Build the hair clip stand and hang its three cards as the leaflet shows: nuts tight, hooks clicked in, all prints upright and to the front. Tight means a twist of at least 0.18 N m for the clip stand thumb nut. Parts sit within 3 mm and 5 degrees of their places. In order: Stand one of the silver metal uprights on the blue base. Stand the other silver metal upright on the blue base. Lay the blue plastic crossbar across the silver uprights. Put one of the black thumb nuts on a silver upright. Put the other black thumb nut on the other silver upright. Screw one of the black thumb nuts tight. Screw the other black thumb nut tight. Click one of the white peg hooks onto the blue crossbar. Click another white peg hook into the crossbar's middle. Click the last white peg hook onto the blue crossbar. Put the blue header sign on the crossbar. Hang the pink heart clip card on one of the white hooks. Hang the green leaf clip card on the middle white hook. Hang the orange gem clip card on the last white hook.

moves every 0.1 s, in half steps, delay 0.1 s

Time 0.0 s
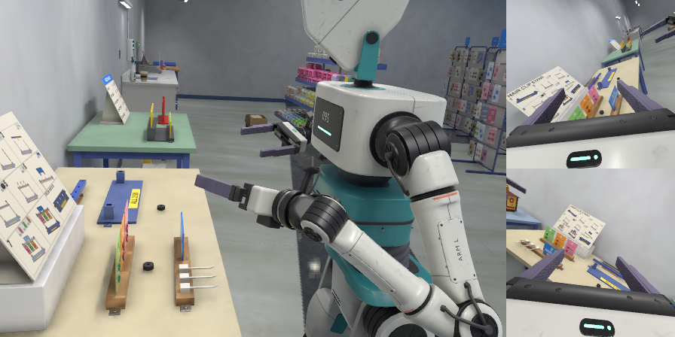C516 R501577593412507453453468582128e602606572 L487574468435507576573531560128e594610406

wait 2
L500500504500502500500
L500498509501504497500
L500496513502506495500
L498494519501510493500
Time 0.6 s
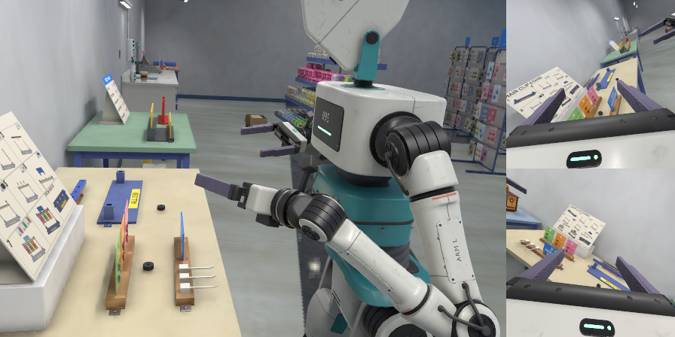C516 R501577593412507453453468582128e602606572 L487574470437508577576529559128e591610405

L498494523498512492500
L499494525496512488500
L502494526497514486500
L502496526496514484500
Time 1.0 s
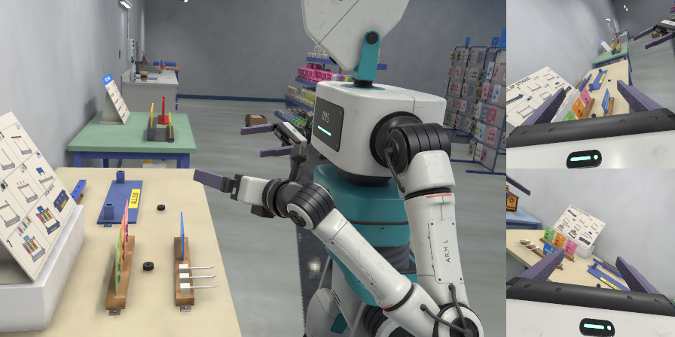C516 R501577593412507453453468582128e602606572 L487572474444513582582525552128e583609401

L498500523493512481500
L498502519487512479500
L498504514485510479500
L496506506484504477500e433458465
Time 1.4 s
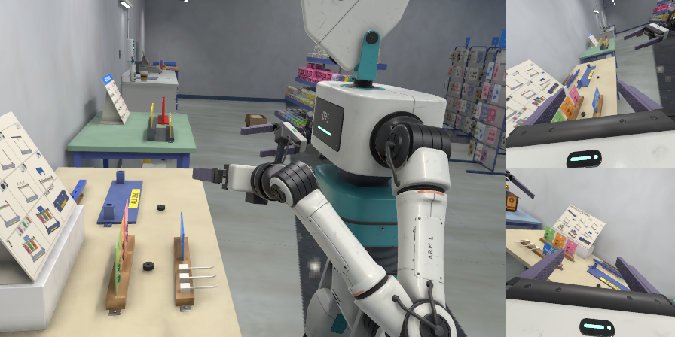C516 R501577593412507453453468582128e602606572 L487573479456526586590515542128e569605395

L492508497481500476500e437448460
L488510486478496475500e438442462
L484510477478490475500e444438465
L482506469477484476500e450434467
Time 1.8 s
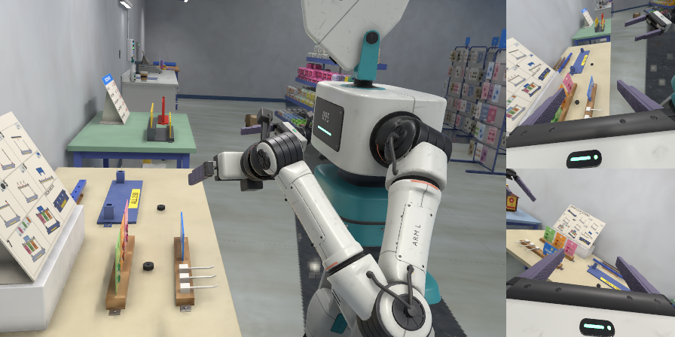C516 R501577593412507453453469583128e602606571 L484575477461549578590502543128e551590385

L481502458478480478500e458432470
L477500449478476480500e467430470
L476496443479472481500e473430473
L476488440480468483500e478430475
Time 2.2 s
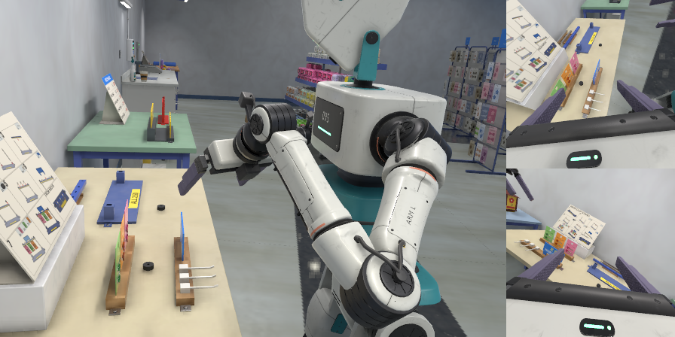C516 R501577593412507453453469583128e601606572 L479575466458568561581497559128e544575378

L479484437484466486500e486434480
L480482434485466488500e495440478
L483480435488468490500e497444486
L485478440490468494500e504452485
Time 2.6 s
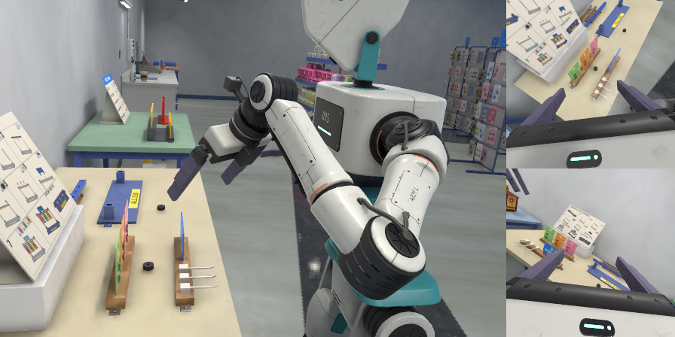C516 R501577593412507453453468582128e601606572 L475571452453578541562497578128e542561374

L490480445493470495500e507456487
L494480452493474495500e503462492
L494482461494478496500e504470491
L495484469497482499500e504478496
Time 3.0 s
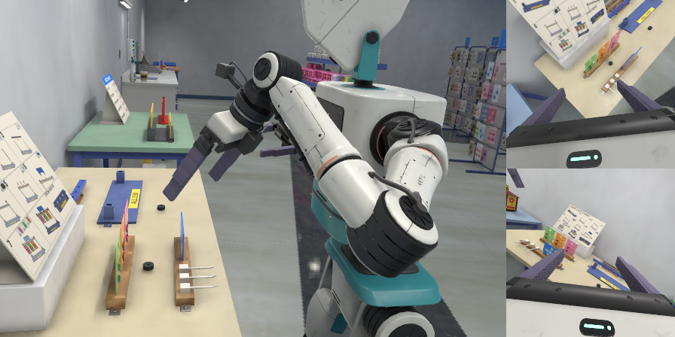C516 R501577593412507453453468582128e602606572 L473566441448581527545499589128e543553371

L497488477497488499500e504486496
L498494487499492498500
L500498496500496500500
hold
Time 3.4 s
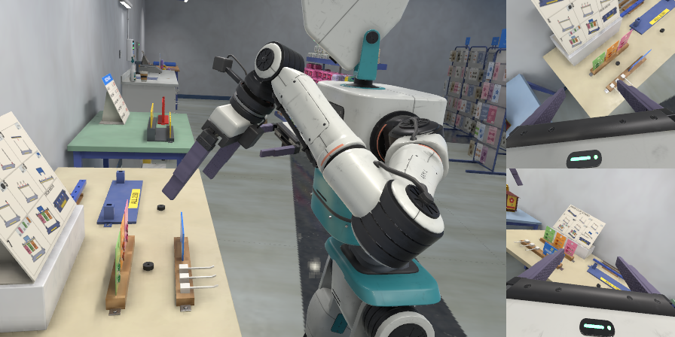C516 R501577593412507453453468582128e602606571 L473565438447582522539500592128e544551371

L500500500
hold
hold
B500500497
B500500490
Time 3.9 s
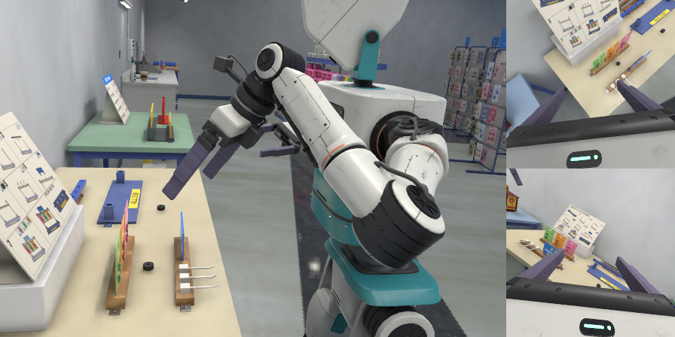C516 R501577593412507453453468583128e602606571 L472565438447582523539500592128e543551371

B500500481
B500500474
R501500502 B500500467
B500500459
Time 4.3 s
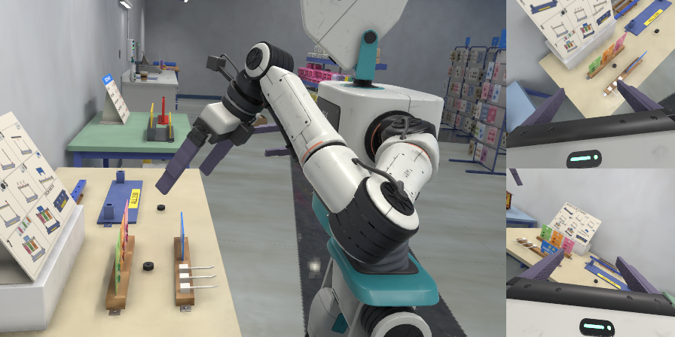C516 R507577598409507458458468585128e605606570 L469565445449582526545500589128e537551373

L499500503 B500500452
B500500447
B500500441
L500500500500502500500 B500500436
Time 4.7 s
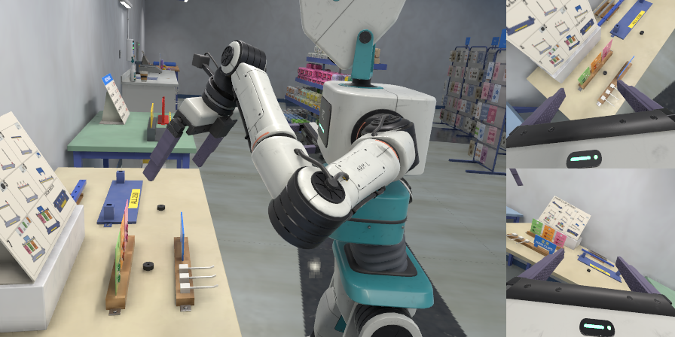C516 R525577609403507475474468591128e617606564 L460565465454582534560500580128e513551383

B500500431
R502500499 B500500427
B500500424
B500500422
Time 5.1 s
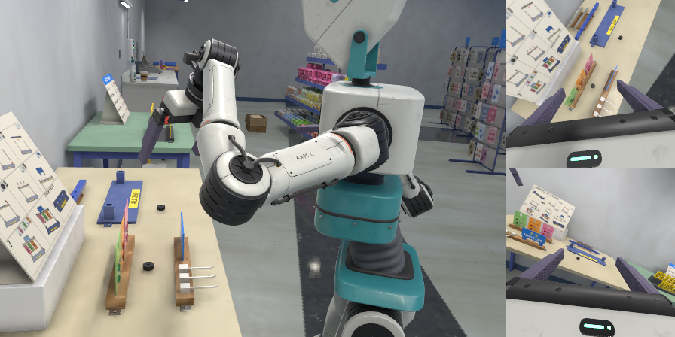C516 R550577618400507497495469595128e630606554 L455565493463582544577500564128e488551401

B500500420
R501500502 B500500418
B500500418
B500500419
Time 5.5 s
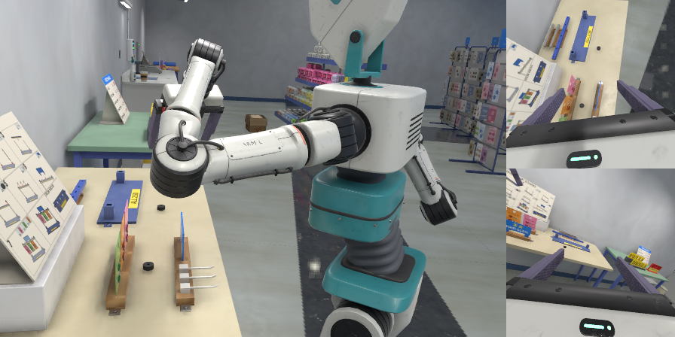C516 R576577622402507519516468594128e639606543 L455565520474582551589500546128e470551420

B500500420
B500500422
B500500425
B500500429
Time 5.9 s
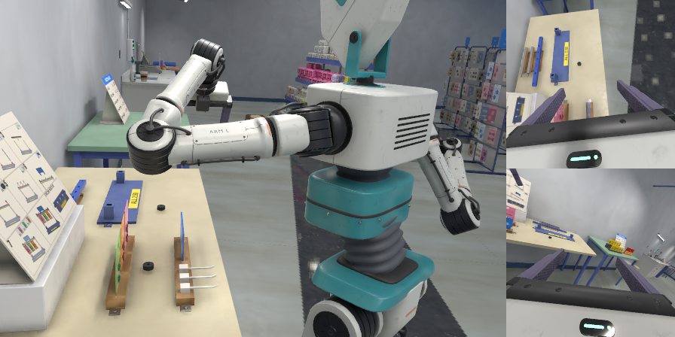C516 R605577619410507542538469587128e647606527 L463565550487582556597500523128e453551449

R498500501 B500500433
B500500437
B500500443
B500500449
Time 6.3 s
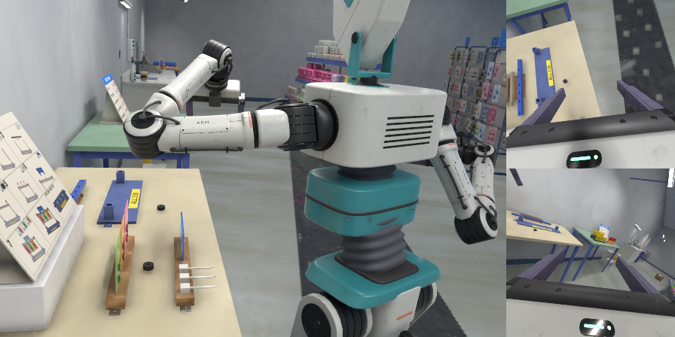C516 R628577611420507560555469577128e650606513 L475565572499582557600500503128e445551477

B500500455
R498500501 B500500462
B500500469
L499500498 B500500477
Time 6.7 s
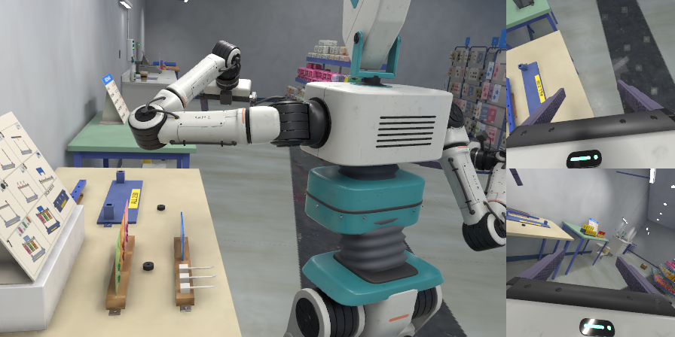C516 R642577604429507570565469569128e651606502 L485565585506582557599500489128e442551496

B500500484
R498500501 L497500499500498500500 B500500492
B502500498
B508500500
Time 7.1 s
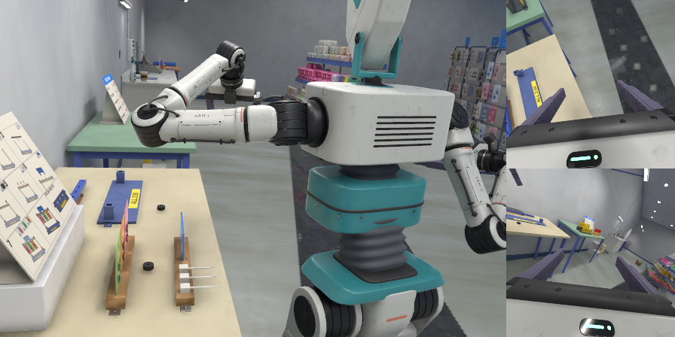C516 R646577601432507573568468567128e651606499 L488565589508582557599500486128e442551503

L500500500 B516500499
B524500498
B531500498
B538500497
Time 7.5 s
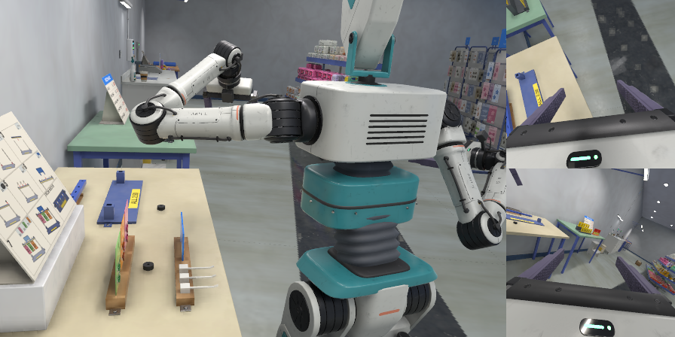C516 R643577608432507573568468566128e648606504 L486565596508582557599500486128e440551509

B545500496
B551500496
B556500496
B560499496
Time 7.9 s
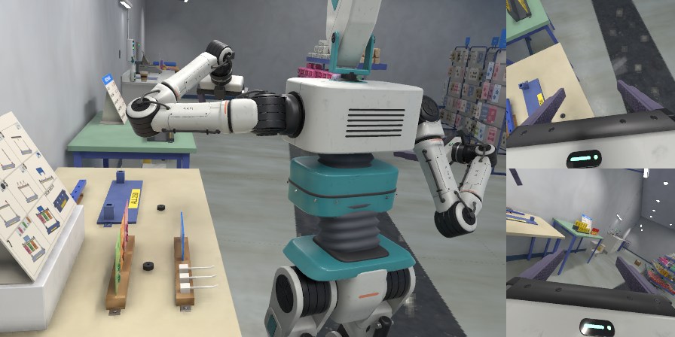C516 R636577627433507574569468566128e641606522 L478565616509582557599500485128e432551528

B563499495
B566500495
B568500495
B570500495
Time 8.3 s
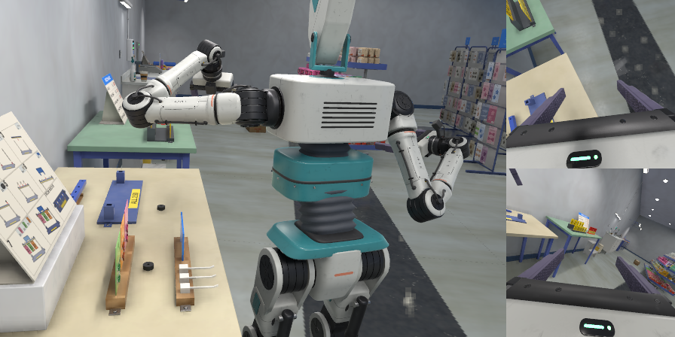C516 R627577652434507575569469565128e631606546 L469565644509582557599500483128e422551556

R500500500 B570500494
B569499494
B567499495
B564500496
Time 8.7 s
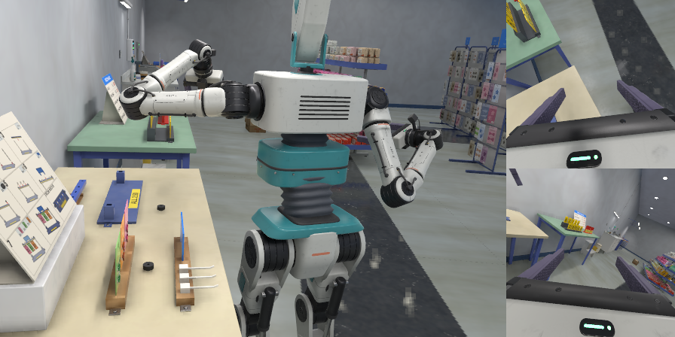C516 R616577684435507576571468563128e617606581 L459565679511582556598500482128e408551595

B561500496
B557500495
B552500496
B547500496
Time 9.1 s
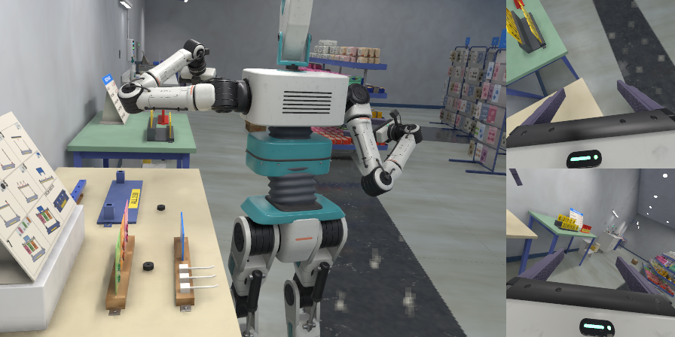C516 R609577704436507577571469563128e610606599 L452565701511582556598500480128e402551615

B540500497
B533500497
B526500498
B519500499
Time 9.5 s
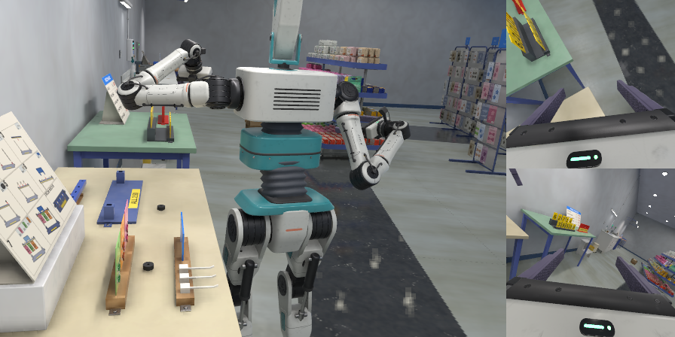C516 R604577721437507577572469562128e603606618 L447565719512582556598500479128e395551637

B511500500
hold
B501500506
B502500514
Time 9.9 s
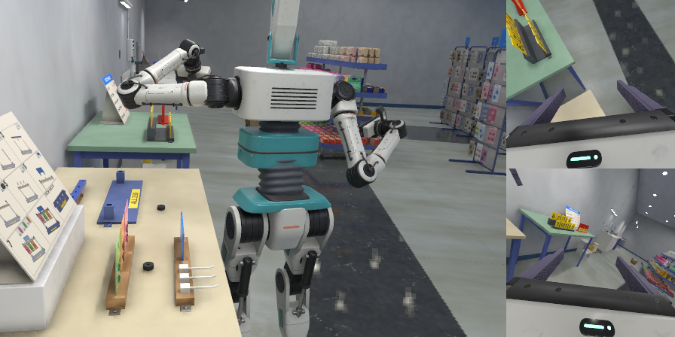C516 R603577724436507577572468562128e602606621 L445565721511582556598500480128e394551638

B504500524
B506500533
R498500501 L499500498 B507500541
B508500548
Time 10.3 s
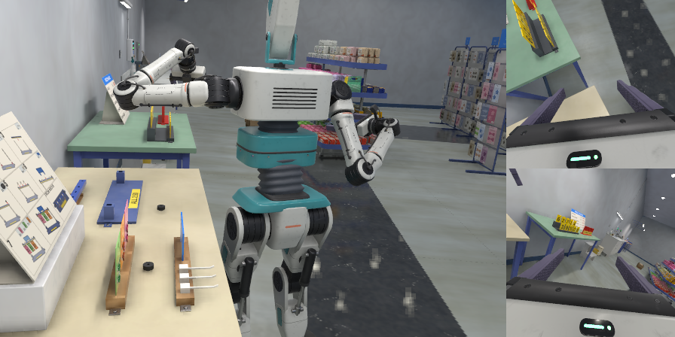C516 R595577731430507572567469568128e602606627 L438565716507582557599500488128e393551631

L497500499 B509500555
B510501562
B511501568
R497500499 B512501572
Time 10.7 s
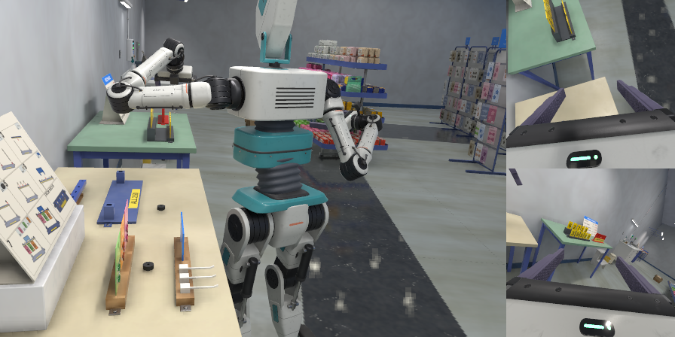C516 R570577746417507556551469580128e598606648 L420565699495582557600500508128e394551605

B512501575
B513501578
B513501579
B513501580
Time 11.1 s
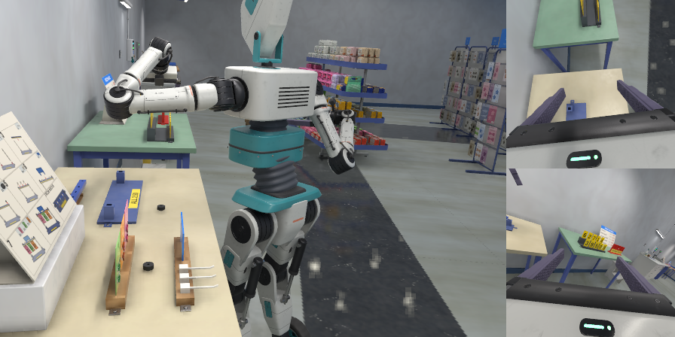C516 R539577758406507534531469590128e590606668 L404565676482582554595500532128e401551578

B512501579
B512500578
B512500575
B512501572
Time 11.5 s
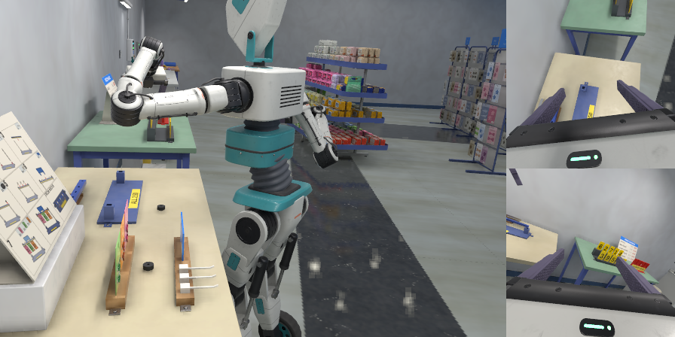C516 R506577761401507511508469595128e577606686 L394565650469582549584500553128e415551554

B511501567
B510501561
B509500555
B508500548
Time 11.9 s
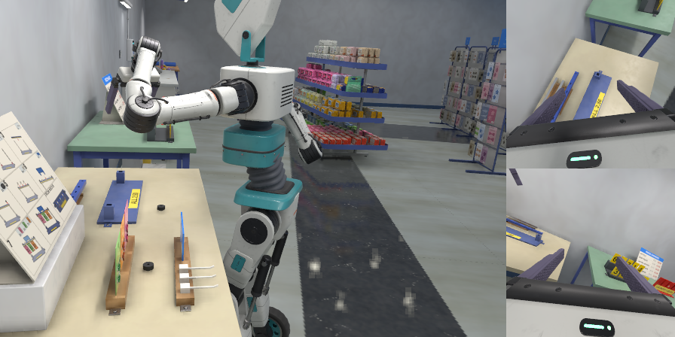C516 R482577758400507494492468595128e566606696 L391565629461582543574500567128e426551541

R501500502 B506500540
B505501532
R503500501 L501500502 B504500524
B502500515
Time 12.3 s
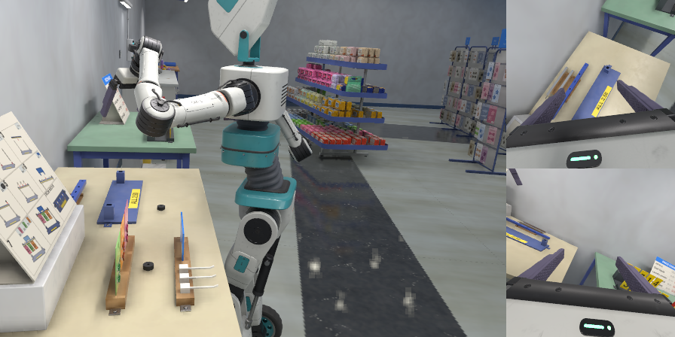C516 R465577754402507482480468593128e555606704 L391565615457582538565500576128e439551530

R503500501 L499500503
hold
hold
hold
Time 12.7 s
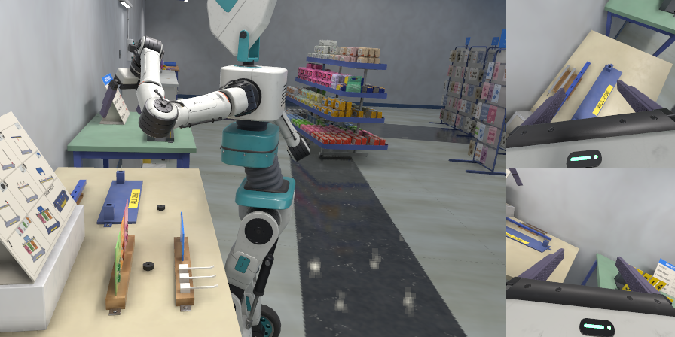C516 R465577754402507481480468593128e554606704 L391565614456582537564500576128e440551529

L481524494498508501460
L461548484496516502460
L442570478497522504460
L431584474496526504500
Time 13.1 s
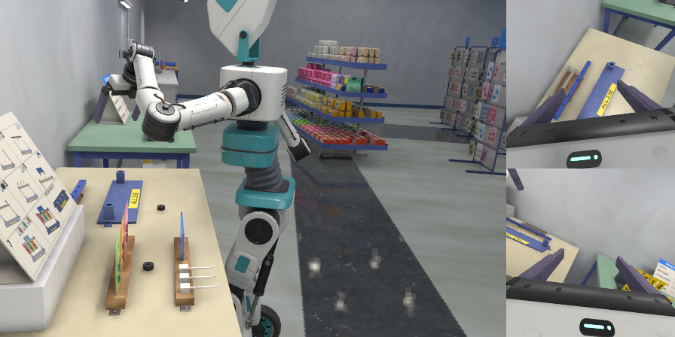C516 R465577754402507481480469593128e554606704 L384574611460582540572502569120e443555527

L426592473495528507460
L424596474495530507460
L424596474496530506460
L423596476497528508473
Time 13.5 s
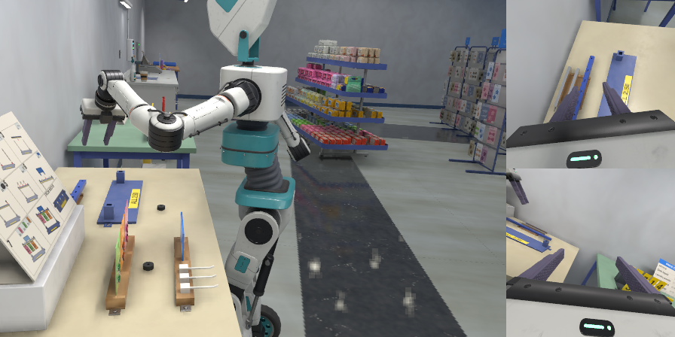C516 R465577754402507481480468593128e554606704 L367595605466582546586507551039e444562528

L424594478497528508500
L427594479497528508500
L428594482498526510500
L432588485497522508500
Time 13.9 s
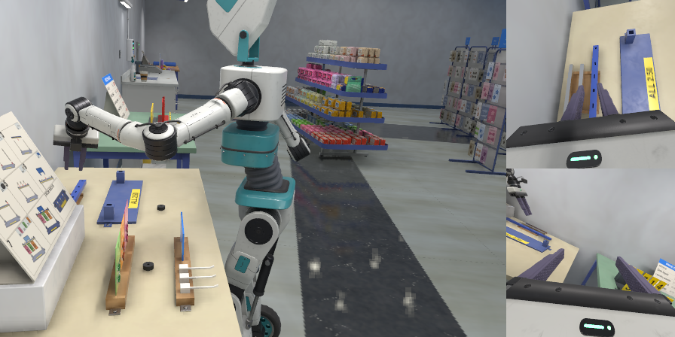C516 R465577754402507481480468593128e554606704 L351616600472581551594513531032e438570537

L445574492497518508500
L459558498499514507500
L471542501498508505500
L479526504499504503500
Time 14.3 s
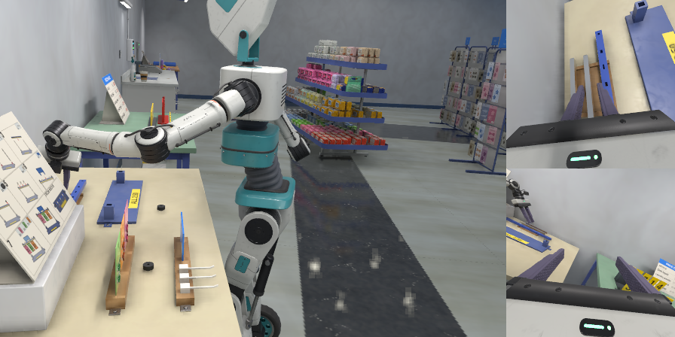C516 R465577754402507481480468593128e554606704 L341630599475581554597517520032e432574547

L488516504498502501500
L493510504
L496506502
L499504503
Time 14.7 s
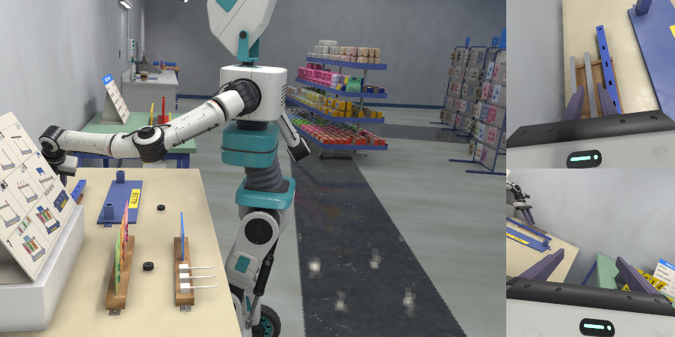C516 R465577754402507481480468593128e554606704 L340632600476581553597517519032e430574550

hold
hold
hold
L495516512501502502500
L490534525
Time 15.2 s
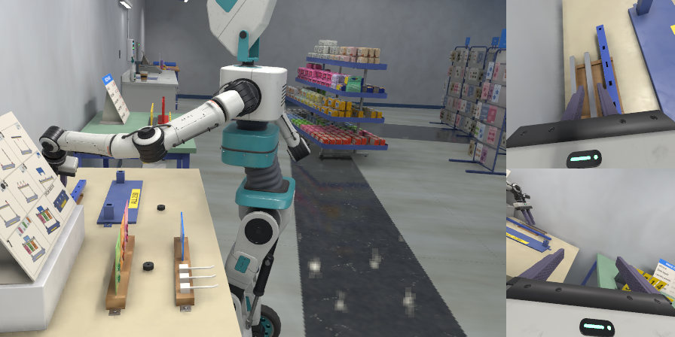C516 R465577754402507481480469593128e554606704 L340633600475581553597517519032e430574550

L489538530
L489530523
L495518512
hold
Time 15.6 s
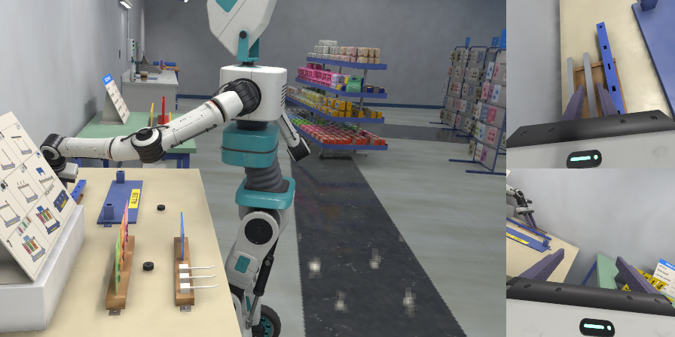C516 R465577754402507481480469593128e554606704 L337640605475580554597518518032e428576556

hold
L500500500500500500468
hold
hold
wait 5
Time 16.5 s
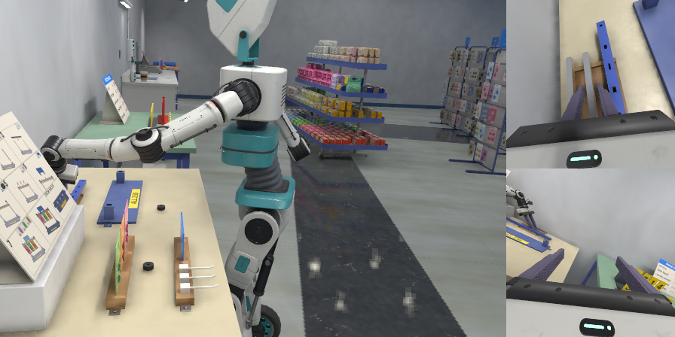C516 R465577754402507481480468593128e554606704 L337641606475581554597518518032e427577557

hold
hold
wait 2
L500476500
L502452504497502504500
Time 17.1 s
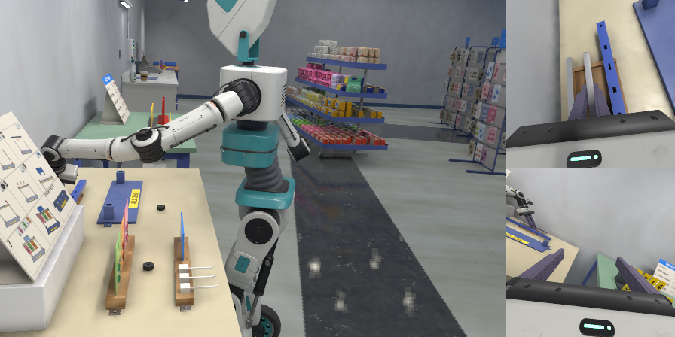C516 R465577754402507481480468593128e554606704 L337640606475581554597517518015e428576556

L510440520490508516500
L521440537482516527500
L533444553475524535500
L539448563469530540500
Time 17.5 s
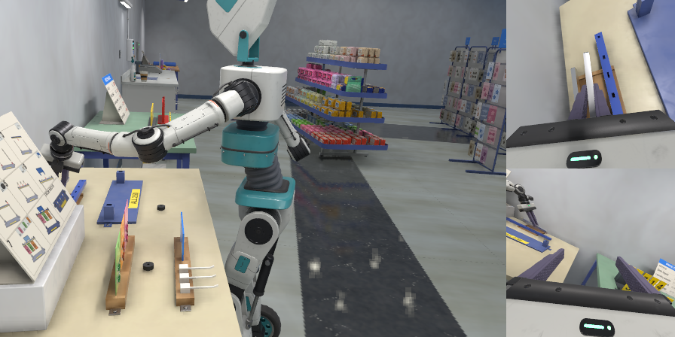C516 R465577754402507481480468593128e554606704 L339629610469581549595530510015e430574549

L541454567464530540500
L541456567462530540500
L541460567459530539500
L540462565457530535500
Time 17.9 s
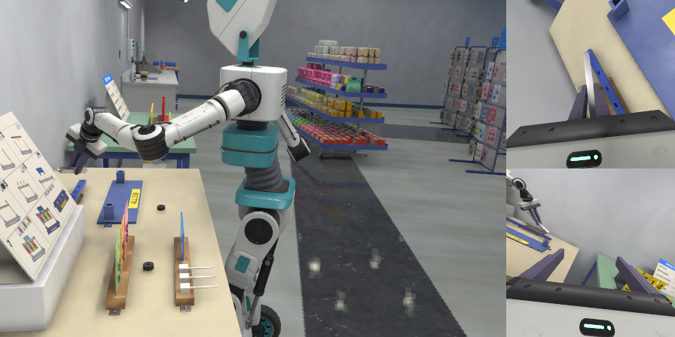C516 R465577754402507481480468593128e554606704 L348619624453581535580556478015e431571546

L540464565454528532500
L540466565451526532500
L540468565449526528500
L540470565447526524500
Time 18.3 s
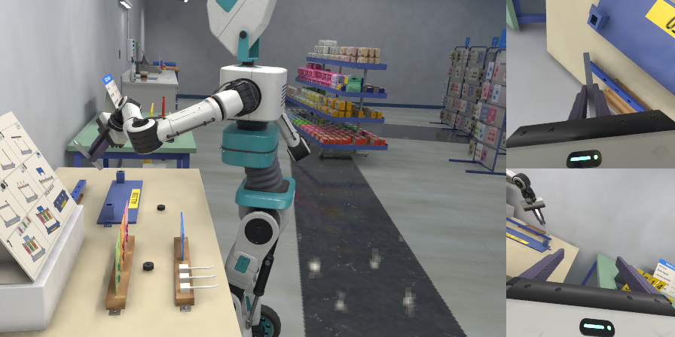C516 R465577754402507481480468593128e554606704 L358610640436575517552558438015e422568560

L541472564446524523500
L541474564446522521500e463450604
L540478561446520518500e467422611
L537482555451518514500e479414614
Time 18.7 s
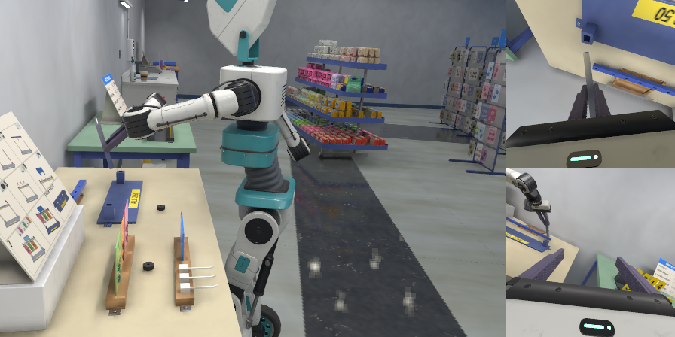C516 R465577754402507481480468593128e554606704 L366605653427568502533537413015e416562577

L532488545458514510500e493430598
L524494535467510506500e503450581
L517502525477506503500e507468562
L511504517486504503500e506480539
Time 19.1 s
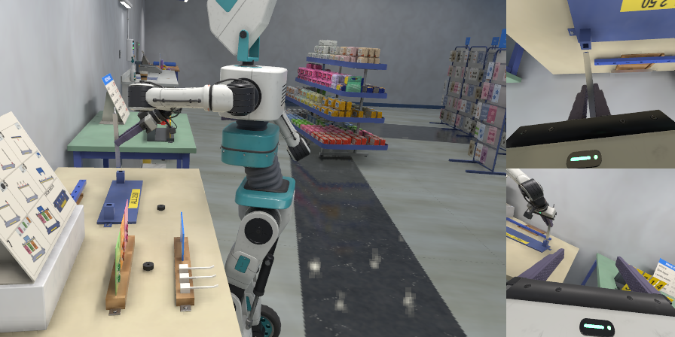C516 R465577754402507481480469593128e554606704 L373602664420559488520506402015e414545601

L507506510492502502500e505488527
L505508506496502500500e504488516
Le502490508
L501502502e502488508
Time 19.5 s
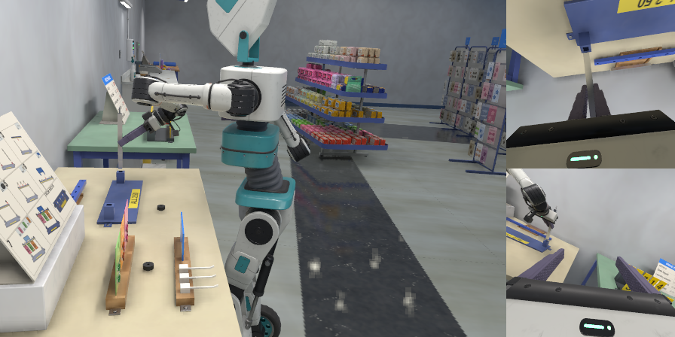C516 R465577754402507481480469593128e554606704 L375603666419557485518501402015e415542605

L500504500500500500500e501490502
hold
L500500500
hold
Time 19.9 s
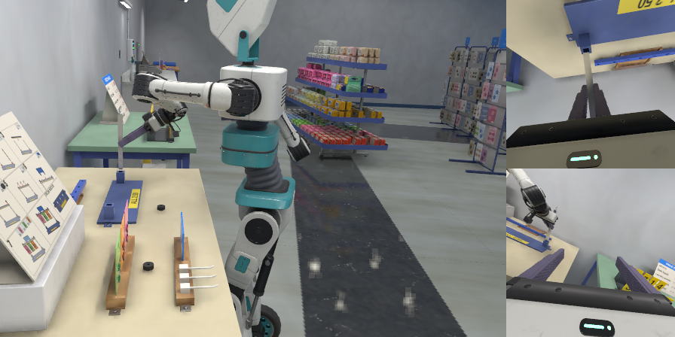C516 R465577754402507481480469593128e554606704 L375604666419557486518500402015e415541606

hold
hold
L500502500
L499508498
L499510498499500498500e502496508
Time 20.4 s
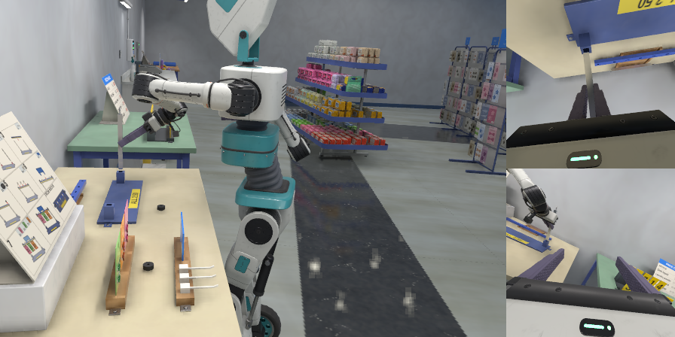C516 R465577754402507481480468593128e554606704 L374604666419557485518500402015e415541606

L499510498e503490510
L500510500500500500500e503492510
L500512500e502500508
L500510500e501500502
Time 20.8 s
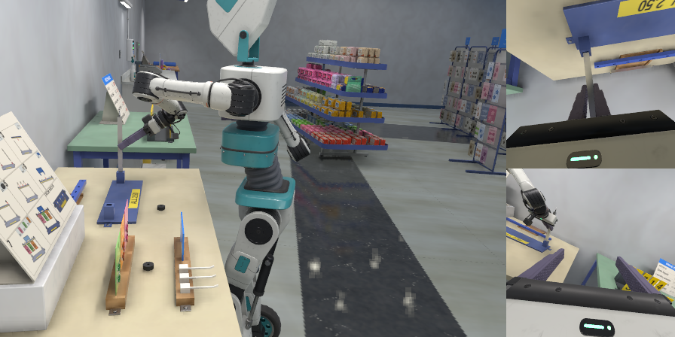C516 R465577754402507481480469593128e554606704 L374607666420557485518500402015e415540607

Re501504502 L500512500
L500510500
L500508500
L500512500
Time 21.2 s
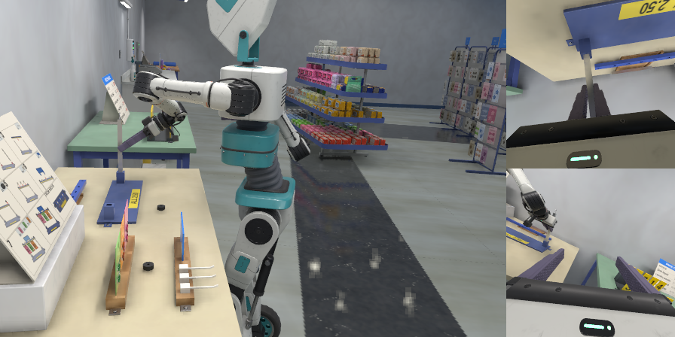C516 R465577754402507481480468593128e554606704 L374609666420558485518500402015e415541608

L500512500
L500512500
L500510500
L500510500
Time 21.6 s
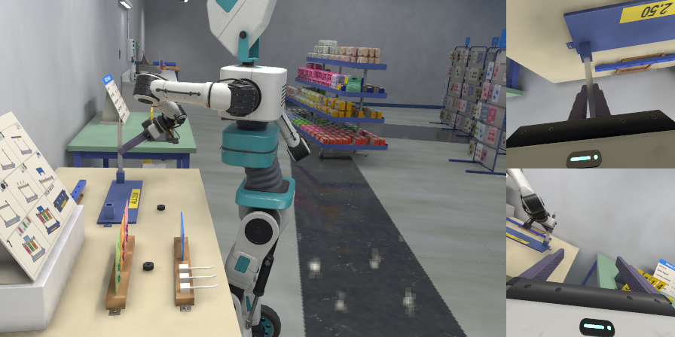C516 R465577754402507481480469593128e554606704 L374612666420558485518500402015e415542608

L500510500
L500510500
L500510500
L500512500
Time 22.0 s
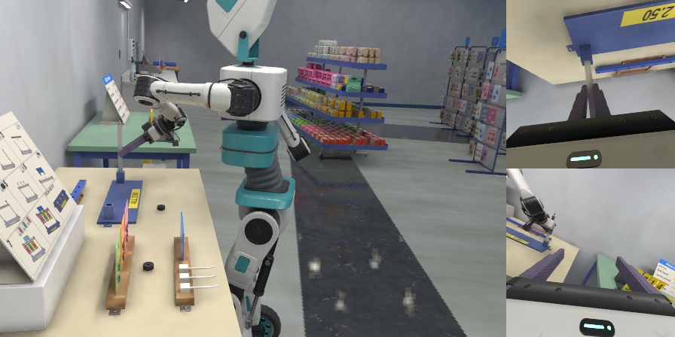C516 R465577754402507481480469593128e554606704 L374614666420558485518500402015e415544609

L500512500
L500510500
L500510500
L500512500
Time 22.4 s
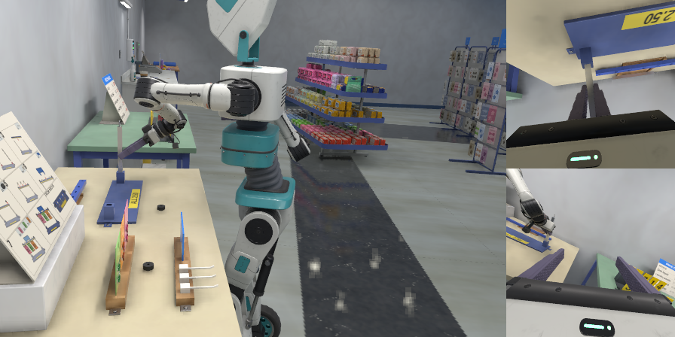C516 R465577754402507481480468593128e554606704 L374616666420558485518500402015e416545609

L500512500
L500508500
hold
hold
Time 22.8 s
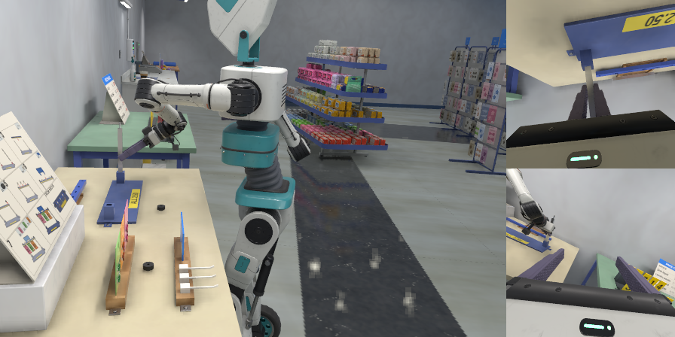C516 R465577754402507481480468593128e554606704 L374618666419557485518500402015e416546610

L498500501500500500500
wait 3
L500502500500500500521
hold
hold
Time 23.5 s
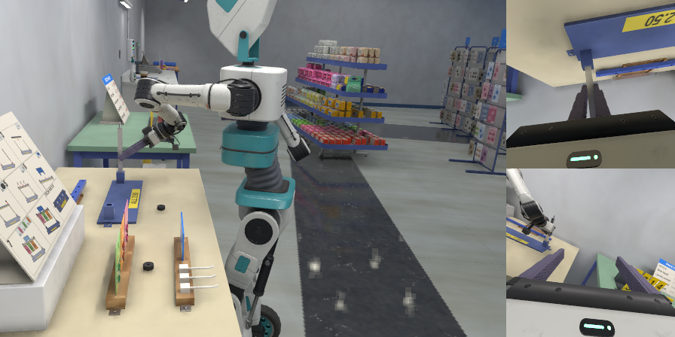C516 R465577754402507481480469593128e554606704 L374618666419557485518500402015e416546610

hold
L500498500
L517488503
L538476505502500499500
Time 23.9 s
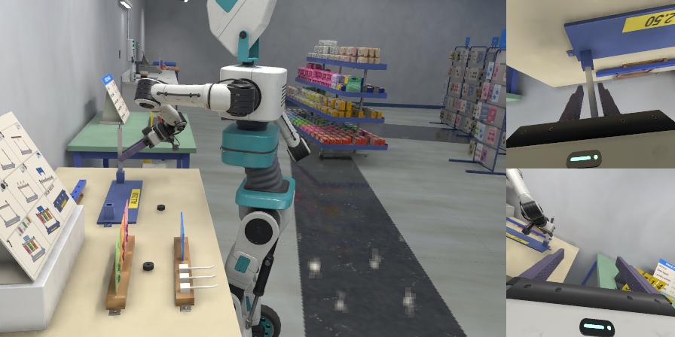C516 R465577754402507481480468593128e554606704 L375618666419557485519499402036e416545610

L554466509
L557462507504498498493e506460517
L550464493514494497500e501458497
L538472474527490495500e492466466
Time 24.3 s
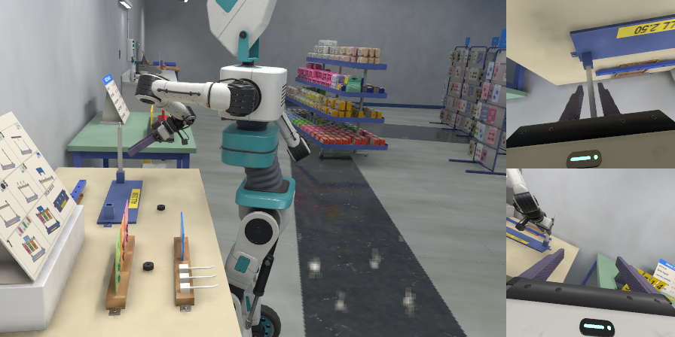C516 R465577754402507481480469593128e554607704 L386610667420559486519503402036e416538611

L519486453541486493500e484468428
L497498437553480489500e481482391
L478510426557476485500e485506355
L465518421558476482500
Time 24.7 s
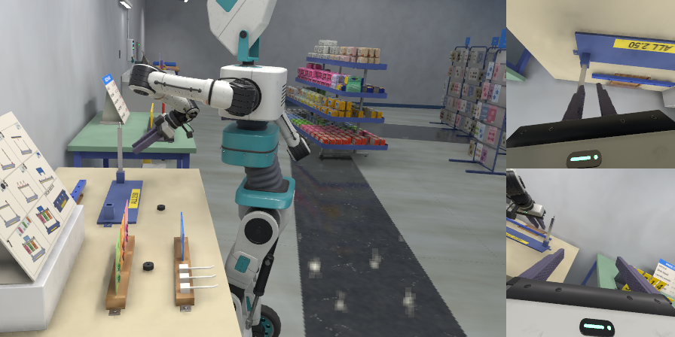C516 R465577754402507481480468593128e554606704 L389607658424565496529529409029e413534597

L450522420557474480500
L441524418556474478500
L431526416554472475500
L424528415552472474500
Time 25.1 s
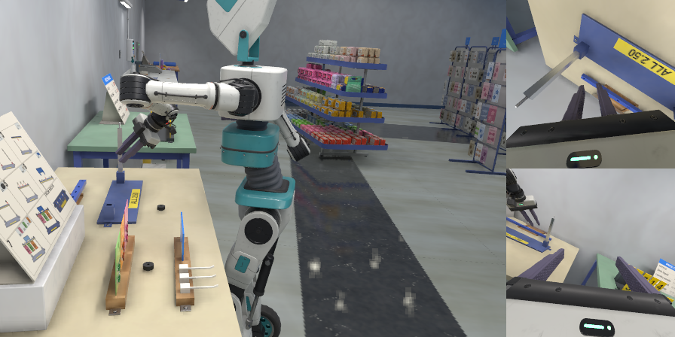C516 R465577754402507481479468593128e554606704 L377613638435575515555559441029e421541552

L416530419547472474500
L413532421544474471500
L410532424541474470500
L407530426539474471500
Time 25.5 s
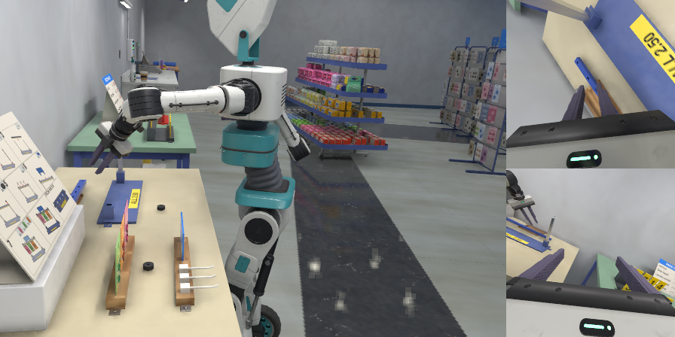C516 R465577754402507481479468593128e554606704 L359619620447580530577559477029e431545537

L408530432535476471500
L410530438531476473500
L421528450524480477500
L436526463518486482500
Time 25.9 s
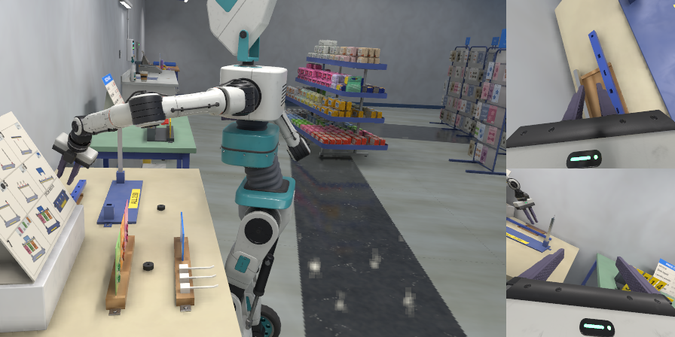C516 R465577754402507481480468593128e554606704 L341625607457581541589545504029e430549539

L456522480513490487500
L472518489509492491500
L482514496504496496500
L487510497501498497500
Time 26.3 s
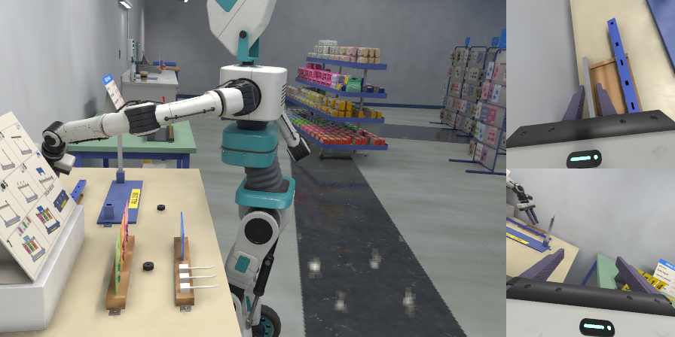C516 R465577754402507481480468593128e554606704 L330630601463580547593534516029e425556548

L494506501
L496504502
hold
hold
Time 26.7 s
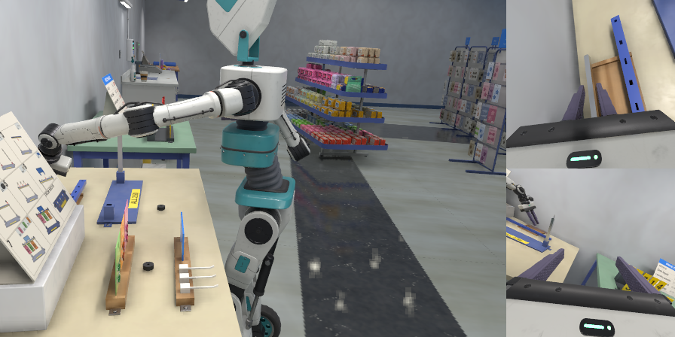C516 R465577754402507481480468593128e554606704 L328632600463580547593533517029e424558551

hold
hold
L492518511
L486534521501498502500
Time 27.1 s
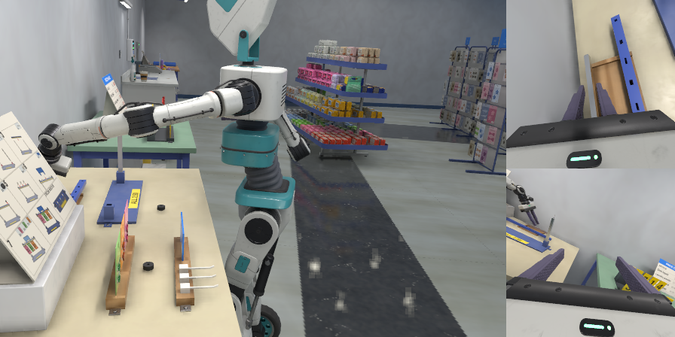C516 R465577754402507481480468593128e554606704 L328633601463580547593533517029e423559552

L485538523
L486532516500500500500
L491518509
L497506504
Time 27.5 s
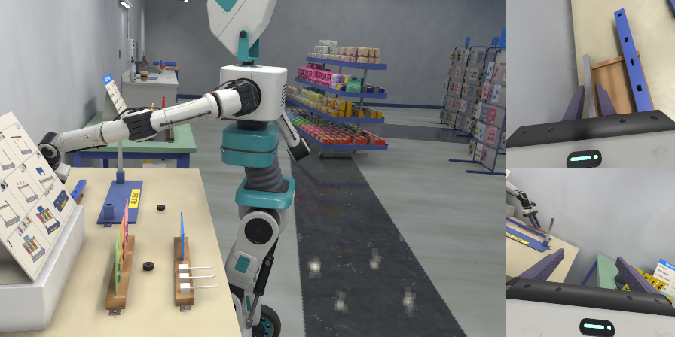C516 R465577754402507481480469593128e554606704 L325640605463580547593533518029e421563560

hold
L500500500500500500471
hold
hold
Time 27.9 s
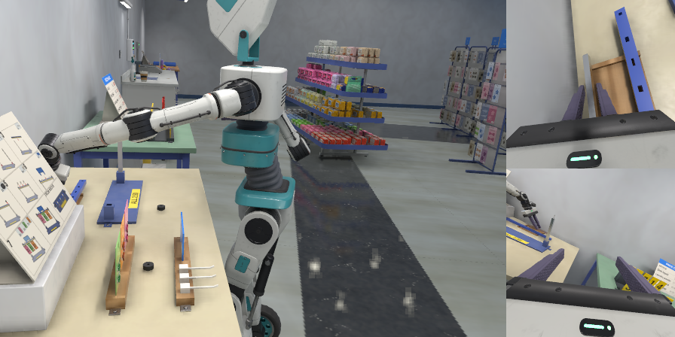C516 R465577754402507481480468593128e554606704 L325640605463580547593533518029e421563560

hold
hold
hold
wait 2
L501482497
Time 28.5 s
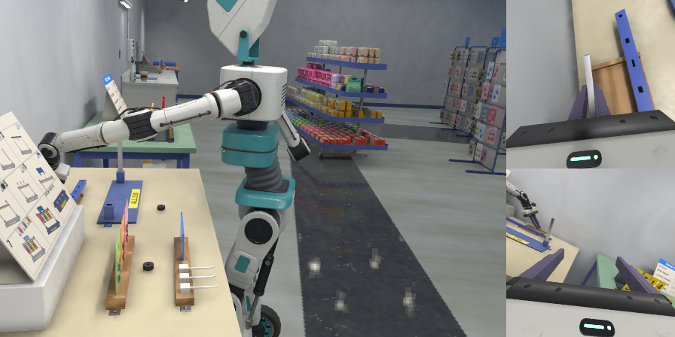C516 R465577754402507481480468593128e554606704 L325639605463580547593533518015e421563560

L504454496495500498500
L524428490482496496500
L553420480468494489500
L575422467453492483500
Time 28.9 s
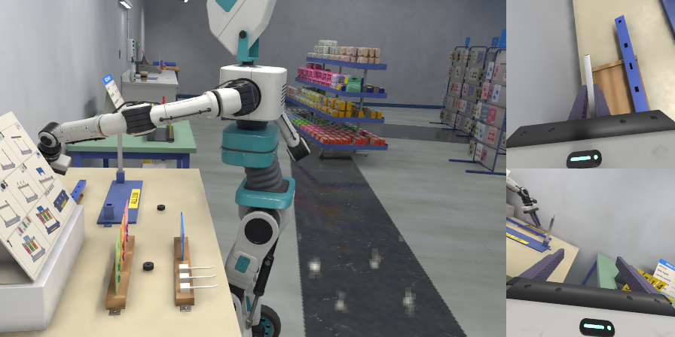C516 R464577754402507481480469593128e554606704 L327630604463583542593533517015e421555554

L588424458444490479500
L594432455439488477500
L595440454437488478500
L597448453436488476500
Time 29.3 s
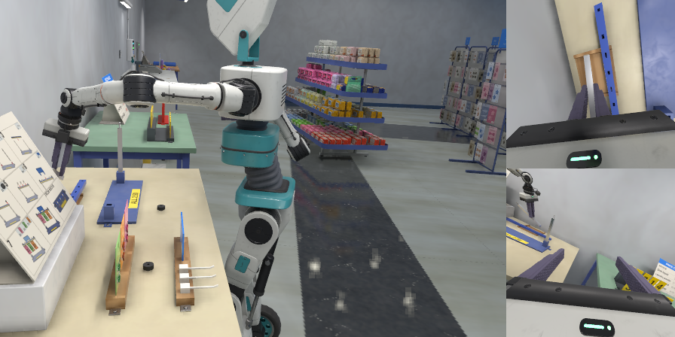C516 R465577754402507481480468593128e554606704 L348612595475597498596525512015e422531551

L597456453436488476500e485450555
L596466456438488475500e482462563
L597472457438488475500
L595482461440488474500
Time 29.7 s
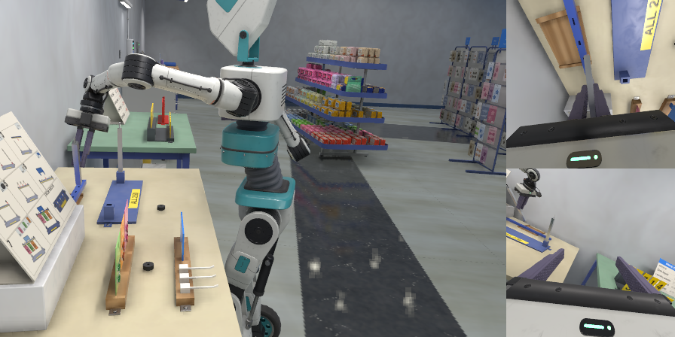C516 R465577754402507481480469593128e554606704 L366605586491590458598515512015e420524560

L587492465444488477500
L575502471453490479500
L559506479464492482500
L542510485474494488500
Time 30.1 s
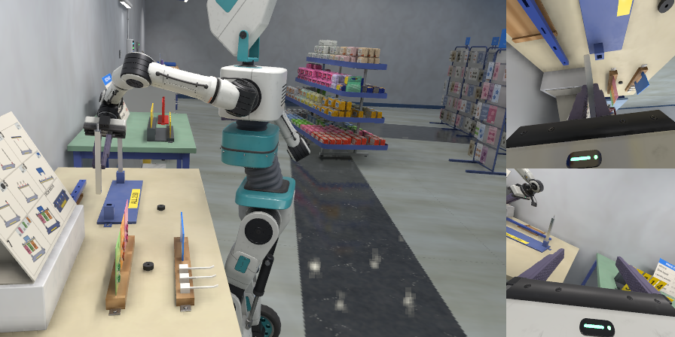C516 R465577754402507481480469593128e554606704 L385602578509566425599505515015e416526572

L528512493483496493500
L516512496491498496500
L507510496496498497500
L504506498
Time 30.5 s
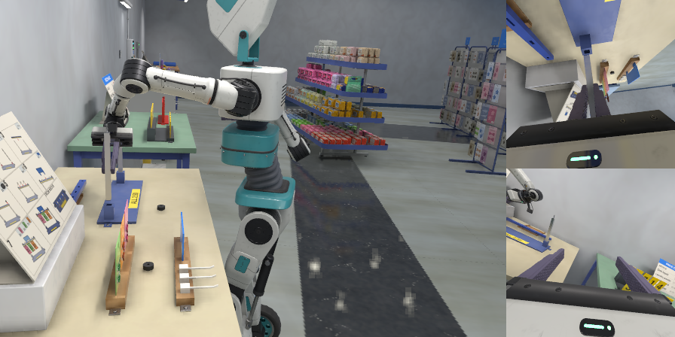C516 R465577754402507481480469593128e554606704 L392605576515554417598500518015e414530576

L501504502
hold
L500500500
hold
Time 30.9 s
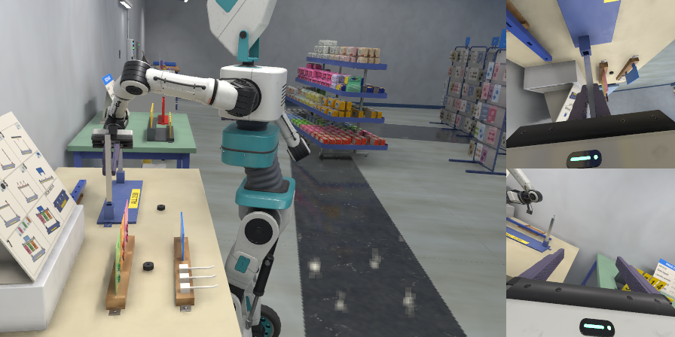C516 R465577754402507481480469593128e554606704 L392606576516554417598500519015e414531576

hold
hold
L500502500
L498506501497500499500
L497510499
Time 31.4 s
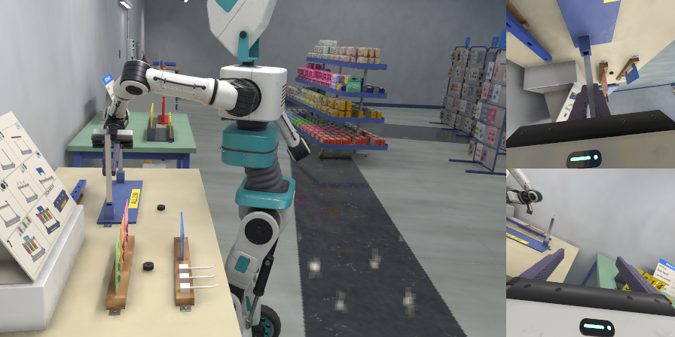C516 R465577754402507481480468593128e554606704 L392606576516553417598500519015e414531577

L500512500
L500512500
L500510500
L500510500
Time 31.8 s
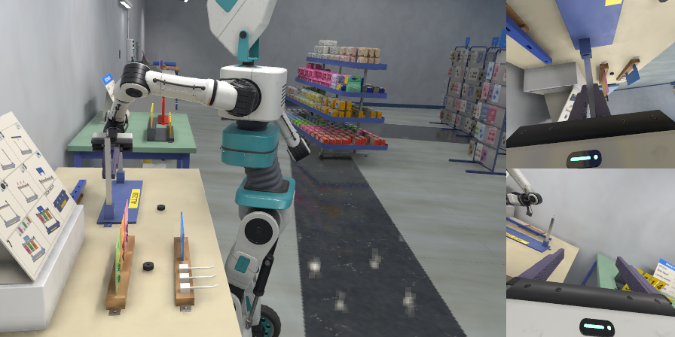C516 R465577754402507481480468593128e554606704 L392609576516553416598500519015e414533578

L500512500
L500512500
L500512500
L500510500
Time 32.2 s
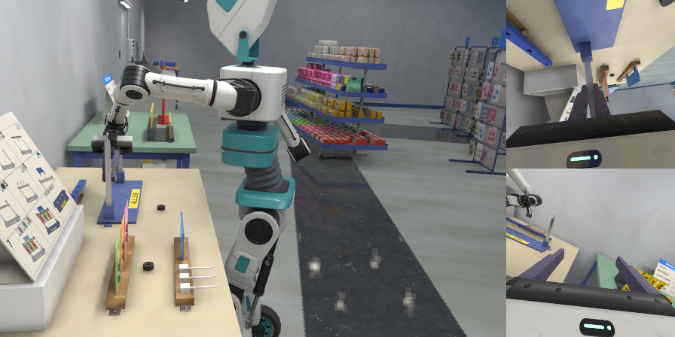C516 R465577754402507481480468593128e554606704 L392611576516553417598500519015e414534578

L500510500
L500510500
L500512500
L500512500
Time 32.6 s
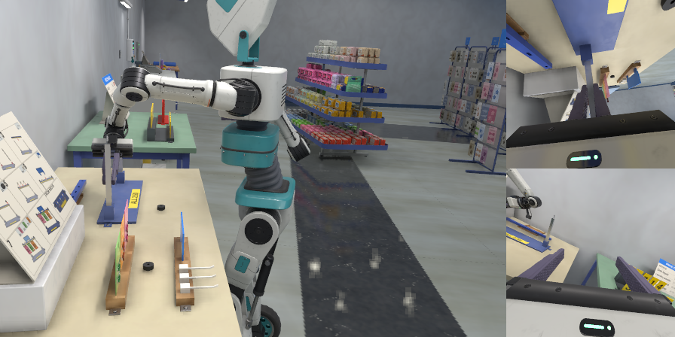C516 R465577754402507481480468593128e554606704 L392614576516553417598500519015e413536579

L502510499
L500510500
L500512500
L500512500
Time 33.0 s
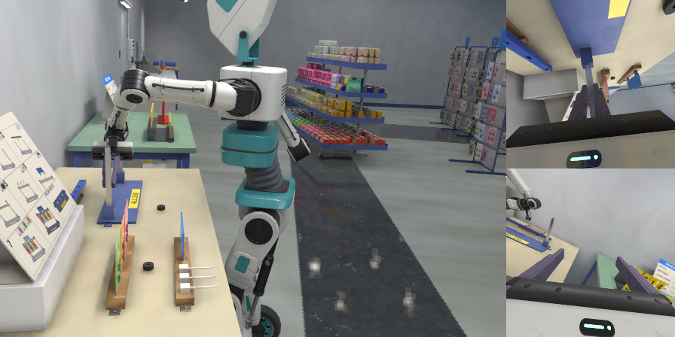C516 R465577754402507481480468593128e554606704 L392617576516553417598500519015e413538579

L500510500
L500510500
L502510499
L502508499
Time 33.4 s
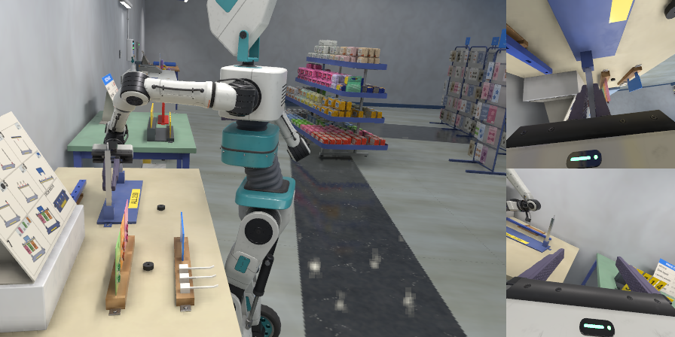C516 R465577754402507481480469593128e554606704 L392619576516553417598500519015e413540580

hold
L500500500500500500500
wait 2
L500492500
L500480500
L500470500
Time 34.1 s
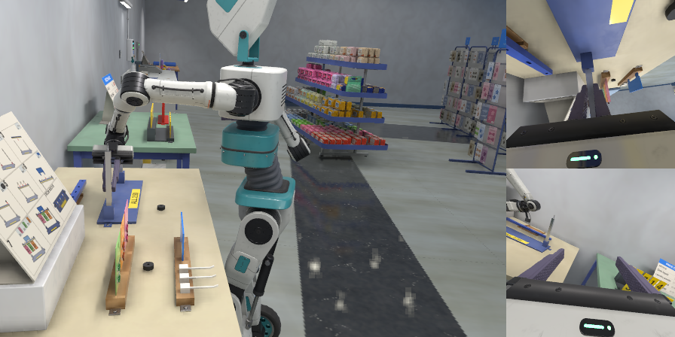C516 R464577754402507481480469593128e554606704 L392618576515553417598500518015e413538579

L500468500
L499468498
L499466498
L500470500
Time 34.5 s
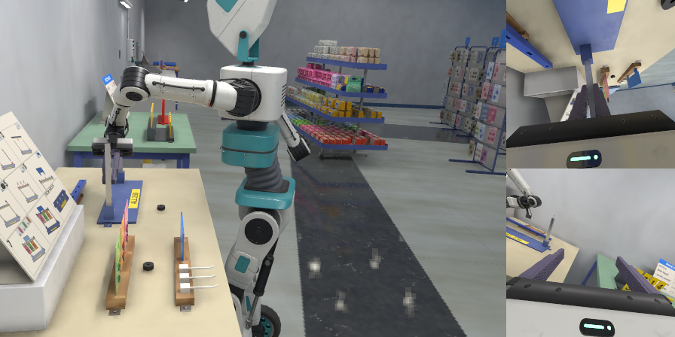C516 R465577754402507481480469593128e554606704 L392611576515553417598500518015e414534577

L502474499
L502482499
L500488500
L500492500
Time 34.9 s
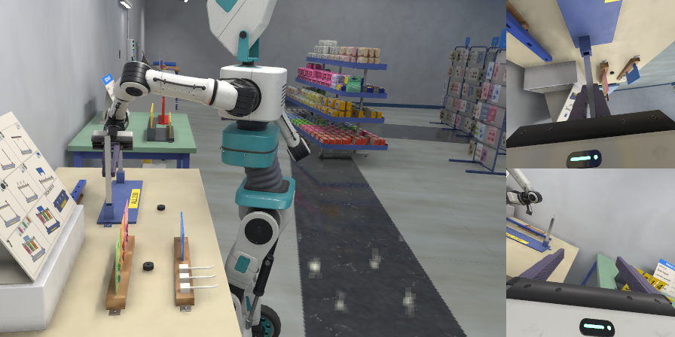C516 R465577754402507481480468593128e554606704 L392606576515553417598500518015e414531576

L500494500
hold
hold
hold
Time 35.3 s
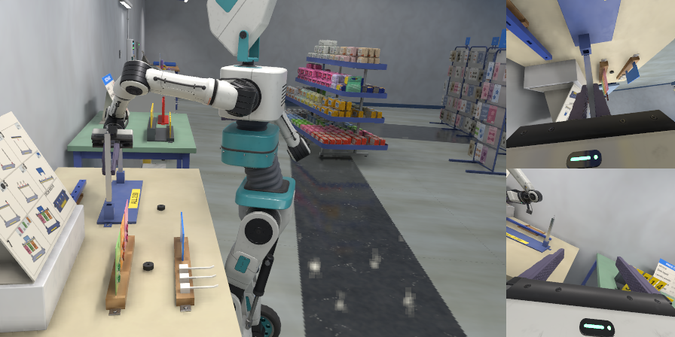C516 R465577754402507481480468593128e554606704 L392605576515553417598500518015e414531576

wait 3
L498506501502502499500
L499510503
L501510502
L500510500
L500512500
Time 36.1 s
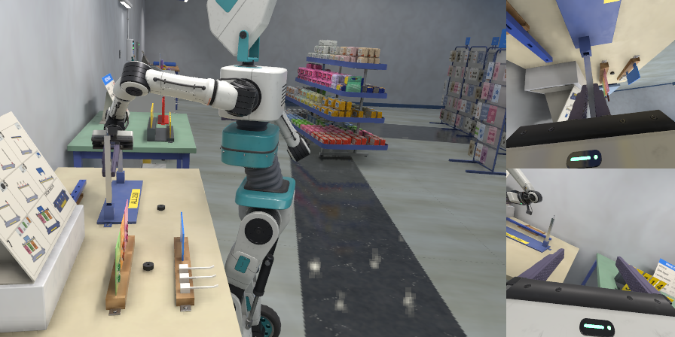C516 R465577754402507481480469593128e554606704 L392607576515554417598500518015e414532576

L500512500
L500510500
L500510500
L500512500
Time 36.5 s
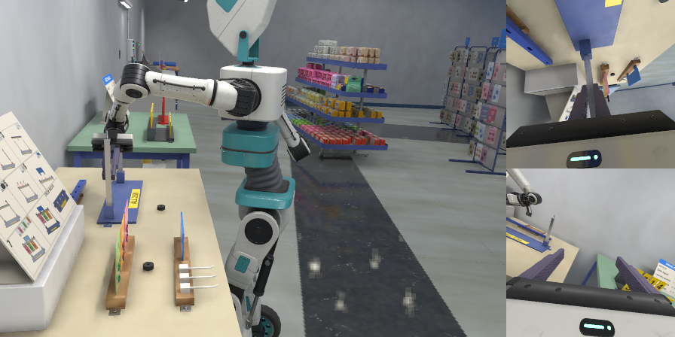C516 R465577754402507481480468593128e554606704 L392610576515553417598500518015e414534577

L500512500
L500510500
L500510500
L500510500
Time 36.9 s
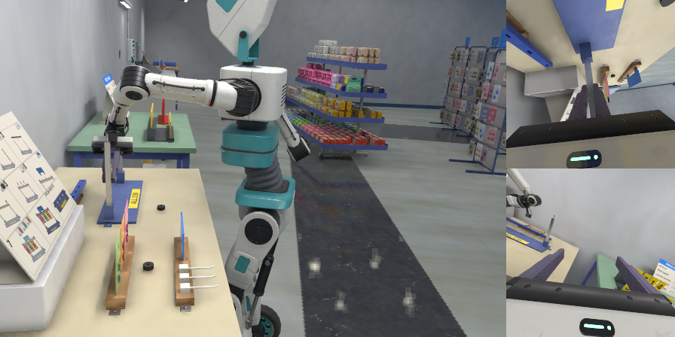C516 R465577754402507481480468593128e554606704 L392612576515554417598500518015e414535577

L500510500
L501512502
L501512502
L500510500
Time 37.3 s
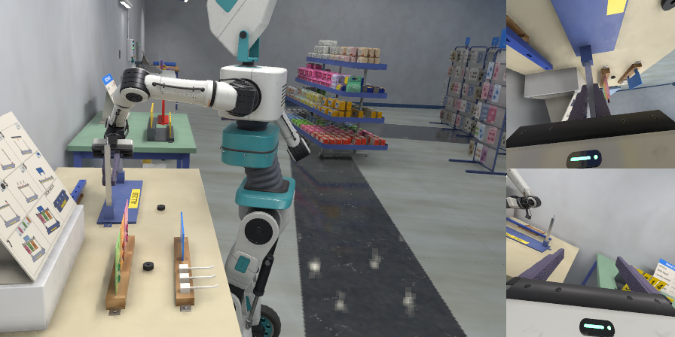C516 R465577754402507481480468593128e554606704 L392615576515553417598500517015e413537578

L500510500
L500512500
L500512500
L500512500
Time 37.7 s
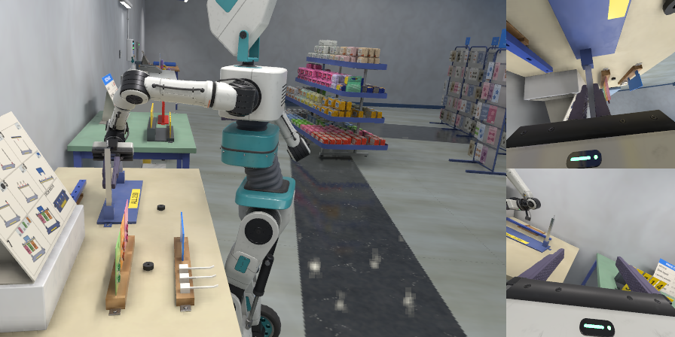C516 R465577754402507481480468593128e554606704 L392617576515553417598500518015e413538579

L500510500
L500510500
L500510500
hold
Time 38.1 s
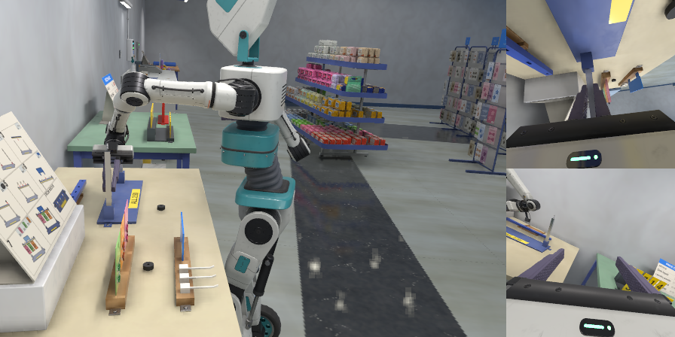C516 R465577754402507481480469593128e554606704 L392619576515553417598500518015e413540579

L500500500
hold
hold
hold
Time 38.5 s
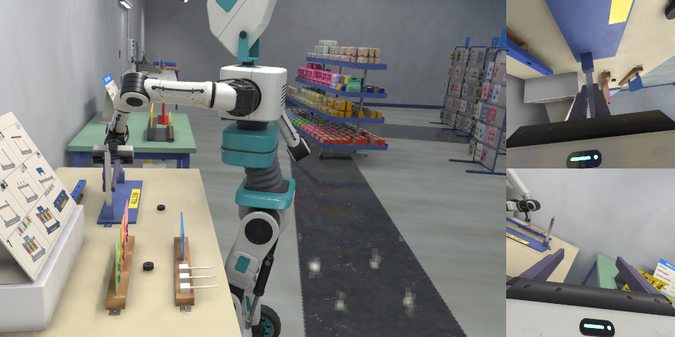C516 R465577754402507481480469593128e554606704 L392619576515553417598500518015e413540579

hold
hold
L500502500500500500521
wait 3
L500498500
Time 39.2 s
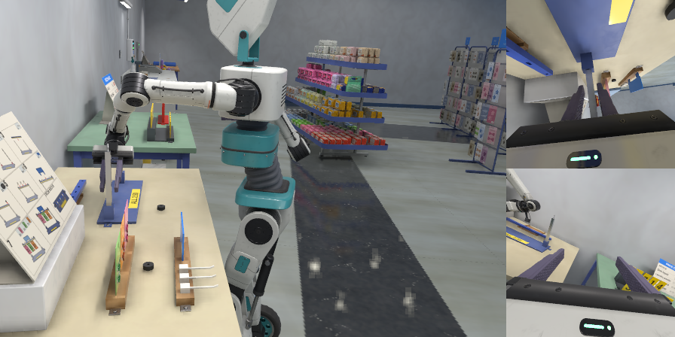C516 R465577754402507481480468593128e554606704 L392620576515553417598500517036e413540579

L498490514
L493478535
L490468550503500501500
L487468554504500500506
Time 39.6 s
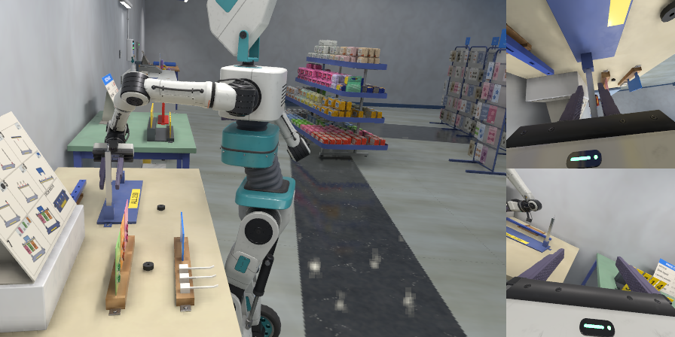C516 R465577754402507481480468593128e554606704 L391616581515554417598500518036e413538584

L473480552515500504500
L454496550530500507500
L436512546545500509500
L424526541555500510500
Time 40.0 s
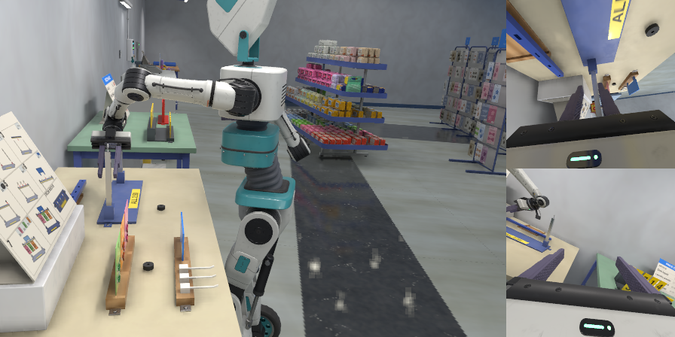C516 R465577754402507481480469593128e554606704 L385613591513564424598500518036e413536586

L420534536560500512500
L418540533562500511500
L422544528559500510500
L428544525555500510500
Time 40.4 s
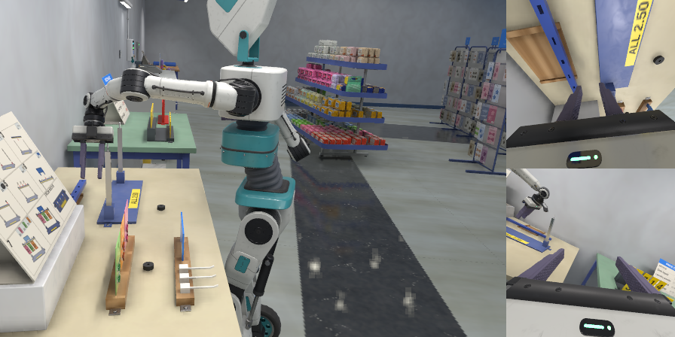C516 R465577754402507481480468593128e554606704 L365621600507593463598500518042e414539574

L439542522547500510500
L454538515538500508500
L469534509526500507500
L480528505516500505500
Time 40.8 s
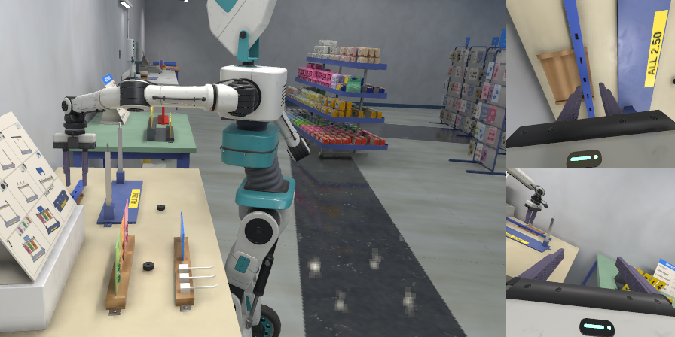C516 R465577754402507481480468593128e554606704 L354629604501600495598500519042e415545569

L488518504508500503500
L494512501
L498508501503500501500
L500506500
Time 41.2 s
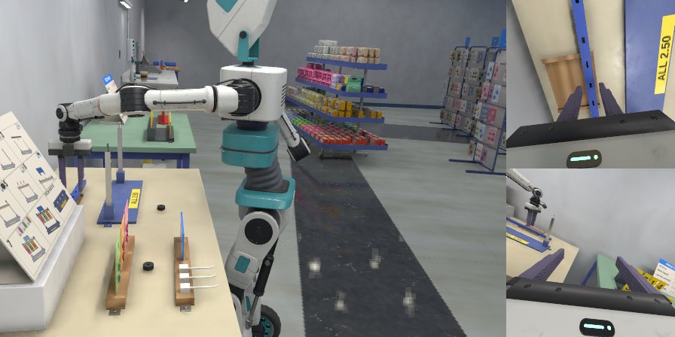C516 R465577754402507481480468593128e554606704 L351633605500600500598500519042e415548569

L500504500
hold
hold
hold
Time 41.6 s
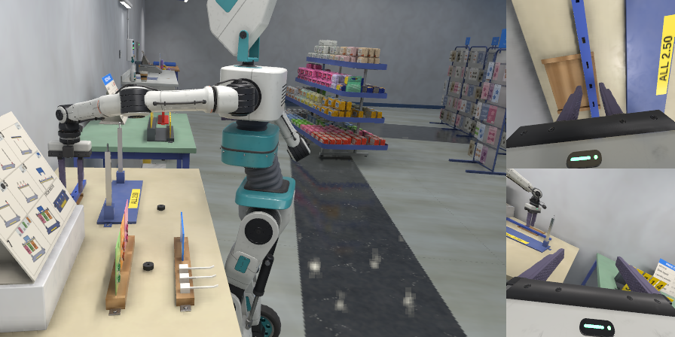C516 R465577754402507481480468593128e554606704 L351634605500600501598500519042e415548569

L500520500498500501500
L500540500
L500544500
L499534498
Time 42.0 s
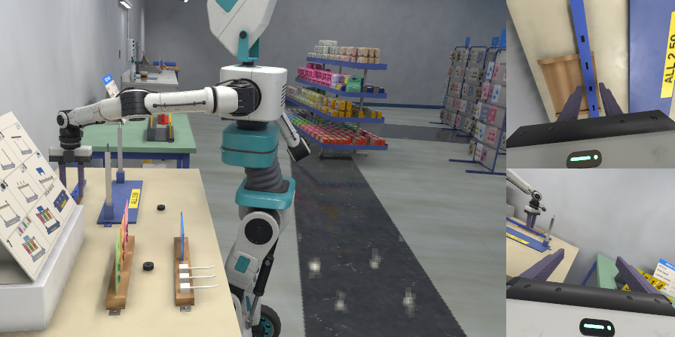C516 R465577754402507481480469593128e554606704 L351639605500600500598500519042e415550570

L500520500
hold
hold
L500500500500500500460
L499500498500500500460
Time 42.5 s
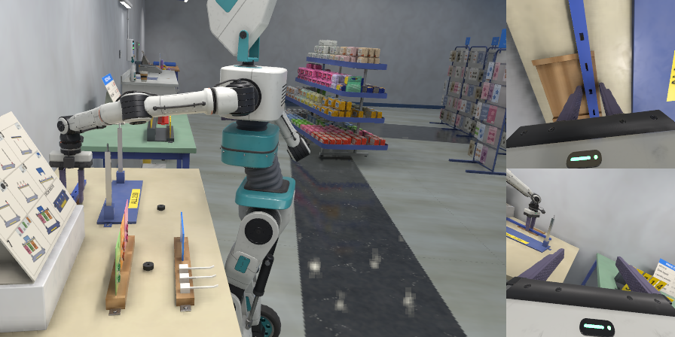C516 R465577754402507481480468593128e554606704 L351643605499600500598501519042e415553571

L500500500500500500460
hold
L500500500500500500476
hold
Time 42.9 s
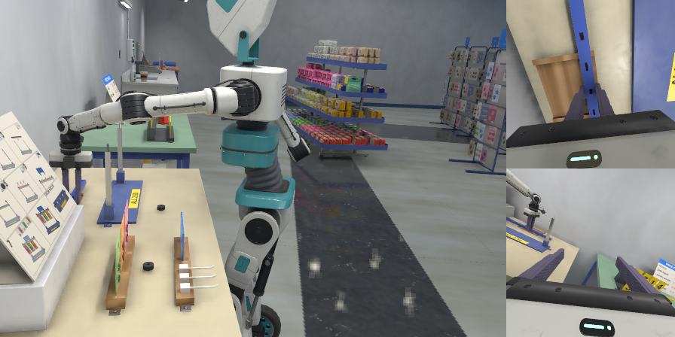C516 R465577754402507481480469593128e554606704 L351643605499600500598501519024e415553571

hold
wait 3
L500474500
L501448502
L504428512
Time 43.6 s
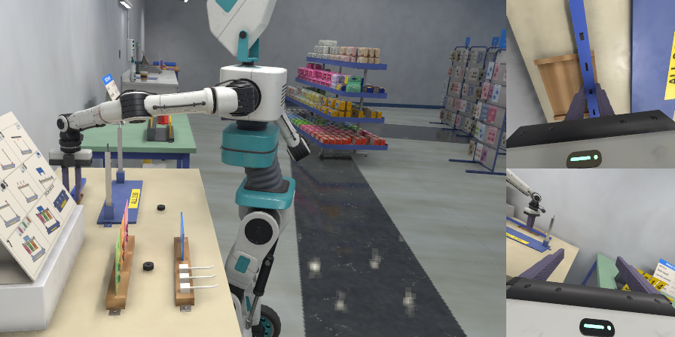C516 R464577754402507481480468593128e554606704 L351637605499600500598501519024e415550569

L510418524
L515404542
L522396556499498498500e498442514
L528396560499484498500e500438518
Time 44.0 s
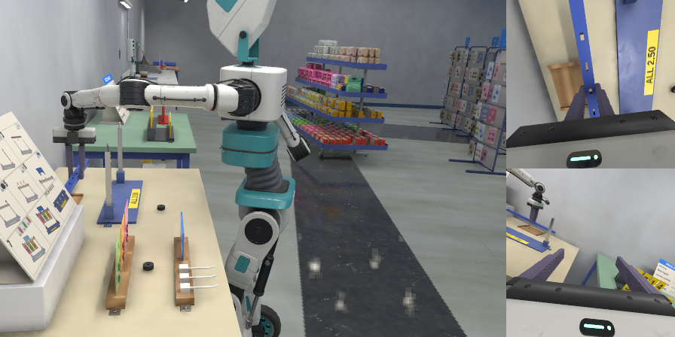C516 R464577754402507481480468593128e554606704 L354617614499600500598501520024e415539569

L529402557500468500500
L528414546500452500500
L525430537502440499500
L522444527502436499500
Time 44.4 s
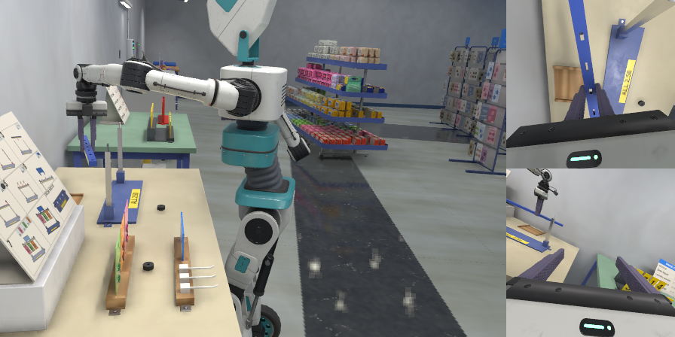C516 R465577754402507481480468593128e554606704 L360600623499600499588501547024e415530572

L522452520502436499500
L522458516500434500500
L522464512500434500500
L520468508500436500500
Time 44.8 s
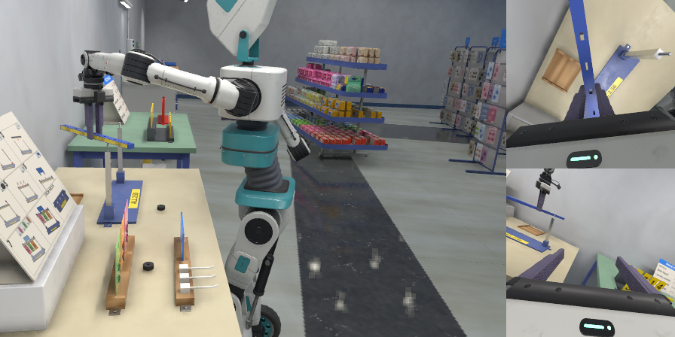C516 R465577754402507481480469593128e554606704 L365590628499600499555501584024e416524573

L521472505502436499500
L519476502502434499500
L518478500500434500500e509476495
L519478497500434500500
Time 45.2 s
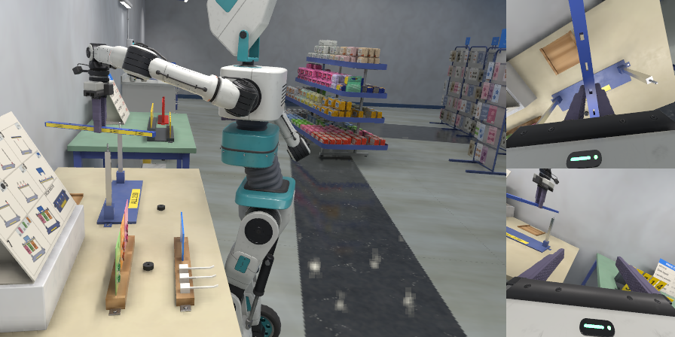C516 R465577754402507481480468593128e554606704 L369584628499600500507500600024e418519571

L519482497500436500500
L520486495502436499500
L519486493502434499500
L519486493499434498500
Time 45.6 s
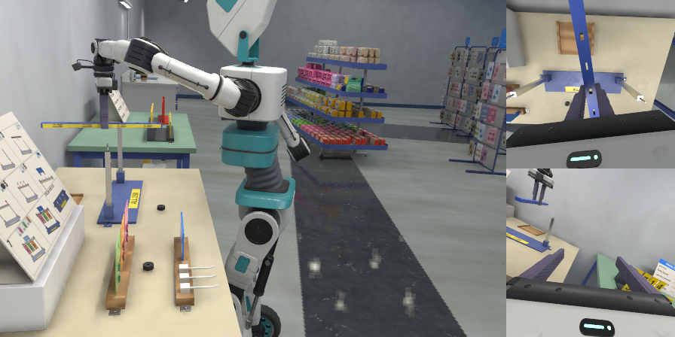C516 R464577754402507481480468593128e554606704 L373580628499600500458499591024e420515569

L519488493499436498500
L518492491500436500500
L519494488500434500500
L518494486500434500500e514480484
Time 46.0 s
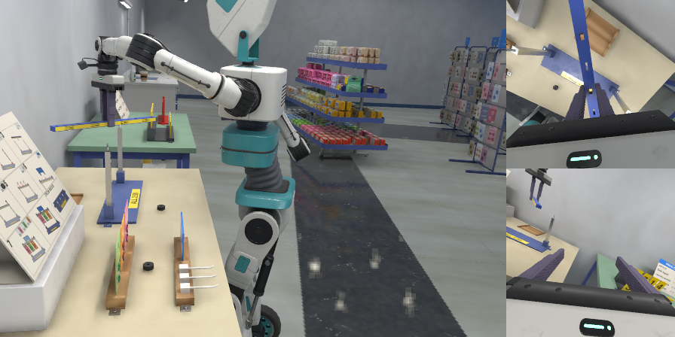C516 R465577754402507481480468593128e554606704 L378578625499600500416500554024e423511565

L518498486500436500500e515480486
L519500488502438499500
L516502487502442499500
L513502487499450498500
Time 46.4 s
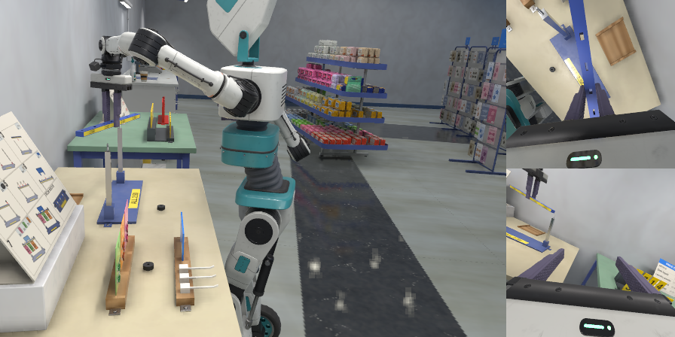C516 R465577754402507481480469593128e554606704 L381578623499600500401499514024e425508562

L512504492499460498500
L509506495500474500500
L504506496500482500500
L503504496500488500500
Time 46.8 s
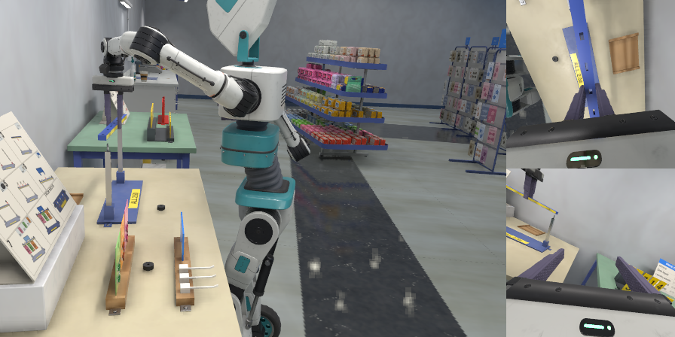C516 R465577754402507481480468593128e554606704 L383579621500600500401500485024e427507560

L502504499500494500500
L500504500500498500500
L500504500500498500500
hold
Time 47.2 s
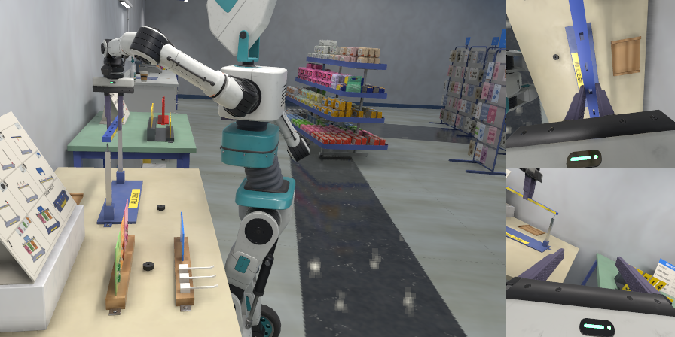C516 R465577754402507481480468593128e554606704 L384581621500600500402500482024e427507560

hold
L500498500
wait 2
L500502500
L499506498
L501510497499500498500
L501510497
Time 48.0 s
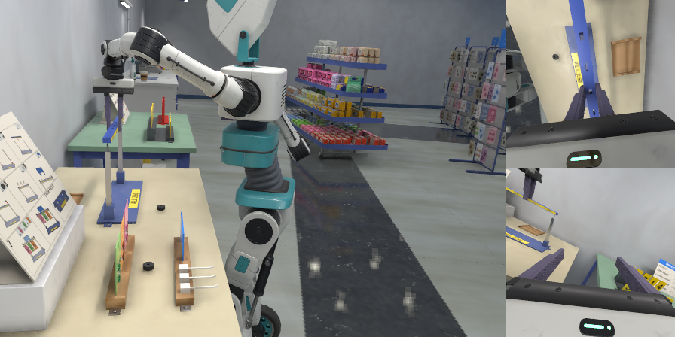C516 R465577754402507481480469593128e554606704 L383581621500600500402500482024e427508559

L500510500
L500510500
L500510500
L500510500
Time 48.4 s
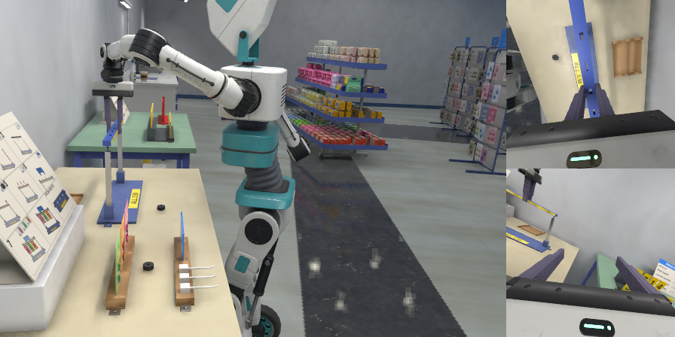C516 R465577754402507481480469593128e554606704 L384584620501600499402500482024e426509560

L500510500
L500510500
L500510500
L500510500
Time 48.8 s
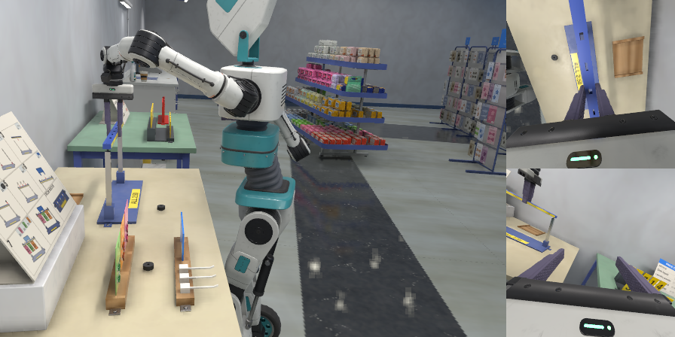C516 R465577754402507481480469593128e554606704 L383586620501600499402500482024e426510560

L500510500
L500510500
L502508499
L502506499
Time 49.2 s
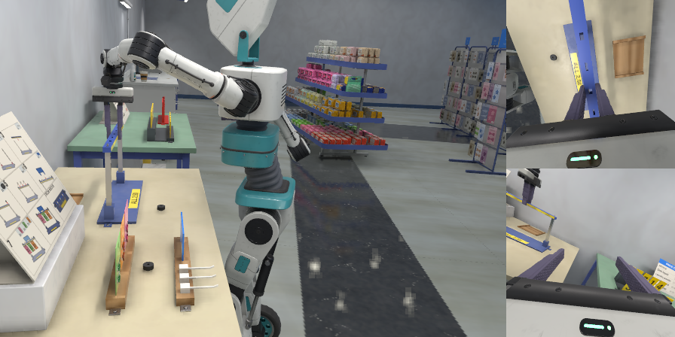C516 R465577754402507481480469593128e554606704 L383588620500600500402500482024e425511559

hold
hold
L500500500
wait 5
L500500500500500500518
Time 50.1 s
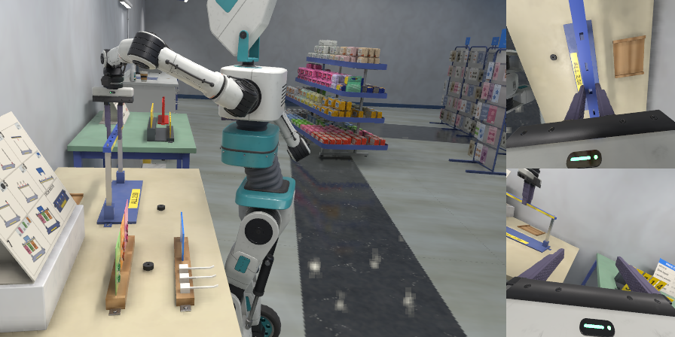C516 R465577754402507481480468593128e554606704 L384588620500600500402500482024e425511559

hold
hold
hold
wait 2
L500488500
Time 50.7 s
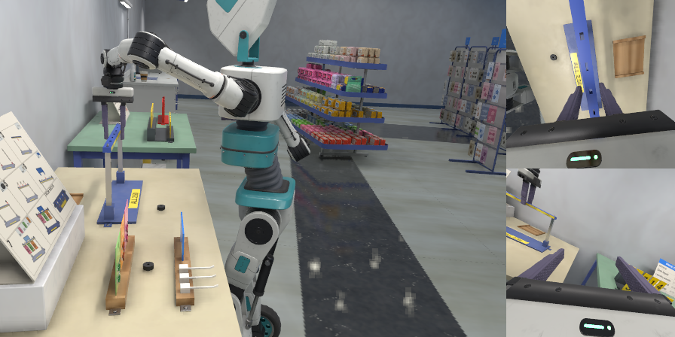C516 R465577754402507481480468593128e554606704 L383588620500600500402500482042e425511559

L500466500
L500450500
L500442500
L500446500
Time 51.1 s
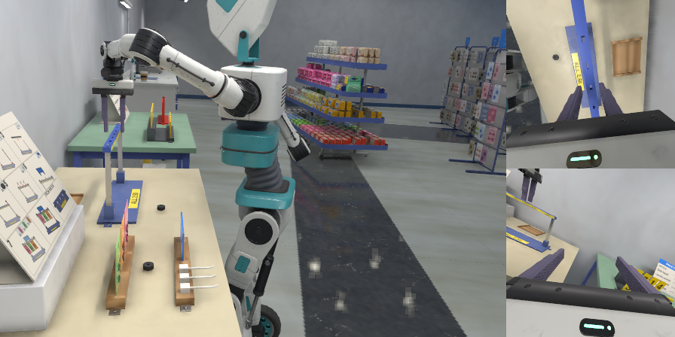C516 R465577754402507481480468593128e554606704 L383579620500600500402500482042e427507560

L500458500
L500474500
L500490500
hold
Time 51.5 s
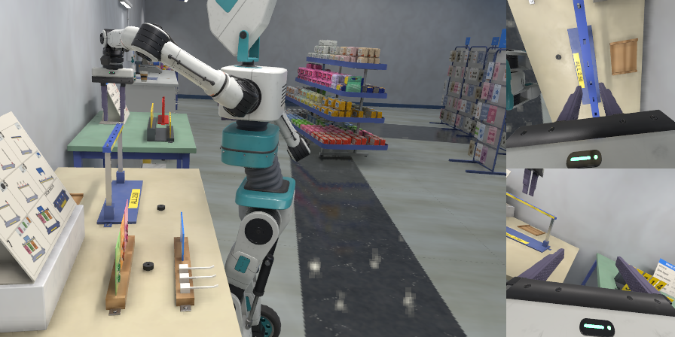C516 R465577754402507481480468593128e554606704 L384572620500600500402500482042e428505560

hold
B500500504
L500500500 B500500515
B500500530
R499500498 L501500497 B500500544
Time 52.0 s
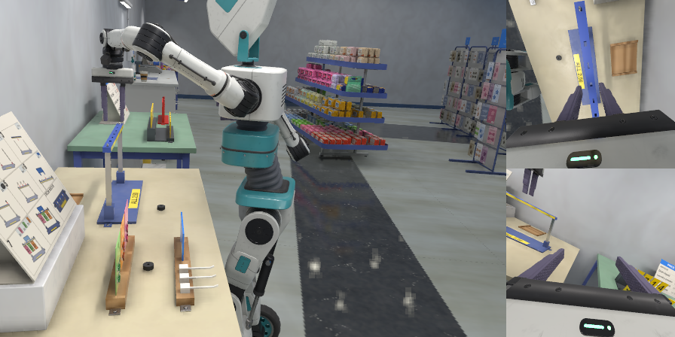C516 R463577753402507479478469592128e553606705 L384572618500600500402500480042e430505559

L500500496500498500500 B500500556
R499500498 B500500564
B500500568
B500500568
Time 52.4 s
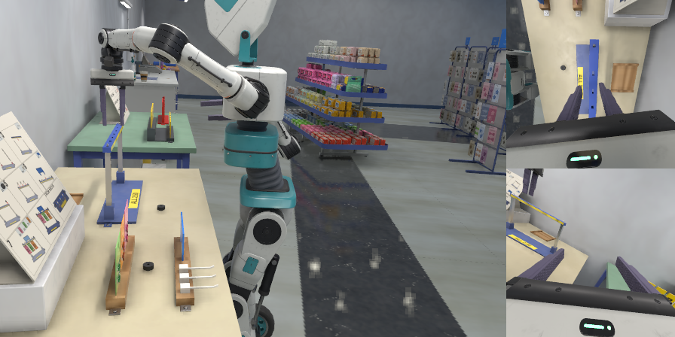C516 R445577743407507463463469587128e543606710 L390572597500600500407500463042e445505546

R500500500 B500500564
B500500557
B500500547
B500500533
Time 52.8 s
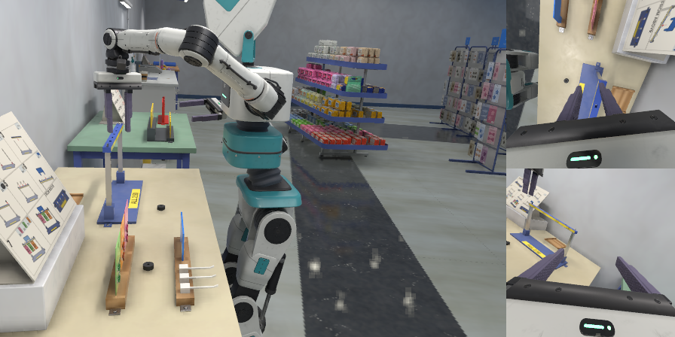C516 R427577728416507446447469578128e529606715 L402572574500600500416500446042e466505535

R501500502 B500500517
L499500503
R502500504
R501500502 L499500503
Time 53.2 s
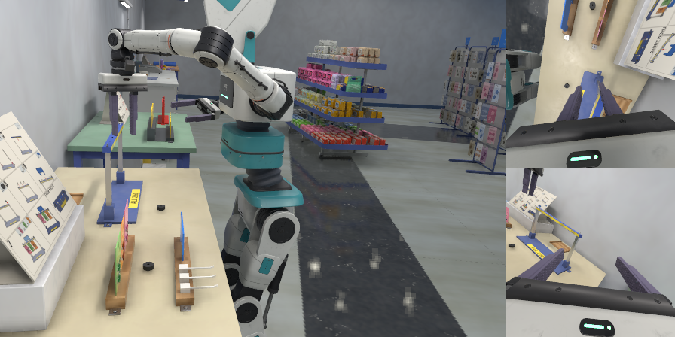C516 R422577722420507440442468575128e525606716 L407572567500600500420500440042e473505532

hold
hold
hold
R499508480507488492460 L519514484500516500504
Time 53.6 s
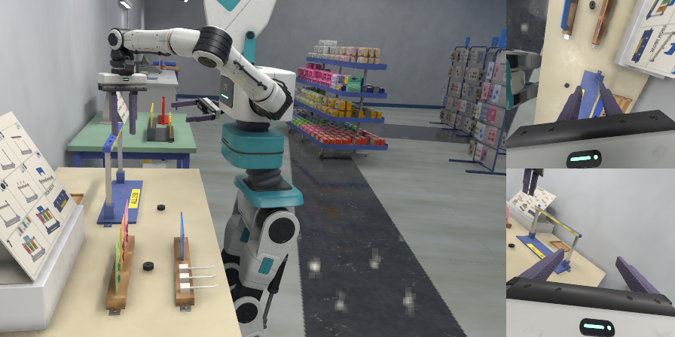C516 R423577723420507441442468575128e525606716 L407572568501600500420500441042e473505532

R497516459515476481460 L538532465500534500500
R498526434524466472460 L553546449500548500500
R500536415528460466500 L561556440500558500500
R503548400527458464500 L563562434502562499500
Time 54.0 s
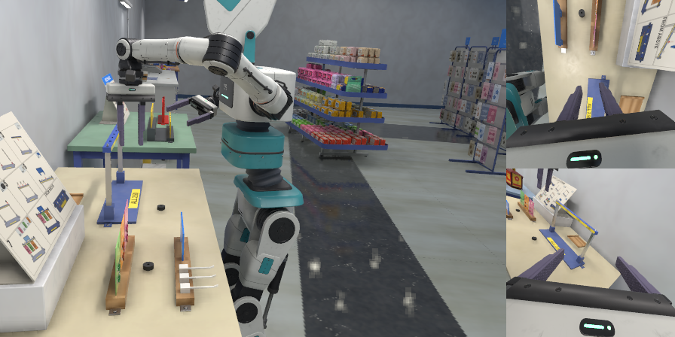C516 R422583709440532426420472553107e522600735 L417582557500600500404500472046e483512521

R505554390526458467460 L560562432502564499500
R507556385523462470460 L554562430499564498500
R507558385520466474460 L549564428497564499500
R508558386517472480460 L543564429500564500500e562538473
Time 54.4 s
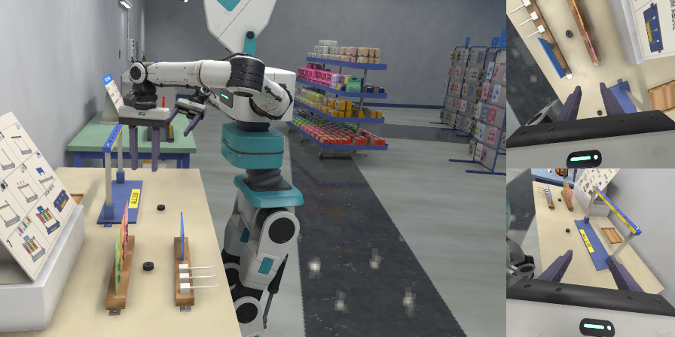C516 R423596684474556421403486522074e505593755 L430596542500600500402500520046e498523511

R508556388514476484472 L538564429500564500500
R508552395509482487500e388464543 L530560431500560500500
R504550406506486490500e392476521 L523558435499556498500
R505550408505490493500e407526475 L518558435500554500500
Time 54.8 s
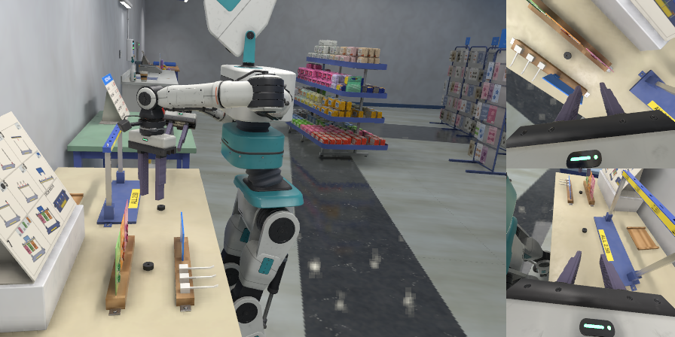C516 R425607663492564424400495507046e486588763 L436608528500600501418500557046e507529508

R504550402504492494500e421560441 L515560432498556501500
R503552395502494495500e434570423 L512564431498558501500
R503554391e452572410 L506566432500558500500
R502556389e472570404 L503564436500552500500e501528497
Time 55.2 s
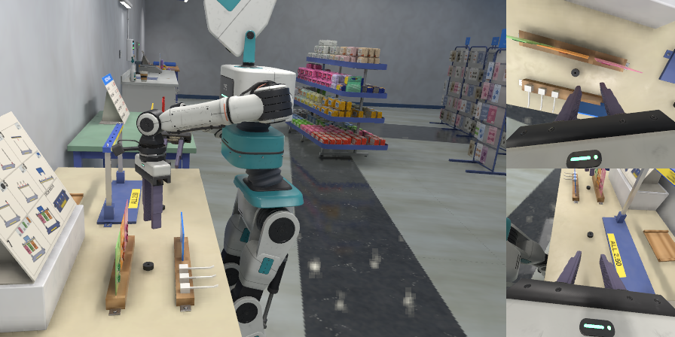C516 R426619642499567426400500501046e468597753 L439622514501600500450500586046e511535507

R501554392498500501500e485560404 L502554447499544503500
R502548402 L501544462498532501500
R502540420 L499532476498520501500
R501530439 L500524487498512501500
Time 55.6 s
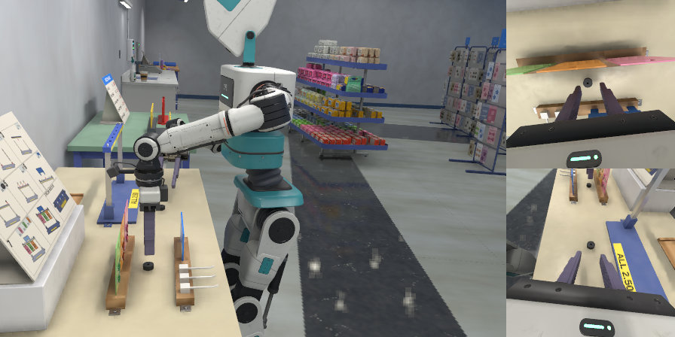C516 R427632619500567426400500501046e463611730 L440634503500600500479500598046e510540506

R499520458 L501514493
R500514473 L501508497500502500500
R501508484 L499506498
R499504489
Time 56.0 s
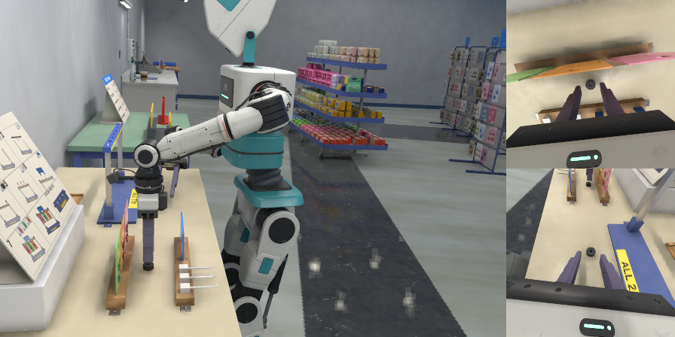C516 R428636612499567426400500501046e463614724 L440636502500600500481500598046e509540507

R499502494
hold
hold
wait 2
R500516482 L500518500
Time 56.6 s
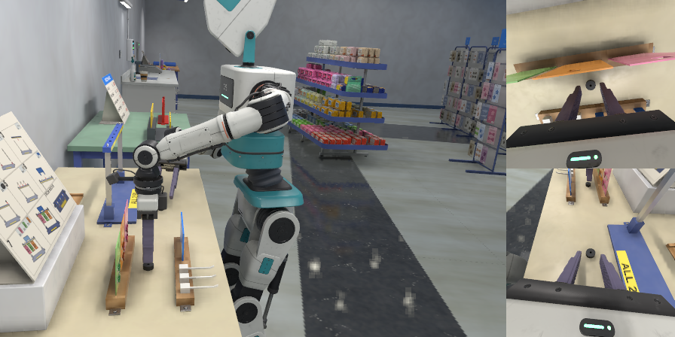C516 R427636611499567426400500501046e463614724 L440636502500600500481500598046e509540507

R499530467 L500536500
R498532465 L500540500
R499526471 L498530501
R501514484 L501516502
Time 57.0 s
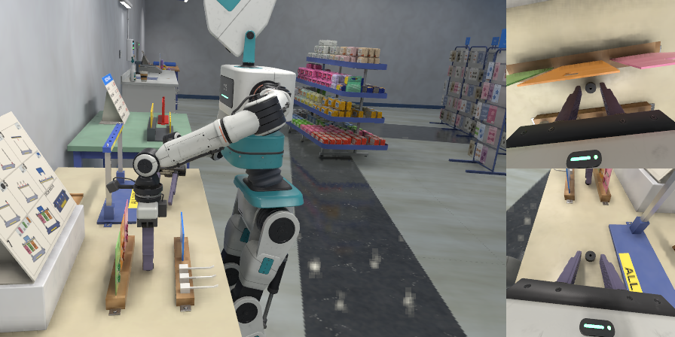C516 R427642605500567426400500501046e463616718 L440643502500600500481500598046e506542507

hold
hold
R500500500502500499460 L500500500501500502460
R500500500502500499460 L500500500501500502460
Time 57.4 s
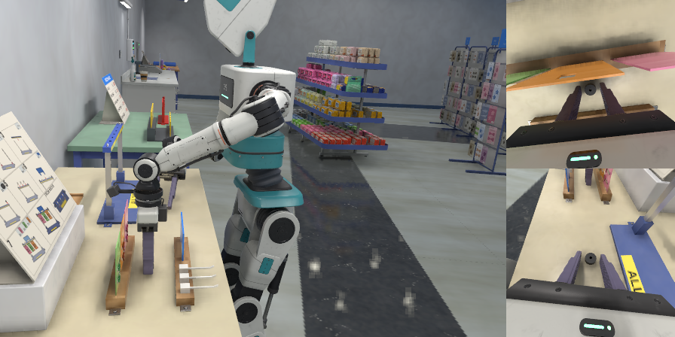C516 R427643604499567426400500501046e464616718 L440644502500600500481500598046e506542507

R500500500500500500460 L500500500500500500460
R500500500498500501464
L500500500500500500460
L500500500
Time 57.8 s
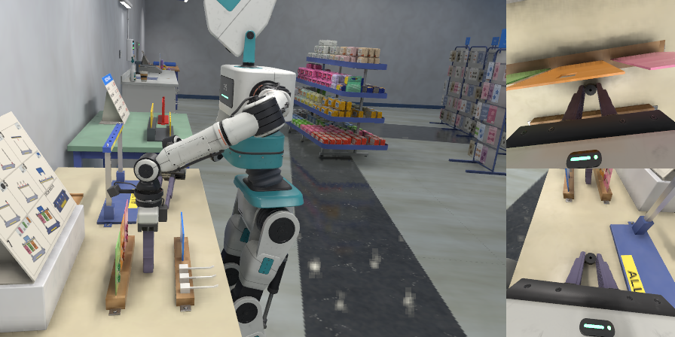C516 R427643604499567426400500501026e464616717 L440644502500600500481500598027e507542507

hold
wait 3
R500476500 L500474500
R498448501 L497444504500498500500
R489422510502506499500e477496485 L490418521500490500500
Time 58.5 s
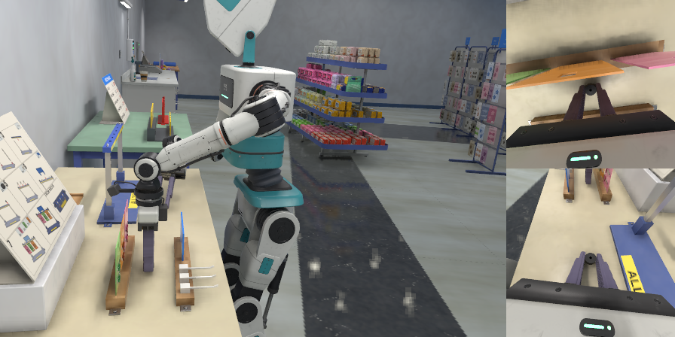C516 R427639604499567426400500501026e462615717 L440640502499600500481500598026e509541507

R481406521504512498500e470494481 L481404543499478498500
R470396533508520498500e458490479 L473400563501468497500
R458394546508526498500e448484477 L465404576502460499500
R449398555507532496500e443480475 L460408585502456499500
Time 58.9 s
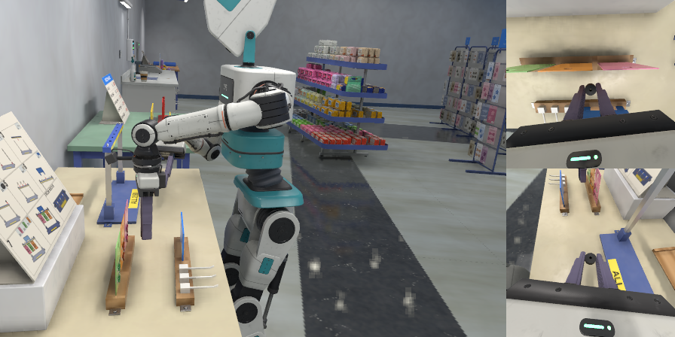C516 R422618609491570429401501513026e453613713 L435620512499600500463500593026e508535507

R445402559507536496500e427466488 L457412589502454499500e449456515
R441406566508540498500e403438517 L455416592502452499500
R436412573506542499500e395412544 L451420594500450500500
R431418577504546500500e405398561 L449424595500446500500
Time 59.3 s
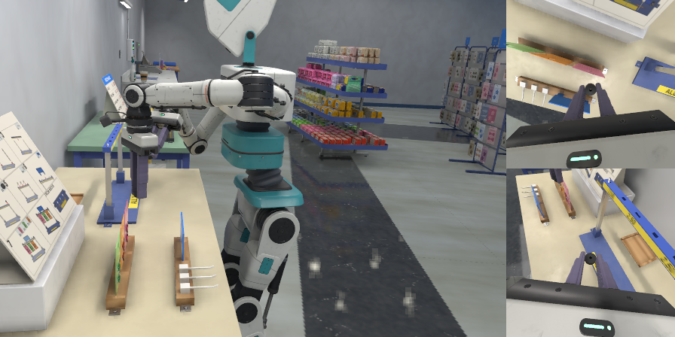C516 R410596623473573438409501540026e434601716 L425600532499600500432500574026e495525511

R427424582503548501500e424388567 L448426596502444499500
R425432587501552502500e447388576 L443428596502444499500
R423442591499554503500e469396576 L441434595502442499500
R421456592496554506500e491418572 L433442594501442502500
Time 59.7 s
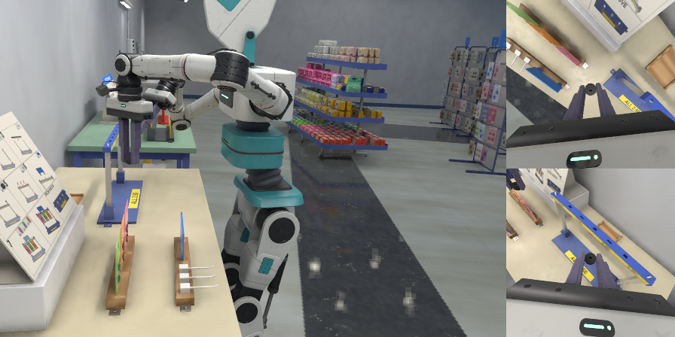C516 R394580642451574454430499572026e422577732 L413584553500600500408500539026e478514523

R424468590495550507500e507444559 L430454587501448502500
R436482577496544509500e514474540 L433470572501466502500
R450494561496534509500 L440488555501482502500
R467506541496524506500 L455506534
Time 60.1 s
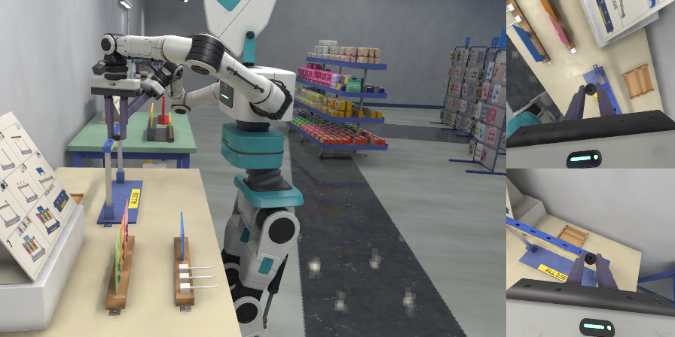C516 R380575658435570470457499590026e423569741 L400575570500600500400500509026e466509535

R480508526497516504500 L470516520
R488510513499508503500 L484514508
R494508505501504502500 L493512504
R499506503 L498508501
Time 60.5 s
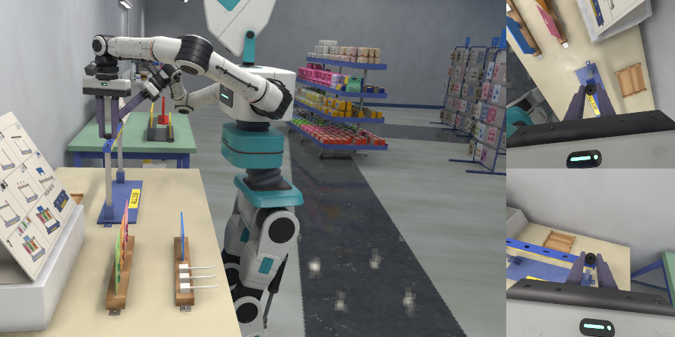C516 R374576665429567478470500595026e426570744 L392578575500600500400500506026e460511542

R500506500 L500506500
hold
R500500500
hold
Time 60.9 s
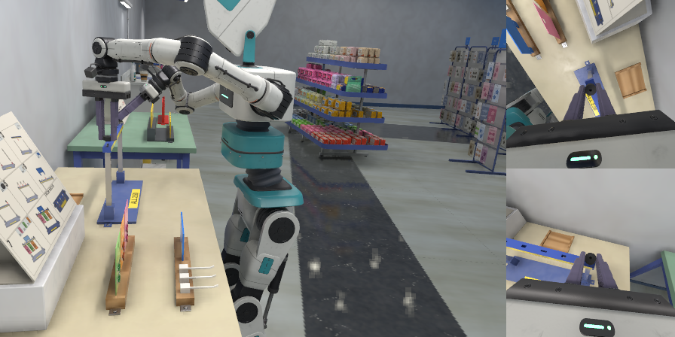C516 R374577665429567478470499595026e426571744 L392579575500600500400500506026e460511541

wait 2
R500506500 L499506498
R501512502497500499500 L499512498501500497500
R501516502 L499518498
R500518500 L500518500
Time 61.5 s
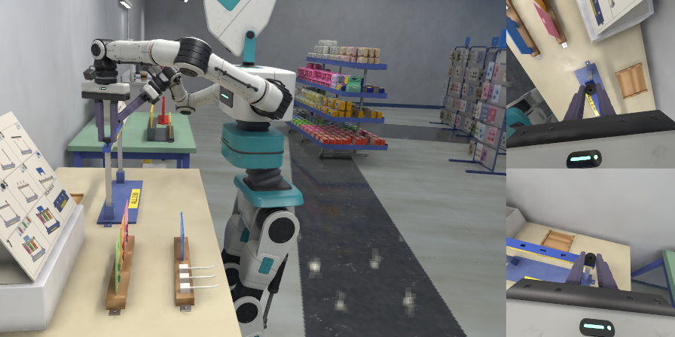C516 R374579666429567478470501596026e427571745 L392581575501600501400501506026e459512541

L500512500
hold
L500506500500500500500
R500504500501500497500
hold
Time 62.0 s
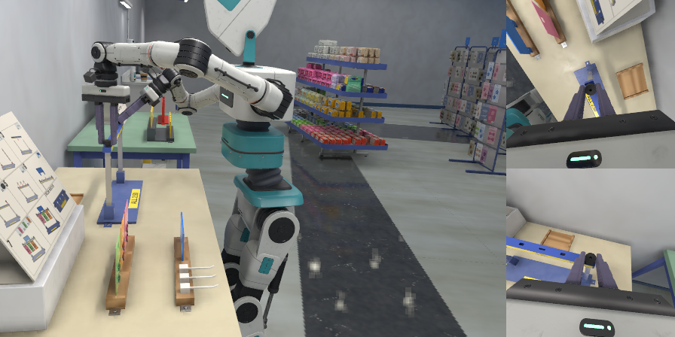C516 R374580666429567477470501595026e429572746 L392582575500600500400500506026e459513541

hold
R500504500501500497516
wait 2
R497502499500500500500
hold
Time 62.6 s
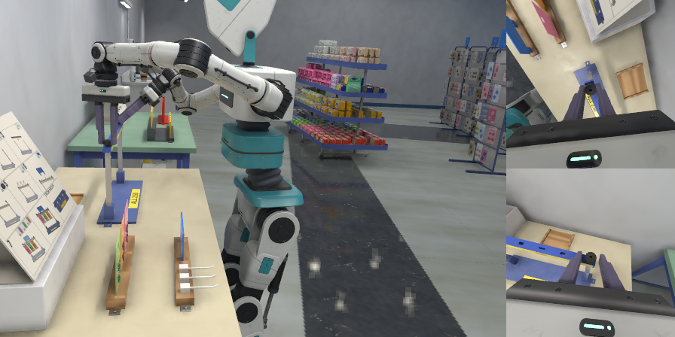C516 R374581666430567478470501595042e428572746 L392582575500600500400500506026e459513541

hold
R509492504
R524476508
R531470509502500495504e487476500
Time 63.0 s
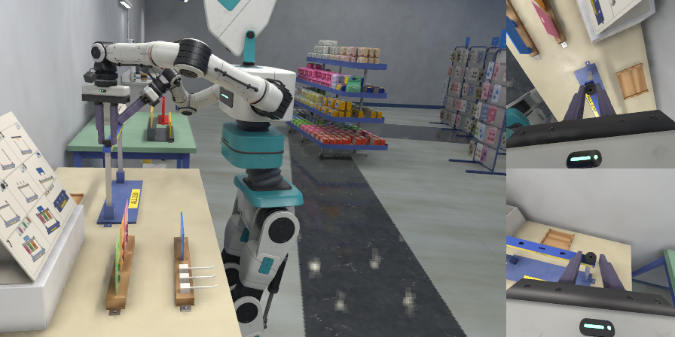C516 R376579666429567478470500595042e428571746 L392582575500600500400500506026e459513541

R526474507507498487500e478462496
R514482506514494475500e468446485
R505490502518492460500e459430476
R502494499522490451500e456420466
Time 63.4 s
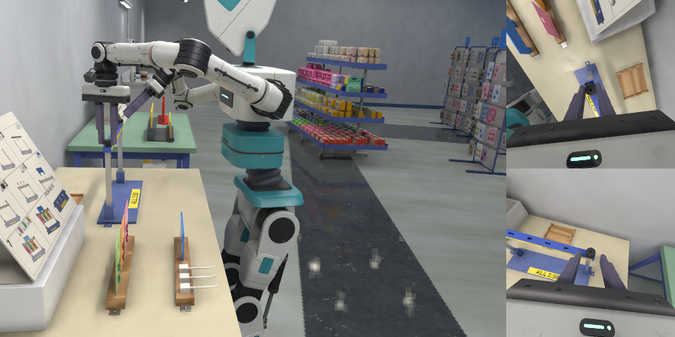C516 R380575668437575480468498595046e424563745 L392582575500600500400500506026e459513541

R499494498524488445500e459420458
R496494497520488447500e465426453
R495494498518488451500e469440453
R490494498514488457500e477450455 Le498504501
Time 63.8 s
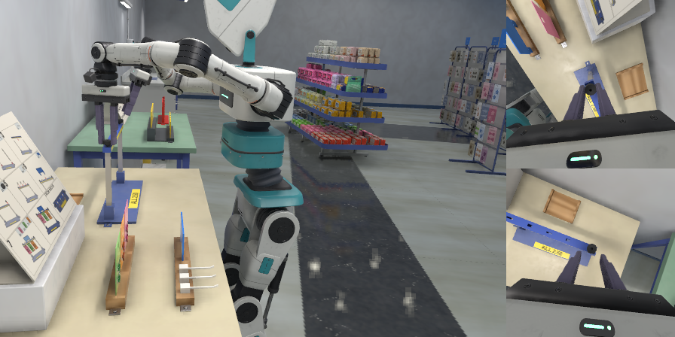C516 R380573667472596491459497591046e415547736 L392582575500600500400500506026e459513541

R487496496511492468500e484458459
R484498495507496478500e488472468
R479502495e492486479
R482508496e499492494
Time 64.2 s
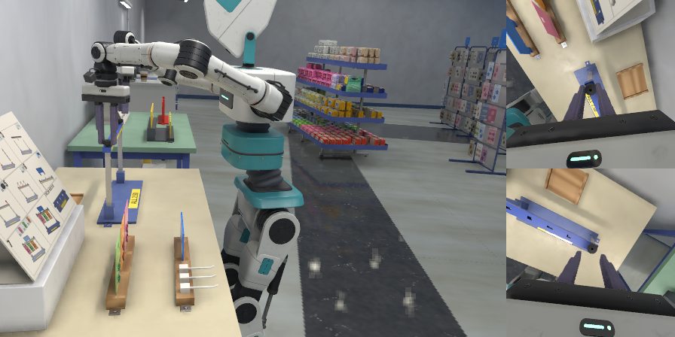C516 R378572667499600499453501588046e411537727 L392582575500600500400500506026e459513541

R490512498500500500500e503492501
R493506499500500500500e501494502
R495502498e502488504
R499504498
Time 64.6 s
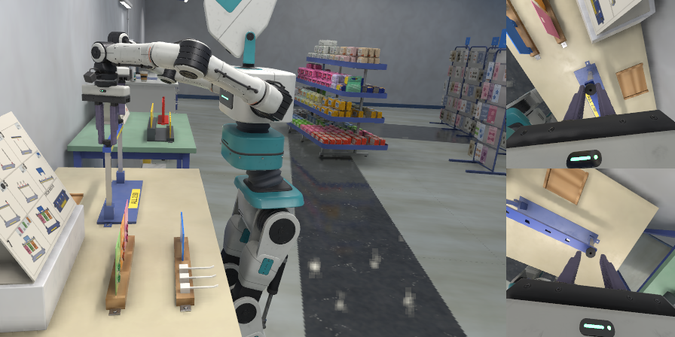C516 R375573666500600499453501588046e411535726 L392582575500600500400500506026e459513541

hold
hold
hold
R500518500500496500500e505496509
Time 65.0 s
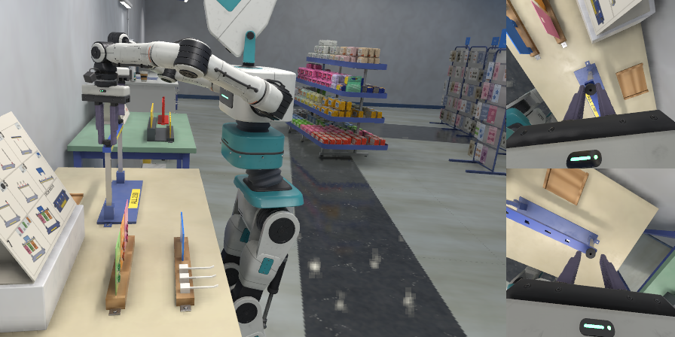C516 R375574666500600499453501588046e411534726 L392582575500600500400500506026e459513541

R499534498500494500500e504498512
R497538499500496500500e505498513
R500534500e506492512
R500520500e504496507
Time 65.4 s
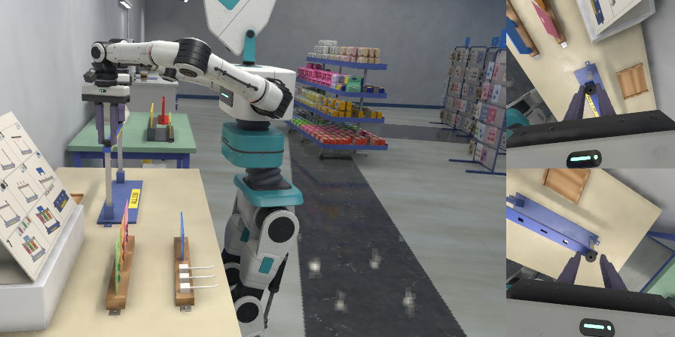C516 R375581666500600499450501587046e412534728 L392582575500600500400500506026e459513541

Re500500500
hold
R500500500500500500460
R499500498500500500460
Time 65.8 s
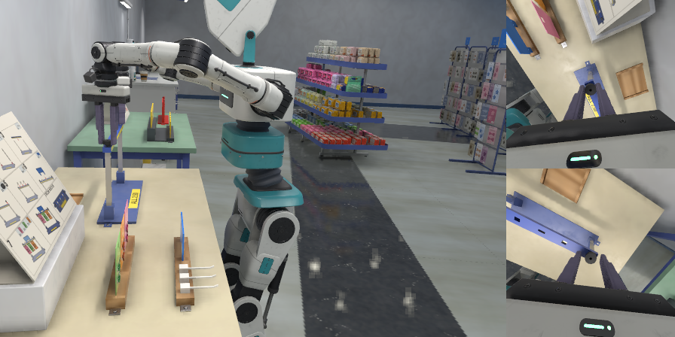C516 R375582666500600499450501587046e412533729 L392582575500600500400500506026e459513541

R499500498500500500460
R500502500500500500461
hold
hold
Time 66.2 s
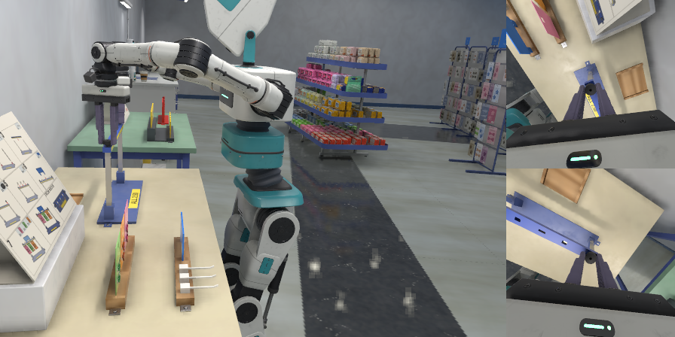C516 R375582666500600499450501587027e412533729 L392582575500600500400500506026e459513541

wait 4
R497504499
R497506499500502500500 L500506500500508500500
R500506500500520500500 L500506500500544500500
R500506500500538500500 L499506498500584500500
R498506501500546500500 L499506498500602500500
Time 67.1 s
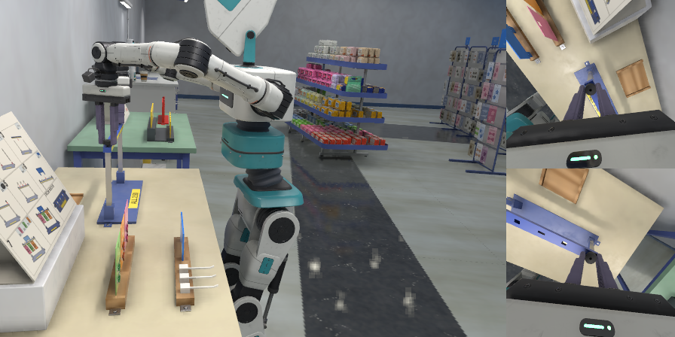C516 R375582666499600499459501591027e412533729 L392582575500600500404500529026e459514541

R497506499500548500500 L499506498500604500500
R499506498500548500500 L499506498500604500500
R499506498500548500500 L499506498500606500500
R500506500499548498500 L499506498500606500500
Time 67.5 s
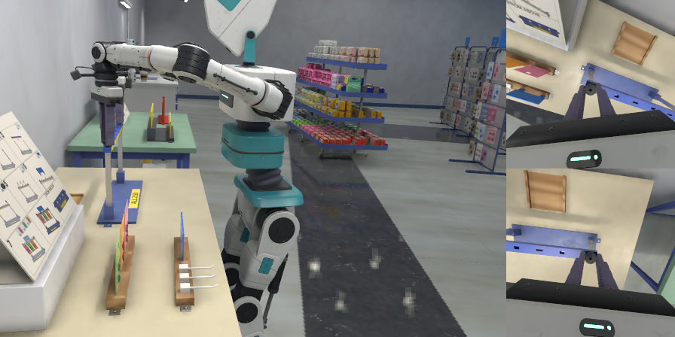C516 R375582666499600499494501600027e412533729 L392582575500600500453500588026e458518539

R498506501499548498500 L500506500500606500500
R499506498499548498500 L500506500500606500500
R499506498500548500500 L499506498502604499500
R499506498500548500500 L499506498502604499500e499508498
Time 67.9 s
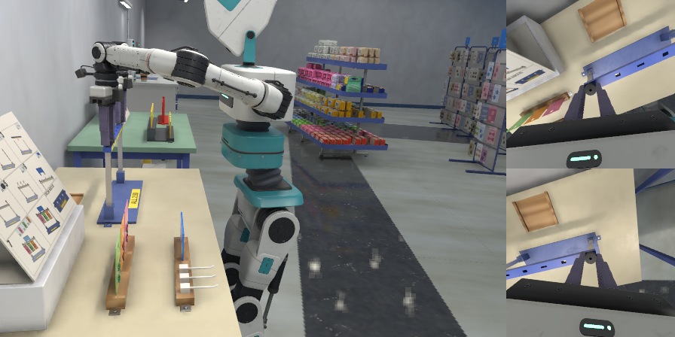C516 R375582666499600499530501595027e412533729 L392582575500600500530500595026e458521539

R500506500499548498500e500496500 L500506500500606500500
R500506500499548498500 L498506501500606500500
R499506498499546498500 L497506499502606499500
R499506498499546498500 L499506498502606499500
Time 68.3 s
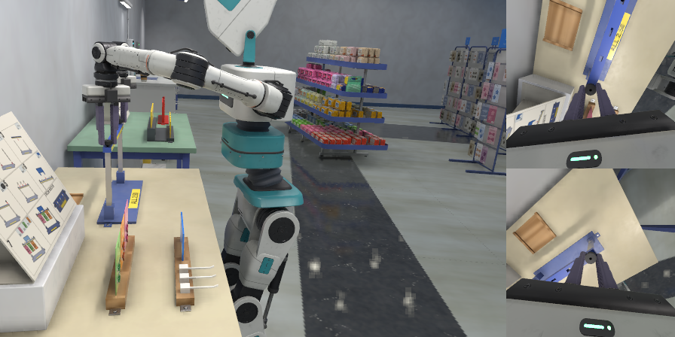C516 R375582666499600499561501579027e412532729 L392582575500600500589500545026e457522538

R499506498499548498500 L500506500500606500500
R500506500500548500500 L500506500500606500500
R500506500500548500500 L500506500500606500500
R498506501499548498500 L499506498500604500500
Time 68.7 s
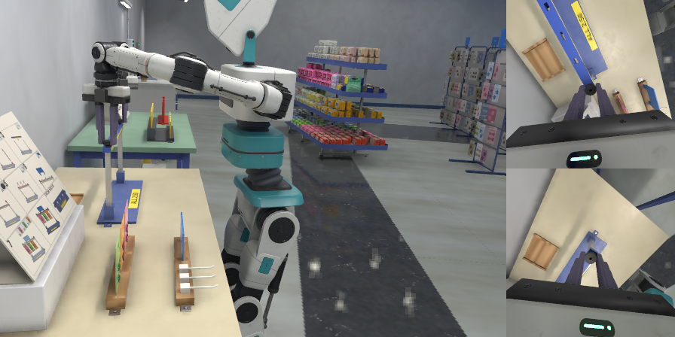C516 R375582666499600499583501556027e412532729 L392582575500600500597500477026e457524538

R497506499499548498500 L497506499499604498500
R499506498499548498500 L497506499499606498500
R500506500499548498500 L500506500500606500500
R500506500499548498500 L500506500500606500500e500502500
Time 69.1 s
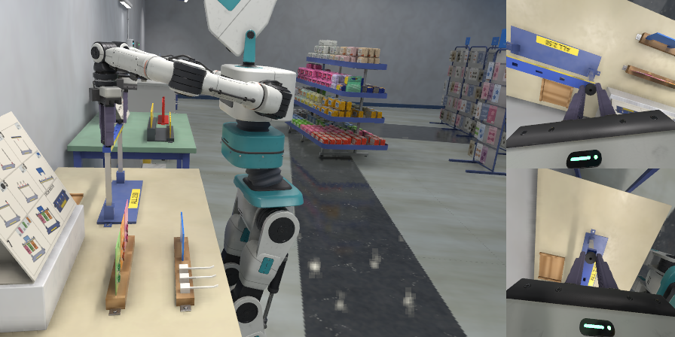C516 R375582666499600499598501519027e412532729 L392582575500600500543500410026e456526538

R500506500499544498500e504492503 L500506500500598500500
R499506498499528498500 L500506500500560500500
L499506498499522498500
hold
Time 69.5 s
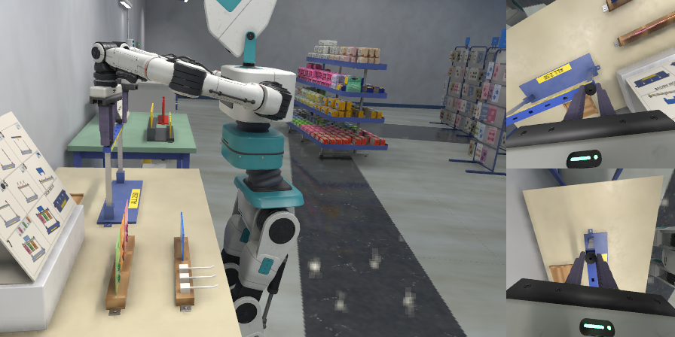C516 R375582666499600499600501493027e413530729 L392582575500600500488500401026e456526538

R500506500
R500500500500500500500 L500500500500500500500
hold
hold
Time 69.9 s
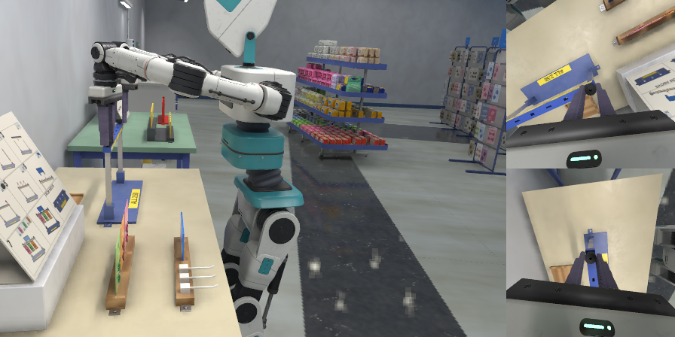C516 R375582666499600499600501493027e413530729 L392582575500600500487500401026e456526538

hold
R499500498500500500510 L500500500500500500511
hold
hold
R500500500
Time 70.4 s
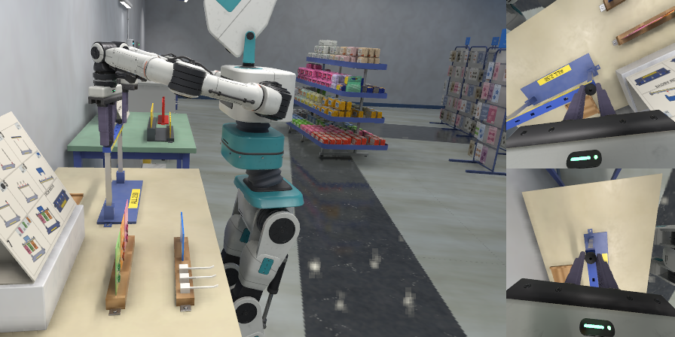C516 R375582665499600499600501493037e413530729 L392582575500600500487500401026e456526538

hold
hold
R500502500500498500500 L500502500500498500500
R500504500500466500500 L500502500500470500500
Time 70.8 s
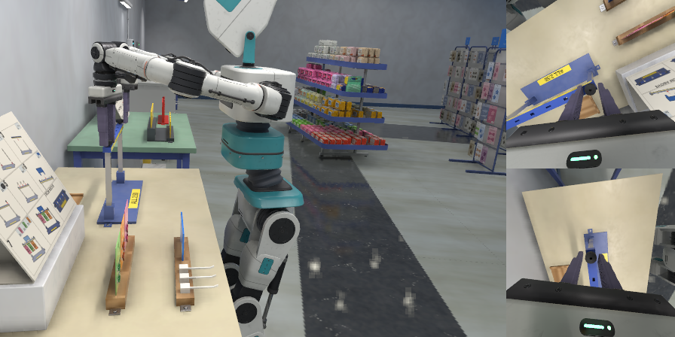C516 R375582665499600499600501494037e413530729 L392582575500600500488500401037e456526538

R501504502500424500500 L500504500500434500500
R501502502500402500500 L500502500500416500500
R500502500500398500500 L500500500499414498500
R500500500501398502500 L500500500500414500500
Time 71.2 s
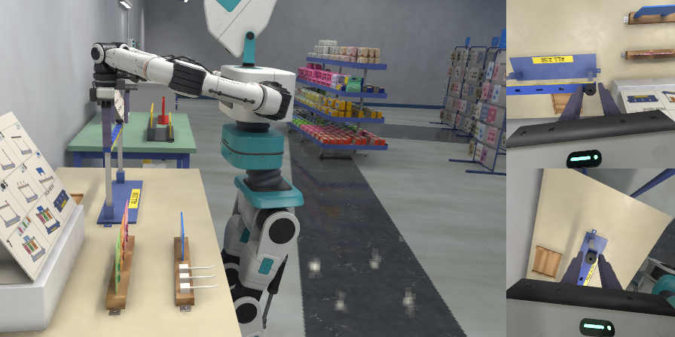C516 R375583666500600499582501557037e412532729 L392583575501600500544500410037e456526538

R500500500501398502500 L500500500500412500500
R500500500500396500500 L500500500500412500500
R500500500500396500500 L500500500500412500500e503488501
R500500500501398502500 L500500500500412500500
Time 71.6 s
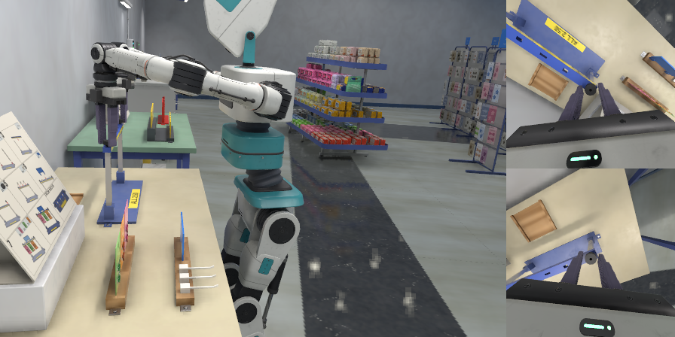C516 R375583666500600499517501598037e412533729 L392583575500600500590500457037e457524538

R500500500501398502500 L500500500500412500500
R500500500500398500500 L500500500502412499500
R500500500500398500500e500500500 L500498500500412500500
R500500500500398500500 L500498500500412500500
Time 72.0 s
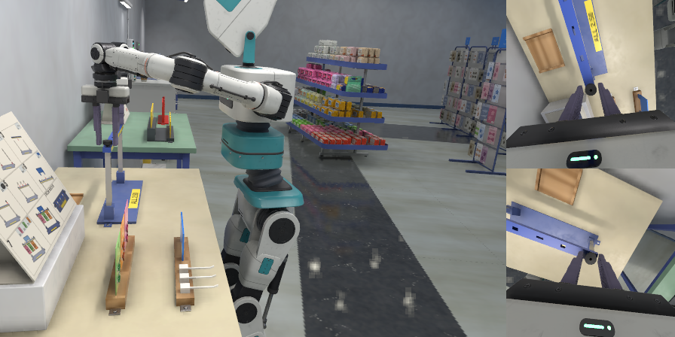C516 R375583666500600499451500587037e412534729 L392583575501600501599499515037e457523538

R500498500500398500500 L501500502500414500500
R500500500500398500500 L500500500500414500500
R500500500500396500500 L500500500500412500500e502486504
R500500500501396502500 L500500500500412500500
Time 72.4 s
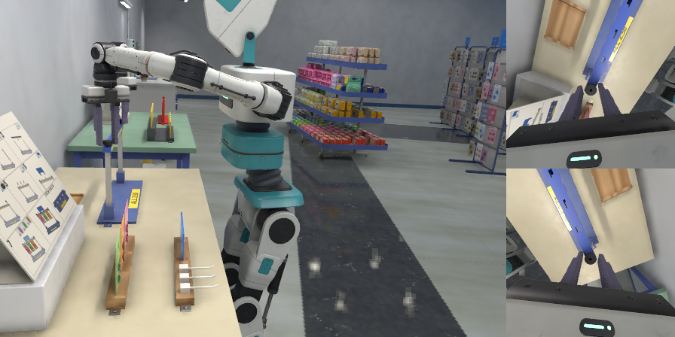C516 R375583666500600500402500517037e412535728 L392583575500600500562500579037e458521539

R500500500501398502500 L500500500500412500500
R500500500500398500500 L500500500500412500500
R500500500500398500500e501498502 L500500500500412500500
R500500500500398500500 L500500500499414498500
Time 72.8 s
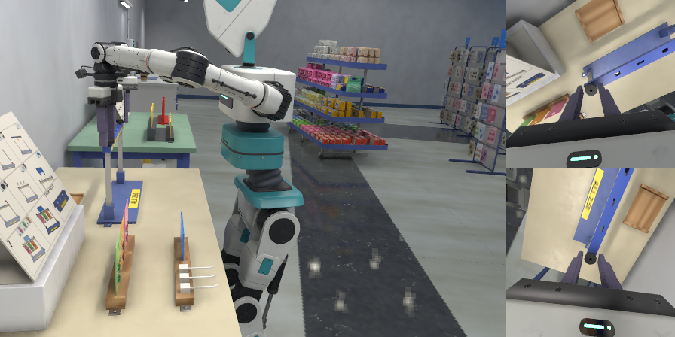C516 R375583666500600499418499443037e412535729 L392583575500600500499500600037e458519539

R500498500500398500500e500494500 L500498500499414498500
R500500500500398500500e504482503 L500500500500412500500
R500500500501398502500 L500500500500412500500
R500500500501398502500 L500500500500412500500
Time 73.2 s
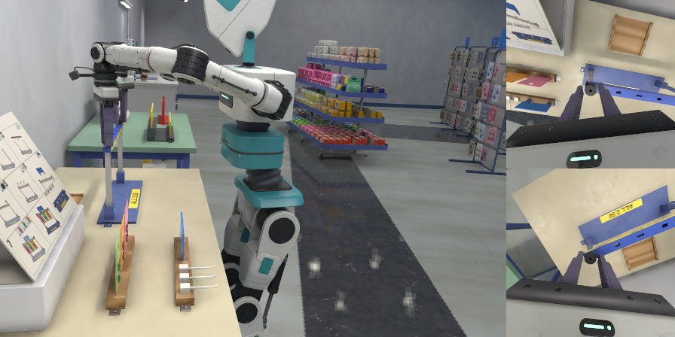C516 R375583666500600499473499404037e412533729 L392583575501600500444500583037e458518540

R498500501500396500500 L500498500500412500500
R498500501500396500500 L500500500500412500500e503484505
R500498500500400500500 L500500500499416498500
R502500499500434500500 L501498502500444500500
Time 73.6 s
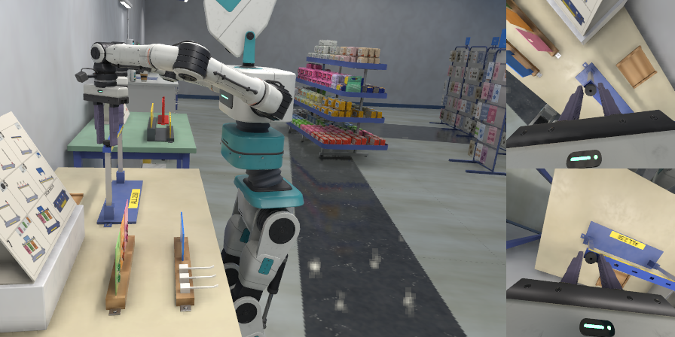C516 R375582666500600499549499413037e412534729 L392582575500600500405500530037e459515541

R500500500500474500500 L500500500500478500500
R500500500
R500500500501500502463 L500500500500500500463
hold
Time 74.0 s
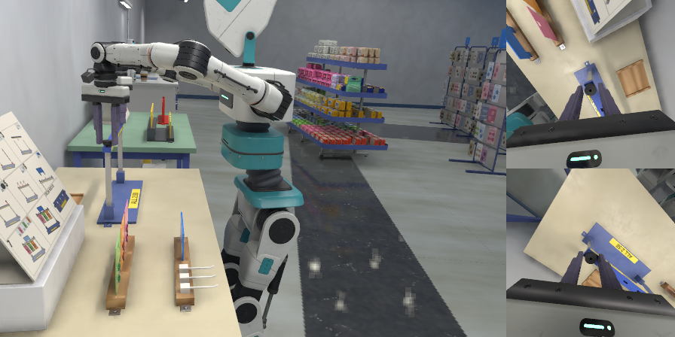C516 R375582666500600499566500425037e412534729 L392582575500600501401500513037e459514541

R500500500500502500500
hold
R500500500500504500500 L500500500500502500500
R500500500500536500500 L502500499500530500500
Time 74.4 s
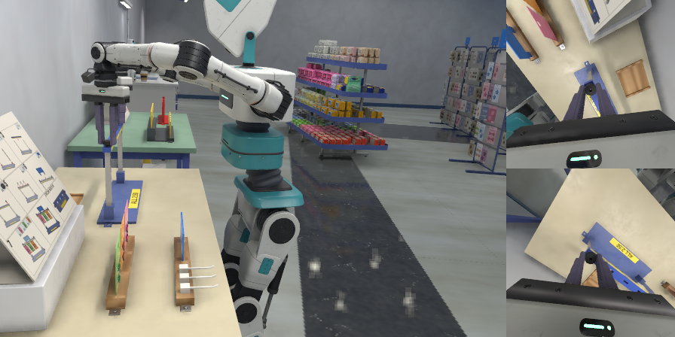C516 R375582666500600499565500424027e412534729 L392582575500600501401500513026e459514541

R500500500499576498500 L500500500500568500500
R500500500499596498500e503488501 L500500500500586500500
R500500500499602498500 L500500500500588500500
R500500500499604498500 L500500500500588500500
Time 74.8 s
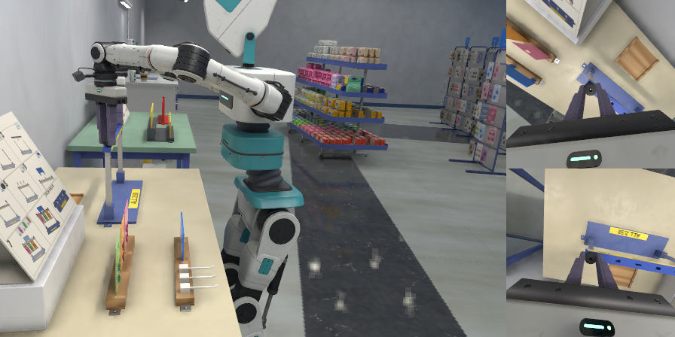C516 R375582666499600500514500401027e412533729 L392582575500600500420500559026e459516540

R502500499499604498500 L500500500500588500500e498504496
R502500499499602498500 L500500500500588500500
R500500500497602499500 L500500500501590502500
R500500500497602499500 L500500500501590502500
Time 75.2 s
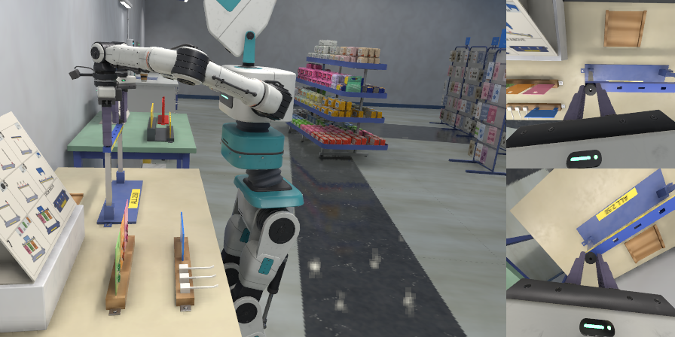C516 R375582666500600500432500427027e412532729 L392582575500600500483500599026e458519539

R500500500499604498500 L500500500500588500500
R500500500500604500500 L500500500500588500500
R502500499498602501500 L500500500500590500500
R500500500498602501500 L500500500500590500500
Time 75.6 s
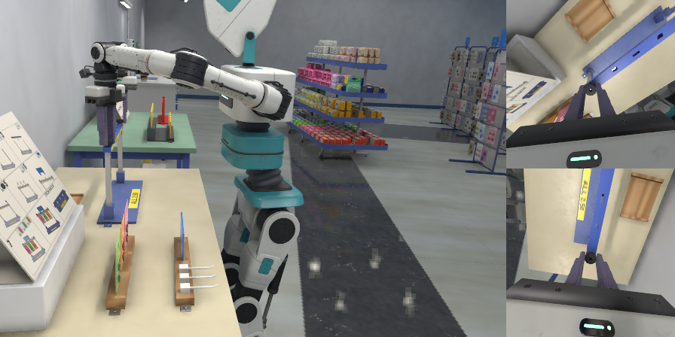C516 R375582666500600500401500487027e412532729 L392582575501600500541500591026e458520539

R499500498499604498500 L500500500502588499500
R499500498499604498500 L500500500503588501500e501502497
R500500500498602501500 L500500500501590502500
R500500500498602501500 L500500500500590500500
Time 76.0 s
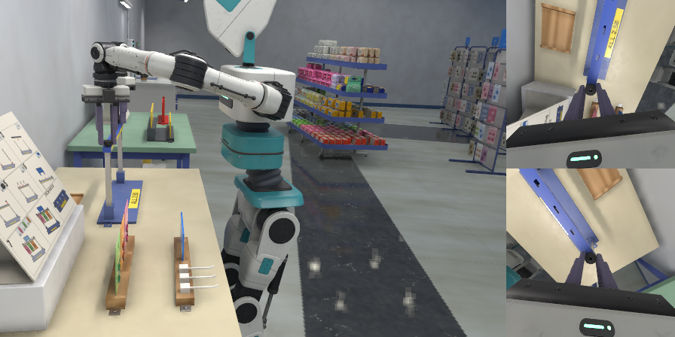C516 R375582666500600500421500561027e413531729 L392582575500600500589500545026e457522539

R500500500497602499500e504488504 L500500500500588500500
R499500498499604498500 L500500500500588500500
R499500498500604500500 L500500500500590500500
R500500500498602501500 L500500500500590500500
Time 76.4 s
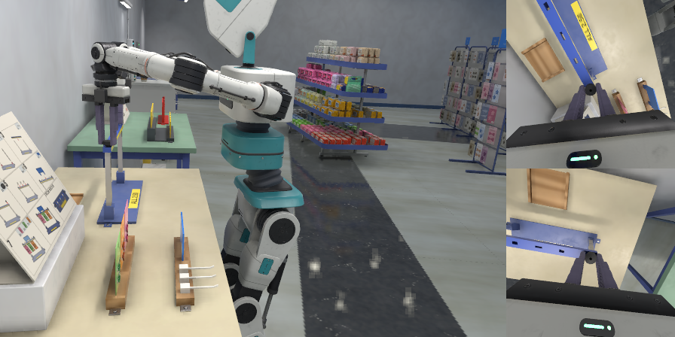C516 R375582666500600500497500600027e413529729 L392582575500600500595500470026e457524538

R500500500498602501500 L500500500500588500500
R499500498497604499500 L500500500500588500500
R499500498497604499500 L500500500502590499500
R499500498498602501500 L500500500502590499500e500500500
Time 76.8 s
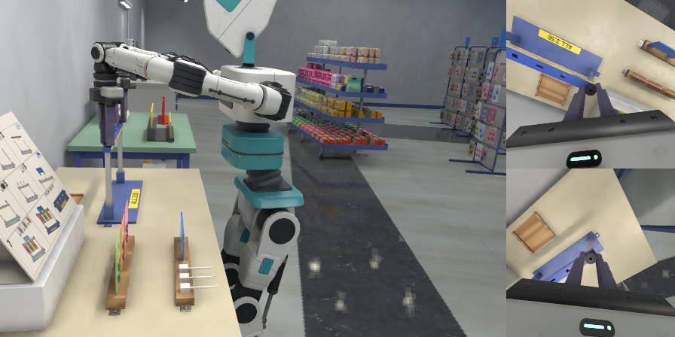C516 R375582666500600500562500579027e413528729 L392582575500600500562500422026e457526538

R500500500500602500500 L500500500500588500500
R500500500498602501500 L500500500501588502500
R500500500498600501500 L500500500501586502500
R500500500500568500500 L500500500500558500500
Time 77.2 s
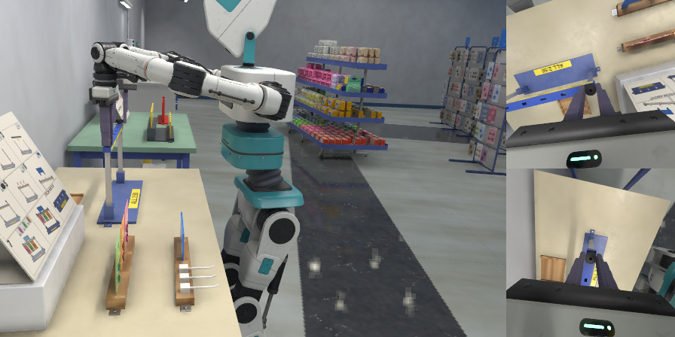C516 R375582666500600500600500504027e414527730 L392582575500600500491500400026e457527538

R500500500500526500500e503492501 L500500500500524500500
hold
L500500500
R500500500500500500510 L500500500502498499511
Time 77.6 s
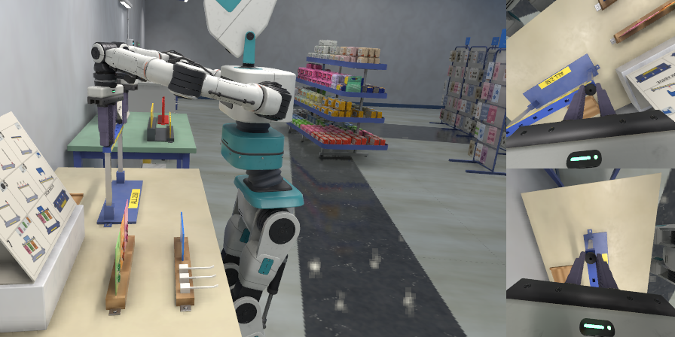C516 R375582666500600500600500492027e414526730 L392582575500600500481500402026e456527538

hold
L500500500500500500500
hold
hold
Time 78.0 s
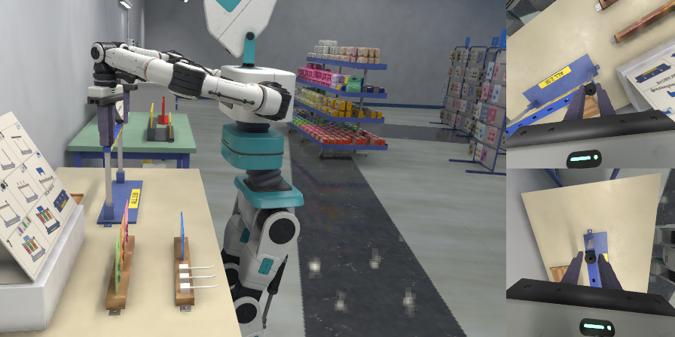C516 R375582666500600500600500492037e414526730 L392582575500600500481500402038e456527538

hold
R500500500500498500500 L500500500500498500500
R500500500500466500500 L500500500500464500500
R500500500500424500500 L500500500500424500500
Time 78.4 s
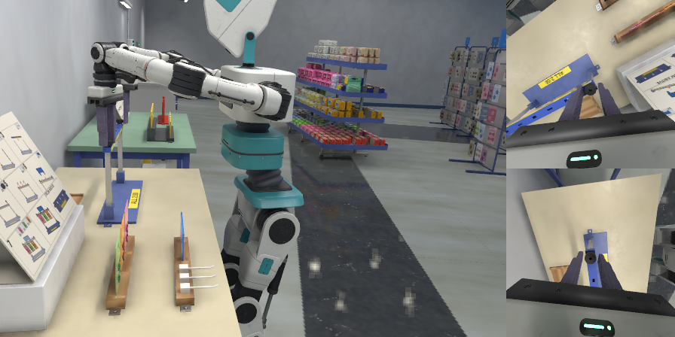C516 R375582666500600500600500496037e414526730 L392582575500600500485500401037e456527538

R498500501500402500500 L500500500500402500500
R498500501500398500500 L500500500500398500500
R500500500501398502500 L500500500500398500500e503488501
R502500499501396502500 L500500500500398500500
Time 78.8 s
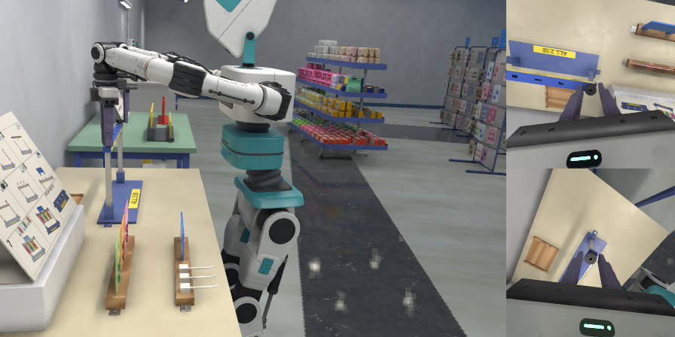C516 R375582666500600500570500571037e413528729 L392582575500600500563500423037e457526538

R500500500500396500500 L501500502502398499500
R500500500500398500500e501500502 L501500502502398499500
R500500500500398500500 L499500498499396498500
R500500500500398500500 L500500500499396498500
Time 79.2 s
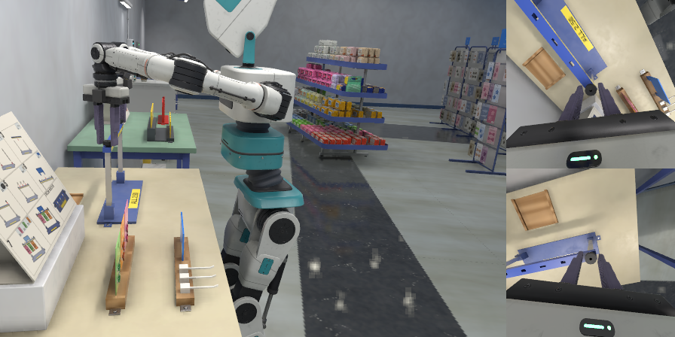C516 R375583666500600500509500600037e413529729 L392582575501600501598500480037e457524538

R500500500498398501500 L498500501500398500500
R500500500498398501500 L500500500500398500500e504486500
R500500500501398502500 L500500500500398500500
R500500500501398502500 L500498500498398501500
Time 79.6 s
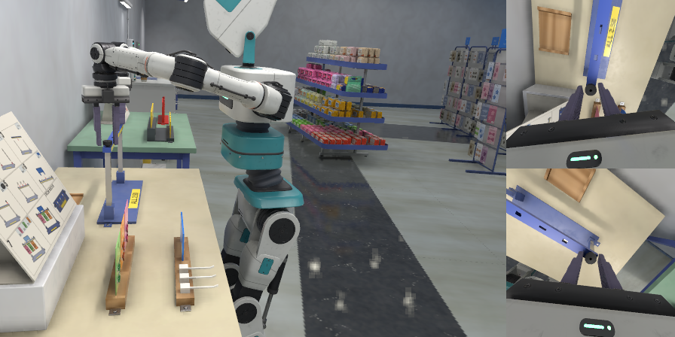C516 R375582666500600499436501577037e413530730 L392582575501600501583499556037e457522539

R500500500500398500500 L500500500500398500500
R500500500500398500500 L501500502500398500500
R500500500501396502500 L500500500499398498500
R500500500501396502500e500498500 L500500500500398500500
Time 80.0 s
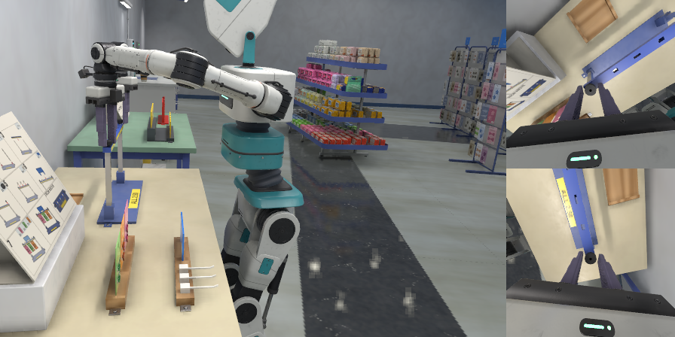C516 R375582666499600499400499499037e412532729 L392582575501600500510500599037e458520539

R500500500500398500500 L500500500500398500500
R500500500500398500500 L500500500500398500500
R500500500500398500500 L500500500499396498500e504482507
R500500500500398500500 L500500500499396498500
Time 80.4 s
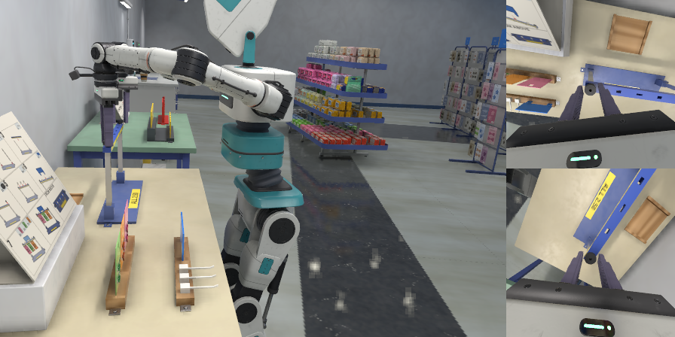C516 R375582666500600499430499429037e412533729 L392583575501600501437500577037e458517540

R500500500501398502500 L500498500500398500500
R500500500501400502500 L500500500500402500500
R500500500500432500500 L500500500500432500500
R500500500500474500500
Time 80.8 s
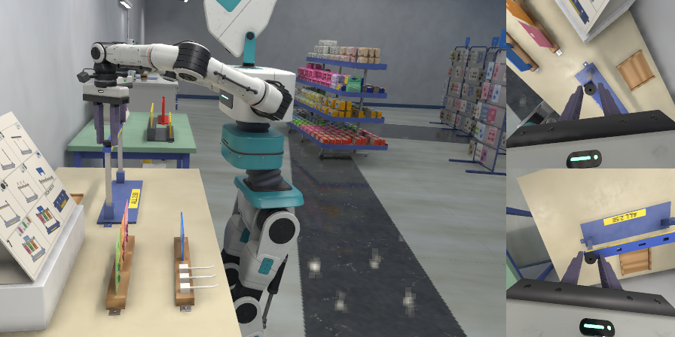C516 R375582666500600499490499401037e412534729 L392582575500600501402500521037e459515541

hold
R500500500500500500463 L499500498500500500463
hold
L500500500
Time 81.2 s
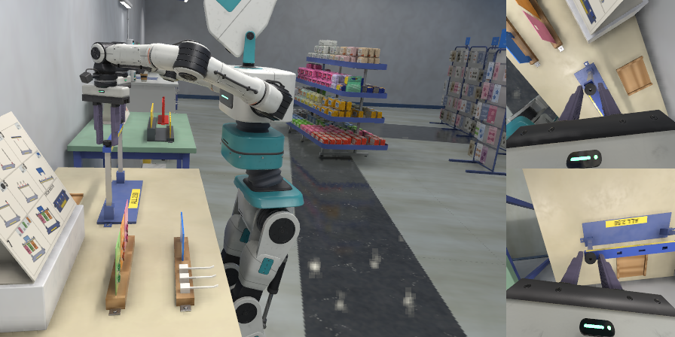C516 R375582666500600499492499400037e412534729 L392582575500600501402500519037e459515541

hold
hold
hold
R500500500500504500500 L500500500500504500500
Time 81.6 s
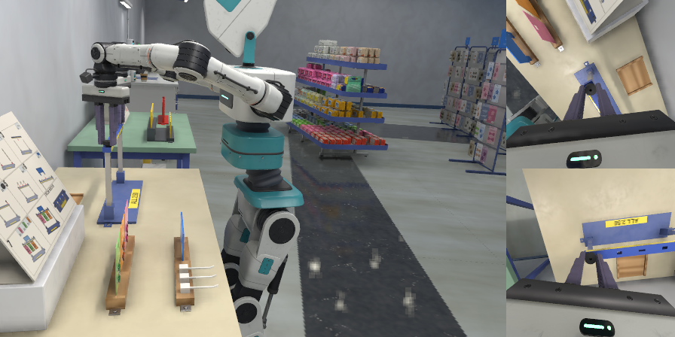C516 R375582666500600499492499400027e412534729 L392582575500600501402500519026e459515541

R500500500502536499500 L500500500500536500500
R500500500502576499500e503488501 L500500500500576500500
R500500500500598500500 L500500500500596500500
R500500500500602500500 L500500500500602500500
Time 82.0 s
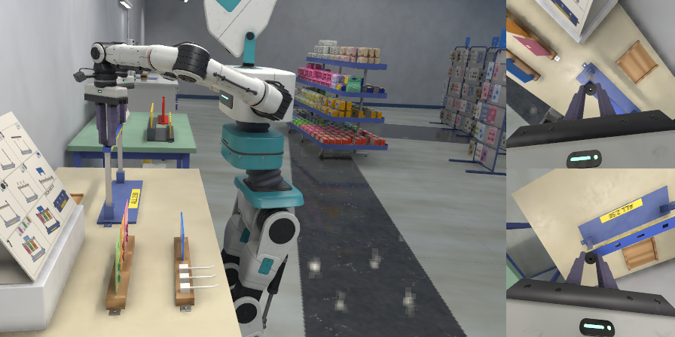C516 R375582666499600499446499416027e412532729 L392582575501600501422500562026e458517540

R500500500499602498500 L500500500500602500500
R500500500499602498500 L500500500501602502500
R500500500499604498500 L500500500501602502500e500506496
R500500500499604498500 L500500500500604500500
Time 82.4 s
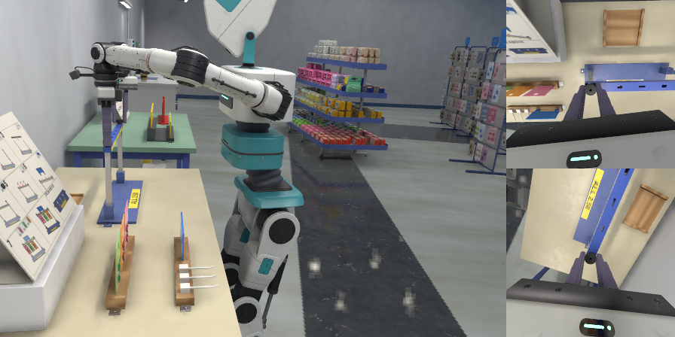C516 R375582666499600499402499478027e413532729 L392582575500600500488500599026e458519539

R500500500499602498500 L500500500500604500500
R502500499499602498500 L500500500501602502500
R502500499499604498500 L500500500501602502500
R502500499499604498500 L500500500500602500500
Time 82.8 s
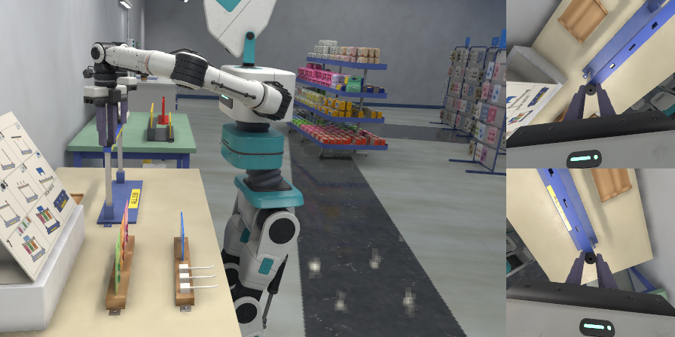C516 R375583666499600500416499554027e413531729 L392583575500600500562500578026e458522539

R500500500499602498500e503490501 L500500500500602500500
R502500499497602499500 L500500500502602499500
R502500499497604499500 L500500500502604499500e500502500
R499500498497602499500 L500500500500604500500
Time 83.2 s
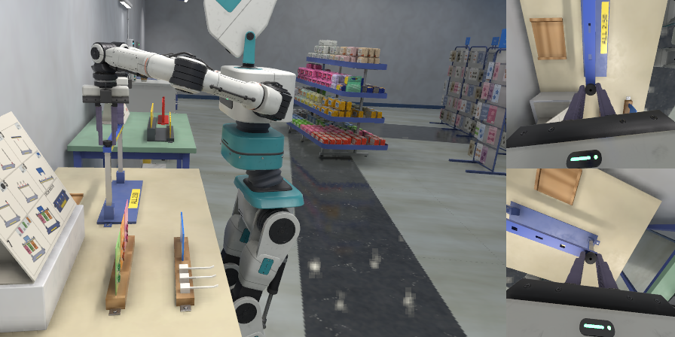C516 R375583666499600500479500598027e413530729 L392583575501600500599499511026e457523539

R499500498497602499500 L500500500500602500500
R499500498497604499500 L500500500500602500500
R499500498497604499500 L500500500502602499500
R500500500498602501500 L500500500502602499500
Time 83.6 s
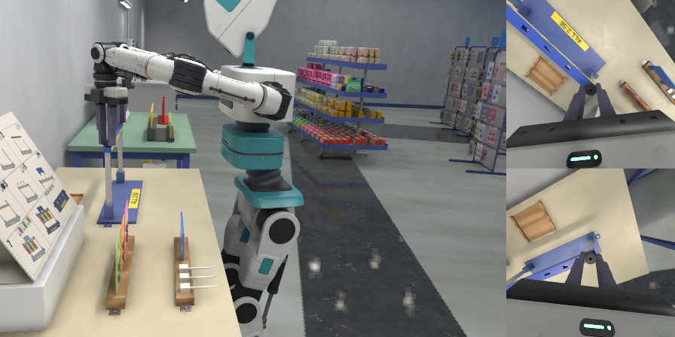C516 R375583666500600500546500589027e413529729 L392583575501600500584500446026e457525538

R500500500498602501500e504488504 L500500500501604502500
R499500498498604501500 L500500500501604502500
R499500498500604500500 L500500500500602500500
R499500498500600500500 L498500501500600500500
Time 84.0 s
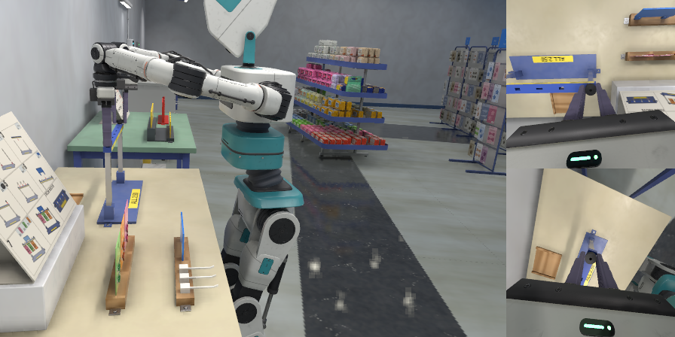C516 R375583666500600500595500530027e414527729 L392583575501600500521500402026e456527538

R500500500498566501500 L500500500500568500500
R500500500498526501500
L500500500500504500500
L500500500
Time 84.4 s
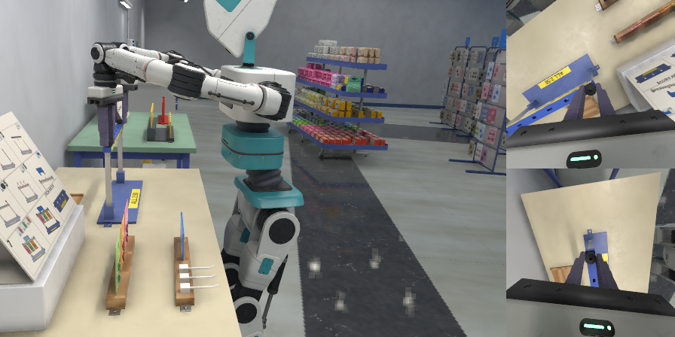C516 R375583666500600500600500490027e414527729 L392583575501600500481500402026e456528538

R500500500500500500510 L500500500502500499511
hold
hold
hold
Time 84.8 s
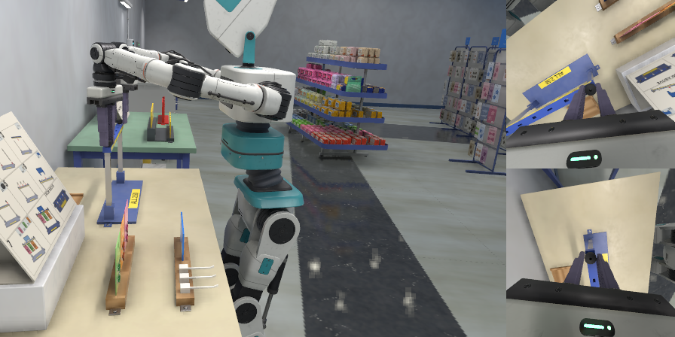C516 R375583666500600500600500490037e414526729 L392583575501600500481500402028e456528538

R500500500498496501500 L501500502500498500500
R500500500498464501500 L500500500500464500500
R500500500500424500500 L500500500500424500500e505490497
R500500500500402500500 L500500500500402500500
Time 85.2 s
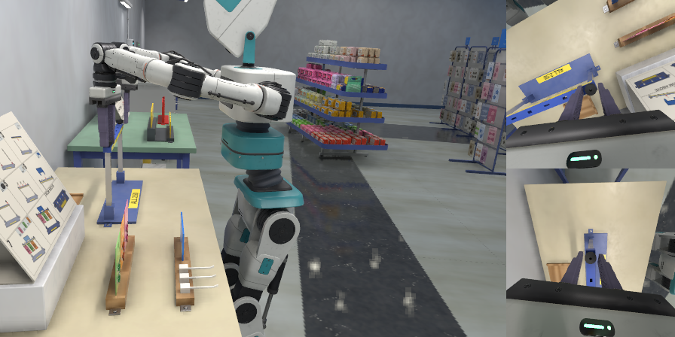C516 R375583666500600499598500519037e414527730 L392583575501600501510500400037e456527538

R500500500501398502500 L500500500500398500500
R498502501501398502500 L500500500500398500500
R500500500500398500500 L500500500500398500500
R500500500500398500500 L500500500500398500500
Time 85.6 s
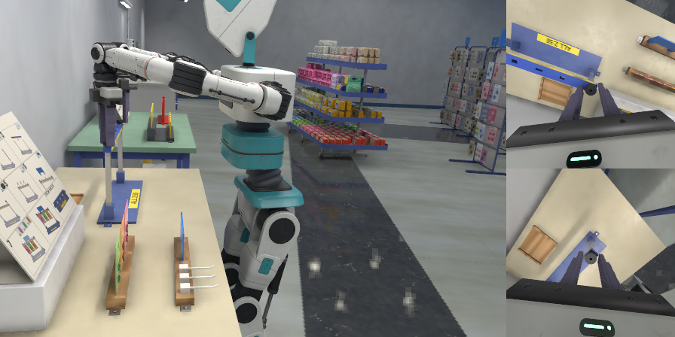C516 R375583666500600499556501583037e413529730 L392583575500600500577500436037e457526538

R500500500501398502500e500500500 L499500498499398498500e502488504
R500500500501396502500 L499500498499396498500
R500500500500396500500 L501500502500396500500
R500500500500398500500 L501500502500398500500
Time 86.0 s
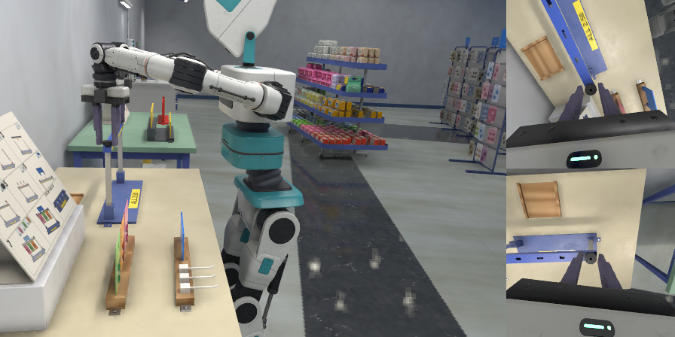C516 R375583666500600499480501598037e413530729 L392583575501600500599499510037e457524539

R500500500501398502500 L500500500500398500500
R500500500501398502500 L500500500500398500500
R500500500500398500500 L500500500500398500500e504484503
R500500500500398500500 L500500500500398500500
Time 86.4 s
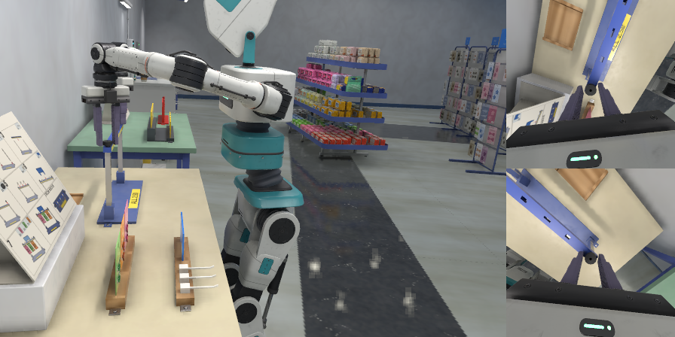C516 R375583666499600500423500564037e413531729 L392583575501600500571499571037e457523539

R500500500500398500500e501500502 L500498500500398500500
R500500500500398500500 L500500500500398500500
R500500500500398500500 L500500500500398500500
R500502500500396500500 L500500500499398498500
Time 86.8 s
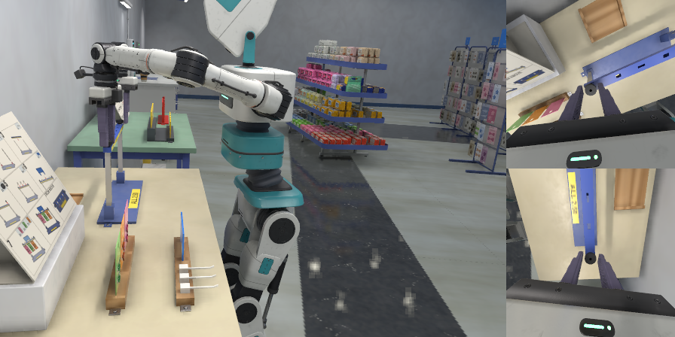C516 R375583666500600499402500481037e412532729 L392583575500600501490499600037e458519539

R500500500500396500500 L500500500499398498500
R500500500501398502500 L500500500500398500500
R500500500501398502500 L500500500500396500500
R500500500500398500500e499500498 L500500500500396500500
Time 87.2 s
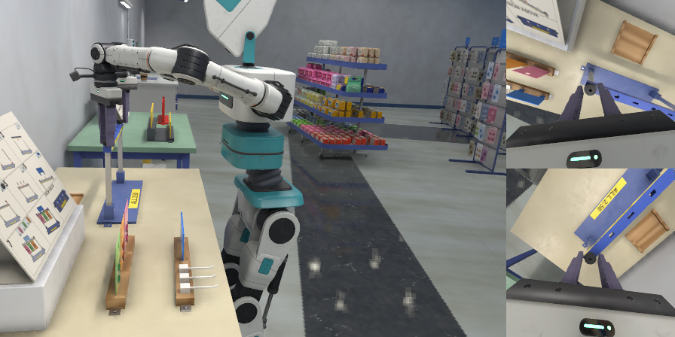C516 R375583666500600499444499417037e412534729 L392583575500600501423500563037e459517540

R500500500500400500500 L500500500499400498500
R500500500501432502500 L500500500499434498500
R500500500 L500498500500474500500
R500498500500496500500
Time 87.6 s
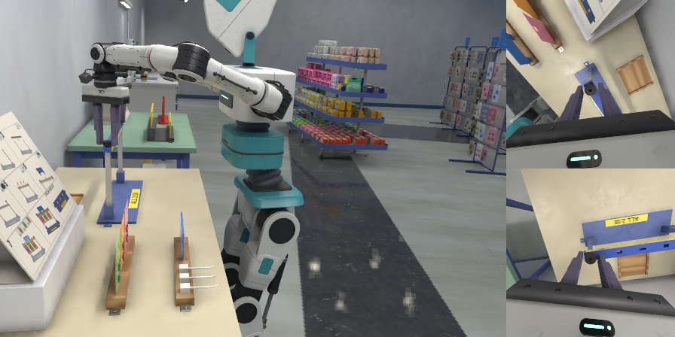C516 R375583666499600499491499400037e412534729 L392583575501600501402501519037e459516541

R500498500500500500463 L500500500500500500463
R500500500
hold
hold
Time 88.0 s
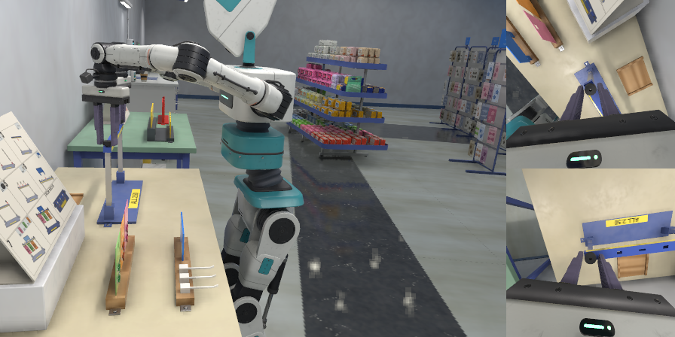C516 R375583666499600499491499400027e412534729 L392583575501600501402500518027e459516541

hold
hold
R500500500499502498500 L500500500500504500500
R500500500499536498500 L500500500500536500500e502500499
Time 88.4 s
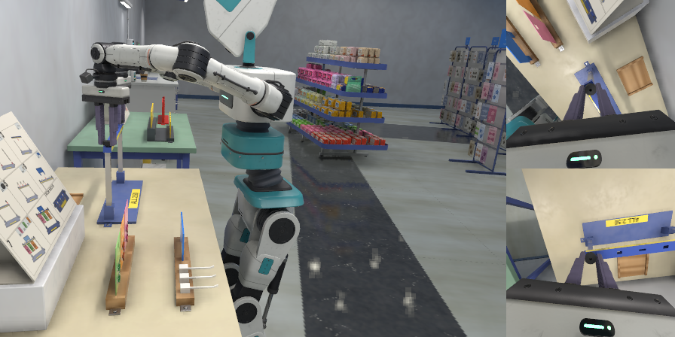C516 R375583666500600499490499400027e412534729 L392583575501600501402500519026e459516541

R500500500500576500500 L500500500500576500500
R500500500500596500500 L500500500500598500500
R500500500499602498500 L500500500501602502500
R500500500499604498500e504490503 L500500500501602502500
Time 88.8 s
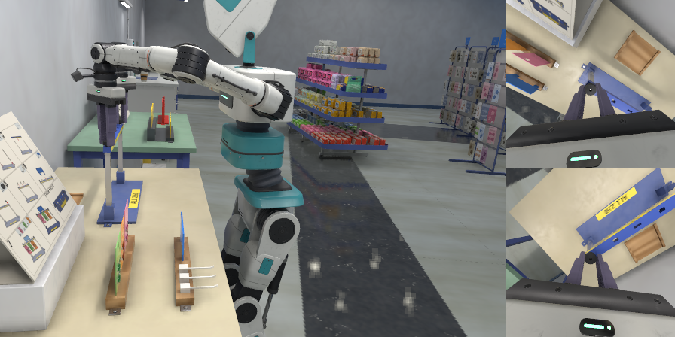C516 R375583666499600500438499422027e412533729 L392583575501600500428500570026e458517540

R500500500499602498500 L500500500501602502500e498508496
R500500500499602498500 L500500500500602500500
R500500500500602500500 L500500500500604500500
R502500499500602500500 L500500500503604501500
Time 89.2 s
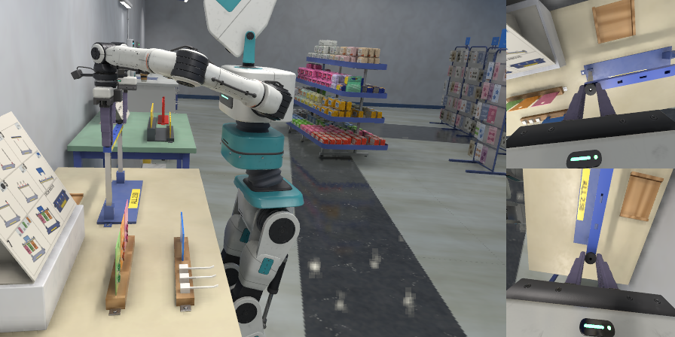C516 R375583666500600500400500498027e413531729 L392583575501600500508500600026e458520539

R500500500497604499500 L500500500503602501500
R500500500497604499500 L500500500502602499500
R500500500499602498500 L500500500500604500500
R499500498500602500500 L500500500500604500500e498502501
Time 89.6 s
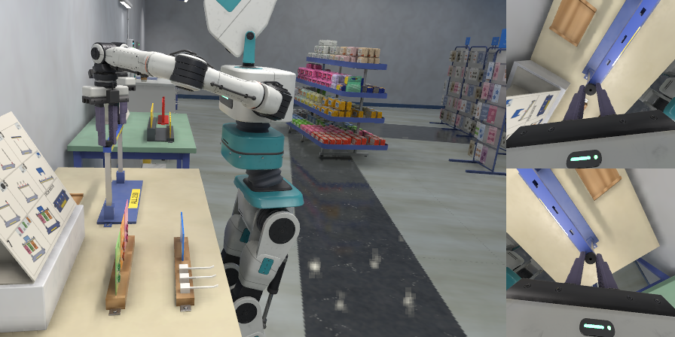C516 R375583666500600499422500562027e413531729 L392583575500600500570500572026e457522539

R502500499500602500500 L500500500502602499500
R502500499497602499500 L500500500502602499500
R500500500497602499500 L501500502500602500500
R500500500499602498500e503490501 L501500502500602500500
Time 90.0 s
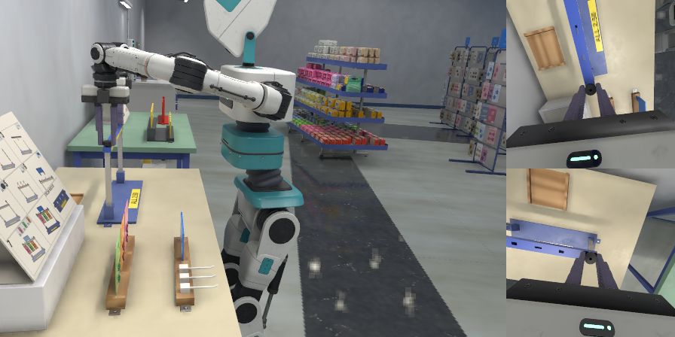C516 R375583666500600500498500600027e413530729 L392583575500600500600500492026e457524538

R499500498497604499500 L500500500500604500500
R499500498498604501500 L500500500502604499500
R500500500498602501500 L500500500500602500500
R500500500497602499500 L500500500500602500500
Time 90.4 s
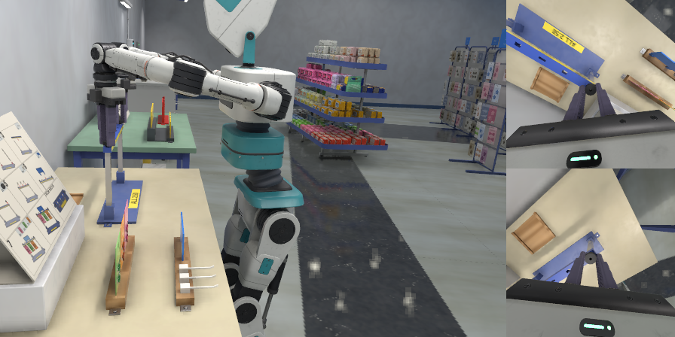C516 R375583666500600500569500572027e413528729 L392583575500600500564500424026e457526538

R499500498497602499500 L500500500500602500500
R499500498500602500500 L500500500500602500500e500500500
R500500500500600500500 L500500500501600502500
R500500500498568501500 L500500500501568502500
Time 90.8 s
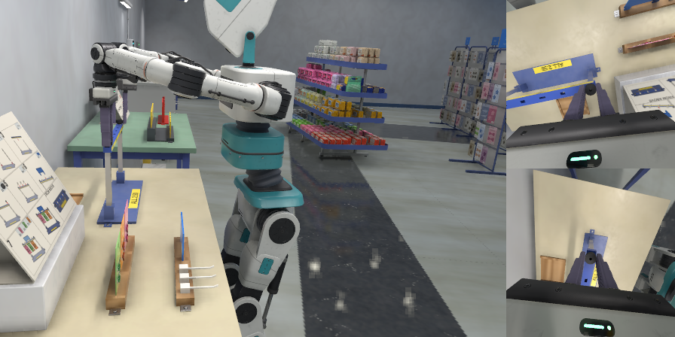C516 R375583666500600500599500512027e413528729 L392583575501600500502500400026e456527538

R500500500500526500500 L500500500500526500500
hold
hold
R500500500500500500510 L500500500500500500511
hold
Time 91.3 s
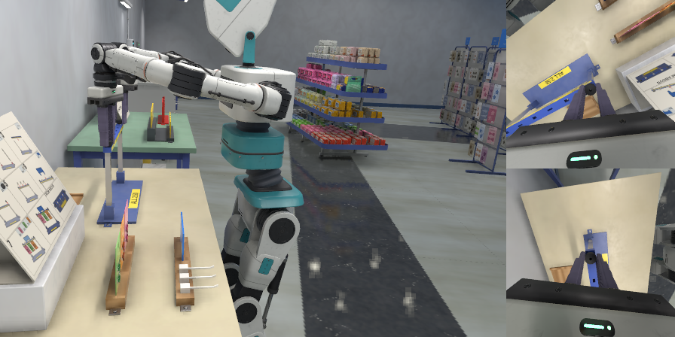C516 R375583666500600500600500491027e413527729 L392583575500600500481500402026e456527538

hold
hold
R500500500500498500500 L500500500500498500500
R500500500500464500500 L500500500500472500500
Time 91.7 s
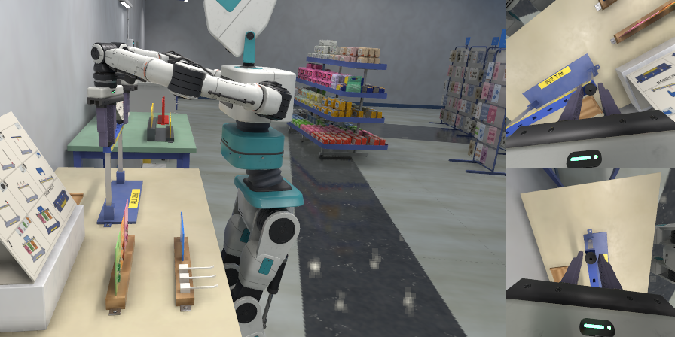C516 R375583666500600500600500491037e413527729 L392583575500600500481500402037e456527538

R500500500500422500500e501500502 L500500500500436500500
R500500500500402500500 L500500500500418500500
R500500500498400501500 L500500500500416500500
R500502500499398503500 L500500500500416500500
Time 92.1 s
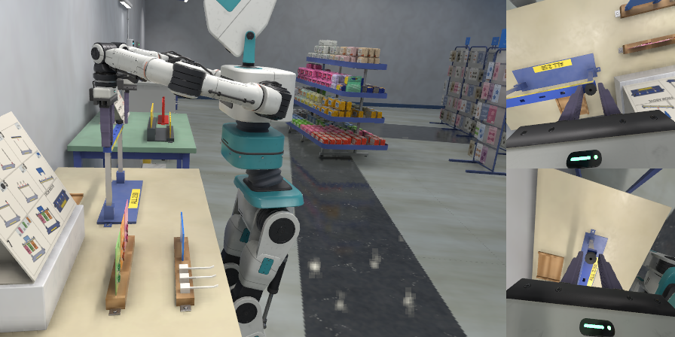C516 R375583666500600499588500548037e413528730 L392583575500600500529500404037e456527538

R500500500501398502500 L500500500500414500500
R500500500501398502500 L500500500502414499500
R500500500500396500500 L500500500502414499500e503490501
R501500502500396500500 L500500500500414500500
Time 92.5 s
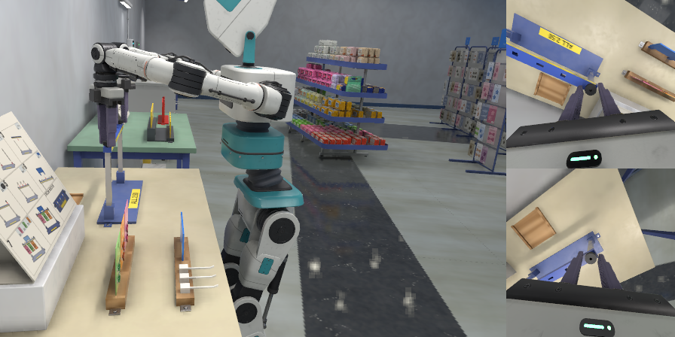C516 R375583666499600499529501596037e413530730 L392583575500600501581500442037e457525538

R500500500500398500500e499500498 L500500500500416500500
R500500500501398502500 L500500500500416500500
R499500498501398502500 L500500500499414498500
R500500500500398500500 L500500500499414498500
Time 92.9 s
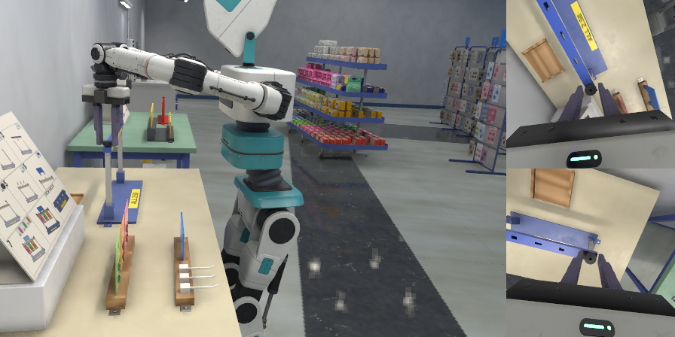C516 R375583666500600500452500588037e413531729 L392583575500600500600500503037e457524539

R500500500500398500500 L500500500500416500500
R500500500500398500500 L500500500500416500500
R500500500500398500500 L500500500500414500500
R500500500500398500500e501498502 L500500500500414500500e504486503
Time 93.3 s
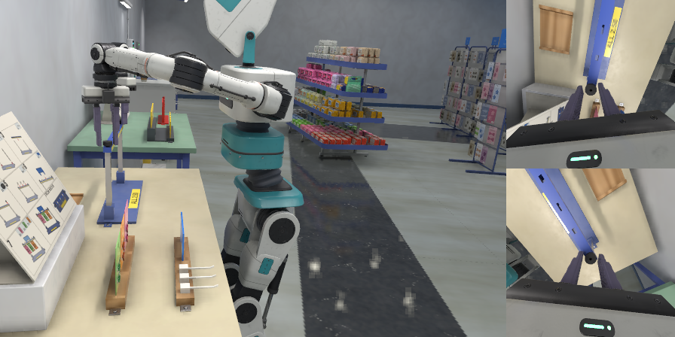C516 R375583666500600499404500529037e412532729 L392583575501600500577499563037e457523539

R500500500501398502500 L500500500500416500500
R500498500501396502500 L500498500500416500500
R500500500500396500500 L500500500500414500500
R500502500500398500500 L500500500500414500500
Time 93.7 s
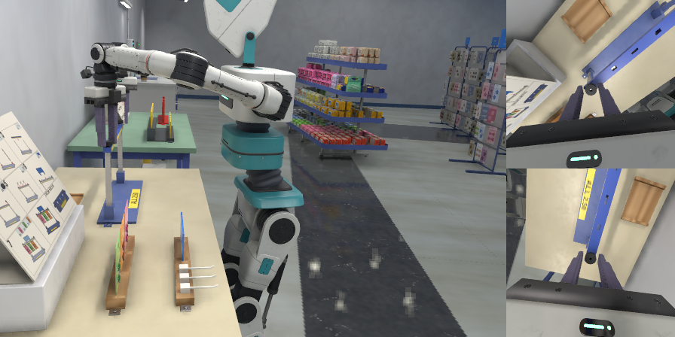C516 R375583666499600500412499452037e412533729 L392583575500600501523499597037e458520539

R500500500500398500500 L500500500499416498500
R500500500500398500500 L500500500499416498500
R500500500500400500500 L500500500500418500500
R500500500501432502500 L500500500500444500500
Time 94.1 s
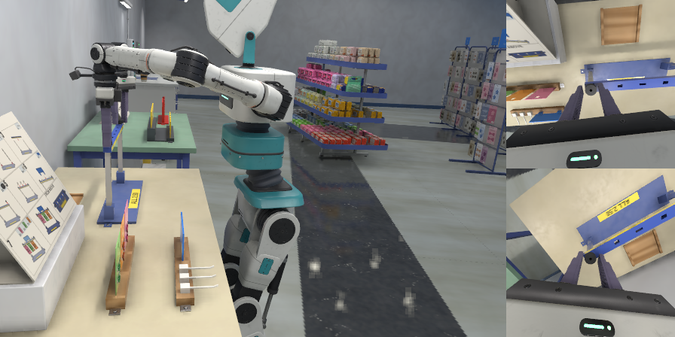C516 R375583666500600499462499407037e412534729 L392583575501600501467500594037e458519540

L500500500500478500500
R500500500500496500500
R500500500500500500463 L500500500500500500463
hold
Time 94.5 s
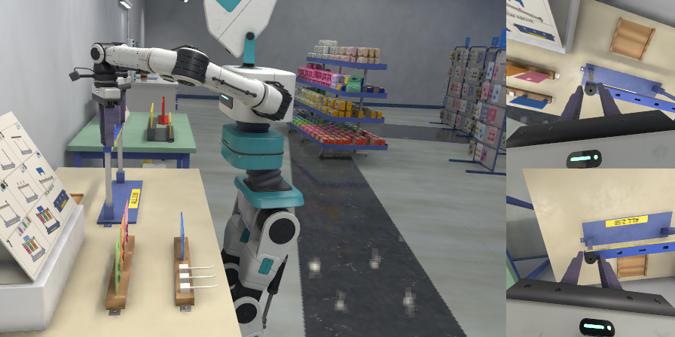C516 R375583666499600499492499400037e412534729 L392583575500600501444500583037e458519539

hold
hold
hold
hold
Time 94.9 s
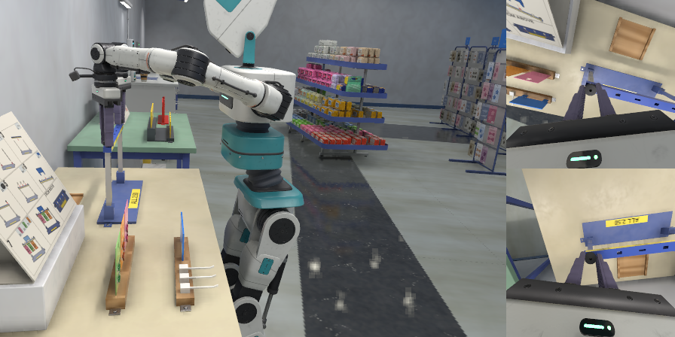C516 R375583666499600499491499400027e412534729 L392583575500600501444500583026e458519539

R500500500500502500500 L500500500500502500500
R500500500500536500500e500494500 L500500500500530500500
R500500500499578498500 L500500500500564500500
R500500500499598498500 L500500500500582500500
R500500500499602498500 L500500500500586500500
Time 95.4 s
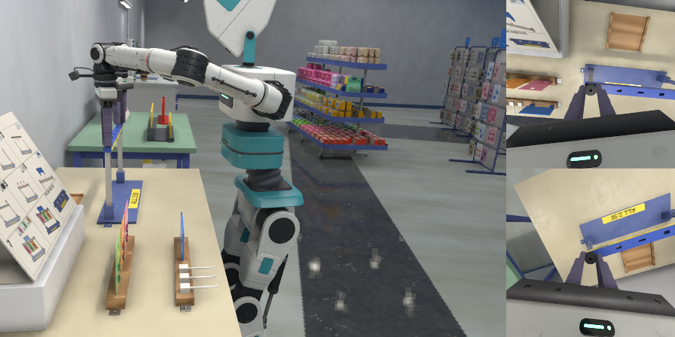C516 R375583666499600499454499411027e412533729 L392583575501600501473500596026e458520539

R500500500499602498500e504490503 L500500500501586502500
R500500500499602498500 L502500499501584502500e501504497
R500500500499602498500 L502500499500584500500
R500500500499602498500 L500500500500586500500
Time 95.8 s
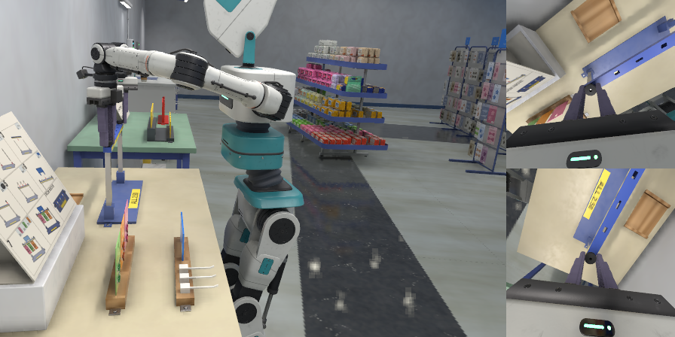C516 R375583666500600500408499460027e413532729 L392583575500600501530499595026e458521539

R500500500499604498500 L500500500500586500500
R502500499500604500500 L500500500500586500500
R502500499500602500500 L500500500500586500500
R500500500497602499500 L500500500500584500500
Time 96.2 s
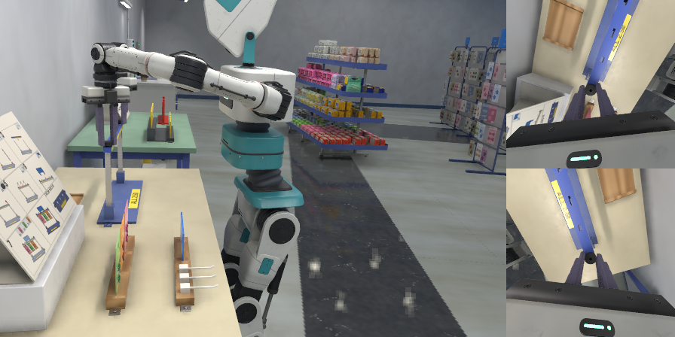C516 R375583666499600500407499537027e413531729 L392583575500600500582499557026e457523539

R500500500497602499500 L500500500500584500500
R500500500499602498500 L500500500500586500500
R501500497499604498500e503490501 L500500500502586499500e502500499
R501500497497604499500 L500500500502586499500
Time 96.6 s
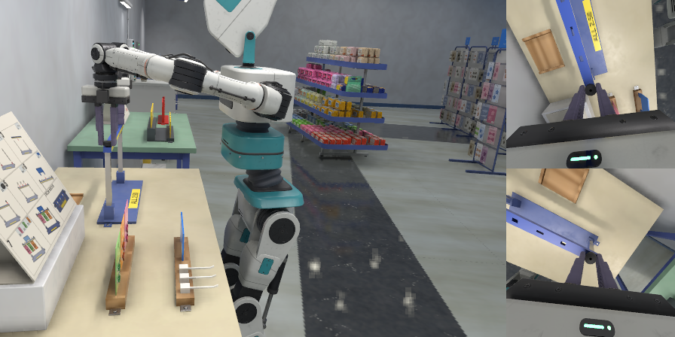C516 R375583666500600500460500592027e413531729 L392583575501600500600499496026e457525538

R500500500497602499500 L500500500501586502500
R500500500497602499500 L500500500501586502500
R499500498497602499500 L500500500500584500500
R499500498498602501500 L500500500500584500500
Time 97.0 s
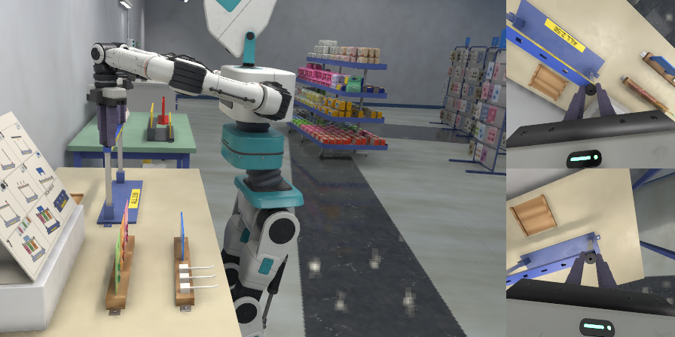C516 R375583666500600500537500593027e413529729 L392583575500600500576500436026e457525538

R499500498498604501500 L500500500500586500500
R500500500498604501500e504488504 L500500500502586499500
R500500500498602501500 L500500500502586499500
R500500500498600501500 L500500500501582502500
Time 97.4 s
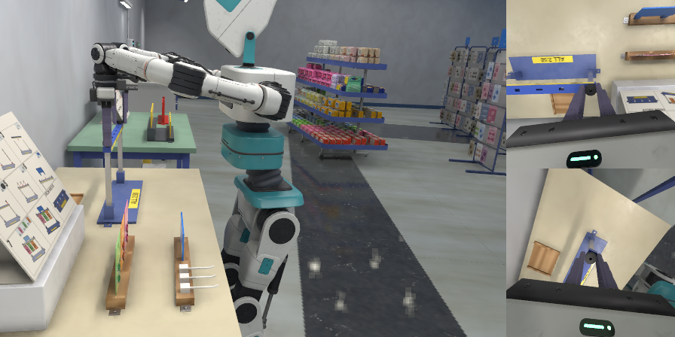C516 R375583666500600500592500540027e413528729 L392583575501600500522500402026e456527538

R499500498500568500500 L501500502501556502500
R499500498500526500500 L498500501502522499500
L498500501
hold
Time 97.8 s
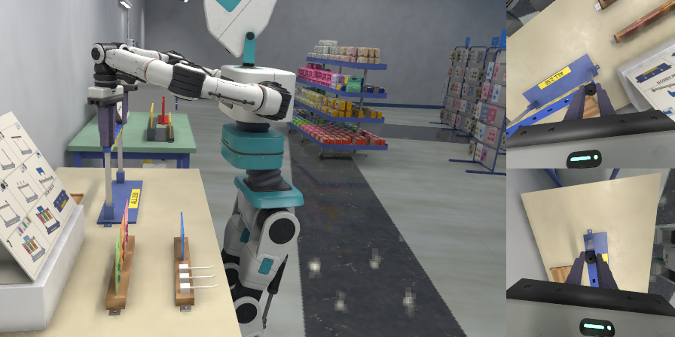C516 R375583666500600500600500491027e414527729 L392583575501600500480500402026e456528538

hold
hold
R500500500498500501510 L500500500500500500511
hold
hold
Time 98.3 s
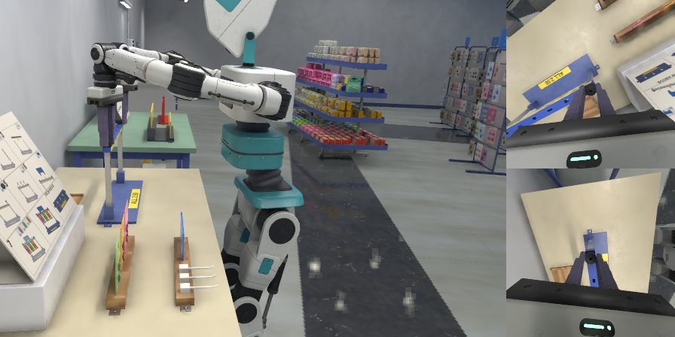C516 R375583666500600500600500491027e414527730 L392583575500600500480500402028e456528538

hold
hold
hold
R498500501500484500500 L500500500500486500500
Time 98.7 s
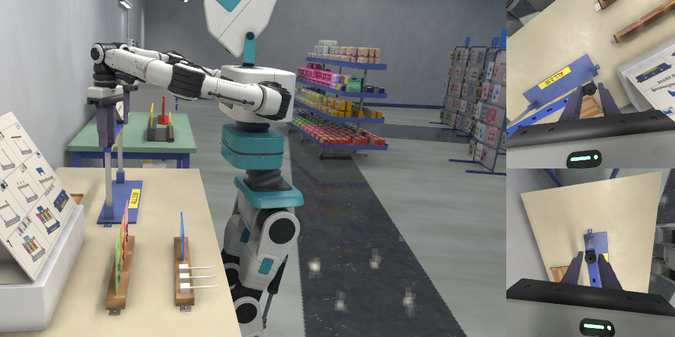C516 R375583666499600499600501491037e414527730 L392583575501600500480500402037e456528538

R500500500500444500500 L500500500500454500500
R500500500500410500500 L500500500500426500500
R500500500500398500500 L500500500500416500500e504486500
R500502500501398502500 L500500500500414500500
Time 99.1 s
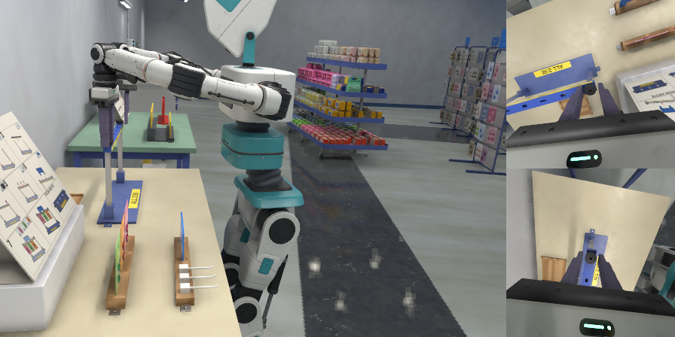C516 R375583666500600499596501529037e414528730 L392583575500600500512500401037e456528538

R500500500501398502500 L500500500500414500500
R501500502500398500500 L500500500500416500500
R500500500500398500500e500500500 L500500500500416500500
R500500500501398502500 L500500500500414500500
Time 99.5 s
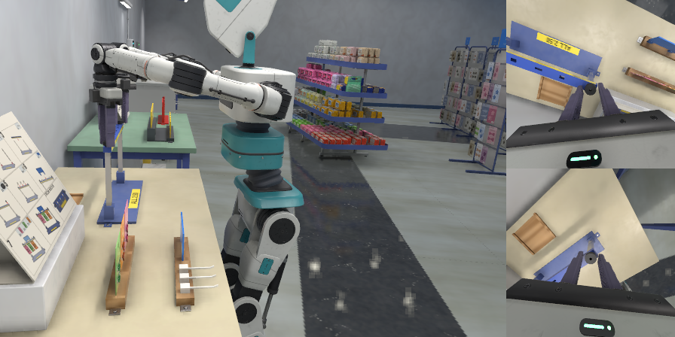C516 R375583666500600499547501588037e413530730 L392583575500600500570500429037e457525538

R500500500501398502500 L500500500500414500500
R500500500500398500500 L500500500500414500500
R500500500500396500500 L500500500500416500500
R500500500500396500500 L501500502500416500500
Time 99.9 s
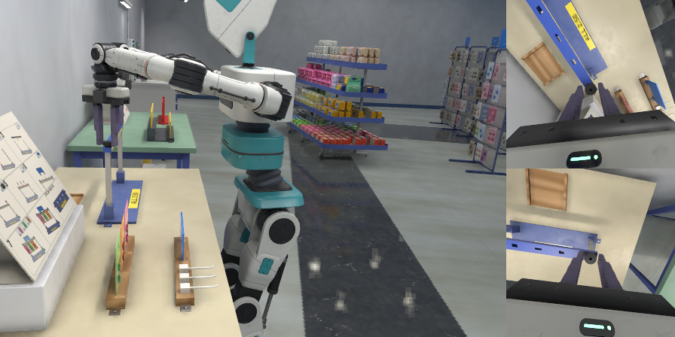C516 R375583666500600500471500596037e413530729 L392583575500600500599500487037e457524538

R500500500500398500500 L501500502500414500500
R500500500500398500500 L500500500500414500500
R500500500501398502500e501498502 L499500498500416500500
R500500500501398502500 L500500500500416500500
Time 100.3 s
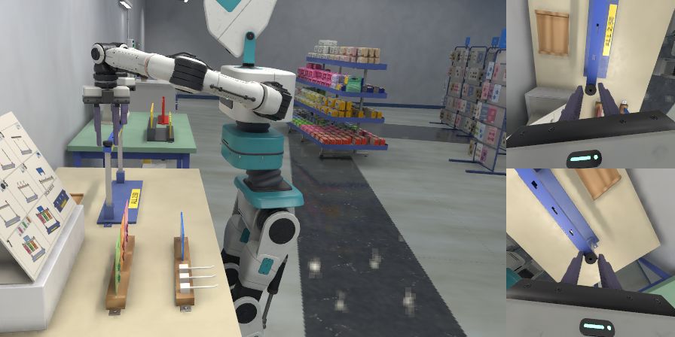C516 R375583666500600500408500538037e413532729 L392583575500600500583500556037e457523539

R500500500500398500500 L500500500500414500500e504486503
R500502500500398500500 L500500500500414500500
R500500500500398500500 L500498500500414500500
R500498500500398500500 L500500500500416500500
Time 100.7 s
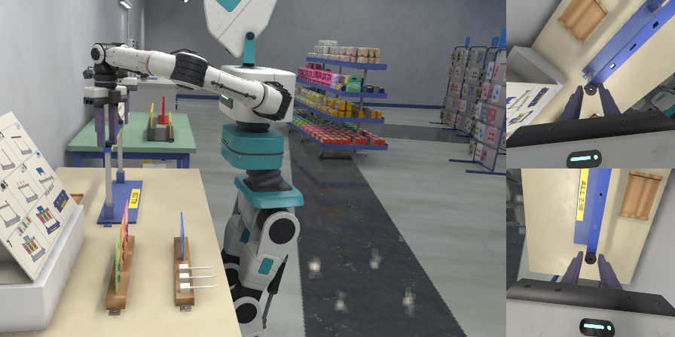C516 R375583666499600500404499471037e412533729 L392583575500600500539500592037e458521539

R500500500500396500500 L500500500500416500500
R500502500500396500500 L500500500500414500500
R500500500501398502500e500498500 L500500500500414500500
R500498500501414502500 L500500500500428500500
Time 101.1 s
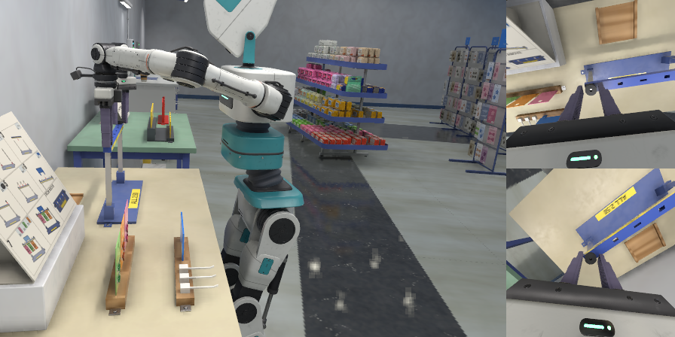C516 R375583666500600499462499408037e412534729 L392583575500600500467500594037e458519539

R500500500500454500500 L500500500500462500500
hold
hold
R500498500500500500463 L500500500500502500463
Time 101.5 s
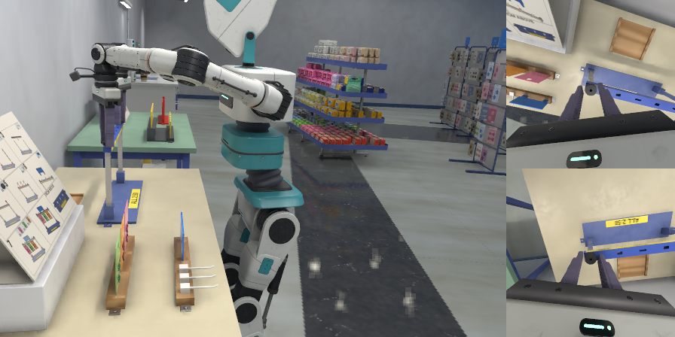C516 R375583666500600499491499400037e412534729 L392583575500600500444500583037e458519539

hold
hold
hold
hold
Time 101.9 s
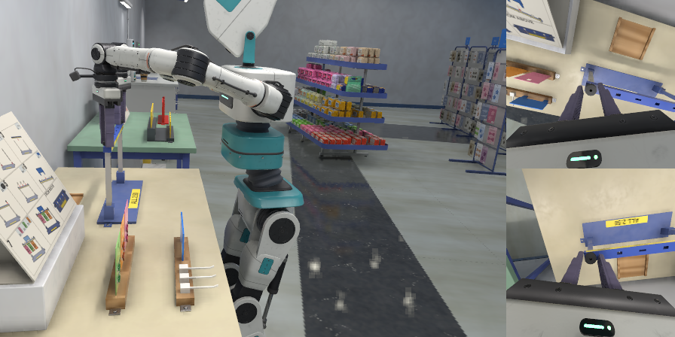C516 R375583666500600499491499400027e412534729 L392583575500600500445500583037e458519539

hold
R500500500500518500500 L500500500500510500500
R500500500500558500500 L500500500500538500500
R500500500500592500500 L500500500500560500500
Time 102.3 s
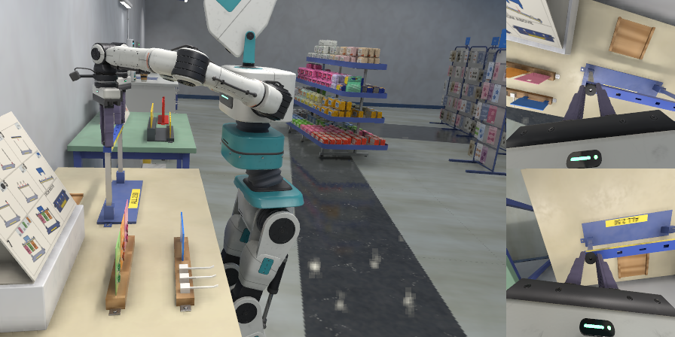C516 R375583666500600499480499402027e412534729 L392583575500600500451500587026e458519539

R500500500500604500500 L500500500500568500500
R500500500500604500500 L500500500500570500500
R500500500499604498500e503490501 L500500500500570500500
R500500500499606498500 L500500500500568500500e500500500
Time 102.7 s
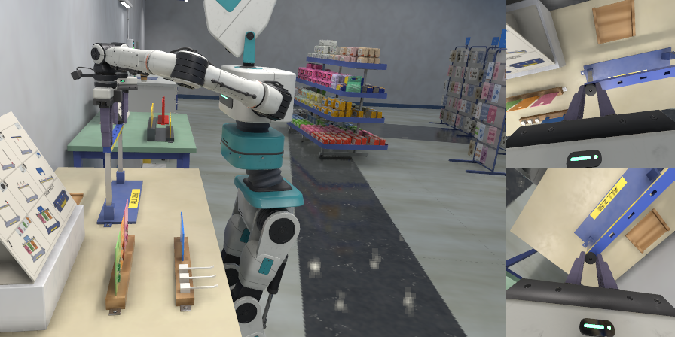C516 R375583666499600500423499437027e412533729 L392583575500600500494500600026e458520539

R500500500499606498500 L502500499500568500500
R500500500499606498500 L500500500500570500500
R502500499500606500500 L500500500500570500500
R502500499500606500500 L500500500500568500500
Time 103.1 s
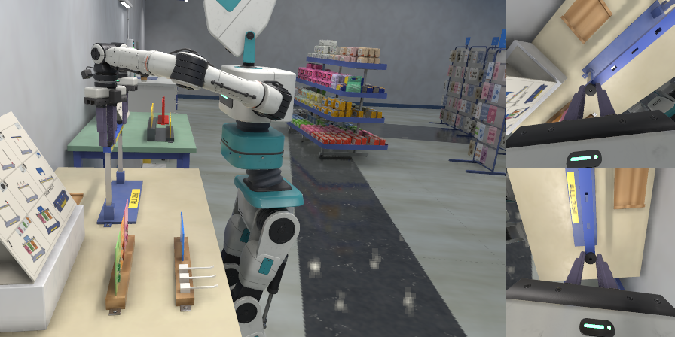C516 R375583666500600500403500522027e413531729 L392583575500600500551500586026e457522539

R500500500497604499500 L502500499500568500500
R500500500497604499500 L500500500500570500500
R500500500499606498500 L500500500500570500500
R499500498499606498500 L500500500500570500500
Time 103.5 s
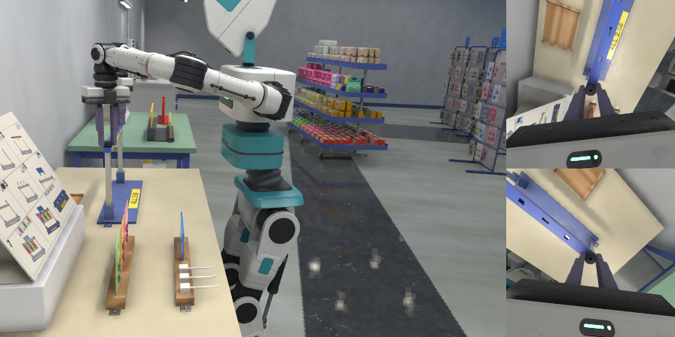C516 R375583666499600500448500586027e413531729 L392583575500600500588500548026e457523538

R501500497497606499500 L500500500500570500500
R502500499498588501500 L500500500500558500500
R500500500497548499500 L500500500502530499500
R499500498
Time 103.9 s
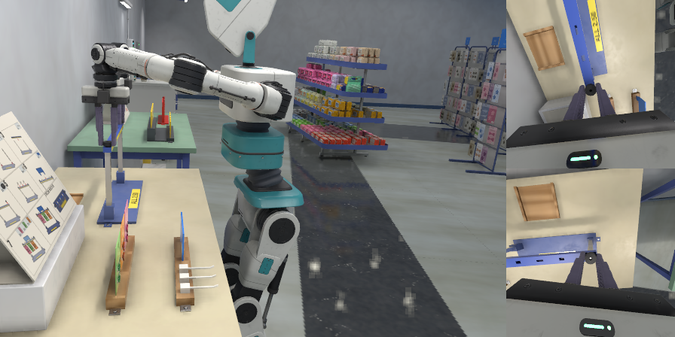C516 R375583666499600500511500599027e413530729 L392583575500600500600500507026e457524538

L500500500500502500500
hold
hold
R499500498500524500500 L500500500500524500500
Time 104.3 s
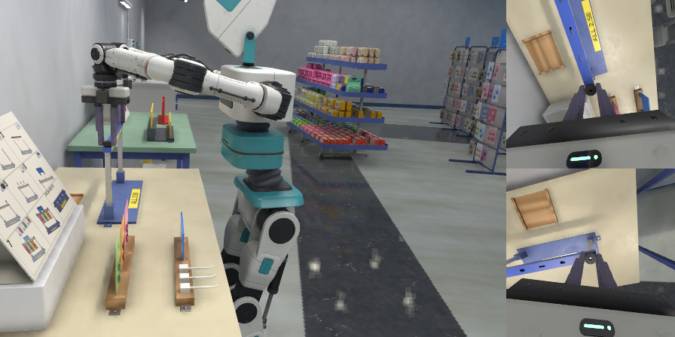C516 R375583666500600500517500598027e413530729 L392583575501600500600499503026e457525538

R499500498500550500500e504490503 L500500500500550500500
R500500500498558501500 L500500500500558500500
R502500499498558501500 L500500500501558502500
R499500498498560501500 L499500498501558502500
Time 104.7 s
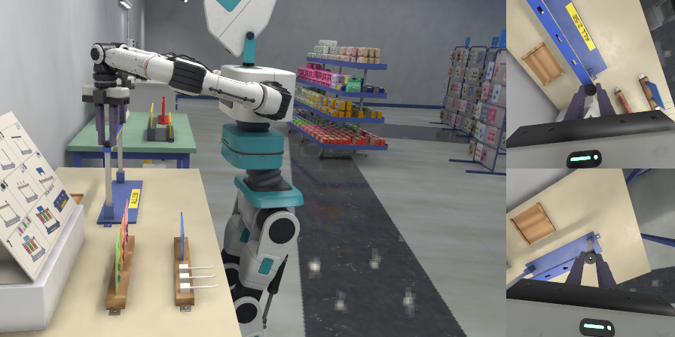C516 R375583666500600500545500589027e413529729 L392583575501600500597499474026e457525538

R499500498500560500500 L499500498500560500500e502500499
R499500498500560500500 L499500498500560500500
R500500500500556500500 L500500500500556500500
R500500500498534501500 L500500500500536500500
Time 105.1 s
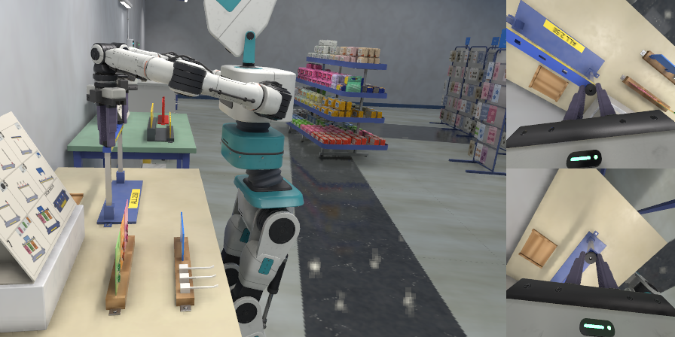C516 R375583666500600500582500557027e413528729 L392583575501600500573500432027e457526538

L500500500500516500500
R500500500500502500500
hold
hold
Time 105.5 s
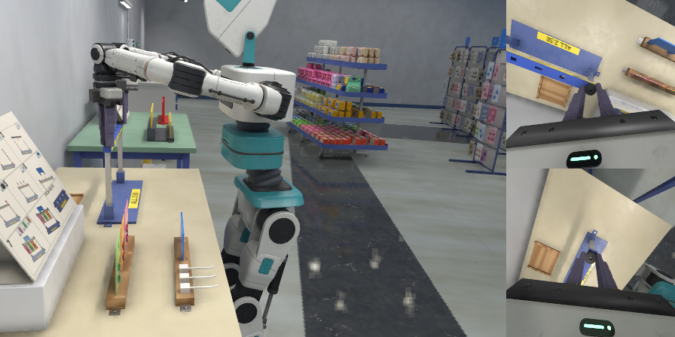C516 R375583666499600500588501548025e413528730 L392583575501600500565500424027e456526538

R500500500499528498500 L501500502500516500500
R500500500499558498500 L500500500500532500500
R500500500500568500500 L500500500500540500500
R500500500500566500500 L500500500500538500500
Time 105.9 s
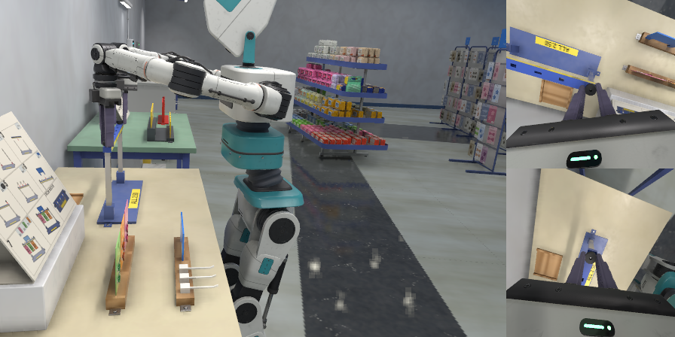C516 R375583666500600499597500524025e413528730 L392583575501600500553500415027e456527538

R500500500500544500500 L500500500500522500500
hold
hold
L500500500500500500500
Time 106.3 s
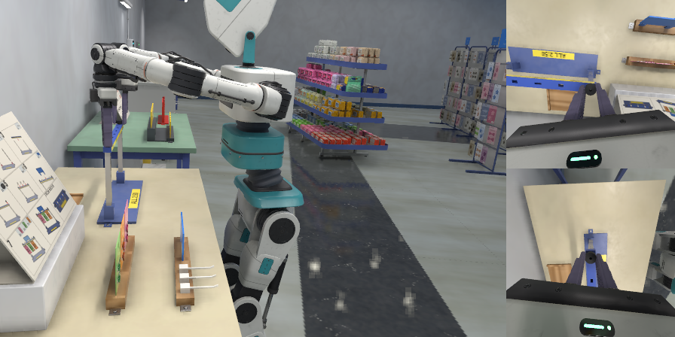C516 R375583666500600499600500500025e413528730 L392583575501600500541500409025e456527538

hold
hold
L500500500500528500500
L500500500500558500500
L500500500500570500500
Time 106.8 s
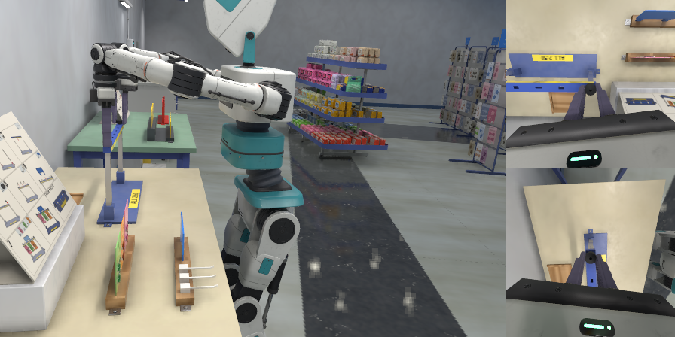C516 R375583666500600499600500500025e413528730 L392583575501600500522500402025e456527538

L501500502500568500500
L501500502500544500500
hold
L500500500
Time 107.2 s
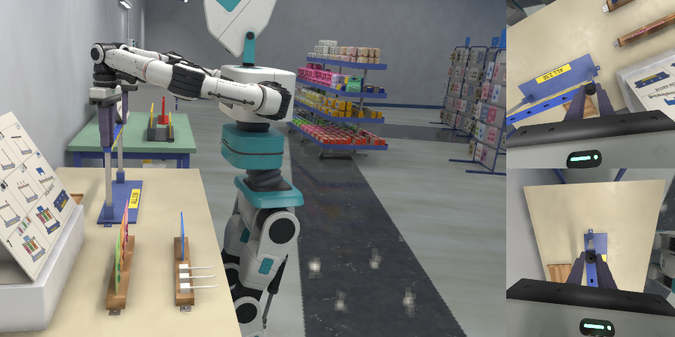C516 R375583666500600499600500500025e413528730 L392583575501600500492500400026e456528538

hold
hold
L500500500500504500512
hold
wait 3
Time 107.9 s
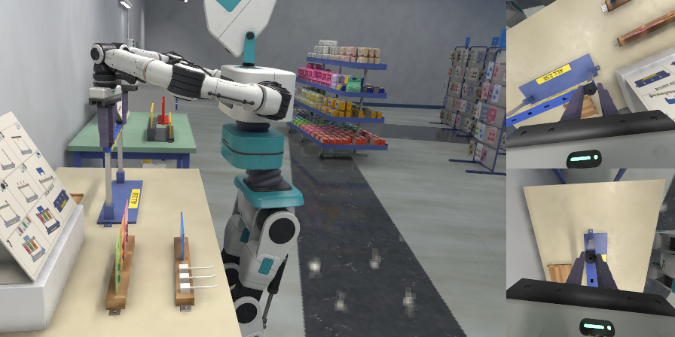C516 R375583666500600499600500499025e413528730 L392583575501600500490500400037e456528538

hold
L500500500500476500500
L500500500500434500500e505492497
L500500500500408500500
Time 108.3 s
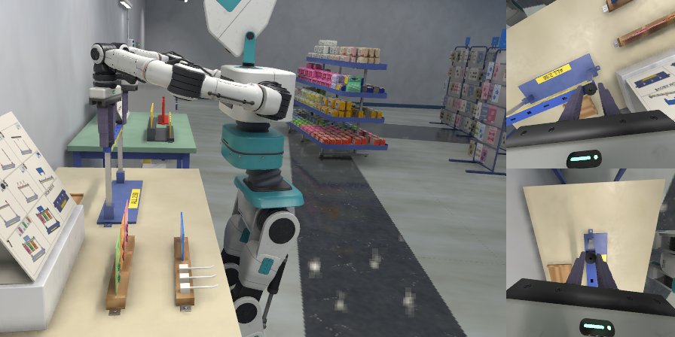C516 R375583666500600499600500499025e413528730 L392583575501600500497500400037e456528538

L500500500500400500500
L500500500500398500500
L500500500500396500500
L500500500500396500500e504488500
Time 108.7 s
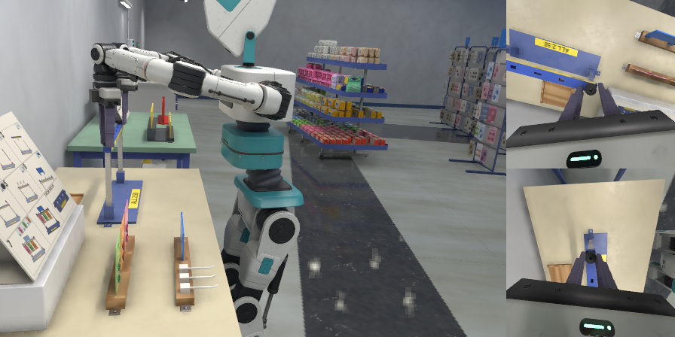C516 R375583666500600499600500499025e413528730 L392583575500600500572500431037e456526538

L500500500500398500500
L500498500500422500500
L500500500502462499500
hold
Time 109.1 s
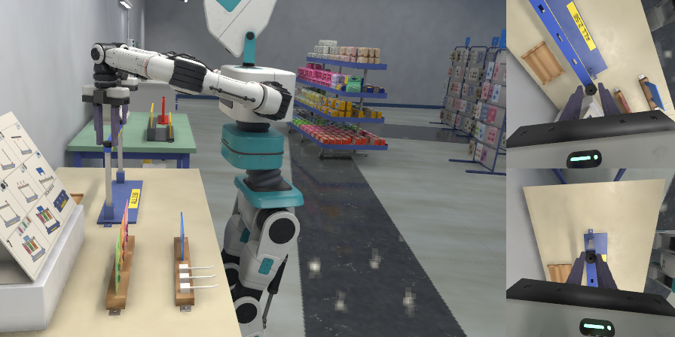C516 R375583666500600499600500499025e413528730 L392583575501600500599500489037e457524538

L500500500500500500500
L500500500500502500463
hold
hold
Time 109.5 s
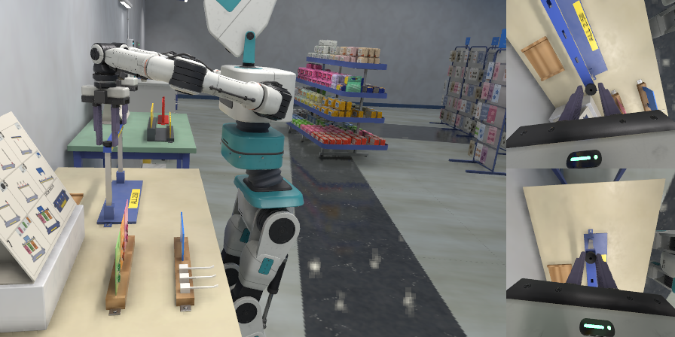C516 R375583666500600499600500499025e413528730 L392583575501600501599499490037e457524538

hold
hold
hold
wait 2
L500500500498528501500
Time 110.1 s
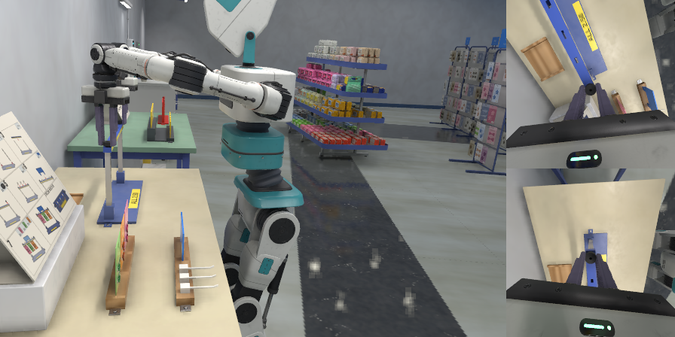C516 R375583666500600499600500499025e413528730 L392583575501600501599499490026e457524538

L500500500500558500500
L501500502500572500500
L500500500500568500500
L500500500500542500500
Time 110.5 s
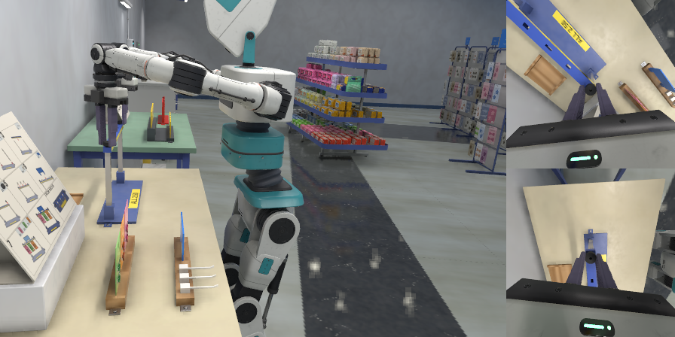C516 R375583666500600499600500499025e413528730 L392583575501600500584500447027e457526538

hold
hold
hold
hold
L500500500500530500500
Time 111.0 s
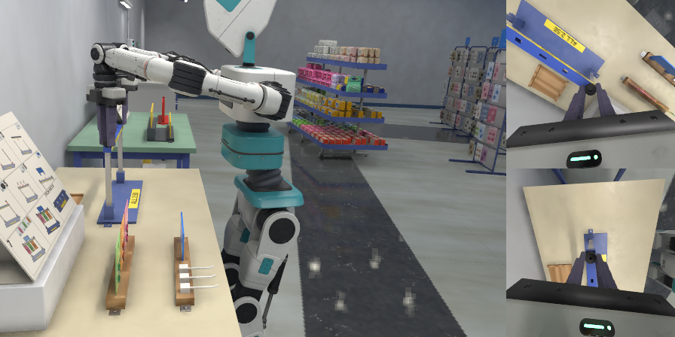C516 R375583666500600499600500499025e413528730 L392583575501600500581500441026e457526538

L500500500501558502500
L500500500501568502500
L500500500500566500500
L500500500500544500500
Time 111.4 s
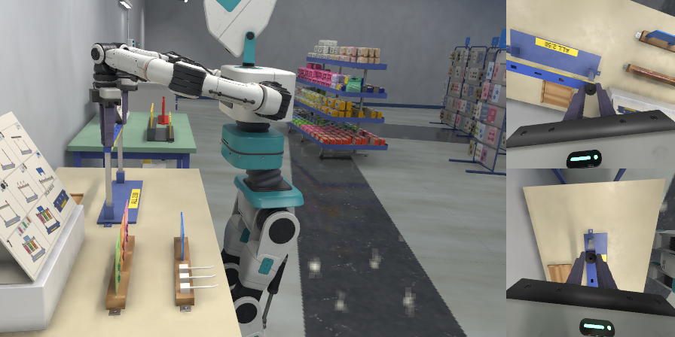C516 R375583666500600499600500499025e414528730 L392583575500600501552500415027e457527538

hold
hold
hold
hold
L500500500500530500500
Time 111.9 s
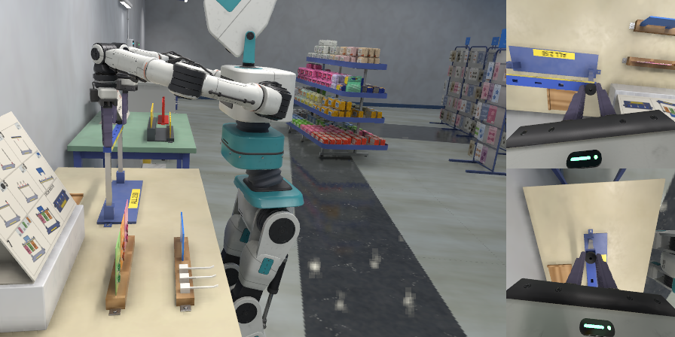C516 R375583666500600499600500499025e413528730 L392583575500600501541500409027e456527538

L500500500500560500500
L500500500500570500500
L500500500500566500500e501494502
L500500500500540500500
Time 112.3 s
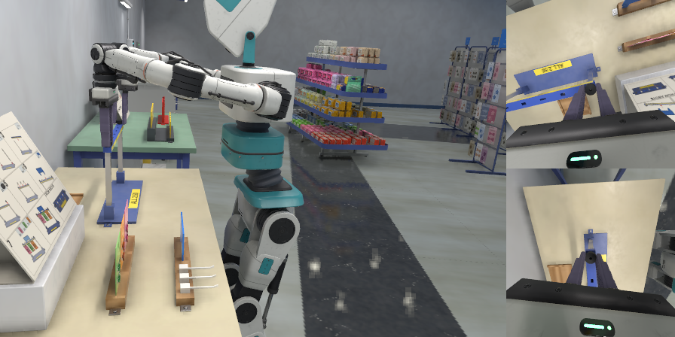C516 R375583666500600499600500499025e413528730 L392583575501600501496501400026e456527538

L500500500500514500500
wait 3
L502500499500504500512
hold
hold
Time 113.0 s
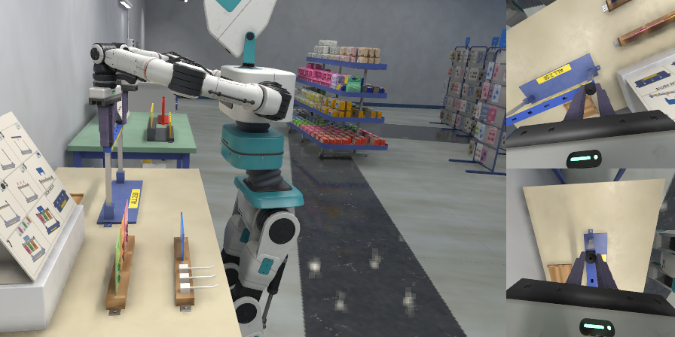C516 R375583666500600499600500499025e414528730 L392583575500600501491501400025e456527538

hold
hold
hold
L498500501500478500500
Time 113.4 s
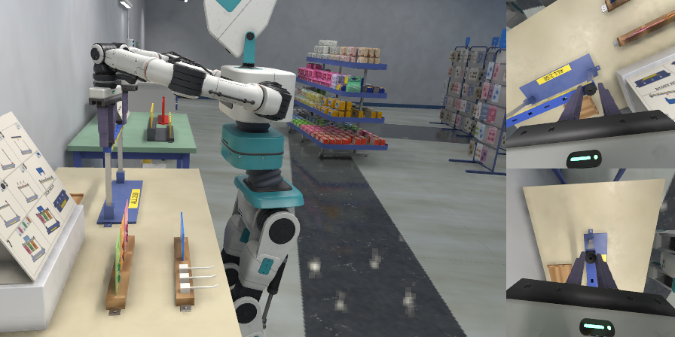C516 R375583666500600499600500499025e413528730 L392583575501600501490501401037e456527538

L500500500500436500500
L500500500500406500500
L500500500500398500500
L500500500500398500500
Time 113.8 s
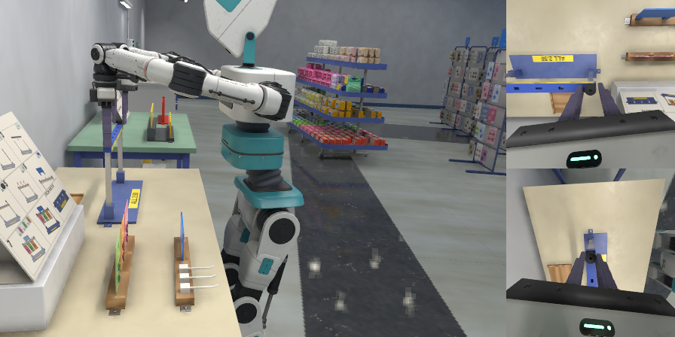C516 R375583666500600499600500499025e413528730 L392583575500600501541500409037e457527538

L500500500499398498500
L500500500499398498500
L500500500500398500500
L500500500500420500500
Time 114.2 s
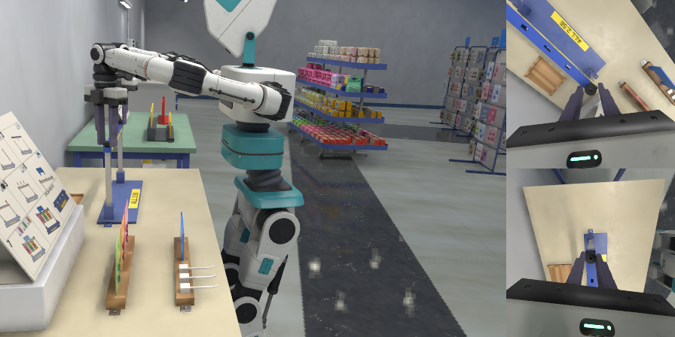C516 R375583666500600499600500499025e413528730 L392583575501600500596500473037e457525538

L500500500500462500500
hold
hold
L500500500500500500463
hold
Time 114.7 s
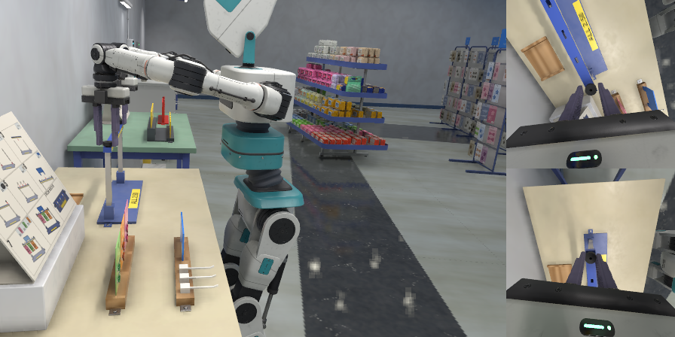C516 R375583666500600499600500499025e413528730 L392583575500600500600500490037e457525538

hold
hold
hold
hold
hold
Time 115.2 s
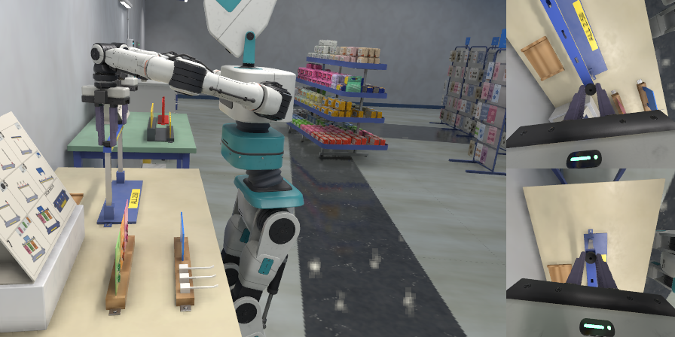C516 R375583666500600499600500499025e413528730 L392583575501600500600499490025e457525538

hold
L500500500500516500500
L500500500500532500500
L500500500500540500500
L500500500500538500500
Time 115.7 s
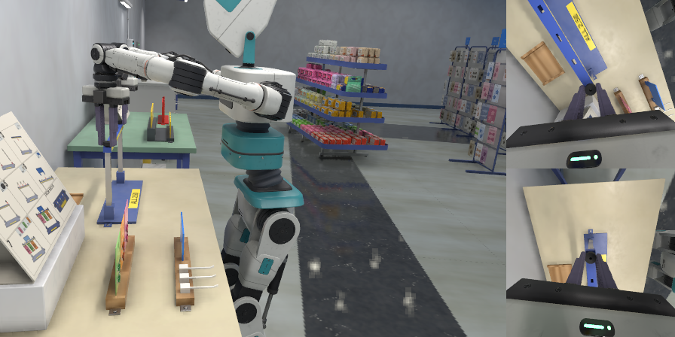C516 R375583666500600499600500499025e413528730 L392583575501600500596500473027e457525538

L500500500500524500500
L500500500500510500500
hold
hold
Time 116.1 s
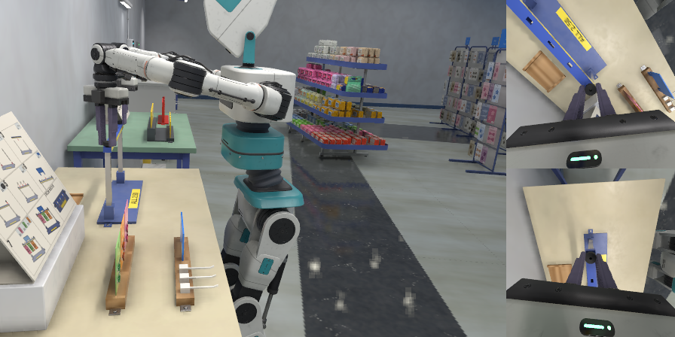C516 R375583666500600499600500499025e413528730 L392583575501600500593500464027e457526538

hold
L500500500500518500500
L500500500500532500500
L500500500500538500500e502496499
L500500500500536500500
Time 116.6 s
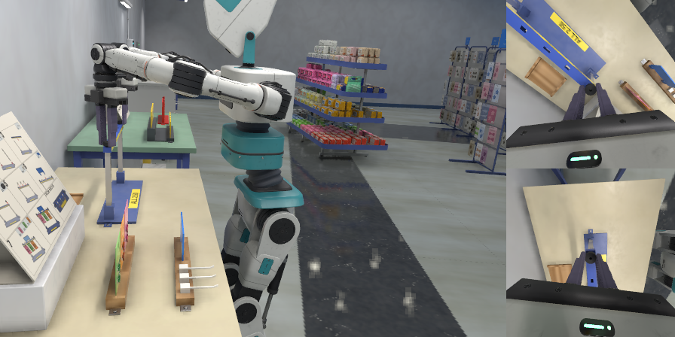C516 R375583666500600499600500499025e413528730 L392583575501600500587500450027e457526538

L500500500500522500500
hold
hold
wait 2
L500500500500528500500
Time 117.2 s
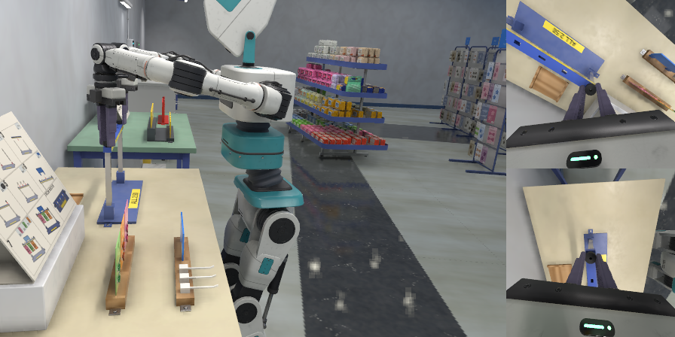C516 R375583666500600499600500499025e413528730 L392583575501600500579500439026e457526538

L500500500500558500500
L500500500500568500500
L500500500500566500500
L501500502500544500500
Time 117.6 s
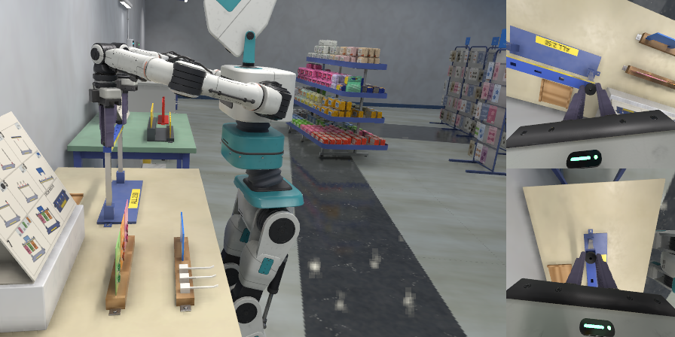C516 R375583666500600499600500499025e413528730 L392583575501600500550500413027e456527538

hold
L500500500
hold
hold
L500500500500532500500
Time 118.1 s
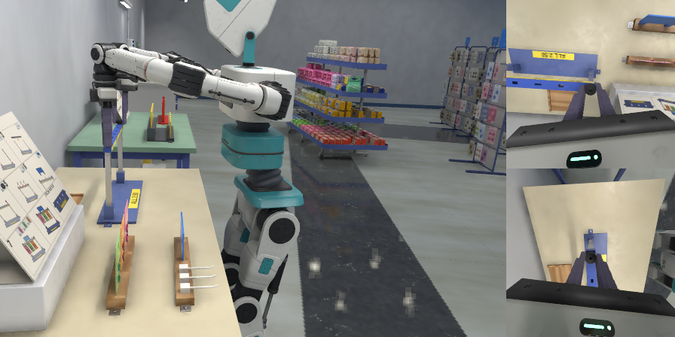C516 R375583666500600499600500499025e413528730 L392583575501600500539500408027e456527538

L500500500500560500500
L500500500500570500500
L500500500500564500500
L500500500500540500500
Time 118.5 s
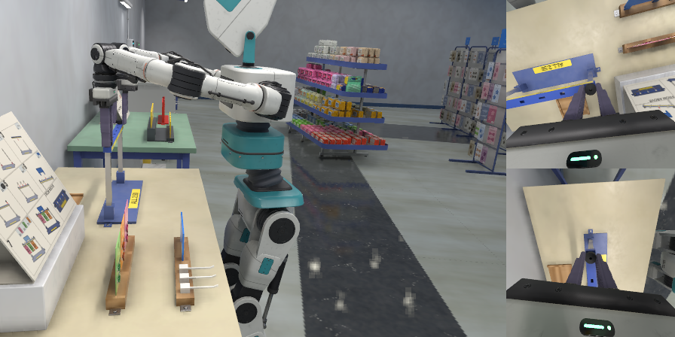C516 R375583666500600499600500499025e413528730 L392583575501600500504500400027e456528538

hold
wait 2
L502500499500504500500
hold
hold
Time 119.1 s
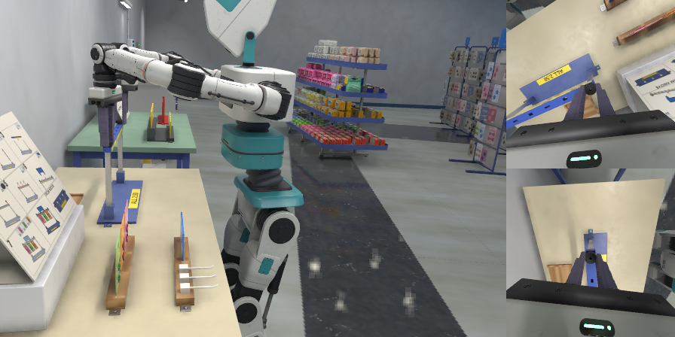C516 R375583666500600499600500499025e413528730 L392583575500600500488500401025e456528538

L502500499500516500500
L502500499500528500500
L500500500500532500500
L500500500500528500500
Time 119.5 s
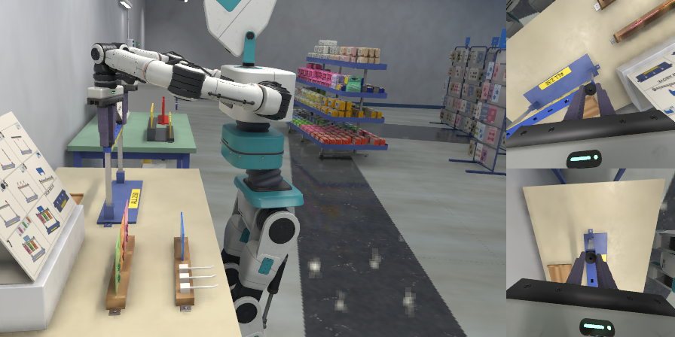C516 R375583666500600499600500499025e413528730 L392583575500600500474500403027e456528538

L500500500500518500500
hold
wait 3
L500500500500502500510
hold
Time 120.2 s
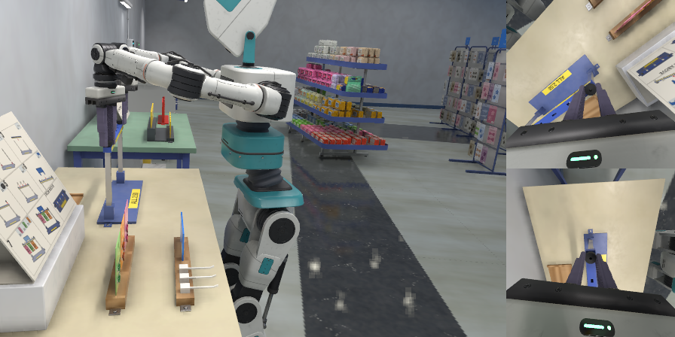C516 R375583666500600499600500499025e413528730 L392583575501600500467500406027e456528538

hold
hold
hold
hold
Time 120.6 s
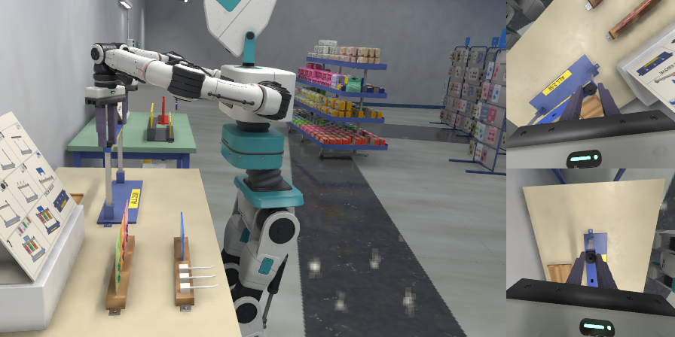C516 R375583666500600499600500499025e413528730 L392583575501600500466500406037e456528538

L500500500500478500500
L500500500500436500500e501488502
L500500500500406500500
L500498500500398500500
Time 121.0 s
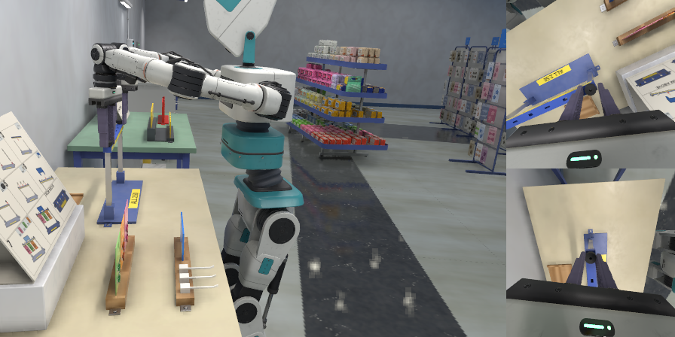C516 R375583666500600499600500499025e413528730 L392583575500600500508500400037e456527538

L500500500500398500500
L500500500500398500500
L500500500500398500500
L500500500500398500500
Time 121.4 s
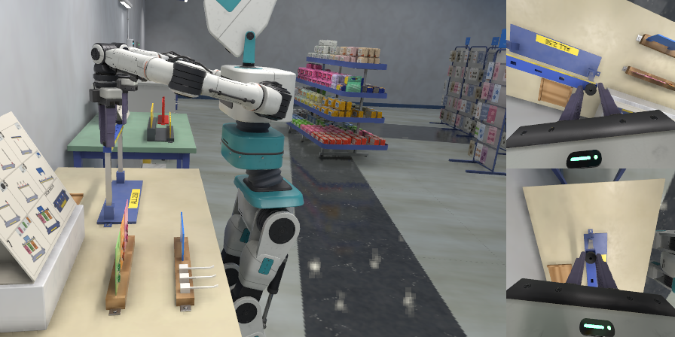C516 R375583666500600499600500499025e413528730 L392583575500600500569500428037e457526538

L500500500500420500500
L500500500500462500500
hold
hold
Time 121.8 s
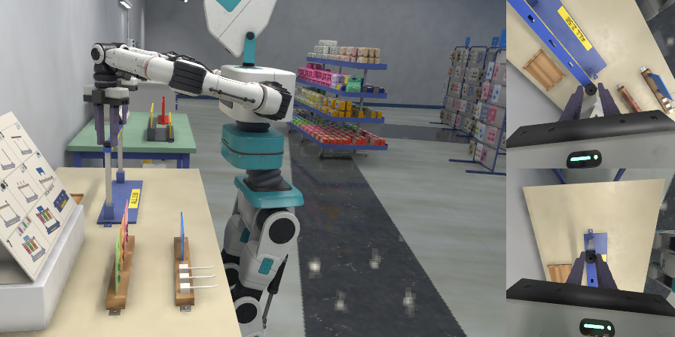C516 R375583666500600499600500499025e413528730 L392583575500600500594500466037e457525538

L500500500502500499463
hold
hold
hold
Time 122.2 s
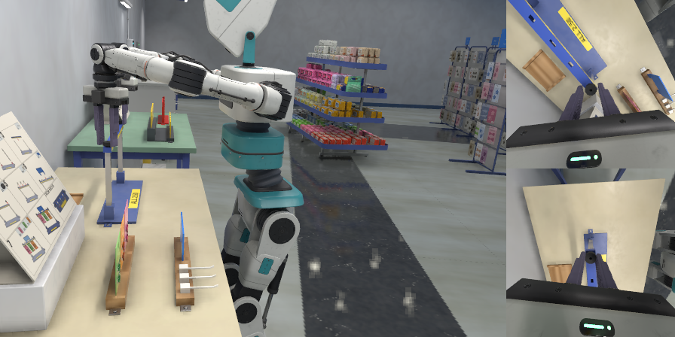C516 R375583666500600499600500499025e413528730 L392583575501600501594500466029e457526538

hold
hold
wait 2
L500500500498530501500
L500500500500560500500
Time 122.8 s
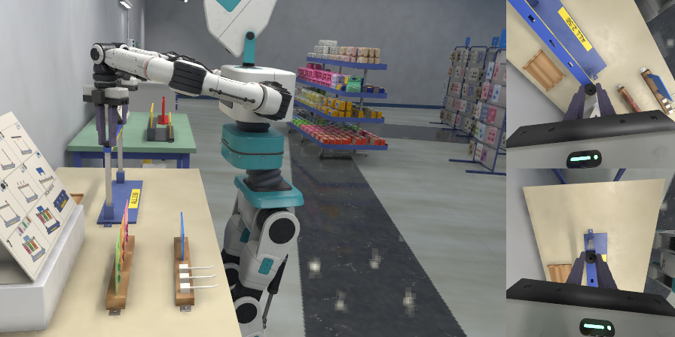C516 R375583666500600499600500499025e413528730 L392583575501600500591500459027e457526538

L500500500500570500500
L500500500500564500500
L500500500500540500500
L500500500500514500500
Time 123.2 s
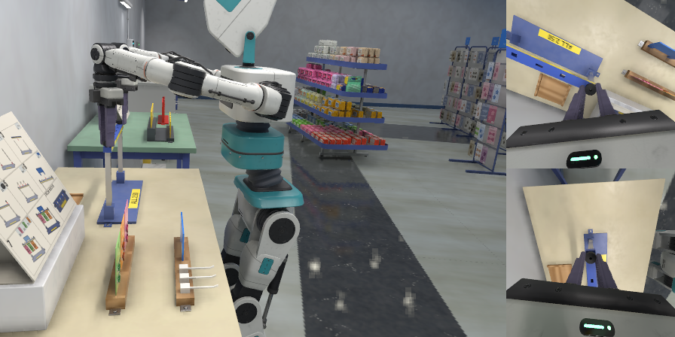C516 R375583666500600499600500499025e413528730 L392583575501600500567500425026e456527538

hold
hold
hold
R500500500500502500517 L500500500500502500517
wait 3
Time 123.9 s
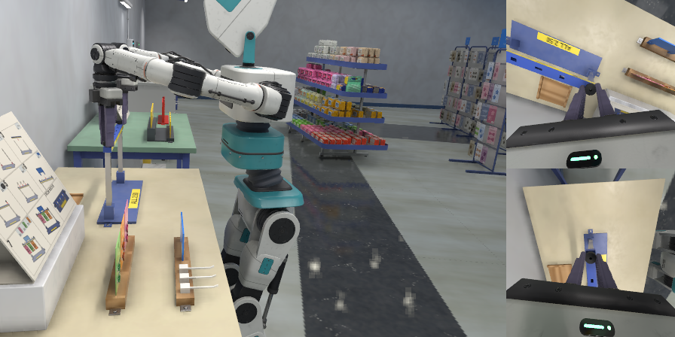C516 R375583666500600499600500499039e413528730 L392583575501600500565500424026e456527538

hold
hold
R500488500 L500486500
R500464500 L500462500e504474507
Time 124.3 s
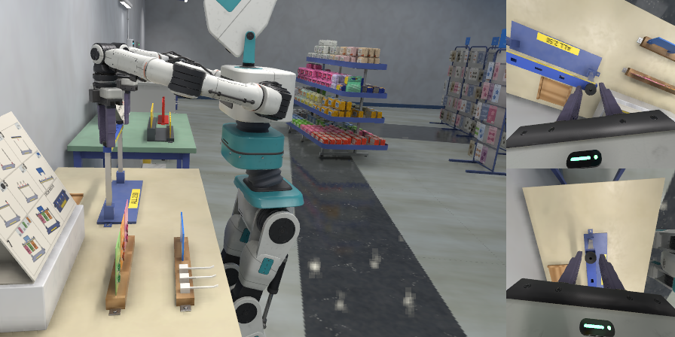C516 R375582666500600499600500498042e414527730 L392582575501600500565500424042e456526538

R503448505499498503500 L507452496501496502500e509470500
R505446515498496505500 L520460490499490503500
R516452537497494513500 L539480476498476505492
R527462562494488523500 L564498459500458509500
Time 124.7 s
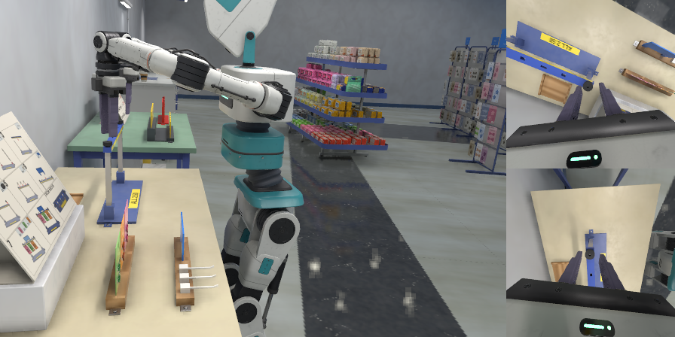C516 R376571670495600498600505501042e417524734 L396574572498600500571501430042e461522534

R538470584494484532500 L586510448502446513500
R545478594494482537500 L596518442503440514500
R544486596495482538500 L596528438503436514500
R543492597497482538500 L593532435505436515500
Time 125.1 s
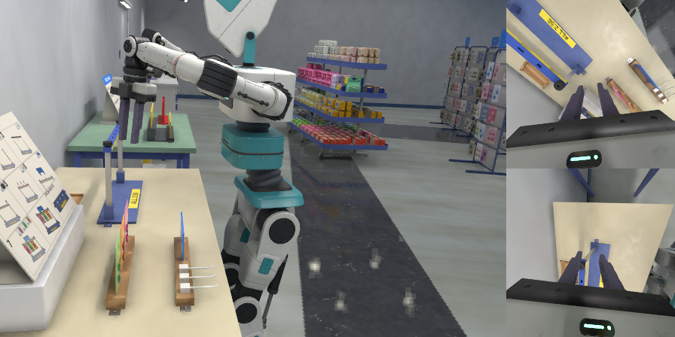C516 R385566690468594490593533513042e436530760 L416578560487599498594512468034e484525516

R541498589499484534500 L590534434509436513500
R535498574499488530500 L588536435509436513500
R527500558500490522500 L583540433512438514500
R519500542501492515500 L578540433513440516500
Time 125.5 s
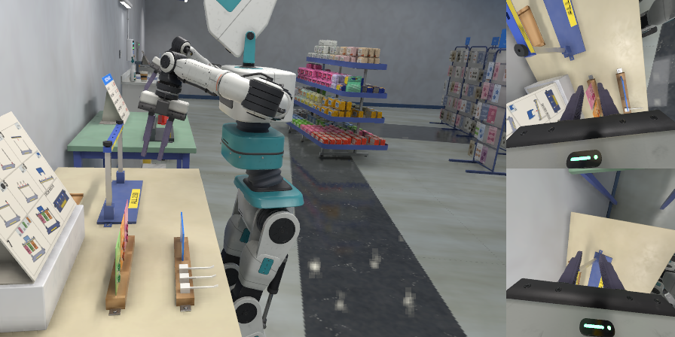C516 R393565705449585485582553520042e457540773 L433585547477597496597523510034e505532508

R511500526502496508500 L574542433514440515500
L569544433517438516500
R501502502 L564546432518440518500
L561546431518442518500e628546554
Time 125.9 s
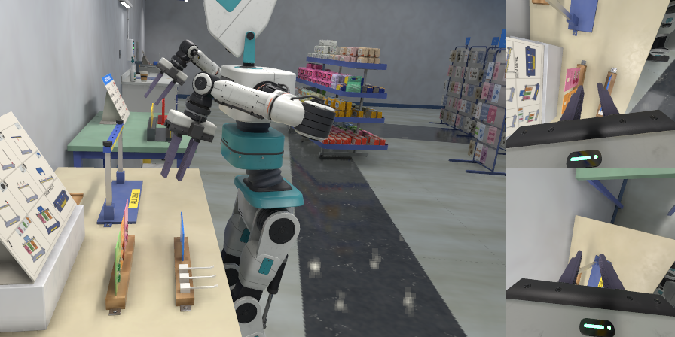C516 R395565710445582484578558523042e469546776 L451596530465593494573532560034e545545512

L559546430520442517500e619542563
L553548428522442518500e600536568
Re497506499 L548554426525442519500e586528568
L542556427526444520500e566526563
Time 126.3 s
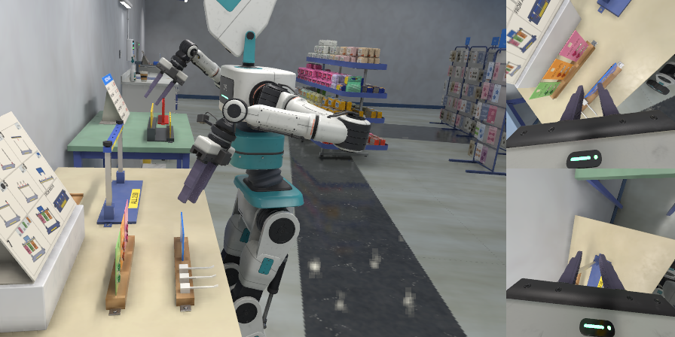C516 R395566710445582484579557523042e468546776 L463607515455589492534526590034e568554526

L537560427526446520500e548528554
L529564429525448519500e529528539
L519564436524456517500e514522522
L508558449521466514500e503520510
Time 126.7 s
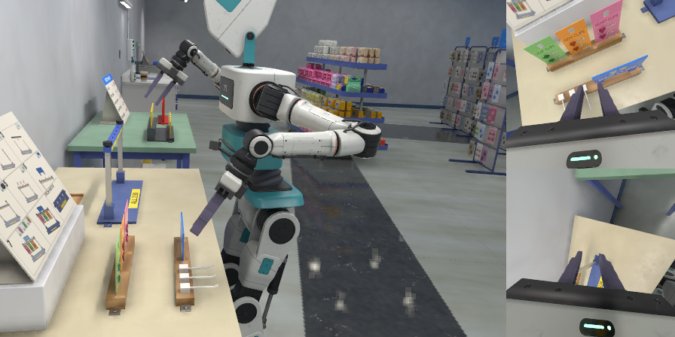C516 R395565710445582484579557523042e468546776 L469621500445583490495508600034e575559535

L499548462513476509500e492518497
L494536479506486504500
L490524489501492502500
L493514495501496502500
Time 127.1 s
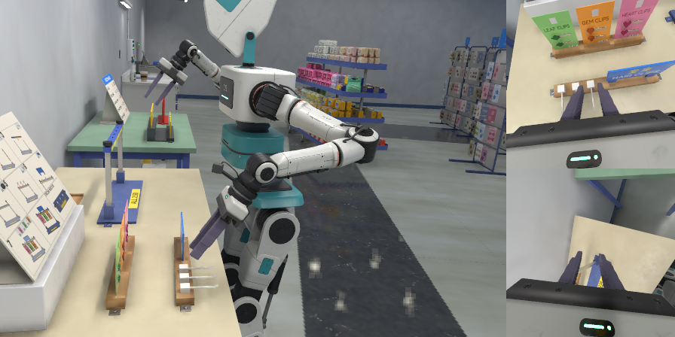C516 R395566710445582484579557523042e468546776 L469629494443582489482501598034e574562534

L496508497
L497504499
hold
L498500501
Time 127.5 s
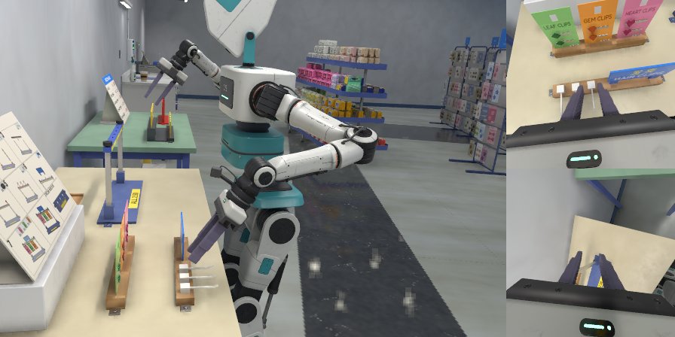C516 R395566710445582484579557523042e468546776 L468630494443581489481500598034e573562533

hold
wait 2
L488516499500502500500
L477534498
L473536496e476508479
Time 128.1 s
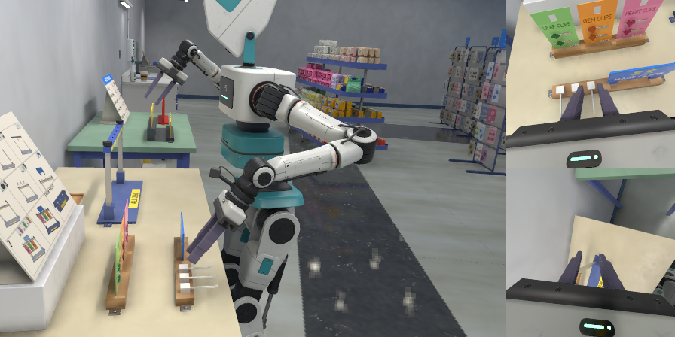C516 R395566710445582484579557523042e468546776 L466633494443581489482500598034e571562531

L480530497
L488516499
hold
L500500500
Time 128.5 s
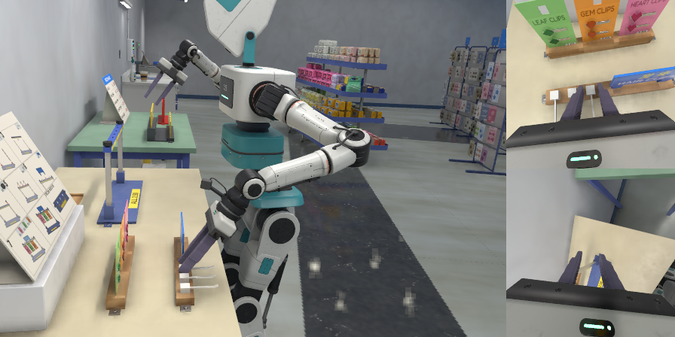C516 R395566710445582484579557523042e468546776 L462638493443581489482500598034e568563528

L502500499500500500466
hold
hold
hold
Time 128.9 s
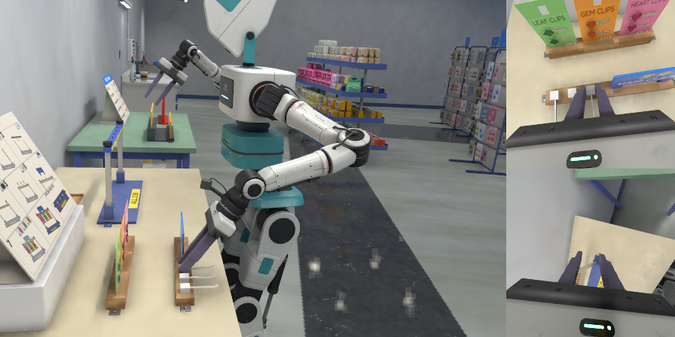C516 R395566710445582484579557523042e468546776 L462638493443581489482500598021e568563528

hold
hold
L500476500
L498450501
L497428504e510494506
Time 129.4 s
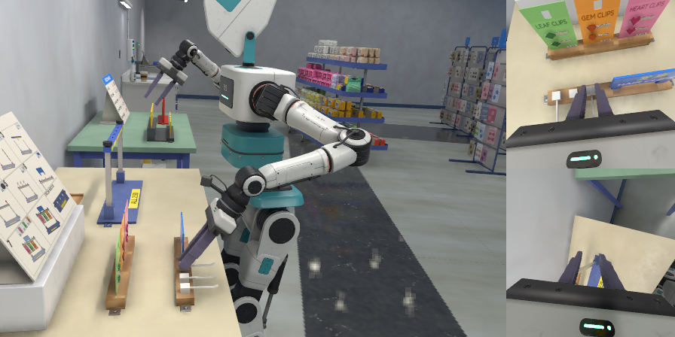C516 R395566710445582484579557523042e468546776 L462633493442581489482500598021e569562529

L495412507e507496505
L488396515e503496501
L480388526e493490490
L471386539e483486480
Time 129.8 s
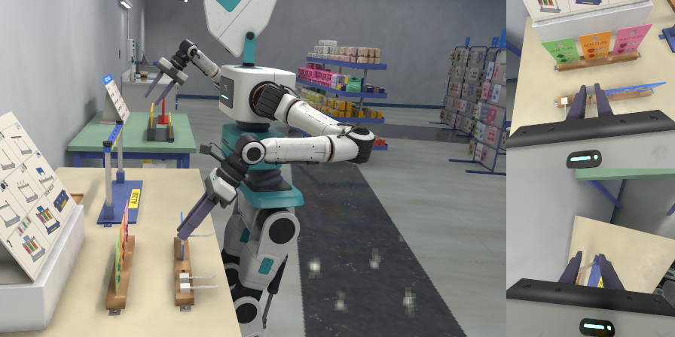C516 R395565710445582484579557523042e468546776 L460610496443581489482501598021e569560529

L465392551e472486472
L458398559e461482464
L451406567e451476456
L447414576e434468450
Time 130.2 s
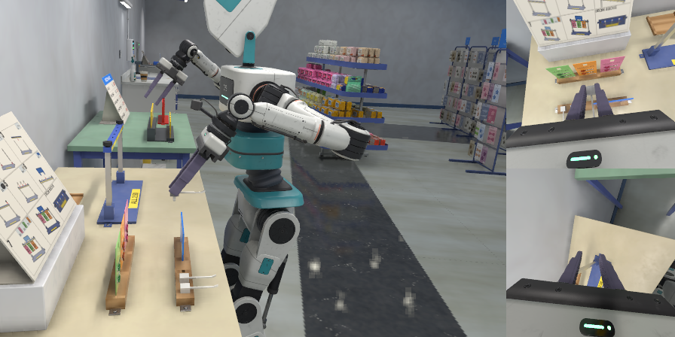C516 R395565710445582484579557523042e468546776 L451588509443581489482501598021e561556521

L445424582e423462449
L443432587
L442440594
L441448600
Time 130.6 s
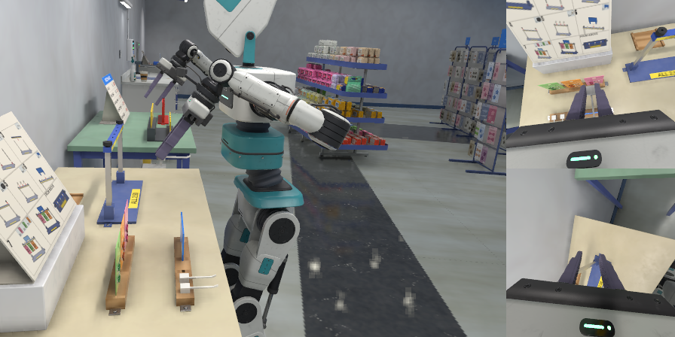C516 R395566710445582485579557523042e468546776 L440574526443581489482501598021e548549513

L440456602
L439466605
L440472607e377426504
L441478609e378424519
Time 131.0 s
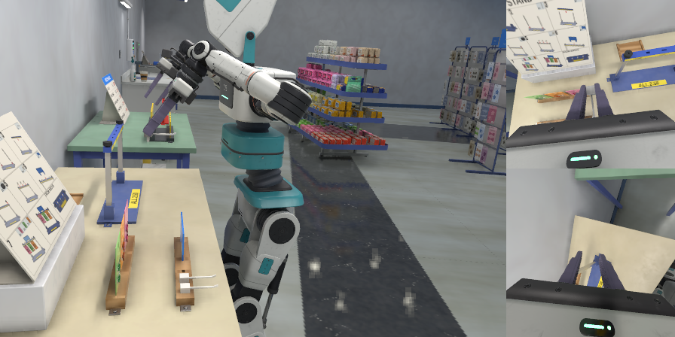C516 R395566710445582485579557523042e468546776 L427565548443581489482501598021e521534507

L441482610e377430535
L442490612e379440548
L441494613e383448561
L442498612e390454571
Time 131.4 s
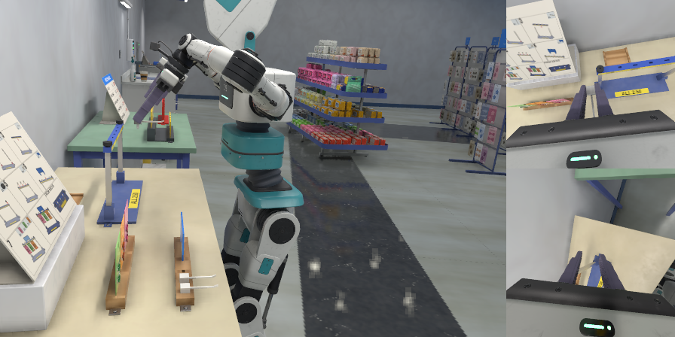C516 R395566710445582485579557523042e468546776 L412561576443581489481501598021e487515518

L445502613e398464581
L445506613e406474588
L445510613e414482595
L445512613e424488599
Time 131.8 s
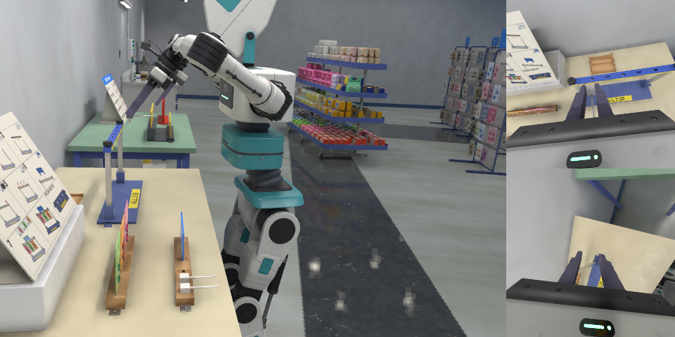C516 R395566710445582485579557523042e468546776 L400563601443582488481501598021e465508538

L445516613e433496601
L447520612
L449522611
L450526606
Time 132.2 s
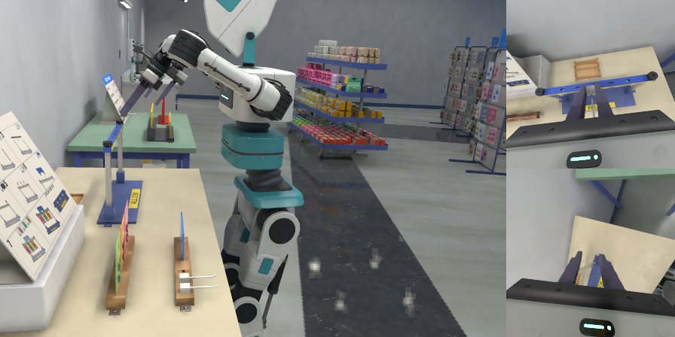C516 R395566710445582485579557523042e468546776 L388567626443582488481501598021e451509563

L453528598
L460526581
L470524560
L480520539
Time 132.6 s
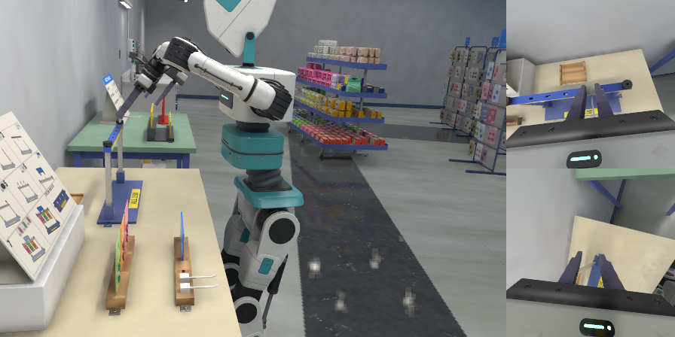C516 R395566710445582485579557523042e468546776 L380573644443581489481501598021e445514582

L486516525
L491512513
L494508505
L497506504
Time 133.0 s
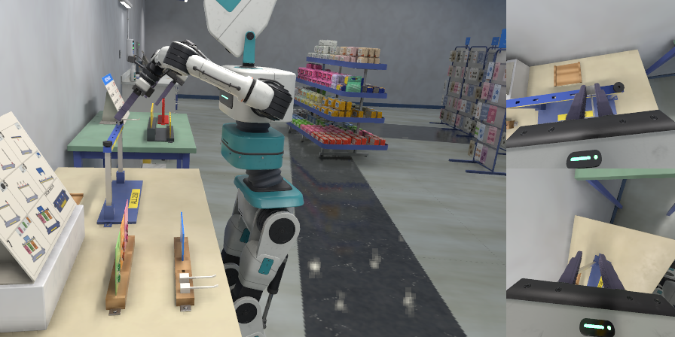C516 R395566710445582484579557523042e468546776 L378576648443581489482500598021e444516585

L500504500
hold
hold
L500500500
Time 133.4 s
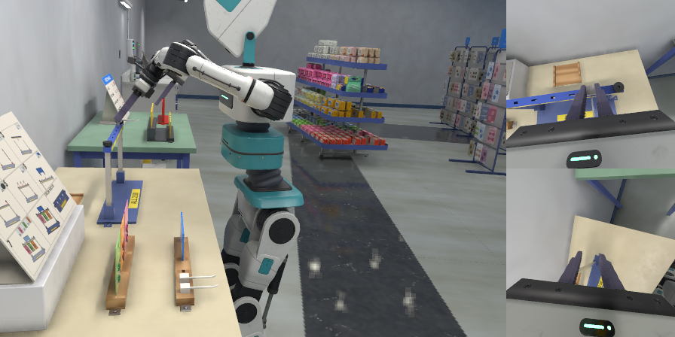C516 R395566710445582484579557523042e468546776 L378576648442581489482500598021e444516586

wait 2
L500502500
L497508499
L497512499
L497510499
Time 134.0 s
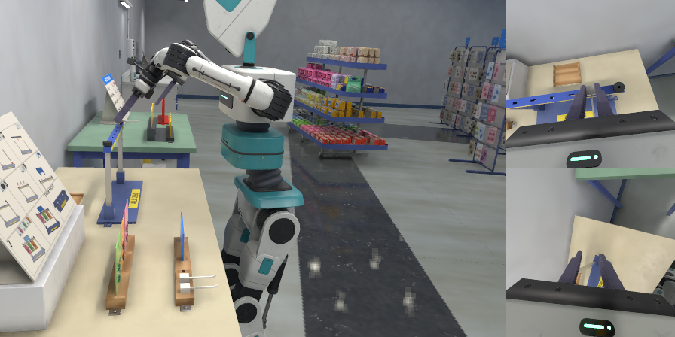C516 R395566710445582484579557523042e468546776 L377577648443581489482500598021e444516586

L500510500
L500510500
L500512500
L500512500
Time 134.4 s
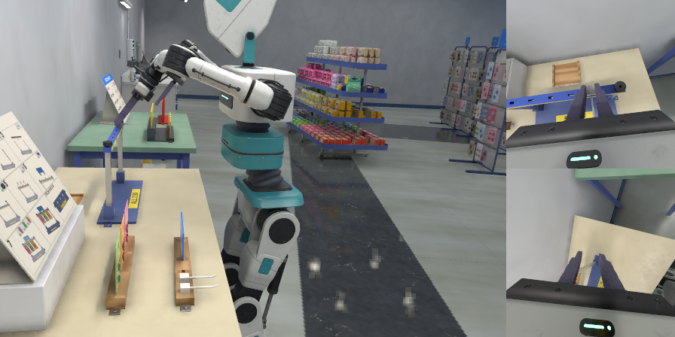C516 R395566710445582484579557523042e468546776 L377580648443581489482500598021e444518586

L500512500
L500512500502498499500
L500512500
L500516500
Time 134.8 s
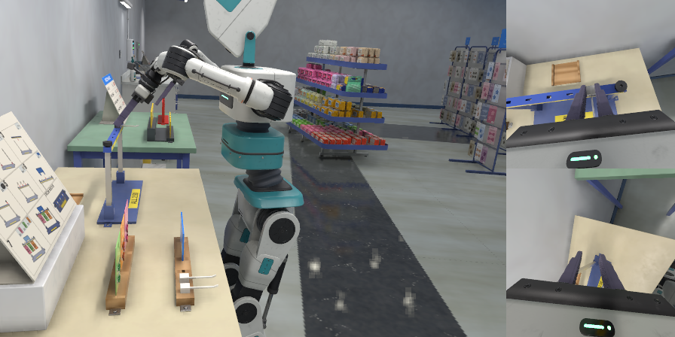C516 R395565710445582484579557523042e468546776 L377581648442581489481500598021e443519586

L501522502
L501526502
L501530502
L500534500
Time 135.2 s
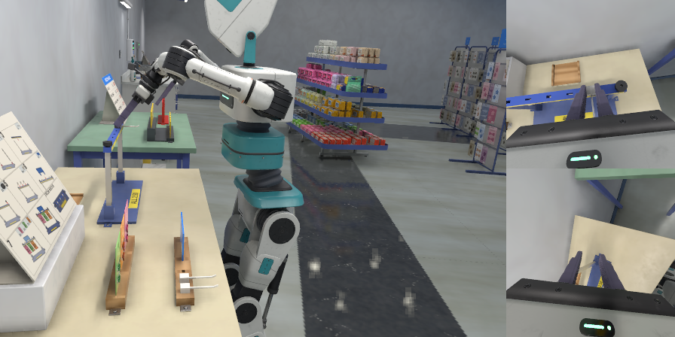C516 R395565710445582484579557523042e468546776 L377582648442580489481500598021e443519586

L498502501499500498500
hold
L498502501501500497500
hold
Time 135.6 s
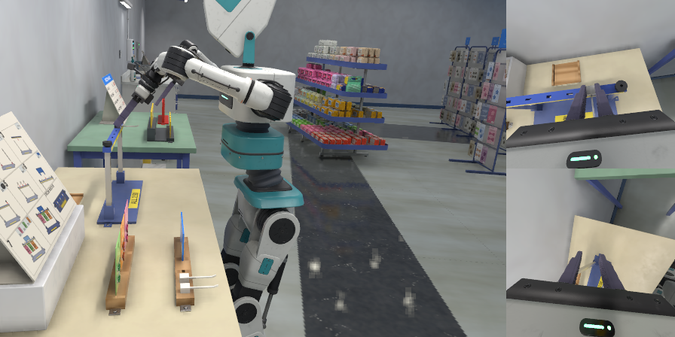C516 R395566710445582484579557523042e468546776 L377582648442581489481500598021e443519586

hold
hold
L501498502501502497500
L501494502
hold
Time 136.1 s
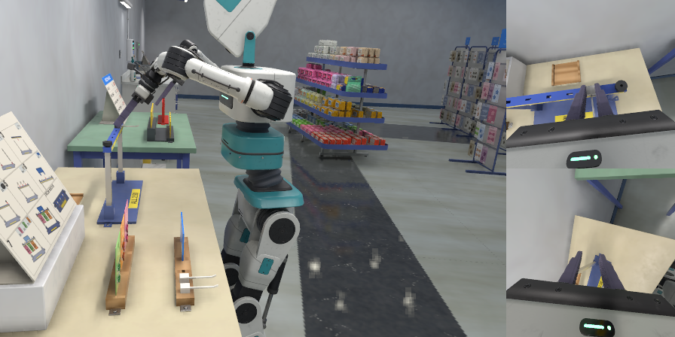C516 R395566710445582484579557523042e468546776 L377582648442581489481500598021e443519586

hold
hold
L502500499500500500500
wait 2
L500500500
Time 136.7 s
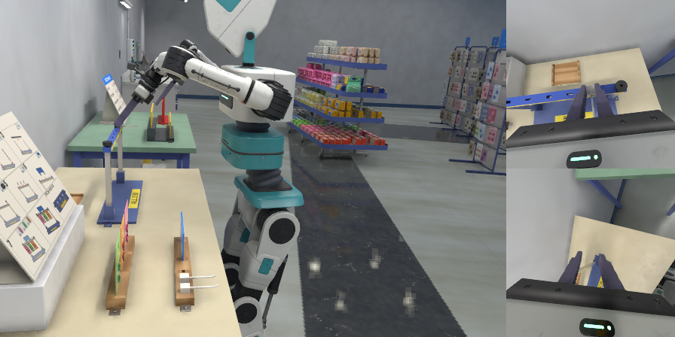C516 R395566710445582484579557523042e468546776 L377582648442581489481500598021e443519586

L500500500500500500513
hold
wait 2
L507492501
L520470503
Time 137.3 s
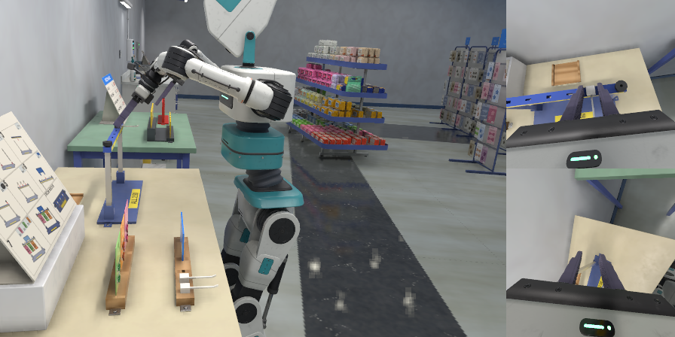C516 R395566710445582484579557523042e468546776 L377582648442581489481500598034e443519586

L530454503
L534458492501500497500
L537470472
L544480440
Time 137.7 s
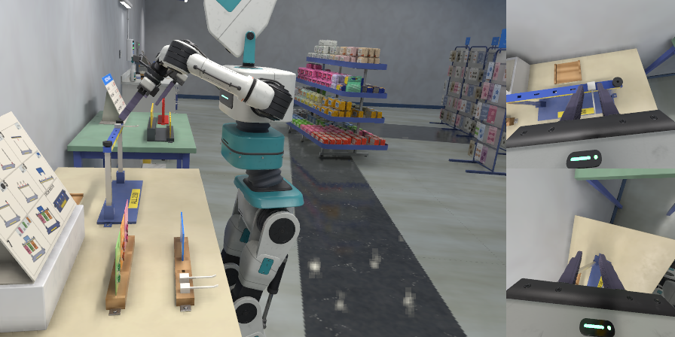C516 R395566710445582484579557523042e468546776 L384573647443581490481500598034e446513581

L552488413499500498500
L557492395500500496500
L559496390
L558502388
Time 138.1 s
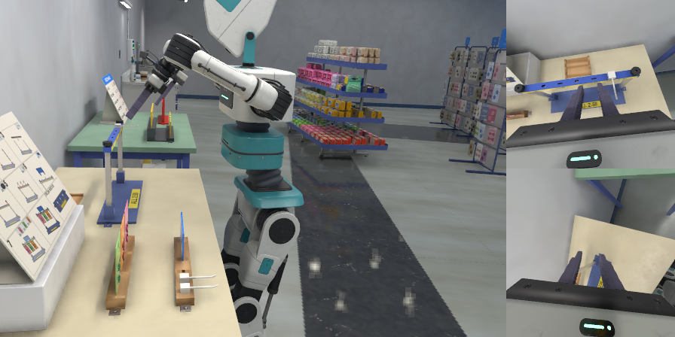C516 R395566710445582484579557523042e468546776 L396570627443582490482499598034e452510558

L557504386500500496500
L557506386e567508394
L557510386499498494500e576512399
L557512386e585524403
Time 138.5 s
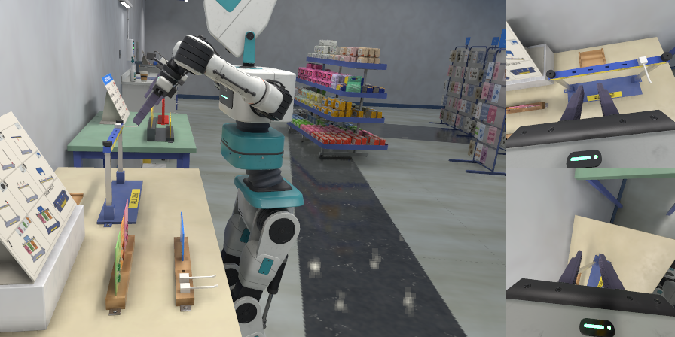C516 R395566710445582484579557523042e468546776 L408571603445583491482499598034e467512533

L557514386e598534406
L557518386500500496500e610542415
L555520387499500494500e620550423
L555522387e629560437
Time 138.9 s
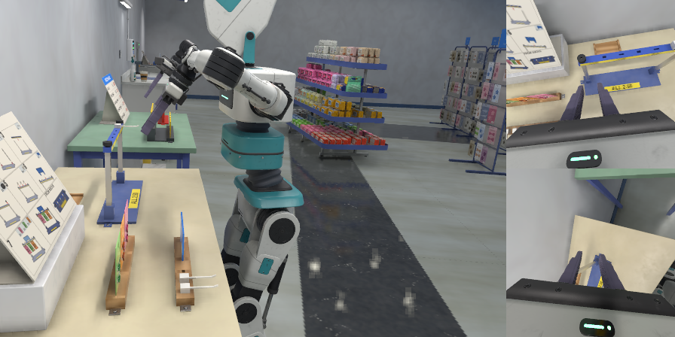C516 R395565710445582484579557523042e468546776 L421574578447584491482499598034e492522514

L556526389500500496500e637564456
L557528391500500496500e643564472
L557532391498498496500
L558534392498498496500
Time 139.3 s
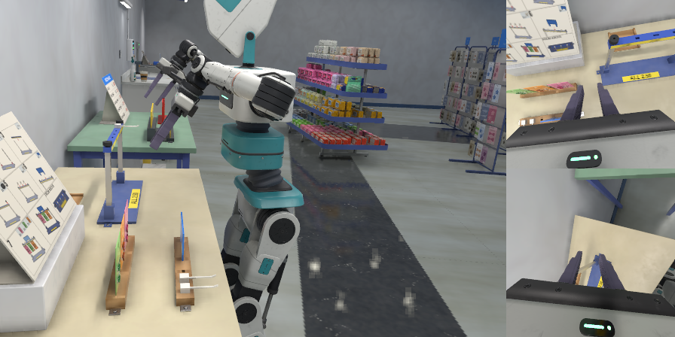C516 R395566710445582484579557523042e468546776 L433579554449585492482499598034e524537507

L556538393499500494500
L556542393
L555546396500498496500
L554550399e585538544
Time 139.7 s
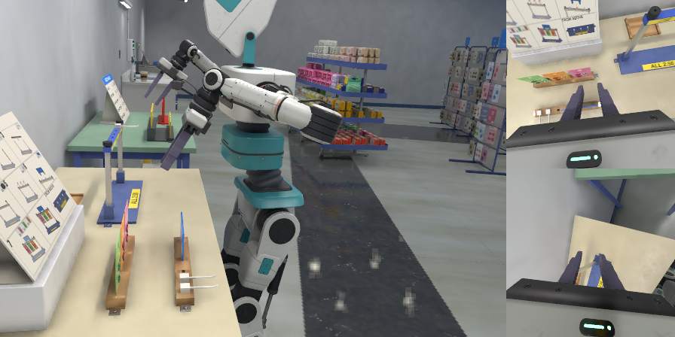C516 R395566710445582484579557523042e468546776 L446588530451587492482499598034e550549514

L552556400498500496500e574532543
L551560402498500496500e556522539
L551564405500500496500e543514532
L550570408500500496500e531512525
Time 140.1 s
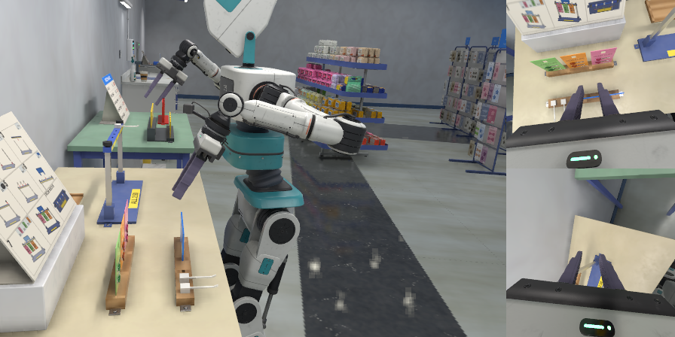C516 R395565710445582484579557523042e468546776 L456599511453588492482499598034e562554521

L545574412498500496500
L538576420498500496500
L530574431
L518566446e489502492
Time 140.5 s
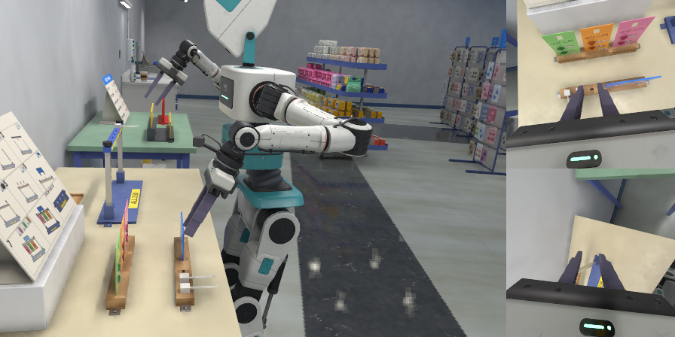C516 R395566710445582484579557523042e468546776 L467618490456589493483499598034e566555524

L506552463499498498500e486504489
L498536479e486502489
L496526488
L497518495
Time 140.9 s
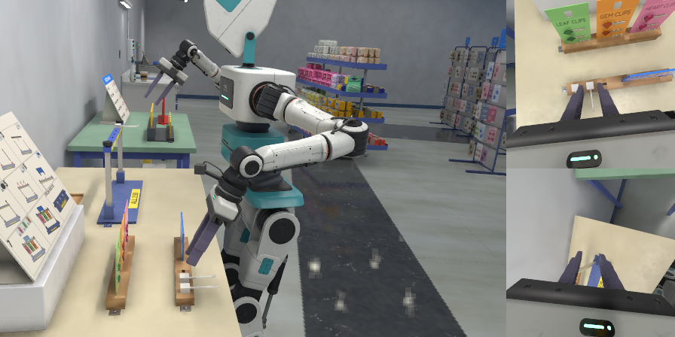C516 R395565710445582484579557523042e468546776 L468628483456590493482499598034e563555522

L497510499
L497504499
L497502499
L500502500
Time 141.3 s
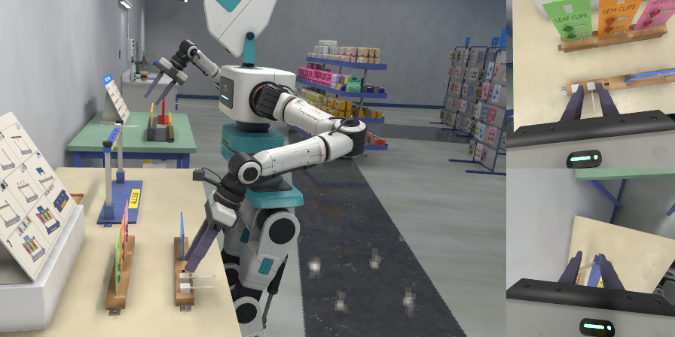C516 R395566710445582484579557523042e468546776 L468630482456590492482500598034e562555522

hold
hold
hold
L493518499
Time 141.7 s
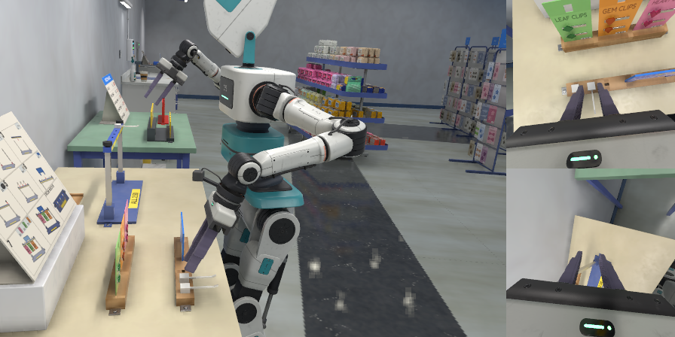C516 R395566710445582484579557523042e468546776 L468631482456590492482500598034e562555522

L487534500498502501500
L484536499
L486530498
L491518500
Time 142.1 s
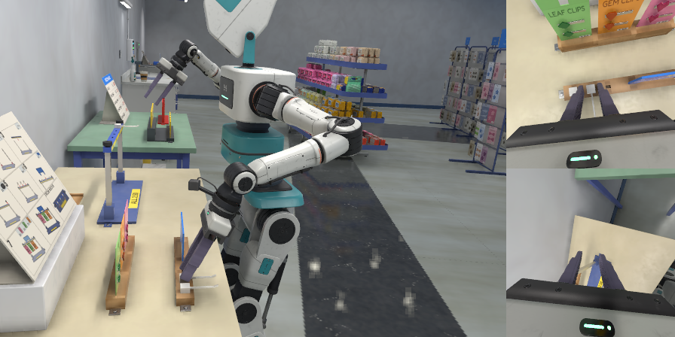C516 R395566710445582484579557523042e468546776 L465638482456589492483500598034e558554519

hold
hold
L500498500500500500466
hold
hold
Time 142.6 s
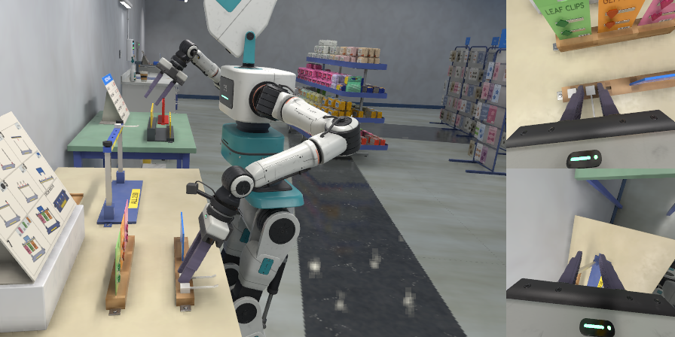C516 R395566710445582484579557523042e468546776 L464638482456590492483500598034e558553518

hold
hold
hold
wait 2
L499476498e511508508
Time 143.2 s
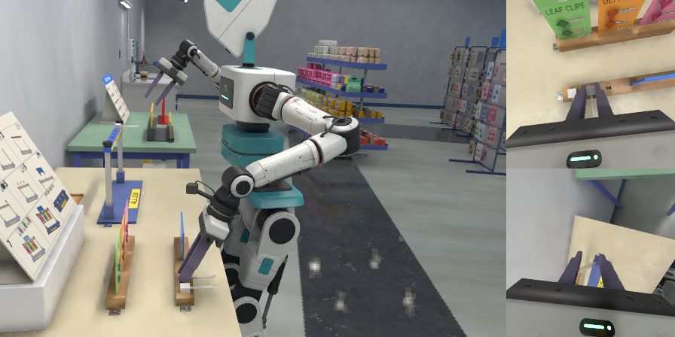C516 R395566710445582484579557523042e468546776 L464638482456590492483500598021e558553518

L498448501
L493430517
L485424537
L472420559e504500503
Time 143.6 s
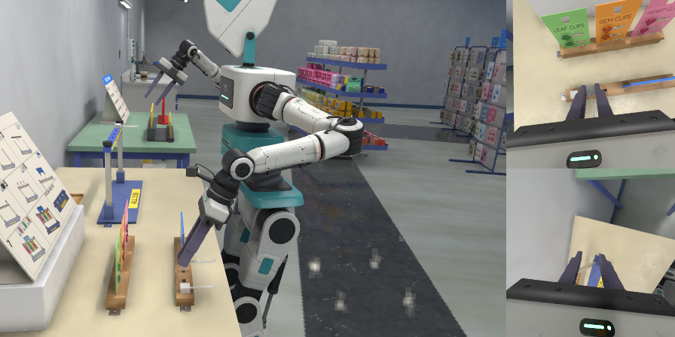C516 R395566710445582484579557523042e468546776 L462624486456589491483501598021e561554520

L460422581e496498496
L453426593e482496487
L452432600
L450436601
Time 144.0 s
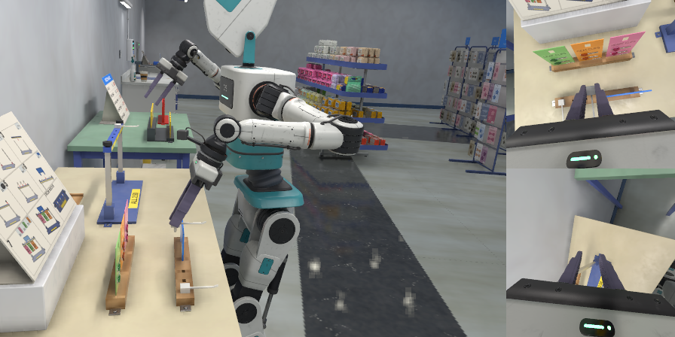C516 R395566710445582485579557523042e468546776 L453607505456589491482501598021e557553518

L449442602
L447444603
L448446605
L446450606
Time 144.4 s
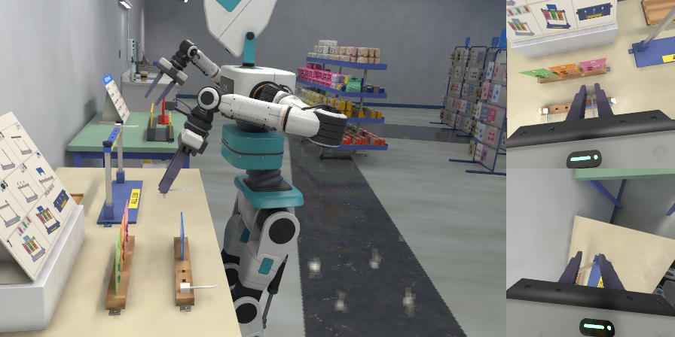C516 R395566710445582485579557523042e468546776 L441595528456590491482501598021e541545510

L444452607
L442454608e375436487
L442456608e369428503
L440458607e369430519
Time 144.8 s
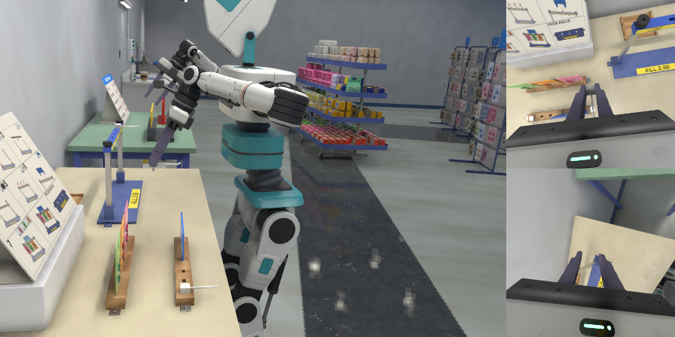C516 R395566710445582485579557523042e468546776 L429584552457590491482501598021e513532507

L440462607e370434536
L438466608e375440550
L436468609e381446562
L434472609e389454574
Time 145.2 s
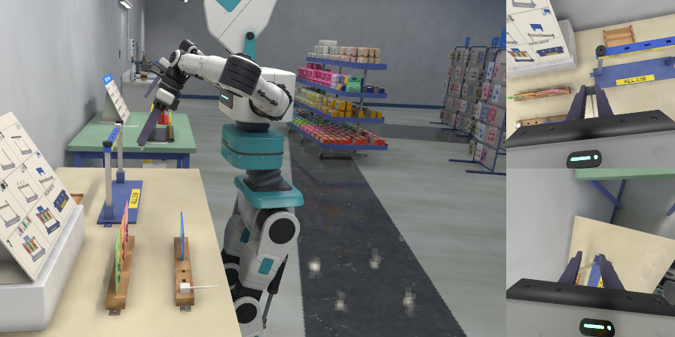C516 R395565710445582485579557523042e468546776 L417578572457590491482501598021e491521514

L432476609e400462582
L429482608e408472589
L427486604e417480593
L427494600e427490595
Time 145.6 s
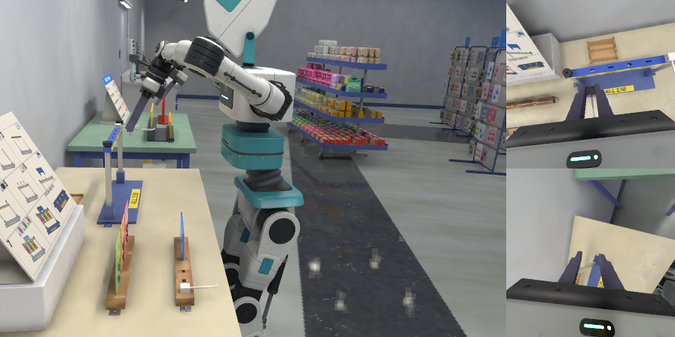C516 R395566710445582485579557523042e468546776 L401573596457590491482501598021e468512533

L429500594
L439508578
L450512561502500504500
L464514540
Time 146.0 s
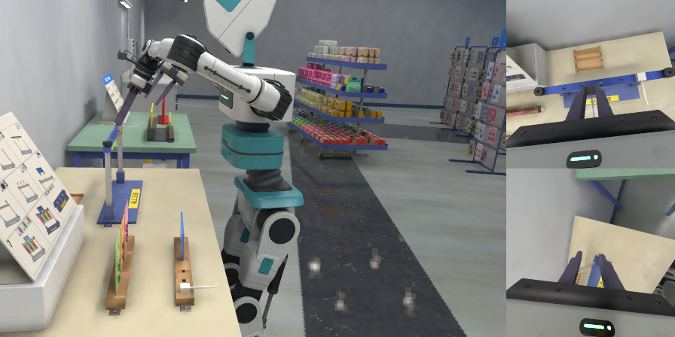C516 R395566710445582485579557523042e468546776 L386574617457590491482501598021e451512557

L476512523
L486512512
L492510506
L496506502
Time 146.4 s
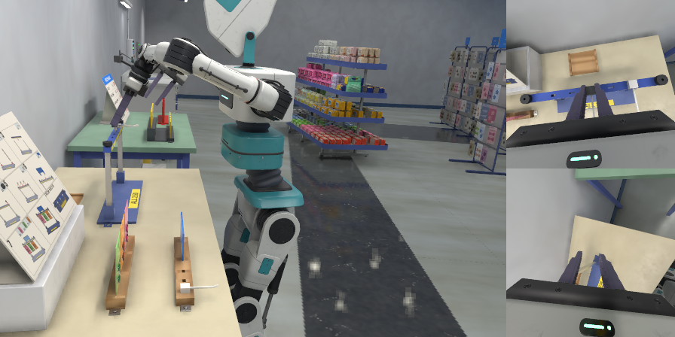C516 R395566710445582484579557523042e468546776 L383576621456589492482500598021e449513561

L500504500
hold
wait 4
L499502498
L498506496
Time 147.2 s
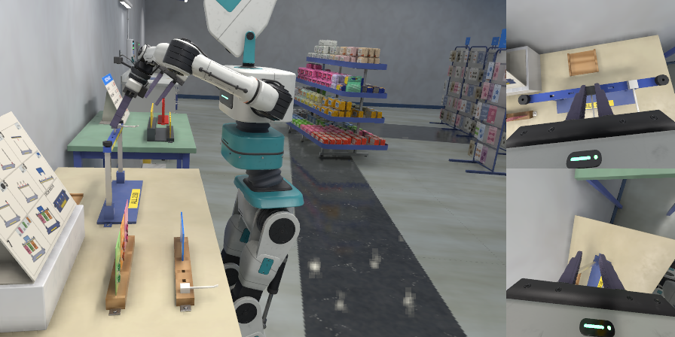C516 R395566710445582484579557523042e468546776 L383577621456589492482500598021e449514561

L498510496500498500500
L499512498
L500512500
L500512500
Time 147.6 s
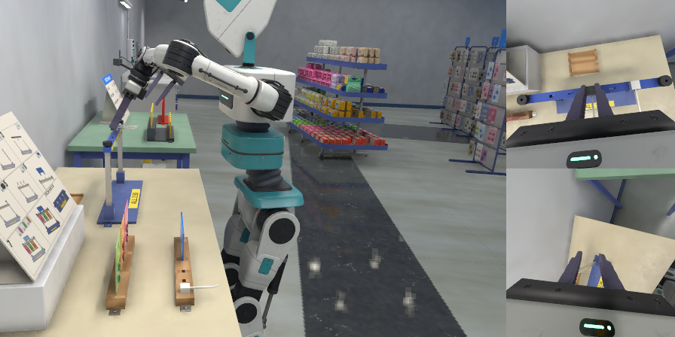C516 R395566710445582484579557523042e468546776 L382579620456589491481500598021e449514560

L500512500
L500510500
L500510500
L500510500
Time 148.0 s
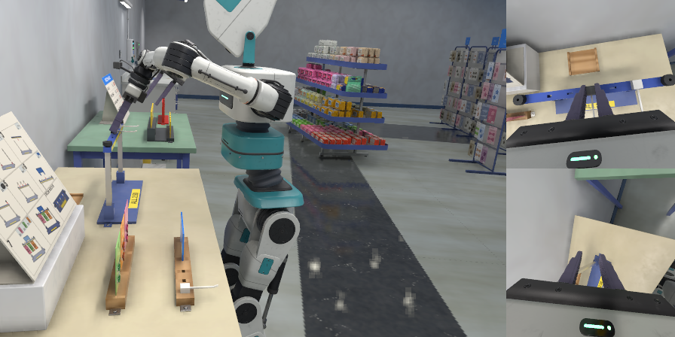C516 R395566710445582484579557523042e468546776 L382581620456589491481500598021e448516560

L500512500
L500518500
L500522500
L500528500
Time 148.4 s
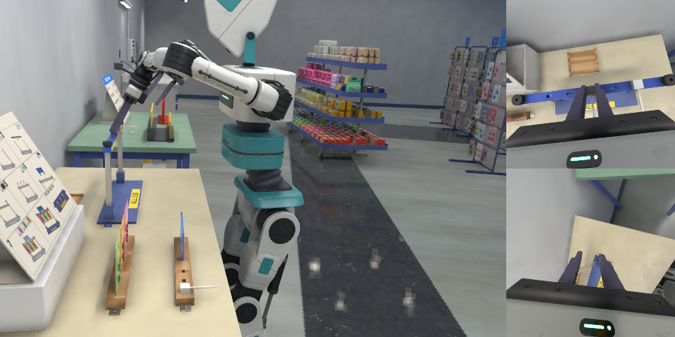C516 R395565710445582484579557523042e468546776 L382582620455589491481500598021e448516560

L500530500
L500536500
L497502499
hold
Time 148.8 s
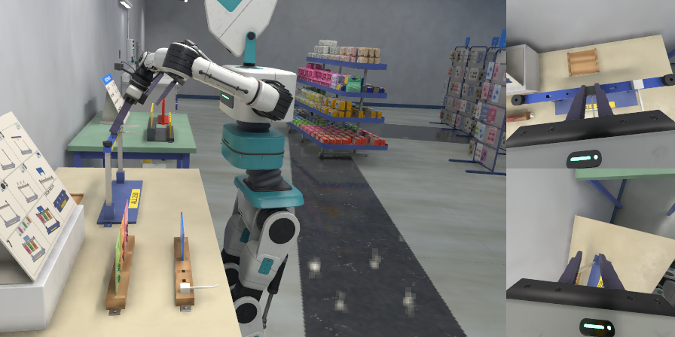C516 R395565710445582484578558523042e468546776 L382582620454589491481500598021e448516560

L497502499
hold
hold
hold
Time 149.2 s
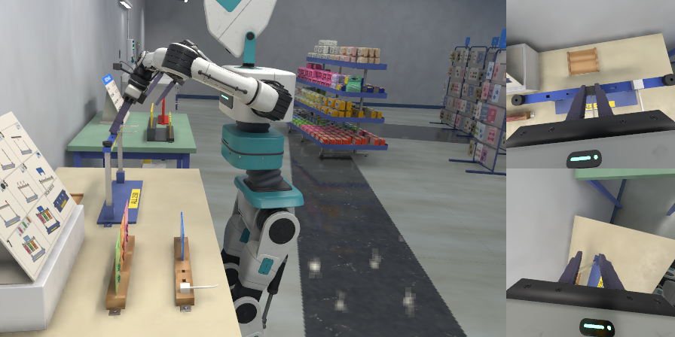C516 R395565710445582484579557523042e468546776 L382582620456589491481500598021e448516560

L500498500
L500494500
hold
hold
hold
L500500500
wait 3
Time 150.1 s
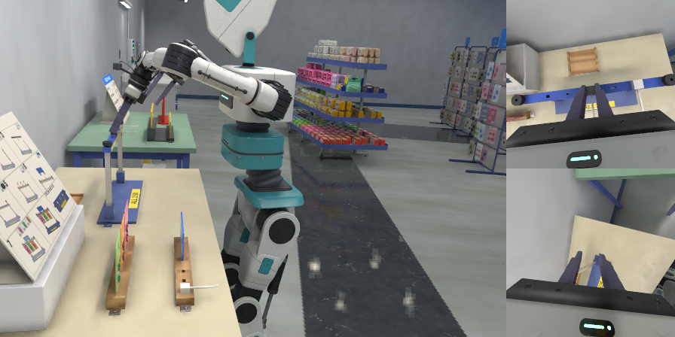C516 R395566710445582484579557523042e468546776 L382582620456589491481500598021e448516560

L502500499500500500513
hold
hold
L500500500
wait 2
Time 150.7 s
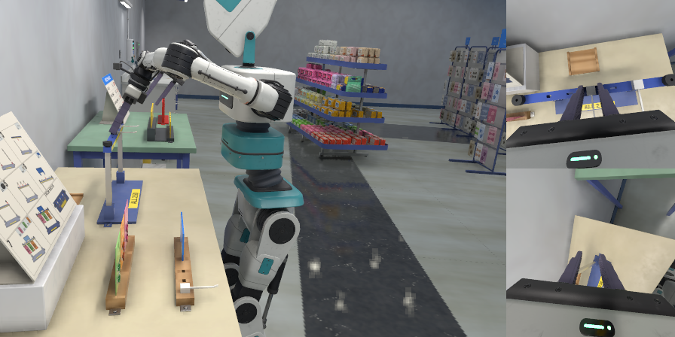C516 R395566710445582484579557523042e468546776 L382582620456589491481500598034e448516560

L505490502
L517466503
L524448499
L530454489
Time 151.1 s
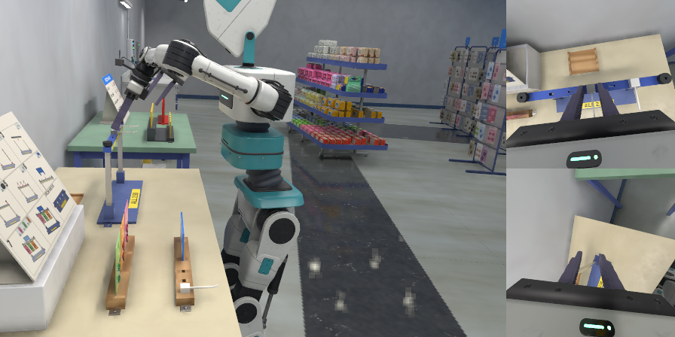C516 R395566710445582484579557523042e468546776 L385575620456589491481500598034e450513559

L535470467500500500500
L544484433
L555492405499500503500
L561500391
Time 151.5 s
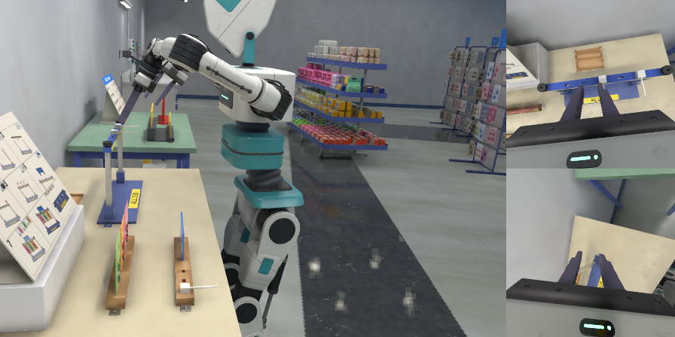C516 R395566710445582484579557523042e468546776 L395571607454589491481500598034e458510545

L563506385499500503500
L560510384e591520400
L560514384498500501500e600526409
L562518383498498501500e608538416
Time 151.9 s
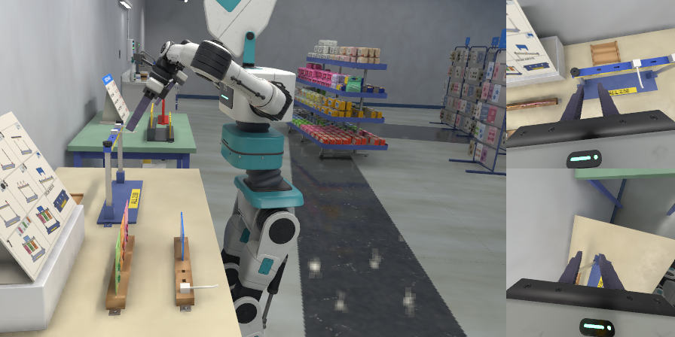C516 R395566710445582484579557523042e468546776 L409572582452587492482499598034e479515522

L562522383498498501500e619546426
L561524386498500501500
L561526386498500501500
L561530386498500501500
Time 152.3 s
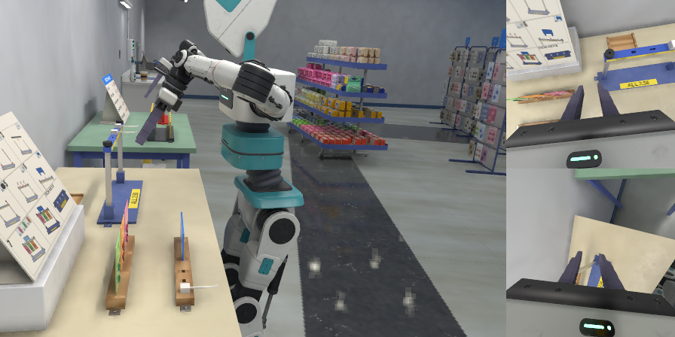C516 R395566710445582484579557523042e468546776 L422577557450586491482499598034e507528508

L560534389499500503500
L561536391499498503500
L561540391497498504500
L561544391
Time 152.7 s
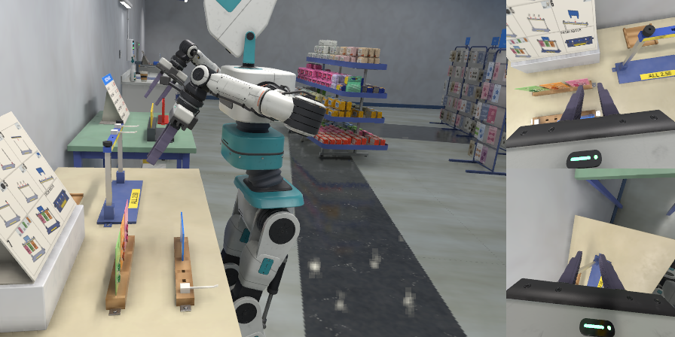C516 R395566710445582484579557523042e468546776 L436585532448585491482499598034e539544509

L562548392498500501500e610556545
L560550398497500504500e593552551
L559554400e577544551
L560562402497498504500
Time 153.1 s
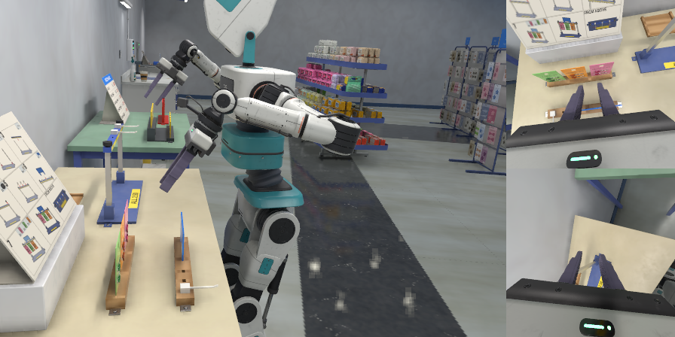C516 R395566710445582484579557523042e468546776 L450597509446583490482500598034e560555520

L559566405
L560570407499500503500e539520536
L557572408497500504500e525520528
L553576415497500504500e514518518
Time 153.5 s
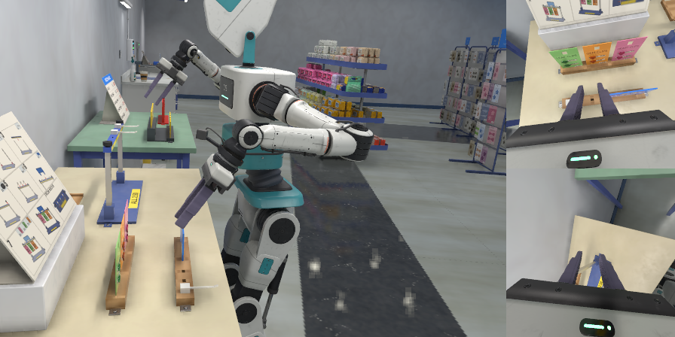C516 R395566710445582484579557523042e468546776 L463612489443582490481499598034e569560528

L547574425497500504500e505516511
L536564439e500514504
L526552453e495512498
L515538468498500501500
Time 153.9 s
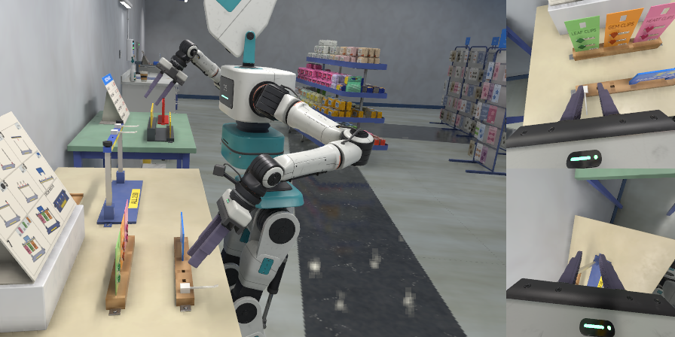C516 R395566710445582484579557523042e468546776 L471625476442580489482500598034e569563530

L508526480
L503516487
L499510494
L497506499
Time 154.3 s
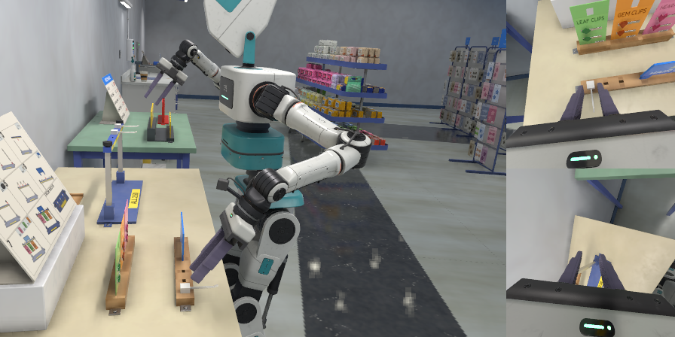C516 R395565710445582484579557523042e468546776 L472631472441580489482500598034e567564528

hold
L499500498
hold
hold
L487514497
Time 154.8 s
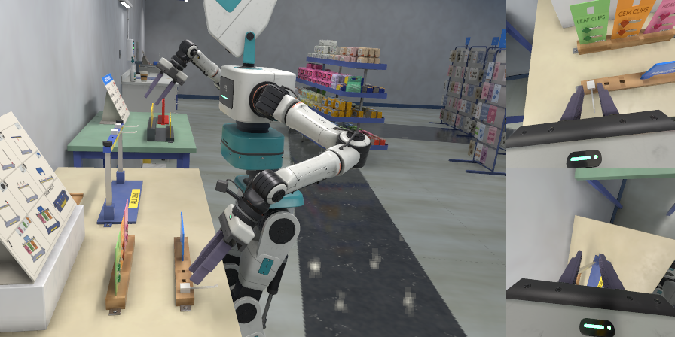C516 R395566710445582484579557523042e468546776 L472631472441580489482500598034e567564528

L476528497501500502500
L473532496
L480528497
L489514496e491506496
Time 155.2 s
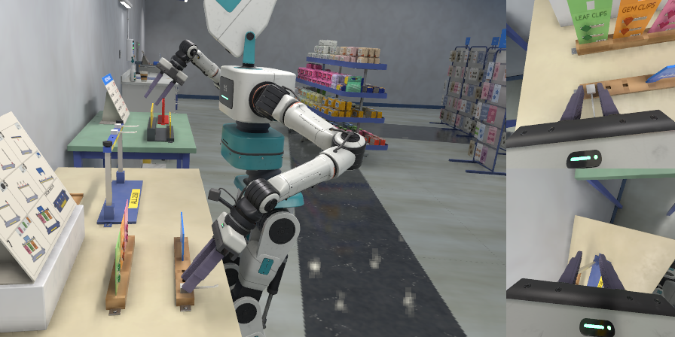C516 R395566710445582484579557523042e468546776 L467637471441580489482500598034e564564525

hold
hold
L501500502500500500466
hold
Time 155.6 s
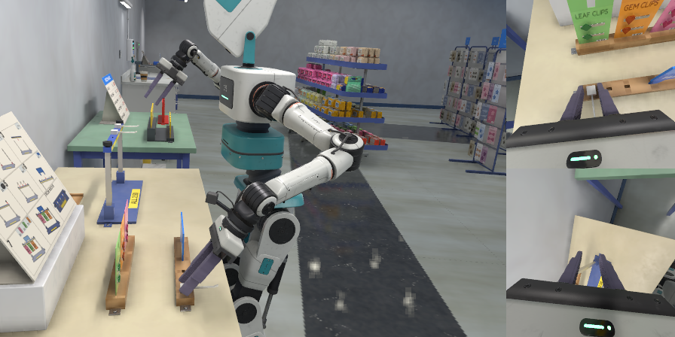C516 R395566710445582484579557523042e468546776 L466638470441580489482500598034e562565524

hold
hold
hold
hold
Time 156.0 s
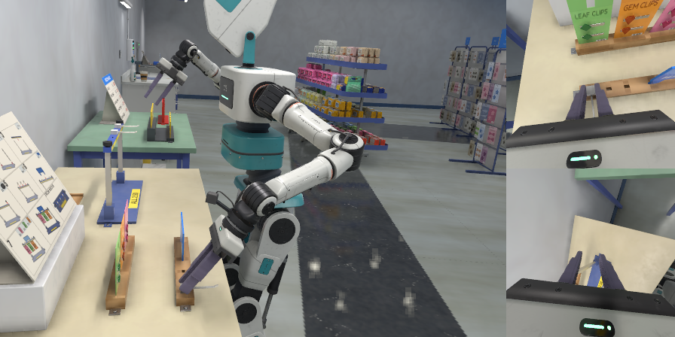C516 R395566710445582484579557523042e468546776 L466638471441580489482500598021e562565524

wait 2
L500476500
L499452503
L491444518e512488505
L480444537500500500500e513492507
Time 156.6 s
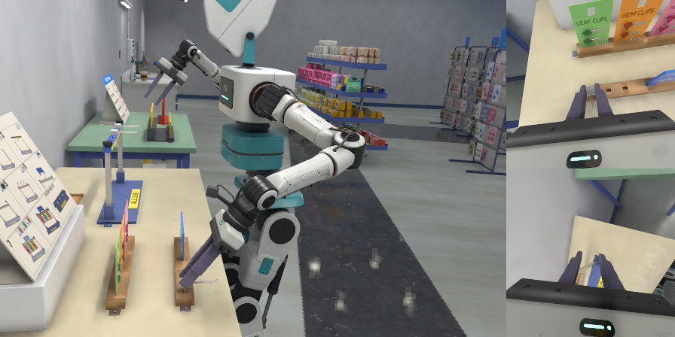C516 R395566710445582484579557523042e468546776 L466633471441580489482500598021e563563525

L466440562e513490507
L456436585e509488504
L450434597e501486497
L449436600e493488490
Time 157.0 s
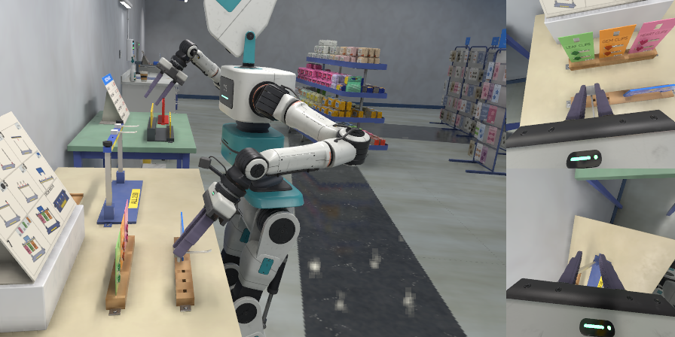C516 R395565710445582484579557523042e468546776 L458618486441580488481500598021e566560526

L448440600e482488482
L445442600e470484472
L443444600e457480464
L443446600e443478457
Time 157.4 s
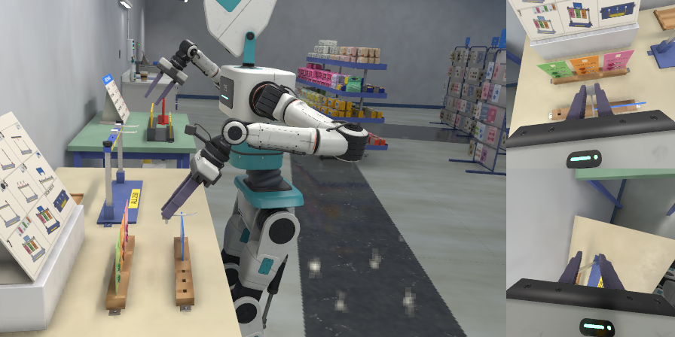C516 R395566710445582484579557523042e468546776 L446604509441580488481501598021e560557520

L443446600
L441448601
L441450601
L439452600
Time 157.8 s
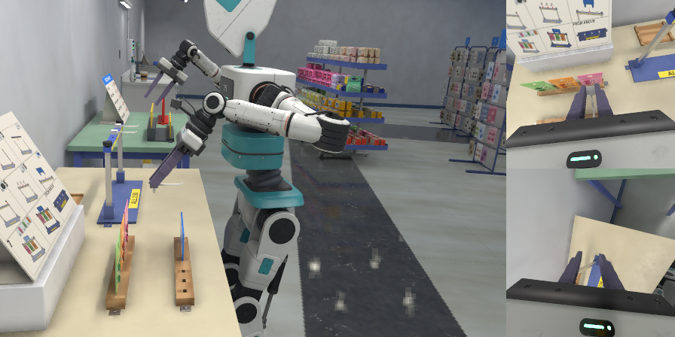C516 R395566710445582485579557523042e468546776 L434592531441580488481500598021e539546509

L437454601
L435454602e360414497
L433456601e361412517
L432462600e363420536
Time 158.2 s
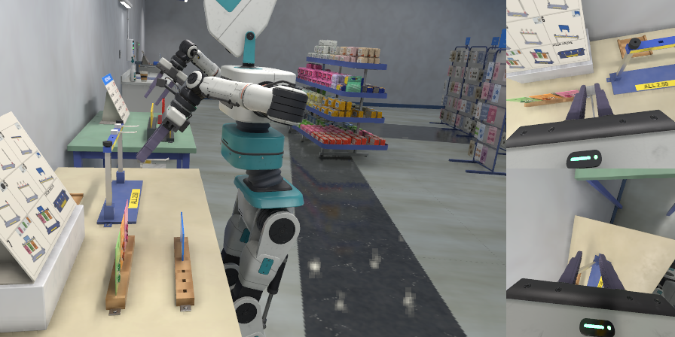C516 R395566710445582485579557523042e468546776 L421583550441580488481500598021e516532507

L428466601e371432550
L424470599e380442563
L424476594
L428482588
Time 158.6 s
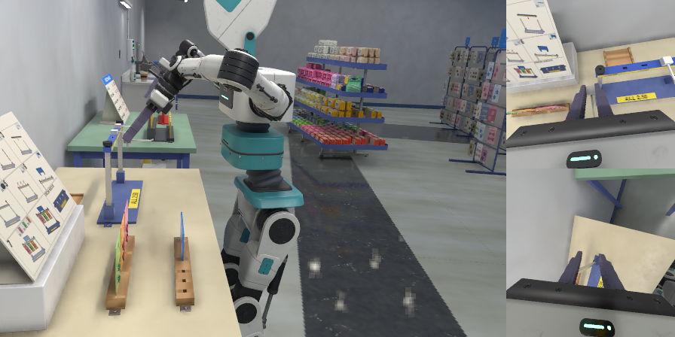C516 R395566710445582485579557523042e468546776 L403575575441580488481501598021e481514522

L439492574
L447498556
L461504538
L474508524
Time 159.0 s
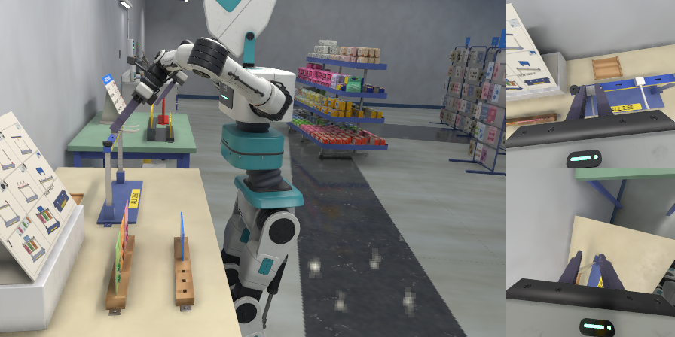C516 R395566710445582485579557523042e468546776 L390573590441580488481500598021e467512533

L487510513e488498513
L494508505
L498504501
L500504500
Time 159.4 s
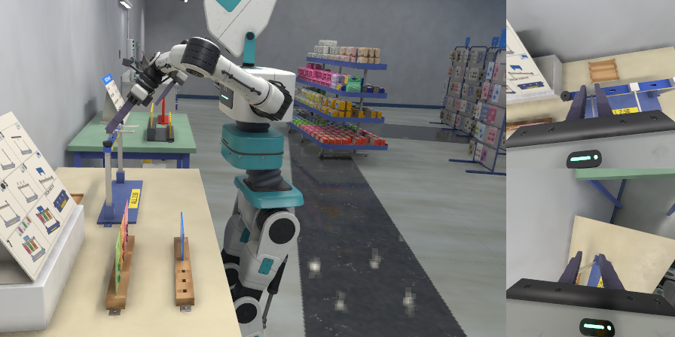C516 R395566710445582484579557523042e468546776 L388575592441580489482500598021e465512535

L500504500
hold
hold
hold
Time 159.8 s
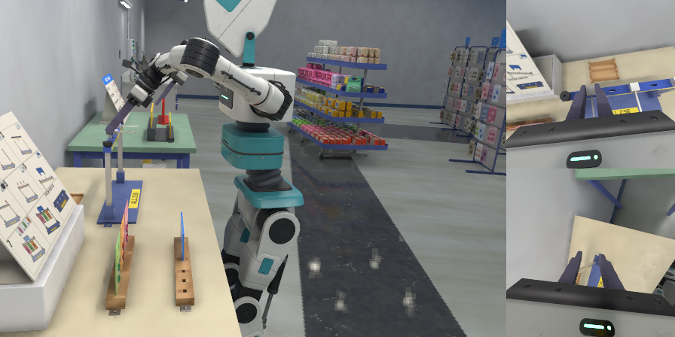C516 R395566710445582484579557523042e468546776 L387576592441580489482500598021e465512535

hold
L500502500
L501506502
L500510504
L499512503
L500512500
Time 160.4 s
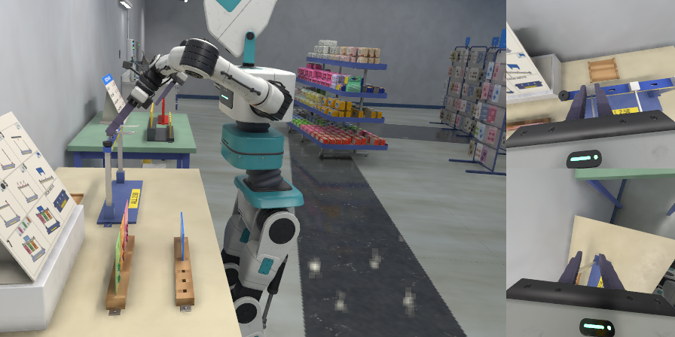C516 R395566710445582484579557523042e468546776 L387577593441580489482500598021e464513536

L500510500
L500510500
L500512500
L500512500
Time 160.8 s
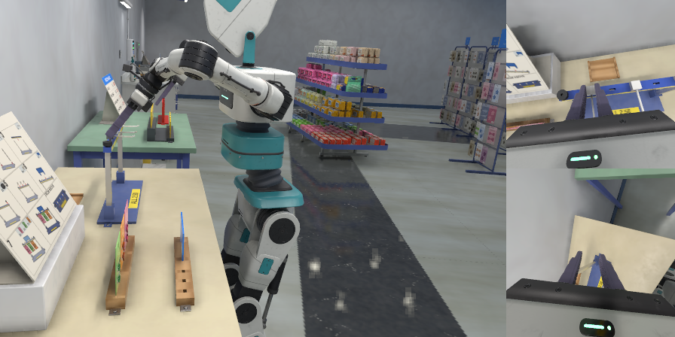C516 R395566710445582484579557523042e468546776 L387580593441580489482500598021e464514535

L500512500
L500512500
L500512500
L502518499
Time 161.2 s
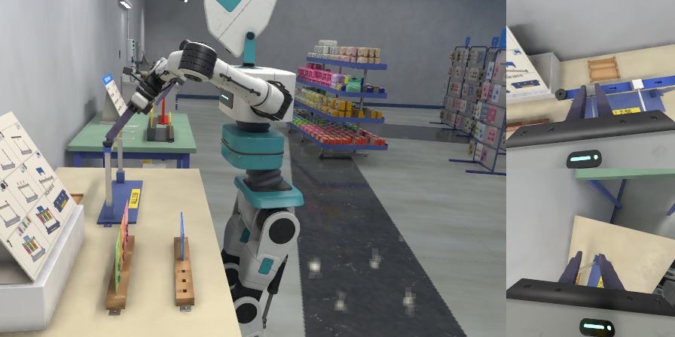C516 R395565710445582484579557523042e468546776 L387581593440579489482500598021e463515535

L502522499
L502526499
L502530499
L500534500
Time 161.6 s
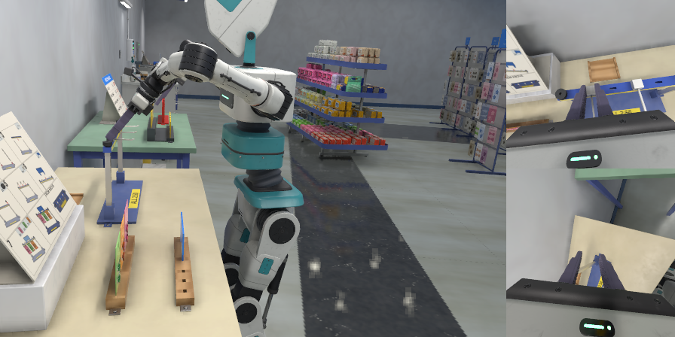C516 R395565710445582484579557523042e468546776 L387582593439578489482500598021e463515535

L500538500
L500502500501500497500
L500502500
hold
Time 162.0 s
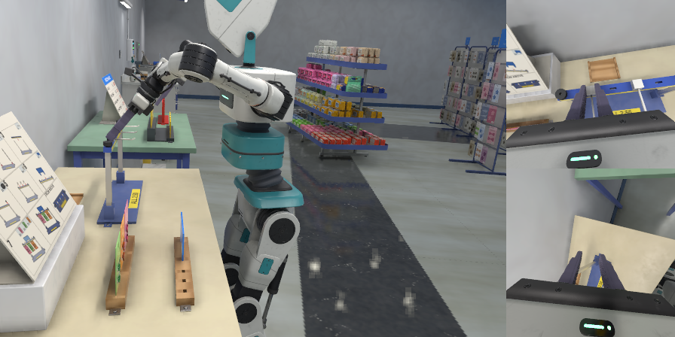C516 R395566710445582484579557523042e468546776 L387582593440579489481500598021e463515535

hold
hold
hold
L501498502501500497500
L501494502
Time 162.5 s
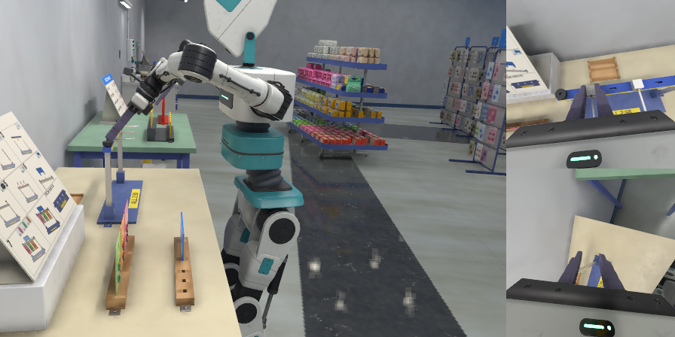C516 R395565710445582484579557523042e468546776 L387582593440579489481500598021e463515535

hold
hold
L503494501499500498500
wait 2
L500500500500500500500
hold
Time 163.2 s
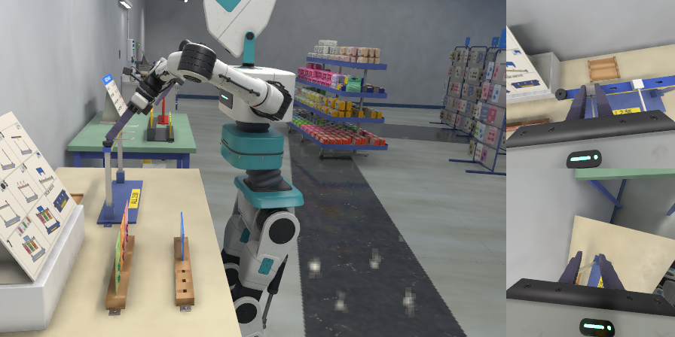C516 R395565710445582484579557523042e468546776 L387582593440579489481500598021e463515535

hold
hold
L500500500
hold
hold
hold
L500500500500500500513
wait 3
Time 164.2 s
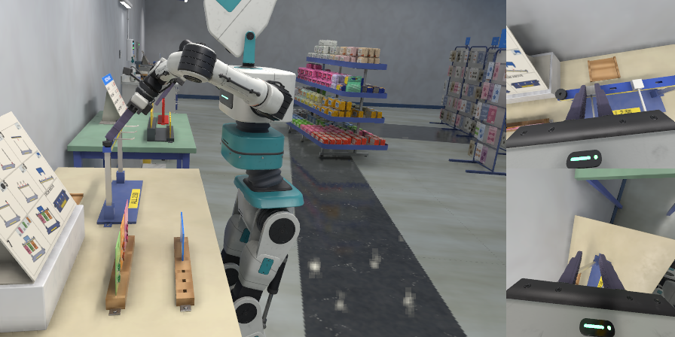C516 R395566710445582484579557523042e468546776 L387581593440579489481500598034e463515535

hold
hold
L504496500
L520474503
L534454505499500498500
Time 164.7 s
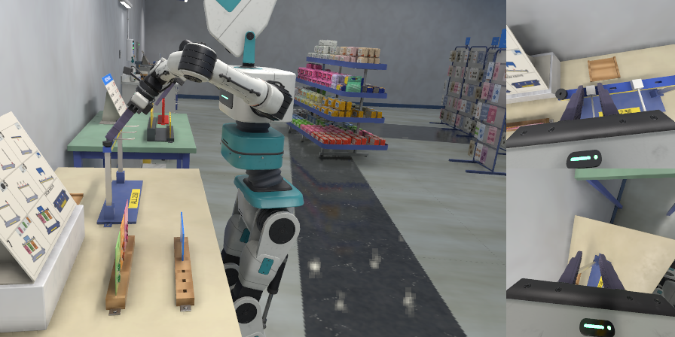C516 R395566710445582484579557523042e468546776 L389579593440579489482500598034e464514535

L541458497498504496500
L545474482499512494490
L557496453497526490500
L571516428495538487500
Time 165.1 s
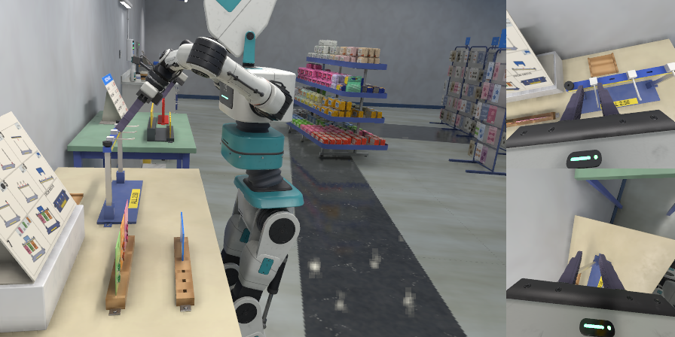C516 R395566710445582484579557523042e468546776 L400573589443582494492502600034e474513527

L577530414496546484500e622550409
L577538409496550484500e633562422
L577542409498550487500e637570439
L575546408499552489500
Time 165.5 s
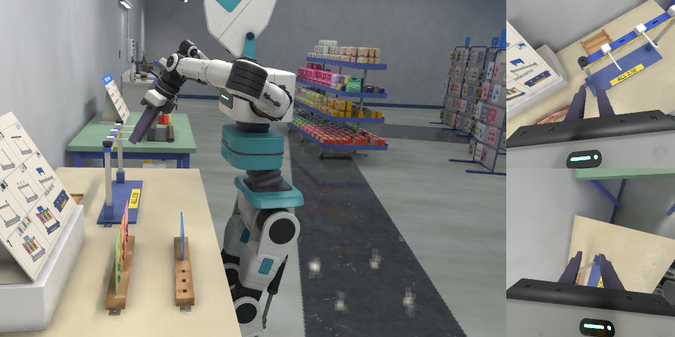C516 R395565710445582484579557523042e468546776 L417581569452587511529503596024e503527509

L574548407499552489500
L573550405500552491500
L572550408502554495500
L572550408503554496500
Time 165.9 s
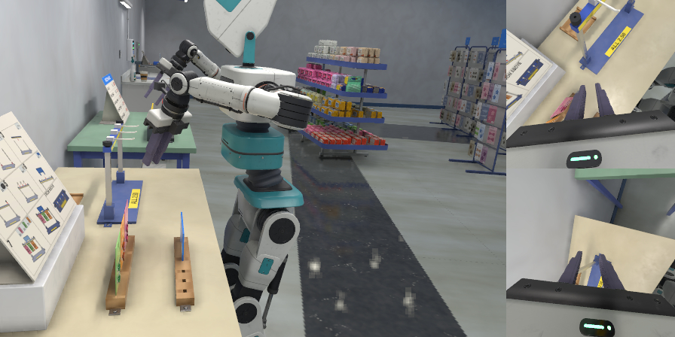C516 R395566710445582484579557523042e468546776 L431590551463589527560500580024e523538507

L572552408504554498500
L571554410505554502500
L568556414506552504500
L563554421506548504500
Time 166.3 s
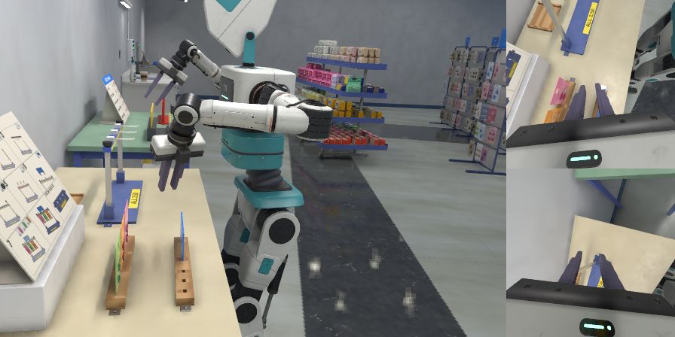C516 R395566710445582484579557523042e468546776 L447602531477587544587498550024e537544509

L552548435506540504500
L540542451506532504500
L527534469504522503500
L516526483503514501500
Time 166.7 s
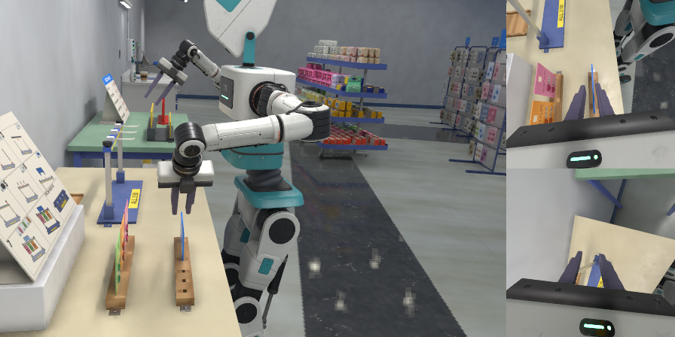C516 R395566710445582484579557523042e468546776 L458612518488583555597499523024e536544508

L509518491500508500500
L504510498500504500500
L500506500
L500504500
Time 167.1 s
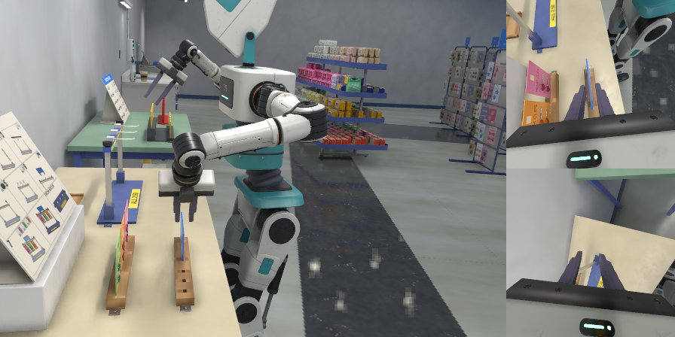C516 R395566710445582484579557523042e468546776 L460615517490582556598499519024e534544508

hold
L501502502
hold
L500500500
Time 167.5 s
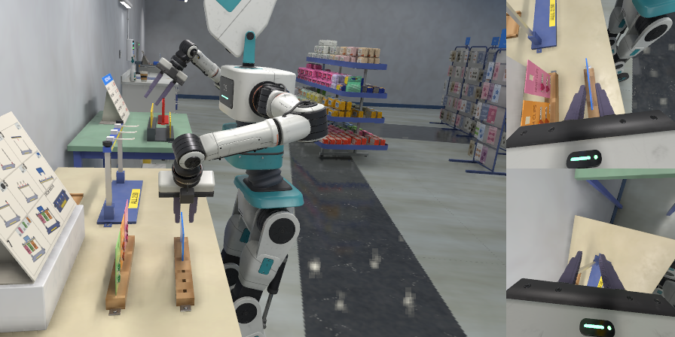C516 R395566710445582484579557523042e468546776 L460616517490583556598499519024e534544508

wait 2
L494516510499502503500
L489534519498502505500
L492542524
L493540526501500502500
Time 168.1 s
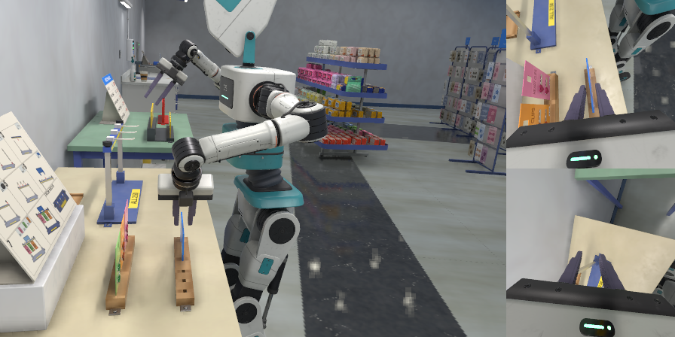C516 R395566710445582484579557523042e468546776 L459619519489583555598500518024e534545508

L494534523
L497528520
L498516510
L499506503
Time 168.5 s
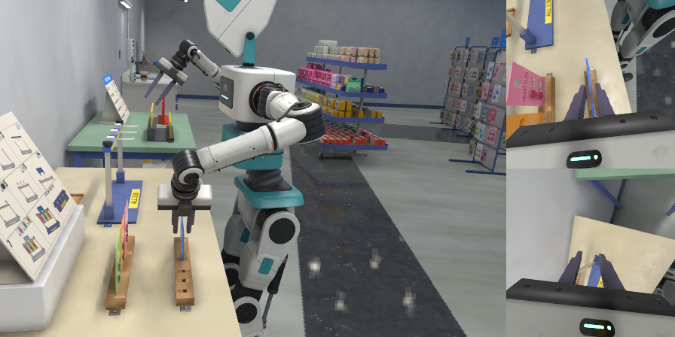C516 R395566710445582484579557523042e468546776 L457627524489582556598501518024e532545508

hold
L500500500500500500476
hold
hold
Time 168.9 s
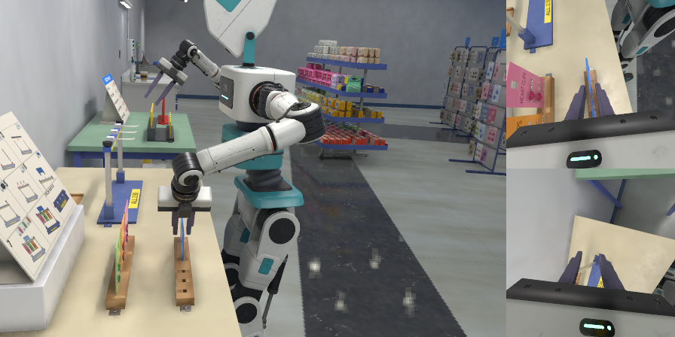C516 R395566710445582484579557523042e468546776 L457628524489582556598501518016e532545508

hold
hold
hold
L500474500
L499450503
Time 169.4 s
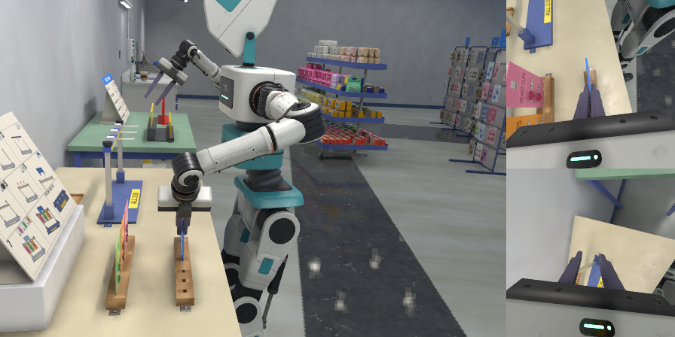C516 R395566710445582484579557523042e468546776 L457627524489582556598501518003e533545508

L490440516
L480436535
L467430559
L457424580
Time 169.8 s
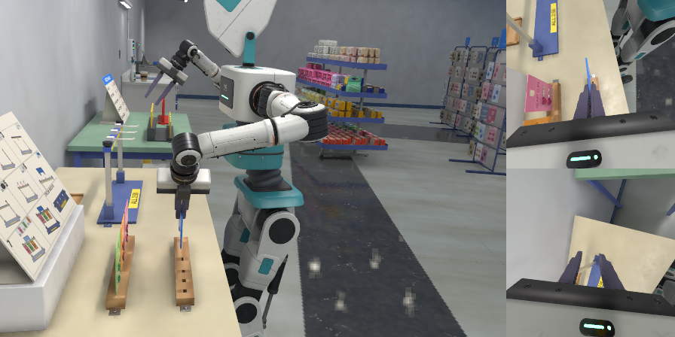C516 R395566710445582484579557523042e468546776 L454613530489583555598501519003e534544508

L451424590
L448426591
L446428592
L446428592e436476497
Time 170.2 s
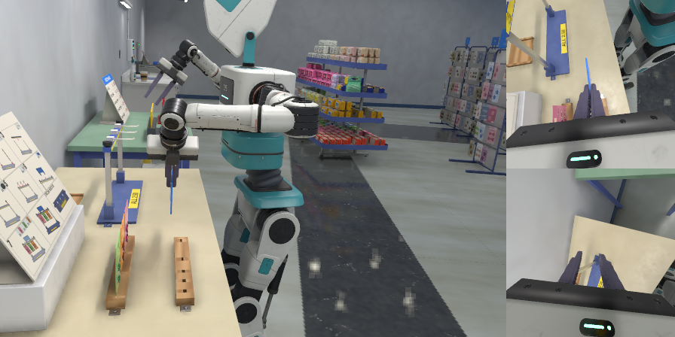C516 R395566710445582485579557523042e468546776 L445599547489583555598501518003e527542507

L446430592e428466500
L443432592
L441436592
L440436593
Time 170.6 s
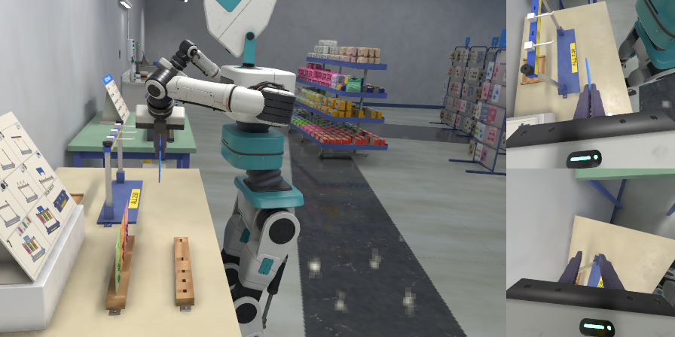C516 R395566710445582485579557523042e468546776 L431582570489583555598501518003e506533508

L437438592
L434440592e407456538
L432444591e408452549
L427446591e410458557
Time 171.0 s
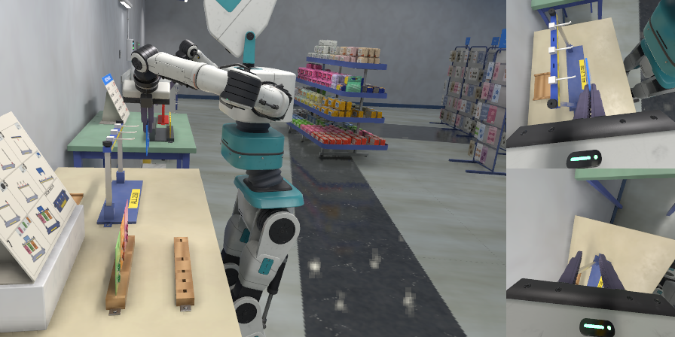C516 R395565710445582485579557523042e468546776 L419570588490583555598500518003e490526513

L423452591e411462568
L419460588e414468577
L416472583501500502500e418480582
L417486576e425490583
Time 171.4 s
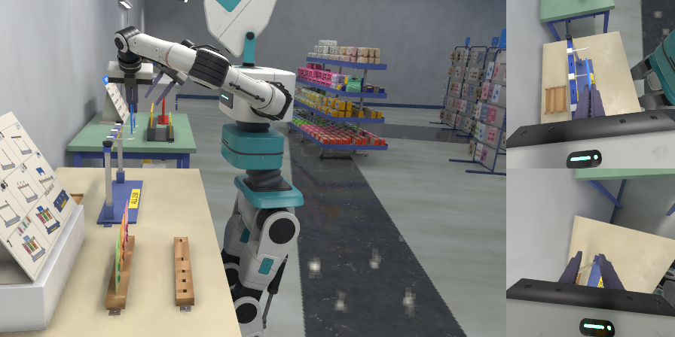C516 R395566710445582485579557523042e468546776 L402559608490583555598500518003e469517528

L429508558e441500570
L445526541
L464532523
L481530507
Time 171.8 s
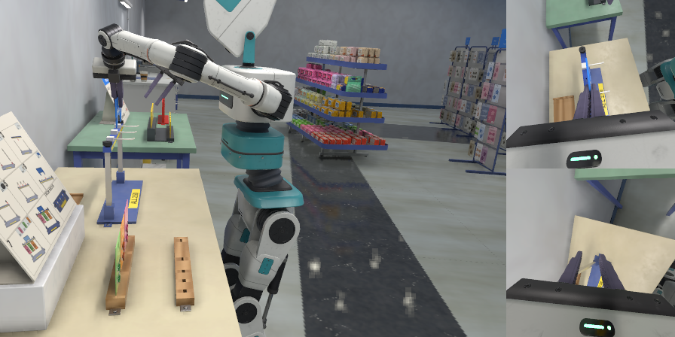C516 R395566710445582485579557523042e468546776 L385561623490583555598500517003e454518545

L493524499
L497514499
L500508500
L500506500
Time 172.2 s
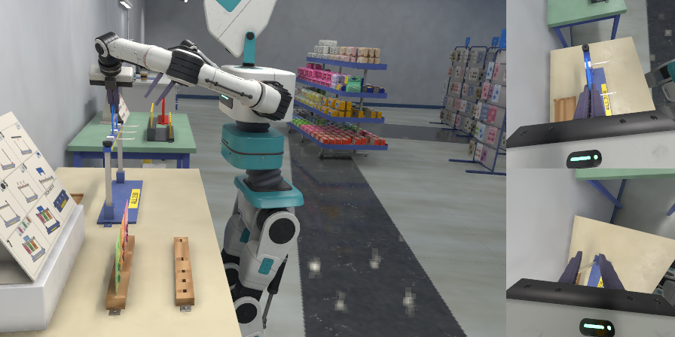C516 R395566710445582484579557523042e468546776 L384565623489582556598501518003e454520545

hold
hold
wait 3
L500502500
L497506499501498497500
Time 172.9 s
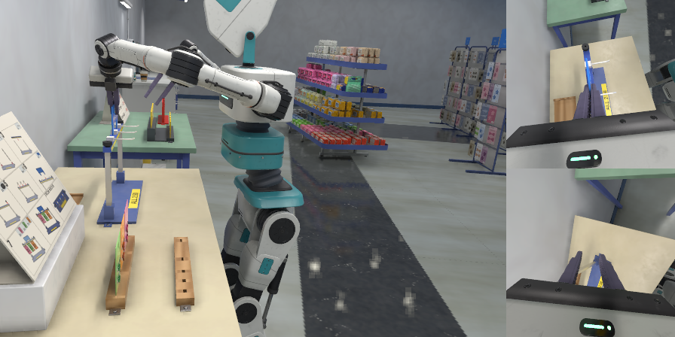C516 R395566710445582484579557523042e468546776 L384566623489582556598501518003e454520545

L496510497
L497510499
L499510498
L500510500
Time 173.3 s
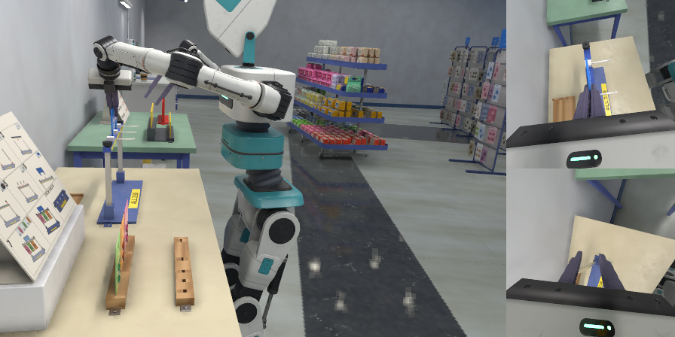C516 R395566710445582484579557523042e468546776 L383568623490582556598500519003e453521545

L500510500
L500512500
L500512500
L500512500
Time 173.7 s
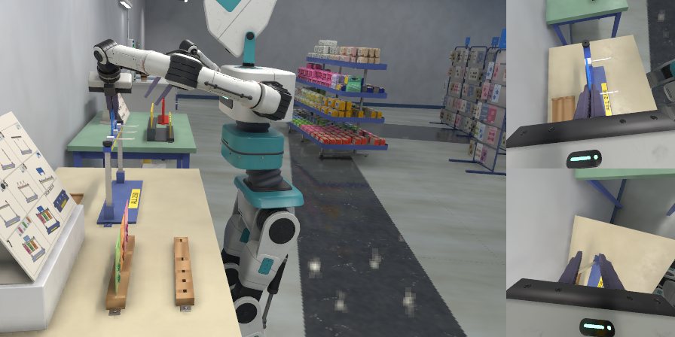C516 R395566710445582484579557523042e468546776 L383570623490582556598500519003e453523545

L500510500
hold
hold
L500502500502500499521
hold
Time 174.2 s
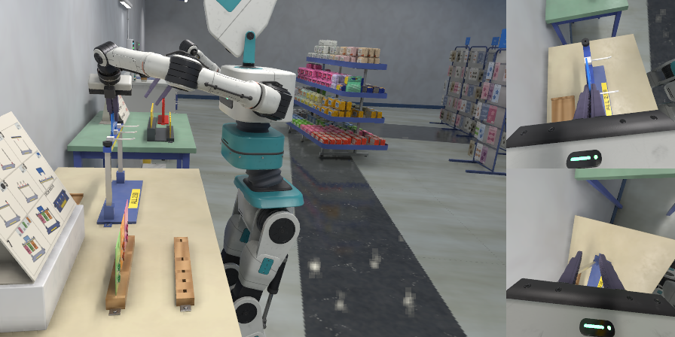C516 R395566710445582484579557523042e468546776 L383571623490582556598500519003e453523545

hold
hold
L500502500500500500500
L500500500
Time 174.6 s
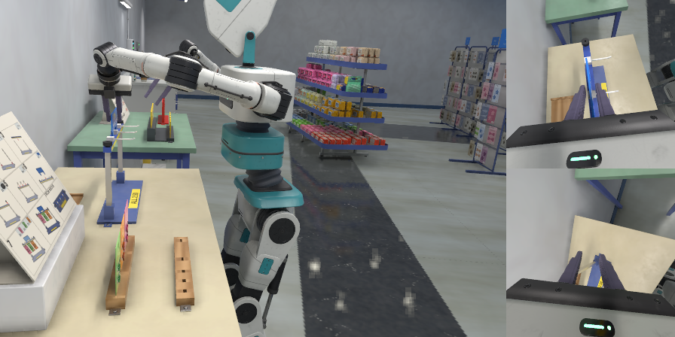C516 R395566710445582484579557523042e468546776 L383572623490582556598499519024e453523545

L502492495
L503472480
L504452469
L505444462
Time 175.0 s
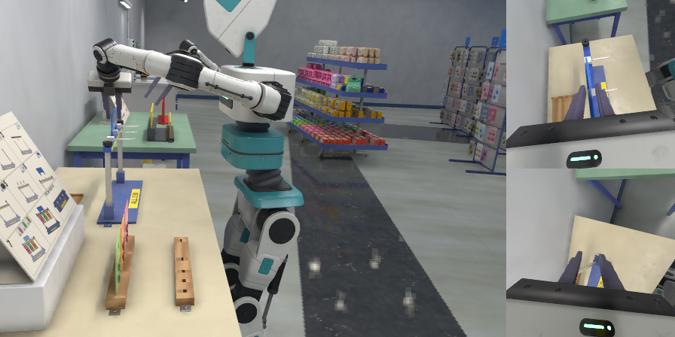C516 R395566710445582484579557523042e468546776 L384566619490582556598500519024e455521543

L512448453499496498540
L519458436496488497540
L530474418493478495540e553472451
L541500399490464494540
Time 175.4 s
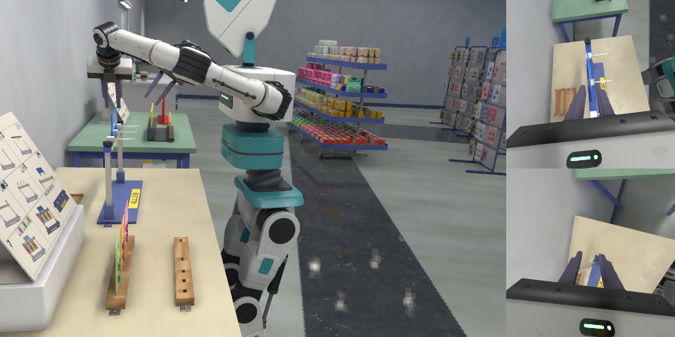C516 R395566710445582484579557523042e468546776 L387557607487583554597499525024e459518538

L548522391490456494540
L552538391490452494540
L551550393491448496523
L550558399492448497500e594512446
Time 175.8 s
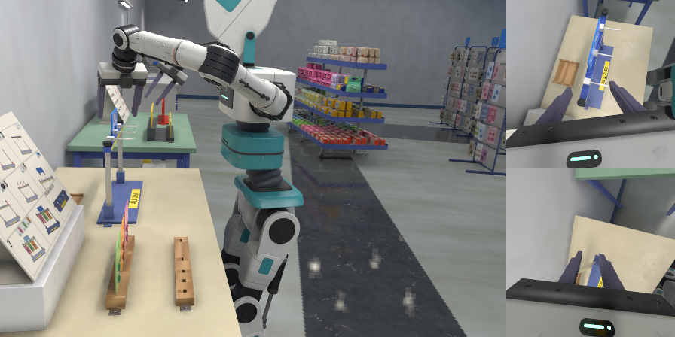C516 R395566710445582484579557523042e468546776 L398563584474588541582498557095e478516523

L549562401493448499500e592518456
L549564401496448500500e590530461
L547566402496448502500
L546570405497448504500
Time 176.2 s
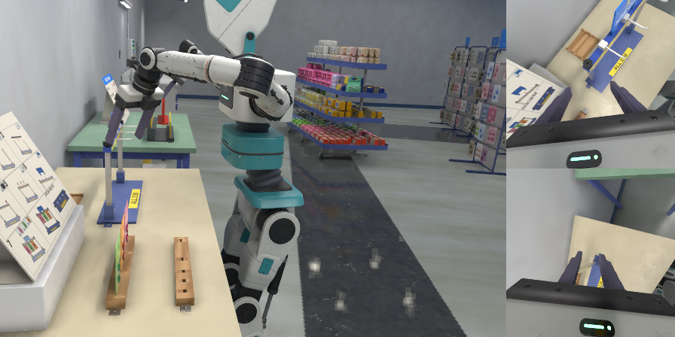C516 R395566710445582484579557523042e468546776 L409577562460589524553501585095e499521512

L547574407499448507500
L545576408500450509500
L543576411501452511500
L536574417504454512500
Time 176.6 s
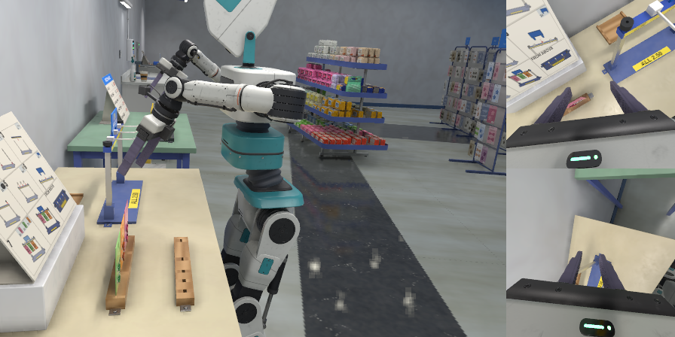C516 R395566710445582484579557523042e468546776 L420595539447585503512503599095e524538507

L530568427504458512500
L524560441502468508500
L516548456501478506500
L507534470501484506500
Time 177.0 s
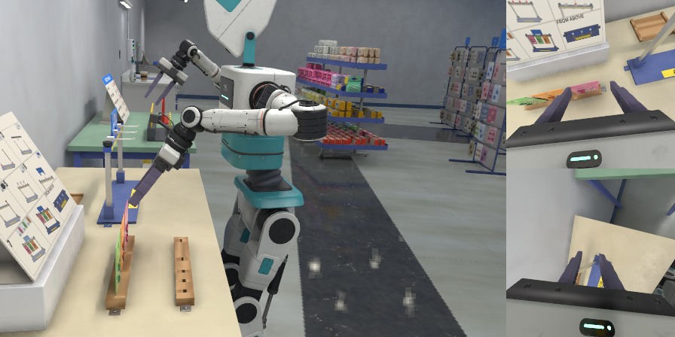C516 R395565710445582484579557523042e468546776 L425608526443581492488501599095e534544508

L503522483500490504500
L498514492
L497510495500498500500
hold
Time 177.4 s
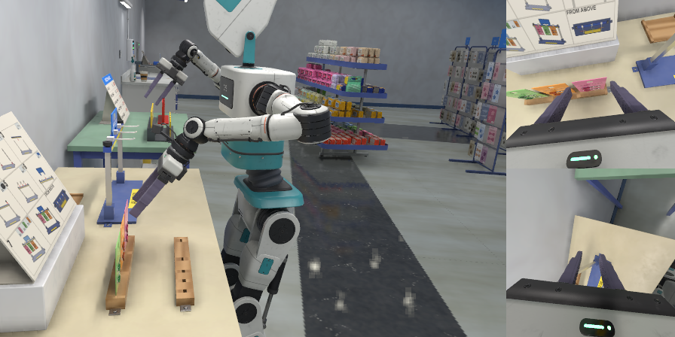C516 R395566710445582484579557523042e468546776 L425613523441580489481500598095e536545508

L497502499
hold
hold
hold
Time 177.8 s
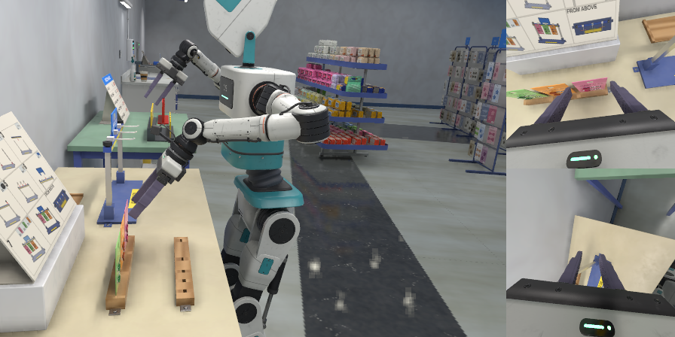C516 R395566710445582484579557523042e468546776 L425613523441580489481500598095e536545508

L487518497
L473536496
L469540496
L473532496
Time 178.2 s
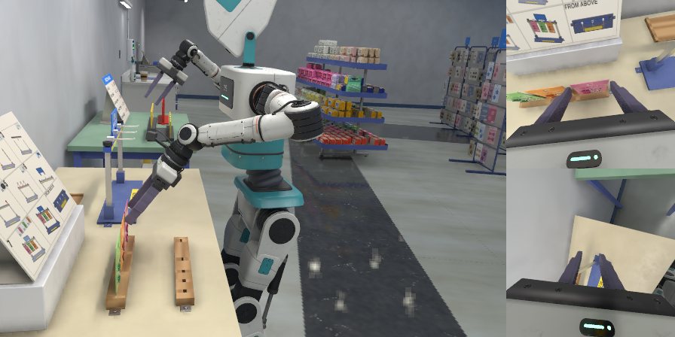C516 R395566710445582484579557523042e468546776 L420619522441580489481500598095e529543507

L486518498
L496506500
hold
L500500500498500501487
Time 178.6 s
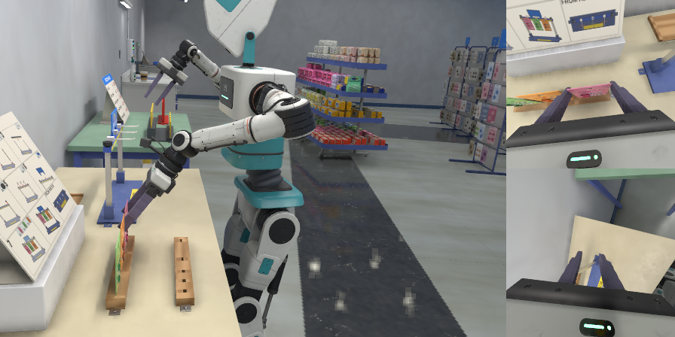C516 R395566710445582484579557523042e468546776 L418621522441580489481500598095e526543507

hold
hold
hold
hold
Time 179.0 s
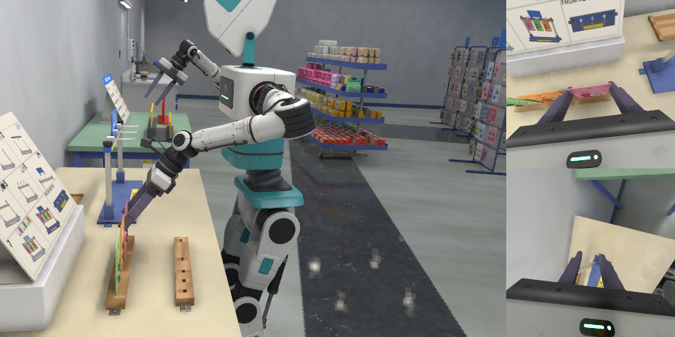C516 R395566710445582484579557523042e468546776 L418621522441580488481501598088e526543507

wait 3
L500474500
L501450502
L506446508
L513454521
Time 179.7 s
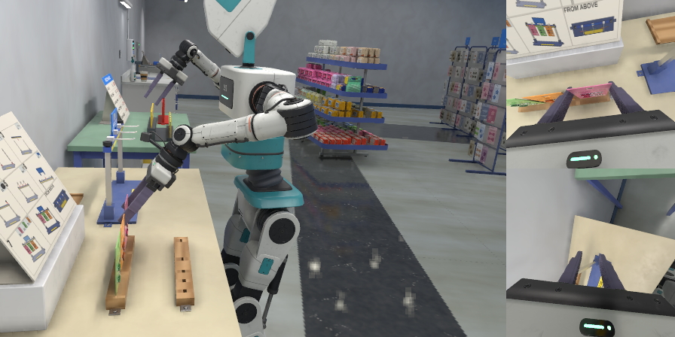C516 R395566710445582484579557523042e468546776 L419614522441580488481501598087e529543507

L513452552
L510448587
L505444607
L500444614502500499500
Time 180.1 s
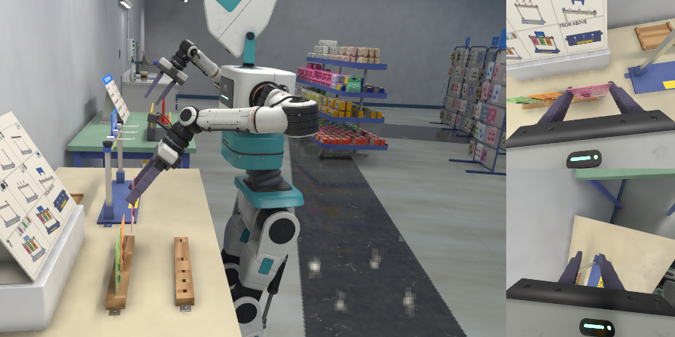C516 R395565710445582484579557523042e468546776 L421605533441580488481501598087e527542507

L495450619
L492454621e382440515
L490456622e372432531
L489460624e366432550
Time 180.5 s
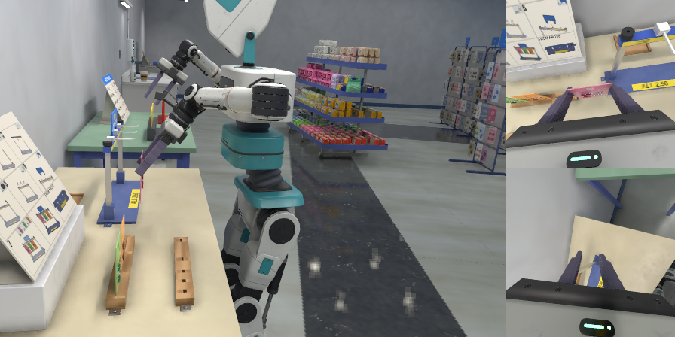C516 R395565710445582485579557523042e468546776 L420592562441580488481500598087e499527510

L488468623e369436569
L484478615501502497500e381446583
L481494599e402468576
L479508578e425486565
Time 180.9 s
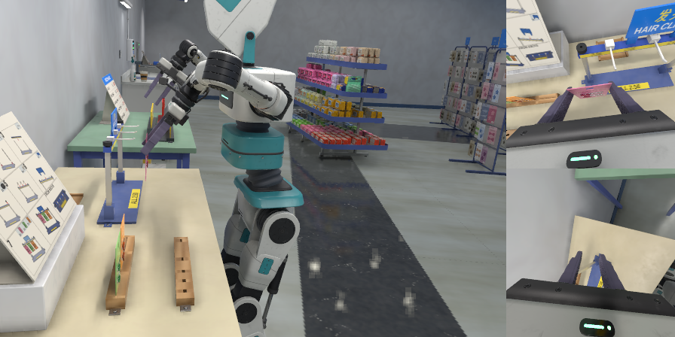C516 R395566710445582485579557523042e468546776 L417586588442580488481501598087e472516527

L477512548
L476512523
L480508510
L487504502
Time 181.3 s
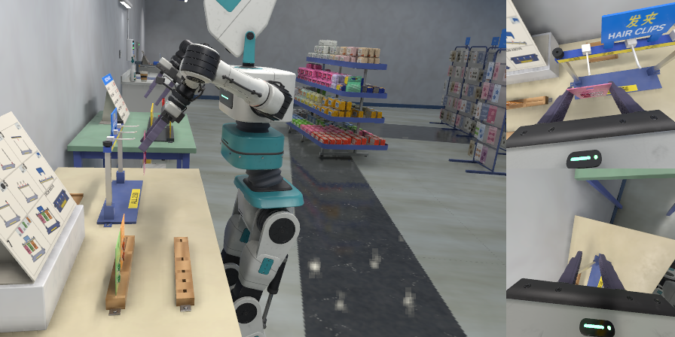C516 R395566710445582485579557523042e468546776 L412588597442581489481500598087e464516533

L493500499
L495500498
hold
hold
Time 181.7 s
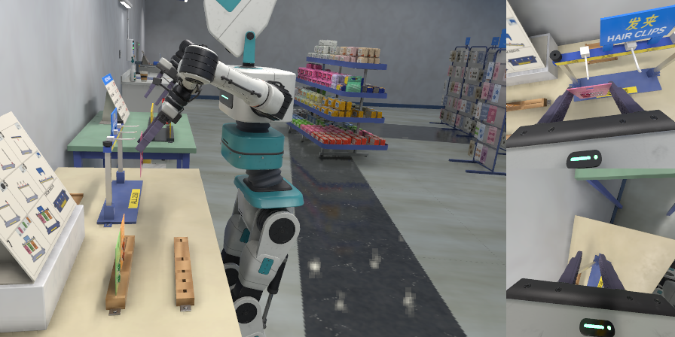C516 R395566710445582484579557523042e468546776 L410589597442580489482500598087e464517533

hold
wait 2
L482500496
L465502493500498500500
L460504491
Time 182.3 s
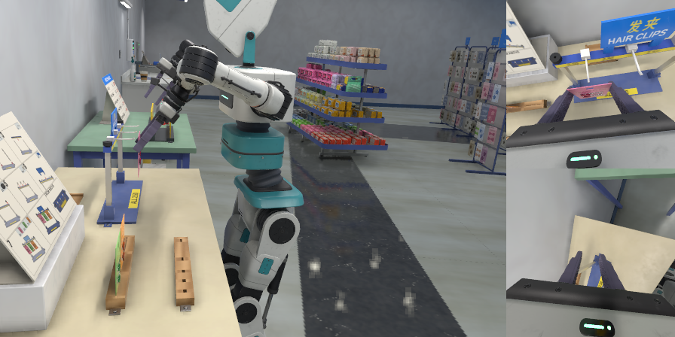C516 R395566710445582484579557523042e468546776 L406589596442581489481500598087e464518533

L460504491
L462504492
L468504494
L480506497
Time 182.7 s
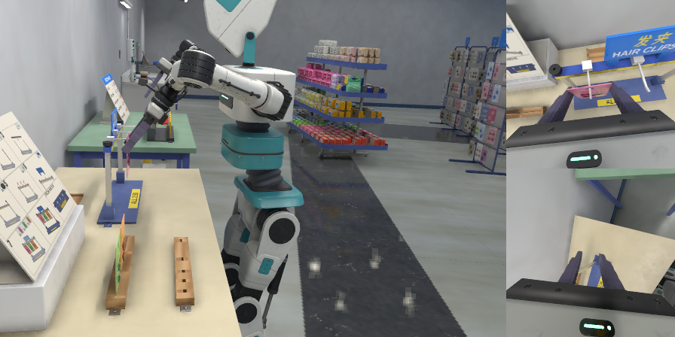C516 R395566710445582484579557523042e468546776 L399590595442581488481500598087e463519533

L493506499
L498504501
hold
hold
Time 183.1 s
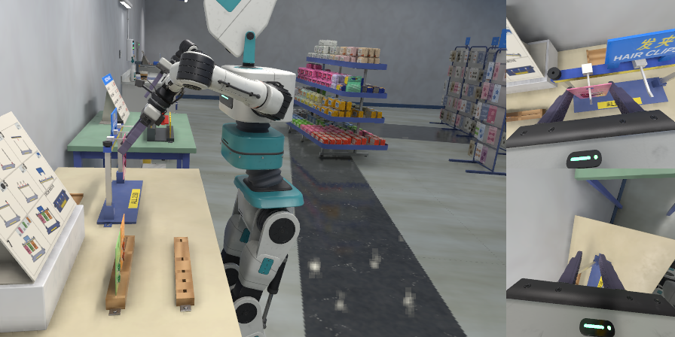C516 R395566710445582484579557523042e468546776 L397591595442580488481500598087e462520534

hold
L500500500499500498511
hold
hold
hold
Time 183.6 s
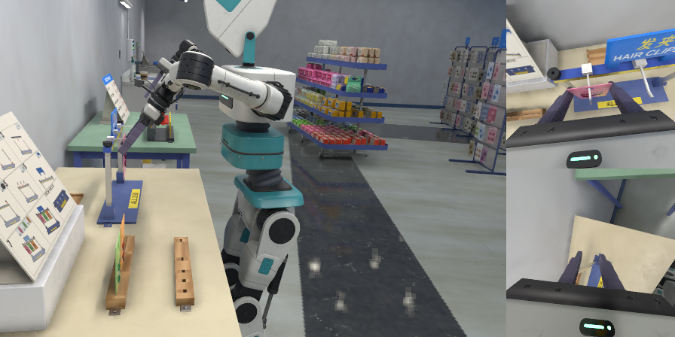C516 R395566710445582484579557523042e468546776 L397591595442581488481501598093e462520534

hold
hold
L510488502e506486499
L524468503e514474497
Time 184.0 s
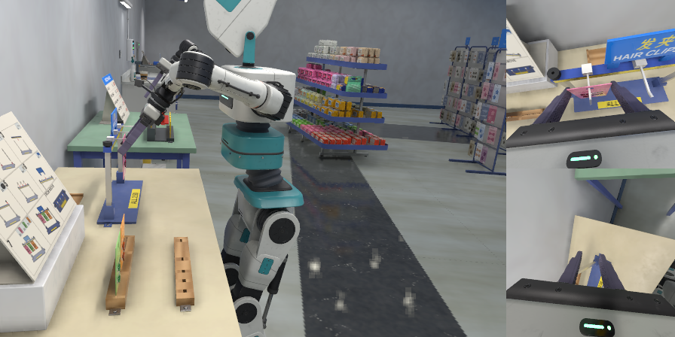C516 R395566710445582484579557523042e468546776 L398590595442581488481501598098e463519534

L536452504e520470495
L543446501e526470489
L546450479500500500497e541476475
L550462448e566490449
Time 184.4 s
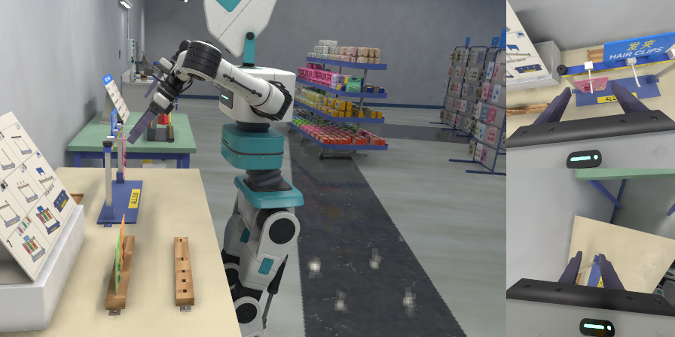C516 R395566710445582484579557523042e468546776 L407579594442580488481501598098e469513531

L552478417501500497500e589510428
L550494394500500496500e609532418
L543508382500500496500e621550425
L537518378500498496500e628562435
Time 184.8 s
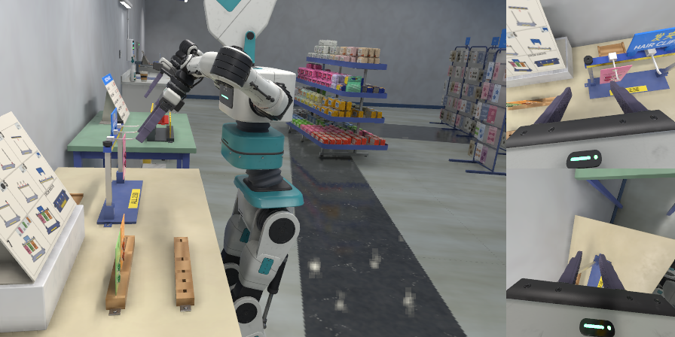C516 R395566710445582484579557523042e468546776 L418577572443582489482500598095e493519514

L534524377500498496500e627568454
L531528379e626568470
L528530378500500496500
L525532377
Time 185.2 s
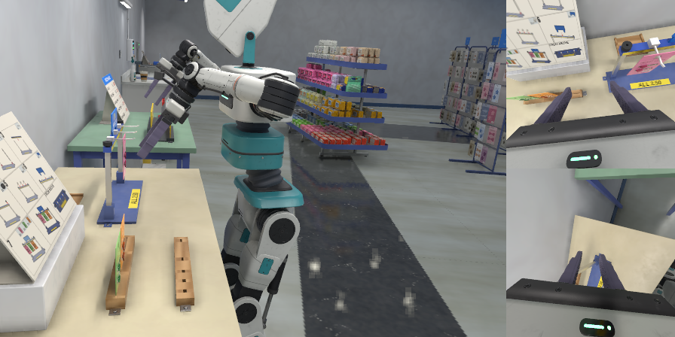C516 R395566710445582484579557523042e468546776 L424582549445583490481500598095e515531507

L524536378
L524538378498498496500
L522538379
L518540381501500497500
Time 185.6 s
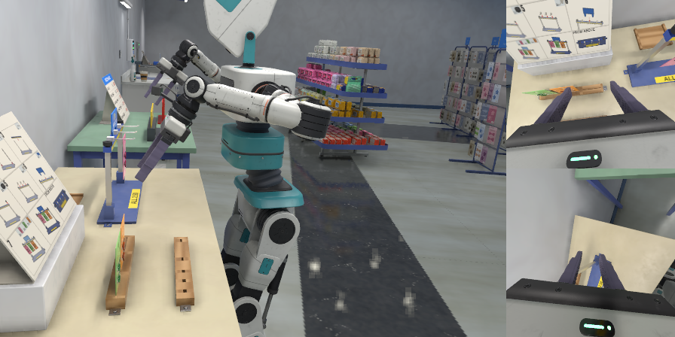C516 R395565710445582484579557523042e468546776 L429590522447584490481500598095e535543508

L518542381501500497500
L516544382498500496500
L514546385
L511546389499498498500
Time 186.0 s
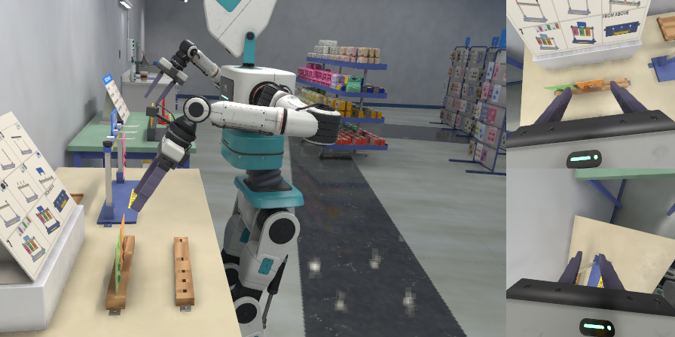C516 R395566710445582484579557523042e468546776 L434601492449586491482500598095e542546510

L508544402499498498500
L503538422
L499530445499500498500
L497522463
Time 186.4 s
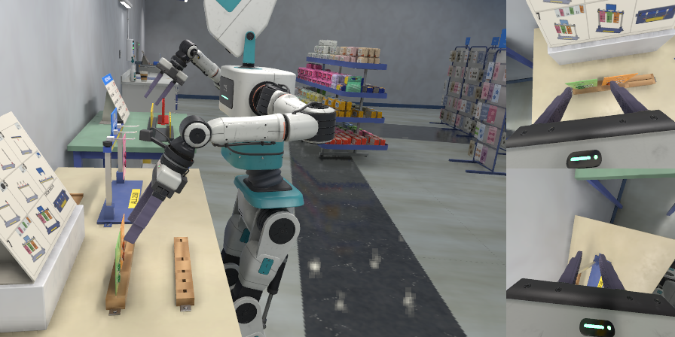C516 R395566710445582484579557523042e468546776 L435609476450586491481499598095e539545509

L498516479
L498512487
L497508495
L497506499
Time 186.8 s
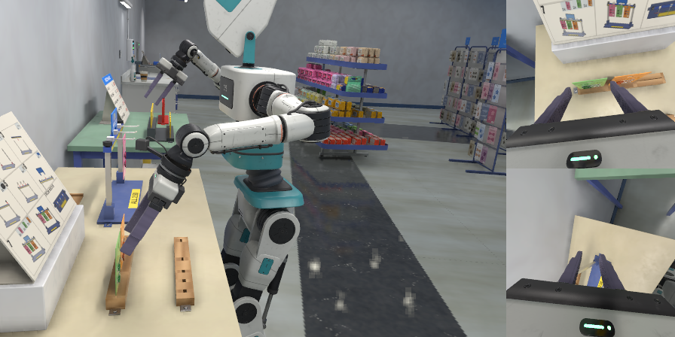C516 R395566710445582484579557523042e468546776 L435612471450586491481500598095e536545508

L497502499
hold
hold
hold
L487520497
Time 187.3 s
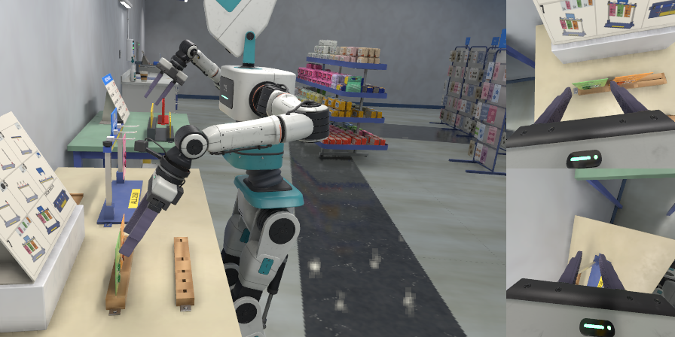C516 R395566710445582484579557523042e468546776 L434612471450586491481500598095e535544508

L475538495
L471542497
L478536496
L487520497498500501500
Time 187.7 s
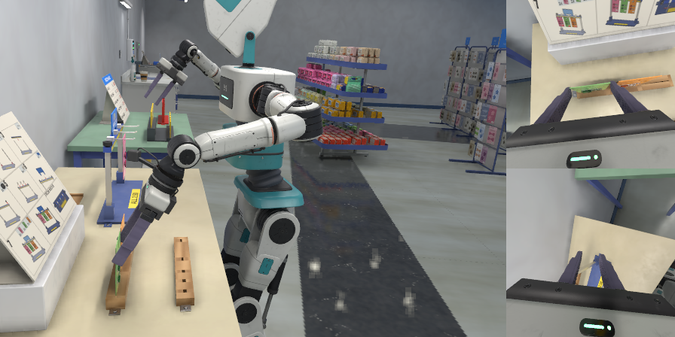C516 R395566710445582484579557523042e468546776 L430619470451586491481500598095e530544507

hold
hold
L502500499500500500487
hold
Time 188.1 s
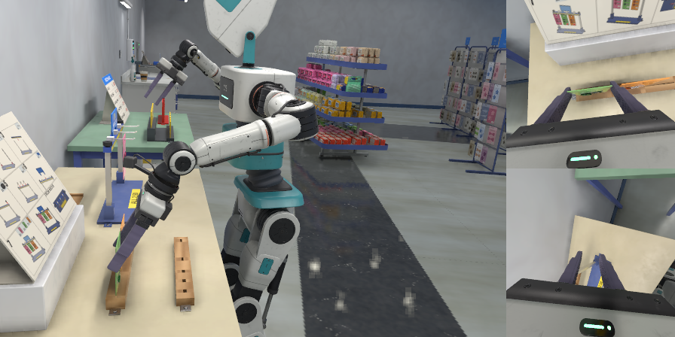C516 R395566710445582484579557523042e468546776 L428621470450586490481500598095e528544507

hold
hold
hold
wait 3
L500476500
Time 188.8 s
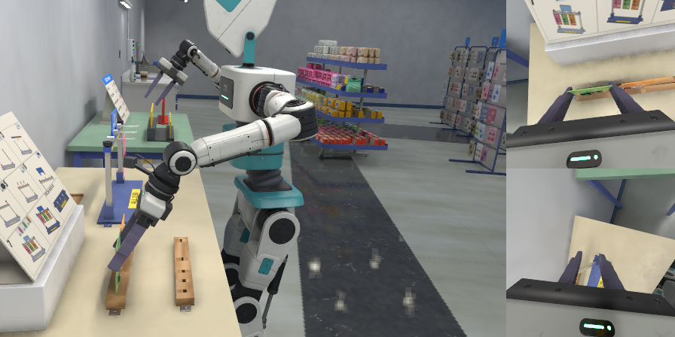C516 R395566710445582484579557523042e468546776 L428621470450586490481500598088e528544507

L501452502
L509446504
L522452507
L543446519
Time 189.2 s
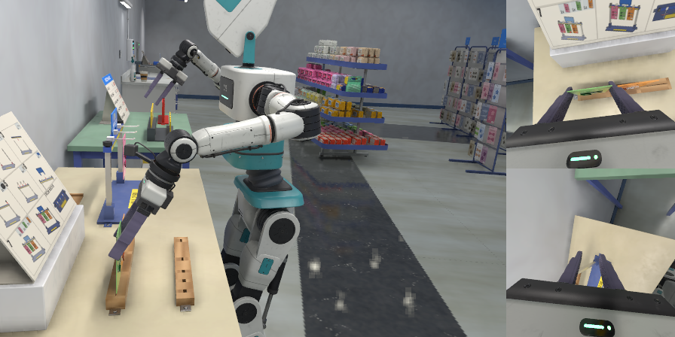C516 R395566710445582484579557523042e468546776 L429614470450586490481500598088e531544507

L562434534
L565424552
L559422569e562522525
L547424584e547522521
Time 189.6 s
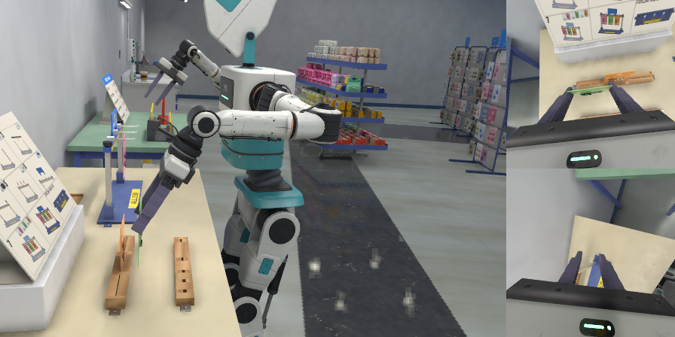C516 R395566710445582484579557523042e468546776 L443597479450586489481501598088e548548513

L534426595e528516515
L522432601e515508508
L510438609e500502500
L501446614e482496491
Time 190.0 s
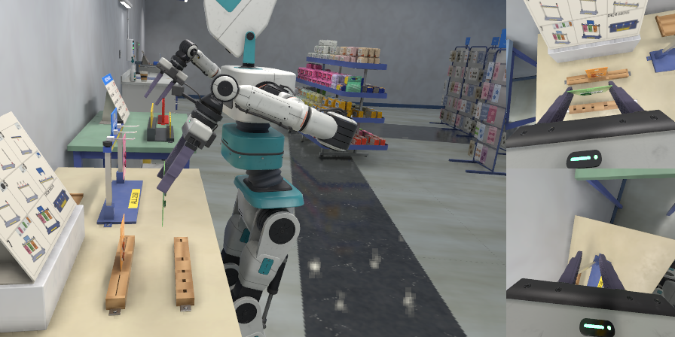C516 R395566710445582484579557523042e468546776 L450581500450586489481501598088e553550515

L494450617
L487458621
L482466624503502496500
L476474624
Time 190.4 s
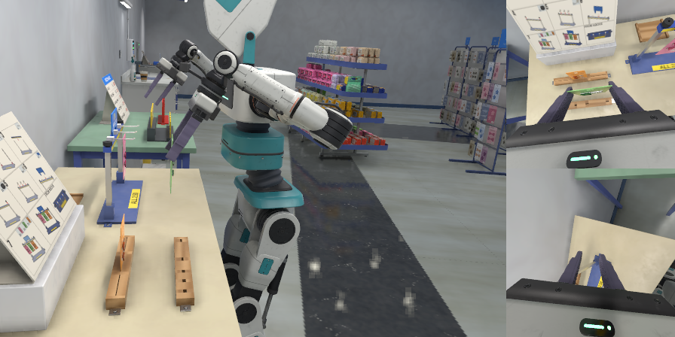C516 R395566710445582485579557523042e468546776 L449572522450586489481501598088e547547512

L471482624
L467490624
L465496625e377430495
L462504625e369424512
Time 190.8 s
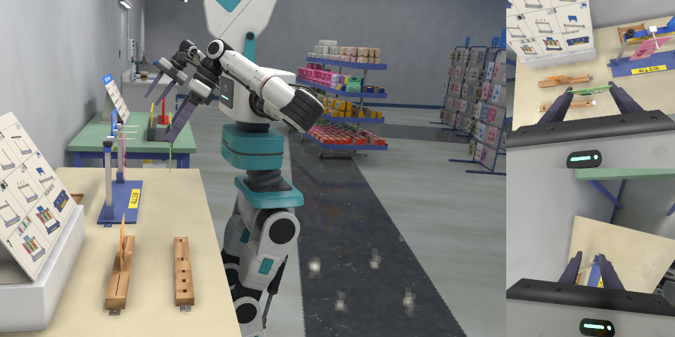C516 R395565710445582485579557523042e468546776 L441567552451587490481501598088e518532507

L460510621e362430529
L458518620e358438547
L454524617e362446563
L453530616e369460578
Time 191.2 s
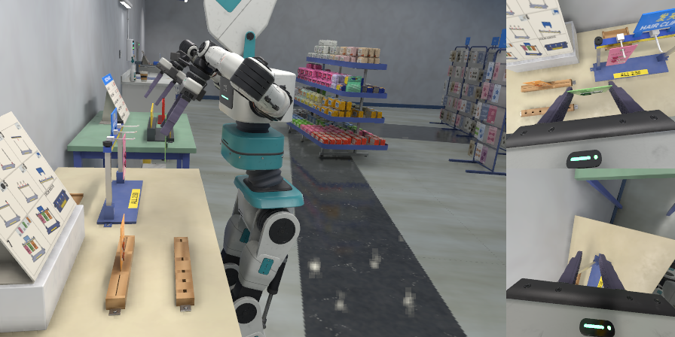C516 R395565710445582485579557523042e468546776 L434569575451587489481501598088e495520513

L452534614e379474588
L449540611e389488594
L447544608e402500599
L446544601e418508595
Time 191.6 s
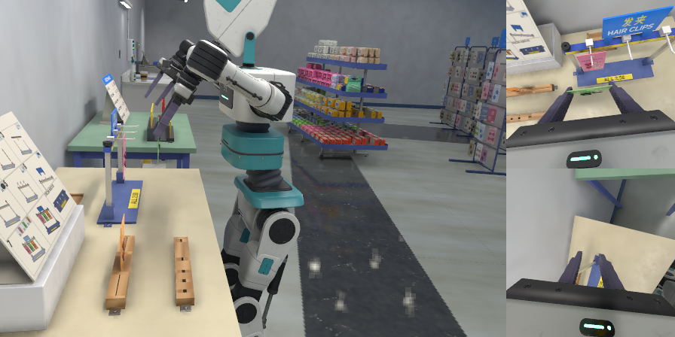C516 R395565710445582485579557523042e468546776 L422578603452587489481501598088e462513538

L448542591
L454536573
L458530555
L466522535
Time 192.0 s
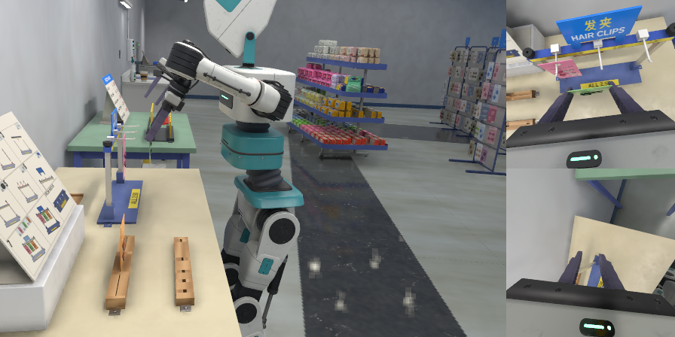C516 R395566710445582485579557523042e468546776 L411586621452587490481501598088e450517555

L474512520
L483506511
L488504506
L492502502
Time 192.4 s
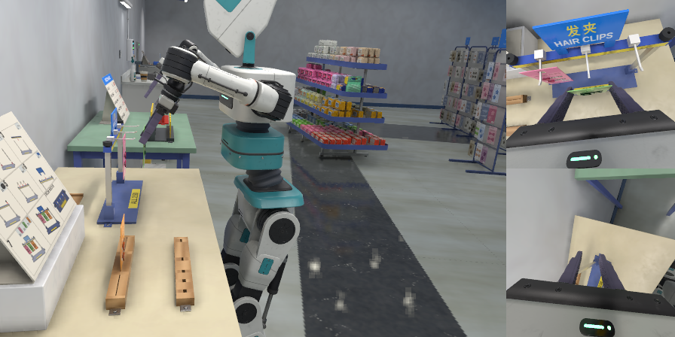C516 R395566710445582484579557523042e468546776 L406589625451587490481500598088e448518557

hold
L497500499
hold
hold
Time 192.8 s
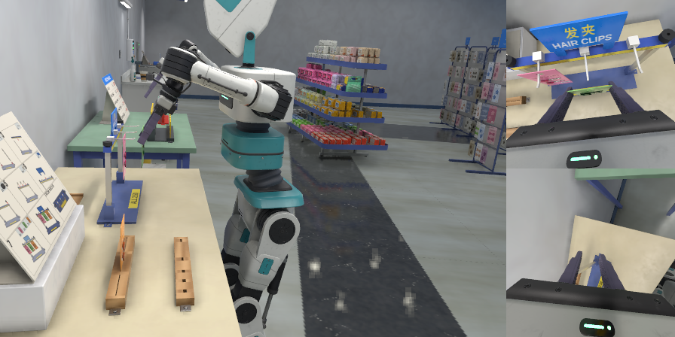C516 R395566710445582484579557523042e468546776 L405589625451587491481500598088e448519558

hold
hold
L484500495499500498500
L467500492
L460502491
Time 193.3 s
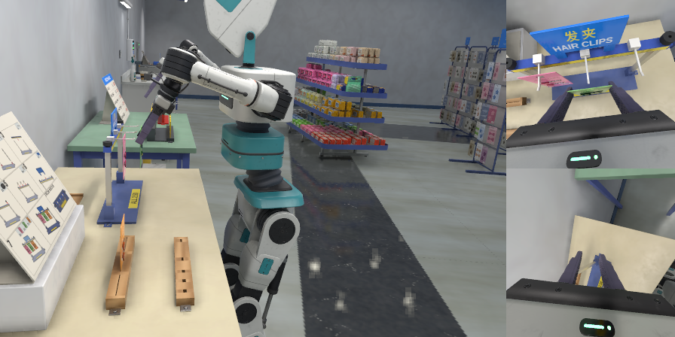C516 R395566710445582484579557523042e468546776 L403589624452587490481501598088e448519558

L460504491500500500500
L462504492
L468504494
L480506497
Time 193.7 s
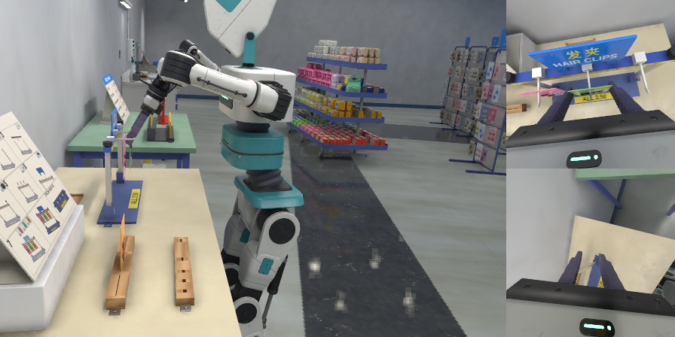C516 R395566710445582484579557523042e468546776 L394590622452587490481501598088e447521558

L493506499
L500504500
hold
hold
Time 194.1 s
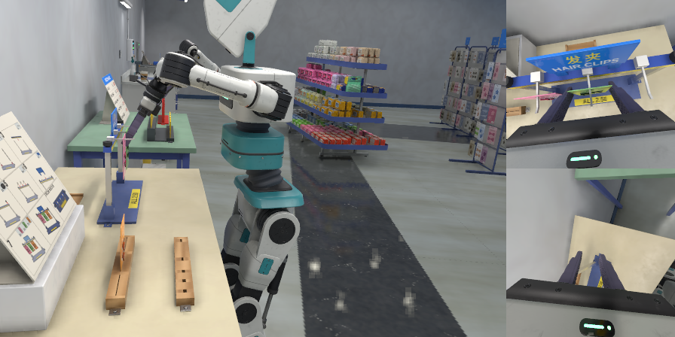C516 R395566710445582484579557523042e468546776 L392591622452587490481501598088e447522558

hold
L500502500500500500511
hold
hold
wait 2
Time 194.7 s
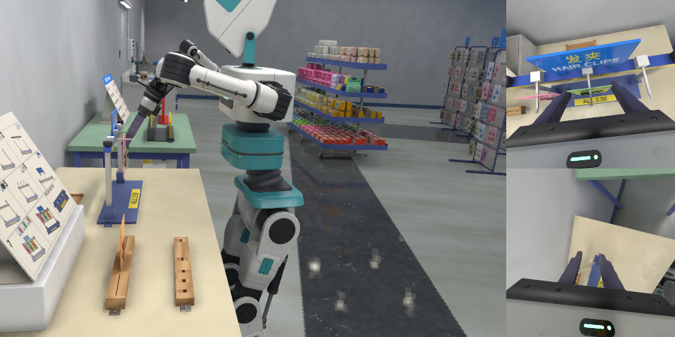C516 R395566710445582484579557523042e468546776 L392591622452587490481501598099e447522558

hold
L508486503
L520462503
L530446503
L535440498e517460494
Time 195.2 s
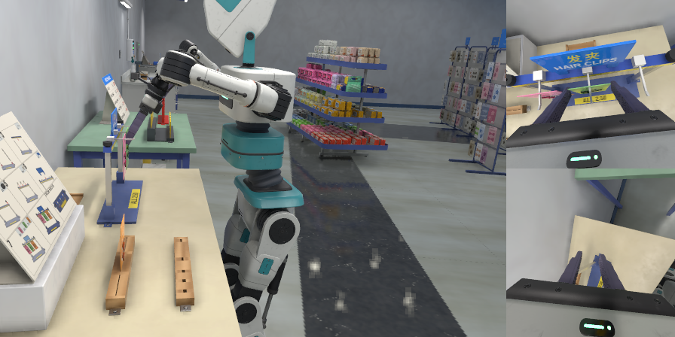C516 R395566710445582484579557523042e468546776 L395587623452587490481501598099e448520557

L540448477500500500497
L546460445
L549476415499500503500
L548492391
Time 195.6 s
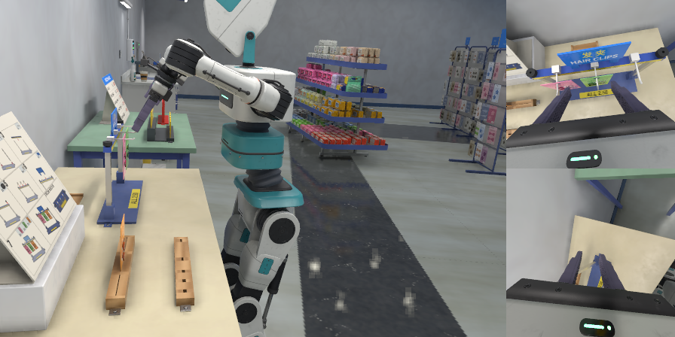C516 R395566710445582484579557523042e468546776 L404576617451587490482501598098e454513550

L544508379499500503500
L539520377499498503500e591528396
L534526377499498503500
L533530378497500504500
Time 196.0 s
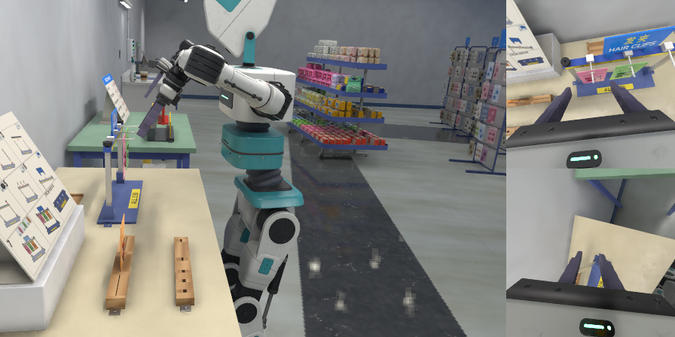C516 R395566710445582484579557523042e468546776 L414577589448585490481500598096e477520521

L532534376
L530534377499500503500
L528536378499498503500
L526540379497498504500
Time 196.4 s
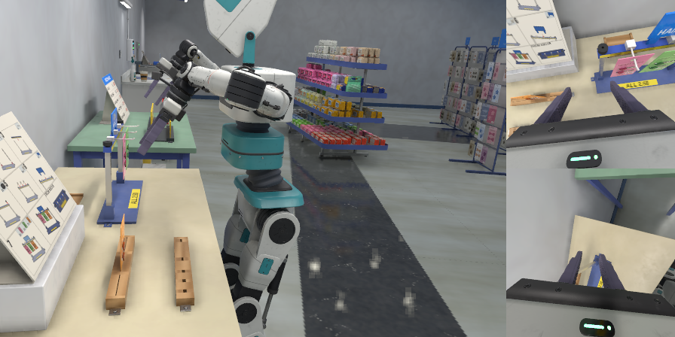C516 R395566710445582484579557523042e468546776 L421585562446583490482500598096e507534507

L524542380
L524542380499500503500
L522542379498500505500
L520546380
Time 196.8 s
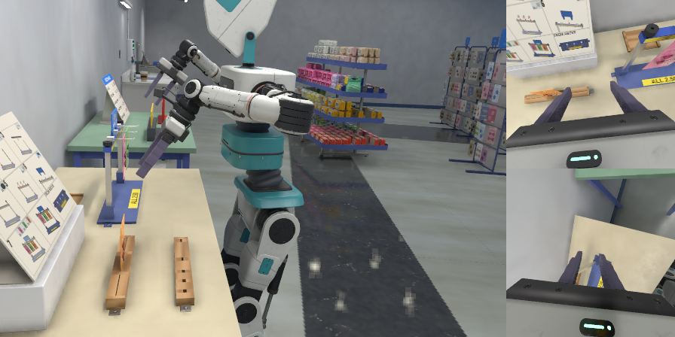C516 R395566710445582484579557523042e468546776 L427594535444582490482500598096e534543508

L517548384497498504500
L513548388e547516517
L510544401499500503500
L506538419500500504500
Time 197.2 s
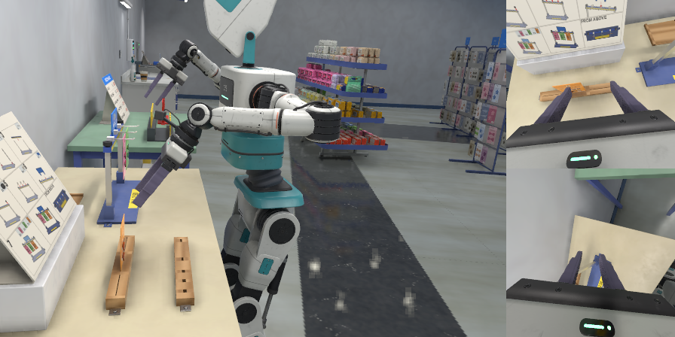C516 R395566710445582484579557523042e468547776 L430605510442580489481500598096e545546511

L503532440
L501524462
L497516477
L495512487
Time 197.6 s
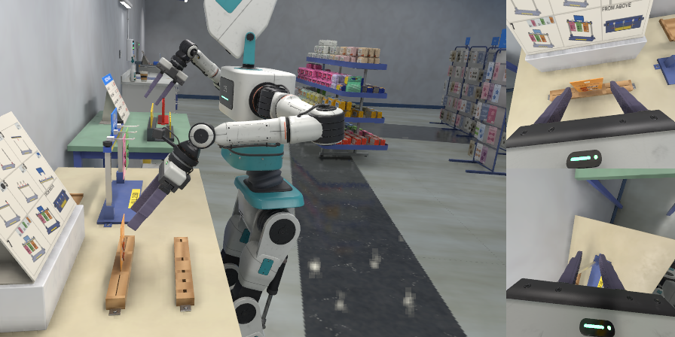C516 R395565710445582484579557523042e468547776 L431610499440579489482500598096e545546511

L497508495
L498504496498500501500
hold
hold
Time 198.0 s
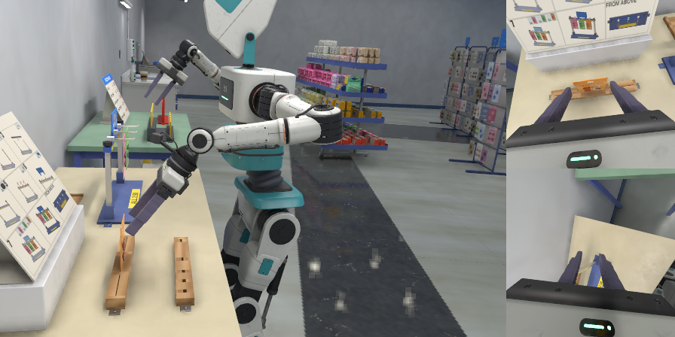C516 R395566710445582484579557523042e468547776 L430612497440579489482500598096e544546511

hold
hold
L484520499
L472538498501500502500
L470542497
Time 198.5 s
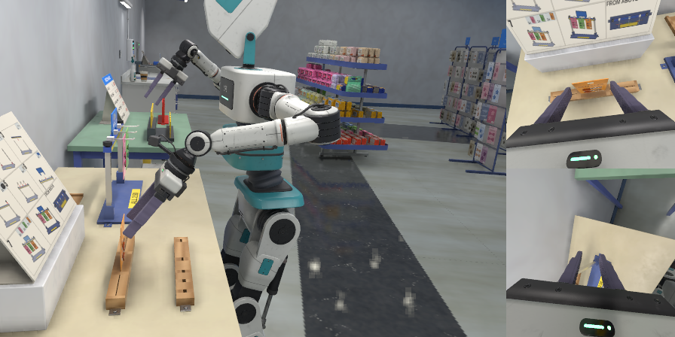C516 R395566710445582484579557523042e468547776 L427617496440579489482500598096e540546510

L473534496
L485520496
hold
hold
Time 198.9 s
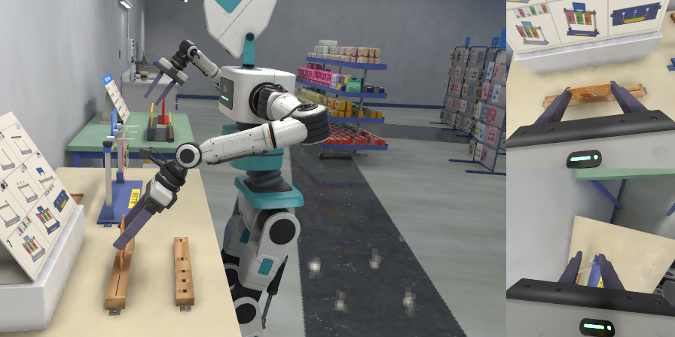C516 R395566710445582484579557523042e468547776 L423622496440579489482500598096e536546508

L501498502500500500487
hold
hold
hold
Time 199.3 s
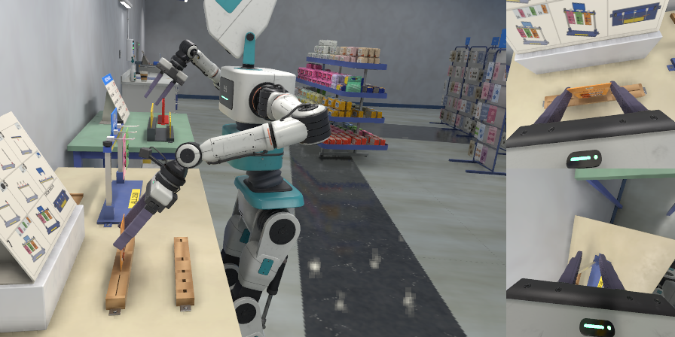C516 R395566710445582484579557523042e468547776 L423621496440579489482500598088e536546508

hold
hold
L500500500500500500495
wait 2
L500476500
L500452500
L506446508
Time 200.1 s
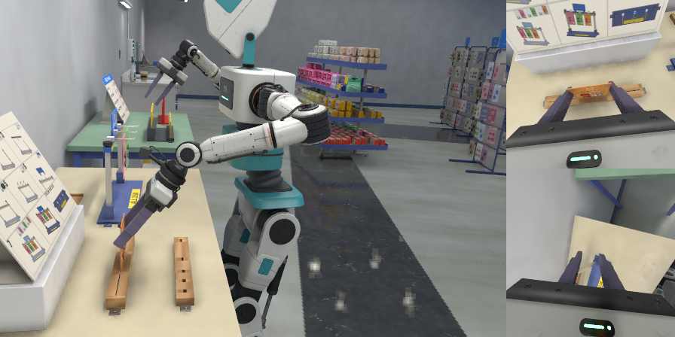C516 R395566710445582484579557523042e468547776 L423618496440579489482500598088e537545509

L511452521
L510450551
L508444581
L503440599
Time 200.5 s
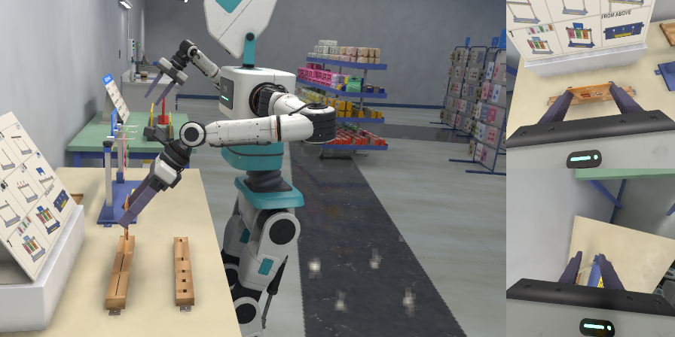C516 R395566710445582484579557523042e468547776 L425606504439579489481500598087e541545510

L497442609
L491446615
L490450617
Re498500501 L489452620502500499500e421470486
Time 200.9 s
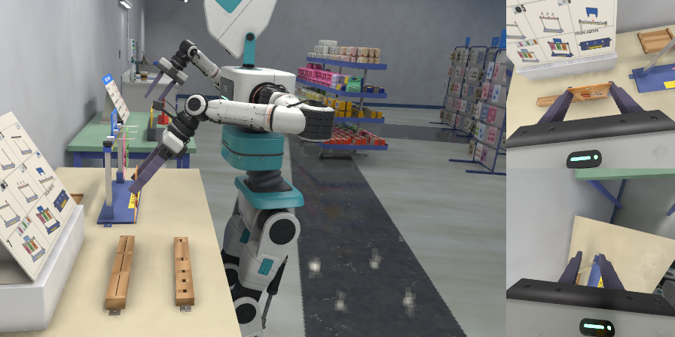C516 R395566710445582484579557523042e468547776 L425595525439579488481500598087e537544509

L487456621e405456490
Re505496502 L484462620e387448499
L485468622
L484472624
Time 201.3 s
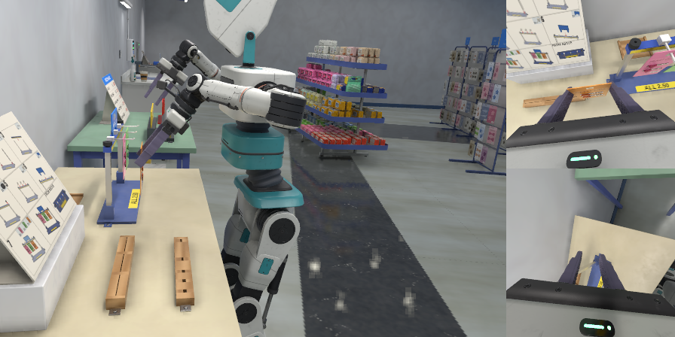C516 R395566710445582485579557523042e468547776 L422585551440579488481500598087e516536506

L483476625
L481482626e359440567
L481488626e366442586
L481494626e376456601
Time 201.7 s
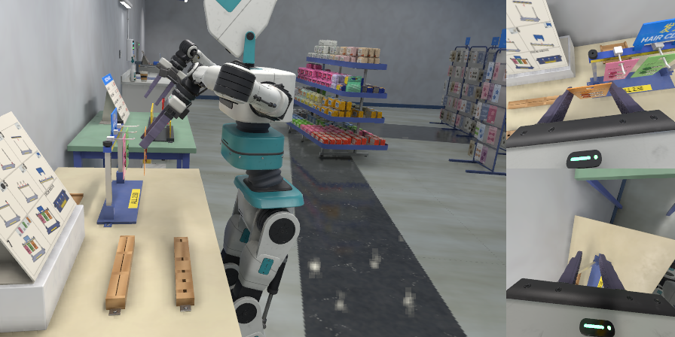C516 R395566710445582485579557523042e468546776 L418579582440579488481500598087e477520521

L479498627502502499500e390470610
L477506628e403480619
L476510626e418488622
L476514624e433496624
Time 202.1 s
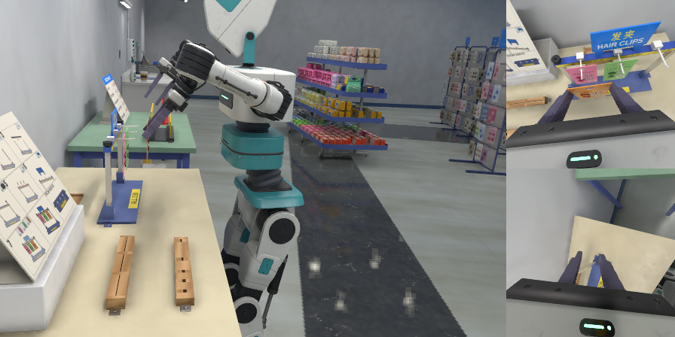C516 R395566710445582485579557523042e468546776 L413579607441580488481500598087e459515541

L475518623
L472524617502500499500
L470526609
L473522592
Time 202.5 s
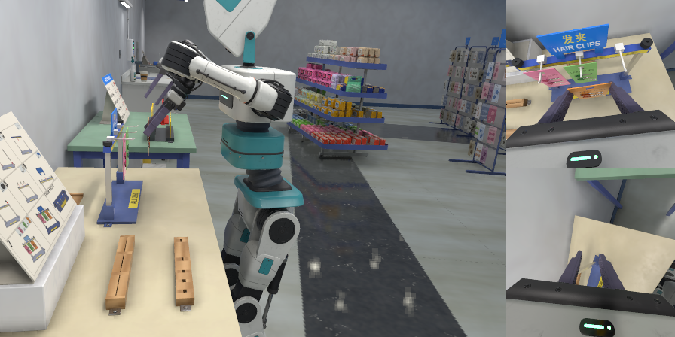C516 R395566710445582485579557523042e468546776 L408583633441580487480501598087e446516568

L475518571
L479514547
L481508530
L484504517
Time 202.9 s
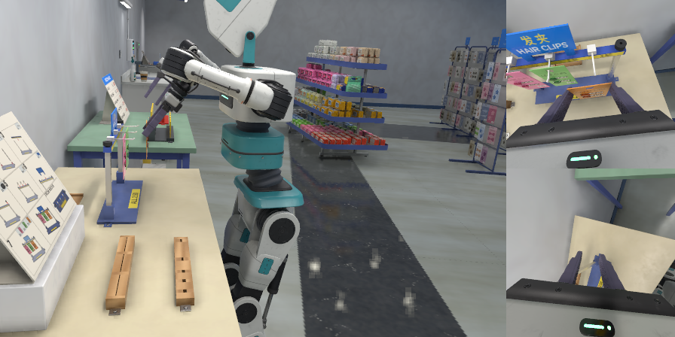C516 R395566710445582485579557523042e468546776 L402588650441580488480500598087e443520585

L488504508
L492502502
L496500500
hold
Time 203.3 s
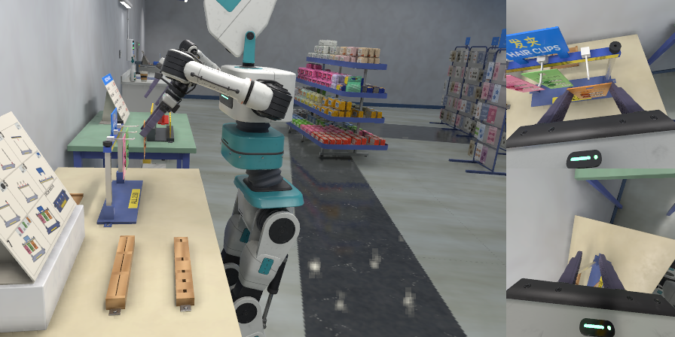C516 R395566710445582484579557523042e468546776 L400588652441580488480500598087e443521586

hold
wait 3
L482500496
L467502492498502501500
L460504491
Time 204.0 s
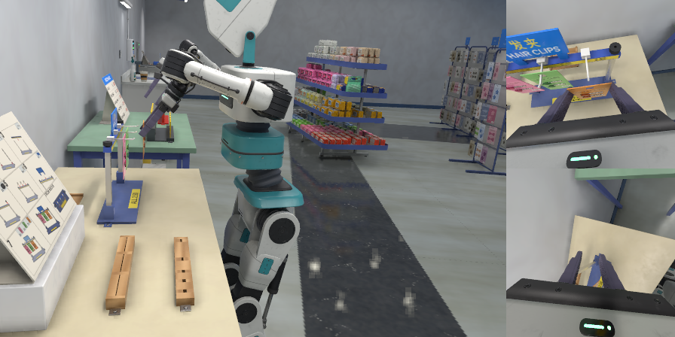C516 R395566710445582484579557523042e468546776 L398588652441580488481500598087e443521586

L461504493
L463504494
L468504494
L480506497
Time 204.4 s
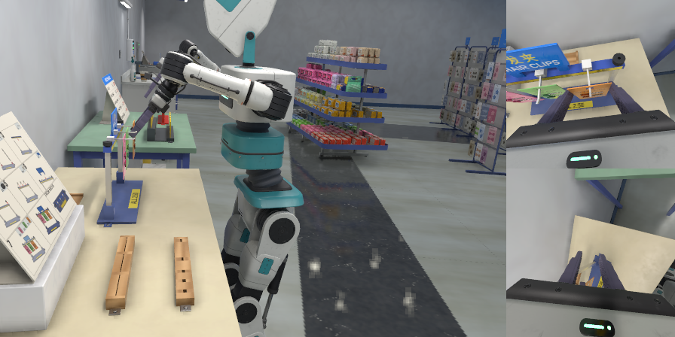C516 R395566710445582484579557523042e468546776 L389589650441580488481501598087e442523585

L493506499
hold
hold
L500500500
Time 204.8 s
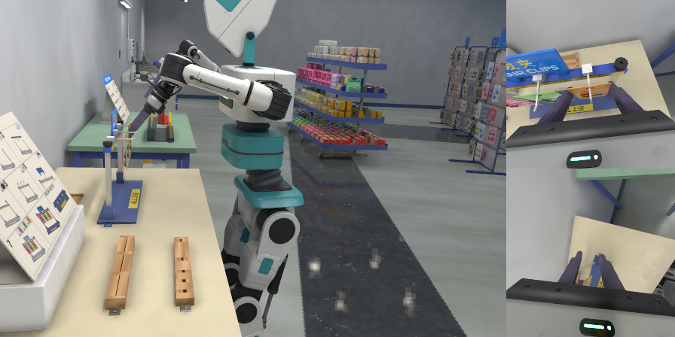C516 R395566710445582484579557523042e468546776 L387590650441580488481501598087e442524585

hold
hold
L500500500500500500511
hold
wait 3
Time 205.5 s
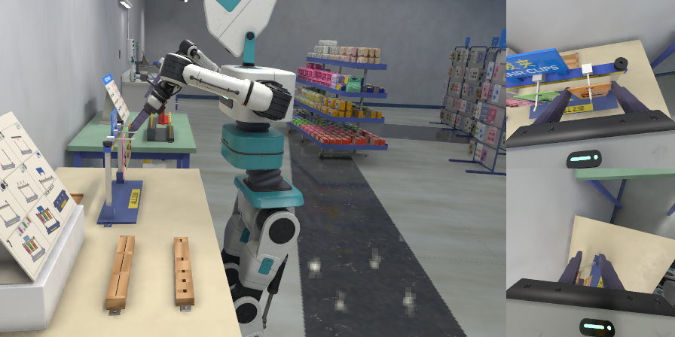C516 R395566710445582484579557523042e468546776 L387590650441580488481501598098e442524585

hold
L510490502
L524468503
L535452507
L542444508
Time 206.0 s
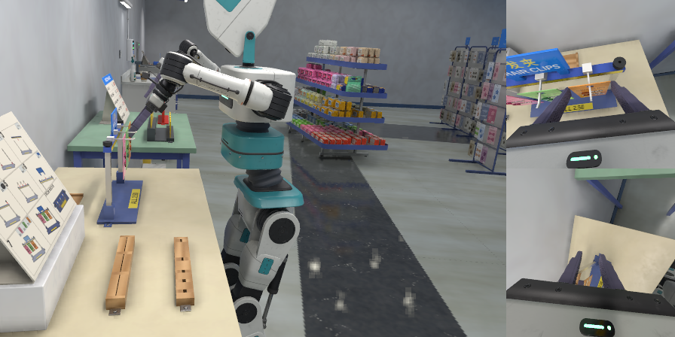C516 R395566710445582484579557523042e468546776 L390586650440579488481500598098e443520585

L542444508
L538450508
L530460505
L522472504
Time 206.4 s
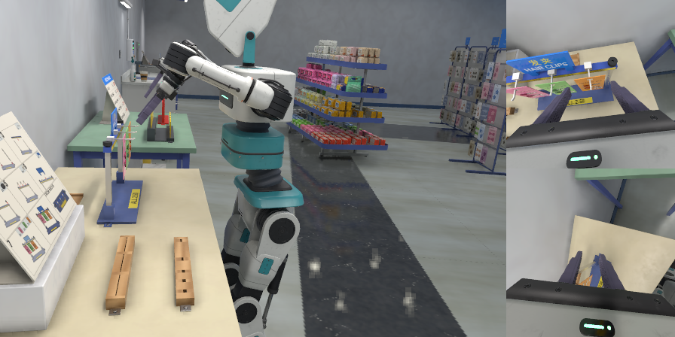C516 R395566710445582484579557523042e468546776 L398575652440579489481500598098e445515585

L514480502
L510488502
L505494502
L503496501
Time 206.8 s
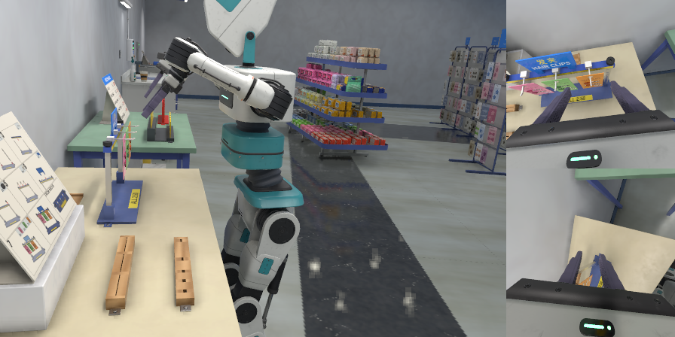C516 R395566710445582484579557523042e468546776 L402570653441580488481500598098e446512585

hold
hold
hold
hold
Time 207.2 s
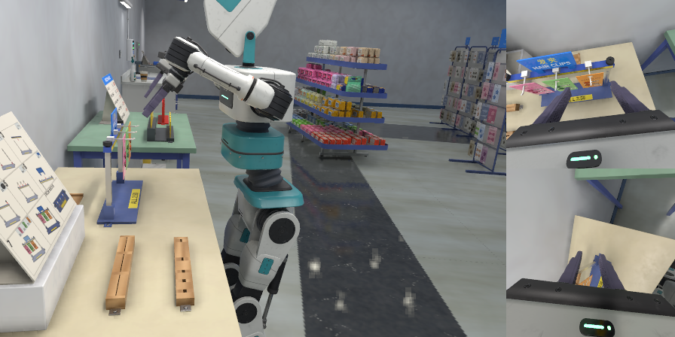C516 R395566710445582484579557523042e468546776 L402570653441580488481501598098e446512586

hold
hold
hold
hold
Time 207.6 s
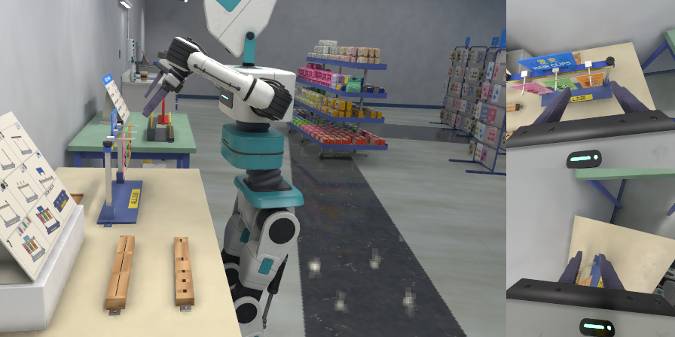C516 R395566710445582484579557523042e468546776 L402570653441580488481501598098e446512586

hold
hold
hold
hold
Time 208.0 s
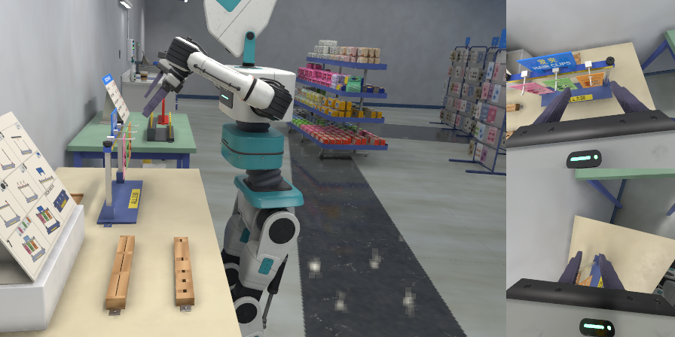C516 R395566710445582484579557523042e468546776 L402570653441580488481501598098e446512586

done
